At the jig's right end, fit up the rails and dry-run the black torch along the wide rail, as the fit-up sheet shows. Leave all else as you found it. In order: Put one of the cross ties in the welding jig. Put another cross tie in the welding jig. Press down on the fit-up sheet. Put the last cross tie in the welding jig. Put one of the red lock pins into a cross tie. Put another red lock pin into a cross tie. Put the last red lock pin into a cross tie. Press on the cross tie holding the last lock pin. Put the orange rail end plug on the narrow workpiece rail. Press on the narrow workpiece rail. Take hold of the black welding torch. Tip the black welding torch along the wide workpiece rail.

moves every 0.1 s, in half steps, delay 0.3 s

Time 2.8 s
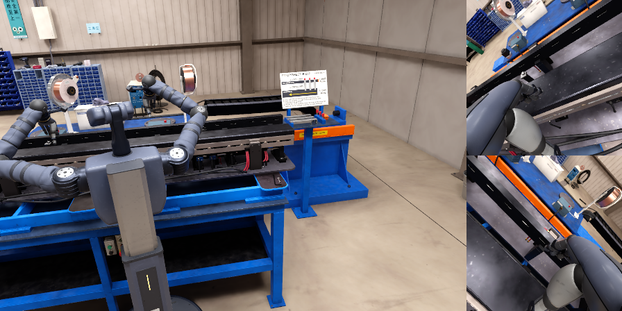C524 R369626686500600500461500592096t515488623i521606624m504606625r487607622l472604602e446619648 L260638629500600500539500408096t515512623i521394624m504394625r487393622l472396602e243636546

hold
E490505
E464517
E432532
E406544
E399547
E414540
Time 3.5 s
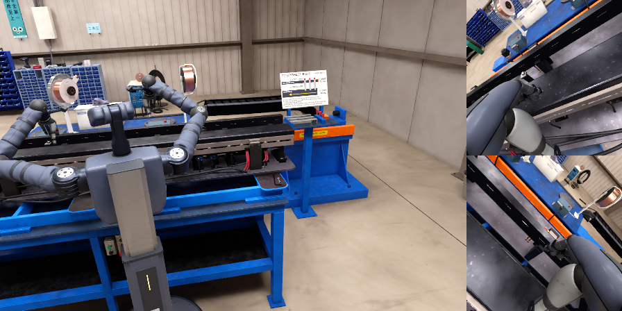C524 R369626686500600500461500592096t515488623i521606624m504606625r487607622l472604602e446619648 L260638629500600500539500408096t515512623i521394624m504394625r487393622l472396602e243636546

E445525
hold
hold
hold
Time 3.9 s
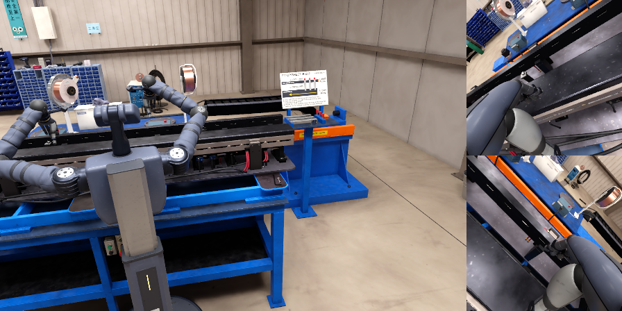C524 R369626686500600500461500592096t515488623i521606624m504606625r487607622l472604602e446619648 L260638629500600500539500408096t515512623i521394624m504394625r487393622l472396602e243636546

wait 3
R500498500 L500498500
R500490500e500490500 L500490500e500490500
R500474500e500474500 L500474500e500474500
R500460498e500460500 L502460498e500460500
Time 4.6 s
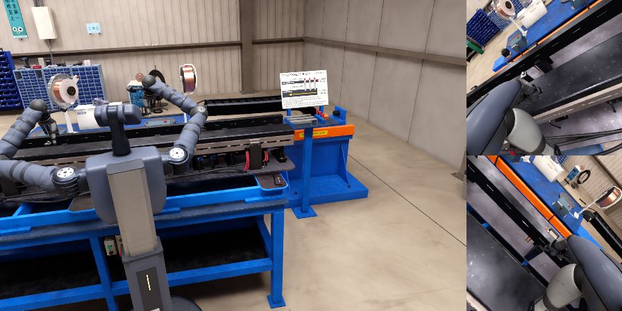C524 R369626686500600500461500592096t515488623i521606624m504606625r487607622l472604602e446619648 L260638629500600500539500408096t515512623i521394624m504394625r487393622l472396602e243636546

R502448498e498452500 L502448498e502454502
R502444498e496450498 L500444498e502450504
R500452500e498456500 L500452500e502456502
R500460500e500460500 L500460500e500460500
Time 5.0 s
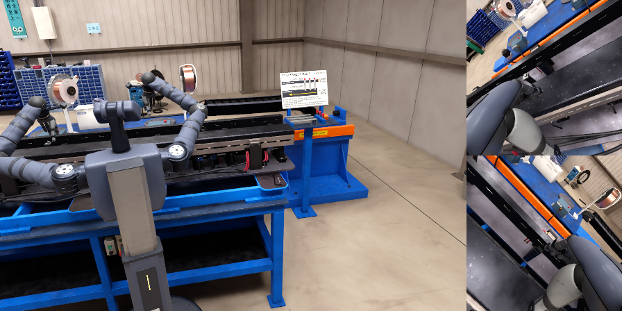C524 R369621686500600500461500592096t515488623i521606624m504606625r487607622l472604602e446614648 L260633629500600500539500408096t515512623i521394624m504394625r487393622l472396602e243631546

R500462500e500460500 L500462502e500460500
R500462500e502462500 L500462500e500460500
R500464500e502462502 L500464500e498462498
R500474500e506468503 L500474500e499468494
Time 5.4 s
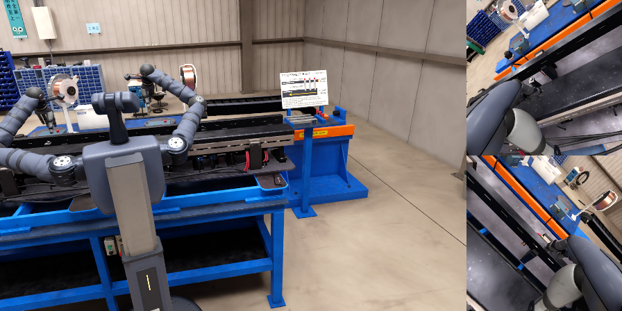C524 R369610686500600500461500592096t515488623i521606624m504606625r487607622l472604602e445604648 L260623629500600500539500408096t515512623i521394624m504394625r487393622l472396602e244621546

hold
hold
L500500500
hold
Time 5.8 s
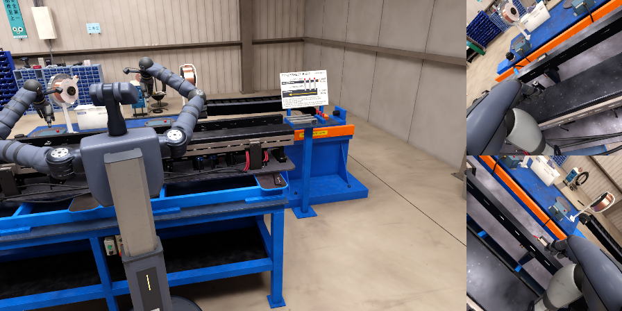C524 R369603686500600500461500592096t515488623i521606624m504606625r487607622l472604602e446596648 L260616629500600500539500408096t515512623i521394624m504394625r487393622l472396602e243613546

hold
hold
B500500497
B500500491
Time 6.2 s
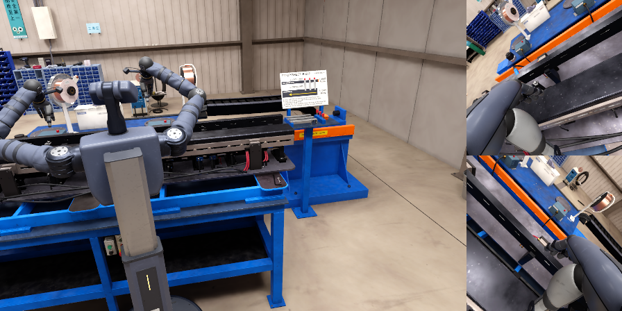C524 R369603686500600500461500592096t515488623i521606624m504606625r487607622l472604602e446596648 L260616629500600500539500408096t515512623i521394624m504394625r487393622l472396602e243613546

B500500484
B500500478
R506500500 B500500473
B500500468
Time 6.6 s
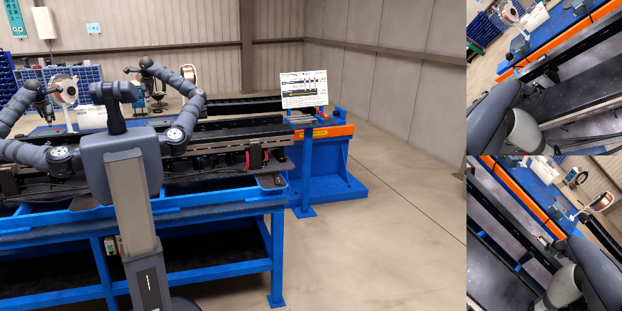C524 R370603686500600500462500592096t515488623i521606624m504606625r487607622l472604602e447596648 L261615630500600500538500408096t515512623i521394624m504394625r487393622l472396602e243613547

L502498500 B500500462
B500500456
L502500502 B500500451
B500500447
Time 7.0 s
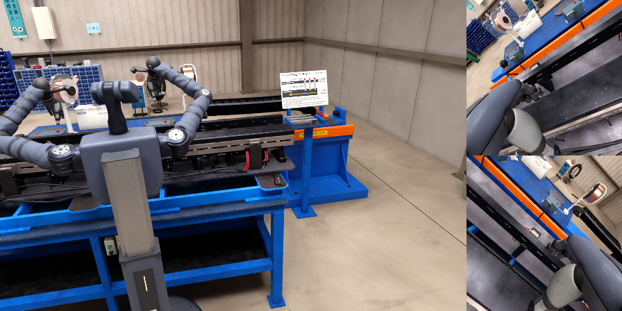C524 R382603687500600500469500595096t515488623i521606624m504606625r487607622l472604602e456596642 L269615639500600500531500405096t515512623i521394624m504394625r487393622l472396602e245613558

B500500442
R504498499 B500500438
B500500433
L502498500 B500500430
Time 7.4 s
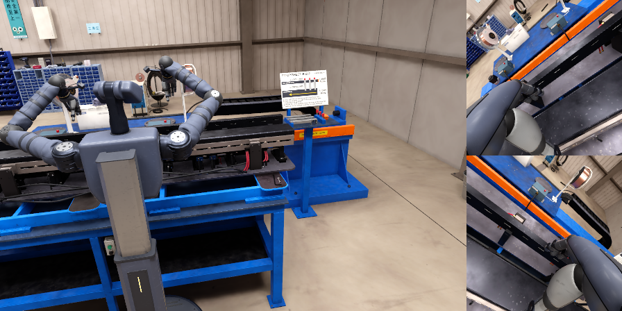C524 R403603685500600500483500598096t515488623i521606624m504606625r487607622l472604602e470596631 L284615654500600500517500402096t515512623i521394624m504394625r487393622l472396602e249613577

B500500426
B500500423
B500500420
R501500497 B500500418
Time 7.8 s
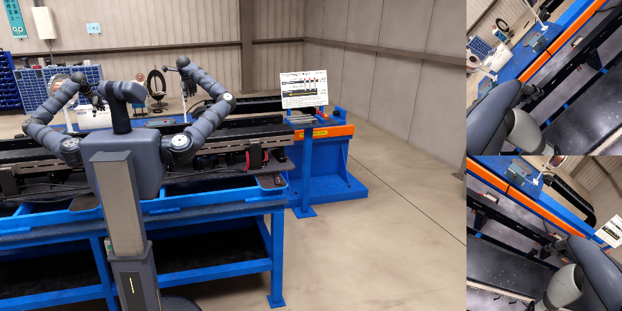C524 R432603678500600500502500600096t515488623i521606624m504606625r487607622l472604602e487596612 L309615671500600500498500400096t515512623i521394624m504394625r487393622l472396602e259613602

B500500416
B500500414
L502500499 B500500413
B500500413
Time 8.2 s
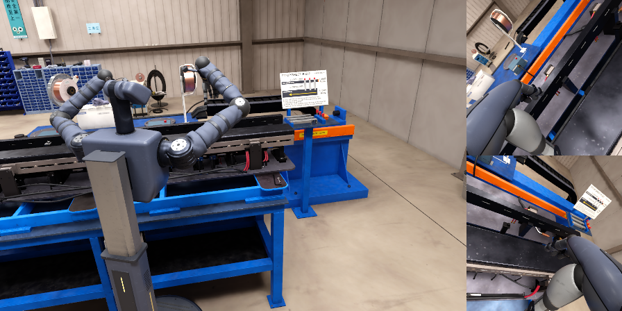C524 R463603663500600500525500597096t515488623i521606624m504606625r487607622l472604602e501596586 L343615684500600500475500403096t515512623i521394624m504394625r487393622l472396602e278613629

B500500412
B500500412
B500500412
B500500414
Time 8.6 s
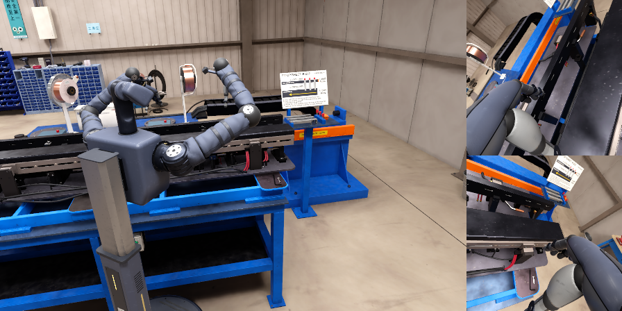C524 R493603638500600500549500587096t515488623i521606624m504606625r487607622l472604602e510596554 L382615690500600500451500413096t515512623i521394624m504394625r487393622l472396602e305613652

B500500415
B500500416
B500500418
B500500421
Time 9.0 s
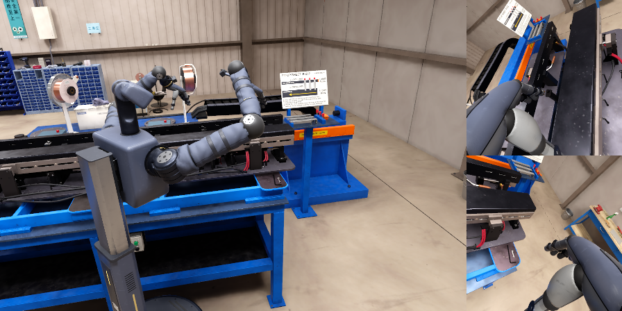C524 R515603606500600500570500572096t515488623i521606624m504606625r487607622l472604602e510596520 L421615684500600500430500428096t515512623i521394624m504394625r487393622l472396602e337613668

B500500425
B500500428
B500500431
B500500435
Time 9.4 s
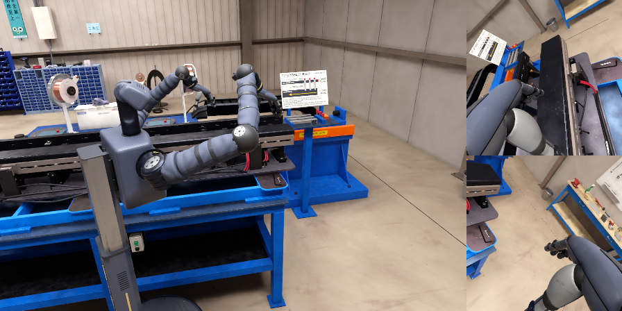C524 R528603572500600500585500553096t515488623i521606624m504606625r487607622l472604602e502596490 L455615671500600500415500447096t515512623i521394624m504394625r487393622l472396602e370613675

L496498500 B500500440
R500500502 B500500444
L498500502 B500500449
B500500454
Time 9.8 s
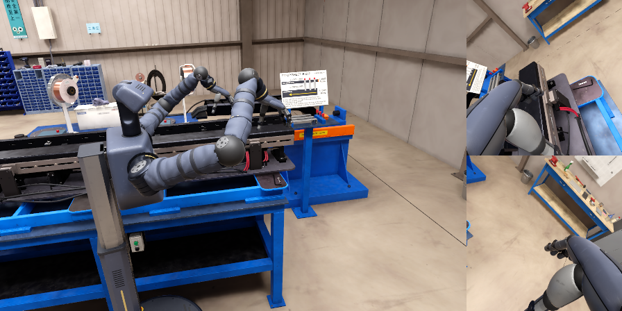C524 R532603545500600500593500536096t515488623i521606624m504606625r487607622l472604602e490596466 L479615655500600500407500464096t515512623i521394624m504394625r487393622l472396602e399613674

B500500459
L498500502 B500500464
R498498502 B500500470
B500500476
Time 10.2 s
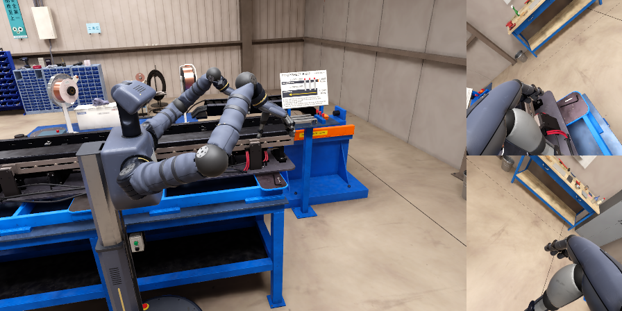C524 R531603518500600500598500519096t515488623i521606624m504606625r487607622l472604602e478596450 L498615636500600500402500481096t515512623i521394624m504394625r487393622l472396602e420613670

B500500482
R501500504 L498500502 B500500488
B500500494
L498500502
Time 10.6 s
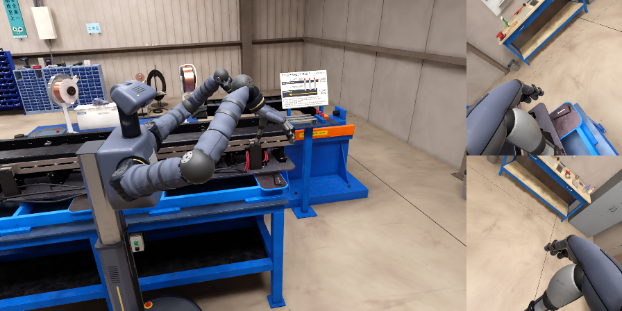C524 R528603504500600500599500510096t515488623i521606624m504606625r487607622l472604602e470596442 L506615625500600500401500490096t515512623i521394624m504394625r487393622l472396602e432613666

R498500500
hold
hold
hold
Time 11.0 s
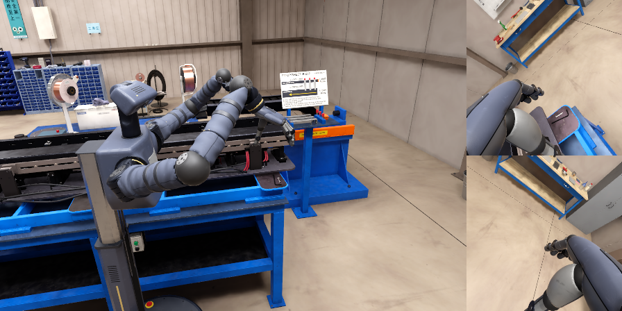C524 R528603501500600500600500508096t515488623i521606624m504606625r487607622l472604602e468596440 L508615622500600500400500492096t515512623i521394624m504394625r487393622l472396602e435613665

B501500500
B505500500
B510500499
B515500499
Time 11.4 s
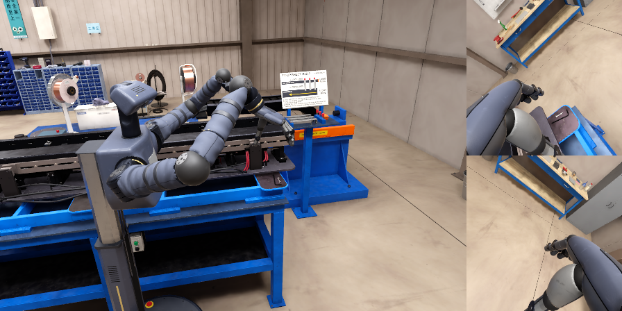C524 R528603501500600500600500508096t515488623i521606624m504606625r487607622l472604602e468596440 L508615622500600500400500492096t515512623i521394624m504394625r487393622l472396602e435613665

B520500499
B526500500
B530500499
B535500499
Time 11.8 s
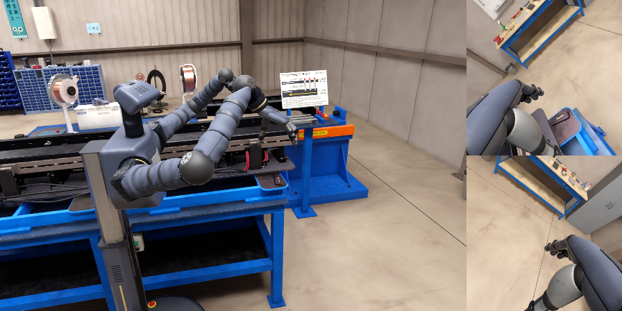C524 R532602502500600500600500508096t515488623i521606624m504606625r487607622l472604602e471596440 L513615622500600500400500492096t515512623i521394624m504394625r487393622l472396602e438613665

B539500499
B544500499
B547500498
B551500498
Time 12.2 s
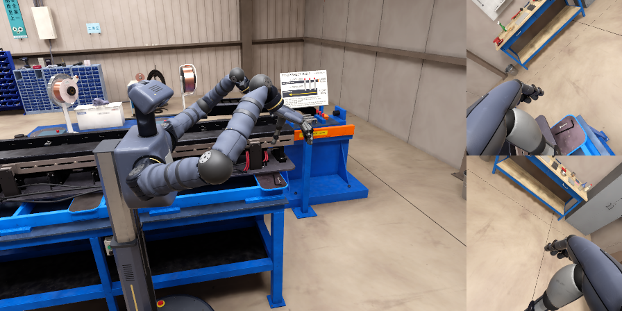C524 R545602502500600500600500507096t515488623i521606624m504606625r487607622l472604602e483596441 L526615623500600500400500493096t515512623i521394624m504394625r487393622l472396602e451613666

B555500498
B559500498
B562500498
B564500498
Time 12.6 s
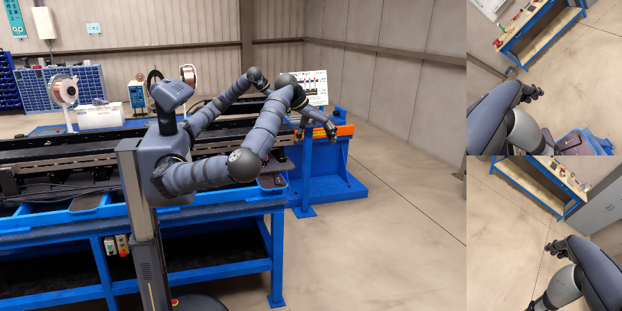C524 R566603503500600500600500507096t515488623i521606624m504606625r487607622l472604602e503596442 L547615624500600500400500493096t515512623i521394624m504394625r487393622l472396602e471613667

B566500498
B569500498
B571500498
B572500498
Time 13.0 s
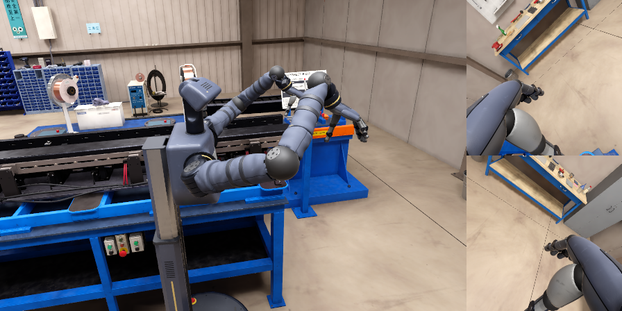C524 R592603504500600500600500506096t515488623i521606624m504606625r487607622l472604602e528596443 L575615625500600500400500493096t515512623i521394624m504394625r487393622l472396602e498613669

B573500497
B573500497
B574500497
B574500498
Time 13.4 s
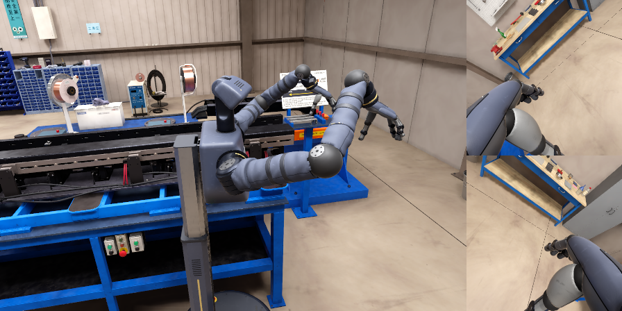C524 R622603505500600500600500506096t515488623i521606624m504606625r487607622l472604602e557596445 L605615627500600500400500494096t515512623i521394624m504394625r487393622l472396602e528613670

B574500498
B573500498
B572500497
B570499497
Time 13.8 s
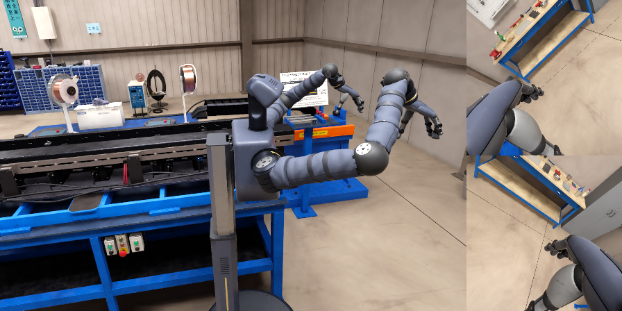C524 R654603506500600500600500505096t515488623i521606624m504606625r487607622l472604602e588596446 L637615627500600500400500495096t515512623i521394624m504394625r487393622l472396602e561613672

B568499498
B566500500
B564500500
B562500498
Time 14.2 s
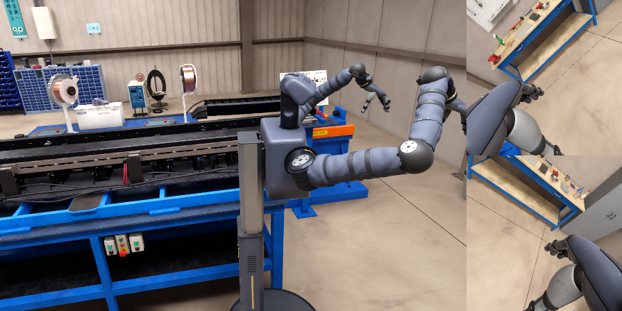C524 R684603506500600500600500504096t515488623i521606624m504606625r487607622l472604602e618596447 L669616628500600500400500496096t515512623i521394624m504394625r487393622l472396602e593613673

B559500498
B555500499
B551500498
B547500498
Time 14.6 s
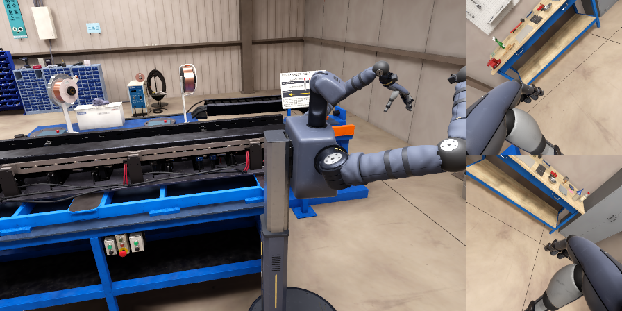C524 R711603507500600500600500504096t515488623i521606624m504606625r487607622l472604602e645596448 L696615629500600500400500496096t515512623i521394624m504394625r487393622l472396602e621613674

B543500499
B539500499
B535500499
B530500499
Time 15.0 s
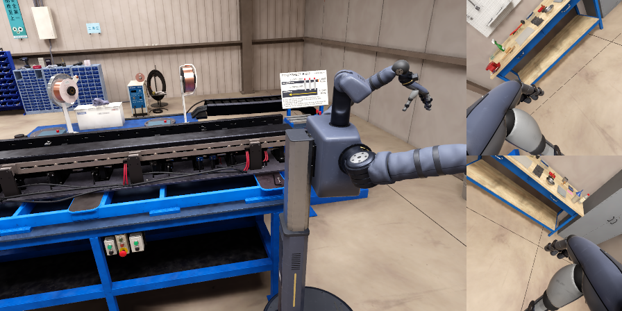C524 R732603507500600500600500504096t515488623i521606624m504606625r487607622l472604602e667596448 L718615629500600500400500496096t515512623i521394624m504394625r487393622l472396602e643613674

B525500499
B520500499
B515500500
B510500500
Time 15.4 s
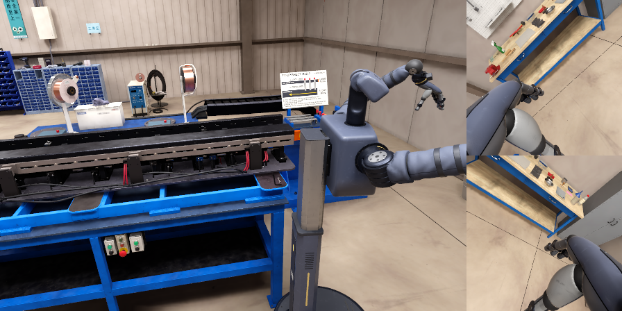C524 R746603507500600500600500503096t515488623i521606624m504606625r487607622l472604602e682596449 L732616629500600500400500497096t515512623i521394624m504394625r487393622l472396602e659613675

hold
B502500502
B503500505
B507500510
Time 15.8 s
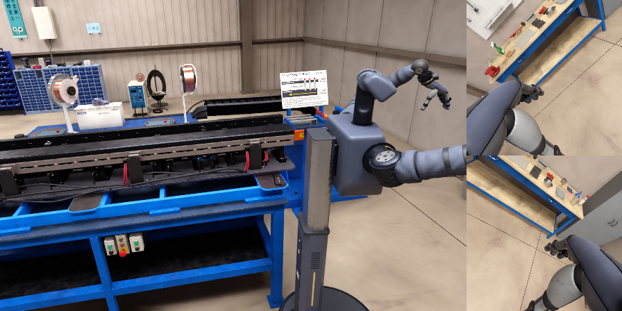C524 R752603507500600500600500503096t515488623i521606624m504606625r487607622l472604602e688596449 L738616629500600500400500497096t515512623i521394624m504394625r487393622l472396602e666613675

B510500515
B514500520
R505502503 B517500525
L500500502 B520500530
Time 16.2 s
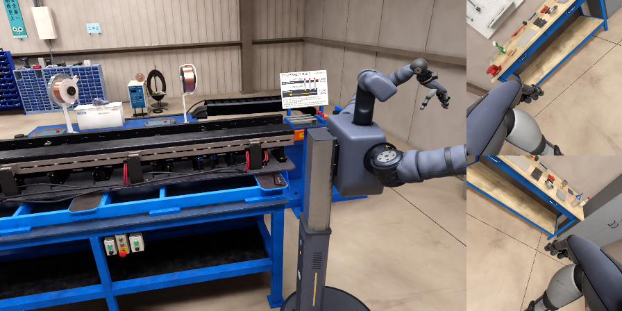C524 R753602510500600500600500505096t515488623i521606624m504606625r487607622l472604602e691596450 L737615631500600500400500495096t515512623i521394624m504394625r487393622l472396602e666613676

R500500502 L498500502 B523501534
B527501539
B530501542
R503502504 B532501546
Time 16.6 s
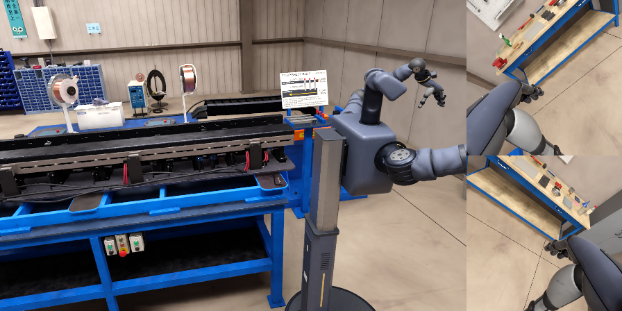C524 R763603520500600500599500511096t515488623i521606624m504606625r487607622l472604602e705596456 L739615640500600500401500489096t515512623i521394624m504394625r487393622l472396602e664613680

L502502502 B535501551
B538502555
B541502559
R500498504 B543502562
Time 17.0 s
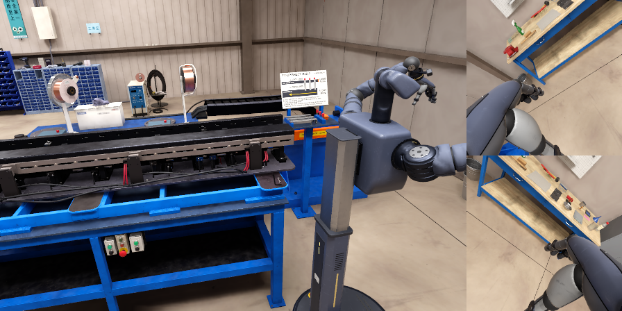C524 R780603544500600500597500525096t515488623i521606624m504606625r487607622l472604602e728596470 L739615659500600500403500475096t515512623i521394624m504394625r487393622l472396602e659613687

R502500504 B546503564
L500500502 B548503569
B550503571
B551504573
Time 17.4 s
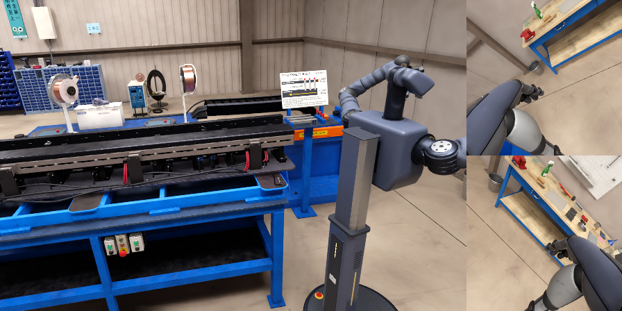C524 R795603576500600500591500542096t515488623i521606624m504606625r487607622l472604602e757596494 L735615682500600500409500458096t515512623i521394624m504394625r487393622l472396602e652613696

R497498503 B553504577
B555504578
B557504579
B558505582
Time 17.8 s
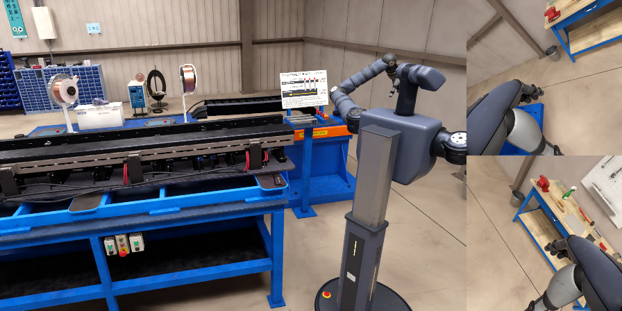C524 R806603613500600500581500558096t515488623i521606624m504606625r487607622l472604602e786596530 L726615706500600500419500442096t515512623i521394624m504394625r487393622l472396602e641613705

B559505585
B560505585
B561505585
L494500501 B562505587
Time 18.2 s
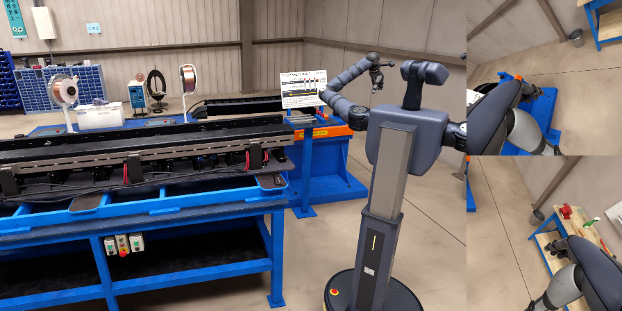C524 R808603669500600500562500578096t515488623i521606624m504606625r487607622l472604602e809596577 L706615737500600500438500422096t515512623i521394624m504394625r487393622l472396602e626613712

B562505587
B562505588
B562506588
B562506588
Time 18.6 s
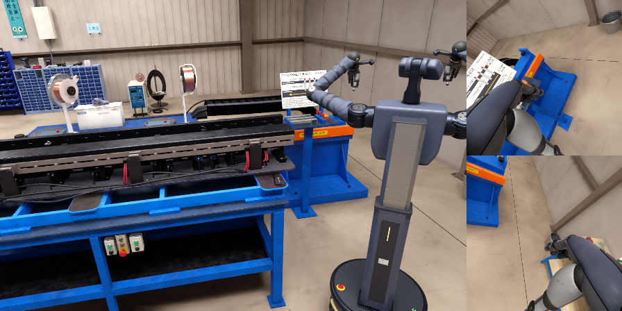C524 R796603721500600500540500591096t515488623i521606624m504606625r487607622l472604602e821596632 L680615760500600500460500408096t515512623i521394624m504394625r487393622l472396602e610613715

B561506586
B560506585
B560505584
B560505582
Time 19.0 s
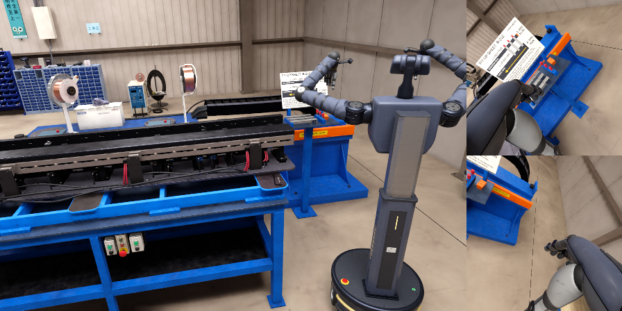C524 R770603769500600500515500599096t515488623i521606624m504606625r487607622l472604602e818596689 L648615776500600500485500401096t515512623i521394624m504394625r487393622l472396602e592613714

B558505582
L498500500 B557505582
B555505578
B554505576
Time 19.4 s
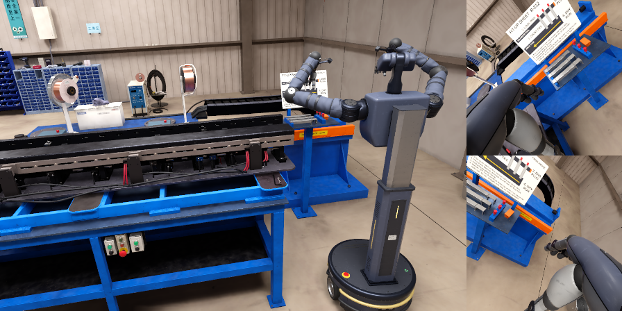C524 R740603802500600500493500600096t515488623i521606624m504606625r487607622l472604602e801596742 L619615783500600500507500400096t515512623i521394624m504394625r487393622l472396602e576613709

B552505573
B551504569
B548504565
B546504562
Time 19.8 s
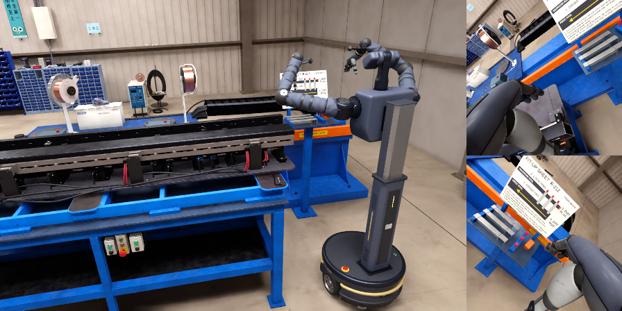C524 R693603833500600500466500594096t515488623i521606624m504606625r487607622l472604602e772596786 L582615781500600500534500406096t515512623i521394624m504394625r487393622l472396602e562613700

B544503559
R501498496 L501500496 B541503553
B538503551
L503498499 B536502547
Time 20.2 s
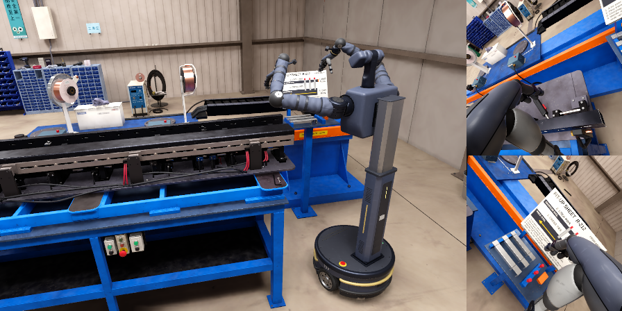C524 R658603846500600500449500586096t515488623i521606624m504606625r487607622l472604602e739596819 L558615775500600500551500414096t515512623i521394624m504394625r487393622l472396602e553613690

B533502541
R503500499 B530502537
B527501534
R504498497 L503498499 B525501528
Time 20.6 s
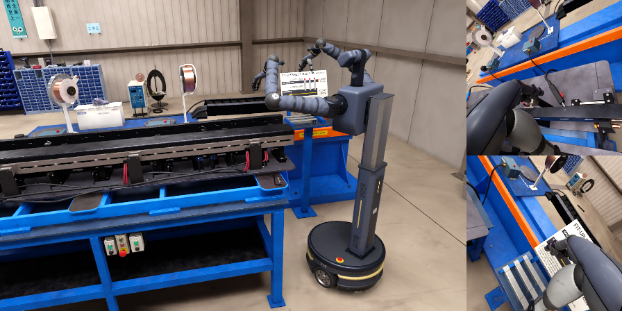C524 R624603852500600500435500576096t515488623i521606624m504606625r487607622l472604602e709596839 L537616765500600500565500424096t515512623i521394624m504394625r487393622l472396602e546613680

B521501525
B518501521
B515500517
R504498500 L504500500 B512500514
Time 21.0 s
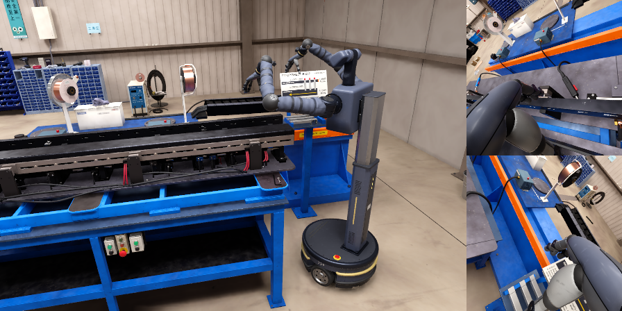C524 R597603853500600500426500567096t515488623i521606624m504606625r487607622l472604602e685596850 L523615756500600500574500433096t515512623i521394624m504394625r487393622l472396602e543613674

B508500511
B505500508
hold
L501498498
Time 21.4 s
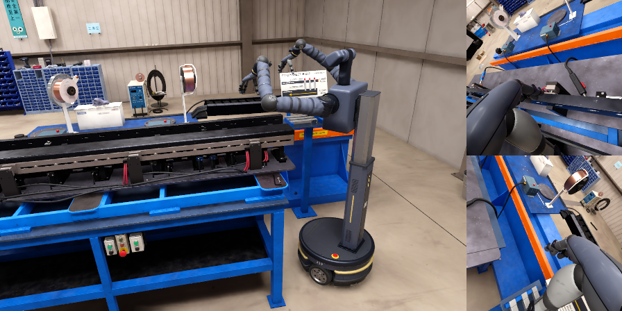C524 R586603853500600500423500563096t515488623i521606624m504606625r487607622l472604602e673596855 L517616752500600500577500437096t515512623i521394624m504394625r487393622l472396602e541613671

L501498498
hold
hold
hold
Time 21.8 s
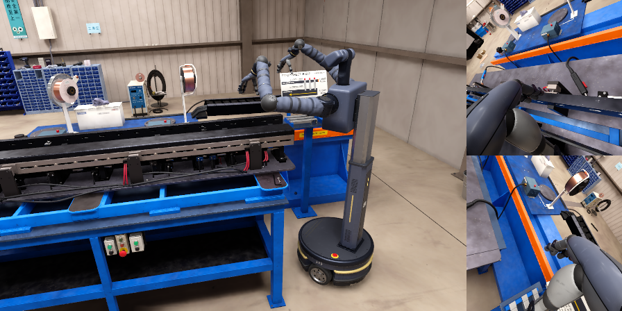C524 R585603853500600500422500563096t515488623i521606624m504606625r487607622l472604602e671596856 L516615752500600500578500437096t515512623i521394624m504394625r487393622l472396602e540613670

hold
hold
hold
B505500500
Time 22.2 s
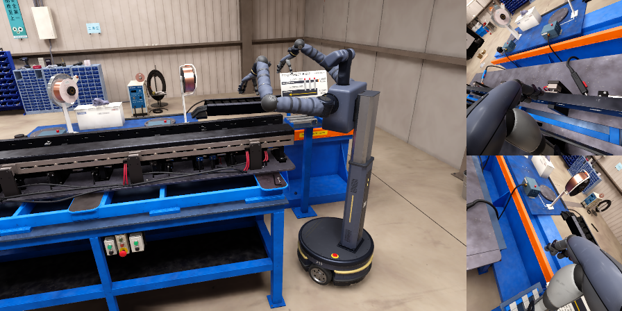C524 R584603853500600500422500563096t515488623i521606624m504606625r487607622l472604602e670596856 L516615751500600500578500437096t515512623i521394624m504394625r487393622l472396602e540613670

B518500500
B532500498
B539500495
B534499494
B521499494
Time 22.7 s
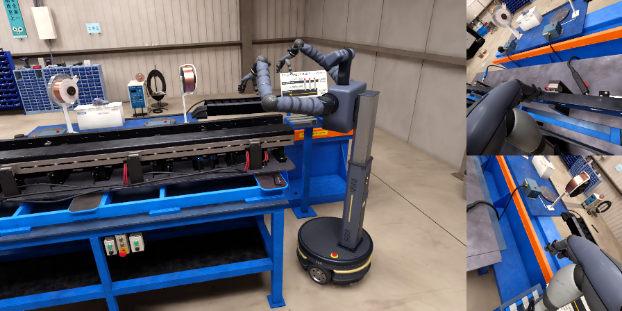C524 R583602853500600500421500562096t515488623i521606624m504606625r487607622l472604602e667596858 L515615751499600500579501438096t515512623i521394624m504394625r487393622l472396602e539613670

hold
hold
hold
hold
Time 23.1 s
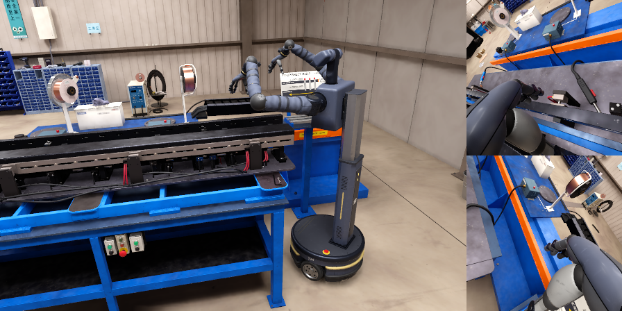C524 R569604865501600499422502563096t515488623i521606624m504606625r487607622l472604602e657596866 L500617764501600499578499437096t515512623i521394624m504394625r487393622l472396602e528613680

hold
hold
hold
hold
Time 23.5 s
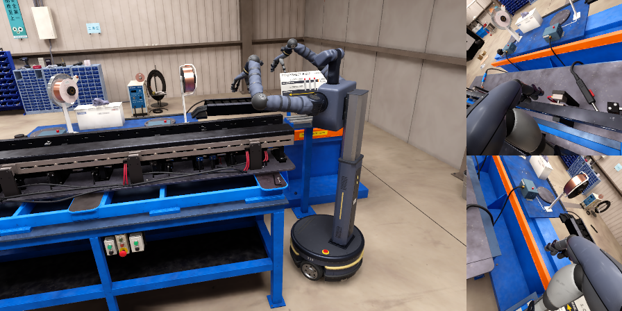C524 R574601861499600500422499563096t515488623i521606624m504606625r487607622l472604602e658596866 L505614760499600501578501437096t515512623i521394624m504394625r487393622l472396602e528613680

hold
hold
R513508495502502501500t500505501i500496501m500495500r500495500l500497502 L498500484501498503500 B500500500
R514528504500506500500t500512501i500488501m500488500r500488500l500491505 L482510481501494503500
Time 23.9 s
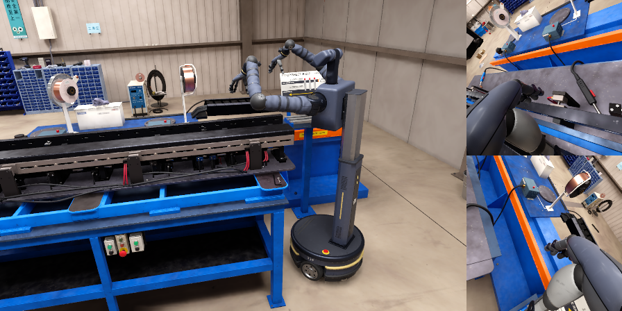C524 R570604865501600499422501563096t515488623i521606624m504606625r487607622l472604602e657596866 L501616763500600499578499437096t515512623i521394624m504394625r487393622l472396602e527613680

R528552509500512500500t500511501i500487501m500488500r500488500 L470518463501488506500
R549564506502518501500t500513500i500489500m500488500r500488500l501491504 L465520440503482509500
R569578501503522502500t500512500i500489500m500488500r500488500l501490503 L463520415505478513500
R579586498503524502500t500512500i500489500m500488500r500488500l501490502 L462520399507474514500
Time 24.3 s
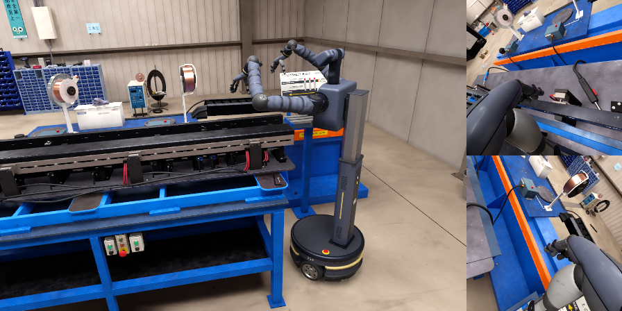C524 R574605863500600500423500564092t515493624i521600626m504601625r488601622l472601604e659597867 L502616759498600500579501439096t515512623i521394624m504394625r487393622l472396602e528614678

R579594500504524501500t500512500i500489500m500488500r500488500l500488501 L465524394507474514500
R574598504503526499500t500505500i500499500m500499500r500495500l500495500 L471526396505476513500
R569600508502526501500t501516498i500493499m500497499r500496500l500495500 L485524396504476512500
R567598511502524501500t500502500i500497500m500497500l500498500 L502520393504476512500
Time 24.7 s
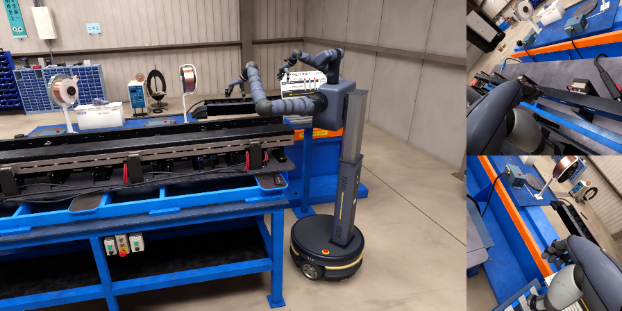C524 R586621864498600502434497575061t515509624i521584626m504585625r488585622l473587609e672606872 L493621743490599503587510452096t515512623i521394624m504394625r487393622l472396602e534619664

R559598516503524502500t501510498i500491499m500494499 L514516389504478512500
R552600523504524501500t499495500i500500501m500497500 L519516385504478512500
R542602531503522499500i500501500 L518518387504480512500
R535602538502522501500t499494501 L515518392505480511500
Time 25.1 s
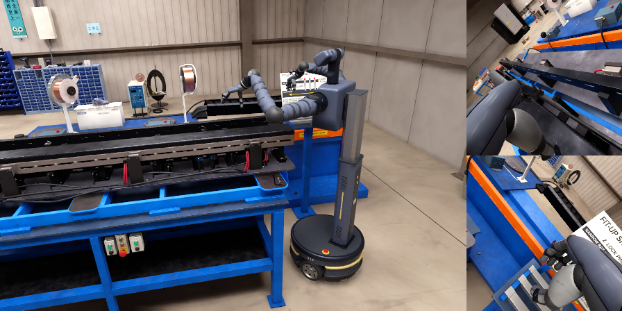C524 R601642866498600505449495586041t516522624i521577625m504579625r488578622l473580609e687616873 L489626721480598504593521469096t515512623i521394624m504394625r487393622l472396602e547624646

R534604540503522502500e534528492 L514516404503482509500e589530457
R539602538503522502500 L513514420503484507500
R549598528503520502500 L509510443503488507500
R557592516503518499500 L506508463
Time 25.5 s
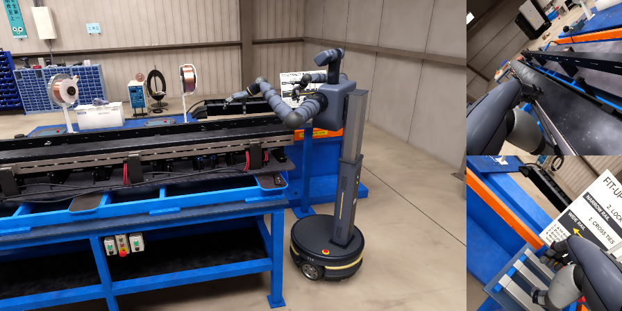C524 R611664872498600508464492593044t515518624i521576625m504576625r488578622l473579609e697625872 L493629696470595504594530484096t515512623i521394624m504394625r487393622l472396602e569627630

R558578503503512499500 L504502483
R555562494502508501500 L501500496500498500500
R544542491
R530524491
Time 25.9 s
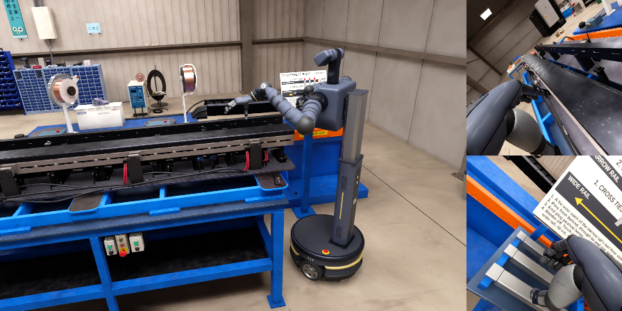C524 R621685878498599510479490597045t515517624i521576625m504576625r488578622l473579609e705630869 L495631683465594502594535493096t515512623i521394624m504394625r487393622l472396602e581632626

R515510496 L500500500
R504504498
hold
hold
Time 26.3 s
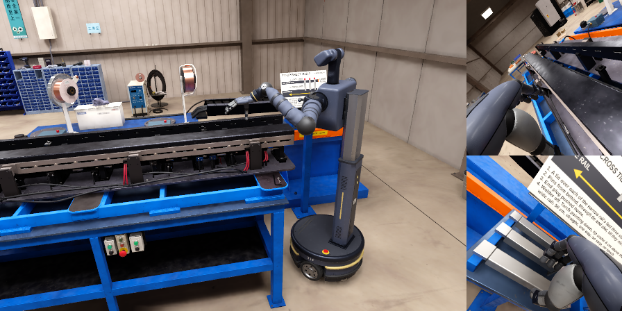C524 R630694877498599511482489598045t515517624i521576625m504576625r488578622l473579609e712632866 L495631683465594502594535494096t515512623i521394624m504394625r487393622l472396602e581632625

R498512503
R493526507
R491540511
R489548512t500504500i500496500m500497500r500496500l500496500
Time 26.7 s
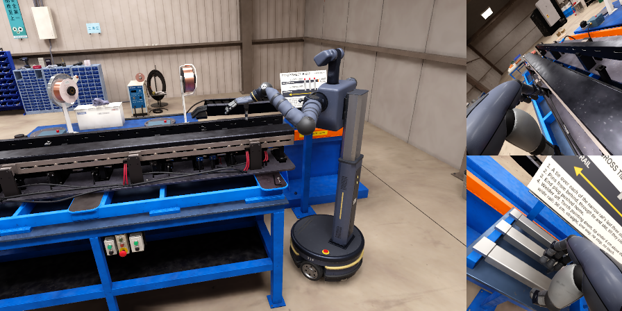C524 R631695876498599511482489598045t515517624i521576625m504576625r488578622l473579609e713632866 L495631683465594502594535494096t515512623i521394624m504394625r487393622l472396602e582632625

R492544509t500512500i500488500m500489500r500488500l500489500
R498534503t500512500m500489500r500488500l500489500
R499518502t500511500i500489500m500489500r500489500l500489500
R501508498t501504499i500497499m500501500r500498499l500496500
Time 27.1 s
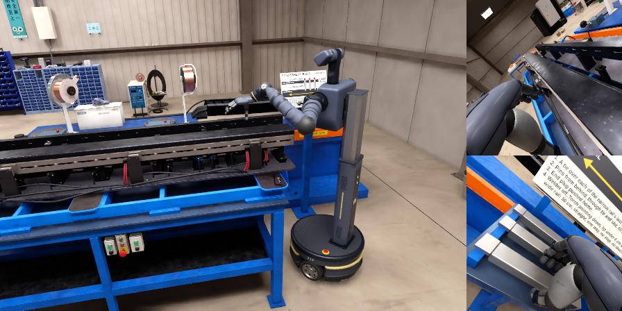C524 R629703878498599511482489598043t515518624i521576625m504576625r488577622l473578609e710634867 L495631683465594502594535494096t515512623i521394624m504394625r487393622l472396602e582632625

Rt502519494i500491497m500498498r500496499
Rt504533487i499485494m500495497r500495498
Rt504535485i499482494m500492497l500498500
Rt504536485i499479493m500489497r501494498
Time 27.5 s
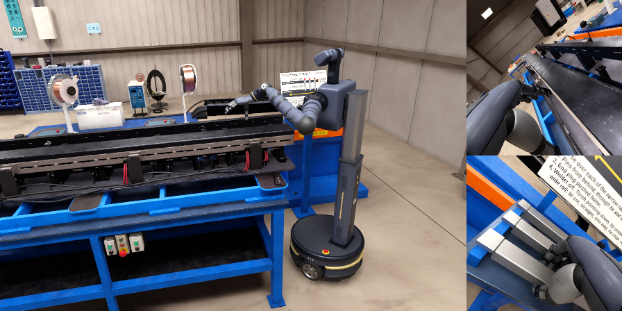C524 R629707879498599511482489598027t515525625i521566626m504567626r487566622l472566609e708635868 L495631683465594502594535494096t515512623i521394624m504394625r487393622l472396602e582632625

R501500503499500502500l500497499
Rl501496499
R500502500
R500500500
R500488500t504536484r500495499l500498500
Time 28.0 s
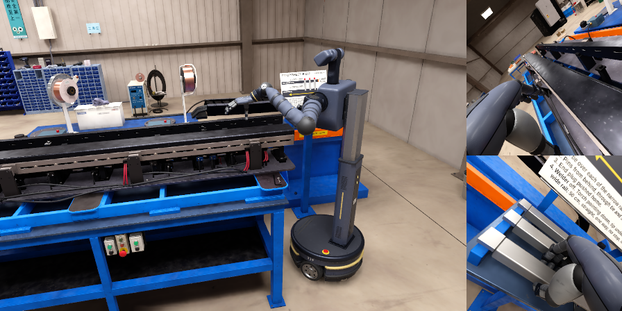C524 R629708879498599510481489598024t515527624i521566625m503567625r487567622l472567609e708635868 L495631683465594502594535494096t515512623i521394624m504394625r487393622l472396602e582632625

R499472502500500500500
R491446503500498500500
R481426499500496500500
R463410490499490502500t502535485l500499500
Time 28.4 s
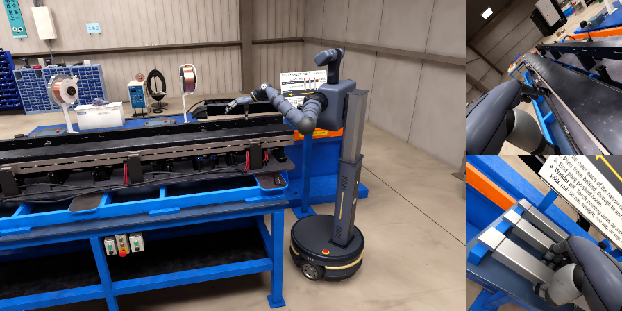C524 R629707879498599510481490598024t516527624i521566625m503566625r488566621l473565609e709635868 L495631683465594502594535494096t515512623i521394624m504394625r487393622l472396602e582632625

R446408480499482502500e477478513
R430414468499474502500t501534486e459478518
R423422458496472502500e447478522
R423426446496470502500
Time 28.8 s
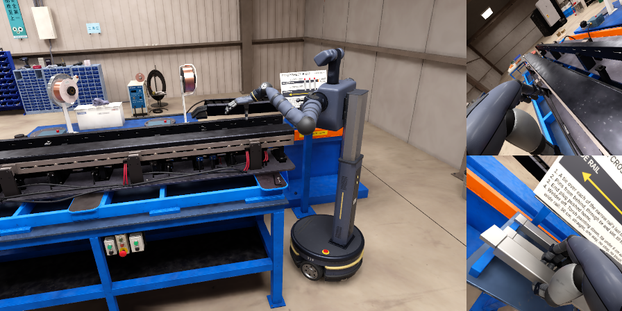C524 R626696879498600510479490597024t517528624i521567626m503566625r487566622l472565609e709632868 L495631683465594502594535494096t515512623i521394624m504394625r487393622l472396602e581632626

R428426439498468503500t500533486i499480493m501492496l501499500
R435428432498468503500
R440430428495468504500
R442438418495468504500
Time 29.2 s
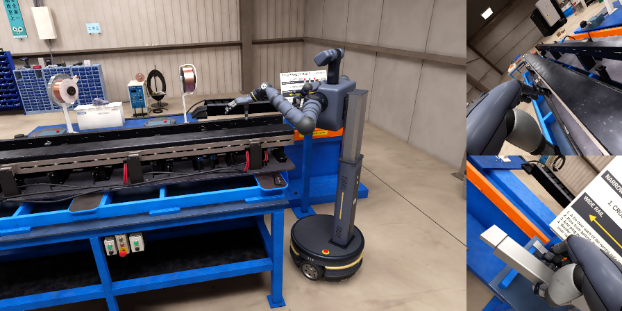C524 R609677870495600506459492591024t516527624i521567626m503566625r487565622l472565609e698627872 L495631683465594502594535494096t515512623i521394624m504394625r487393622l472396602e581632626

R442446410495466504500t500534485i500479493m501491497
R443456402496464502500e427470504
R445460398495462504500
R448464395495462504500
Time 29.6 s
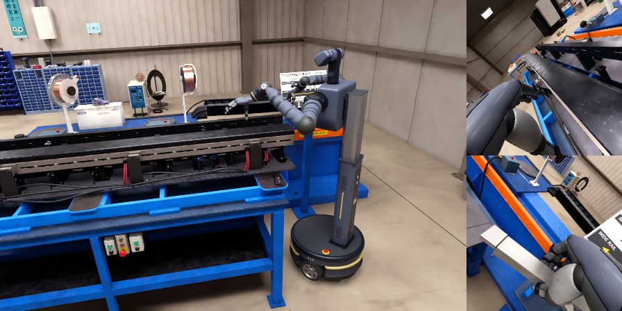C524 R597664856492600503441493581024t516528624i520567626m504566625r487565622l473565609e685623874 L495631683465594502594535494096t515512623i521394624m504394625r487393622l472396602e581632626

R449466393495462504500
R448466395495462504500
R447466397495462504500
R451468397495462504500
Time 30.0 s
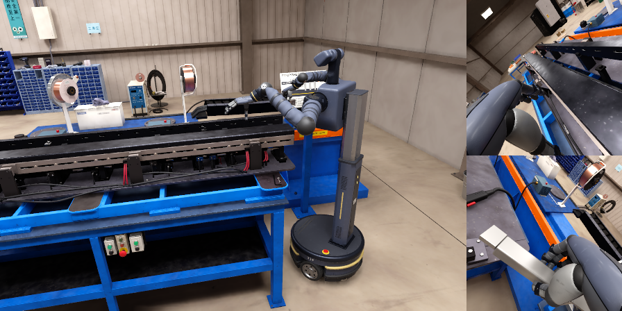C524 R584655832490599497420494559024t516528624i521567626m504566625r487566622l473565609e668617874 L495631683465594502594535494096t515512623i521394624m504394625r487393622l472396602e581632626

R459470393495460504500t499534486l500499500e427480473
R474472388495456504500
R486476385495456504500
R489482384494456506500
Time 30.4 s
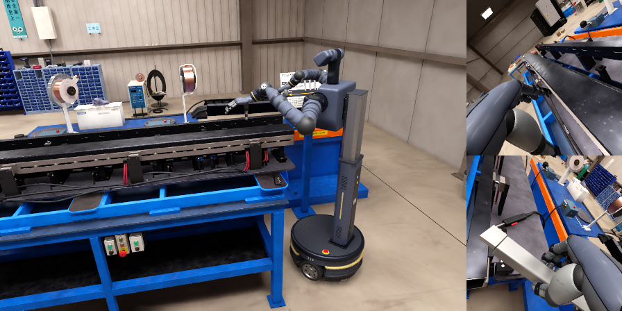C524 R572648810489599491407493535024t516528624i521567626m504566625r487566622l473565609e650613870 L495631683465594502594535494096t515512623i521394624m504394625r487393622l472396602e581632626

R489490387493458503500
R484500398493466503500t499533486i499481493r501495499l500498500
R480508414496474502500
R481512442498484503500
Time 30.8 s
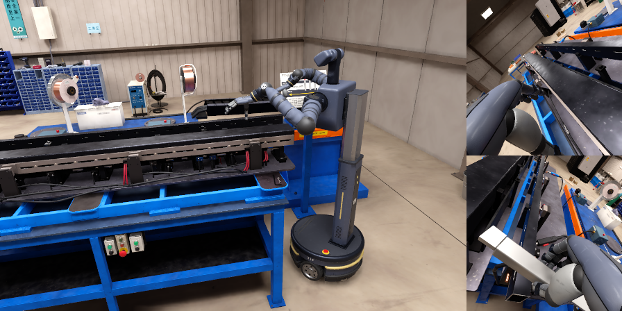C524 R568644785491598484400492504024t515527624i521566626m504566625r487566622l473565609e635611863 L495631683465594502594535494096t515512623i521394624m504394625r487393622l472396602e581632626

R486510467499492502500
R495504487
R499500497
hold
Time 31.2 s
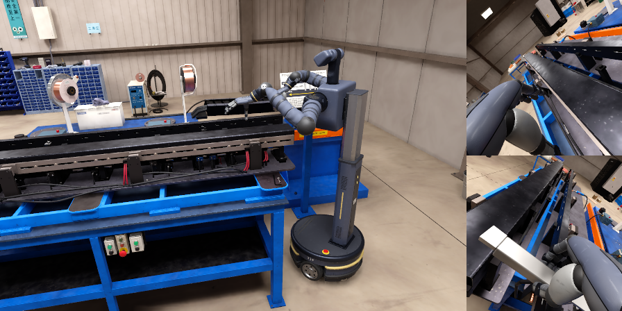C524 R564645767494598480402490484024t515527624i520566625m504566625r488566622l472565610e623612855 L494632682465594502594535494096t515512623i521394624m504394625r487393622l472396602e581632626

hold
R499504504499496502500
R500512507499494504500t499534486i500480493l501497499
R502518508501494503500
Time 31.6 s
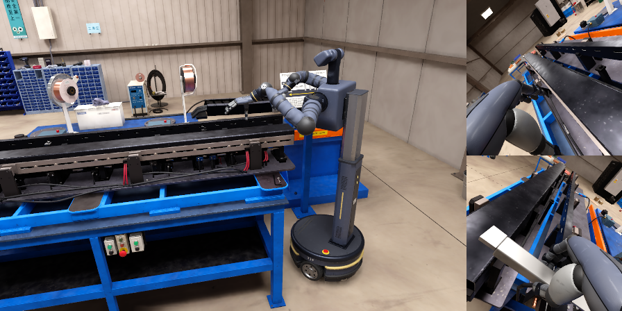C524 R563646765494598480402490483024t515527624i520566625m504566625r488566622l472565610e621613853 L495631683465594502594535494096t515512623i521394624m504394625r487393622l472396602e581632626

R503520502
R503518492
R502514487502500501500
R503514488506500502500
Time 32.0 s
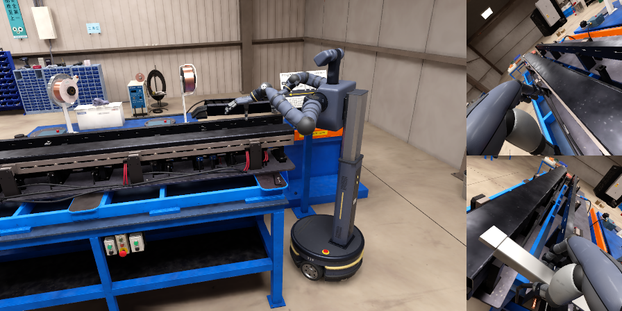C524 R563649766493598480403488480024t515527624i520566625m504566625r488566622l472564609e623616855 L495631683465594502594535494096t515512623i521394624m504394625r487393622l472396602e581632626

R503518492511500502500
R503522492512500503500
R502524494512500503500
R503526495515500503500i501481493m500492497l501499500
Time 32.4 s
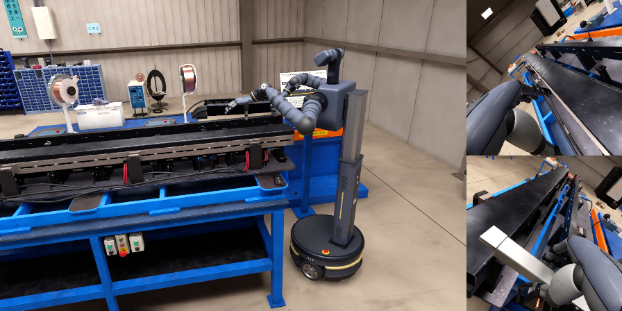C524 R563653764492598482403488479024t514527624i520566625m504566625r488566622l472564609e621617854 L495631683465594502594535494096t515512623i521394624m504394625r487393622l472396602e581632626

R503528495515500503500
R502528497511500502500
R501526498509500501500
R503522499
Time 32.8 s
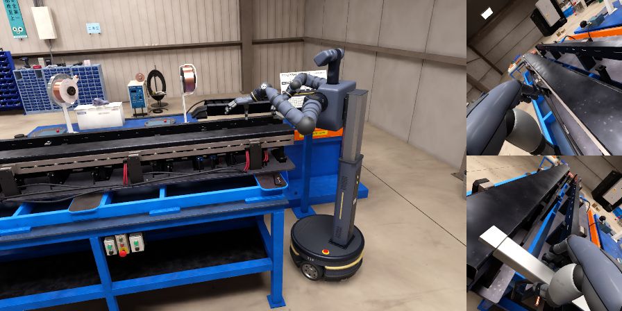C524 R563659763490599491403488478024t514527624i520566625m504566625r488566622l473564609e617616850 L495631683465594502594535494096t515512623i521394624m504394625r487393622l472396602e581632626

R503514499
R500506500
Rt500534486i498482494r500494498l499499500
hold
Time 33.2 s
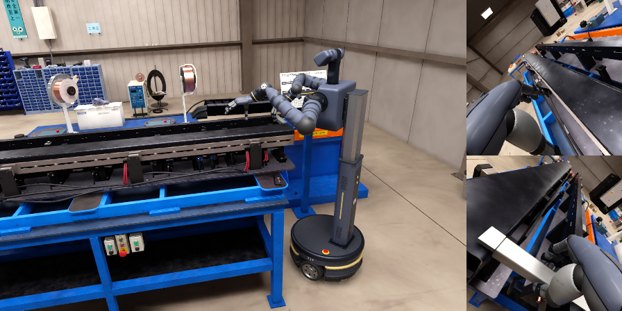C524 R564665762489599498403489477024t514527624i522566625m504566625r488566622l473565609e615617848 L495631683465594502594535494096t515512623i521394624m504394625r487393622l472396602e581632625

R500502500500500500500
R500504500t500526491i500486496m500494498r501496499
R501502503t500509498i500495499m500498500r500498500l500499500
Rt500499500i500501500m500501500r500501500l500501500
R500500500t500498500i500502500m500502500r500502500l500502500
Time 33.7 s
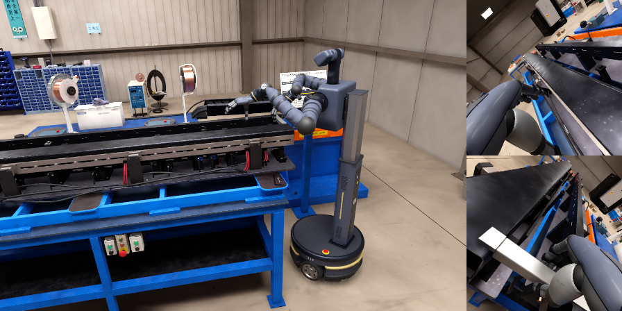C524 R564665762489599498403489477024t514527624i521566625m504566625r487566622l472565609e615617848 L495631683465594502594535494096t515512623i521394624m504394625r487393622l472396602e581632625

Rt500497500i500503500m500503500r500503500l500504500
R502498501t500497500i500504500m500504500r500504500l500504500
R502496501t500491500i500508500m500508500r500509499l500512500
R500488500t501493500i500506500m500506500l500510500
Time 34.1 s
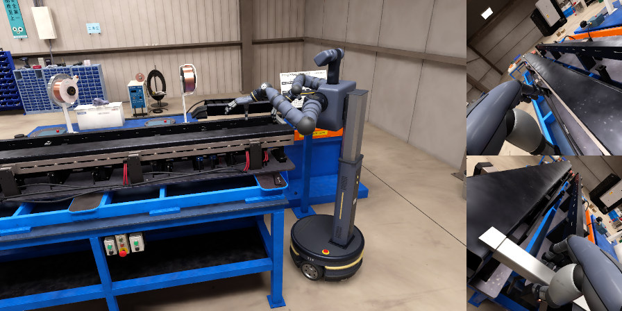C524 R564665762489599498403489477029t514524624i521568626m504568625r487567622l472566609e615617848 L495631682465594502594535494096t515512623i521394624m504394625r487393622l472396602e581632625

R499480502t501496500
R502468508500502500500r500501500
R505458521500506500500i500501500m500501500r500501500
R509456544502514501500
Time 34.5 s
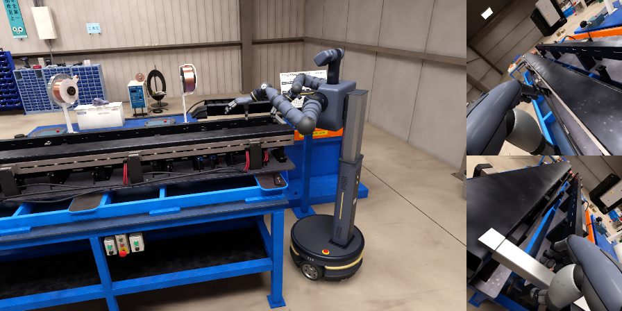C524 R564664762489599498403489477044t514517624i521575626m504575625r487576622l473578610e615617848 L495631683465594502594535494096t515512623i521394624m504394625r487393622l472396602e581632626

R511464570502522501500
R516476595499530502500
R520486610499534502500
R522492618502536501500
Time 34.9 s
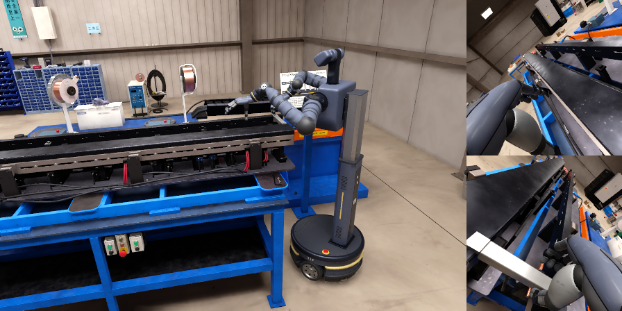C524 R565655769488599500402488484045t515517624i521576626m504576625r487578622l473579609e618612850 L495631682465594502594535494096t515512623i521394624m504394625r487393622l472396602e581632626

R520496617502538501500
R519500614502538501500
R522508611502536501500
R522518611502536501500
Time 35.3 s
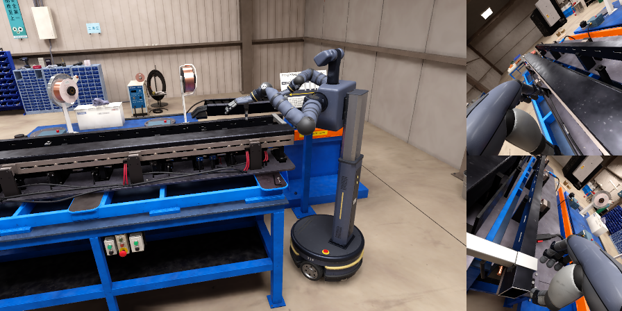C524 R568653789487599502401487505045t515517624i521576626m504577625r487578622l473579609e633611861 L495631683465594502594535494096t515512623i521394624m504394625r487393622l472396602e581632625

R525526610502536501500
R527530610502536501500
R531532608502536501500
R535532606502536501500
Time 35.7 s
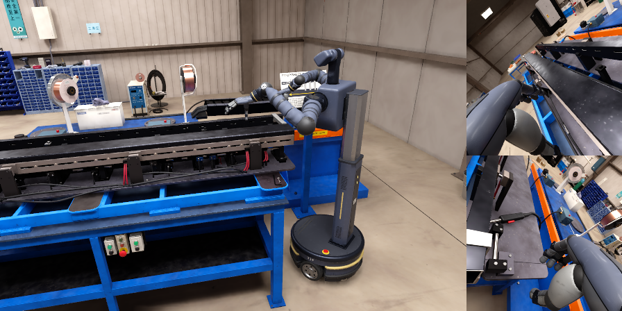C524 R573655817487599506407486535045t515517624i521577626m504577625r487578622l473579609e649613870 L495631683465594502594535494096t515512623i521394624m504394625r487393622l472396602e581632625

R542532603502534501500
R548532600502532501500e576518505
R555532597502532501500e581514501
R560532593502534501500
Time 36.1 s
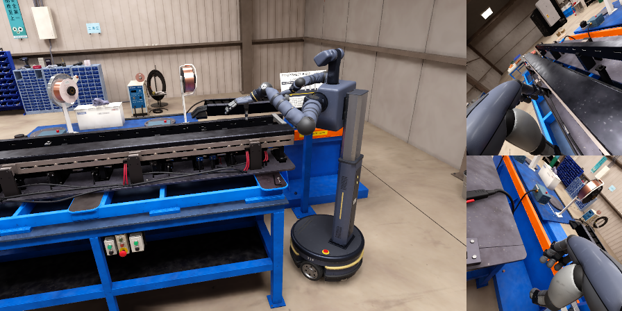C524 R580662840488599510420485558045t515517624i521577626m504577625r487578622l473579609e665619874 L495631683465594502594535494096t515512623i521394624m504394625r487393622l472396602e581632625

R565536587500534500500
R569538580502534501500
R574544576502536501500
R577546571502536501500
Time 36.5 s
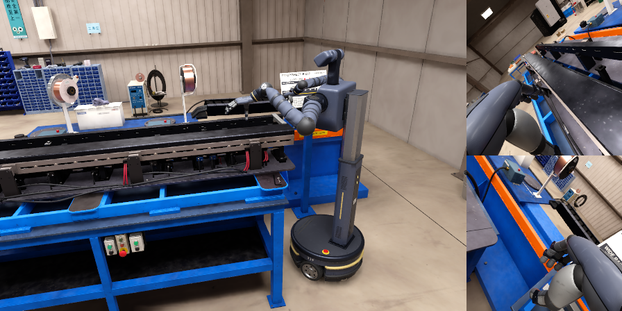C524 R592669860490599513436484575045t515517624i521577626m504577625r487578622l473579609e682623875 L495631683465594502594535494096t515512623i521394624m504394625r487393622l472396602e581633626

R580550568502536501500
R578554567502536501500
R572558568500534500500e550506483
R561558563500526500500
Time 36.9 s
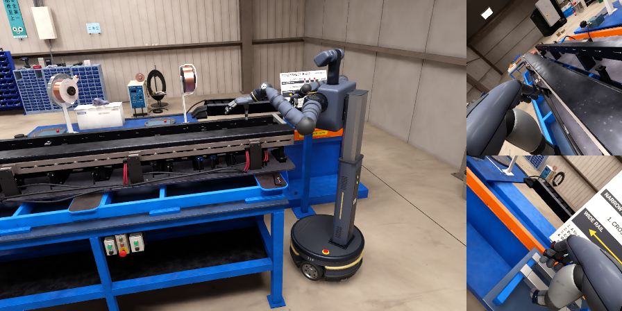C524 R606677875493599515455483588045t515517624i521577626m504577625r487578622l473579609e698628872 L495631683465594502594535494096t515512623i521394624m504394625r487393622l472396602e581633626

R547552556502518501500
R529542539502510501500
R515528524
R507514512
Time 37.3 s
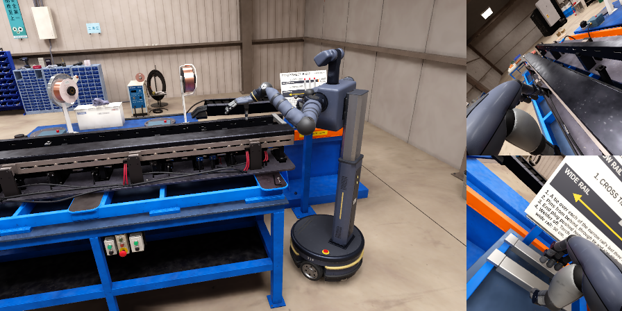C524 R623690890496598517479483596045t515517624i521577626m504577625r487578622l473579609e708630868 L495631683465594502594535494096t515512623i521394624m504394625r487393622l472396602e581632626

hold
hold
hold
R498512499
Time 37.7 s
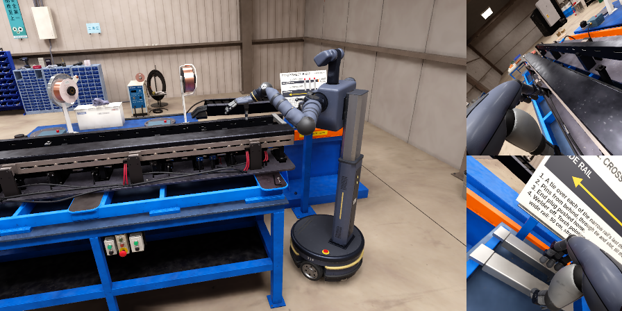C524 R626696895496598517481482597045t515517624i521577626m504577625r487578622l473579609e711631867 L495631683465594502594535494096t515512623i521394624m504394625r487393622l472396602e581632626

R498526499498500499500
R498540499
R497548498t500505500i500495500m500496500r500496500l500497500
R499544497t500513500i500487500m500488500r500488500l500489500
R500532500i500487500m500488500r500488500l500489500
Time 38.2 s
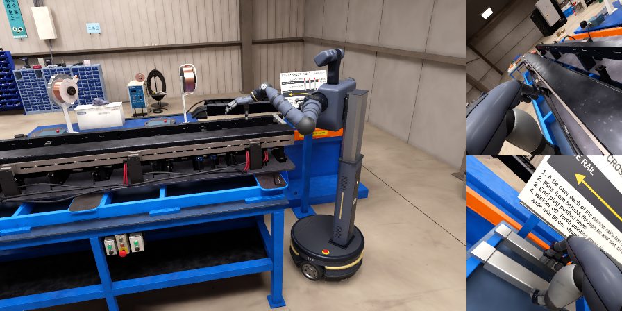C524 R626698895496598517481482597045t515517624i521577626m504577625r487578622l473579609e710632867 L495631683465594502594535494096t515512623i521394624m504394625r487393622l472396602e581632626

R500518500t500511500i500493500m500489500r500488500l500489500
Rt501505498i500495498m500498499r500499500l500493500
R501504498t502521493i499488496m501496497r500497499l500497500
Rt504534486i499482494m501493496r501495498l500498499
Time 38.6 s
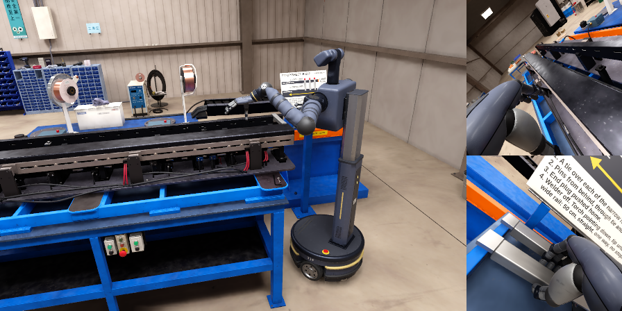C524 R626706895496598517481483597030t515525625i521569626m504569626r487570622l473572610e707634868 L495631683465594502594535494096t515512623i521394624m504394625r487393622l472396602e581632626

Rt504538484i499480493m501491496l500497499
R500502500500502500500i499479493m500490497
Rl501498500
hold
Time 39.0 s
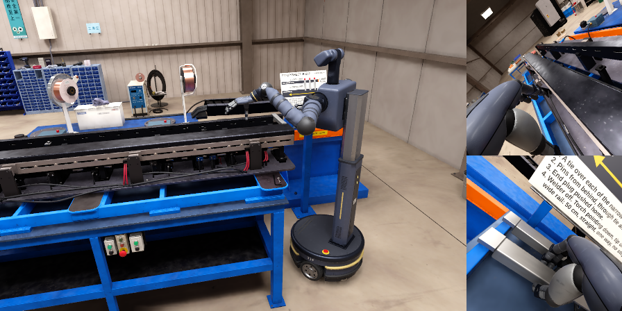C524 R625708894497598517481483597025t515527624i521566626m504566625r487567622l472566609e707634868 L495631683465594502594535494096t515512623i521394624m504394625r487393622l472396602e581632626

R502500501
R502488501t504535485
R500472500500500500500
R493444496t503534486m501491497
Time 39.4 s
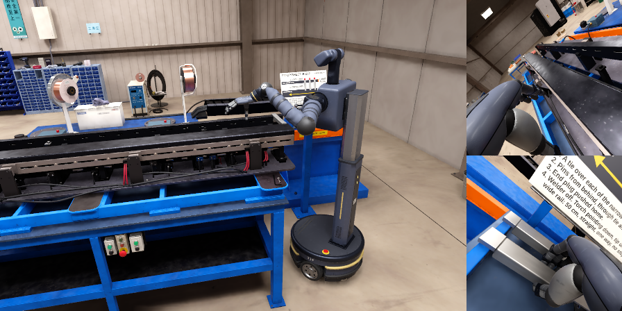C524 R625708894497599517481483597024t515527624i520566626m504566625r488567622l472566609e707634868 L495631683465594502594535494096t515512623i521394624m504394625r487393622l472396602e581632626

R488422485500496500500
R477410466499488502500t501533487i501480493l500499500
R464410449499482502500
R450418435499478502500t501532487m500492497r500497499e478482512
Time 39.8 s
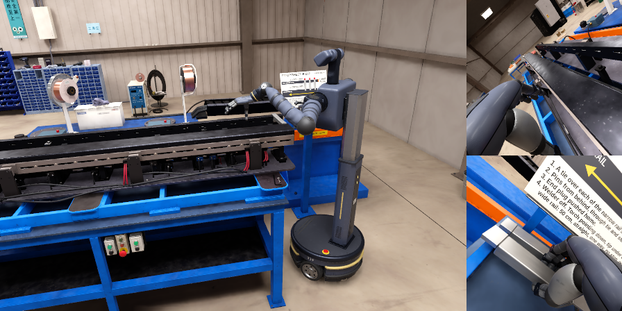C524 R625700894497599517481483597024t517527624i520566626m504566625r488565621l473565609e708633868 L495631683465594502594535494096t515512623i521394624m504394625r487393622l472396602e581632626

R438428427496474502500e462480518
R430432424496472502500t500531488i499481494e452480518
R429432423496470502500t500532488e442482519
R429430423496470502500e437476518
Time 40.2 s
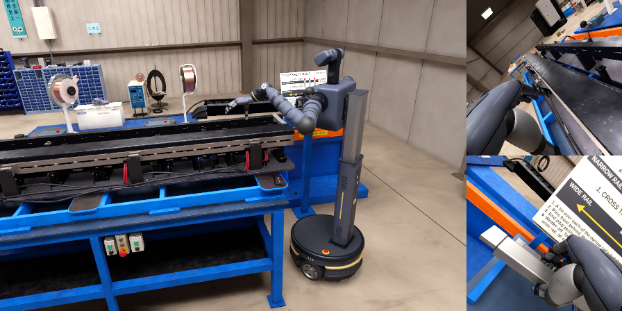C524 R618685884494599515470484594024t517527624i521566626m504566625r488565621l473565609e707630868 L495631683465594502594535494096t515512623i521394624m504394625r487393622l472396602e581632626

R430432421496470502500e429470515
R432438418496470502500
R434448412496470502500t500531488i499482494m500493497
R438456405496468502500
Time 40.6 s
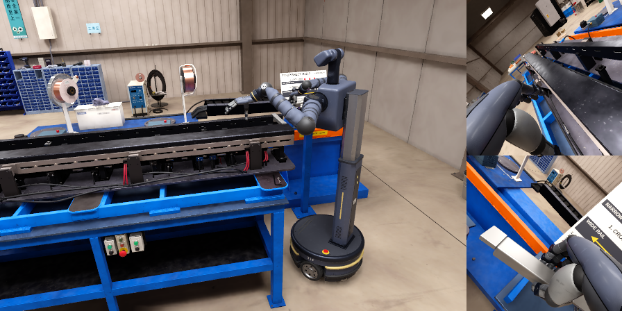C524 R601669866489599510449486585025t516527624i521566626m504566625r488565621l473565609e695625873 L495631683465594502594535494096t515512623i521394624m504394625r487393622l472396602e581632626

R442462403497466505500
R446466398495464504500
R448466395495464504500e422474491
R446466394495464504500e420474487
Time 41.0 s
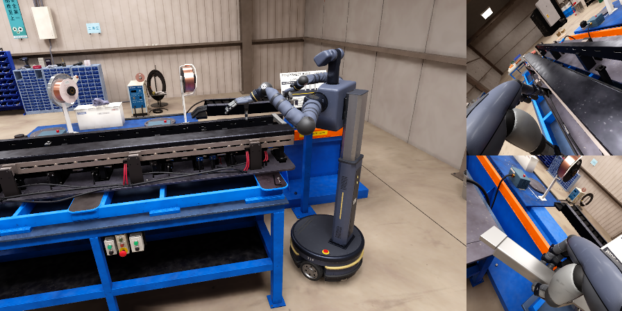C524 R587659847486599505431487571025t516526624i521566626m504566625r487565621l473565609e679620875 L495631683465594502594535494096t515512623i521394624m504394625r487393622l472396602e581632626

R444466393495464504500e417474480
R439466394495462504500
R436466394495462504500
R438470395495462504500
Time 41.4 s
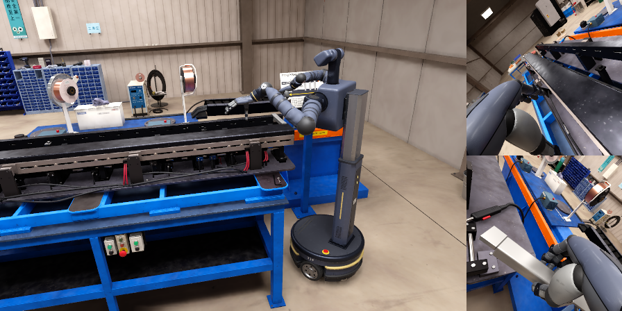C524 R575652824484599498415487551025t516526624i521566626m504566625r487565621l473565609e662615873 L495631683465594502594535494096t515512623i521394624m504394625r487393622l472396602e581632626

R442474396495462504500
R448478395495462504500
R449482393495462504500
R451486394495464504500
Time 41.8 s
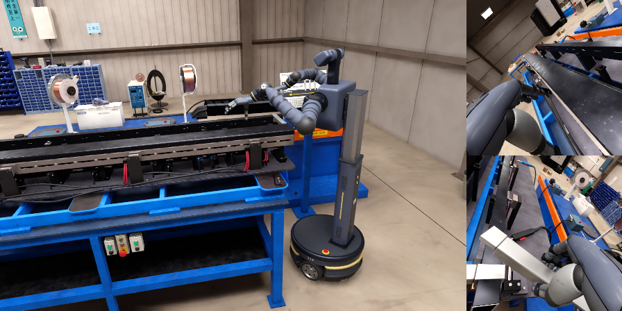C524 R562646801483598490404486525025t516526624i521566626m504566625r487565621l473565609e643611867 L495631683465594502594535494096t515512623i521394624m504394625r487393622l472396602e581632626

R449490396495466504500t499531488
R453500406495472504500
R460510420496478502500
R470514444498486503500
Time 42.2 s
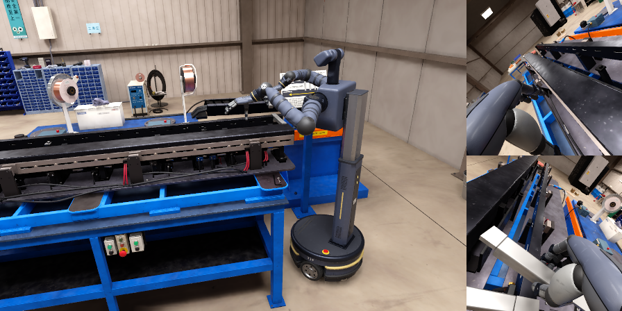C524 R551643778485597483401485499025t516526624i521566626m504566625r487565621l473565609e627611857 L495631683465594502594535494096t515512623i521394624m504394625r487393622l472396602e581632626

R482510466499492502500
R492506487
hold
hold
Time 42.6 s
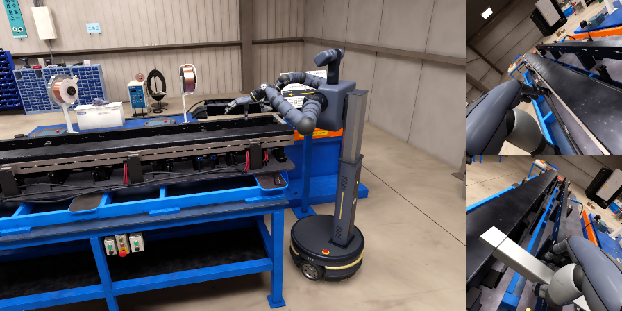C524 R543645762487597479403484485025t515527624i521566626m504566625r487566622l473565609e615613847 L494632682465594502594535494096t515512623i521394624m504394625r487393622l472396602e581632626

R503496502499500502500
hold
hold
R500504500500496500500
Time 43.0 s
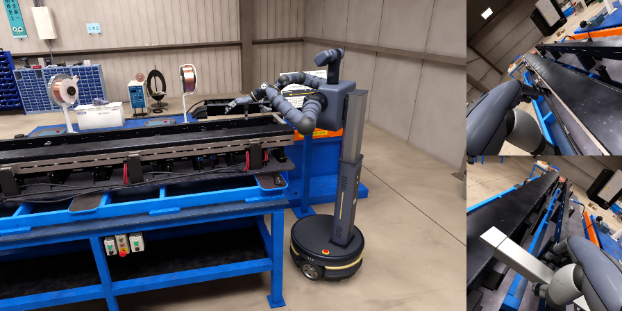C524 R542646762487597479403484484025t515526624i521566626m504566625r487566622l473565609e613614845 L495631683465594502594535494096t515512623i521394624m504394625r487393622l472396602e581632626

R497510501498494499500
R497518501497494501500
R500522500497494501500
R503518495
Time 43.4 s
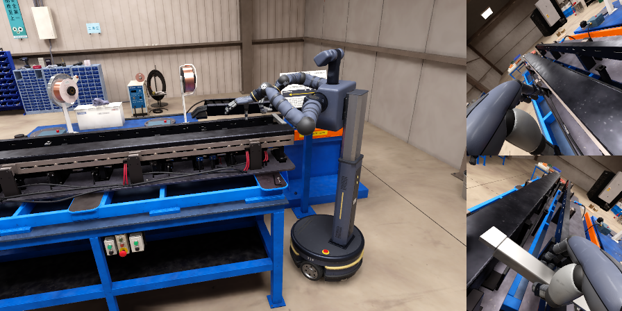C524 R542646762487597479403483483025t515526624i521566626m504566625r487566622l473565609e614614846 L495631683465594502594535494096t515512623i521394624m504394625r487393622l472396602e581632626

R503510492
R503508488504500501500
R503512488506500502500
R503516492509500501500
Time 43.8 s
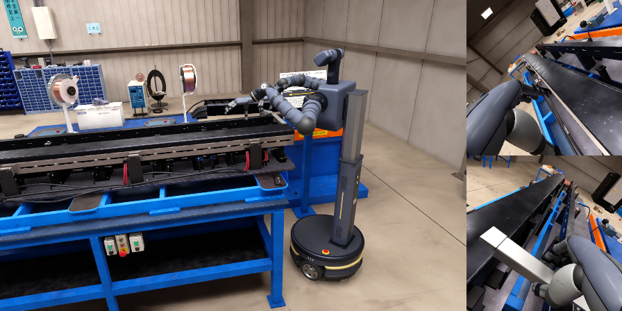C524 R542651761488596476404483480025t515526624i521566626m504566625r487566622l473565609e614618847 L495631683465594502594535494096t515512623i521394624m504394625r487393622l472396602e581632626

R504520493511500502500
R502522494512500503500
R502524494512500503500
R503524495512500503500
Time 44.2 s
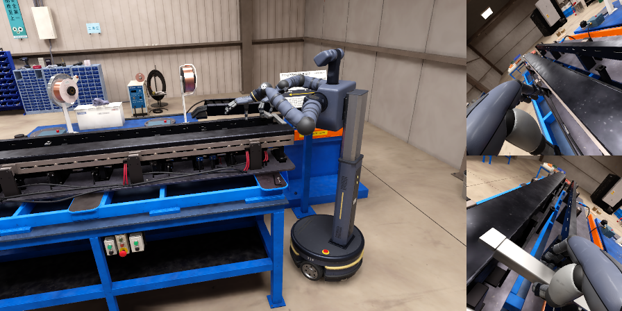C524 R542655759487598482404484479025t515526624i521566626m504566625r487566621l473566609e612618845 L495631683465594502594535494096t515512623i521394624m504394625r487393622l472396602e581632626

R503526495512500503500
R502524497509500501500
R501522498506500499500
R503516499504500501500
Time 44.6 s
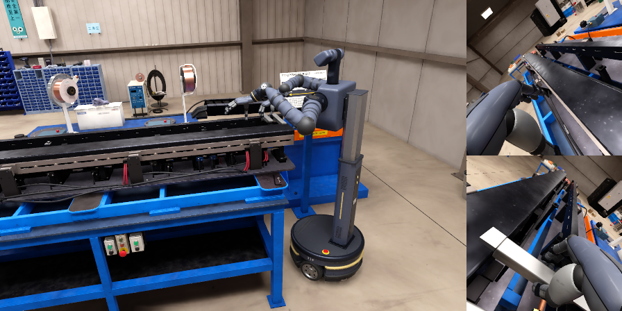C524 R542660759485598490404483477025t515526624i521566626m504566625r487566621l473566609e610618842 L495631683465594502594535494096t515512623i521394624m504394625r487393622l472396602e581632626

R503512499
Rl499498500
hold
hold
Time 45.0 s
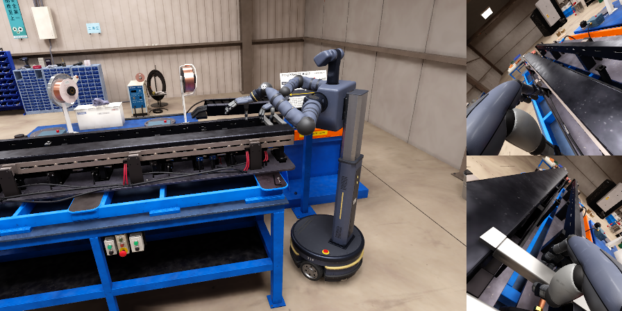C524 R542665758485599495404484476025t515526624i521566626m504566625r487566621l473566609e609619840 L495631683465594502594535494096t515512623i521394624m504394625r487393622l472396602e581632626

R500504500t499524492i500486496m501495498r500497499
Rt499508498i500495499m500498499r500499500l500499500
R500502500t500499500i500501500m500501500r500501500l500501500
R500500500t500498500i500502500m500502500r500502500l500502500
Rt500497500i500503500m500503500r500504500l500504500
R502496501t500497500i500504500m500504500r500505500l500505500
R502488501t500491500i500509500m500509500r500509500l500511500
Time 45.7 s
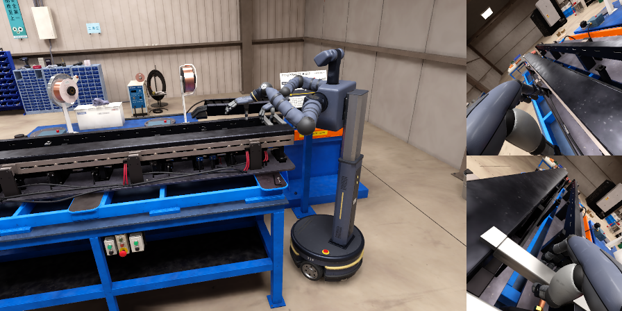C524 R543665758484599495404484476027t515525624i521567626m504567625r487566622l472566610e608619840 L495631683465594502594535494096t515512623i521394624m504394625r487393622l472396602e581632626

R502478501500502500500t500494500i500507499m500507500r500507500
R505464511500504500500l500506499
R512456522500506500500l500502499
R524458547502514501500
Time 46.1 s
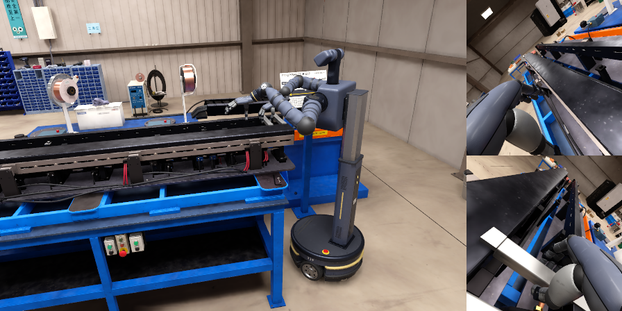C524 R543664758484599495404484476037t515521624i521572626m504572625r487572622l472573610e609618840 L495631683465594502594535494096t515512623i521394624m504394625r487393622l472396602e581632626

R534466571502522501500l500501500
R545478591501526503500
R552488605502530501500
R555494612502532501500
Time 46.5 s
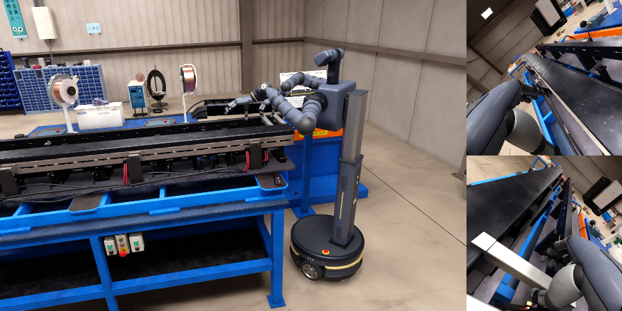C524 R545657763484599497403484482045t515517624i521577625m504577625r487577622l472579609e612613843 L495632682465594502594535494096t515512623i521394624m504394625r487393622l472396602e581632626

R553494611502534501500
R553498608502534501500
R552504609503534499500
R546512611503534499500
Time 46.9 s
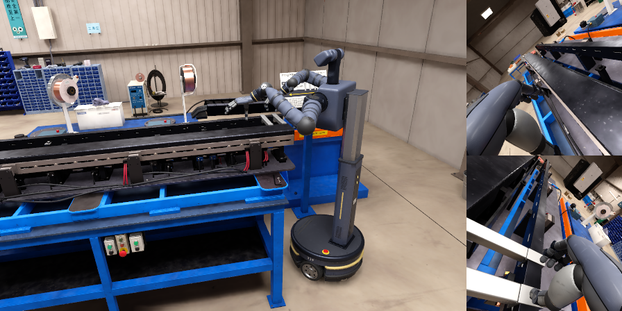C524 R555653784482598501402482502045t515517624i521577625m504577625r487577622l472579609e626610856 L495631683465594502594535494096t515512623i521394624m504394625r487393622l472396602e581632626

R541520612502536501500
R536528611502536501500
R533532612502536501500
R534532610502536501500
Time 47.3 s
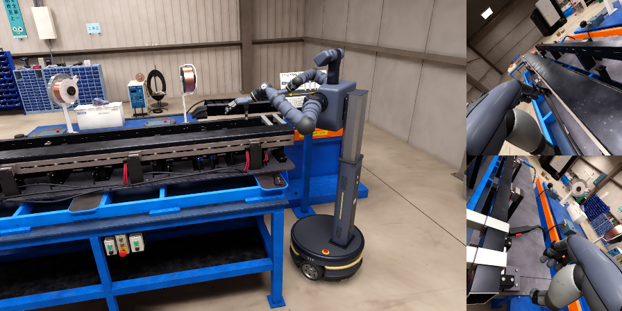C524 R566654808481598507406480526045t515517624i521577625m504577625r487577622l472579609e643611867 L495631683465594502594535494096t515512623i521394624m504394625r487393622l472396602e581632626

R539534611502534501500
R544532609502534501500
R551532607502534501500
R557530601502532501500e582516504
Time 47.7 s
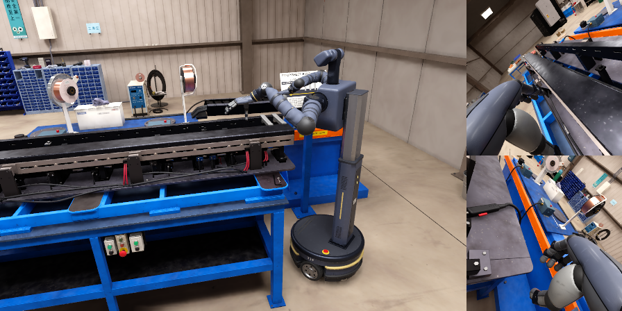C524 R574660832483598512416479550045t515517624i521577625m504577625r487577622l472579609e659617873 L495631683465594502594535494096t515512623i521394624m504394625r487393622l472396602e581632626

R565532597502532501500e580516499
R570534593503532502500e581518494 Le500500500
R575540586503532502500
R581544581502534501500
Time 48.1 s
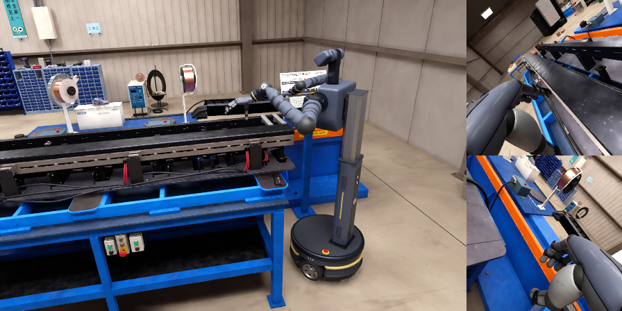C524 R584667855485598516431478569045t515517624i521577625m504577625r487577622l472579609e677622875 L495631683465594502594535494096t515512623i521394624m504394625r487393622l472396602e581632626

R584548576502536501500
R583552573502536501500
R580552575502534501500
R568552582502532501500
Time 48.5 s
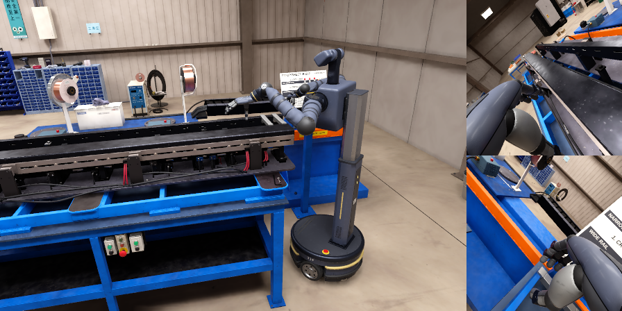C524 R598674871487597520447476581045t515517624i521577625m504577625r487577622l472579609e694626873 L495631683465594502594535494096t515512623i521394624m504394625r487393622l472396602e581632626

R555554587502528501500
R537552585502520501500
R524546576503510499500
R513534557503504499500
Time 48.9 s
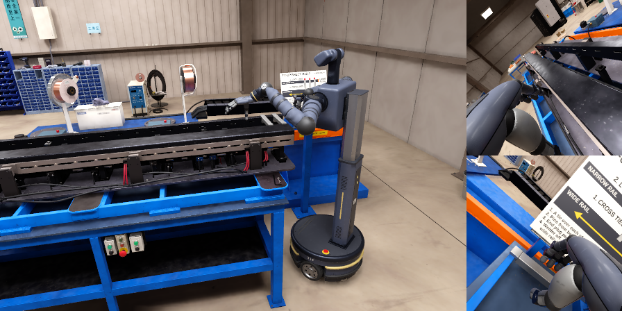C524 R617686890493597524472475593045t515517624i521577625m504577625r487577622l472579609e706630869 L495631683465594502594535494096t515512623i521394624m504394625r487393622l472396602e581632626

R505522535500502500500
R502508516
R499502504
hold
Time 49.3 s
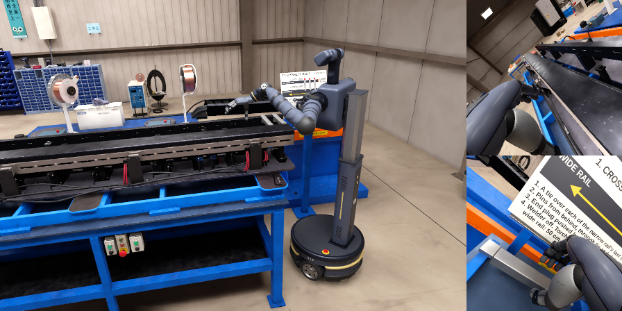C524 R623696906495597526482474595045t515517624i521577625m504577625r487577622l472579609e708632868 L495631683465594502594535494096t515512623i521394624m504394625r487393622l472396602e581632626

hold
R499510502
R498524503e489500505
R497536508e484504506
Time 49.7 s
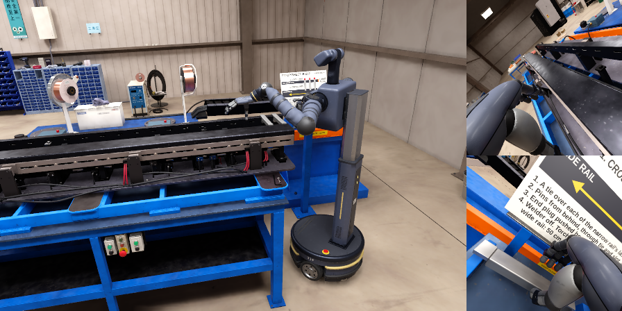C524 R623697908495597525482474595045t515517624i521577625m504577625r487577622l472579609e708632868 L495631683465594502594535494096t515512623i521394624m504394625r487393622l472396602e581632626

R495542511t500504500i500496500m500496500r500496500l500495500e481508507
R499542512498500499500t500512500i500489500m500489500r500488500l500487500
R499538516494500498500t500512500i500489500m500488500r500488500l500487500
R499522509t500511500i500501500m501500500l500492500
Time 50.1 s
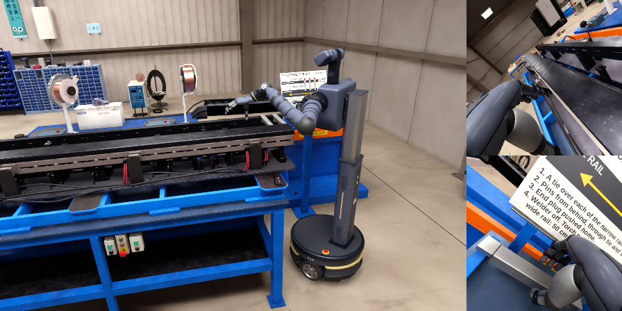C524 R623702909495596526482473595044t515517624i521577625m503575625r487577622l472579609e706632869 L495631682465594502594535494096t515512623i521394624m504394625r487393622l472396602e581632626

Rt501506498i500500499m501501499r500498499l500499500
Rt502521494i499492498m501498498r501497499
Rt503532487i499483495m500491497r501494498l501498500
Rt503533486i499482495m500490497
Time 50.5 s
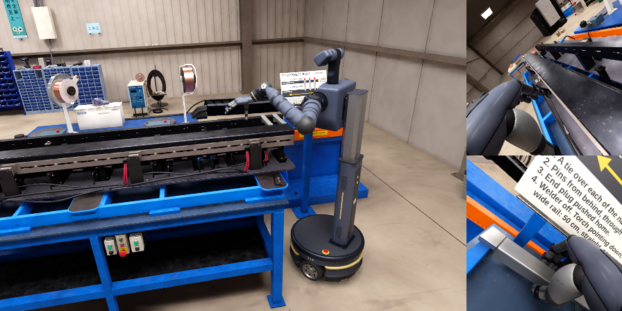C524 R622708911495597524482475595030t515525625i521570625m504569626r487567622l472567609e703634870 L495631683465594502594535494096t515512623i521394624m504394625r487393622l472396602e581632626

Rt503534485i500480494m500488496
Rl500497499
hold
hold
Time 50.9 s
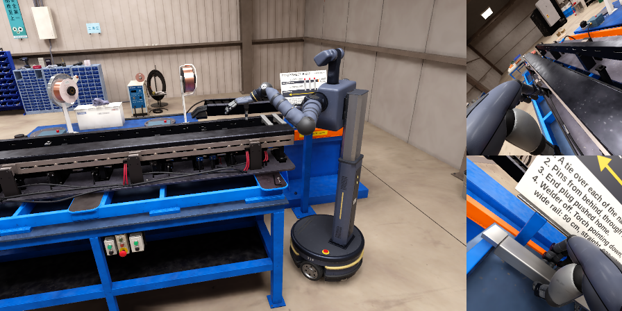C524 R622708911496597524482476595025t516528624i520568625m504568625r487567622l472568609e703634870 L495631683465594502594535494096t515512623i521394624m504394625r487393622l472396602e581632625

R501496496
R501494491
R503486481
R502476468
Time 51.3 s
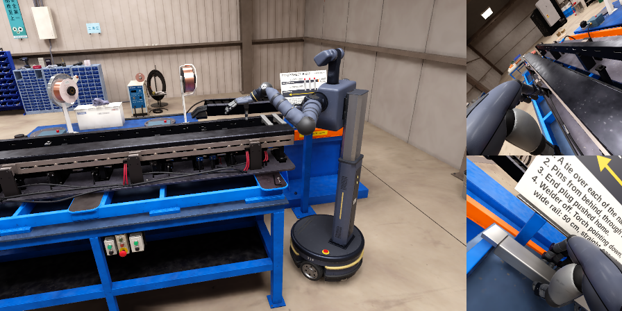C524 R622708911495597524482476595025t516528624i521568625m504567625r487567622l472567609e703634870 L495631683465594502594535494096t515512623i521394624m504394625r487393622l472396602e581632626

R500462457
R496448449
R486430442500496500500
R475420437500492500500
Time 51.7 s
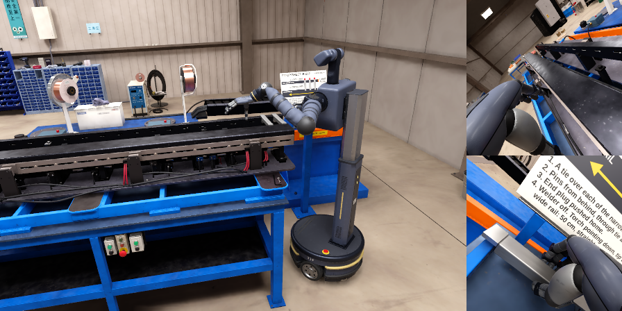C524 R623705906495597524482476595025t517528624i521568625m504567625r487566622l472566608e705633869 L495631683465594502594535494096t515512623i521394624m504394625r487393622l472396602e581632625

R463420429497486501500
R455424424497478501500
R444426422496472502500t500534485e471480512
R437430422496470502500e461478512
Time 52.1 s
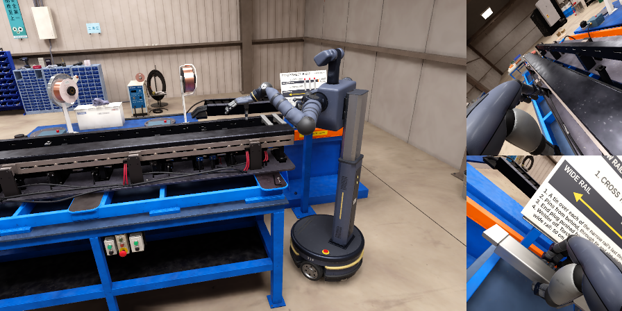C524 R619691893494597524478475594025t517528624i521568625m504567625r487566622l472566608e706631869 L495631683465594502594535494096t515512623i521394624m504394625r487393622l472396602e581632625

R430432424496470502500e451476515
R429434426496470502500e444476515
R428436425496470502500e439476515
R432442423496470502500e433476510
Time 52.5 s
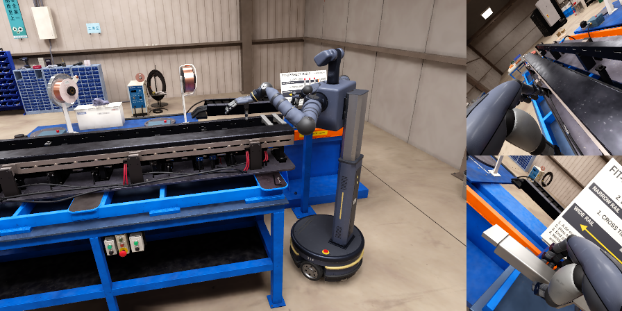C524 R607676877489597520460477589025t517528624i521568625m504566625r487566622l472566608e700628871 L495631683465594502594535494096t515512623i521394624m504394625r487393622l472396602e581632626

R435450418498470503500e432474507
R438456413497470505500e428474502
R443462406496470502500e427478501
R446466401496470502500e425476497
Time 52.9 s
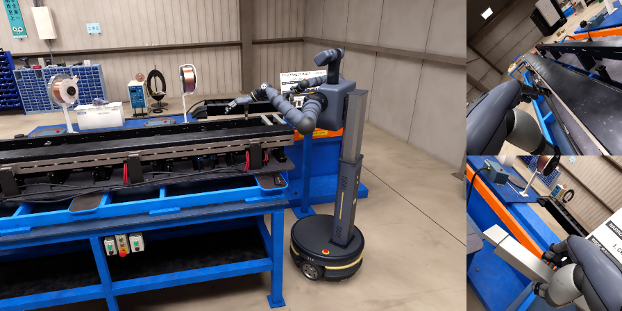C524 R592664860484598514442479579025t517528624i521568625m504566625r487566622l472566608e687623874 L495631683465594502594535494096t515512623i521394624m504394625r487393622l472396602e581632626

R451470397496468502500e427480494
R452470396495466504500e428478488
R453470398495466504500e429476484
R449468401495468504500t499534485m501490497l501499500
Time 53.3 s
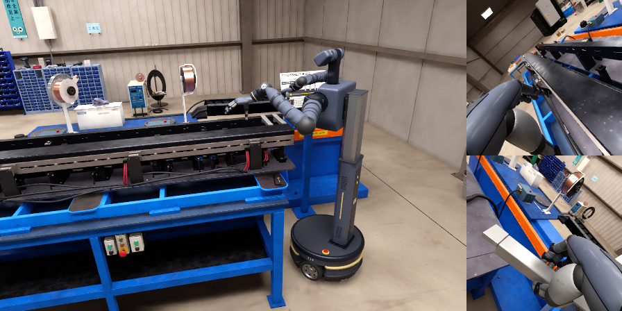C524 R579657840479598508426479565025t517528624i521568625m504566625r487566622l472566608e671617874 L495631683465594502594535494096t515512623i521394624m504394625r487393622l472396602e581632626

R441468405496468502500
R434472408496468502500
R429474409495468504500
R427476408495468504500
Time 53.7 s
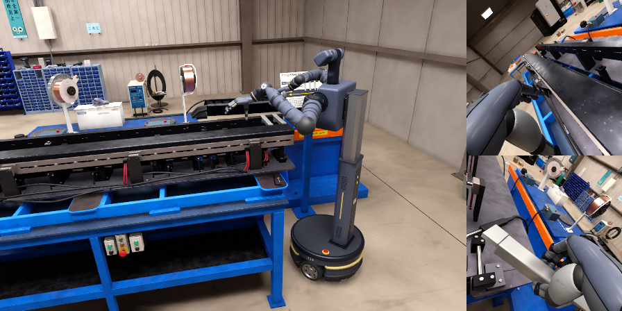C524 R568651818477597499413480546025t516528624i521568625m504567625r487566622l473566609e655613871 L495631683465594502594535494096t515512623i521394624m504394625r487393622l472396602e581632626

R424480408495468504500
R423484407497468505500
R421486406497470505500
R420486408495470504500
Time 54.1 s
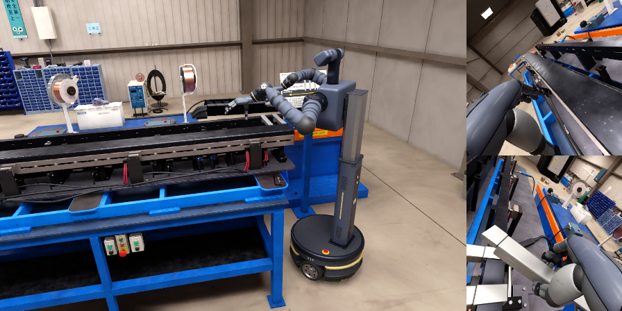C524 R553646798476597491405479524025t516527624i521567625m505566625r487566622l473566609e637611864 L495631683465594502594535494096t515512623i521394624m504394625r487393622l472396602e581632626

R421490406495470504500
R424494408495472504500
R436504416498478503500
R449510429498482503500e455500441
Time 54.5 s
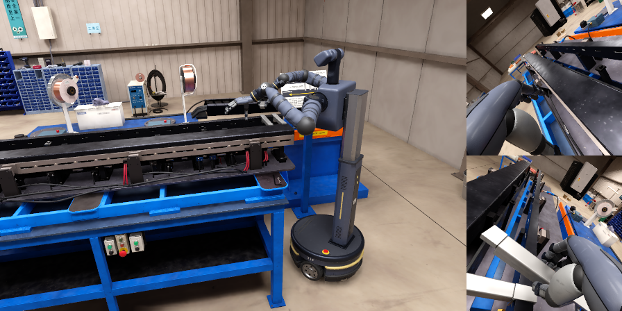C524 R536644778478596483402478503025t516527624i521567625m505566625r487566622l473566609e621611852 L495631683465594502594535494096t515512623i521394624m504394625r487393622l472396602e581632626

R466512450498488503500e475486459
R480508472498494503500e485488473
R492504490e493496488
R500500500
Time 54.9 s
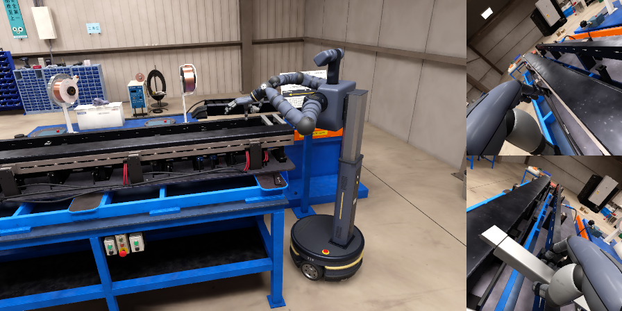C524 R523645760480596478404477487025t516527624i521567625m505566625r487566622l473566609e608613838 L494632682465594502594535494096t515512623i521394624m504394625r487393622l472396602e581632626

hold
hold
Rl499499500
hold
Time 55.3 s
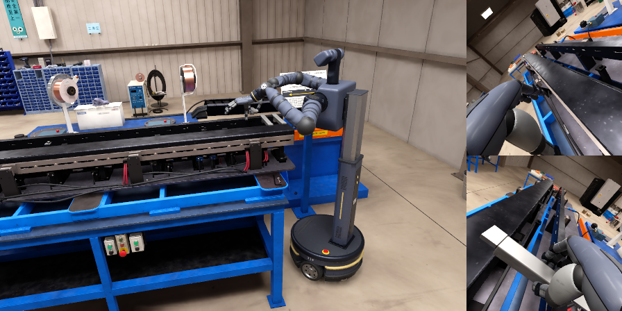C524 R521646757479595477404476486025t516527624i521567625m505566625r487566622l473566609e606611835 L495631683465594502594535494096t515512623i521394624m504394625r487393622l472396602e581632626

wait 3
R502500501501496498500
R502504504499490497500
R502510504499488497500
R502516504501490496500
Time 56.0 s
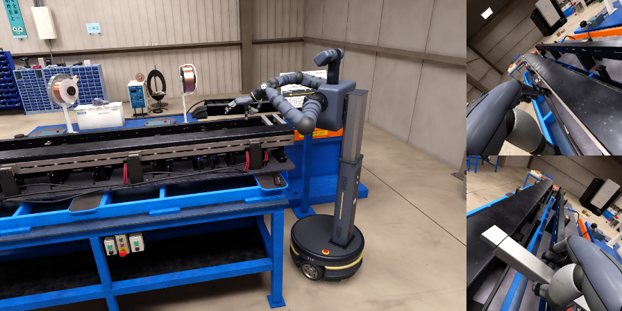C524 R521646757479595477404476486025t516527624i521567625m505566625r487566622l472566609e606611835 L495631683465594502594535494096t515512623i521394624m504394625r487393622l472396602e581632626

R501518498
R502516494m500490496l501498500
R505512489
R505510489504500501500
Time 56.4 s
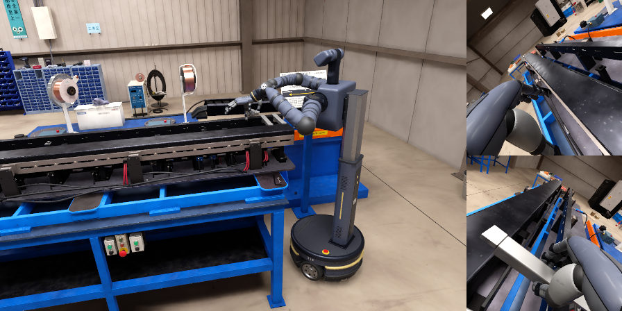C524 R522650758484596476405479479025t515527624i521567625m505566625r487566622l472566609e606613836 L495631683465594502594535494096t515512623i521394624m504394625r487393622l472396602e581632626

R504514491508500503500
R503520492511500502500
R503524495511500502500
R503524495512500503500
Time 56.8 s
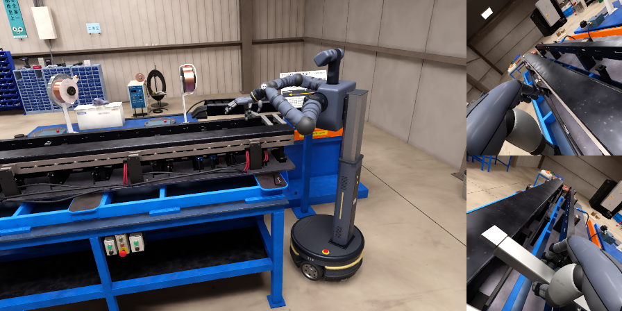C524 R522653756484596477405479478025t515527624i521567625m505566625r487566622l473566609e605615835 L495631683465594502594535494096t515512623i521394624m504394625r487393622l472396602e581632626

R503526495513500502500
R502524494513500502500
R502524497511500502500
R502522497508500503500e495522497
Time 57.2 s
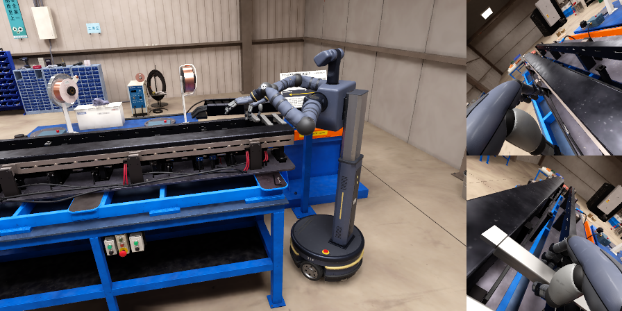C524 R522659755482597487405479476025t515527624i521567625m505566625r487566622l473566609e604615832 L495631683465594502594535494096t515512623i521394624m504394625r487393622l472396602e581632626

R503518499e494532498
R502512501e497522501
R502504501e497512498
hold
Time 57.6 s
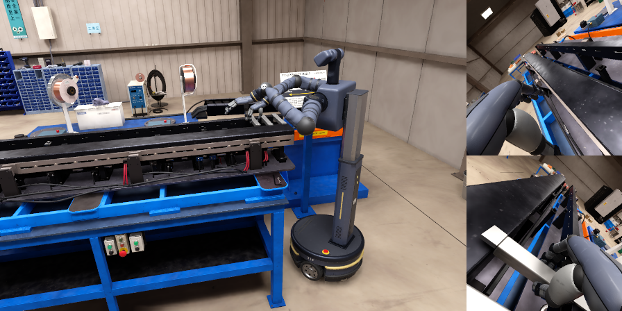C524 R522665754481598494405480475025t515527624i521567625m505566625r487566622l473566609e603617830 L495631683465594502594535494096t515512623i521394624m504394625r487393622l472396602e581632626

hold
hold
R502502501t500518494i499490497m500495498r500498500l500499500
R502500501t499500500i500499500m500499500r500499500l500499500
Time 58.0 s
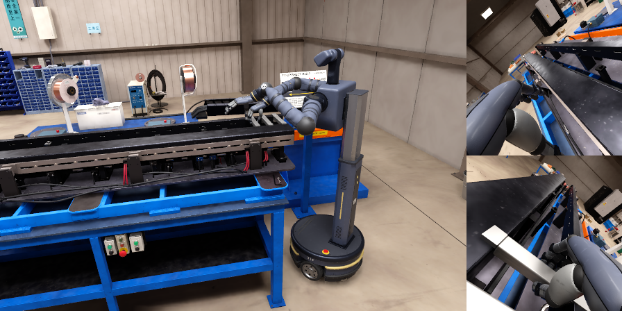C524 R522666755481598494405480475025t515527624i521567625m505566625r487566622l473566609e602620830 L495631683465594502594535494096t515512623i521394624m504394625r487393622l472396602e581632626

Rt500499500i500501500m500501500r500502500l500502500
R500498500t500498500i500503500m500503500r500503500l500503500
Rt500497500i500504500m500504500r500504500l500504500
R500494500502500501500t500492500i500508500m500508500r500508500l500510500
R502482501t500488500i500511500m500511500r500511500l500514500
R503468502t499491500i500507500r500510500
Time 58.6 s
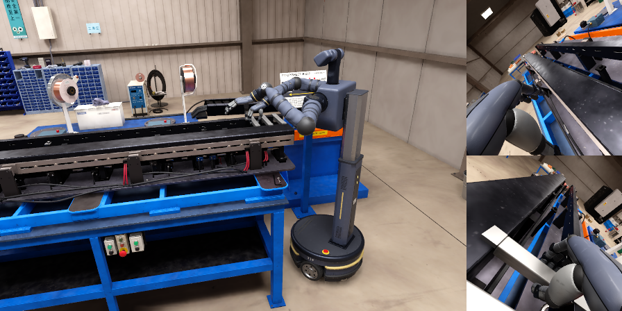C524 R522666755481598494405480475030t516524624i521569625m504568625r487568622l473567609e602620830 L495631683465594502594535494096t515512623i521394624m504394625r487393622l472396602e581632626

R508450513
R516440523t500499500i500501500
R520448528
R518464527
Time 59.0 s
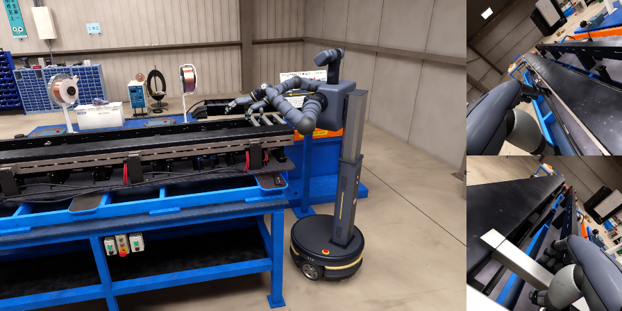C524 R522662755480598494406479475051t515514624i521579625m504579625r487579622l473581609e602618830 L495631683465594502594535494096t515512623i521394624m504394625r487393622l472396602e581632626

R510482517
hold
hold
hold
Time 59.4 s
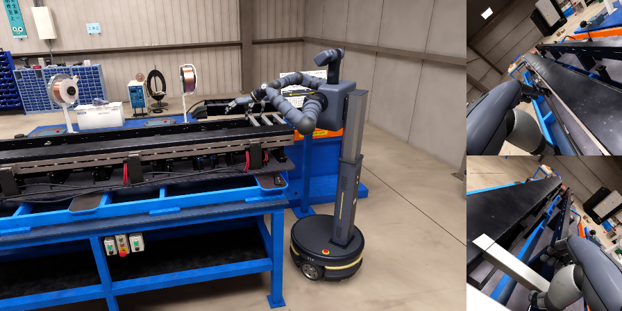C524 R526652759480598494406479475053t515513624i521580625m504580625r487581622l473583609e606612835 L495631683465594502594535494096t515512623i521394624m504394625r487393622l472396602e581632626

hold
hold
Ri500501500
Rt500494501i500508502m500504501r500494498l500499500
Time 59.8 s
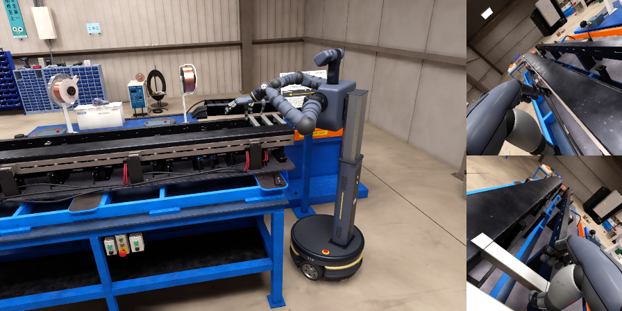C524 R526651760480598494406479475053t515513624i521580625m504580625r487581622l473583609e607612835 L495631682465594502594535494096t515512623i521394624m504394625r487393622l472396602e581632626

Rt500485501i501517501m500513501r501476488l502483498
Rt500479500i502518500m501521501r502461465l506462483
Rt500481498i502516498m502521500r502469455l506459461
Ri502510498m502514499r501485459l503476456
Rl500495472
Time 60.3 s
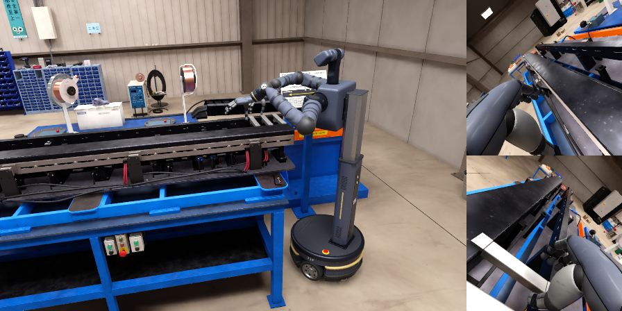C524 R526651761480598494406479475066t515506625i521589627m504585626r488572619l473578609e607612835 L495631683465594502594535494096t515512623i521394624m504394625r487393622l472396602e581632626

Rr501500492l500500490
Rr501500498l501500498
Rl501500498
Rr500500499
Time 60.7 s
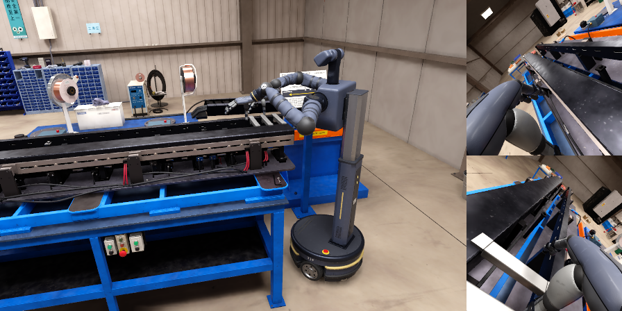C524 R526651761480598494406479475096t515488623i524605624m506606626r489540569l478538564e607612835 L495631683465594502594535494096t515512623i521394624m504394625r487393622l472396602e581632626

Rl500500498
Rl500500498
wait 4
R507500512500502500500t500511501i500491501m500494499
R513502528500504500500t500517501i500485501m500488499
R522504553500510500500t500516501i500486501m500488500
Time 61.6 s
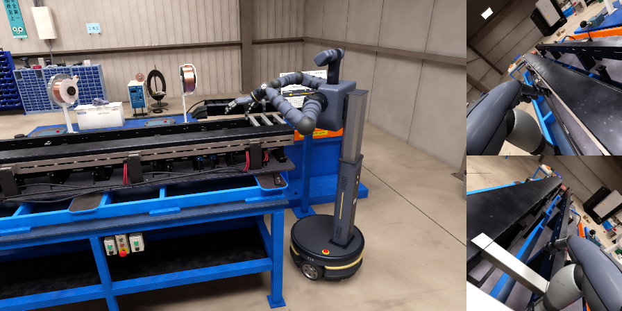C524 R526651761480598494406479475096t515488623i524606624m507607626r490540566l479539560e607612835 L495631683465594502594535494096t515512623i521394624m504394625r487393622l472396602e581632626

R532506577500514500500t500513500i500488500m500487500
R541506597500516500500t500514500i500488500m500487500
R543508608500518500500t500513500i500489500m500488500
R545510612500520500500t500511500i500488500m500488500
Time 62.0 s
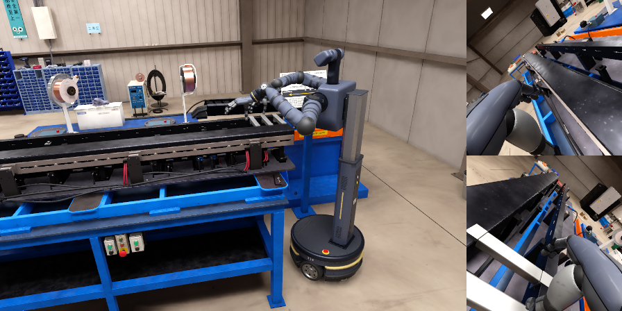C524 R529652766480598495405479478077t515503624i524592625m506596625r490540566l479539560e610611840 L495632682465594502594535494096t515512623i521394624m504394625r487393622l472396602e581632626

R546510611501520498500t500503500i500495500m500488500
R546508611501520498500t500502500i500494500m500495500
R544508609500518500500t500502500m500496500
R546510611502518501500m500499500
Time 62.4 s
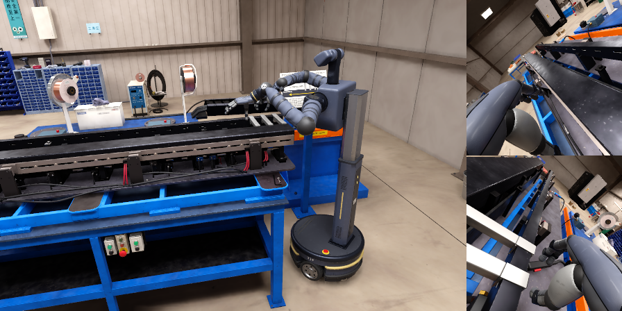C524 R539654791479598498403479493044t515519624i524576626m506579625r490540566l479539560e623613855 L495631683465594502594535494096t515512623i521394624m504394625r487393622l472396602e581632626

R546510611502520501500t500512498i499493499m500494499r500500498l501501498
R546508611500520500500t500502500i500498500m500499500r499500500l501500500
R544508609501520498500t500498500i500501500r500500501
R544508609501520498500i500504500r500500501l500500501
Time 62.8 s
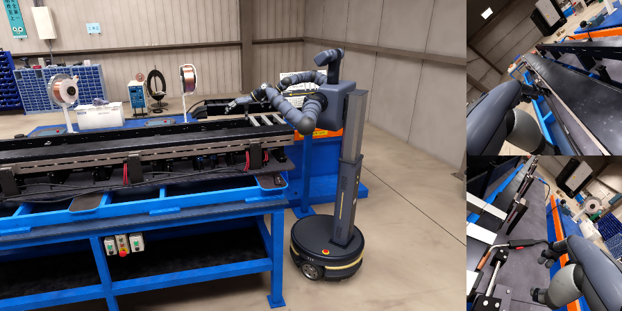C524 R548655815478598502403478506037t515521624i524572626m506573625r490540566l479539560e641615866 L495631683465594502594535494096t515512623i521394624m504394625r487393622l472396602e581632626

R547510609500520500500
R556512600502520501500
R567514586502520501500
R583516566500522500500
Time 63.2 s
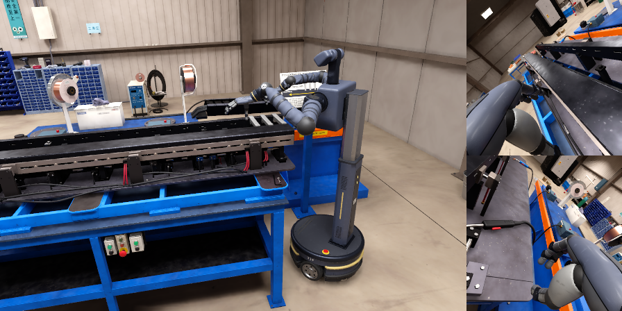C524 R558657839479598505405478521036t515521624i524572625m506572625r490540566l479539560e659618873 L495631683465594502594535494096t515512623i521394624m504394625r487393622l472396602e581632626

R598518551500524500500e600506495
R605522544502524501500
R604522546502524501500
R597524556501524498500
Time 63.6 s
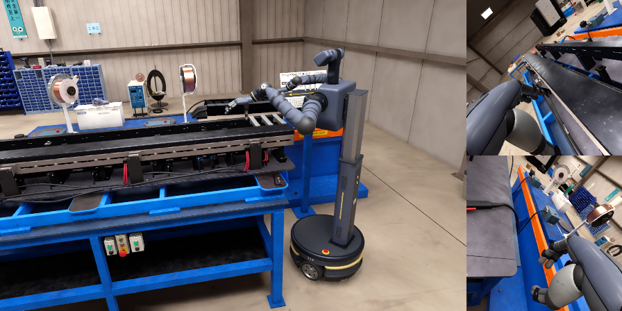C524 R574661856479597508409477535037t515521624i524573625m506573625r490540566l479539560e678622875 L495631683465594502594535494096t515512623i521394624m504394625r487393622l472396602e581632626

R592524567501524498500
R589524572500524500500
R591522573500522500500
R597520568500520500500
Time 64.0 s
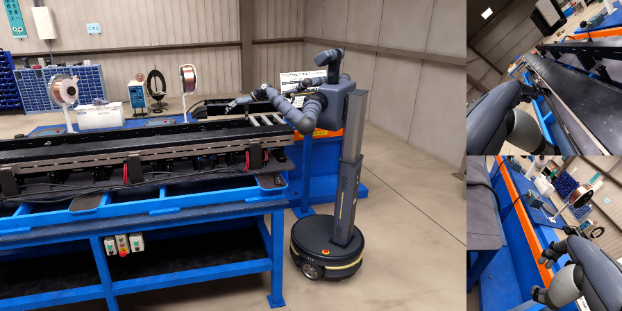C524 R595665867480597513417476551037t515521624i524573625m506573625r490540566l479539560e701625871 L495631683465594502594535494096t515512623i521394624m504394625r487393622l472396602e581632626

R601520561500520500500
R604520553500520500500
R607520548500520500500e577506429
R612518542500520500500e575508420
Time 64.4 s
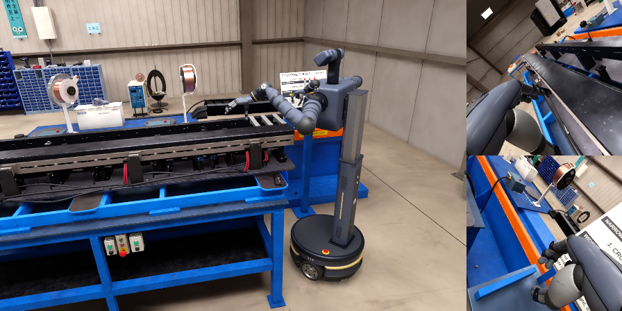C524 R613669880482597516425476562037t515521624i524573625m506573625r490540566l479539560e721628861 L495631683465594502594535494096t515512623i521394624m504394625r487393622l472396602e581632626

R615520534502520501500e571508413
R617524526502524501500e565502411
R618530519500526500500e555504411
R609538510500528500500
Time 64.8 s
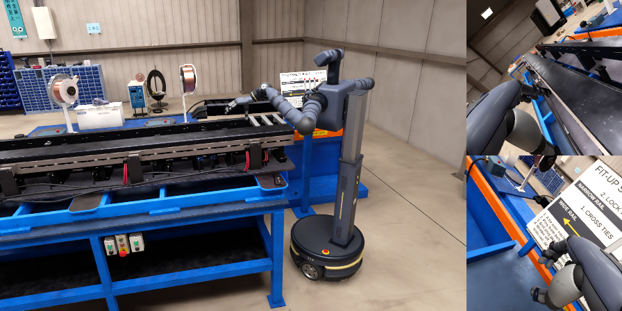C524 R639674892484597518437476573037t515521624i524573625m506573625r490540566l479539560e738629846 L495631683465594502594535494096t515512623i521394624m504394625r487393622l472396602e581633626

R595544499500530500500
R570546482500524500500
R549540470501518498500e520520446
R524530468
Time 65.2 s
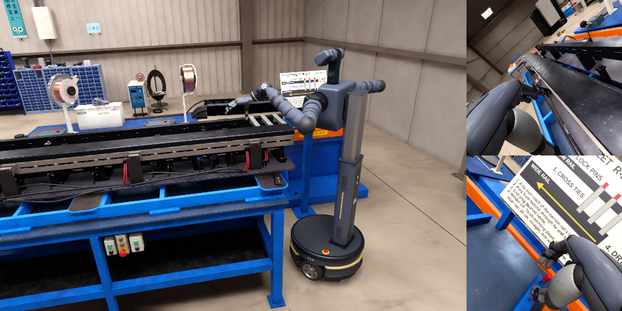C524 R663681895487597522452474584037t515521624i524573625m506573625r490540566l479539560e750630827 L495631683465594502594535494096t515512623i521394624m504394625r487393622l472396602e581632626

R508518474500504500500
R500508486
R501504496
hold
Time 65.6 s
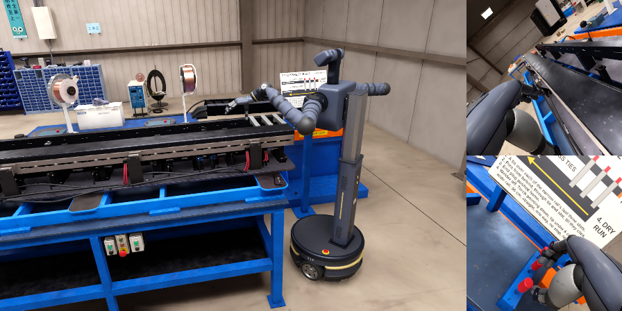C524 R672689889490597524462474589037t515521624i524573625m506573625r490540566l479539560e754633816 L495631683465594502594535494096t515512623i521394624m504394625r487393622l472396602e581632626

hold
R497512498
R495524497t500504500i500497500m500496500
R495534497t500505500i500496500
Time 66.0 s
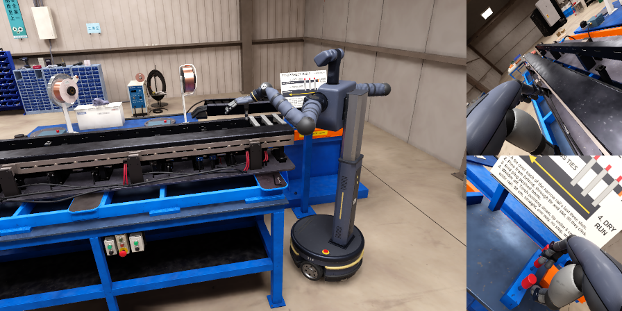C524 R672690888490597524462474589037t515521624i524573625m506573625r490540566l479539560e755634815 L495631683465594502594535494096t515512623i521394624m504394625r487393622l472396602e581632626

R497536498i500496500m500496500
R500526500t500504500i500496500m500496500
R503512499t500503500i500496500m500496500
Rt500503500i500496500m500496500
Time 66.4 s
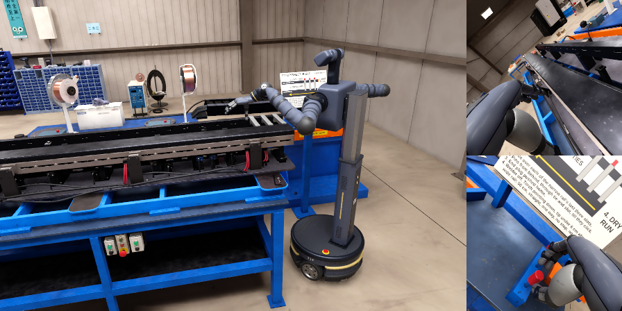C524 R671695888490597524462474589030t515524624i524570625m506569625r490540566l479539560e754636816 L495631683465594502594535494096t515512623i521394624m504394625r487393622l472396602e581632626

Rt500503500i500496500m500495500
Rt500503500i500496500m500496500
Rt499503500i500496500m500495500
Rt499503500i500496500m500495500
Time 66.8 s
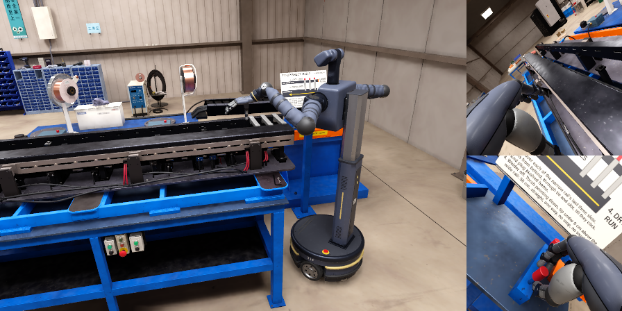C524 R671697888490597524462474589022t516528624i524565625m506564625r490540566l479539560e754637816 L495631683465594502594535494096t515512623i521394624m504394625r487393622l472396602e581632626

Rt500504500i500495500m500495500
Rt500499500i500495500m500501500
Rt501507498i499498499m500497498r500500499l500500499
Rt502516495i499495497m499493496r500500497l500500497
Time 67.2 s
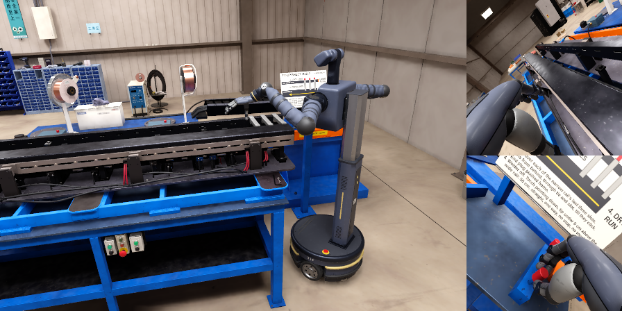C524 R671697888490597524462474589015t515530624i524560625m506559626r490540566l479539560e754637816 L495631683465594502594535494096t515512623i521394624m504394625r487393622l472396602e581632626

Rl501500497
R497500501t501514496i499494498r500500497
Ri499493498r500500497l501501497
hold
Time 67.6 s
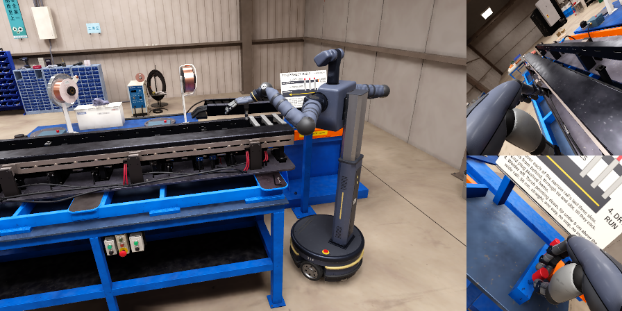C524 R671698888490597523462474589012t515532624i524559625m506558625r490540564l479539558e754637816 L495631683465594502594535494096t515512623i521394624m504394625r487393622l472396602e581632626

Rr500500497l500500498
Rr500500497l500500498
hold
R500498500
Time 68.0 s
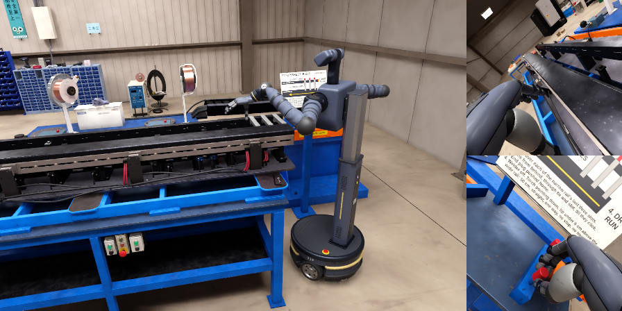C524 R671698888490597523462474589011t515533624i524559625m506558625r490540561l479540555e754637816 L495631683465594502594535494096t515512623i521394624m504394625r487393622l472396602e581632626

R500492500m500494498r500501498l500501498e501502496
R500478500e501496496
R500462500e504486493
R496448502498498499500i498492497r499501499l500501499e501476503
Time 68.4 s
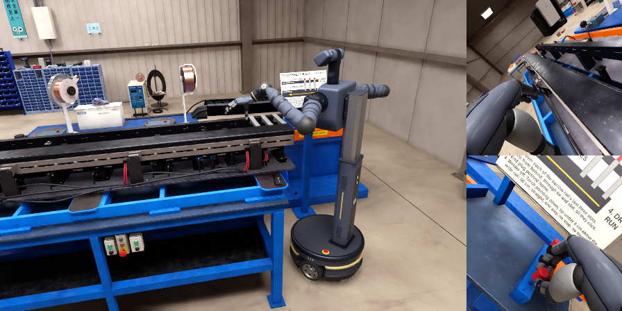C524 R671697888490597523462474589011t515533624i524559625m506558625r490540558l479540553e754637816 L495631683465594502594535494096t515512623i521394624m504394625r487393622l472396602e581632626

R486434507494498501500t501516495i498491497m500493497
R468430512491496503500t501518494i498490497m500492497r500502499
R448434513484492506500t501519493i498490496m500491496
R428442502477488506500e470486574
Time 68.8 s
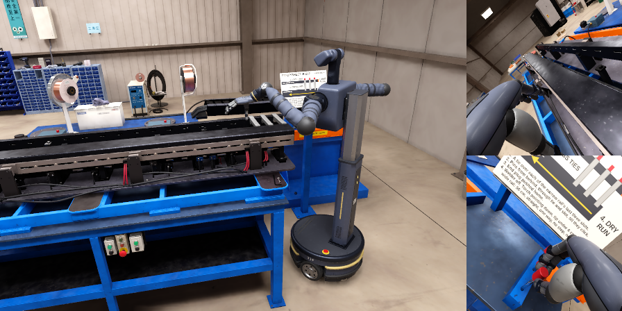C524 R670688888490597522461475589011t515533624i524559625m506558625r490541556l478541551e754634816 L495631683465594502594535494096t515512623i521394624m504394625r487393622l472396602e581632626

R412454487471486507500e464494582
R404466471470486509500e456500584
R400476462467486509500
R394482457464484510500
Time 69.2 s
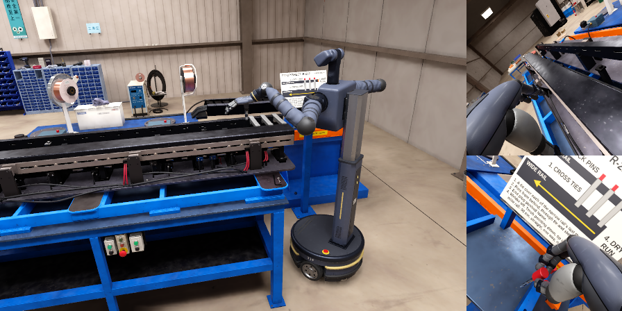C524 R658675888485598508456486589010t515533624i524559625m506557625r490543556l478542551e751629826 L495631683465594502594535494096t515512623i521394624m504394625r487393622l472396602e581632626

R390488460462482510500
R385492463461482512500
R381492468461482512500
R380492470461482512500
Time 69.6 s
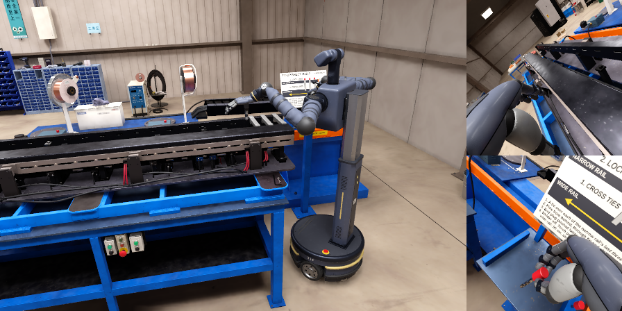C524 R636670879479596482447504584010t515533624i524559625m506557625r490543556l478542551e740628844 L495631683465594502594535494096t515512623i521394624m504394625r487393622l472396602e581632626

R380490470461482512500
R381492466461482512500e395496555 Le501500498
R383494462462482510500
R389496457464484510500
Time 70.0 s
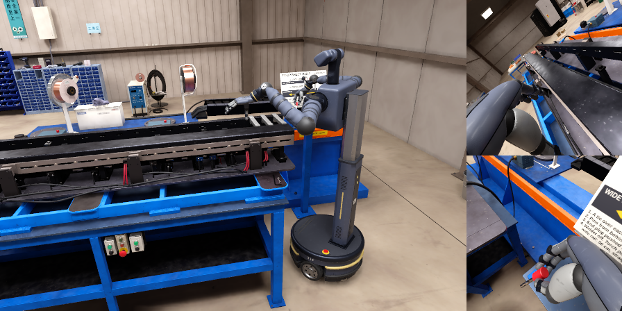C524 R614668872476586455436521574010t515533624i524559625m506557625r490543556l478542551e721627861 L495631683465594502594535494096t515512623i521394624m504394625r487393622l472396602e581632626

R395502449466486511500
R400506440469488510500
R407506435473488508500e407522512
R409508431476488508500e409520506
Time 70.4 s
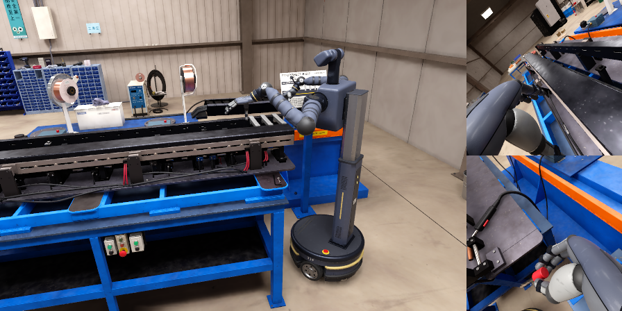C524 R586666861479565427424536555010t515533624i524559625m506557625r490543556l478542551e698628872 L495631683465594502594535494096t515512623i521394624m504394625r487393622l472396602e581632626

R408508429476490508500
R408510429476490508500
R407508430474490509500
R408510429473488508500
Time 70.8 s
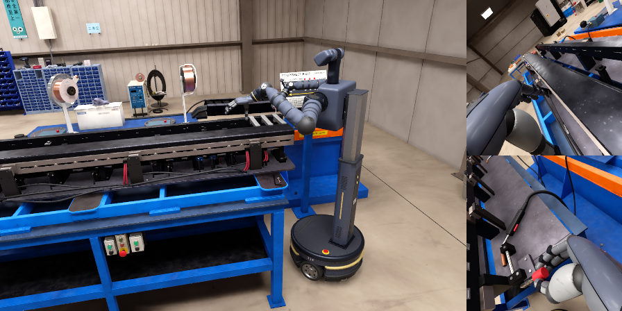C524 R566667847483548414417541539010t515533624i524559625m506557625r490543556l478542551e678632875 L495631683465594502594535494096t515512623i521394624m504394625r487393622l472396602e581632626

R408510429474488507500
R409510427477490506500e400540459
R413508425478492507500e406534454
R423508424482494505500e415530450
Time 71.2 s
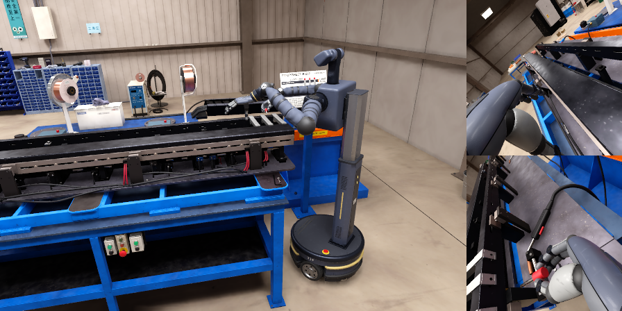C524 R546668831489529405412542523010t515533624i524559625m506557625r490543556l478542551e657642872 L495631683465594502594535494096t515512623i521394624m504394625r487393622l472396602e581632626

R435508428486494503500e430526450
R451506443491496503500e447518460
R468506462t503519493i497490496
R485502480497500501500
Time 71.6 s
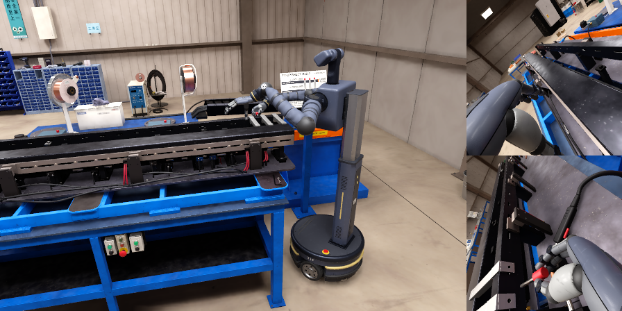C524 R529670815495515401410542511010t515533624i524559625m506557625r490543556l478542551e636650862 L495631683465594502594535494096t515512623i521394624m504394625r487393622l472396602e581632626

R496500492
R500500500500502500500
hold
hold
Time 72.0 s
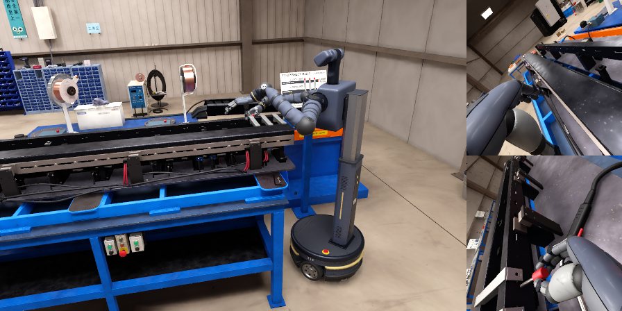C524 R523670808496511401409541508010t515533624i523559625m506557625r490543556l478542551e627652855 L495631683465594502594535494096t515512623i521394624m504394625r487393622l472396602e581632626

R488500497500496500500
R476500493499492502500
R463500487497490501500
R458502484498490499500
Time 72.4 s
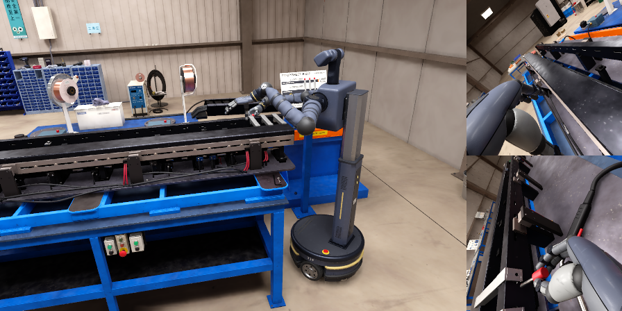C524 R522670808496511401409541508010t515533624i523559625m506557625r490543556l478542551e627652855 L495631683465594502594535494096t515512623i521394624m504394625r487393622l472396602e581632626

R467500480500492500500
R483500482500496500500
R496498485
R502498487
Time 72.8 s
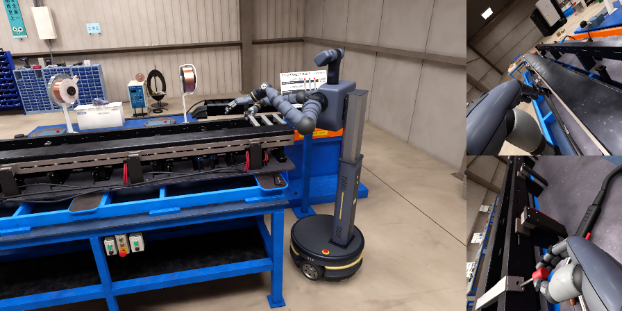C524 R515671805503510401409541501010t515533624i523559625m506557625r490543556l478542551e617651846 L495631683465594502594535494096t515512623i521394624m504394625r487393622l472396602e581632626

R503500488
R503500492
R501500496
Rt501519493
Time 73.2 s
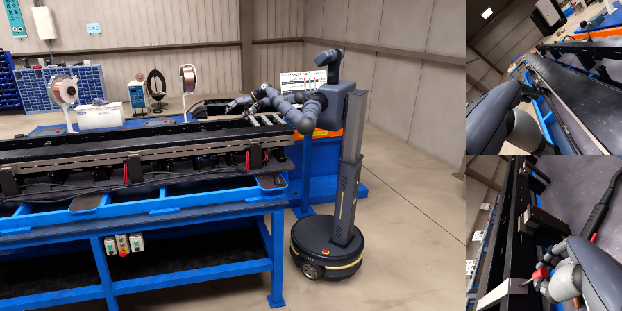C524 R514670802504510401409541500010t515533624i523559625m506557625r490543556l478542551e614651843 L495631683465594502594535494096t515512623i521394624m504394625r487393622l472396602e581632626

hold
R502500501
R501500498
R503500492
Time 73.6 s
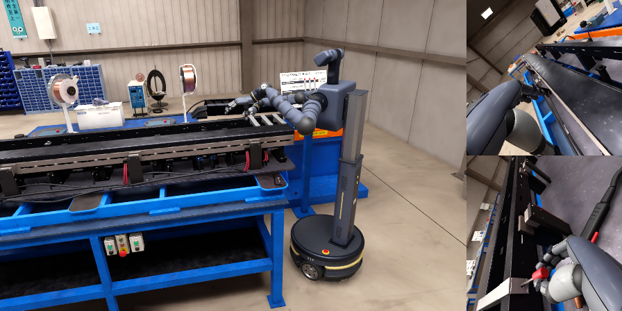C524 R514670801504510401409541500010t515533624i523559625m506557625r490543556l478542551e614651843 L495631683465594502594535494096t515512623i521394624m504394625r487393622l472396602e581632626

R504500483
R505500475
R508500467
R509500465
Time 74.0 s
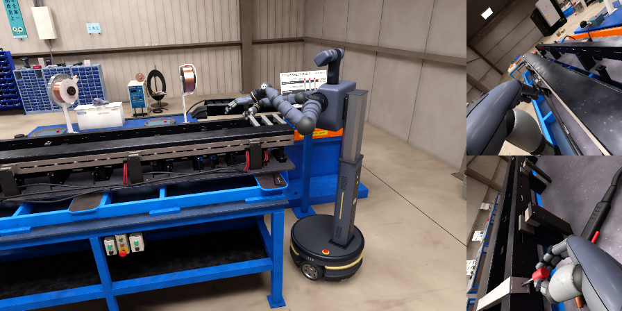C524 R514671800504510401409541500010t515533624i523559625m506557625r490543556l478542551e615651843 L495631683465594502594535494096t515512623i521394624m504394625r487393622l472396602e581632626

R510498461
R508498460
R510498453
R510498446
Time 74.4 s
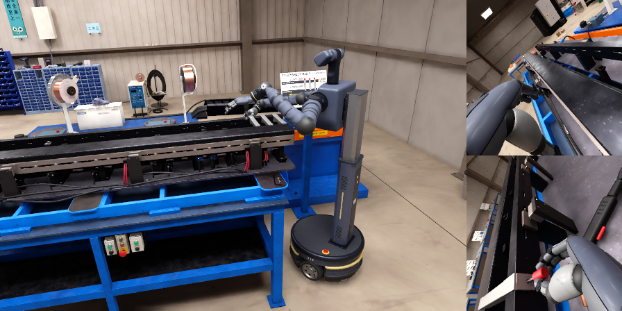C524 R515671794503510401409541501010t515534624i523559625m506557625r490543556l478542551e616652845 L495631683465594502594535494096t515512623i521394624m504394625r487393622l472396602e581632626

R507498450
R507498461 L502500494
R506498473
R503498485
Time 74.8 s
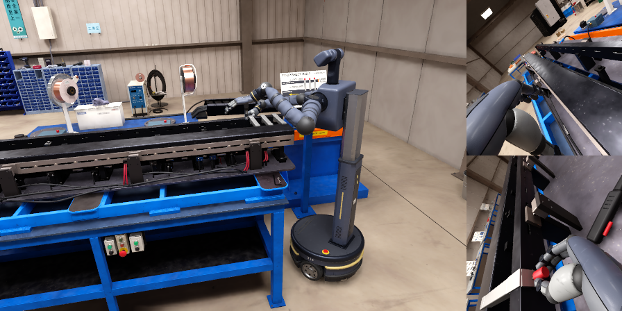C524 R517671789503510401409541501010t515534623i523560625m506557625r490543556l478542551e618653846 L495631683465594502594535494096t515512623i521394624m504394625r487393622l472396602e581632626

R501498496t501517494i498488496
R499498504
R498498511
R498498511
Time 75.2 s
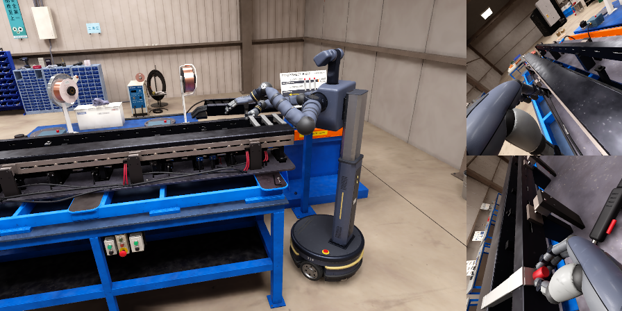C524 R517671787503509401409541501010t515534623i523560625m506558625r490543556l478542551e617653846 L495631683465594502594535494096t515512623i521394624m504394625r487393622l472396602e581632626

hold
R502498508 L499500504
hold
Rt501513496i499491497m500493497
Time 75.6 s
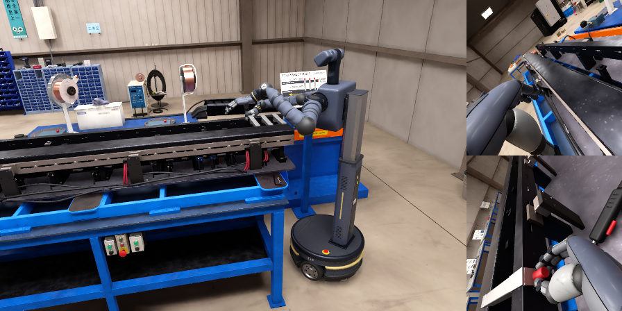C524 R516671788505510401409541500010t515534623i523560625m506558625r490543556l478542551e617653845 L495631682465594502594535494096t515512623i521394624m504394625r487393622l472396602e582632625

R500500507t500505499i500497499m500498499
R499500504t500499500i500501500m500501500
R501500503t500498500i499502500m500502500 L502498501
Rt500497500i499503500m500503500
R501500498t500496500i499504500m500504500
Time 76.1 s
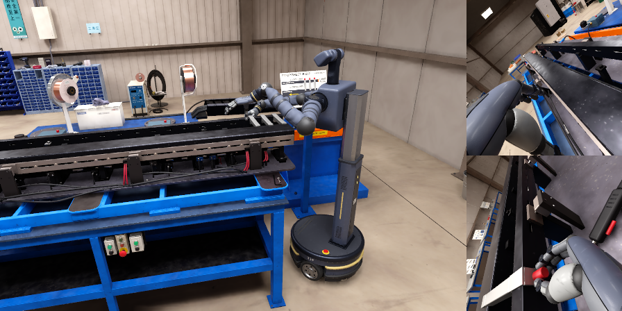C524 R517671788504510401409541500011t515533624i524560625m506558625r490543556l478542551e617653845 L495632682465594502594535494096t515512623i521394624m504394625r487393622l472396602e581632626

Rt500490500i500511500m500514499r500500503l500499504
R501498506i500509500m500512500r500499504l500499503
R499498519i501506500m500508500r500498507l501498506
R505496539503502499500r499499504l500500503
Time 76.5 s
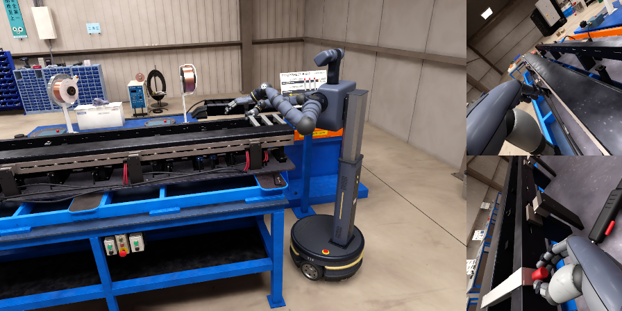C524 R517671788504510401409541500018t515530624i523564625m506562625r490543556l478542551e617653845 L495631683465594502594535494096t515512623i521394624m504394625r487393622l472396602e581632626

R515496556508502498500r499501504l500500503e520478528
R532492574514506497500r500500502l500500502e539468550
R550490587519510496500r500500502
R566488592525512495500
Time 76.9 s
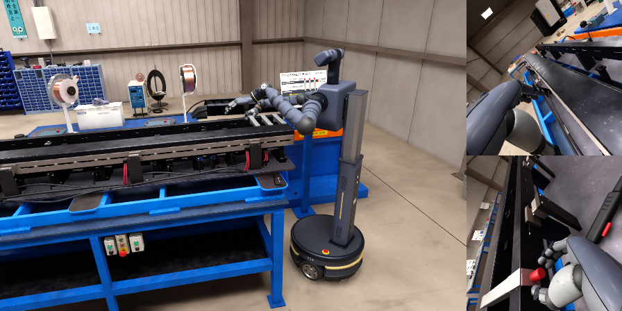C524 R517670792504510401409541501036t514522624i524572625m506573625r490541562l478540556e618653846 L495631683465594502594535494096t515512623i521394624m504394625r487393622l472396602e581632626

R575488593529514493500r500499501l500500501
R579488594529514493500
R580488592529514493500r500499501e588438552
R578488591532514492500l501499501
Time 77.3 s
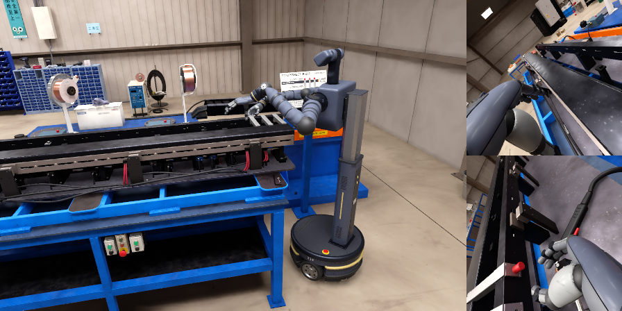C524 R526669810497524403411543513037t514521624i524572625m506573625r490541564l478540558e630645859 L495631683465594502594535494096t515512623i521394624m504394625r487393622l472396602e581632626

R578488591532514492500r500500501
R578490591532512492500
R579490590530512491500
R582492582529514493500
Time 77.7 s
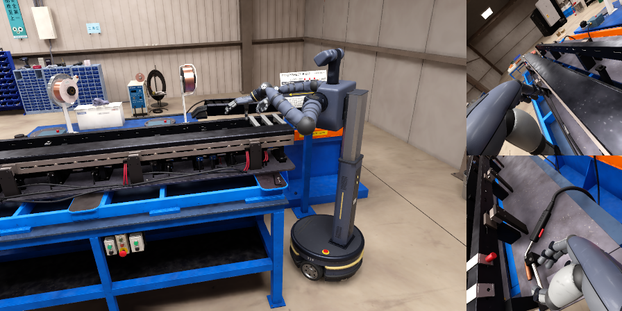C524 R542667830488545411415542532037t514521624i524572625m506573625r490540565l478540559e649632871 L495631683465594502594535494096t515512623i521394624m504394625r487393622l472396602e581632626

R590498575529514493500e590466505
R600502563529512493500
R607506553529512493500
R611510546528512495500
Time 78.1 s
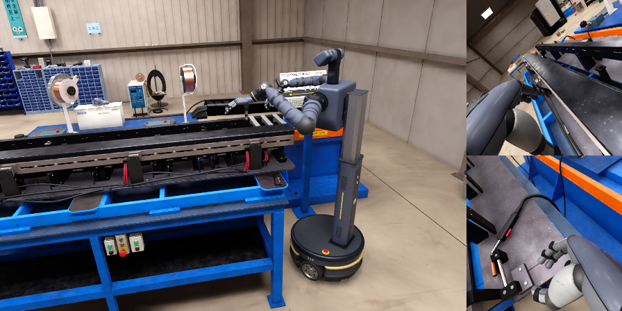C524 R559666849483564425422537550037t514521624i524572625m506573625r490540566l479539560e668624875 L495631683465594502594535494096t515512623i521394624m504394625r487393622l472396602e581632626

R614510543526512493500
R615512541526512493500
R615512541527512492500
R615514541527512492500
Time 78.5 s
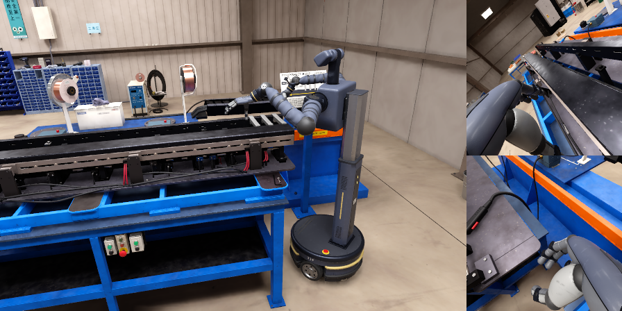C524 R581668862479579442429528565037t514521624i524572625m506573625r490540566l479539560e690621873 L495631683465594502594535494096t515512623i521394624m504394625r487393622l472396602e581632626

R614512543526512493500
R614512543526512493500
R615514541526514493500
R615514541527514492500
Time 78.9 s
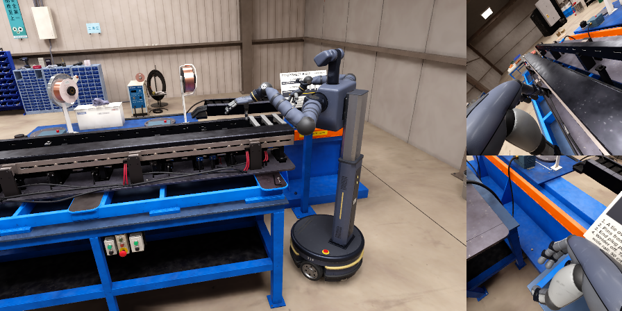C524 R603671870478588458436519574037t514521624i524572625m506573625r490540566l479539560e713625866 L495631683465594502594535494096t515512623i521394624m504394625r487393622l472396602e581632626

R614514543527512492500e574532422
R611518543529514493500e567534418
R607524541531514494500e560526415
R604534543533516491500e553520418
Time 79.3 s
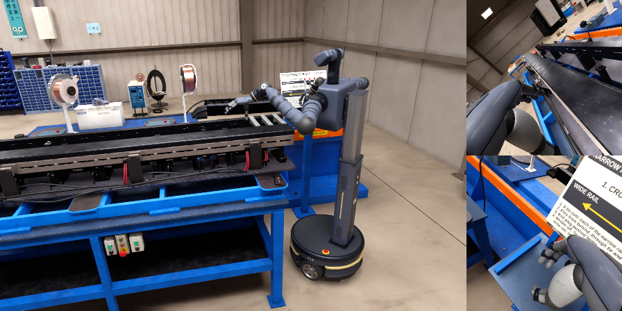C524 R631674882479596482446504584037t514521624i524572625m506573625r490540566l479539560e733630852 L495631683465594502594535494096t515512623i521394624m504394625r487393622l472396602e581632626

R595540542533516491500e539516427
R577544540529514493500e526516443
R561544534523512494500e519514457
R540536527514508497500e508512477
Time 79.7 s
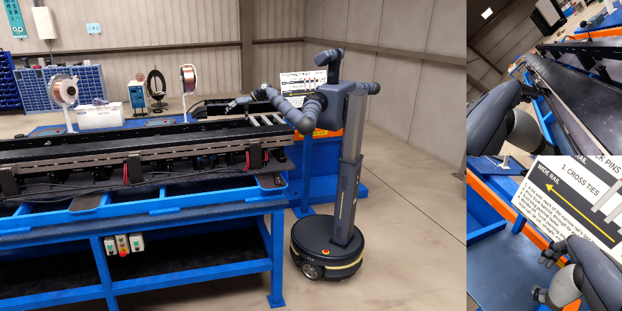C524 R654679892484599506455488588037t514521624i524573625m506573625r490540566l479539560e746636834 L495631683465594502594535494096t515512623i521394624m504394625r487393622l472396602e581632626

R522524517506504499500e501510491
R509512508
R503504502501500498500 L500500500
hold
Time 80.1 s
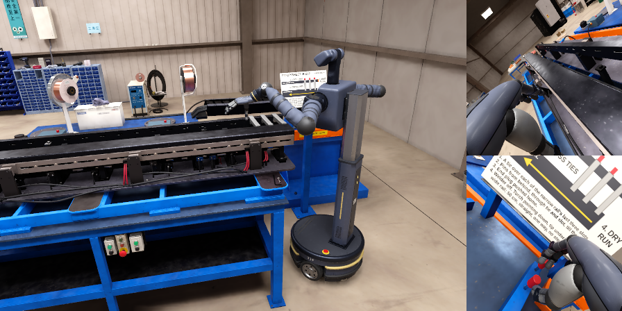C524 R667687899489597522461475589037t514521624i524573625m506573625r490540566l479539560e751639824 L495631683465594502594535494096t515512623i521394624m504394625r487393622l472396602e581632626

hold
hold
hold
R498508503
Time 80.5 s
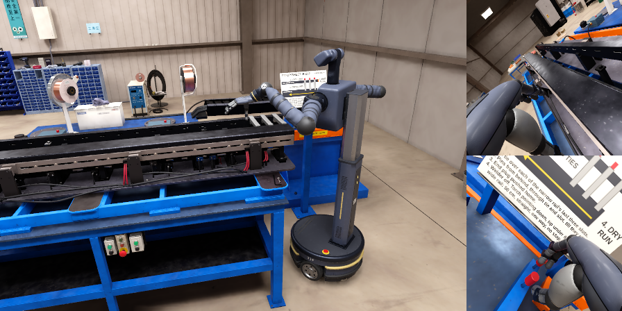C524 R669689901490597524462474589037t514521624i524573625m506573625r490540566l479539560e751640824 L495631683465594502594535494096t515512623i521394624m504394625r487393622l472396602e581632626

R497518508
R498528511499500502500
R499534509t501503501i500496500m500496500
R498530503t501504501i500495500m500495500
R500520500t500504500i500495500m500495500
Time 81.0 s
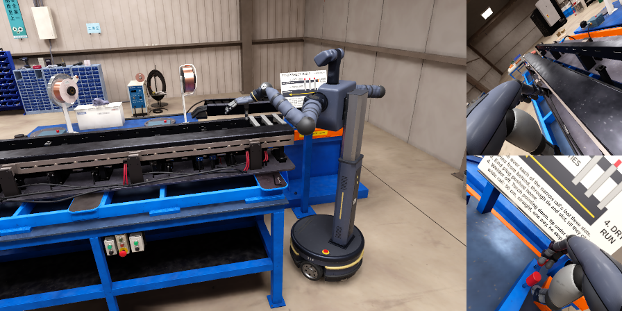C524 R668692902490597524462474589037t514521624i524573625m506573625r490540566l479539560e750640825 L495631683465594502594535494096t515512623i521394624m504394625r487393622l472396602e581632626

Rt500505500i500495500m500495500
Rt500505500i500495500m500495500
R500500500i500495500m500495500
Rt500505500i500495500m500495500
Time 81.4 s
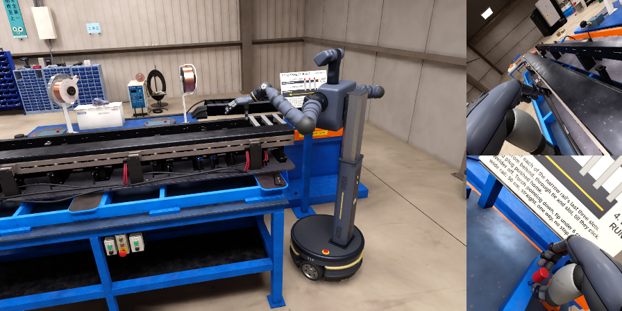C524 R668697902489597524462474589028t515525624i524567625m506568625r490540566l479539560e750641826 L495631683465594502594535494096t515512623i521394624m504394625r487393622l472396602e581632626

Rt500505500i500495500m500495500
Rt500505500i500495500m500495500
Rt500501500i500497500m500499500
Rt501509497i499496498m500497498r500500499l500500499
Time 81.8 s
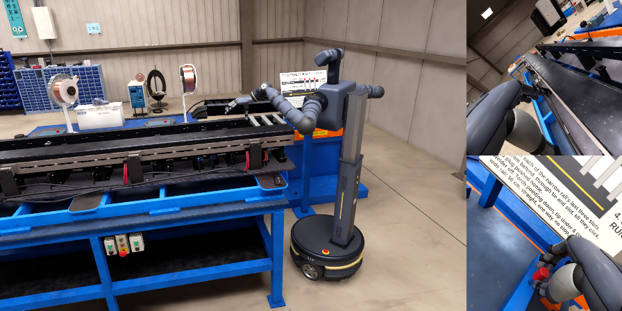C524 R668698902489597524462474589018t515530625i524562626m506562625r490540566l479539560e750641826 L495631683465594502594535494096t515512623i521394624m504394625r487393622l472396602e581632626

Rt501517494i498493497m500493496r500500497l500500497
Rt502523491i498491496m500491495l501500497
R500498500t502521492i498490496r500500497
R500492500i498489496m500490495r500500497l501501497
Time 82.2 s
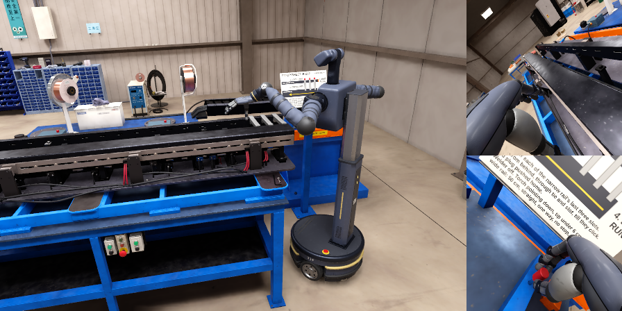C524 R668697902489597524462474589012t515532625i524559625m506560625r490540566l479539559e749641826 L495631683465594502594535494096t515512623i521394624m504394625r487393622l472396602e581632626

R500484500m499490496
R500470500r500500497l500500498e503496495
R498452499r500500497l500500498e504494493
R488436497496500502500e499486504
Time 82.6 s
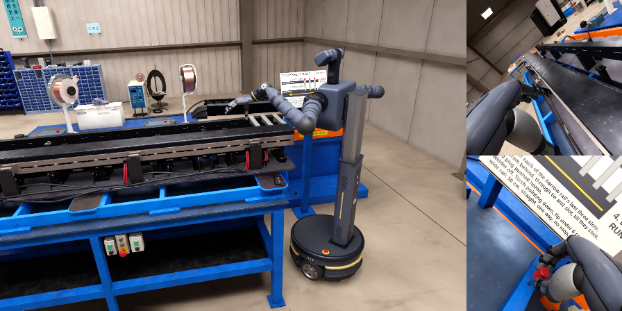C524 R668697902489597524462474589011t516534624i524559625m507560625r490540562l479540555e750641826 L495631683465594502594535494096t515512623i521394624m504394625r487393622l472396602e581632626

R470428494491496503500e494482520
R446430490483492503500r500501498l500501498e479480546
R425436486477488506500e468482563
R410448480468486508500e456478576
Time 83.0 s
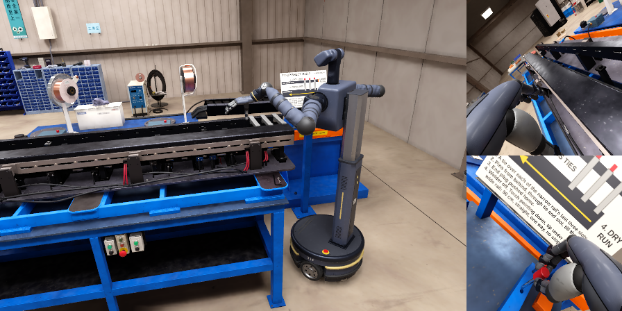C524 R666686902488597522462475589010t515534624i524559625m505559625r490540559l479540553e750639826 L495631683465594502594535494096t515512623i521394624m504394625r487393622l472396602e581632626

R402460470464484510500t501520493r500501499l500501499e448482578
R395472456462482510500
R393480447459480511500
R393488445458480513500r499502499
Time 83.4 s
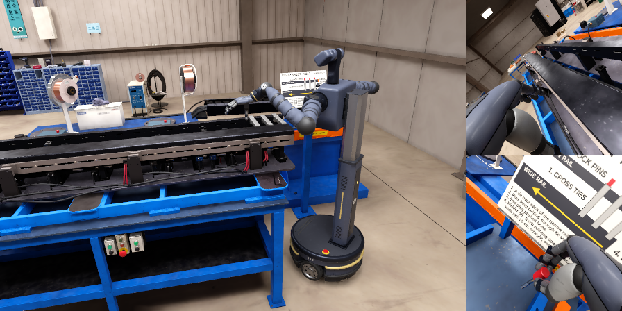C524 R650673897483598502455491589010t515534624i524559625m505559625r490541557l478541551e744635838 L495631683465594502594535494096t515512623i521394624m504394625r487393622l472396602e581632626

R393490445458482513500
R393490445458482513500
R394492443458480513500
R395492441458480513500
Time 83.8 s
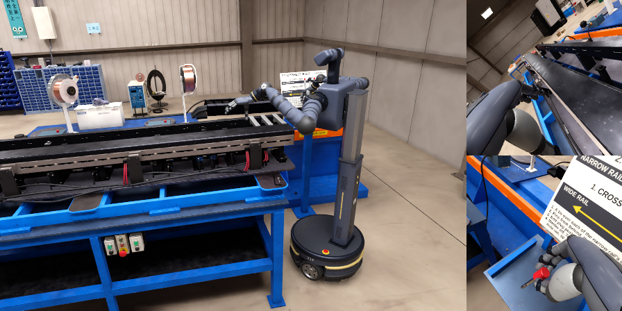C524 R630670887477594474444509582010t515534624i524559625m505559625r490542556l478542551e731630853 L495631683465594502594535494096t515512623i521394624m504394625r487393622l472396602e582632625

R394494439458482513500
R397496435461482512500
R400502430463484512500e411496532
R406506425464484510500e410500526
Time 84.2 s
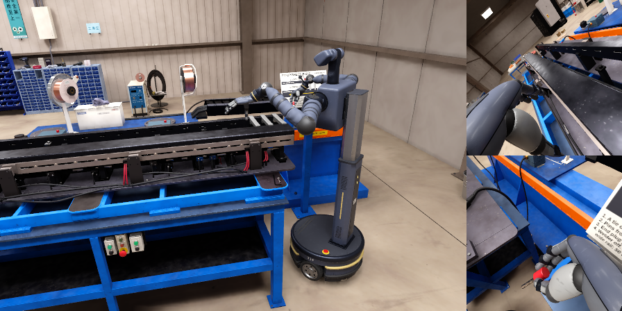C524 R604667871476576440430530565010t515534624i524559625m505559625r490543556l478542551e714625865 L495631683465594502594535494096t515512623i521394624m504394625r487393622l472396602e582632625

R409508420464484510500
R412510416466486511500
R410512415466486511500
R411512414467486509500
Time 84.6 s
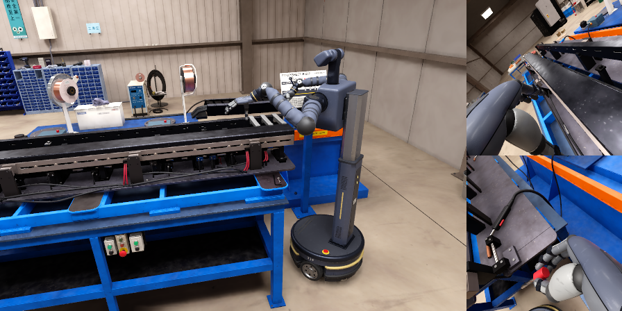C524 R583666855481555419420540545010t515534624i524559625m505559625r490543556l478542551e695624873 L495631683465594502594535494096t515512623i521394624m504394625r487393622l472396602e581632626

R411512414467486509500e400546495
R414512413470488509500
R417512413473490508500
R428512418479492505500
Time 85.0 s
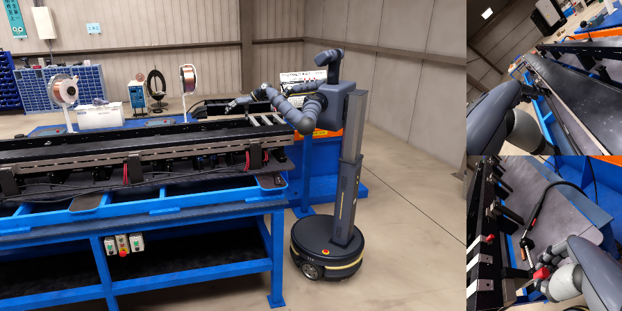C524 R564668836488532406413543526010t515534624i524559625m505559625r490543556l478542551e674632875 L495631683465594502594535494096t515512623i521394624m504394625r487393622l472396602e581632626

R440510428485494504500
R458506448
R476504467496500502500e473506489
R490502486
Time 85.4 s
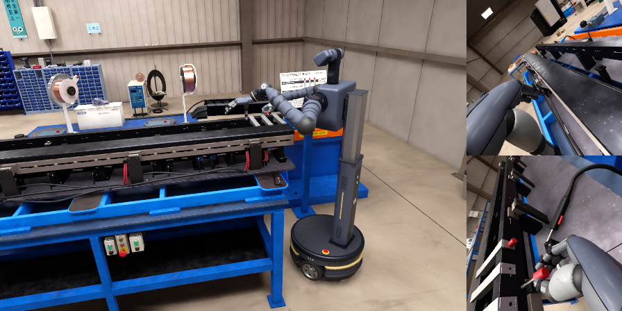C524 R548669818495514401410542511010t515534624i524559625m505559625r490543556l478542551e654642871 L495631683465594502594535494096t515512623i521394624m504394625r487393622l472396602e581632626

hold
R502500501500500500500
R502500501
R498500499
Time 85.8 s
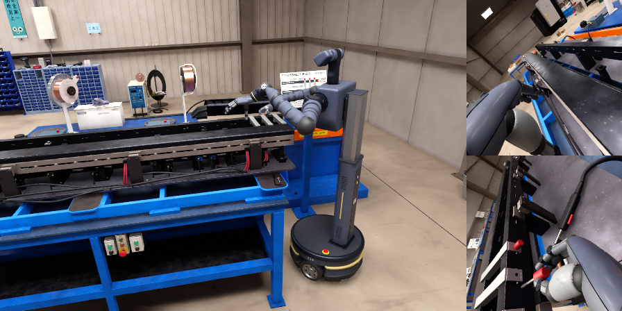C524 R543670812495511401409541509010t515534624i524559625m505559625r490543556l478542551e647645868 L495631683465594502594535494096t515512623i521394624m504394625r487393622l472396602e581632626

R488498497500498500500
R477498492498494499500
R464498485497492501500
R458500484497492501500
R468500483498494499500
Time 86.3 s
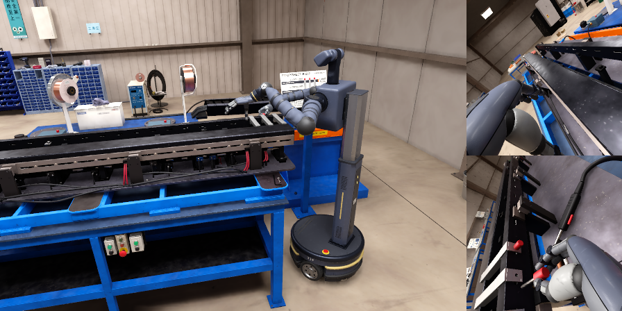C524 R542670812496511401409541508010t515534624i524559625m505559625r490543556l478542551e645645867 L495631683465594502594535494096t515512623i521394624m504394625r487393622l472396602e581632626

R483500482
R495500482
R503498485
R505498489
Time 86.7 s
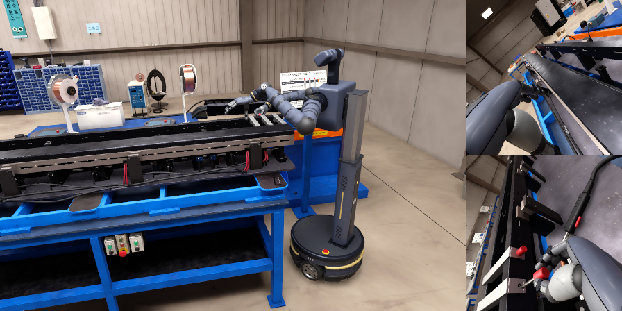C524 R535670808502509400409542502010t515534624i524559625m505559625r490543556l478542551e636647863 L494631683465594502594535494096t515512623i521394624m504394625r487393622l472396602e581632626

R503500492
hold
hold
R500500500500498500500
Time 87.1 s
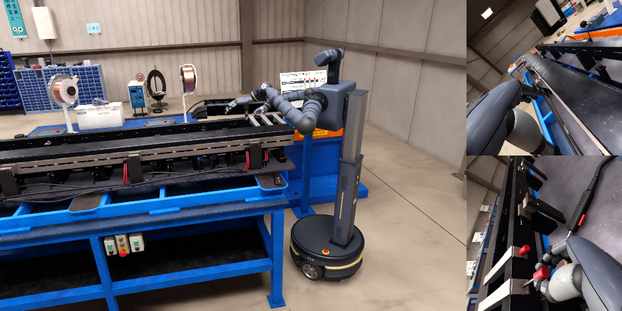C524 R534670805501509400409542502010t515534624i524559625m505559625r490543556l478542551e635647862 L495631683465594502594535494096t515512623i521394624m504394625r487393622l472396602e581632626

hold
hold
R503498492
R505498482
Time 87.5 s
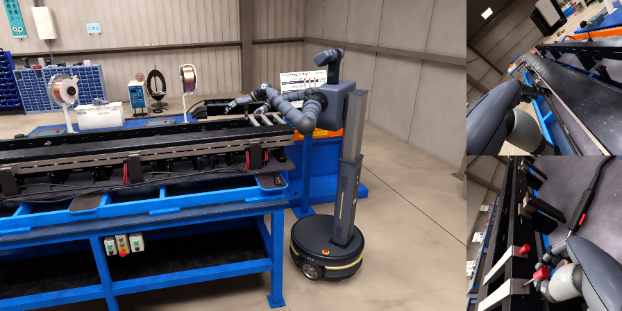C524 R534670805502509400409542502010t515534624i524559625m505559625r490543556l478542551e635647862 L495631683465594502594535494096t515512623i521394624m504394625r487393622l472396602e581632626

R506500473
R508500467
R507500464
R508500462
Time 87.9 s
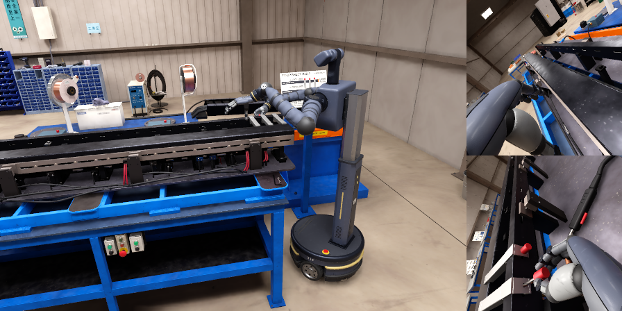C524 R535670803502509400409542502010t515534624i524559625m505559625r490543556l478542551e635647862 L495631683465594502594535494096t515512623i521394624m504394625r487393622l472396602e581632626

R508500460
R510498456e494494498
R510498449e494492498
R510498453e492494497
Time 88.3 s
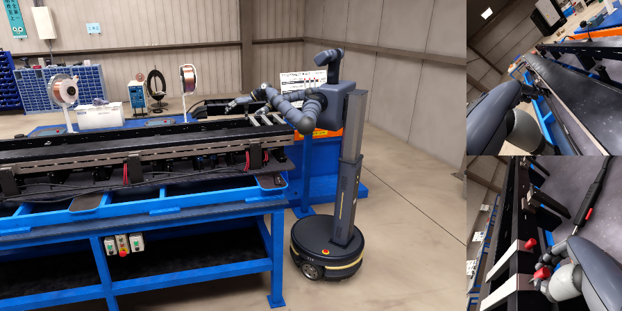C524 R536670798501509400409541502010t515535624i524558625m505559625r490543556l478542551e635647862 L495631683465594502594535494096t515512623i521394624m504394625r487393622l472396602e581632626

R507498461
R505498475
R503500488t501518493i497489496m501489495
R501500498
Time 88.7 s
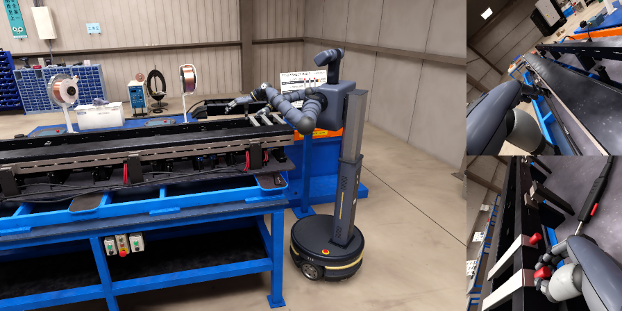C524 R537670792501509400409542502009t515535624i524558625m505560625r490543556l478542551e635646862 L495631683465594502594535494096t515512623i521394624m504394625r487393622l472396602e581632626

R498498506
R498498513
R498498513
hold
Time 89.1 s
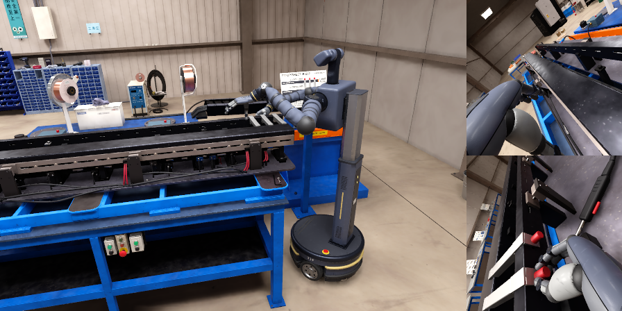C524 R537670791502509400409542502010t515535624i524559625m506560625r490543556l478542551e635646862 L495631683465594502594535494096t515512623i521394624m504394625r487393622l472396602e581632626

R499500509 L499500504
hold
Rt500514495i498492497m500492496
Rt500505499i499497499m500497499
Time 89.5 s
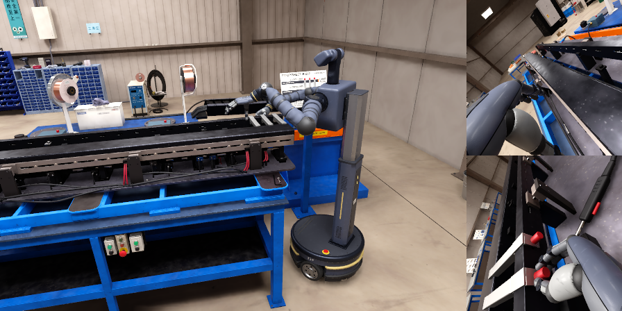C524 R537670792503509400409542501010t515535624i524559625m506560625r490543556l478542551e635646862 L495631682465594502594535494096t515512623i521394624m504394625r487393622l472396602e582632625

R498500506t500499500i500501500m500501500 L502498501
R499500504t500498500i500502500m500502500
R501500503t500498500i500503500m500503500
Rt500497500i500504500m500504500
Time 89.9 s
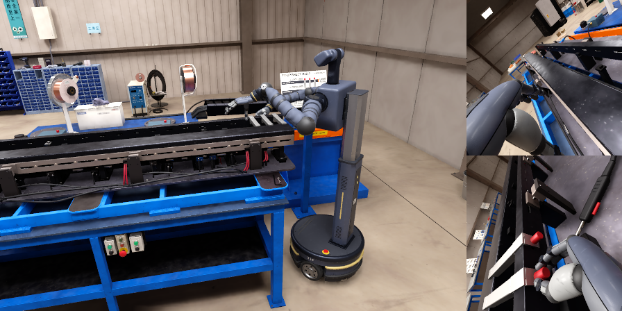C524 R537670792503509400409542501012t515533624i524559625m506560625r490543556l478542551e635646862 L495632682465594502594535494096t515512623i521394624m504394625r487393622l472396602e581632626

R501500498t500490500i500512500m500511500r500498504l500499504
R501498506i500510500m500509500r500499503l500499503
R500498517t500493500r500498507l501498506
R503498538503502499500r500500504l500500503
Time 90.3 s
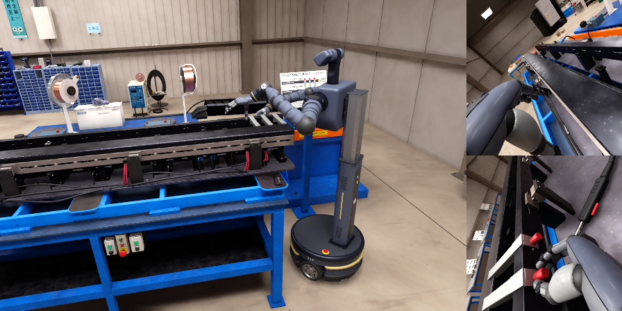C524 R537670792502509400409542502019t515530624i524563625m506565626r490543556l478542551e635646862 L495631683465594502594535494096t515512623i521394624m504394625r487393622l472396602e581632626

R513496557507504497500r500500504l500500503
R527492578514508497500r500500502l500500502
R543490589522510496500r500500502e559446537
R556488596529512493500e573428539
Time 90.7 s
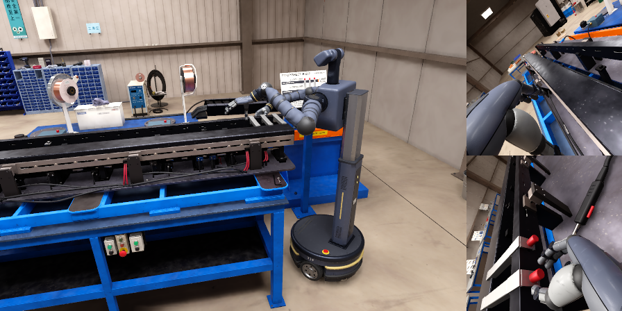C524 R537670798501510401409542503036t515522624i524572625m506573626r490541563l478540556e636646863 L495631682465594502594535494096t515512623i521394624m504394625r487393622l472396602e581632626

R565486597532514492500r500500501l501500501e580422535
R567488598532514492500r500499501
R567488598534514492500
R567488598534516492500r500499501l500499501
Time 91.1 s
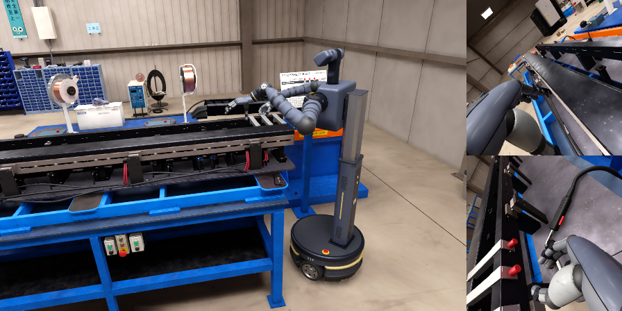C524 R547668817494527404412544518036t515521624i524572625m506573626r490541565l478540558e648635870 L495631683465594502594535494096t515512623i521394624m504394625r487393622l472396602e581632626

R568488596534516492500
R570492593533514491500e575454500
R572494590533514491500e573460496
R580498582533514491500e579474493
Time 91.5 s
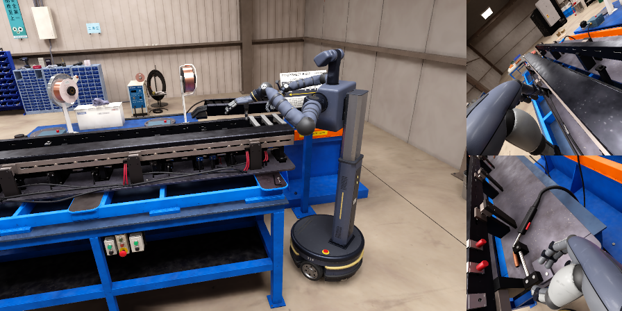C524 R559667836486547413417542536036t515521624i524572625m506573626r490540566l479539559e666622874 L495631683465594502594535494096t515512623i521394624m504394625r487393622l472396602e581633626

R587502575532514492500e584486489
R597506568529512493500e592498485
R603510562529512493500
R605514559530512491500
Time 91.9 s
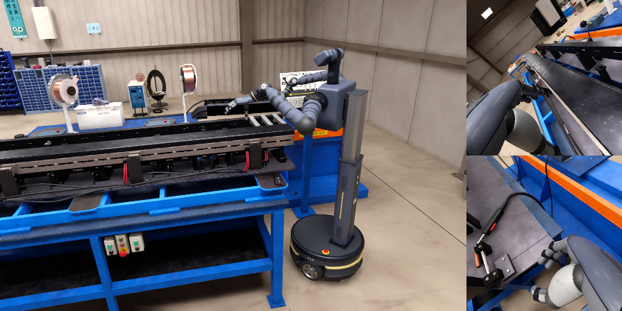C524 R577667858480570431426535557036t515521624i524572625m506573626r490540566l478539560e683614874 L495631683465594502594535494096t515512623i521394624m504394625r487393622l472396602e581632626

R603514558530514491500
R603514558529514493500
R603514558527512492500
R603514558528512490500
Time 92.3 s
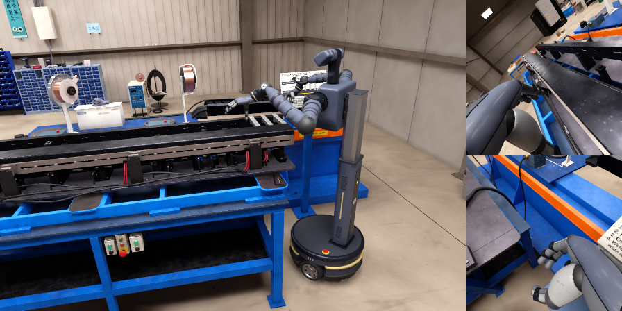C524 R598669872478584450433525570036t515521624i524572625m506573626r490540566l478539560e703616869 L495631683465594502594535494096t515512623i521394624m504394625r487393622l472396602e582632625

R603512558530512491500
R605514559529512493500e571560441
R603516558529514493500e562560440
R602518556530514491500e552552441
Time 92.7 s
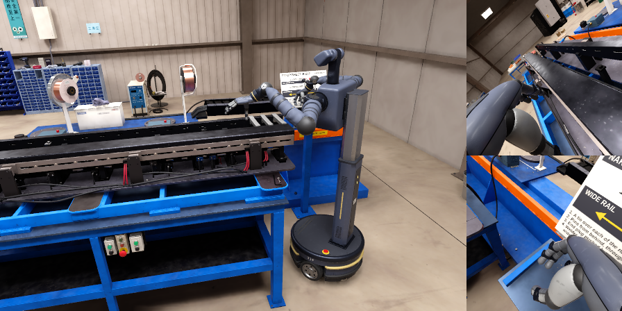C524 R620673885478593471442512581036t515521624i524572625m506573626r490540566l478539560e722626861 L495631683465594502594535494096t515512623i521394624m504394625r487393622l472396602e582632625

R602524556531516490500e550546437
R599534557534516492500e545544434
R592540557536516490500e536538440
R580546554531514490500e524528454
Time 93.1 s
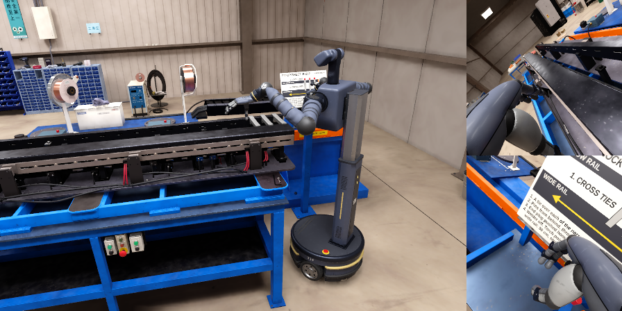C524 R643676898482598493451497587036t515521624i524572625m506573626r490540566l478539560e735638848 L495631683465594502594535494096t515512623i521394624m504394625r487393622l472396602e581632626

R562546547524512492500e515520467
R540538537517508497500
R524524526
R511512512
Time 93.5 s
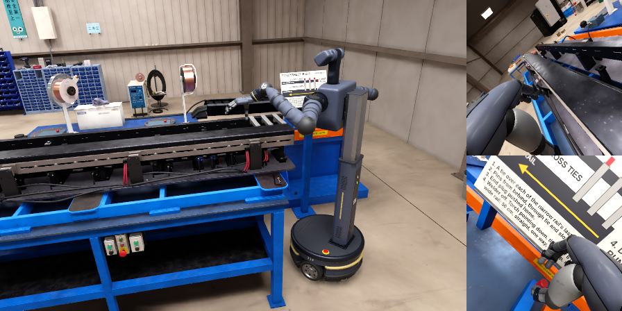C524 R661685911488598518460479589036t515521624i524572625m506573626r490540566l478539560e743646836 L495631682465594502594535494096t515512623i521394624m504394625r487393622l472396602e581632625

R503504502
hold
L500500500
R500502500
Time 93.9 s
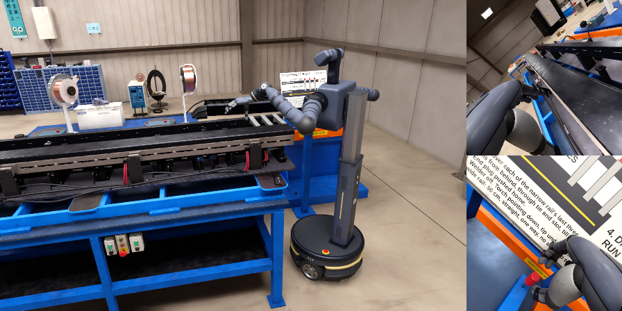C524 R666689915490597523462474589036t515521624i524572625m506573626r490540566l478539560e744648833 L495631683465594502594535494096t515512623i521394624m504394625r487393622l472396602e581632625

R499508504
R499516509
R499526509
R498534506t500504500i500496500m500495500e495510504
R498530503502502501500t500505500i500495500e496510502
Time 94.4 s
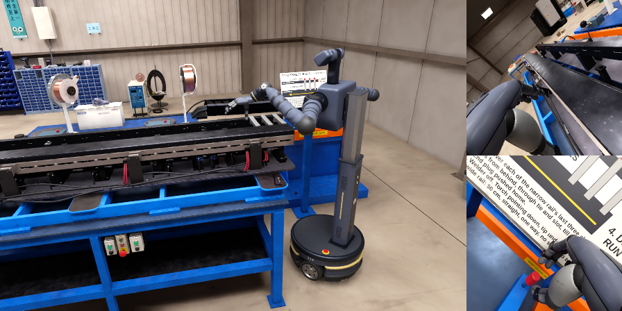C524 R666691916490597523462474589036t515521624i524572625m506573626r490540566l478539560e744648833 L495631683465594502594535494096t515512623i521394624m504394625r487393622l472396602e581632625

R499520502i500495500m500494500e497508501
Rt500504500i500495500m500494500
Rt500504500i500495500m500494500
R500500500t500504500i500495500m500494500
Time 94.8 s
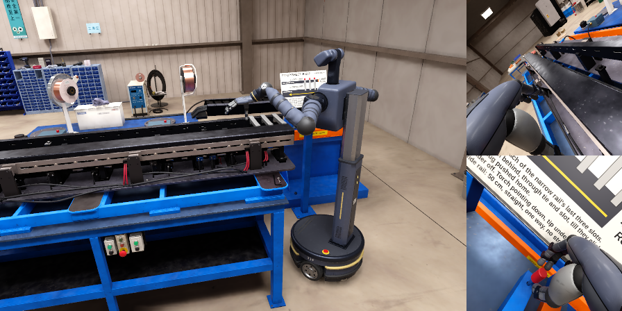C524 R665697917490597524463474589029t515525624i524568625m506569626r490540566l478539560e743649834 L495631683465594502594535494096t515512623i521394624m504394625r487393622l472396602e581632626

Rt500504500i500495500m500494500
Rt500504500i500495500m500494500
Rt500504500i500495500
Rt500504499i499498499m500498498
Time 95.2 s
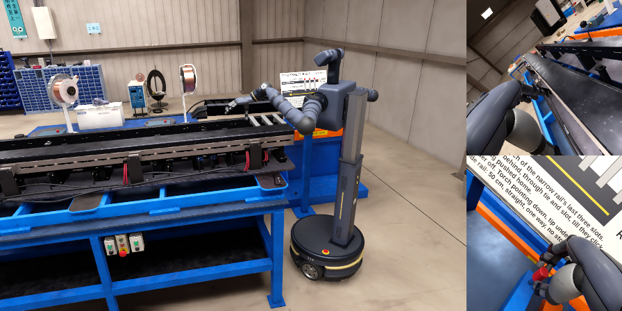C524 R665698917489596524463474589018t515530624i524562625m506561626r490540566l478539560e743649834 L495631683465594502594535494096t515512623i521394624m504394625r487393622l472396602e581632626

Rt501512496i499495498m500494497r500501498l501501498
Rt502520493i498492497m499491495r500500497
Rt502521492i498491496m499490495l501501497
R500498500i498490496m499489495r500500497
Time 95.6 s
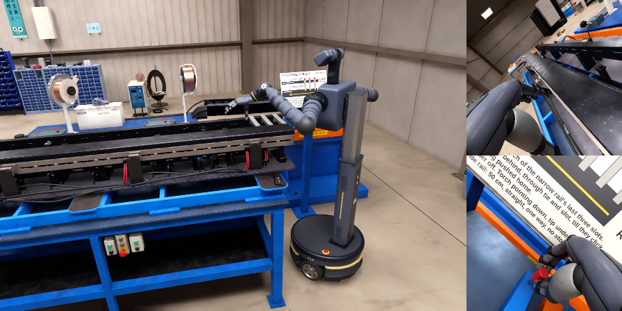C524 R665697917489596524463474589013t515531625i524559625m506559626r490540566l478539560e743649834 L495631683465594502594535494096t515512623i521394624m504394625r487393622l472396602e581632626

R500492500r500500497l500500498
R500484500t501519493r500500497l500500498
R499470497r500500497l500500498
R498454496
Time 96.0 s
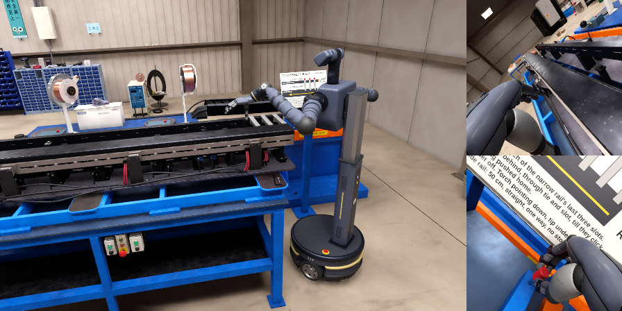C524 R666697917490597524463474589011t515533624i523559625m506558625r490540562l479540556e743649834 L495631683465594502594535494096t515512623i521394624m504394625r487393622l472396602e581632626

R492438487496498499500r500501497l500501498e502492501
R479430474492496502500e499492504
R462432455485492504500e494490513
R446438437479490505500r500501498l500501498e490486522
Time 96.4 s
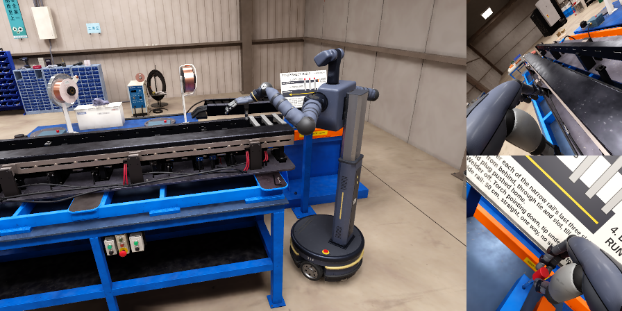C524 R665690917490597524463474589011t515533624i523559625m506558625r490540559l479540554e744647834 L495631683465594502594535494096t515512623i521394624m504394625r487393622l472396602e581632626

R430448429473486508500e482480534
R417458427466484508500e472474549
R407470430460482509500r500502499
R401480436456480511500
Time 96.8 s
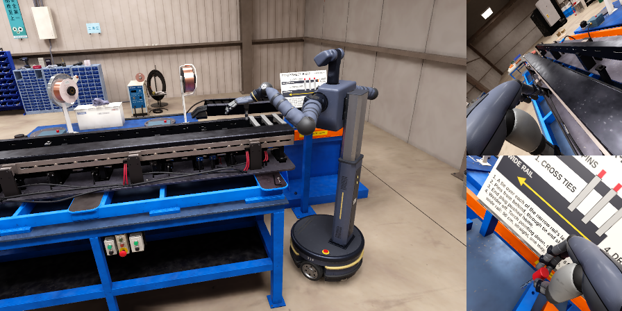C524 R656676905485598511458483589011t515533624i523559625m506558625r490541557l478541552e743645837 L495631683465594502594535494096t515512623i521394624m504394625r487393622l472396602e581632625

R397486438453480512500
R394488439452478514500
R392490439452478514500
R393492440452480514500
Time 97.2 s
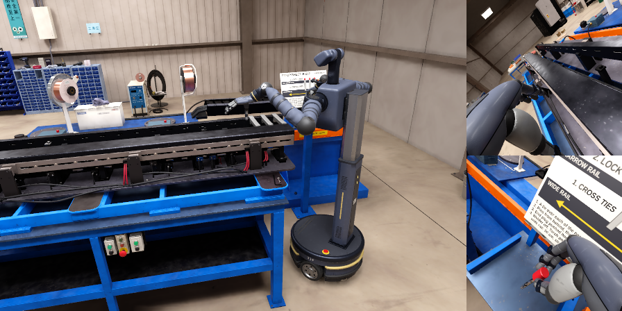C524 R636670889479596480446505584011t515533624i523559625m506558625r490543556l478542551e736638848 L495631683465594502594535494096t515512623i521394624m504394625r487393622l472396602e581632626

R394494439452480514500
R397496435454480515500e417456545
R404500428457480514500e417462538
R413504422457482514500
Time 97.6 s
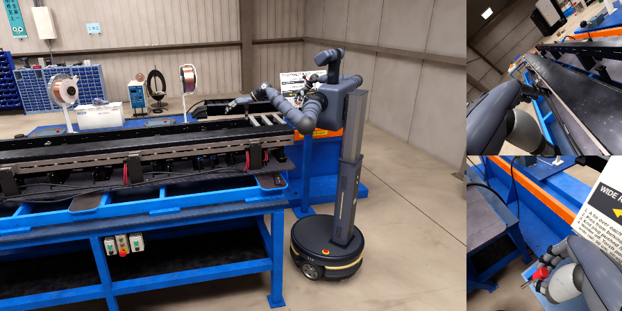C524 R613667875477580445433527569011t515533624i523559625m506558625r490543556l478542551e721626861 L495631683465594502594535494096t515512623i521394624m504394625r487393622l472396602e581632625

R421510413458482513500t500520493
R426514409458482513500
R428516406459482511500
R428516406459484511500
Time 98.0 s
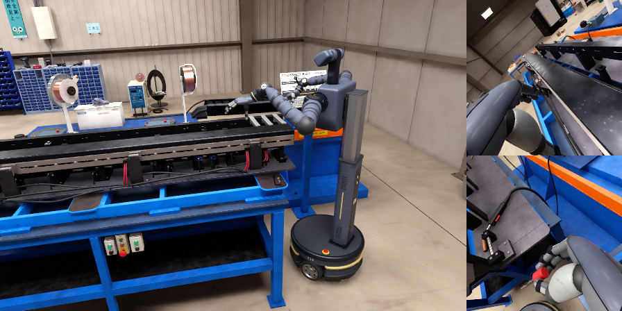C524 R594666857481556420421539546011t515533624i523559625m506558625r490543556l478542551e703619870 L495631683465594502594535494096t515512623i521394624m504394625r487393622l472396602e581632626

R427516405463486511500
R428516406469488510500e423578504
R435514413476490508500e430582496
R444514426482494505500e441570491
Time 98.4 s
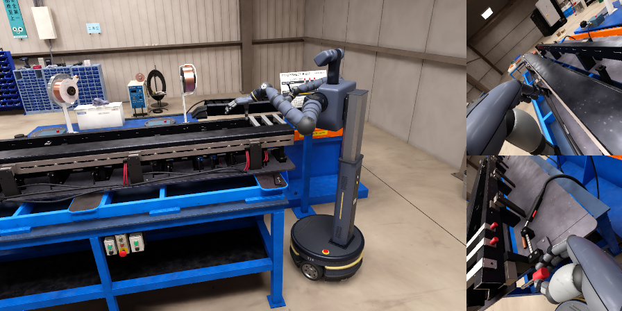C524 R579668836490528405413543522011t514533624i523559625m506558625r490543556l478542551e686624874 L495631683465594502594535494096t515512623i521394624m504394625r487393622l472396602e581632626

R460510449491498503500e455544491
R475506469494500501500
R487502487
hold
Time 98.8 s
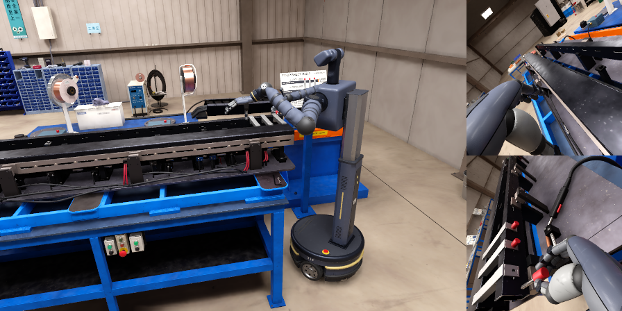C524 R566670819496512401409541509011t514533624i523559625m506558625r490543556l478542551e670639874 L495631683465594502594535494096t515512623i521394624m504394625r487393622l472396602e581632625

hold
R502500501
R498500499
R489500495500498500500
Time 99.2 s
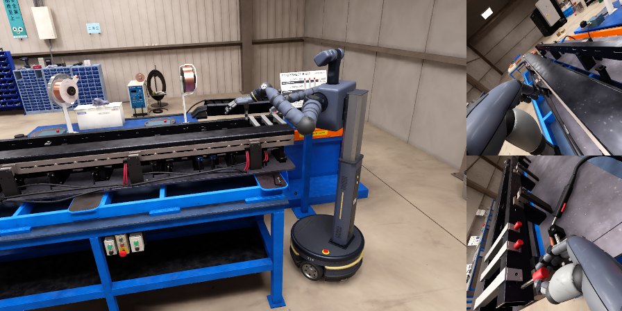C524 R563670816496511401409541508011t514533624i523559625m506558625r490543556l478542551e666642873 L495631683465594502594535494096t515512623i521394624m504394625r487393622l472396602e581632626

R477500492497496501500
R463500487496494499500
R457500485494494498500
R468500483
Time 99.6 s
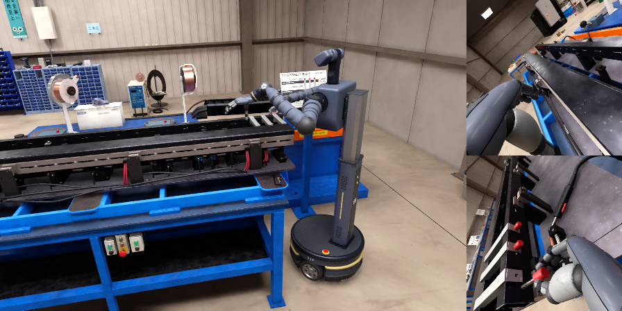C524 R562670815497511401409541508011t514533624i523559625m506558625r490543556l478542551e665642873 L495631683465594502594535494096t515512623i521394624m504394625r487393622l472396602e581632626

R483500482498498499500
R497500483
R503500485
R503500488
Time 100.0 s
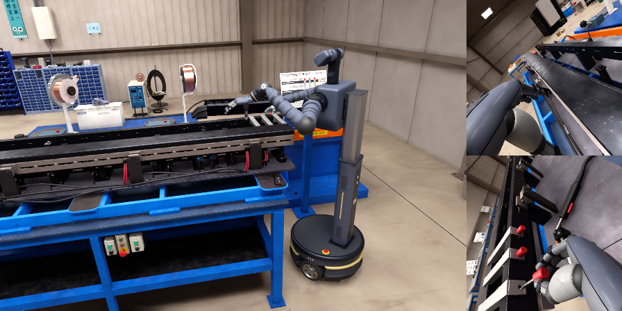C524 R555670813500508400409542503011t514533624i523559625m506558625r490543556l478542551e656645871 L494631683465594502594535494096t515512623i521394624m504394625r487393622l472396602e581632626

R501500491
hold
hold
hold
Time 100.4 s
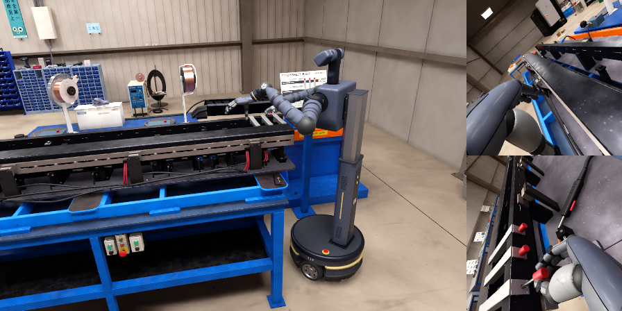C524 R555670809501507400409542503010t514533624i523559625m506558625r490543556l478542551e655645871 L495631683465594502594535494096t515512623i521394624m504394625r487393622l472396602e581632626

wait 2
R503500492
R504500483
R506500473
R506498466
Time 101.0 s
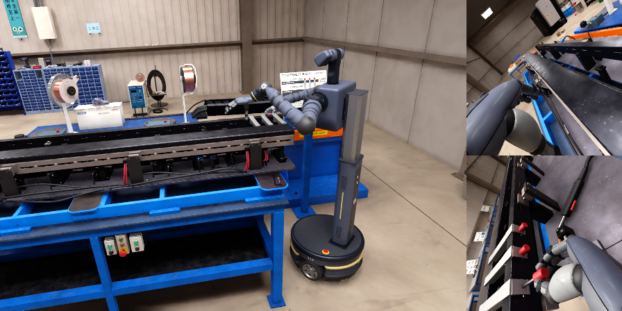C524 R555670809501507400409542503010t514533624i523559625m506558625r490543556l478542551e655645871 L495631683465594502594535494096t515512623i521394624m504394625r487393622l472396602e581632626

R507498464
R508500462e493490500
R509500458
R510498456
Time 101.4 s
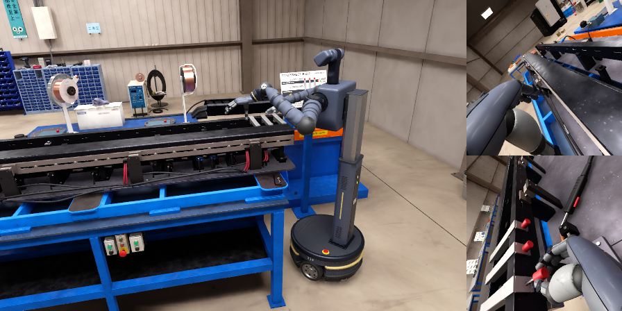C524 R556670805501507400409542503010t514533624i523559625m506558625r490543556l478542551e655645871 L495631683465594502594535494096t515512623i521394624m504394625r487393622l472396602e581632626

R512498450
R508498455
R507498464
R507500476t503518494
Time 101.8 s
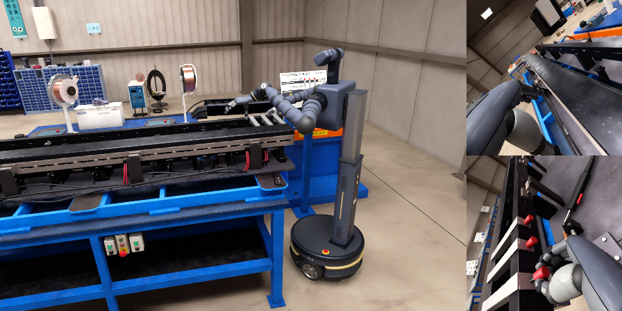C524 R557670799500507400409542503009t513534623i524559625m506558625r490543556l478542551e654643871 L495631684465594502594535494096t515512623i521394624m504394625r487393622l472396602e581632626

R504500491
R501498498
R499498509
R497498515
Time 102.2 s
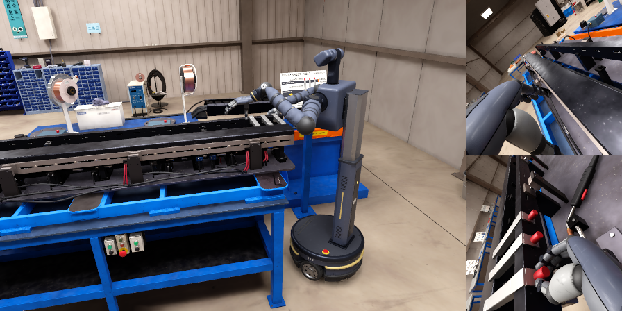C524 R558670795500507400409542503009t513534623i524559625m506558625r490543556l478542551e654643871 L495631683465594502594535494096t515512623i521394624m504394625r487393622l472396602e581632626

R497498515
hold
R499500512
L499500504
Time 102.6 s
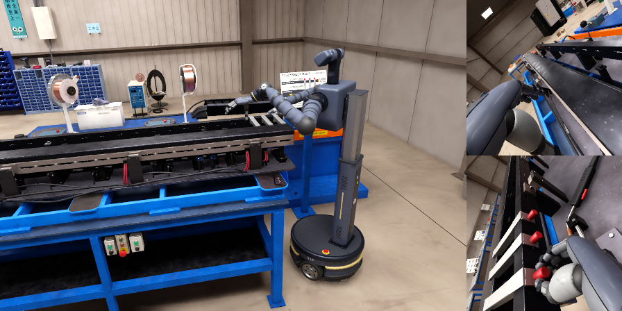C524 R558670795501508400409542502010t514534623i524559625m506558625r490543556l478542551e654644871 L495631682465594502594535494096t515512623i521394624m504394625r487393622l472396602e582632625

Rt503514495i499492497m500492496
R498498511t501505499i500497499m500497499
R497498508t500499500i500501500m500501500 L501498503
R498498506t500498500i499502500m500502500
Rt500497500i499504500m500503500
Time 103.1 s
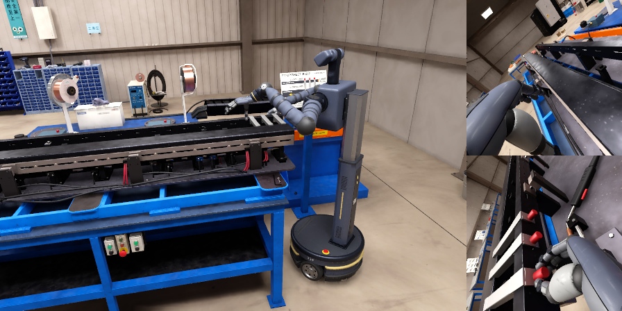C524 R558670796501507400409542502010t514534624i524559625m506558625r490543556l478542551e654644871 L495632682465594502594535494096t515512623i521394624m504394625r487393622l472396602e581632625

R500500500t500496500i500504500m500504500
R501500498t501489500i500512500m500515499r500498504l501498502
R501500506t501489500i500511500m500515499l501497503 L501500498
R501498520i500509500m500510499r500498507l500499504
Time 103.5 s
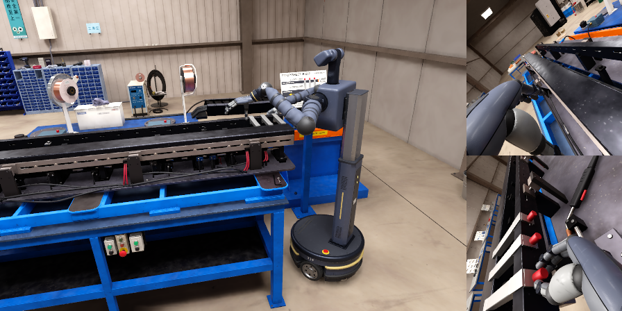C524 R557670797501507400409542503016t514531624i524562625m506561626r490543556l478542551e654643871 L495631683465594502594535494096t515512623i521394624m504394625r487393622l472396602e581632626

R504498541501502498500r500500504l500499503
R509496562501506496500t500497500i500503500m501501500r500500502
R524494583504512491500t500490500i500509500m501508500r500500502l500500502
R538492598504516486500l500500502e565462517
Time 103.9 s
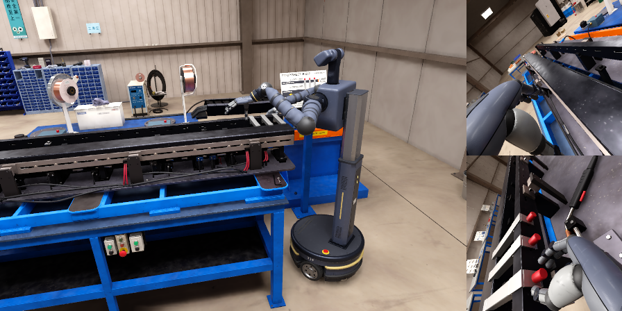C524 R557670798501507400409542503040t515520624i524574625m506576625r490541560l479539554e655644871 L495631683465594502594535494096t515512623i521394624m504394625r487393622l472396602e581632626

R549490606504522483500e576456515
R556490607505524482500r500500502l501500502e584452511
R558492611506526480500
R556492610507526478500l500500502
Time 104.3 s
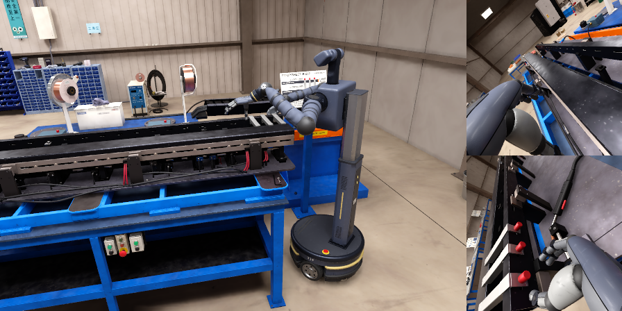C524 R562669815493510401413548511055t514512624i524582625m507582625r490541564l478539557e664639873 L495631683465594502594535494096t515512623i521394624m504394625r487393622l472396602e581632625

R558492607507524478500r500499501l500500501
R562492605507524478500
R571496598507526478500
R582502586506528477500e579476479
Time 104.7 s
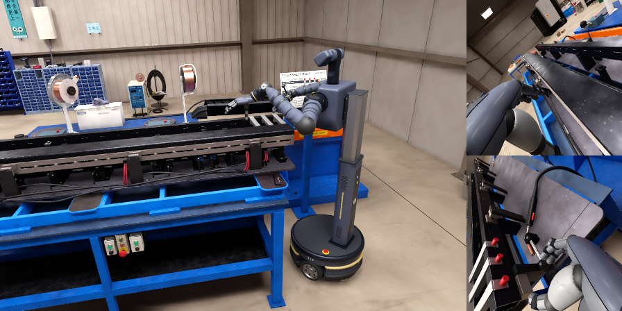C524 R573668838476516404424559529059t514509624i524583625m507583625r490541565l479539559e682630875 L495631683465594502594535494096t515512623i521394624m504394625r487393622l472396602e581632626

R595510574507530476500
R603514565508532474500
R610516559508532474500
R612518556508532474500
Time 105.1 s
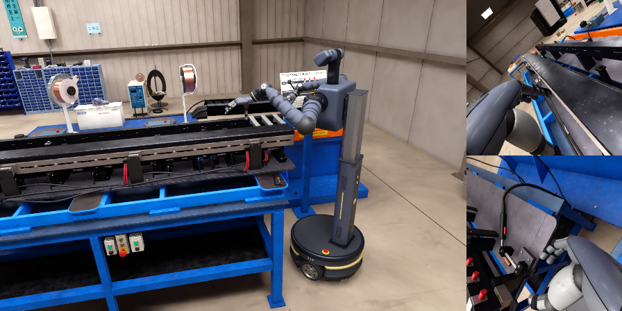C524 R587667859461526412442568545059t514509624i524583625m507583625r491540566l479539559e698625872 L495631683465594502594535494096t515512623i521394624m504394625r487393622l472396602e581632626

R612518556508532474500
R609518556508530474500
R609518556508530474500
R609518556509532472500
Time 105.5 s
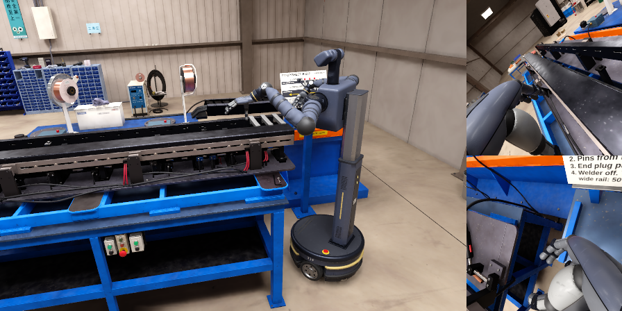C524 R610671873447539425469574560059t514509624i524583625m507583625r491540566l479539559e718627863 L495631683465594502594535494096t515512623i521394624m504394625r487393622l472396602e581632626

R609518556509532472500
R609518556509532472500
R607518555508532474500e530510467
R603518555508532474500e525514471
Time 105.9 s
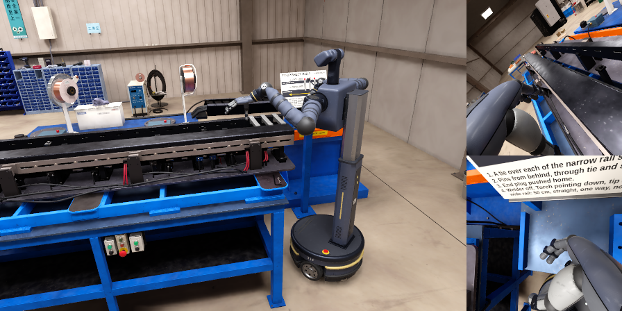C524 R633676886440554441498573568059t514509624i524583625m507584625r491540566l479539559e731631853 L495631683465594502594535494096t515512623i521394624m504394625r487393622l472396602e581632626

R593520548509534472500
R578522538510536468500
R559522527511538466500
R543522519511540466500
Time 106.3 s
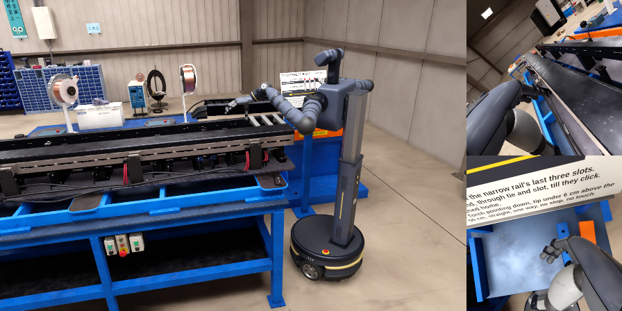C524 R656680898439568459528567569059t514509624i524583625m507584625r491540566l479539559e738633846 L495631683465594502594535494096t515512623i521394624m504394625r487393622l472396602e581632626

R533522515511542466500
R530524513511542466500
R528526512509542465500
R528526512509542465500
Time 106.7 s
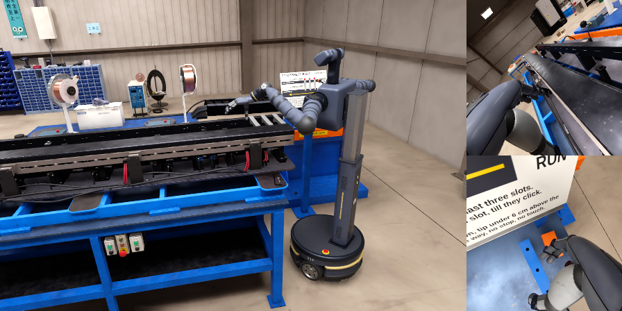C524 R670685906448583481561552560059t514509624i524583625m507584625r491540566l479539559e740632844 L495631683465594502594535494096t515512623i521394624m504394625r487393622l472396602e581632625

R526526515512542465500
R522526517511542466500
R518526519510540468500
R514524519507536471500
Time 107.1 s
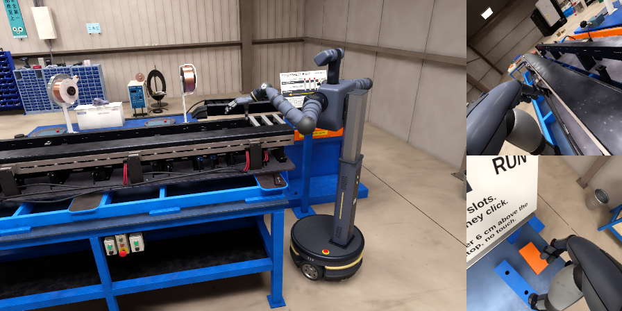C524 R678691909468595501587529540059t514509624i524583625m507584625r491540566l479539559e735630850 L495631683465594502594535494096t515512623i521394624m504394625r487393622l472396602e581632625

R509518516506526480500
R505512511503516488500
hold
hold
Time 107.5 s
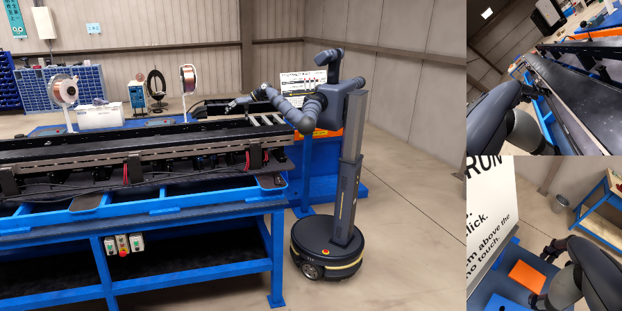C524 R682696913490599513598508517059t514509624i524583625m507584625r491540566l479539559e724629859 L495631683465594502594535494096t515512623i521394624m504394625r487393622l472396602e581632625

hold
hold
R496512502
R492526504498498499500
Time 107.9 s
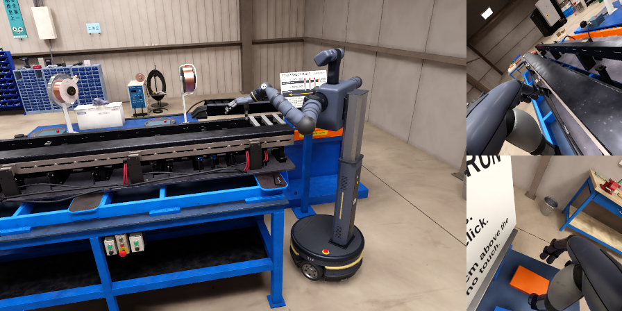C524 R684698915499599516600500507059t514509624i524583625m507584625r491540566l479539559e721629861 L495631683465594502594535494096t515512623i521394624m504394625r487393622l472396602e581632626

R492538504497496501500
R495542504t501505500i500495500m500496500
R498536503t501513500i500488500m500488500
R499524502t500513500i500488500
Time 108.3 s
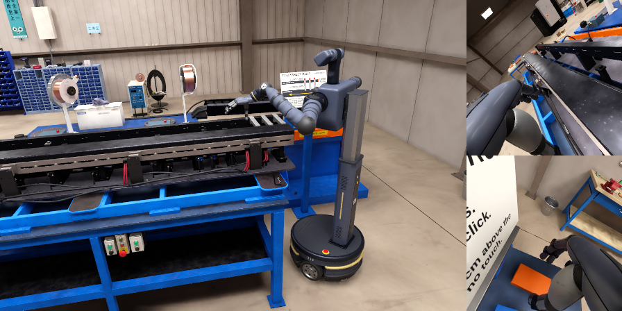C524 R683701915499599515600499507059t514509624i524583625m507584625r491540566l479539559e719629862 L495631683465594502594535494096t515512623i521394624m504394625r487393622l472396602e581632625

R500512500t500511500i500489500m500488500
Rt500504500i500495500m500495500
Rt500505499i499497499m500498499
R498502499t502520495i498492498m499492497r500500497l500500498
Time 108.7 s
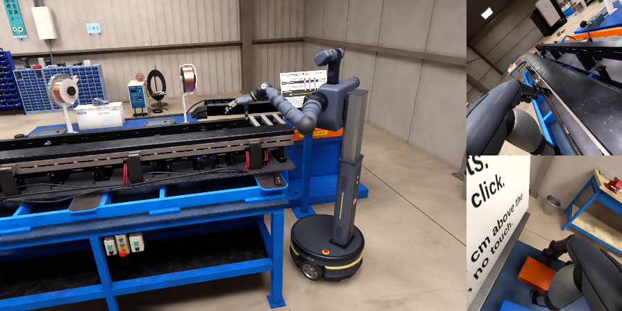C524 R682708916499599514600500508040t515519624i524574625m507574625r491540566l479539559e717630864 L495631683465594502594535494096t515512623i521394624m504394625r487393622l472396602e581632626

Rt503534489i498485496m499486494l501500497
Rt504535487i498483495m499484494r500500497
Rt504536487i498480494m499481493r500500497l501501497
hold
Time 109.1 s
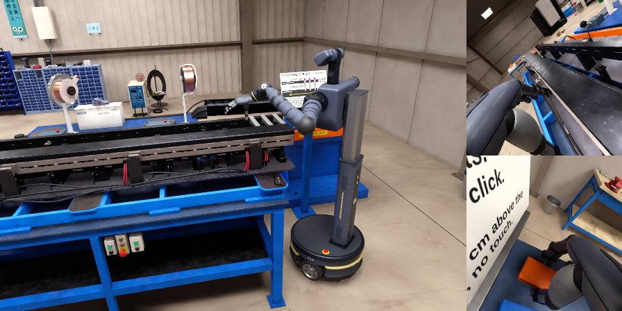C524 R682708916499599514600500508036t515521624i524571625m507572625r491540566l479539559e717630864 L495631683465594502594535494096t515512623i521394624m504394625r487393622l472396602e581632626

Rr499500497l500500498
Rt503535487m500482494r499500497l500500498
Rt503533488i498482495m500483494l500500498
R500494500t502532489m499484494r500501497l500501498
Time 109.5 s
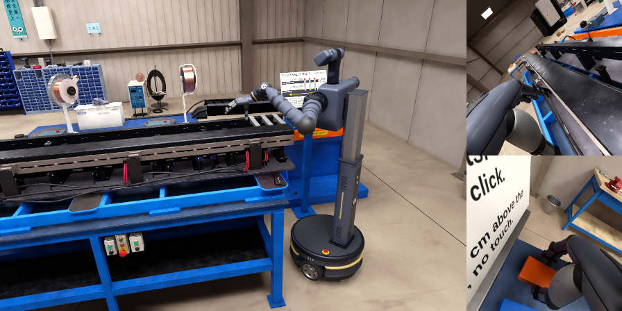C524 R682708916499599514600500509034t515522624i523571625m506571625r491540562l479540556e717630864 L495631683465594502594535494096t515512623i521394624m504394625r487393622l472396602e581632625

R500482500499500502500t502531490i499483496m499484495l500501498
R496462495499502509500t502530490m499485495
R491444484498506518500i499484496r500501499l500501499
R482432466495510528500t502528491 L501500498
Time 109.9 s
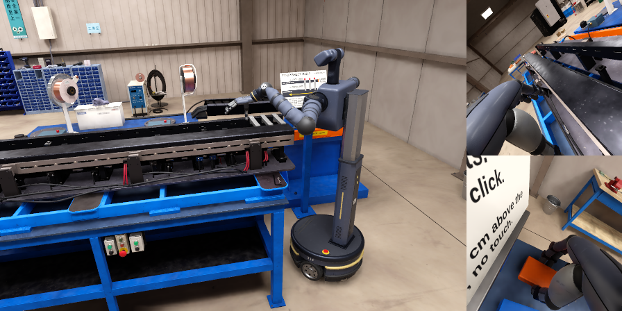C524 R682708916499599514600500509034t515522624i523571625m506571625r490540558l479540553e717630864 L495631683465594502594535494096t515512623i521394624m504394625r487393622l472396602e581632625

R469430450493510536500t502527492i498485496m500486495r500502499
R455438434490510539500t502526492i498486496
R444448422489510538500t502525493e532506471
R435456413483508537500i498486497m499487496e522508478
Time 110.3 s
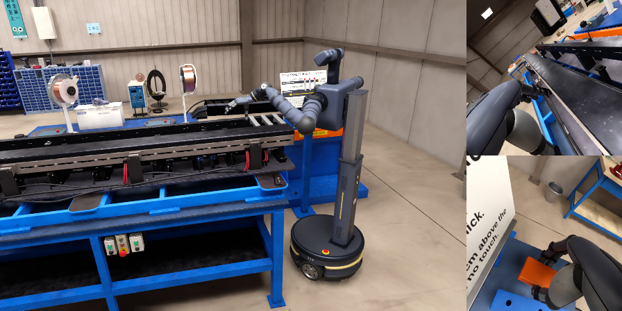C524 R679696911484598512599516503034t515522624i524571625m506571625r490541557l478542551e723629860 L495631683465594502594535494096t515512623i521394624m504394625r487393622l472396602e581632626

R431462413479508534500e511506488
R423470417475510534500t503527492e498500499
R418480421470510533500e490500508
R412484424466510533500
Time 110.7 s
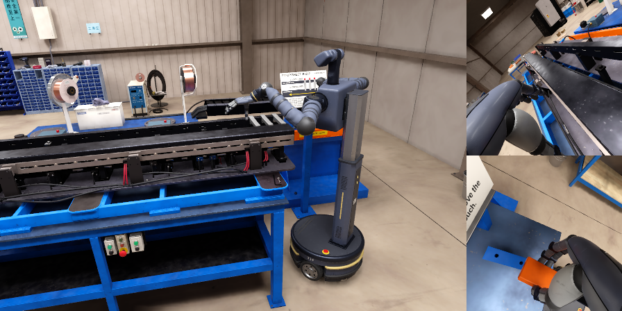C524 R667686896461592507592539496034t515522624i524571625m507571625r490543556l478542551e730629854 L495631683465594502594535494096t515512623i521394624m504394625r487393622l472396602e581632626

R408488426463512530500
R407490427459512528500
R407490427459512525500
R407490427459512525500
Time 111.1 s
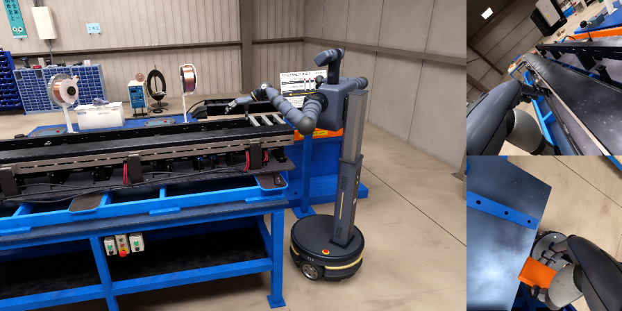C524 R647680877439578492578558477034t515522624i523571626m506571625r490543556l478542551e729629855 L495631683465594502594535494096t515512623i521394624m504394625r487393622l472396602e581632626

R407492428458514523500
R410492423458514520500
R415494419458514520500
R425496411457514517500e466496518 Le498500499
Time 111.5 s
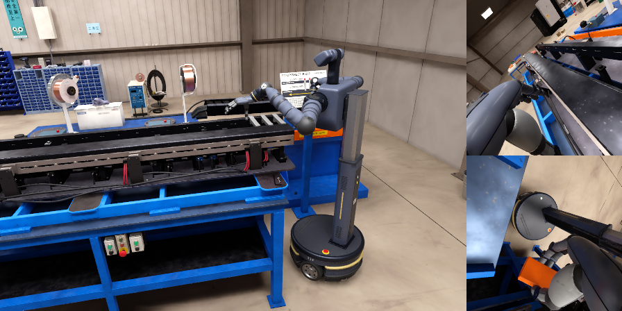C524 R627677861424561478564561453034t515522624i523571626m506571625r490543556l478542551e723628860 L495631683465594502594535494096t515512623i521394624m504394625r487393622l472396602e581632626

R438498403457514514500e469496518
R446498398457514510500
R452502393457514507500
R454500389458514505500
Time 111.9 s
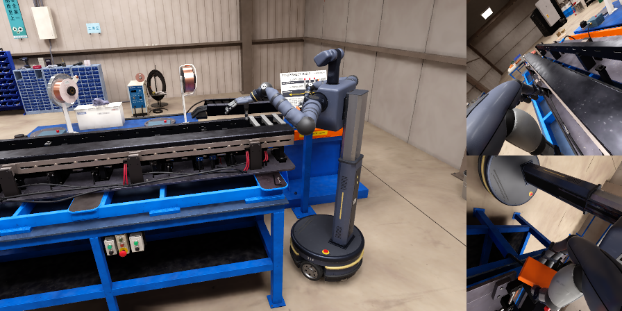C524 R611675845416546470552552432034t515522624i523571626m506571625r490543556l478542551e715627865 L495631683465594502594535494096t515512623i521394624m504394625r487393622l472396602e581632626

R454500389459514504500m499486495
R451500390463512502500
R450502392464510500500
R452502400469508499500e417536519
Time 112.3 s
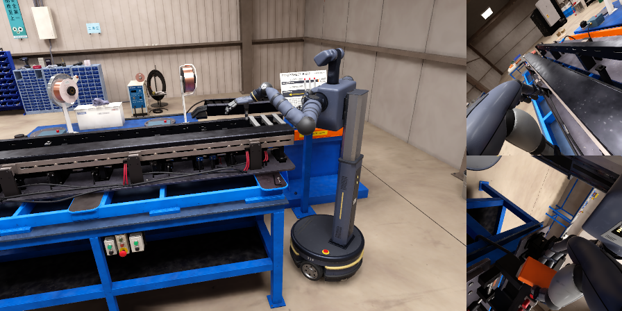C524 R599674820410530468541528413034t515522624i523571626m506571625r490543556l478542551e707629869 L495631683465594502594535494096t515512623i521394624m504394625r487393622l472396602e581632625

R454502414476506496500
R465502438483504496500
R477500458489502498500
R491500482
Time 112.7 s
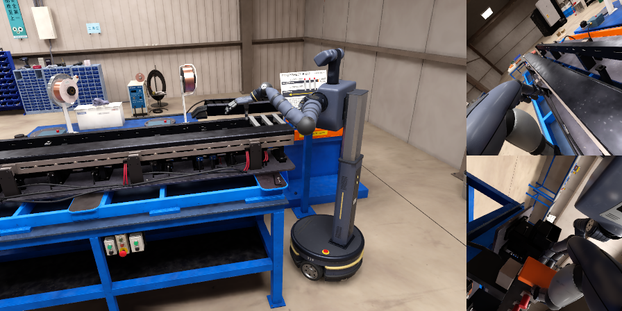C524 R589673798408523468534507406034t515522624i523571626m506571625r490543556l478542551e692635873 L495631683465594502594535494096t515512623i521394624m504394625r487393622l472396602e581632626

hold
R500502500
hold
hold
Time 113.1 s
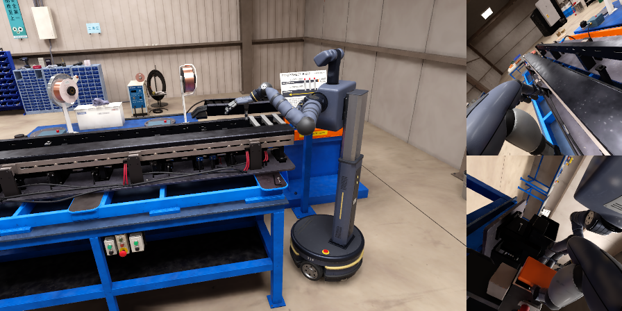C524 R584673791408523468533500406034t515522624i523571626m506571625r490543556l478542551e681639874 L495631683465594502594535494096t515512623i521394624m504394625r487393622l472396602e581632626

R500500500499496497500
R498500499499492494500
R494500498498492492500
R489502498
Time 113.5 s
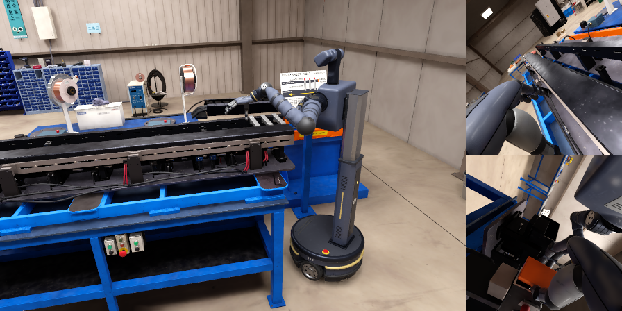C524 R584674791408523468533500406034t515522624i523571626m506571625r490543556l478542551e681640874 L495631683465594502594535494096t515512623i521394624m504394625r487393622l472396602e581632626

R487500498499498497500t501527492i499485496
R489496502
R491492506
R496492507501502503500
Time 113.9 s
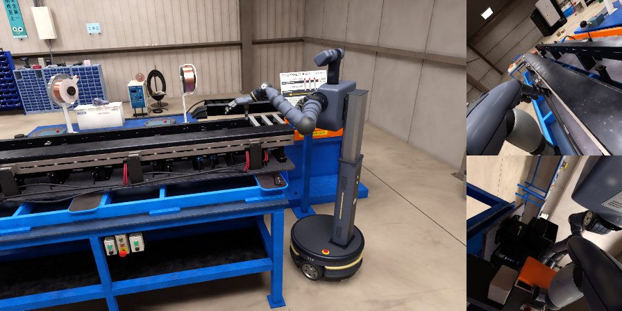C524 R583674790411526463537498407034t515522624i523571626m506571625r490543556l478542551e678638874 L495631683465594502594535494096t515512623i521394624m504394625r487393622l472396602e581632626

R494496501498508506500
R492500497497516508500
R488502492496520509500
R487504491497520512500
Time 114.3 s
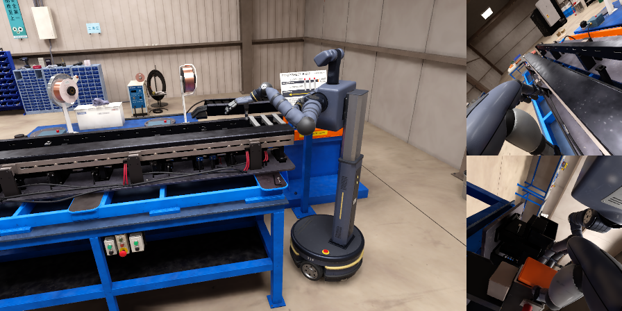C524 R581673791410526464537498407034t514522624i524571625m506571625r490543556l478542551e676637874 L495631683465594502594535494096t515512623i521394624m504394625r487393622l472396602e581632626

R483506489497520512500
R481504489498518511500
R478502493t502528492
R479502495501504503500
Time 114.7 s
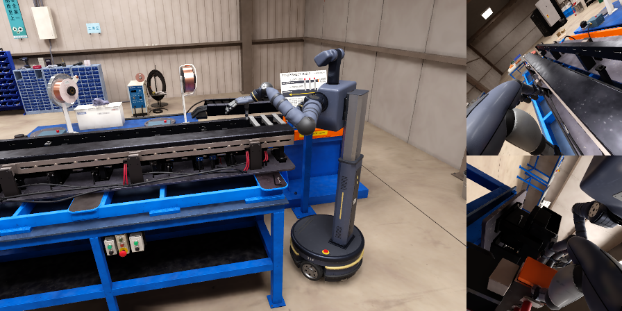C524 R580674789405518475525497403034t515522624i524571626m506571625r490543556l478542551e679645873 L495631683465594502594535494096t515512623i521394624m504394625r487393622l472396602e581632626

R482502498499502502500
R487500498
hold
Rt503529491i498485496m500485495
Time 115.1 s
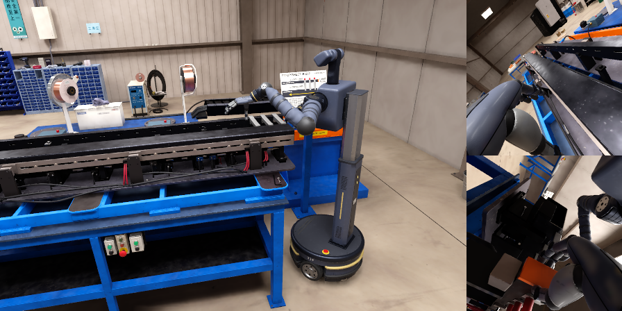C524 R575674788403515481519498402034t514522624i524571625m506571625r490543556l478542551e677651872 L495631683465594502594535494096t515512623i521394624m504394625r487393622l472396602e581632626

hold
hold
R493500500t502522494i499488497m499489496
Rt501508499i500496499m500496499
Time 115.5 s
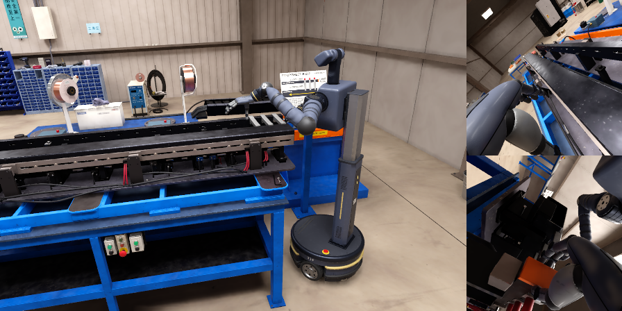C524 R575674788403514481518497402034t514522624i524571625m507571625r490543556l478542551e676652871 L495631683465594502594535494096t515512623i521394624m504394625r487393622l472396602e581632626

R496502499t500499500i500501500m500501500
R497502501t500498500i500502500m500502500
R499500502t500497500i500503500m500503500
R503500502t500496500i500504500m500504500
R512498503t500489500i499512500m500512500r500500503l500499501
R523498506t500491500i499510500m499510500r500499504l501498505
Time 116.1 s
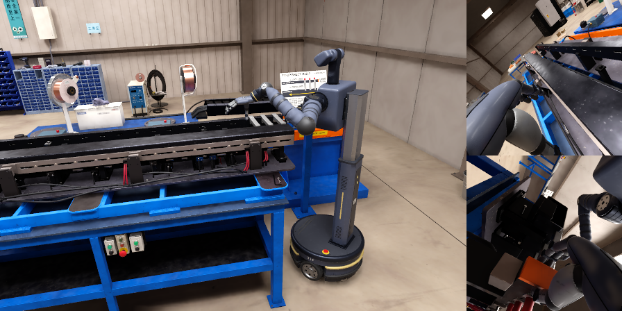C524 R575674788403514482518497402039t514519624i524573625m507573625r490543556l478542551e676653871 L495631683465594502594535494096t515512623i521394624m504394625r487393622l472396602e581632626

R531492518499502497500i500506500m499506500r500498507l500499504
R537486535499504494500l500499503
R535476555497504491500t501500500r499501503l500500502
R529466572496506488500r500500502
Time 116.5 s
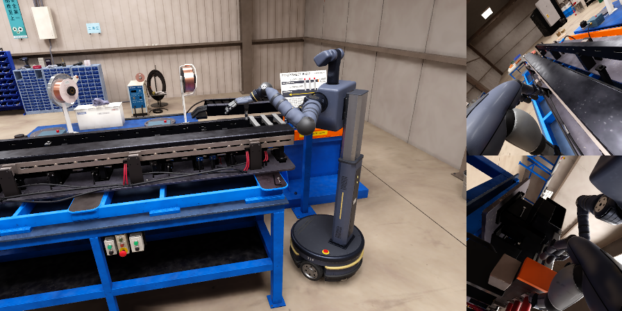C524 R578674789403514482518497402059t514510624i523584625m506584625r490542559l479540554e679652871 L495631683465594502594535494096t515512623i521394624m504394625r487393622l472396602e581632626

R517454586497508483500r500500502l500500502
R504444594498510482500
R493438596498512482500l500500502
R490436594499514480500r500499501
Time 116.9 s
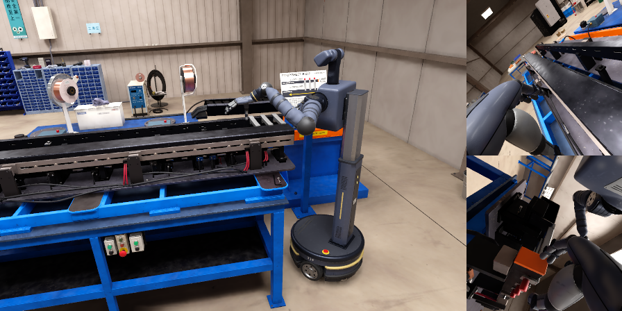C524 R585668802403522485514494401060t515509624i524584625m506584625r490541564l478540557e692642872 L495631683465594502594535494096t515512623i521394624m504394625r487393622l472396602e581632626

R488434593498516477500l501500501
R489434591497520476500
R490440583497520476500l501499501
R491448571496518481500
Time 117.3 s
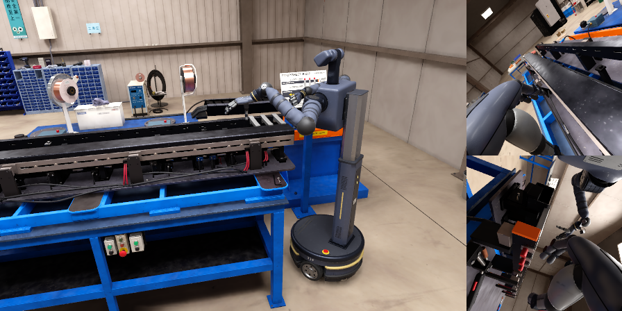C524 R584657820406533492506492400060t515510624i524584625m506584625r490541565l478540559e701627871 L495631683465594502594535494096t515512623i521394624m504394625r487393622l472396602e581632626

R493464550496514485500
R494478530497510491500
R497490515499506494500
R499496504
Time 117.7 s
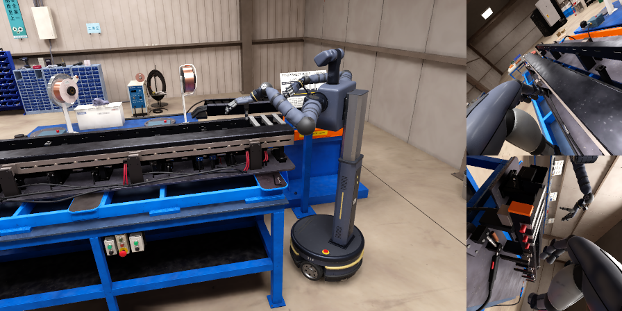C524 R582644839413549504489489401060t515510624i524584625m506584625r490540566l479539560e703618870 L495631683465594502594535494096t515512623i521394624m504394625r487393622l472396602e581632626

hold
hold
hold
Rt500498501i499503501m500501501r500500501
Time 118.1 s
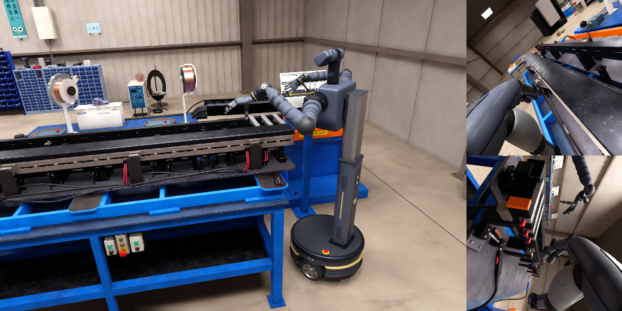C524 R582642842415552507485489402060t515510624i524584625m506584625r490540566l479539560e703616869 L495631683465594502594535494096t515512623i521394624m504394625r487393622l472396602e581632626

Rt500491501i499510501m500507501r500498511l500499504
Rt500484500i498517500m499514501r498512540l500501526
Rt500482498i498516498m498518499r497546553l497524546
Rt500487498i498511498m498515499r497564541l493560538
Rr499554515l493558518
Rr501523500l497536498
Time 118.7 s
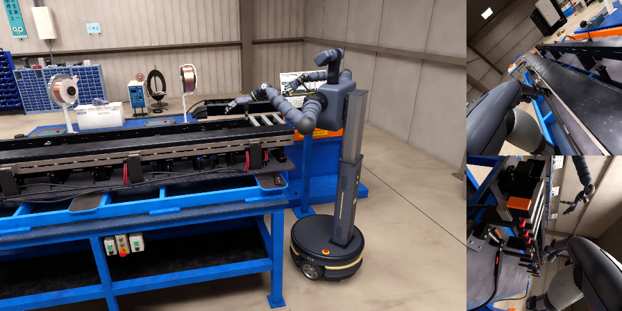C524 R582642842415552507486489402078t515501625i523595627m506591626r490538582l479536568e703616869 L495631683465594502594535494096t515512623i521394624m504394625r487393622l472396602e581632626

Rr500510498l500513495
Rl500508496
Rl499505498 B500500505
Rr500501500l499503498 B500500513
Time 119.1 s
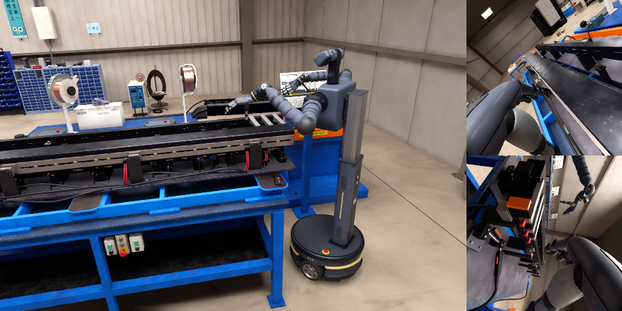C524 R582642842415552507486489402096t515488623i521605624m504606625r487602623l472596606e703616869 L495631683465594502594535494096t515512623i521394624m504394625r487393622l472396602e581632626

B500500524
L499500497 B500500533
Rl500499501 B500500542
R497500498 L501500496 B500500550
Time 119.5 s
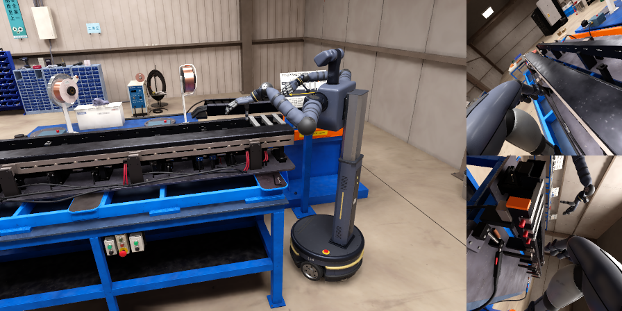C524 R580642841415552505487489401096t515488623i521605624m504606625r487607622l472603603e701616870 L496631680465594502594535495096t515512623i521394624m504394625r487393622l472396602e583632624

Rl500499501e497494500 B500500557
Rl500501499 L501500499 B500500564
B500500570
L501500499 B500500575
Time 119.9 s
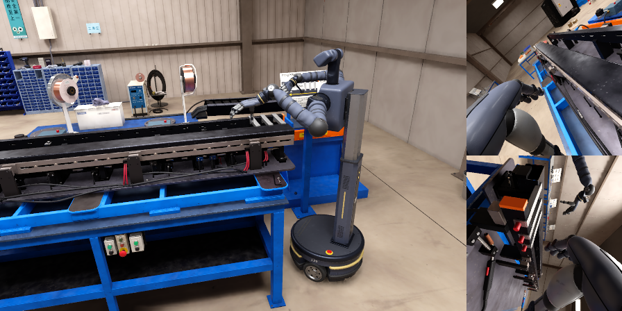C524 R569642832415552495499489401096t515488623i521605624m504606625r487607622l472603603e685616875 L504631662465594497594535506096t515512623i521394624m504394625r487393622l472396602e597632617

B500500579
B500500581
L502500499 B500500583
B500500583
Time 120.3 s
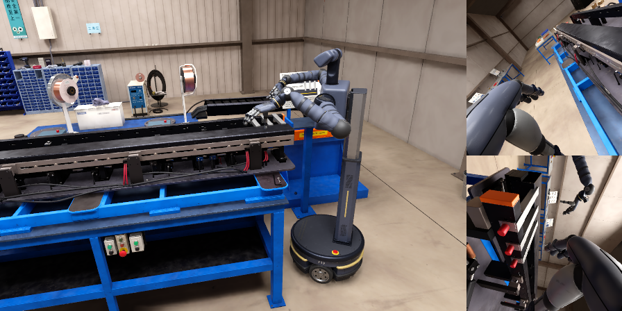C524 R551642812418552478519489402096t515488623i521605624m504606625r487607622l472601604e656615878 L522631633467594491590535525096t515512623i521394624m504394625r487393622l472396602e623632608

B500500583
B500500580
B500500577
B500500573
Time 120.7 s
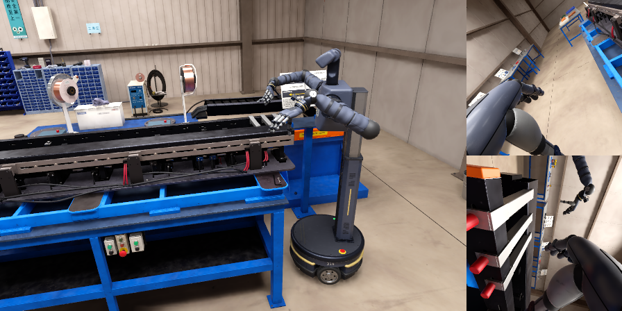C524 R536642785425552459542489410096t515488623i521605624m504606625r487607622l472601604e622615875 L551631604470594483582535546096t515512623i521394624m504394625r487393622l472396602e655632604

B500500569
B500500562
B500500555
L498500502 B500500547
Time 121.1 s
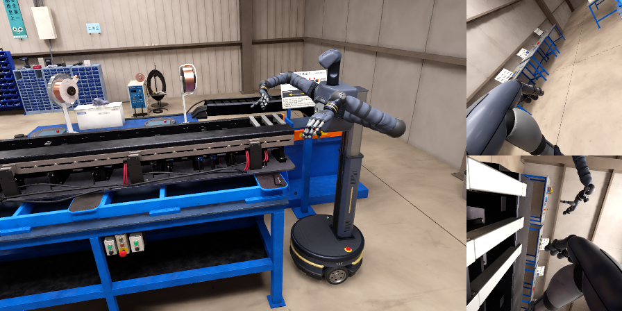C524 R529642760435552445559489420096t515488623i521605624m504606625r487607622l472601604e591615864 L581631586474594477571535562096t515512623i521394624m504394625r487393622l472396602e686632608

B500500538
R500500502 B500500529
L498498502 B500500520
B500500510
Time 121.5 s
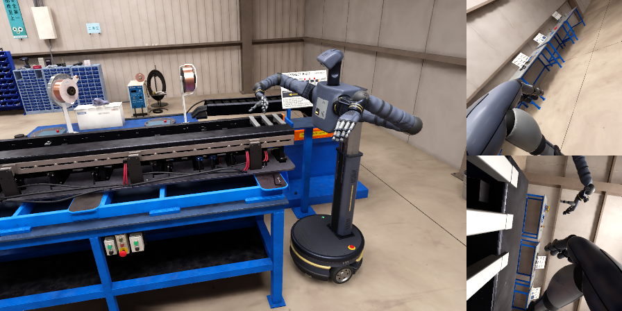C524 R527642736447552433574489433096t515488623i521605624m504606625r487607622l472601604e571615851 L611631575479594473557535574096t515512623i521394624m504394625r487393622l472396602e707632615

R500500504 L496500500
hold
hold
hold
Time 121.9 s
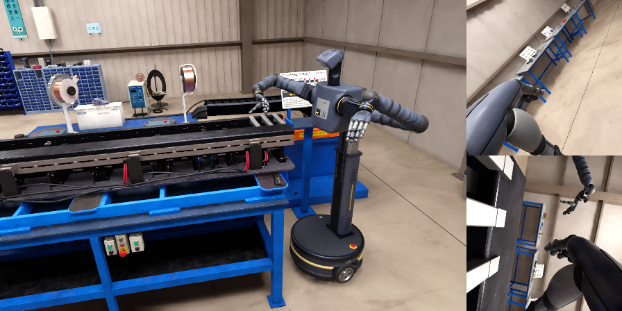C524 R527642728452552430578489438096t515488623i521605624m504606625r487607622l472601604e564615846 L622631572481594471552535578096t515512623i521394624m504394625r487393622l472396602e714632619

hold
R495500512500504496500t500505501i500491501m500495500r500495500l500495503
R488502529501510492500t500512501i500484501m500488500r500488500l500489505
R476504559501520484500t500513501m500488500r500489500
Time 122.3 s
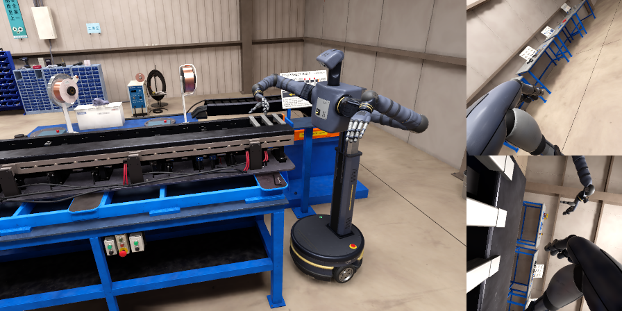C524 R527642728451552430578489438096t515488623i521605624m504606625r487607622l472601604e564615846 L621631572481594471552535578096t515512623i521394624m504394625r487393622l472396602e714632619

R467506580499528478500t500513500i500489500m500488500r500489500l500492503
R458506600500536472500t500505500i500495500m500490500r500490500
R453508611502540468500t500506500m500495500r500496500
R451508615502542466500t500502500m500501500r500496500
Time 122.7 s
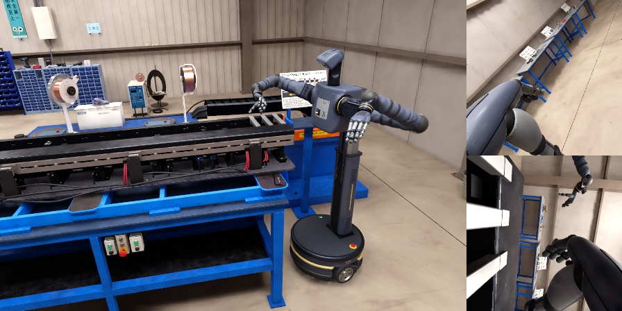C524 R523643737449557435570483430077t515500624i521590625m504594625r487595622l472591609e569617850 L621632572481594471553535578096t515512623i521394624m504394625r487393622l472396602e714632619

R449508615502542466500t500508500i500496500m500500499
R447510615502542466500t500502500i500499500m500497500
R447512613502542466500t500507500i500496500
R447518609502542466500t500498500i500502500r500499500
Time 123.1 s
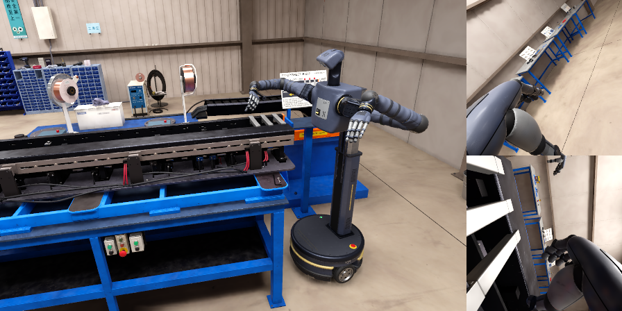C524 R513645761447569451541470414066t515506624i521586625m504589625r487588622l472588609e581625858 L621631573481594471553535578096t515512623i521394624m504394625r487393622l472396602e714632619

R443526601502542468500t500498500
R438544590502544466500
R433558580502544466500
R429570572502544466500
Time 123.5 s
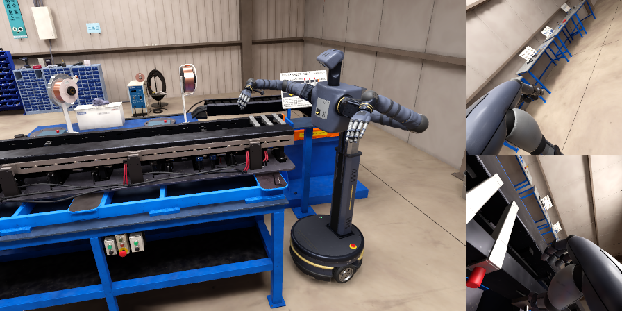C524 R502649785454582467505465406059t515510624i521584625m504585625r487586622l472588609e588630861 L621631573481594471552535578096t515512623i521394624m504394625r487393622l472396602e714632619

R428578566504542466500
R430582562504542466500
R432586558502540470500e444476470 Le500500498
R437594548502534476500e440484466
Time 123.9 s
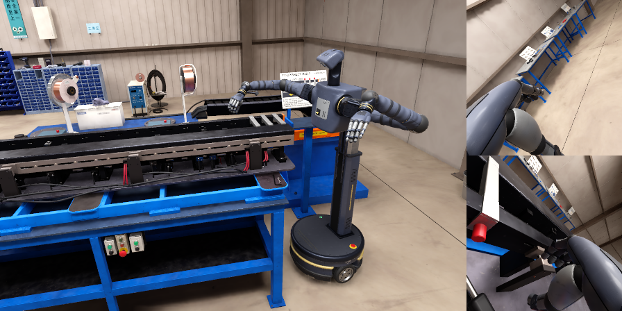C524 R489662803468593481466470411062t515508624i521586625m504585625r487586622l472588609e585628860 L621631572481594471552535578096t515512623i521394624m504394625r487393622l472396602e714632619

R444598536503528480500
R457604521503518486500
R465594512503512492500
R476570504502508496500
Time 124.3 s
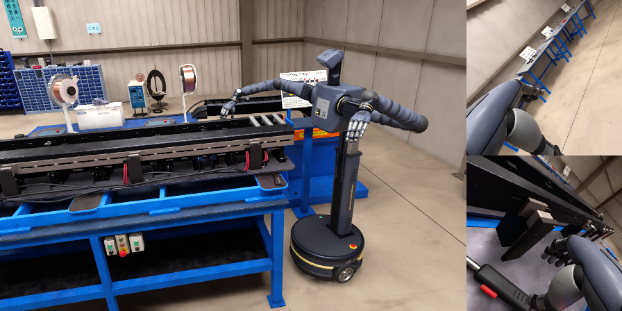C524 R476681815485598488439481423062t515508624i521586625m504585625r487586622l472588609e574624854 L621632573481594471552535578096t515512623i521394624m504394625r487393622l472396602e714632619

R486544501
R494520500
R500506500500500500500
hold
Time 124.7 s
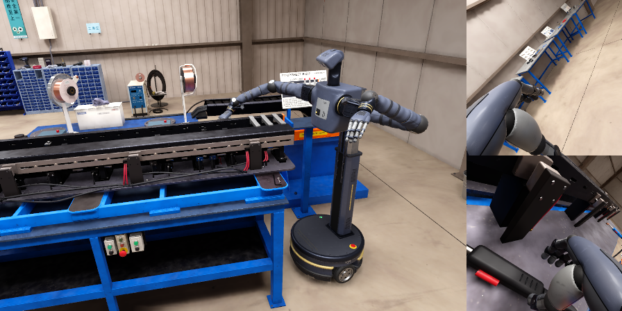C524 R469699818491599490431486429062t515508624i521586625m504585625r487586622l472588609e563627846 L621631572481594471553535578096t515512623i521394624m504394625r487393622l472396602e714632618

hold
hold
hold
hold
R500498498
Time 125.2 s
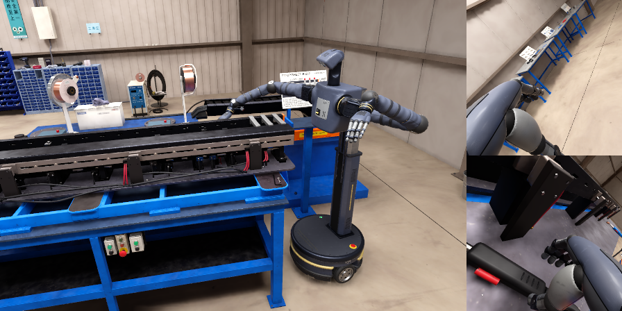C524 R469700818491599490431486429062t515508624i521586625m504585625r487586622l472588609e562628845 L621631572481594471552535578096t515512623i521394624m504394625r487393622l472396602e714632618

hold
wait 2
R500512500
R500526502t500504500i500496500m500496500r500496500l500497500
R500538502t500512500i500488500m500488500r500488500l500489500
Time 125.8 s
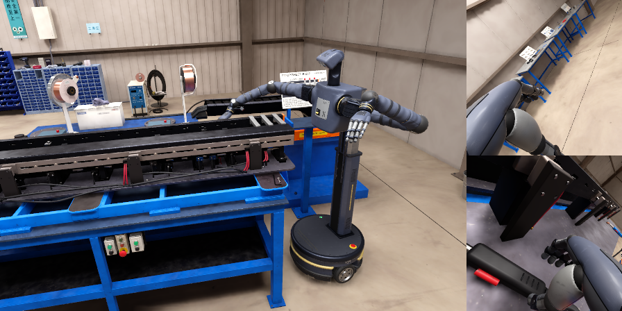C524 R469700817490599490431486429062t515508624i521586625m504585625r487586622l472588609e562628845 L621631572481594471552535578096t515512623i521394624m504394625r487393622l472396602e714632618

R500546502t500512500i500488500m500488500r500488500l500489500
R500540502t500511500i500488500m500488500r500488500l500490499
R502530500t500510500i500488500m500488500r500487500l500490500
R500516500t500497500i500488500m500488500r500487500l500489500
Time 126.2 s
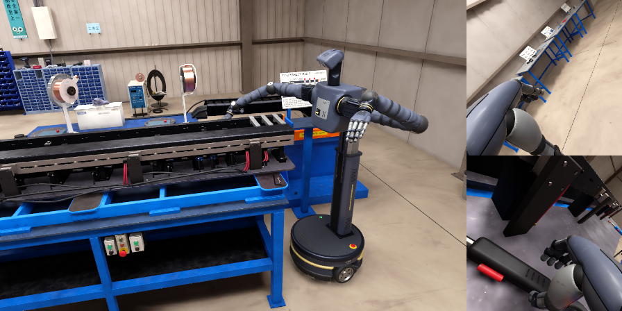C524 R469706818491599490431486429048t515515624i521578625m504578626r487578622l472580610e560630844 L621631572481594471552535578096t515512623i521394624m504394625r487393622l472396602e714632618

Rt500505499i500497499m500498499r500498499l500493500
Rt502523494i500493497m500498497r501496498
R502506502500500500500t504539487i500489495m500496496r500499499
Rt504541486i499484495m500493497r500496499
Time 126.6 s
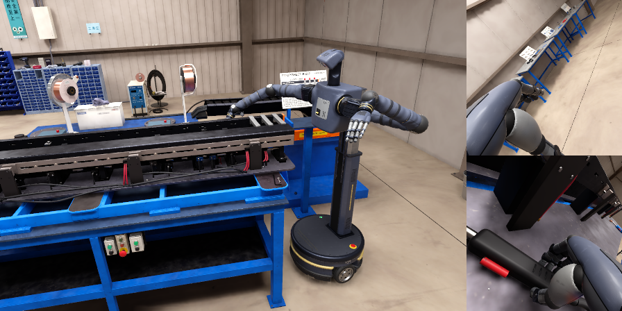C524 R469711818490599490431486429035t515516625i521566626m504566627r487566623l472568610e559633842 L621631572481594471552535578096t515512623i521394624m504394625r487393622l472396602e714632618

Rt504539486i499481494m501490497l500499500
Rm501489497r501494498
R498502496t504537486
L500500500
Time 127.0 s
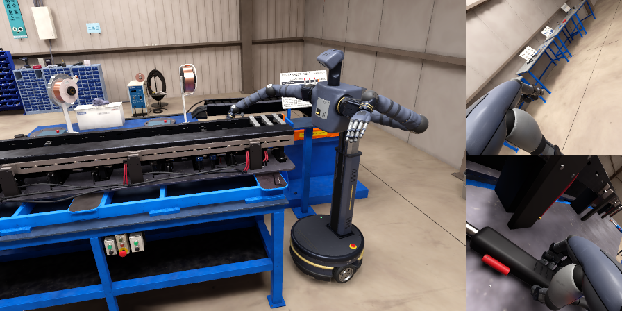C524 R469711818490599490431486429033t515522624i521569625m504569625r487569622l472566609e559633842 L621631573481594471552535578096t515512623i521394624m504394625r487393622l472396602e714632618

hold
hold
hold
R498496496
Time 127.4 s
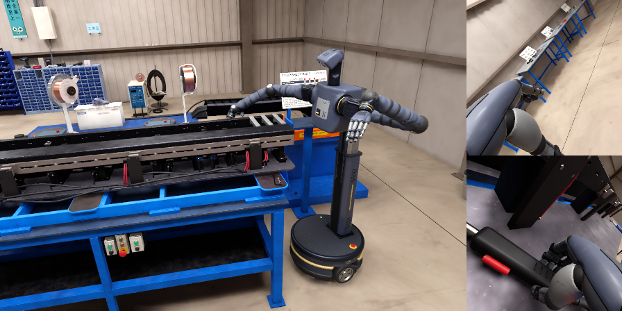C524 R469711818490599490431486429032t515521624i521568625m504569625r488569622l472565609e559633842 L621631573481594471552535578096t515512623i521394624m504394625r487393622l472396602e714632618

R500488498
R500470500 L498500500
R500448502
R500426504
R503410508500500502500
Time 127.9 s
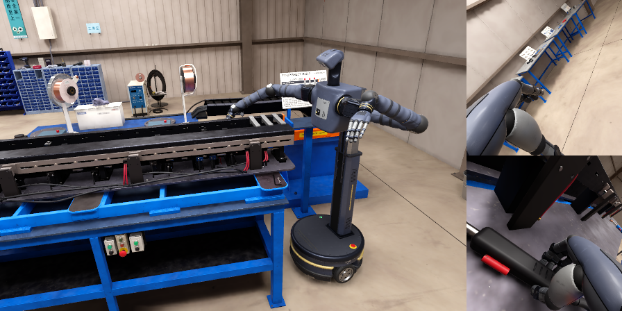C524 R469710818490599490431486429032t516521624i521568625m504568625r488569622l472565609e559633842 L621631573481594471552535578096t515512623i521394624m504394625r487393622l472396602e714632619

R504410524498498504500
R507418541496496504500
R508428557494494508500t500538486r500497499
R512428563491494511500
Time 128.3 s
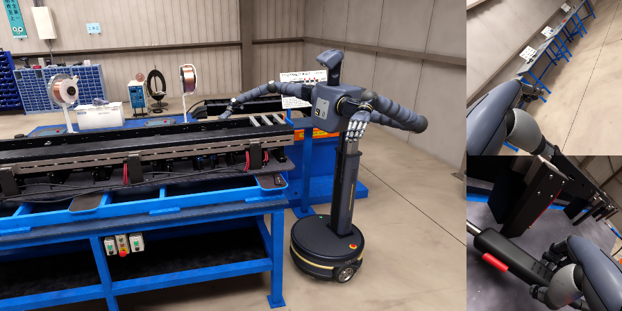C524 R469696820489599490431485429032t518521624i521569625m504568625r488567621l472565609e563628846 L621631573481594471552535578096t515512623i521394624m504394625r487393622l472396602e714632618

R515420547489492515500
R518408525489488517500
R522396501489486519500
R523388485487486521500
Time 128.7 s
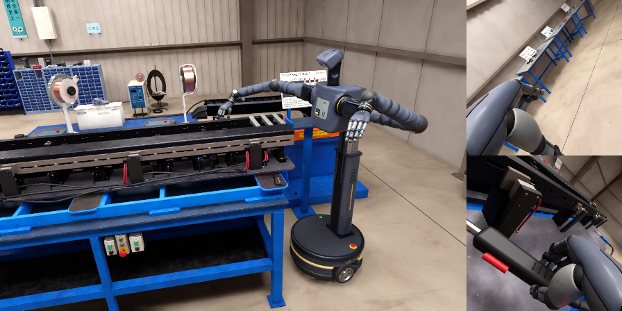C524 R470683830484598485435478427032t517521624i521569625m504568625r487567621l472565609e568626850 L620631573481594471553535578096t515512623i521394624m504394625r487393622l472396602e714632618

R521386479485486521500
R521388479485486521500
R521388481485486521500
R523390479485486521500t500538486
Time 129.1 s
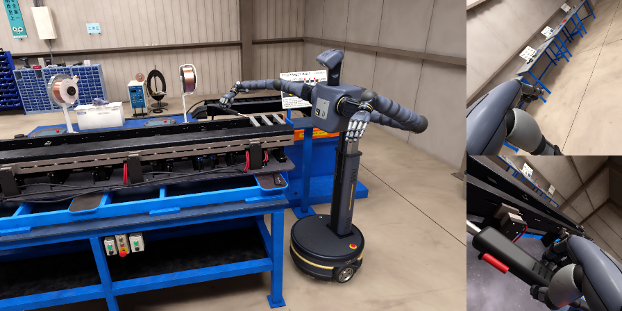C524 R474660831470591473448460424032t517521624i521568625m504568625r487567621l472565609e575625855 L621631573481594471552535578096t515512623i521394624m504394625r487393622l472396602e714632618

R528396472485486523500
R535404460485486523500
R543418447485484523500
R552428433484484525500
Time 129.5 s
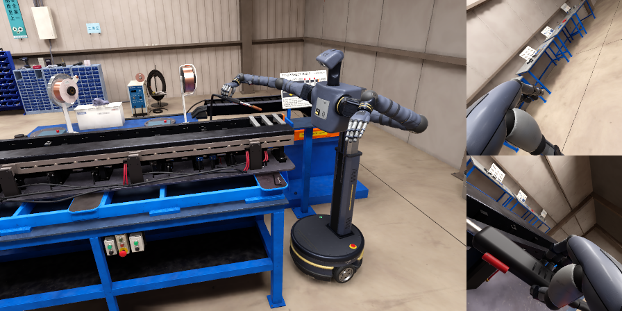C524 R477638827460582459463445425032t517521624i521568625m504568625r487567621l472565609e579625857 L621631573481594471553535578096t515512623i521394624m504394625r487393622l472396602e714632618

R557438425484484525500
R559440422484484527500e529520512 Le500500502
R561444420484482527500t499538486m500491497e524520508
R561444420484482527500e518516505
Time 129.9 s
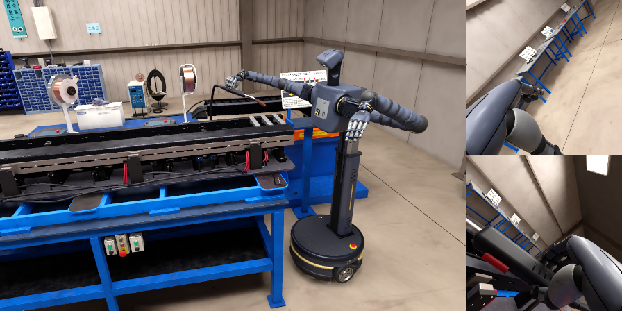C524 R484623816453571447479433429032t517521624i521568625m504567625r487567621l472565609e585627860 L621631573481594471553535578096t515512623i521394624m504394625r487393622l472396602e714632618

R559444420484482525500e512508503
R559444418484482525500t497538486e506506500
R559444420484484527500e502504498
R561448420486484527500e498502498
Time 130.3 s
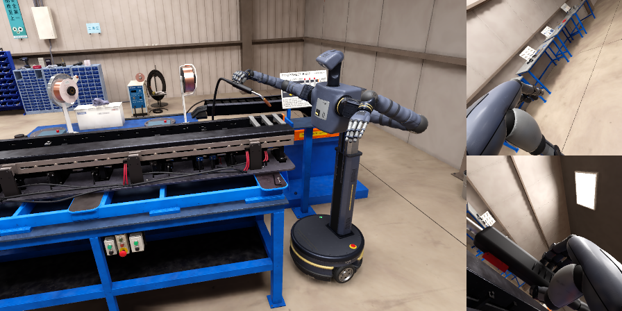C524 R498610797447552433504422437032t517521624i521568625m504567625r487566621l472565609e590630862 L621631573481594471553535578096t515512623i521394624m504394625r487393622l472396602e714632618

R563456418486482527500
R565468416486482525500
R569478416486482525500
R571484416486482527500
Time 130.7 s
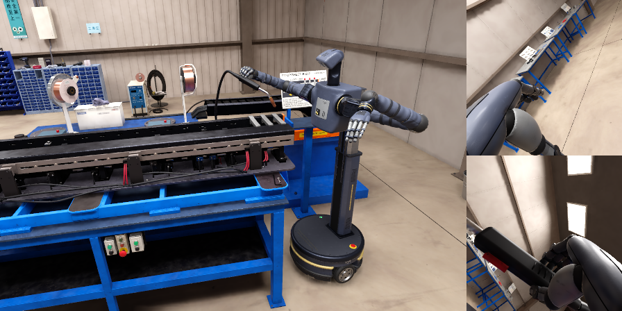C524 R508599782447537423523419446032t517521624i521568625m504567625r487566621l472565609e591632862 L621631573481594471552535578096t515512623i521394624m504394625r487393622l472396602e714631619

R573486416484484527500t496538486r501499500 L502500498
R573488416486484527500
R567490424488484525500
R556492433488486523500
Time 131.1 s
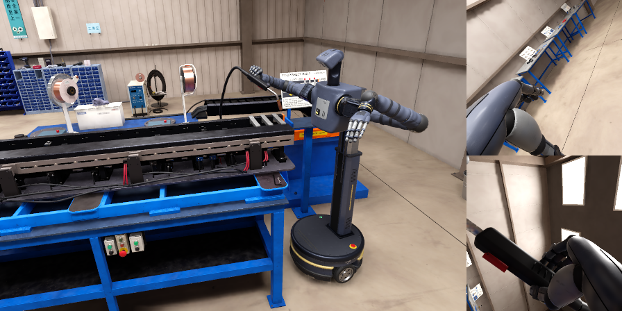C524 R524594762453517414546421460032t517521624i520568625m504567625r487566621l472565609e590631862 L621631573481594471552535578096t515512623i521394624m504394625r487393622l472396602e714631619

R541492451491490517500t495538485
R528494470495492512500
R515494487
R508496495500496504500
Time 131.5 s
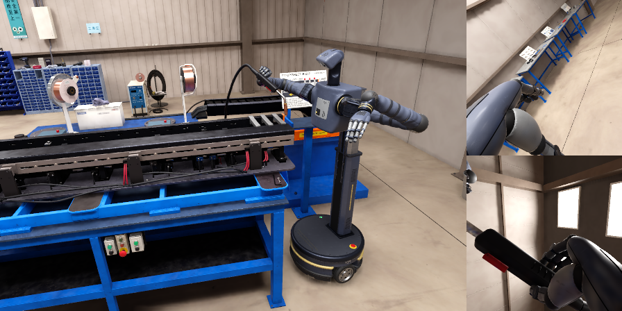C524 R537592746459502409561426471032t517521624i520569625m504567625r488566621l472565609e585627860 L621631572481594471552535578096t515512623i521394624m504394625r487393622l472396602e714631619

R504496498500498504500
hold
Rt494538485
hold
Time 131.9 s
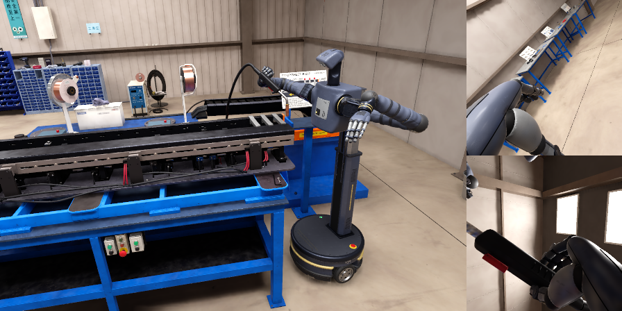C524 R540592744462499408564428474032t517521624i520569625m504567625r488566621l472565609e582625859 L621631573481594471553535578096t515512623i521394624m504394625r487393622l472396602e714631619

R502496500
hold
hold
hold
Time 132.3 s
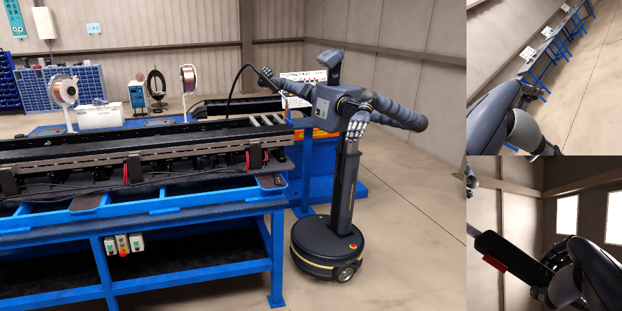C524 R540592744461499408564428474032t516521624i520568625m504567625r488567621l472565609e582625859 L621631572481594471553535578096t515512623i521394624m504394625r487393622l472396602e714631619

hold
hold
R506502498
R508508499502498504500
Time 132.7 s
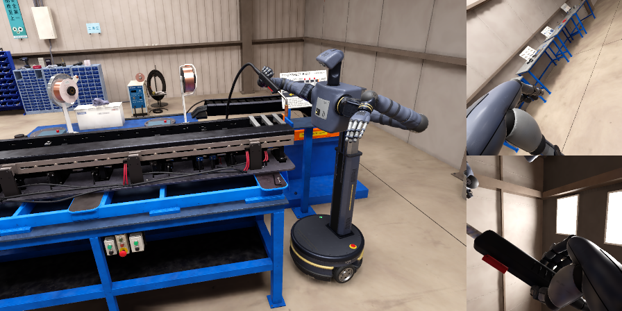C524 R540592744461499408564428474032t516521624i520568625m504567625r488567621l472565609e582625859 L621631573481594471553535578096t515512623i521394624m504394625r487393622l472396602e714631619

R508518501504500506500
R506524502503502508500t494538485r499498500
R496524502503506508500
R480518499504508506500
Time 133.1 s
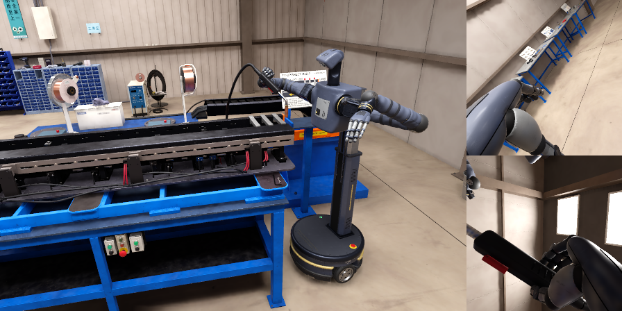C524 R540593744461499408565429474032t516521624i520568625m504567625r488567621l472565609e583626859 L621631573481594471552535578096t515512623i521394624m504394625r487393622l472396602e714631619

R460510495502510504500
R442502492502514502500t496537486r501496499
R432498492502516502500
R430494492500516502500
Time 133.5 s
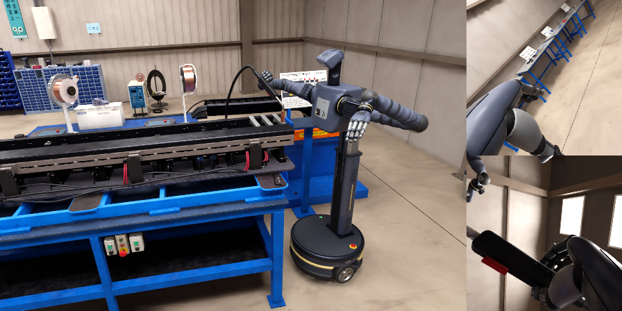C524 R537598744457500410566432468032t514521624i520568625m504568625r487568622l472565609e584627860 L621631573481594471552535578096t515512623i521394624m504394625r487393622l472396602e714631619

R432494492500516502500e469476480
R432494492500516502500e471474482
R432494492500516502500e471478482
R433494490500516502500e469476478
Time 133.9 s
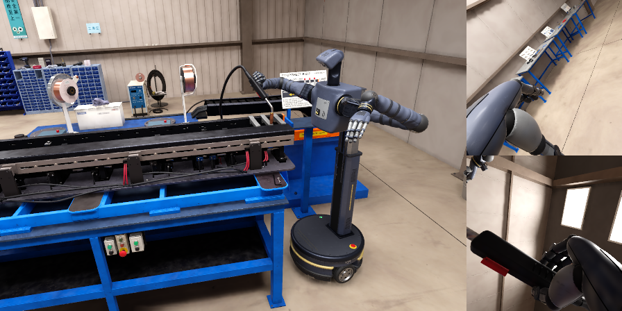C524 R524599743447500415562432461032t514521624i521568625m504568625r488568622l472565609e579624857 L621631572481594471553535578096t515512623i521394624m504394625r487393622l472396602e714631619

R433496490500516502500
R435494490500518502500
R433494488500518502500
R433492488500516504500
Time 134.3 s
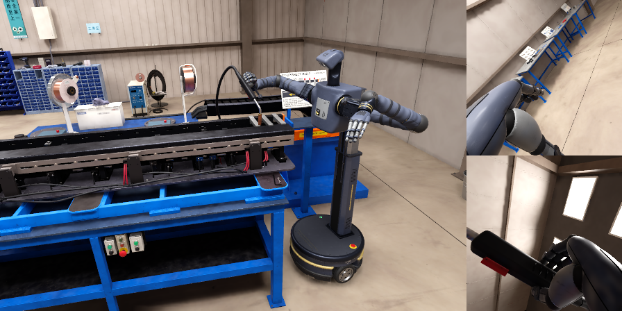C524 R509599742438500422557432454032t514521624i521568625m504568625r488568622l472565609e572619853 L621631573481594471552535578096t515512623i521394624m504394625r487393622l472396602e714632619

R433494488500518502500t498537486
R433494488500518502500
R433494488500518502500e466488466
R431494488500518502500e466488464
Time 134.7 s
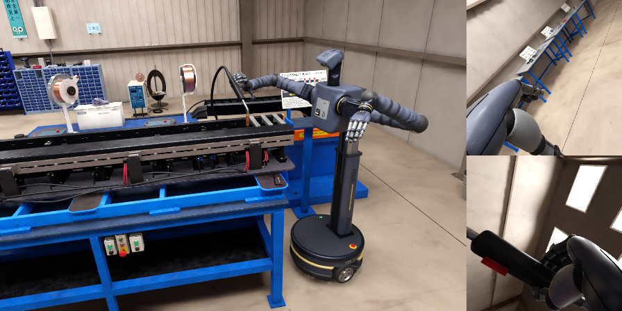C524 R491598740427500432550432446032t514521624i521568625m504568625r488568622l472565609e565615847 L621631573481594471552535578096t515512623i521394624m504394625r487393622l472396602e714632619

R433496488502518502500e466490462
R433494486502516502500
R433492486500516504500
R433494486500518504500
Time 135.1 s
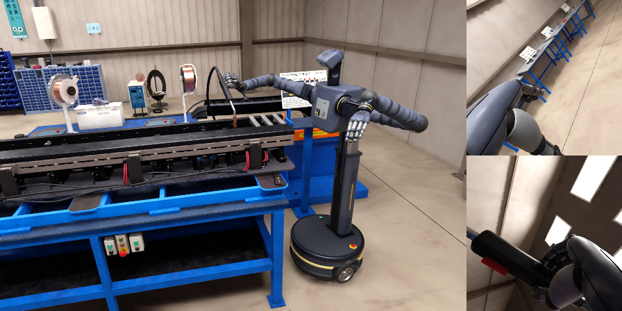C524 R477598738419500441543432441032t514521624i521568625m504568625r488568622l472565609e558614840 L620631573481594471553535578096t515512623i521394624m504394625r487393622l472396602e714632619

R433494484500518502500
R433492482500518502500e469498450
R435492482502518502500e469494446
R435494482502518502500e471498444
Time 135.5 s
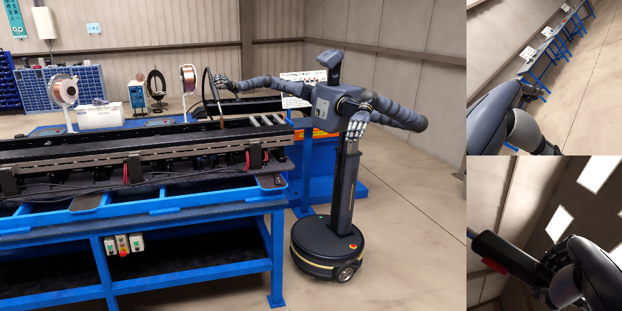C524 R459599735412500453534432435032t514521624i521568625m504568625r488568622l472565609e551614831 L620631572481594471553535578096t515512623i521394624m504394625r487393622l472396602e714632619

R433494482502518502500e470504438
R435492482500518504500e472504434
R441492482500516504500
R451490485502512502500
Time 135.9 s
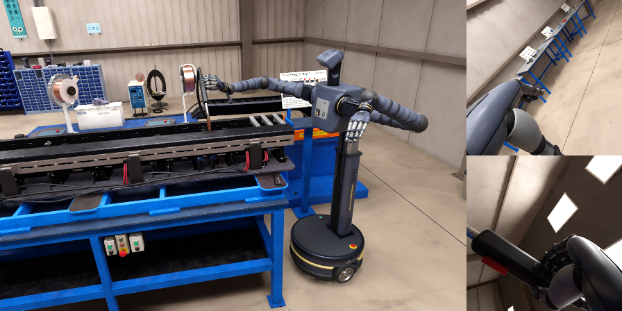C524 R444599732406501466525432431032t514521624i521568625m504568625r488568622l472565609e544614819 L620631572481594471553535578096t515512623i521394624m504394625r487393622l472396602e714632619

R467490488502510502500t499538486m501491497r499496499
R482490493
R496492498
R502492500
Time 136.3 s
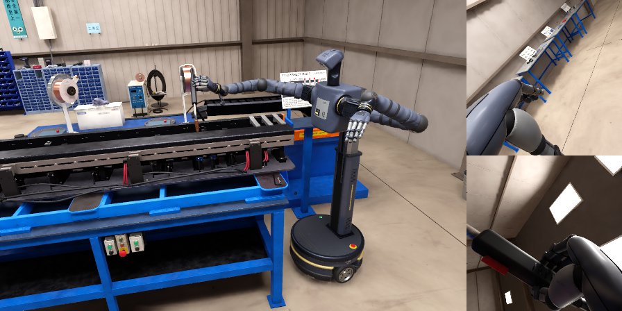C524 R430599729403501476517432429032t514521624i521568625m504568625r488568622l472565609e539615806 L620632572481594471553535578096t515512623i521394624m504394625r487393622l472396602e714632619

R504492500502500502500
hold
hold
hold
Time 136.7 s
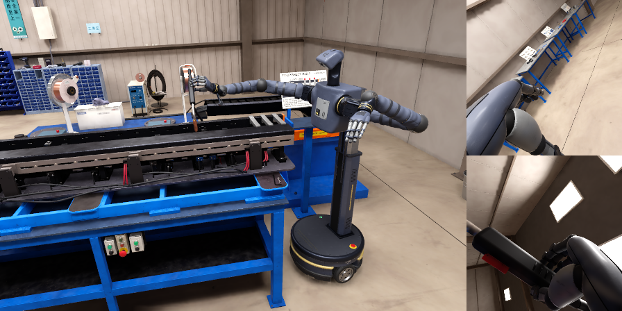C524 R428599729403500477517432429032t516521624i521568625m504568625r487567622l472565609e538615802 L620631573481594471553535578096t515512623i521394624m504394625r487393622l472396602e714632619

hold
hold
hold
Rt496538486r501496499
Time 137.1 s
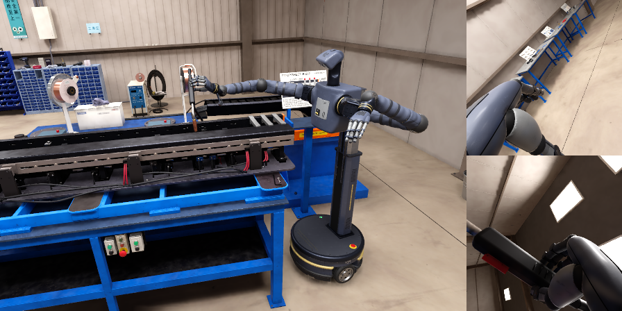C524 R428598729403500478516432428032t516521624i521568625m504568625r487567622l472565609e538615801 L620631572481594471553535578096t515512623i521394624m504394625r487393622l472396602e714632619

hold
hold
R506490500500502502500
R508482505500504504500
R509472509500504506500
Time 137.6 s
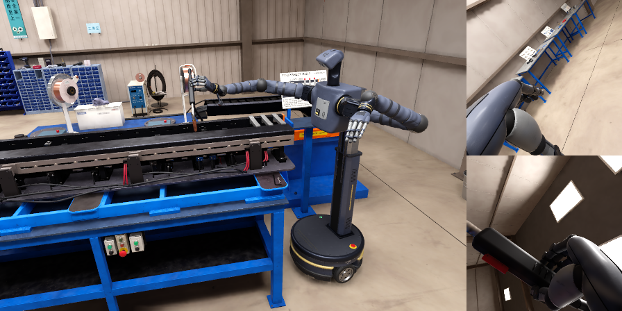C524 R428598729403500478516432428032t516521624i521568625m504568625r487567622l472565609e538615801 L620631572481594471553535578096t515512623i521394624m504394625r487393622l472396602e714632619

R513460517497506508500
R522456531497500510500
R533460548497492510500e519482551
R542468569498480506500e528472568
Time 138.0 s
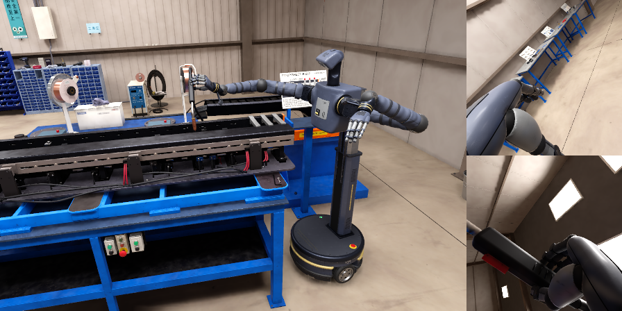C524 R429597729402499480516432429032t516521624i521568625m504568625r487567622l472565609e538615802 L620631572481594471553535578096t515512623i521394624m504394625r487393622l472396602e714632619

R551476583500470504500e537468577
R556484592500464502500e541468575
R558488592502462500500e542476567
R559492588502464500500e542482559
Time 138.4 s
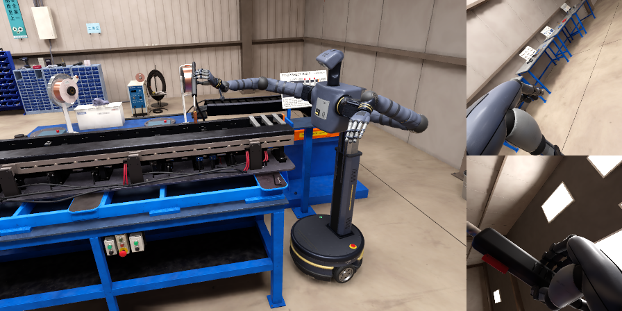C524 R434589739403493475523430432032t516521624i521568625m504568625r487567622l472565609e541613812 L620632572481594471553535578096t515512623i521394624m504394625r487393622l472396602e714632619

R561494588502468498500e541488555
R567494584502472498500
R573492585502478496500
R577494583502484496500
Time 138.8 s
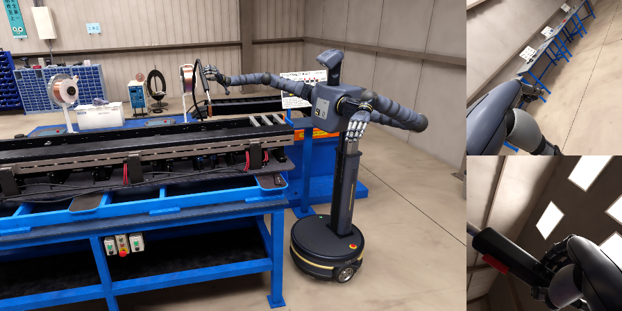C524 R446587758412492452539430440032t515521624i521568625m504568625r487567622l472565609e550608828 L620631573481594471553535578096t515512623i521394624m504394625r487393622l472396602e714632619

R579494583502486496500
R577498579502486494500e562542562
R571498577503488492500e561546554
R559508574505492488500e557536544
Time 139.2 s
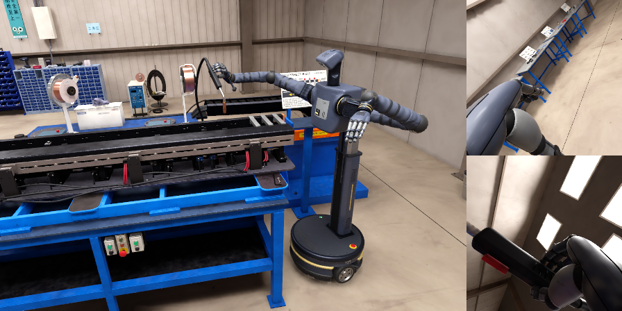C524 R461587776421495439546430446032t515521624i521568625m504568625r487567622l472565609e561609841 L620631573481594471553535578096t515512623i521394624m504394625r487393622l472396602e714632619

R548516567507496484500e552532535
R530526558510502477500e540530527
R515536551512506471500e533526518
R505542546514508469500
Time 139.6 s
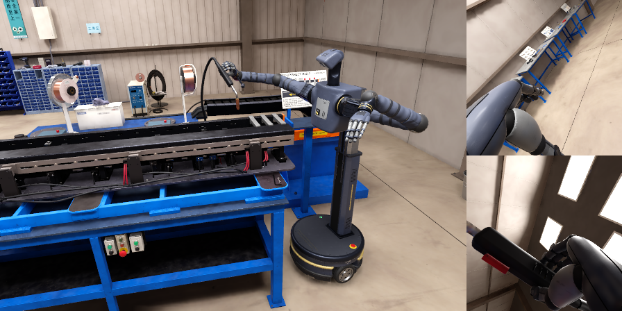C524 R475588792425502433545428448032t515521624i521568625m504568625r487567622l472565609e574617853 L621631573481594471553535578096t515512623i521394624m504394625r487393622l472396602e714632619

R503544546514508467500
R503546546512510467500
R503546546512510467500
R503544546514510467500
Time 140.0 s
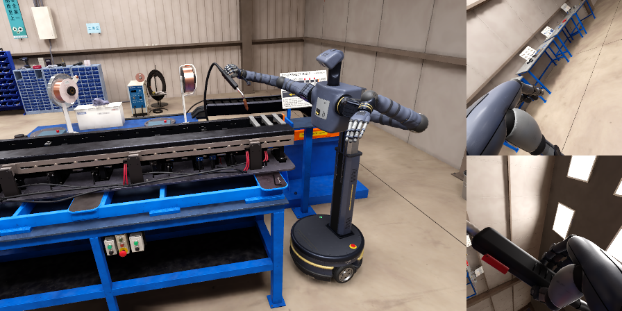C524 R479597804426522437528425440032t515521624i521568625m504568625r487567622l472565609e581623858 L621631573481594471553535578096t515512623i521394624m504394625r487393622l472396602e714632619

R501542544514510467500
R501544542514510467500
R501546544514508465500
R499546544514508465500
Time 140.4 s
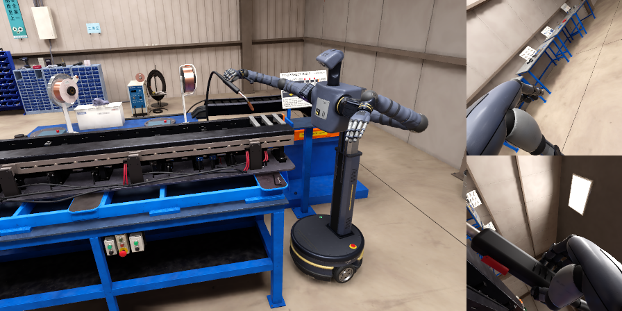C524 R479609815430547446504426432032t515521624i521568625m504568625r487567622l472565609e584627859 L621631573481594471553535578096t515512623i521394624m504394625r487393622l472396602e714632619

R499550540514510467500
R496560534514510469500
R492572528514510469500m500492497r500494498
R489584519514508469500
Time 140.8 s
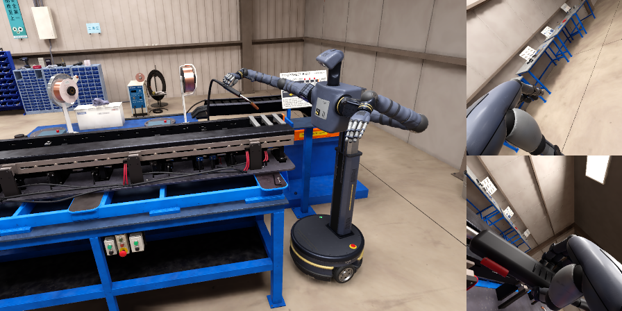C524 R479621825442568455481435426032t513520624i521567625m504568625r487568622l472565609e583626859 L621631573481594471553535578096t515512623i521394624m504394625r487393622l472396602e714632619

R487592511514508471500
R485598509512508473500t501539486i500483495r501494498
R485600509512508473500
R485600511514508471500
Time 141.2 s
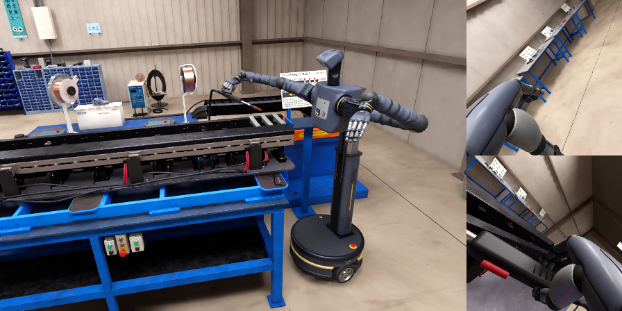C524 R477638832458584466462450423032t512520624i521567625m504568625r487568622l472565609e580624858 L621631573481594471553535578096t515512623i521394624m504394625r487393622l472396602e714632619

R483598509514508471500t502539485
R485592509512508473500
R488582507510508477500t503539486i499483494r500494498
R490562505509506483500
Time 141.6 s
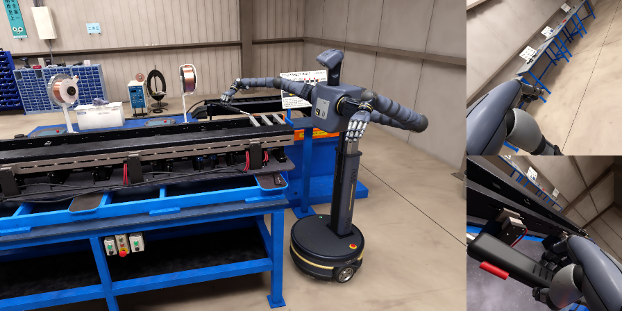C524 R475658834473593474450464422032t512520624i521567625m504568625r487569622l472565609e573622854 L621631573481594471553535578096t515512623i521394624m504394625r487393622l472396602e714632619

R494538504507504488500
R500514502t504539486
hold
R504492500502500500500
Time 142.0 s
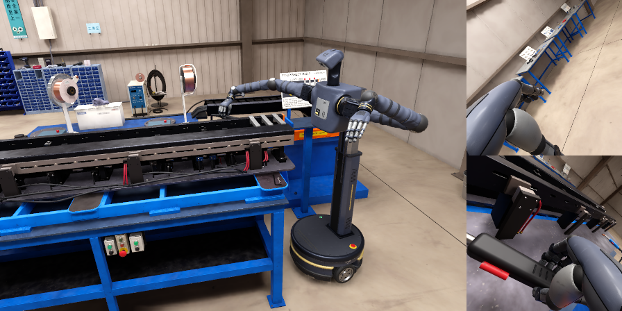C524 R472680836491598483439481423032t512521624i521567625m504568625r487569622l472565609e563623846 L620631573481594471553535578096t515512623i521394624m504394625r487393622l472396602e714632619

Rt505539485
hold
hold
hold
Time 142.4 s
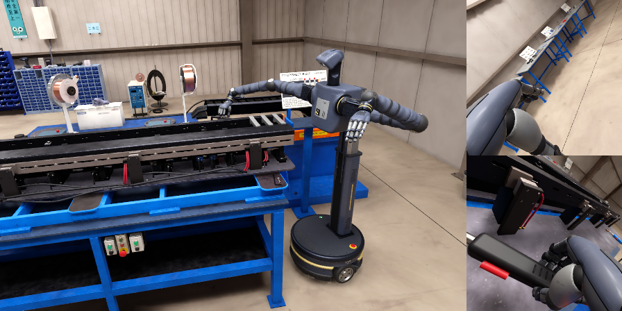C524 R471683837493599484438484423032t512521624i521567625m504568625r487569622l472565609e561624844 L621631573481594471552535578096t515512623i521394624m504394625r487393622l472396602e714632619

R504490498
R504490498500500498500t505538486r500495499
hold
hold
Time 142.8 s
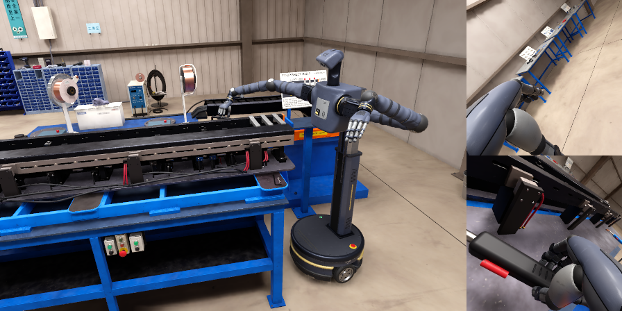C524 R471683837493599485438484423032t513521624i521568625m504568625r487569622l472565609e561624844 L620631573481594471553535578096t515512623i521394624m504394625r487393622l472396602e714632619

hold
hold
R502500496500504500500
R501510490500506500500
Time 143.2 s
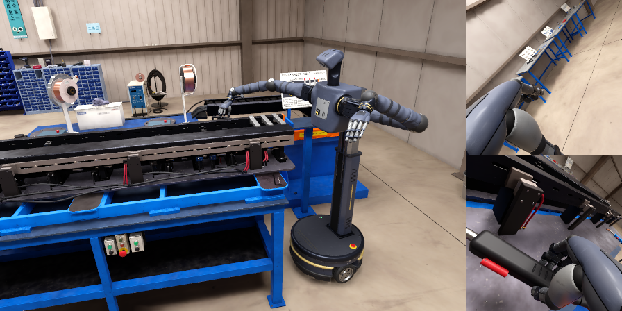C524 R471683836494599484438484423032t514521624i521568625m504568625r487568622l472565609e561624844 L621631573481594471553535578096t515512623i521394624m504394625r487393622l472396602e714632619

R499522480498508500500
R496528468496510500500
R495524454498508500500
R496516442500504500500
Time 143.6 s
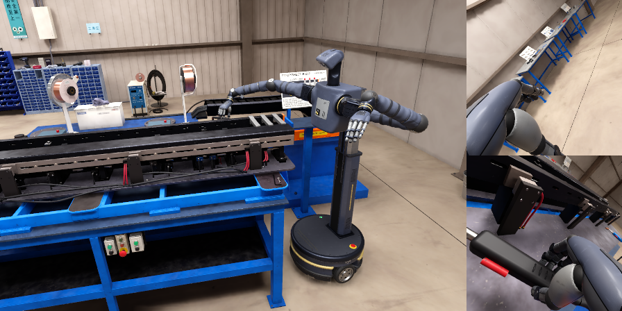C524 R471684836494599484436484425032t514521624i521568625m504568625r487568622l472565609e562624845 L621631573481594471553535578096t515512623i521394624m504394625r487393622l472396602e714632619

R496510438e504504502
R498510440e496506498
R499518454
R500530470
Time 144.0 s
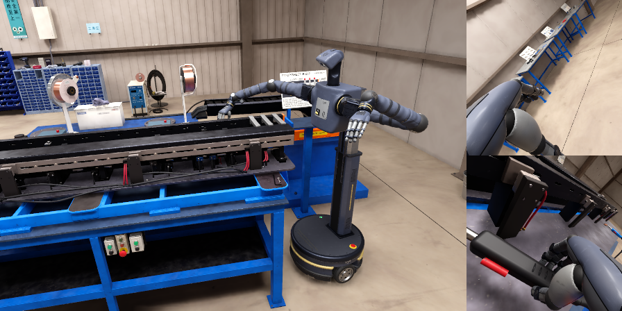C524 R470691827493598483432483428032t514521624i521568625m504568625r487568622l472565609e562625846 L620631573481594471553535578096t515512623i521394624m504394625r487393622l472396602e714632619

R501540486
R502546494
R502544500
R502538500i499481493m500492498r501496499
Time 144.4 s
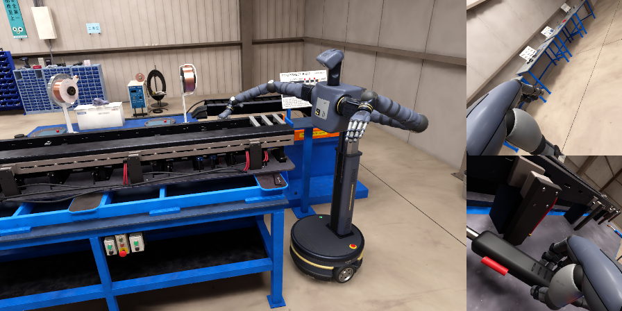C524 R469696817493598483432483429032t515521624i521568625m504568625r487568621l472565609e561627844 L621631573481594471553535578096t515512623i521394624m504394625r487393622l472396602e714632619

R502530500
R502522500
R502514500
R502506500
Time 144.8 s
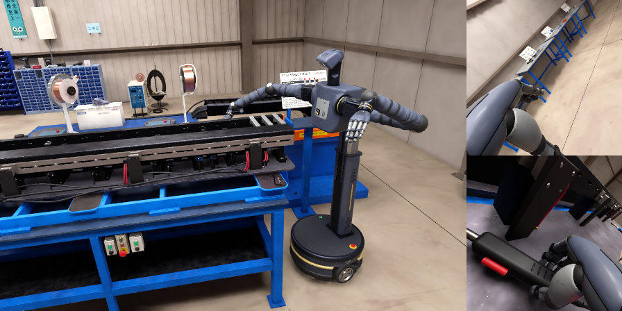C524 R469707816493598483432483429032t515521624i521568625m504568625r487568622l472565609e559632842 L620631573481594471553535578096t515512623i521394624m504394625r487393622l472396602e714632619

R502502500
hold
R502500498
hold
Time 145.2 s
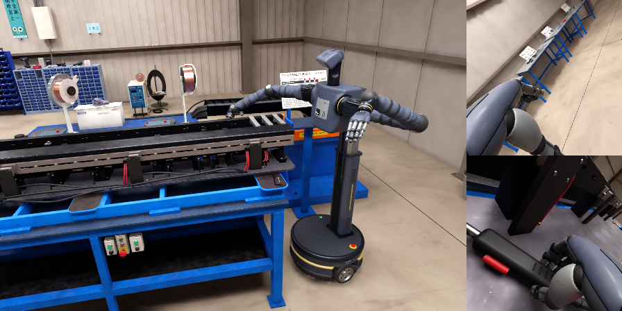C524 R469711817493598483432482429032t515521624i520569625m503568625r487568622l472565609e558634840 L621631573481594471552535578096t515512623i521394624m504394625r487393622l472396602e714632619

hold
R502502498498500502500t501529491i500485496m501493498r500496499
Rt500510498i500495499m500498499r500499500
R502500498500500500500t500499500i500501500m500501500r500501500l500501500
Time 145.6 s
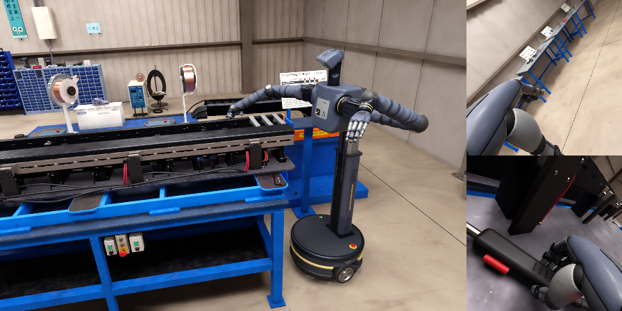C524 R469711817493598483432483429032t515522624i520569625m503568625r487568622l472565609e557634840 L621631573481594471552535578096t515512623i521394624m504394625r487393622l472396602e714632619

R500498498t500498500i500502500m500502500r500502500l500503500
Rt500497500i500503500m500503500r500503500l500504500
R502496500t500497500i500504500m500504500r500504500l500505500
Rt501490499i500512500m500511500r500512500l500515500
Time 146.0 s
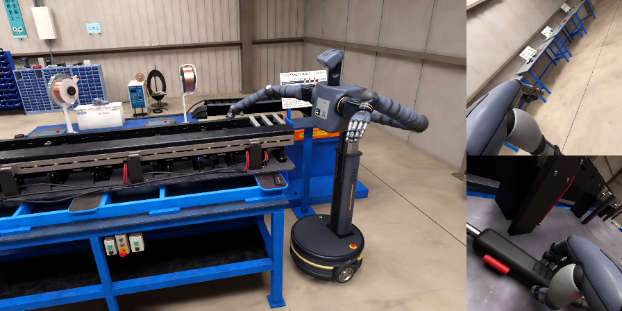C524 R469711816492598482432482429035t515520624i520570625m503569625r487569622l472565609e558635841 L621631573481594471552535578096t515512623i521394624m504394625r487393622l472396602e714632619

R500496502t500491500m500511500r500512500l500516500
R500492502t500494500i501507500l501512500
R500486500t500499500
R500474500t500501500r501501500
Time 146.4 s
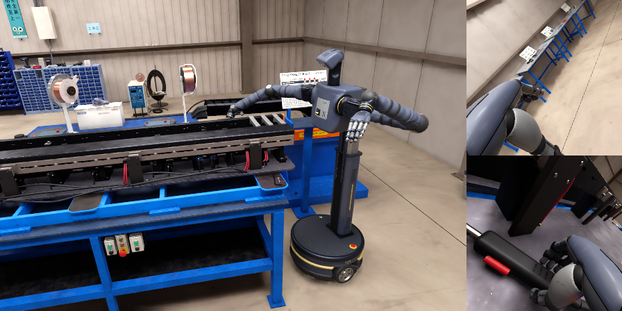C524 R469710816493598482432482429046t515515624i520576625m503575626r487575622l472573610e558634841 L621631572481594471552535578096t515512623i521394624m504394625r487393622l472396602e714632619

R500460500t500498500i500503500m501503500r501504500l500503500
R504444500t500489500i500512500m501512500r500512500l500508498
R510434499t500488500i500512500m500512500r500512500l500509497
R518424497i500509500l500508497
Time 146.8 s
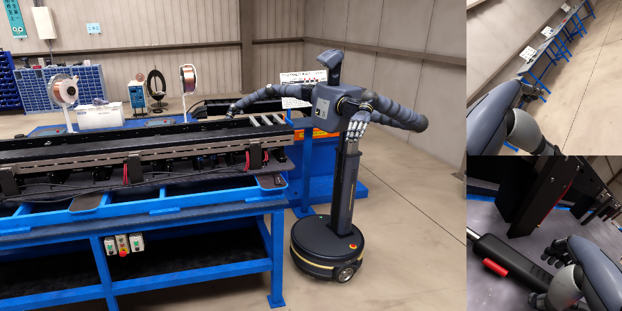C524 R469708816493598482432482429059t515510624i521583625m503583626r487583622l472585610e559633842 L621631572481594471552535578096t515512623i521394624m504394625r487393622l472396602e714632619

R526418498
R538418496
R546420495
R549430493
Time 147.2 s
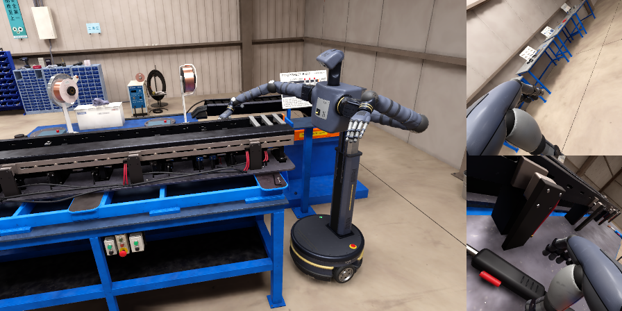C524 R470696816492598482432482429080t515500624i521594625m504594626r487595622l472594607e564627847 L621631572481594471552535578096t515512623i521394624m504394625r487393622l472396602e714632619

R542444495
R530462496
R518476497
R508488499
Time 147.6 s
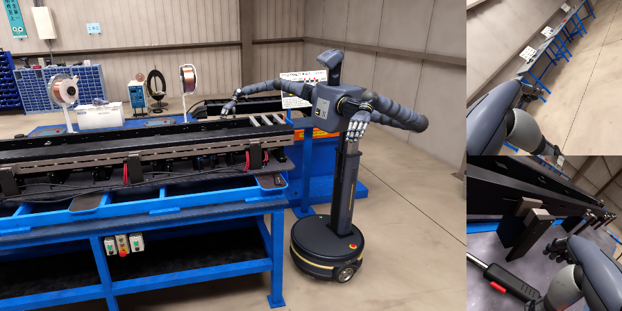C524 R480677815492598482432482429084t515497624i521596625m504595626r488596622l472597606e575625855 L621631572481594471552535578096t515512623i521394624m504394625r487393622l472396602e714632619

hold
hold
hold
hold
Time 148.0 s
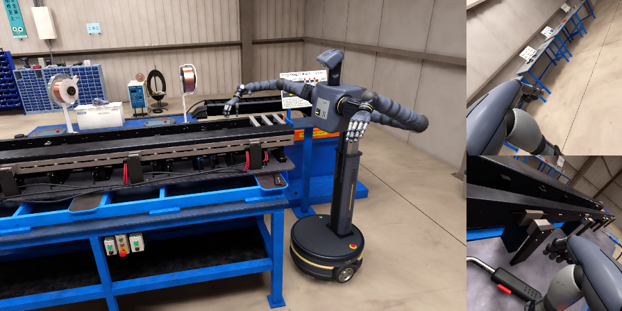C524 R485671814492598482432482429084t515497624i521596625m504595626r488596622l472597606e580626857 L621631572481594471552535578096t515512623i521394624m504394625r487393622l472396602e714632619

R500502500
hold
R500502500
hold
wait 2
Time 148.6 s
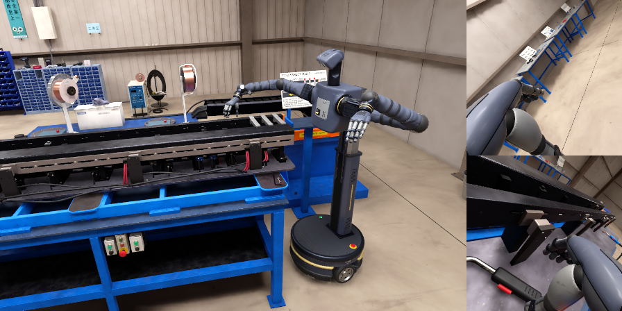C524 R485671814493598482432482429084t515497624i521596625m504595626r488596622l472597606e580626857 L621631572481594471552535578096t515512623i521394624m504394625r487393622l472396602e714632619

hold
hold
hold
hold
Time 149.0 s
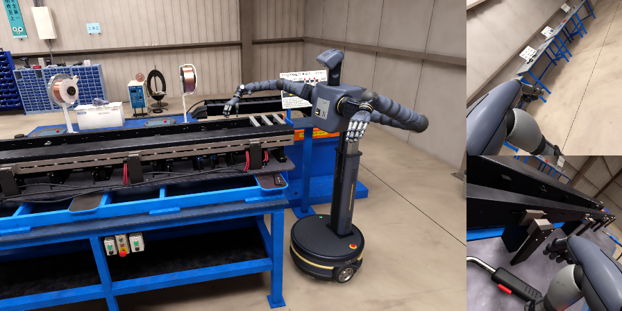C524 R485672814493598482432482429084t515497624i521596625m504595626r488596622l472597606e580626857 L621631572481594471552535578096t515512623i521394624m504394625r487393622l472396602e714632619

hold
hold
hold
hold
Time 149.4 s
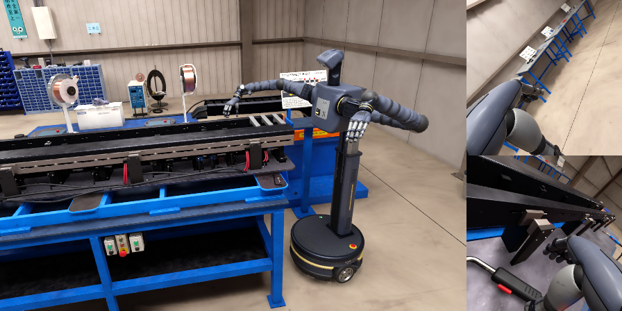C524 R485672814493598482432482429084t515497624i521596625m504595626r488596622l472597606e580626857 L621631572481594471552535578096t515512623i521394624m504394625r487393622l472396602e714632619

done
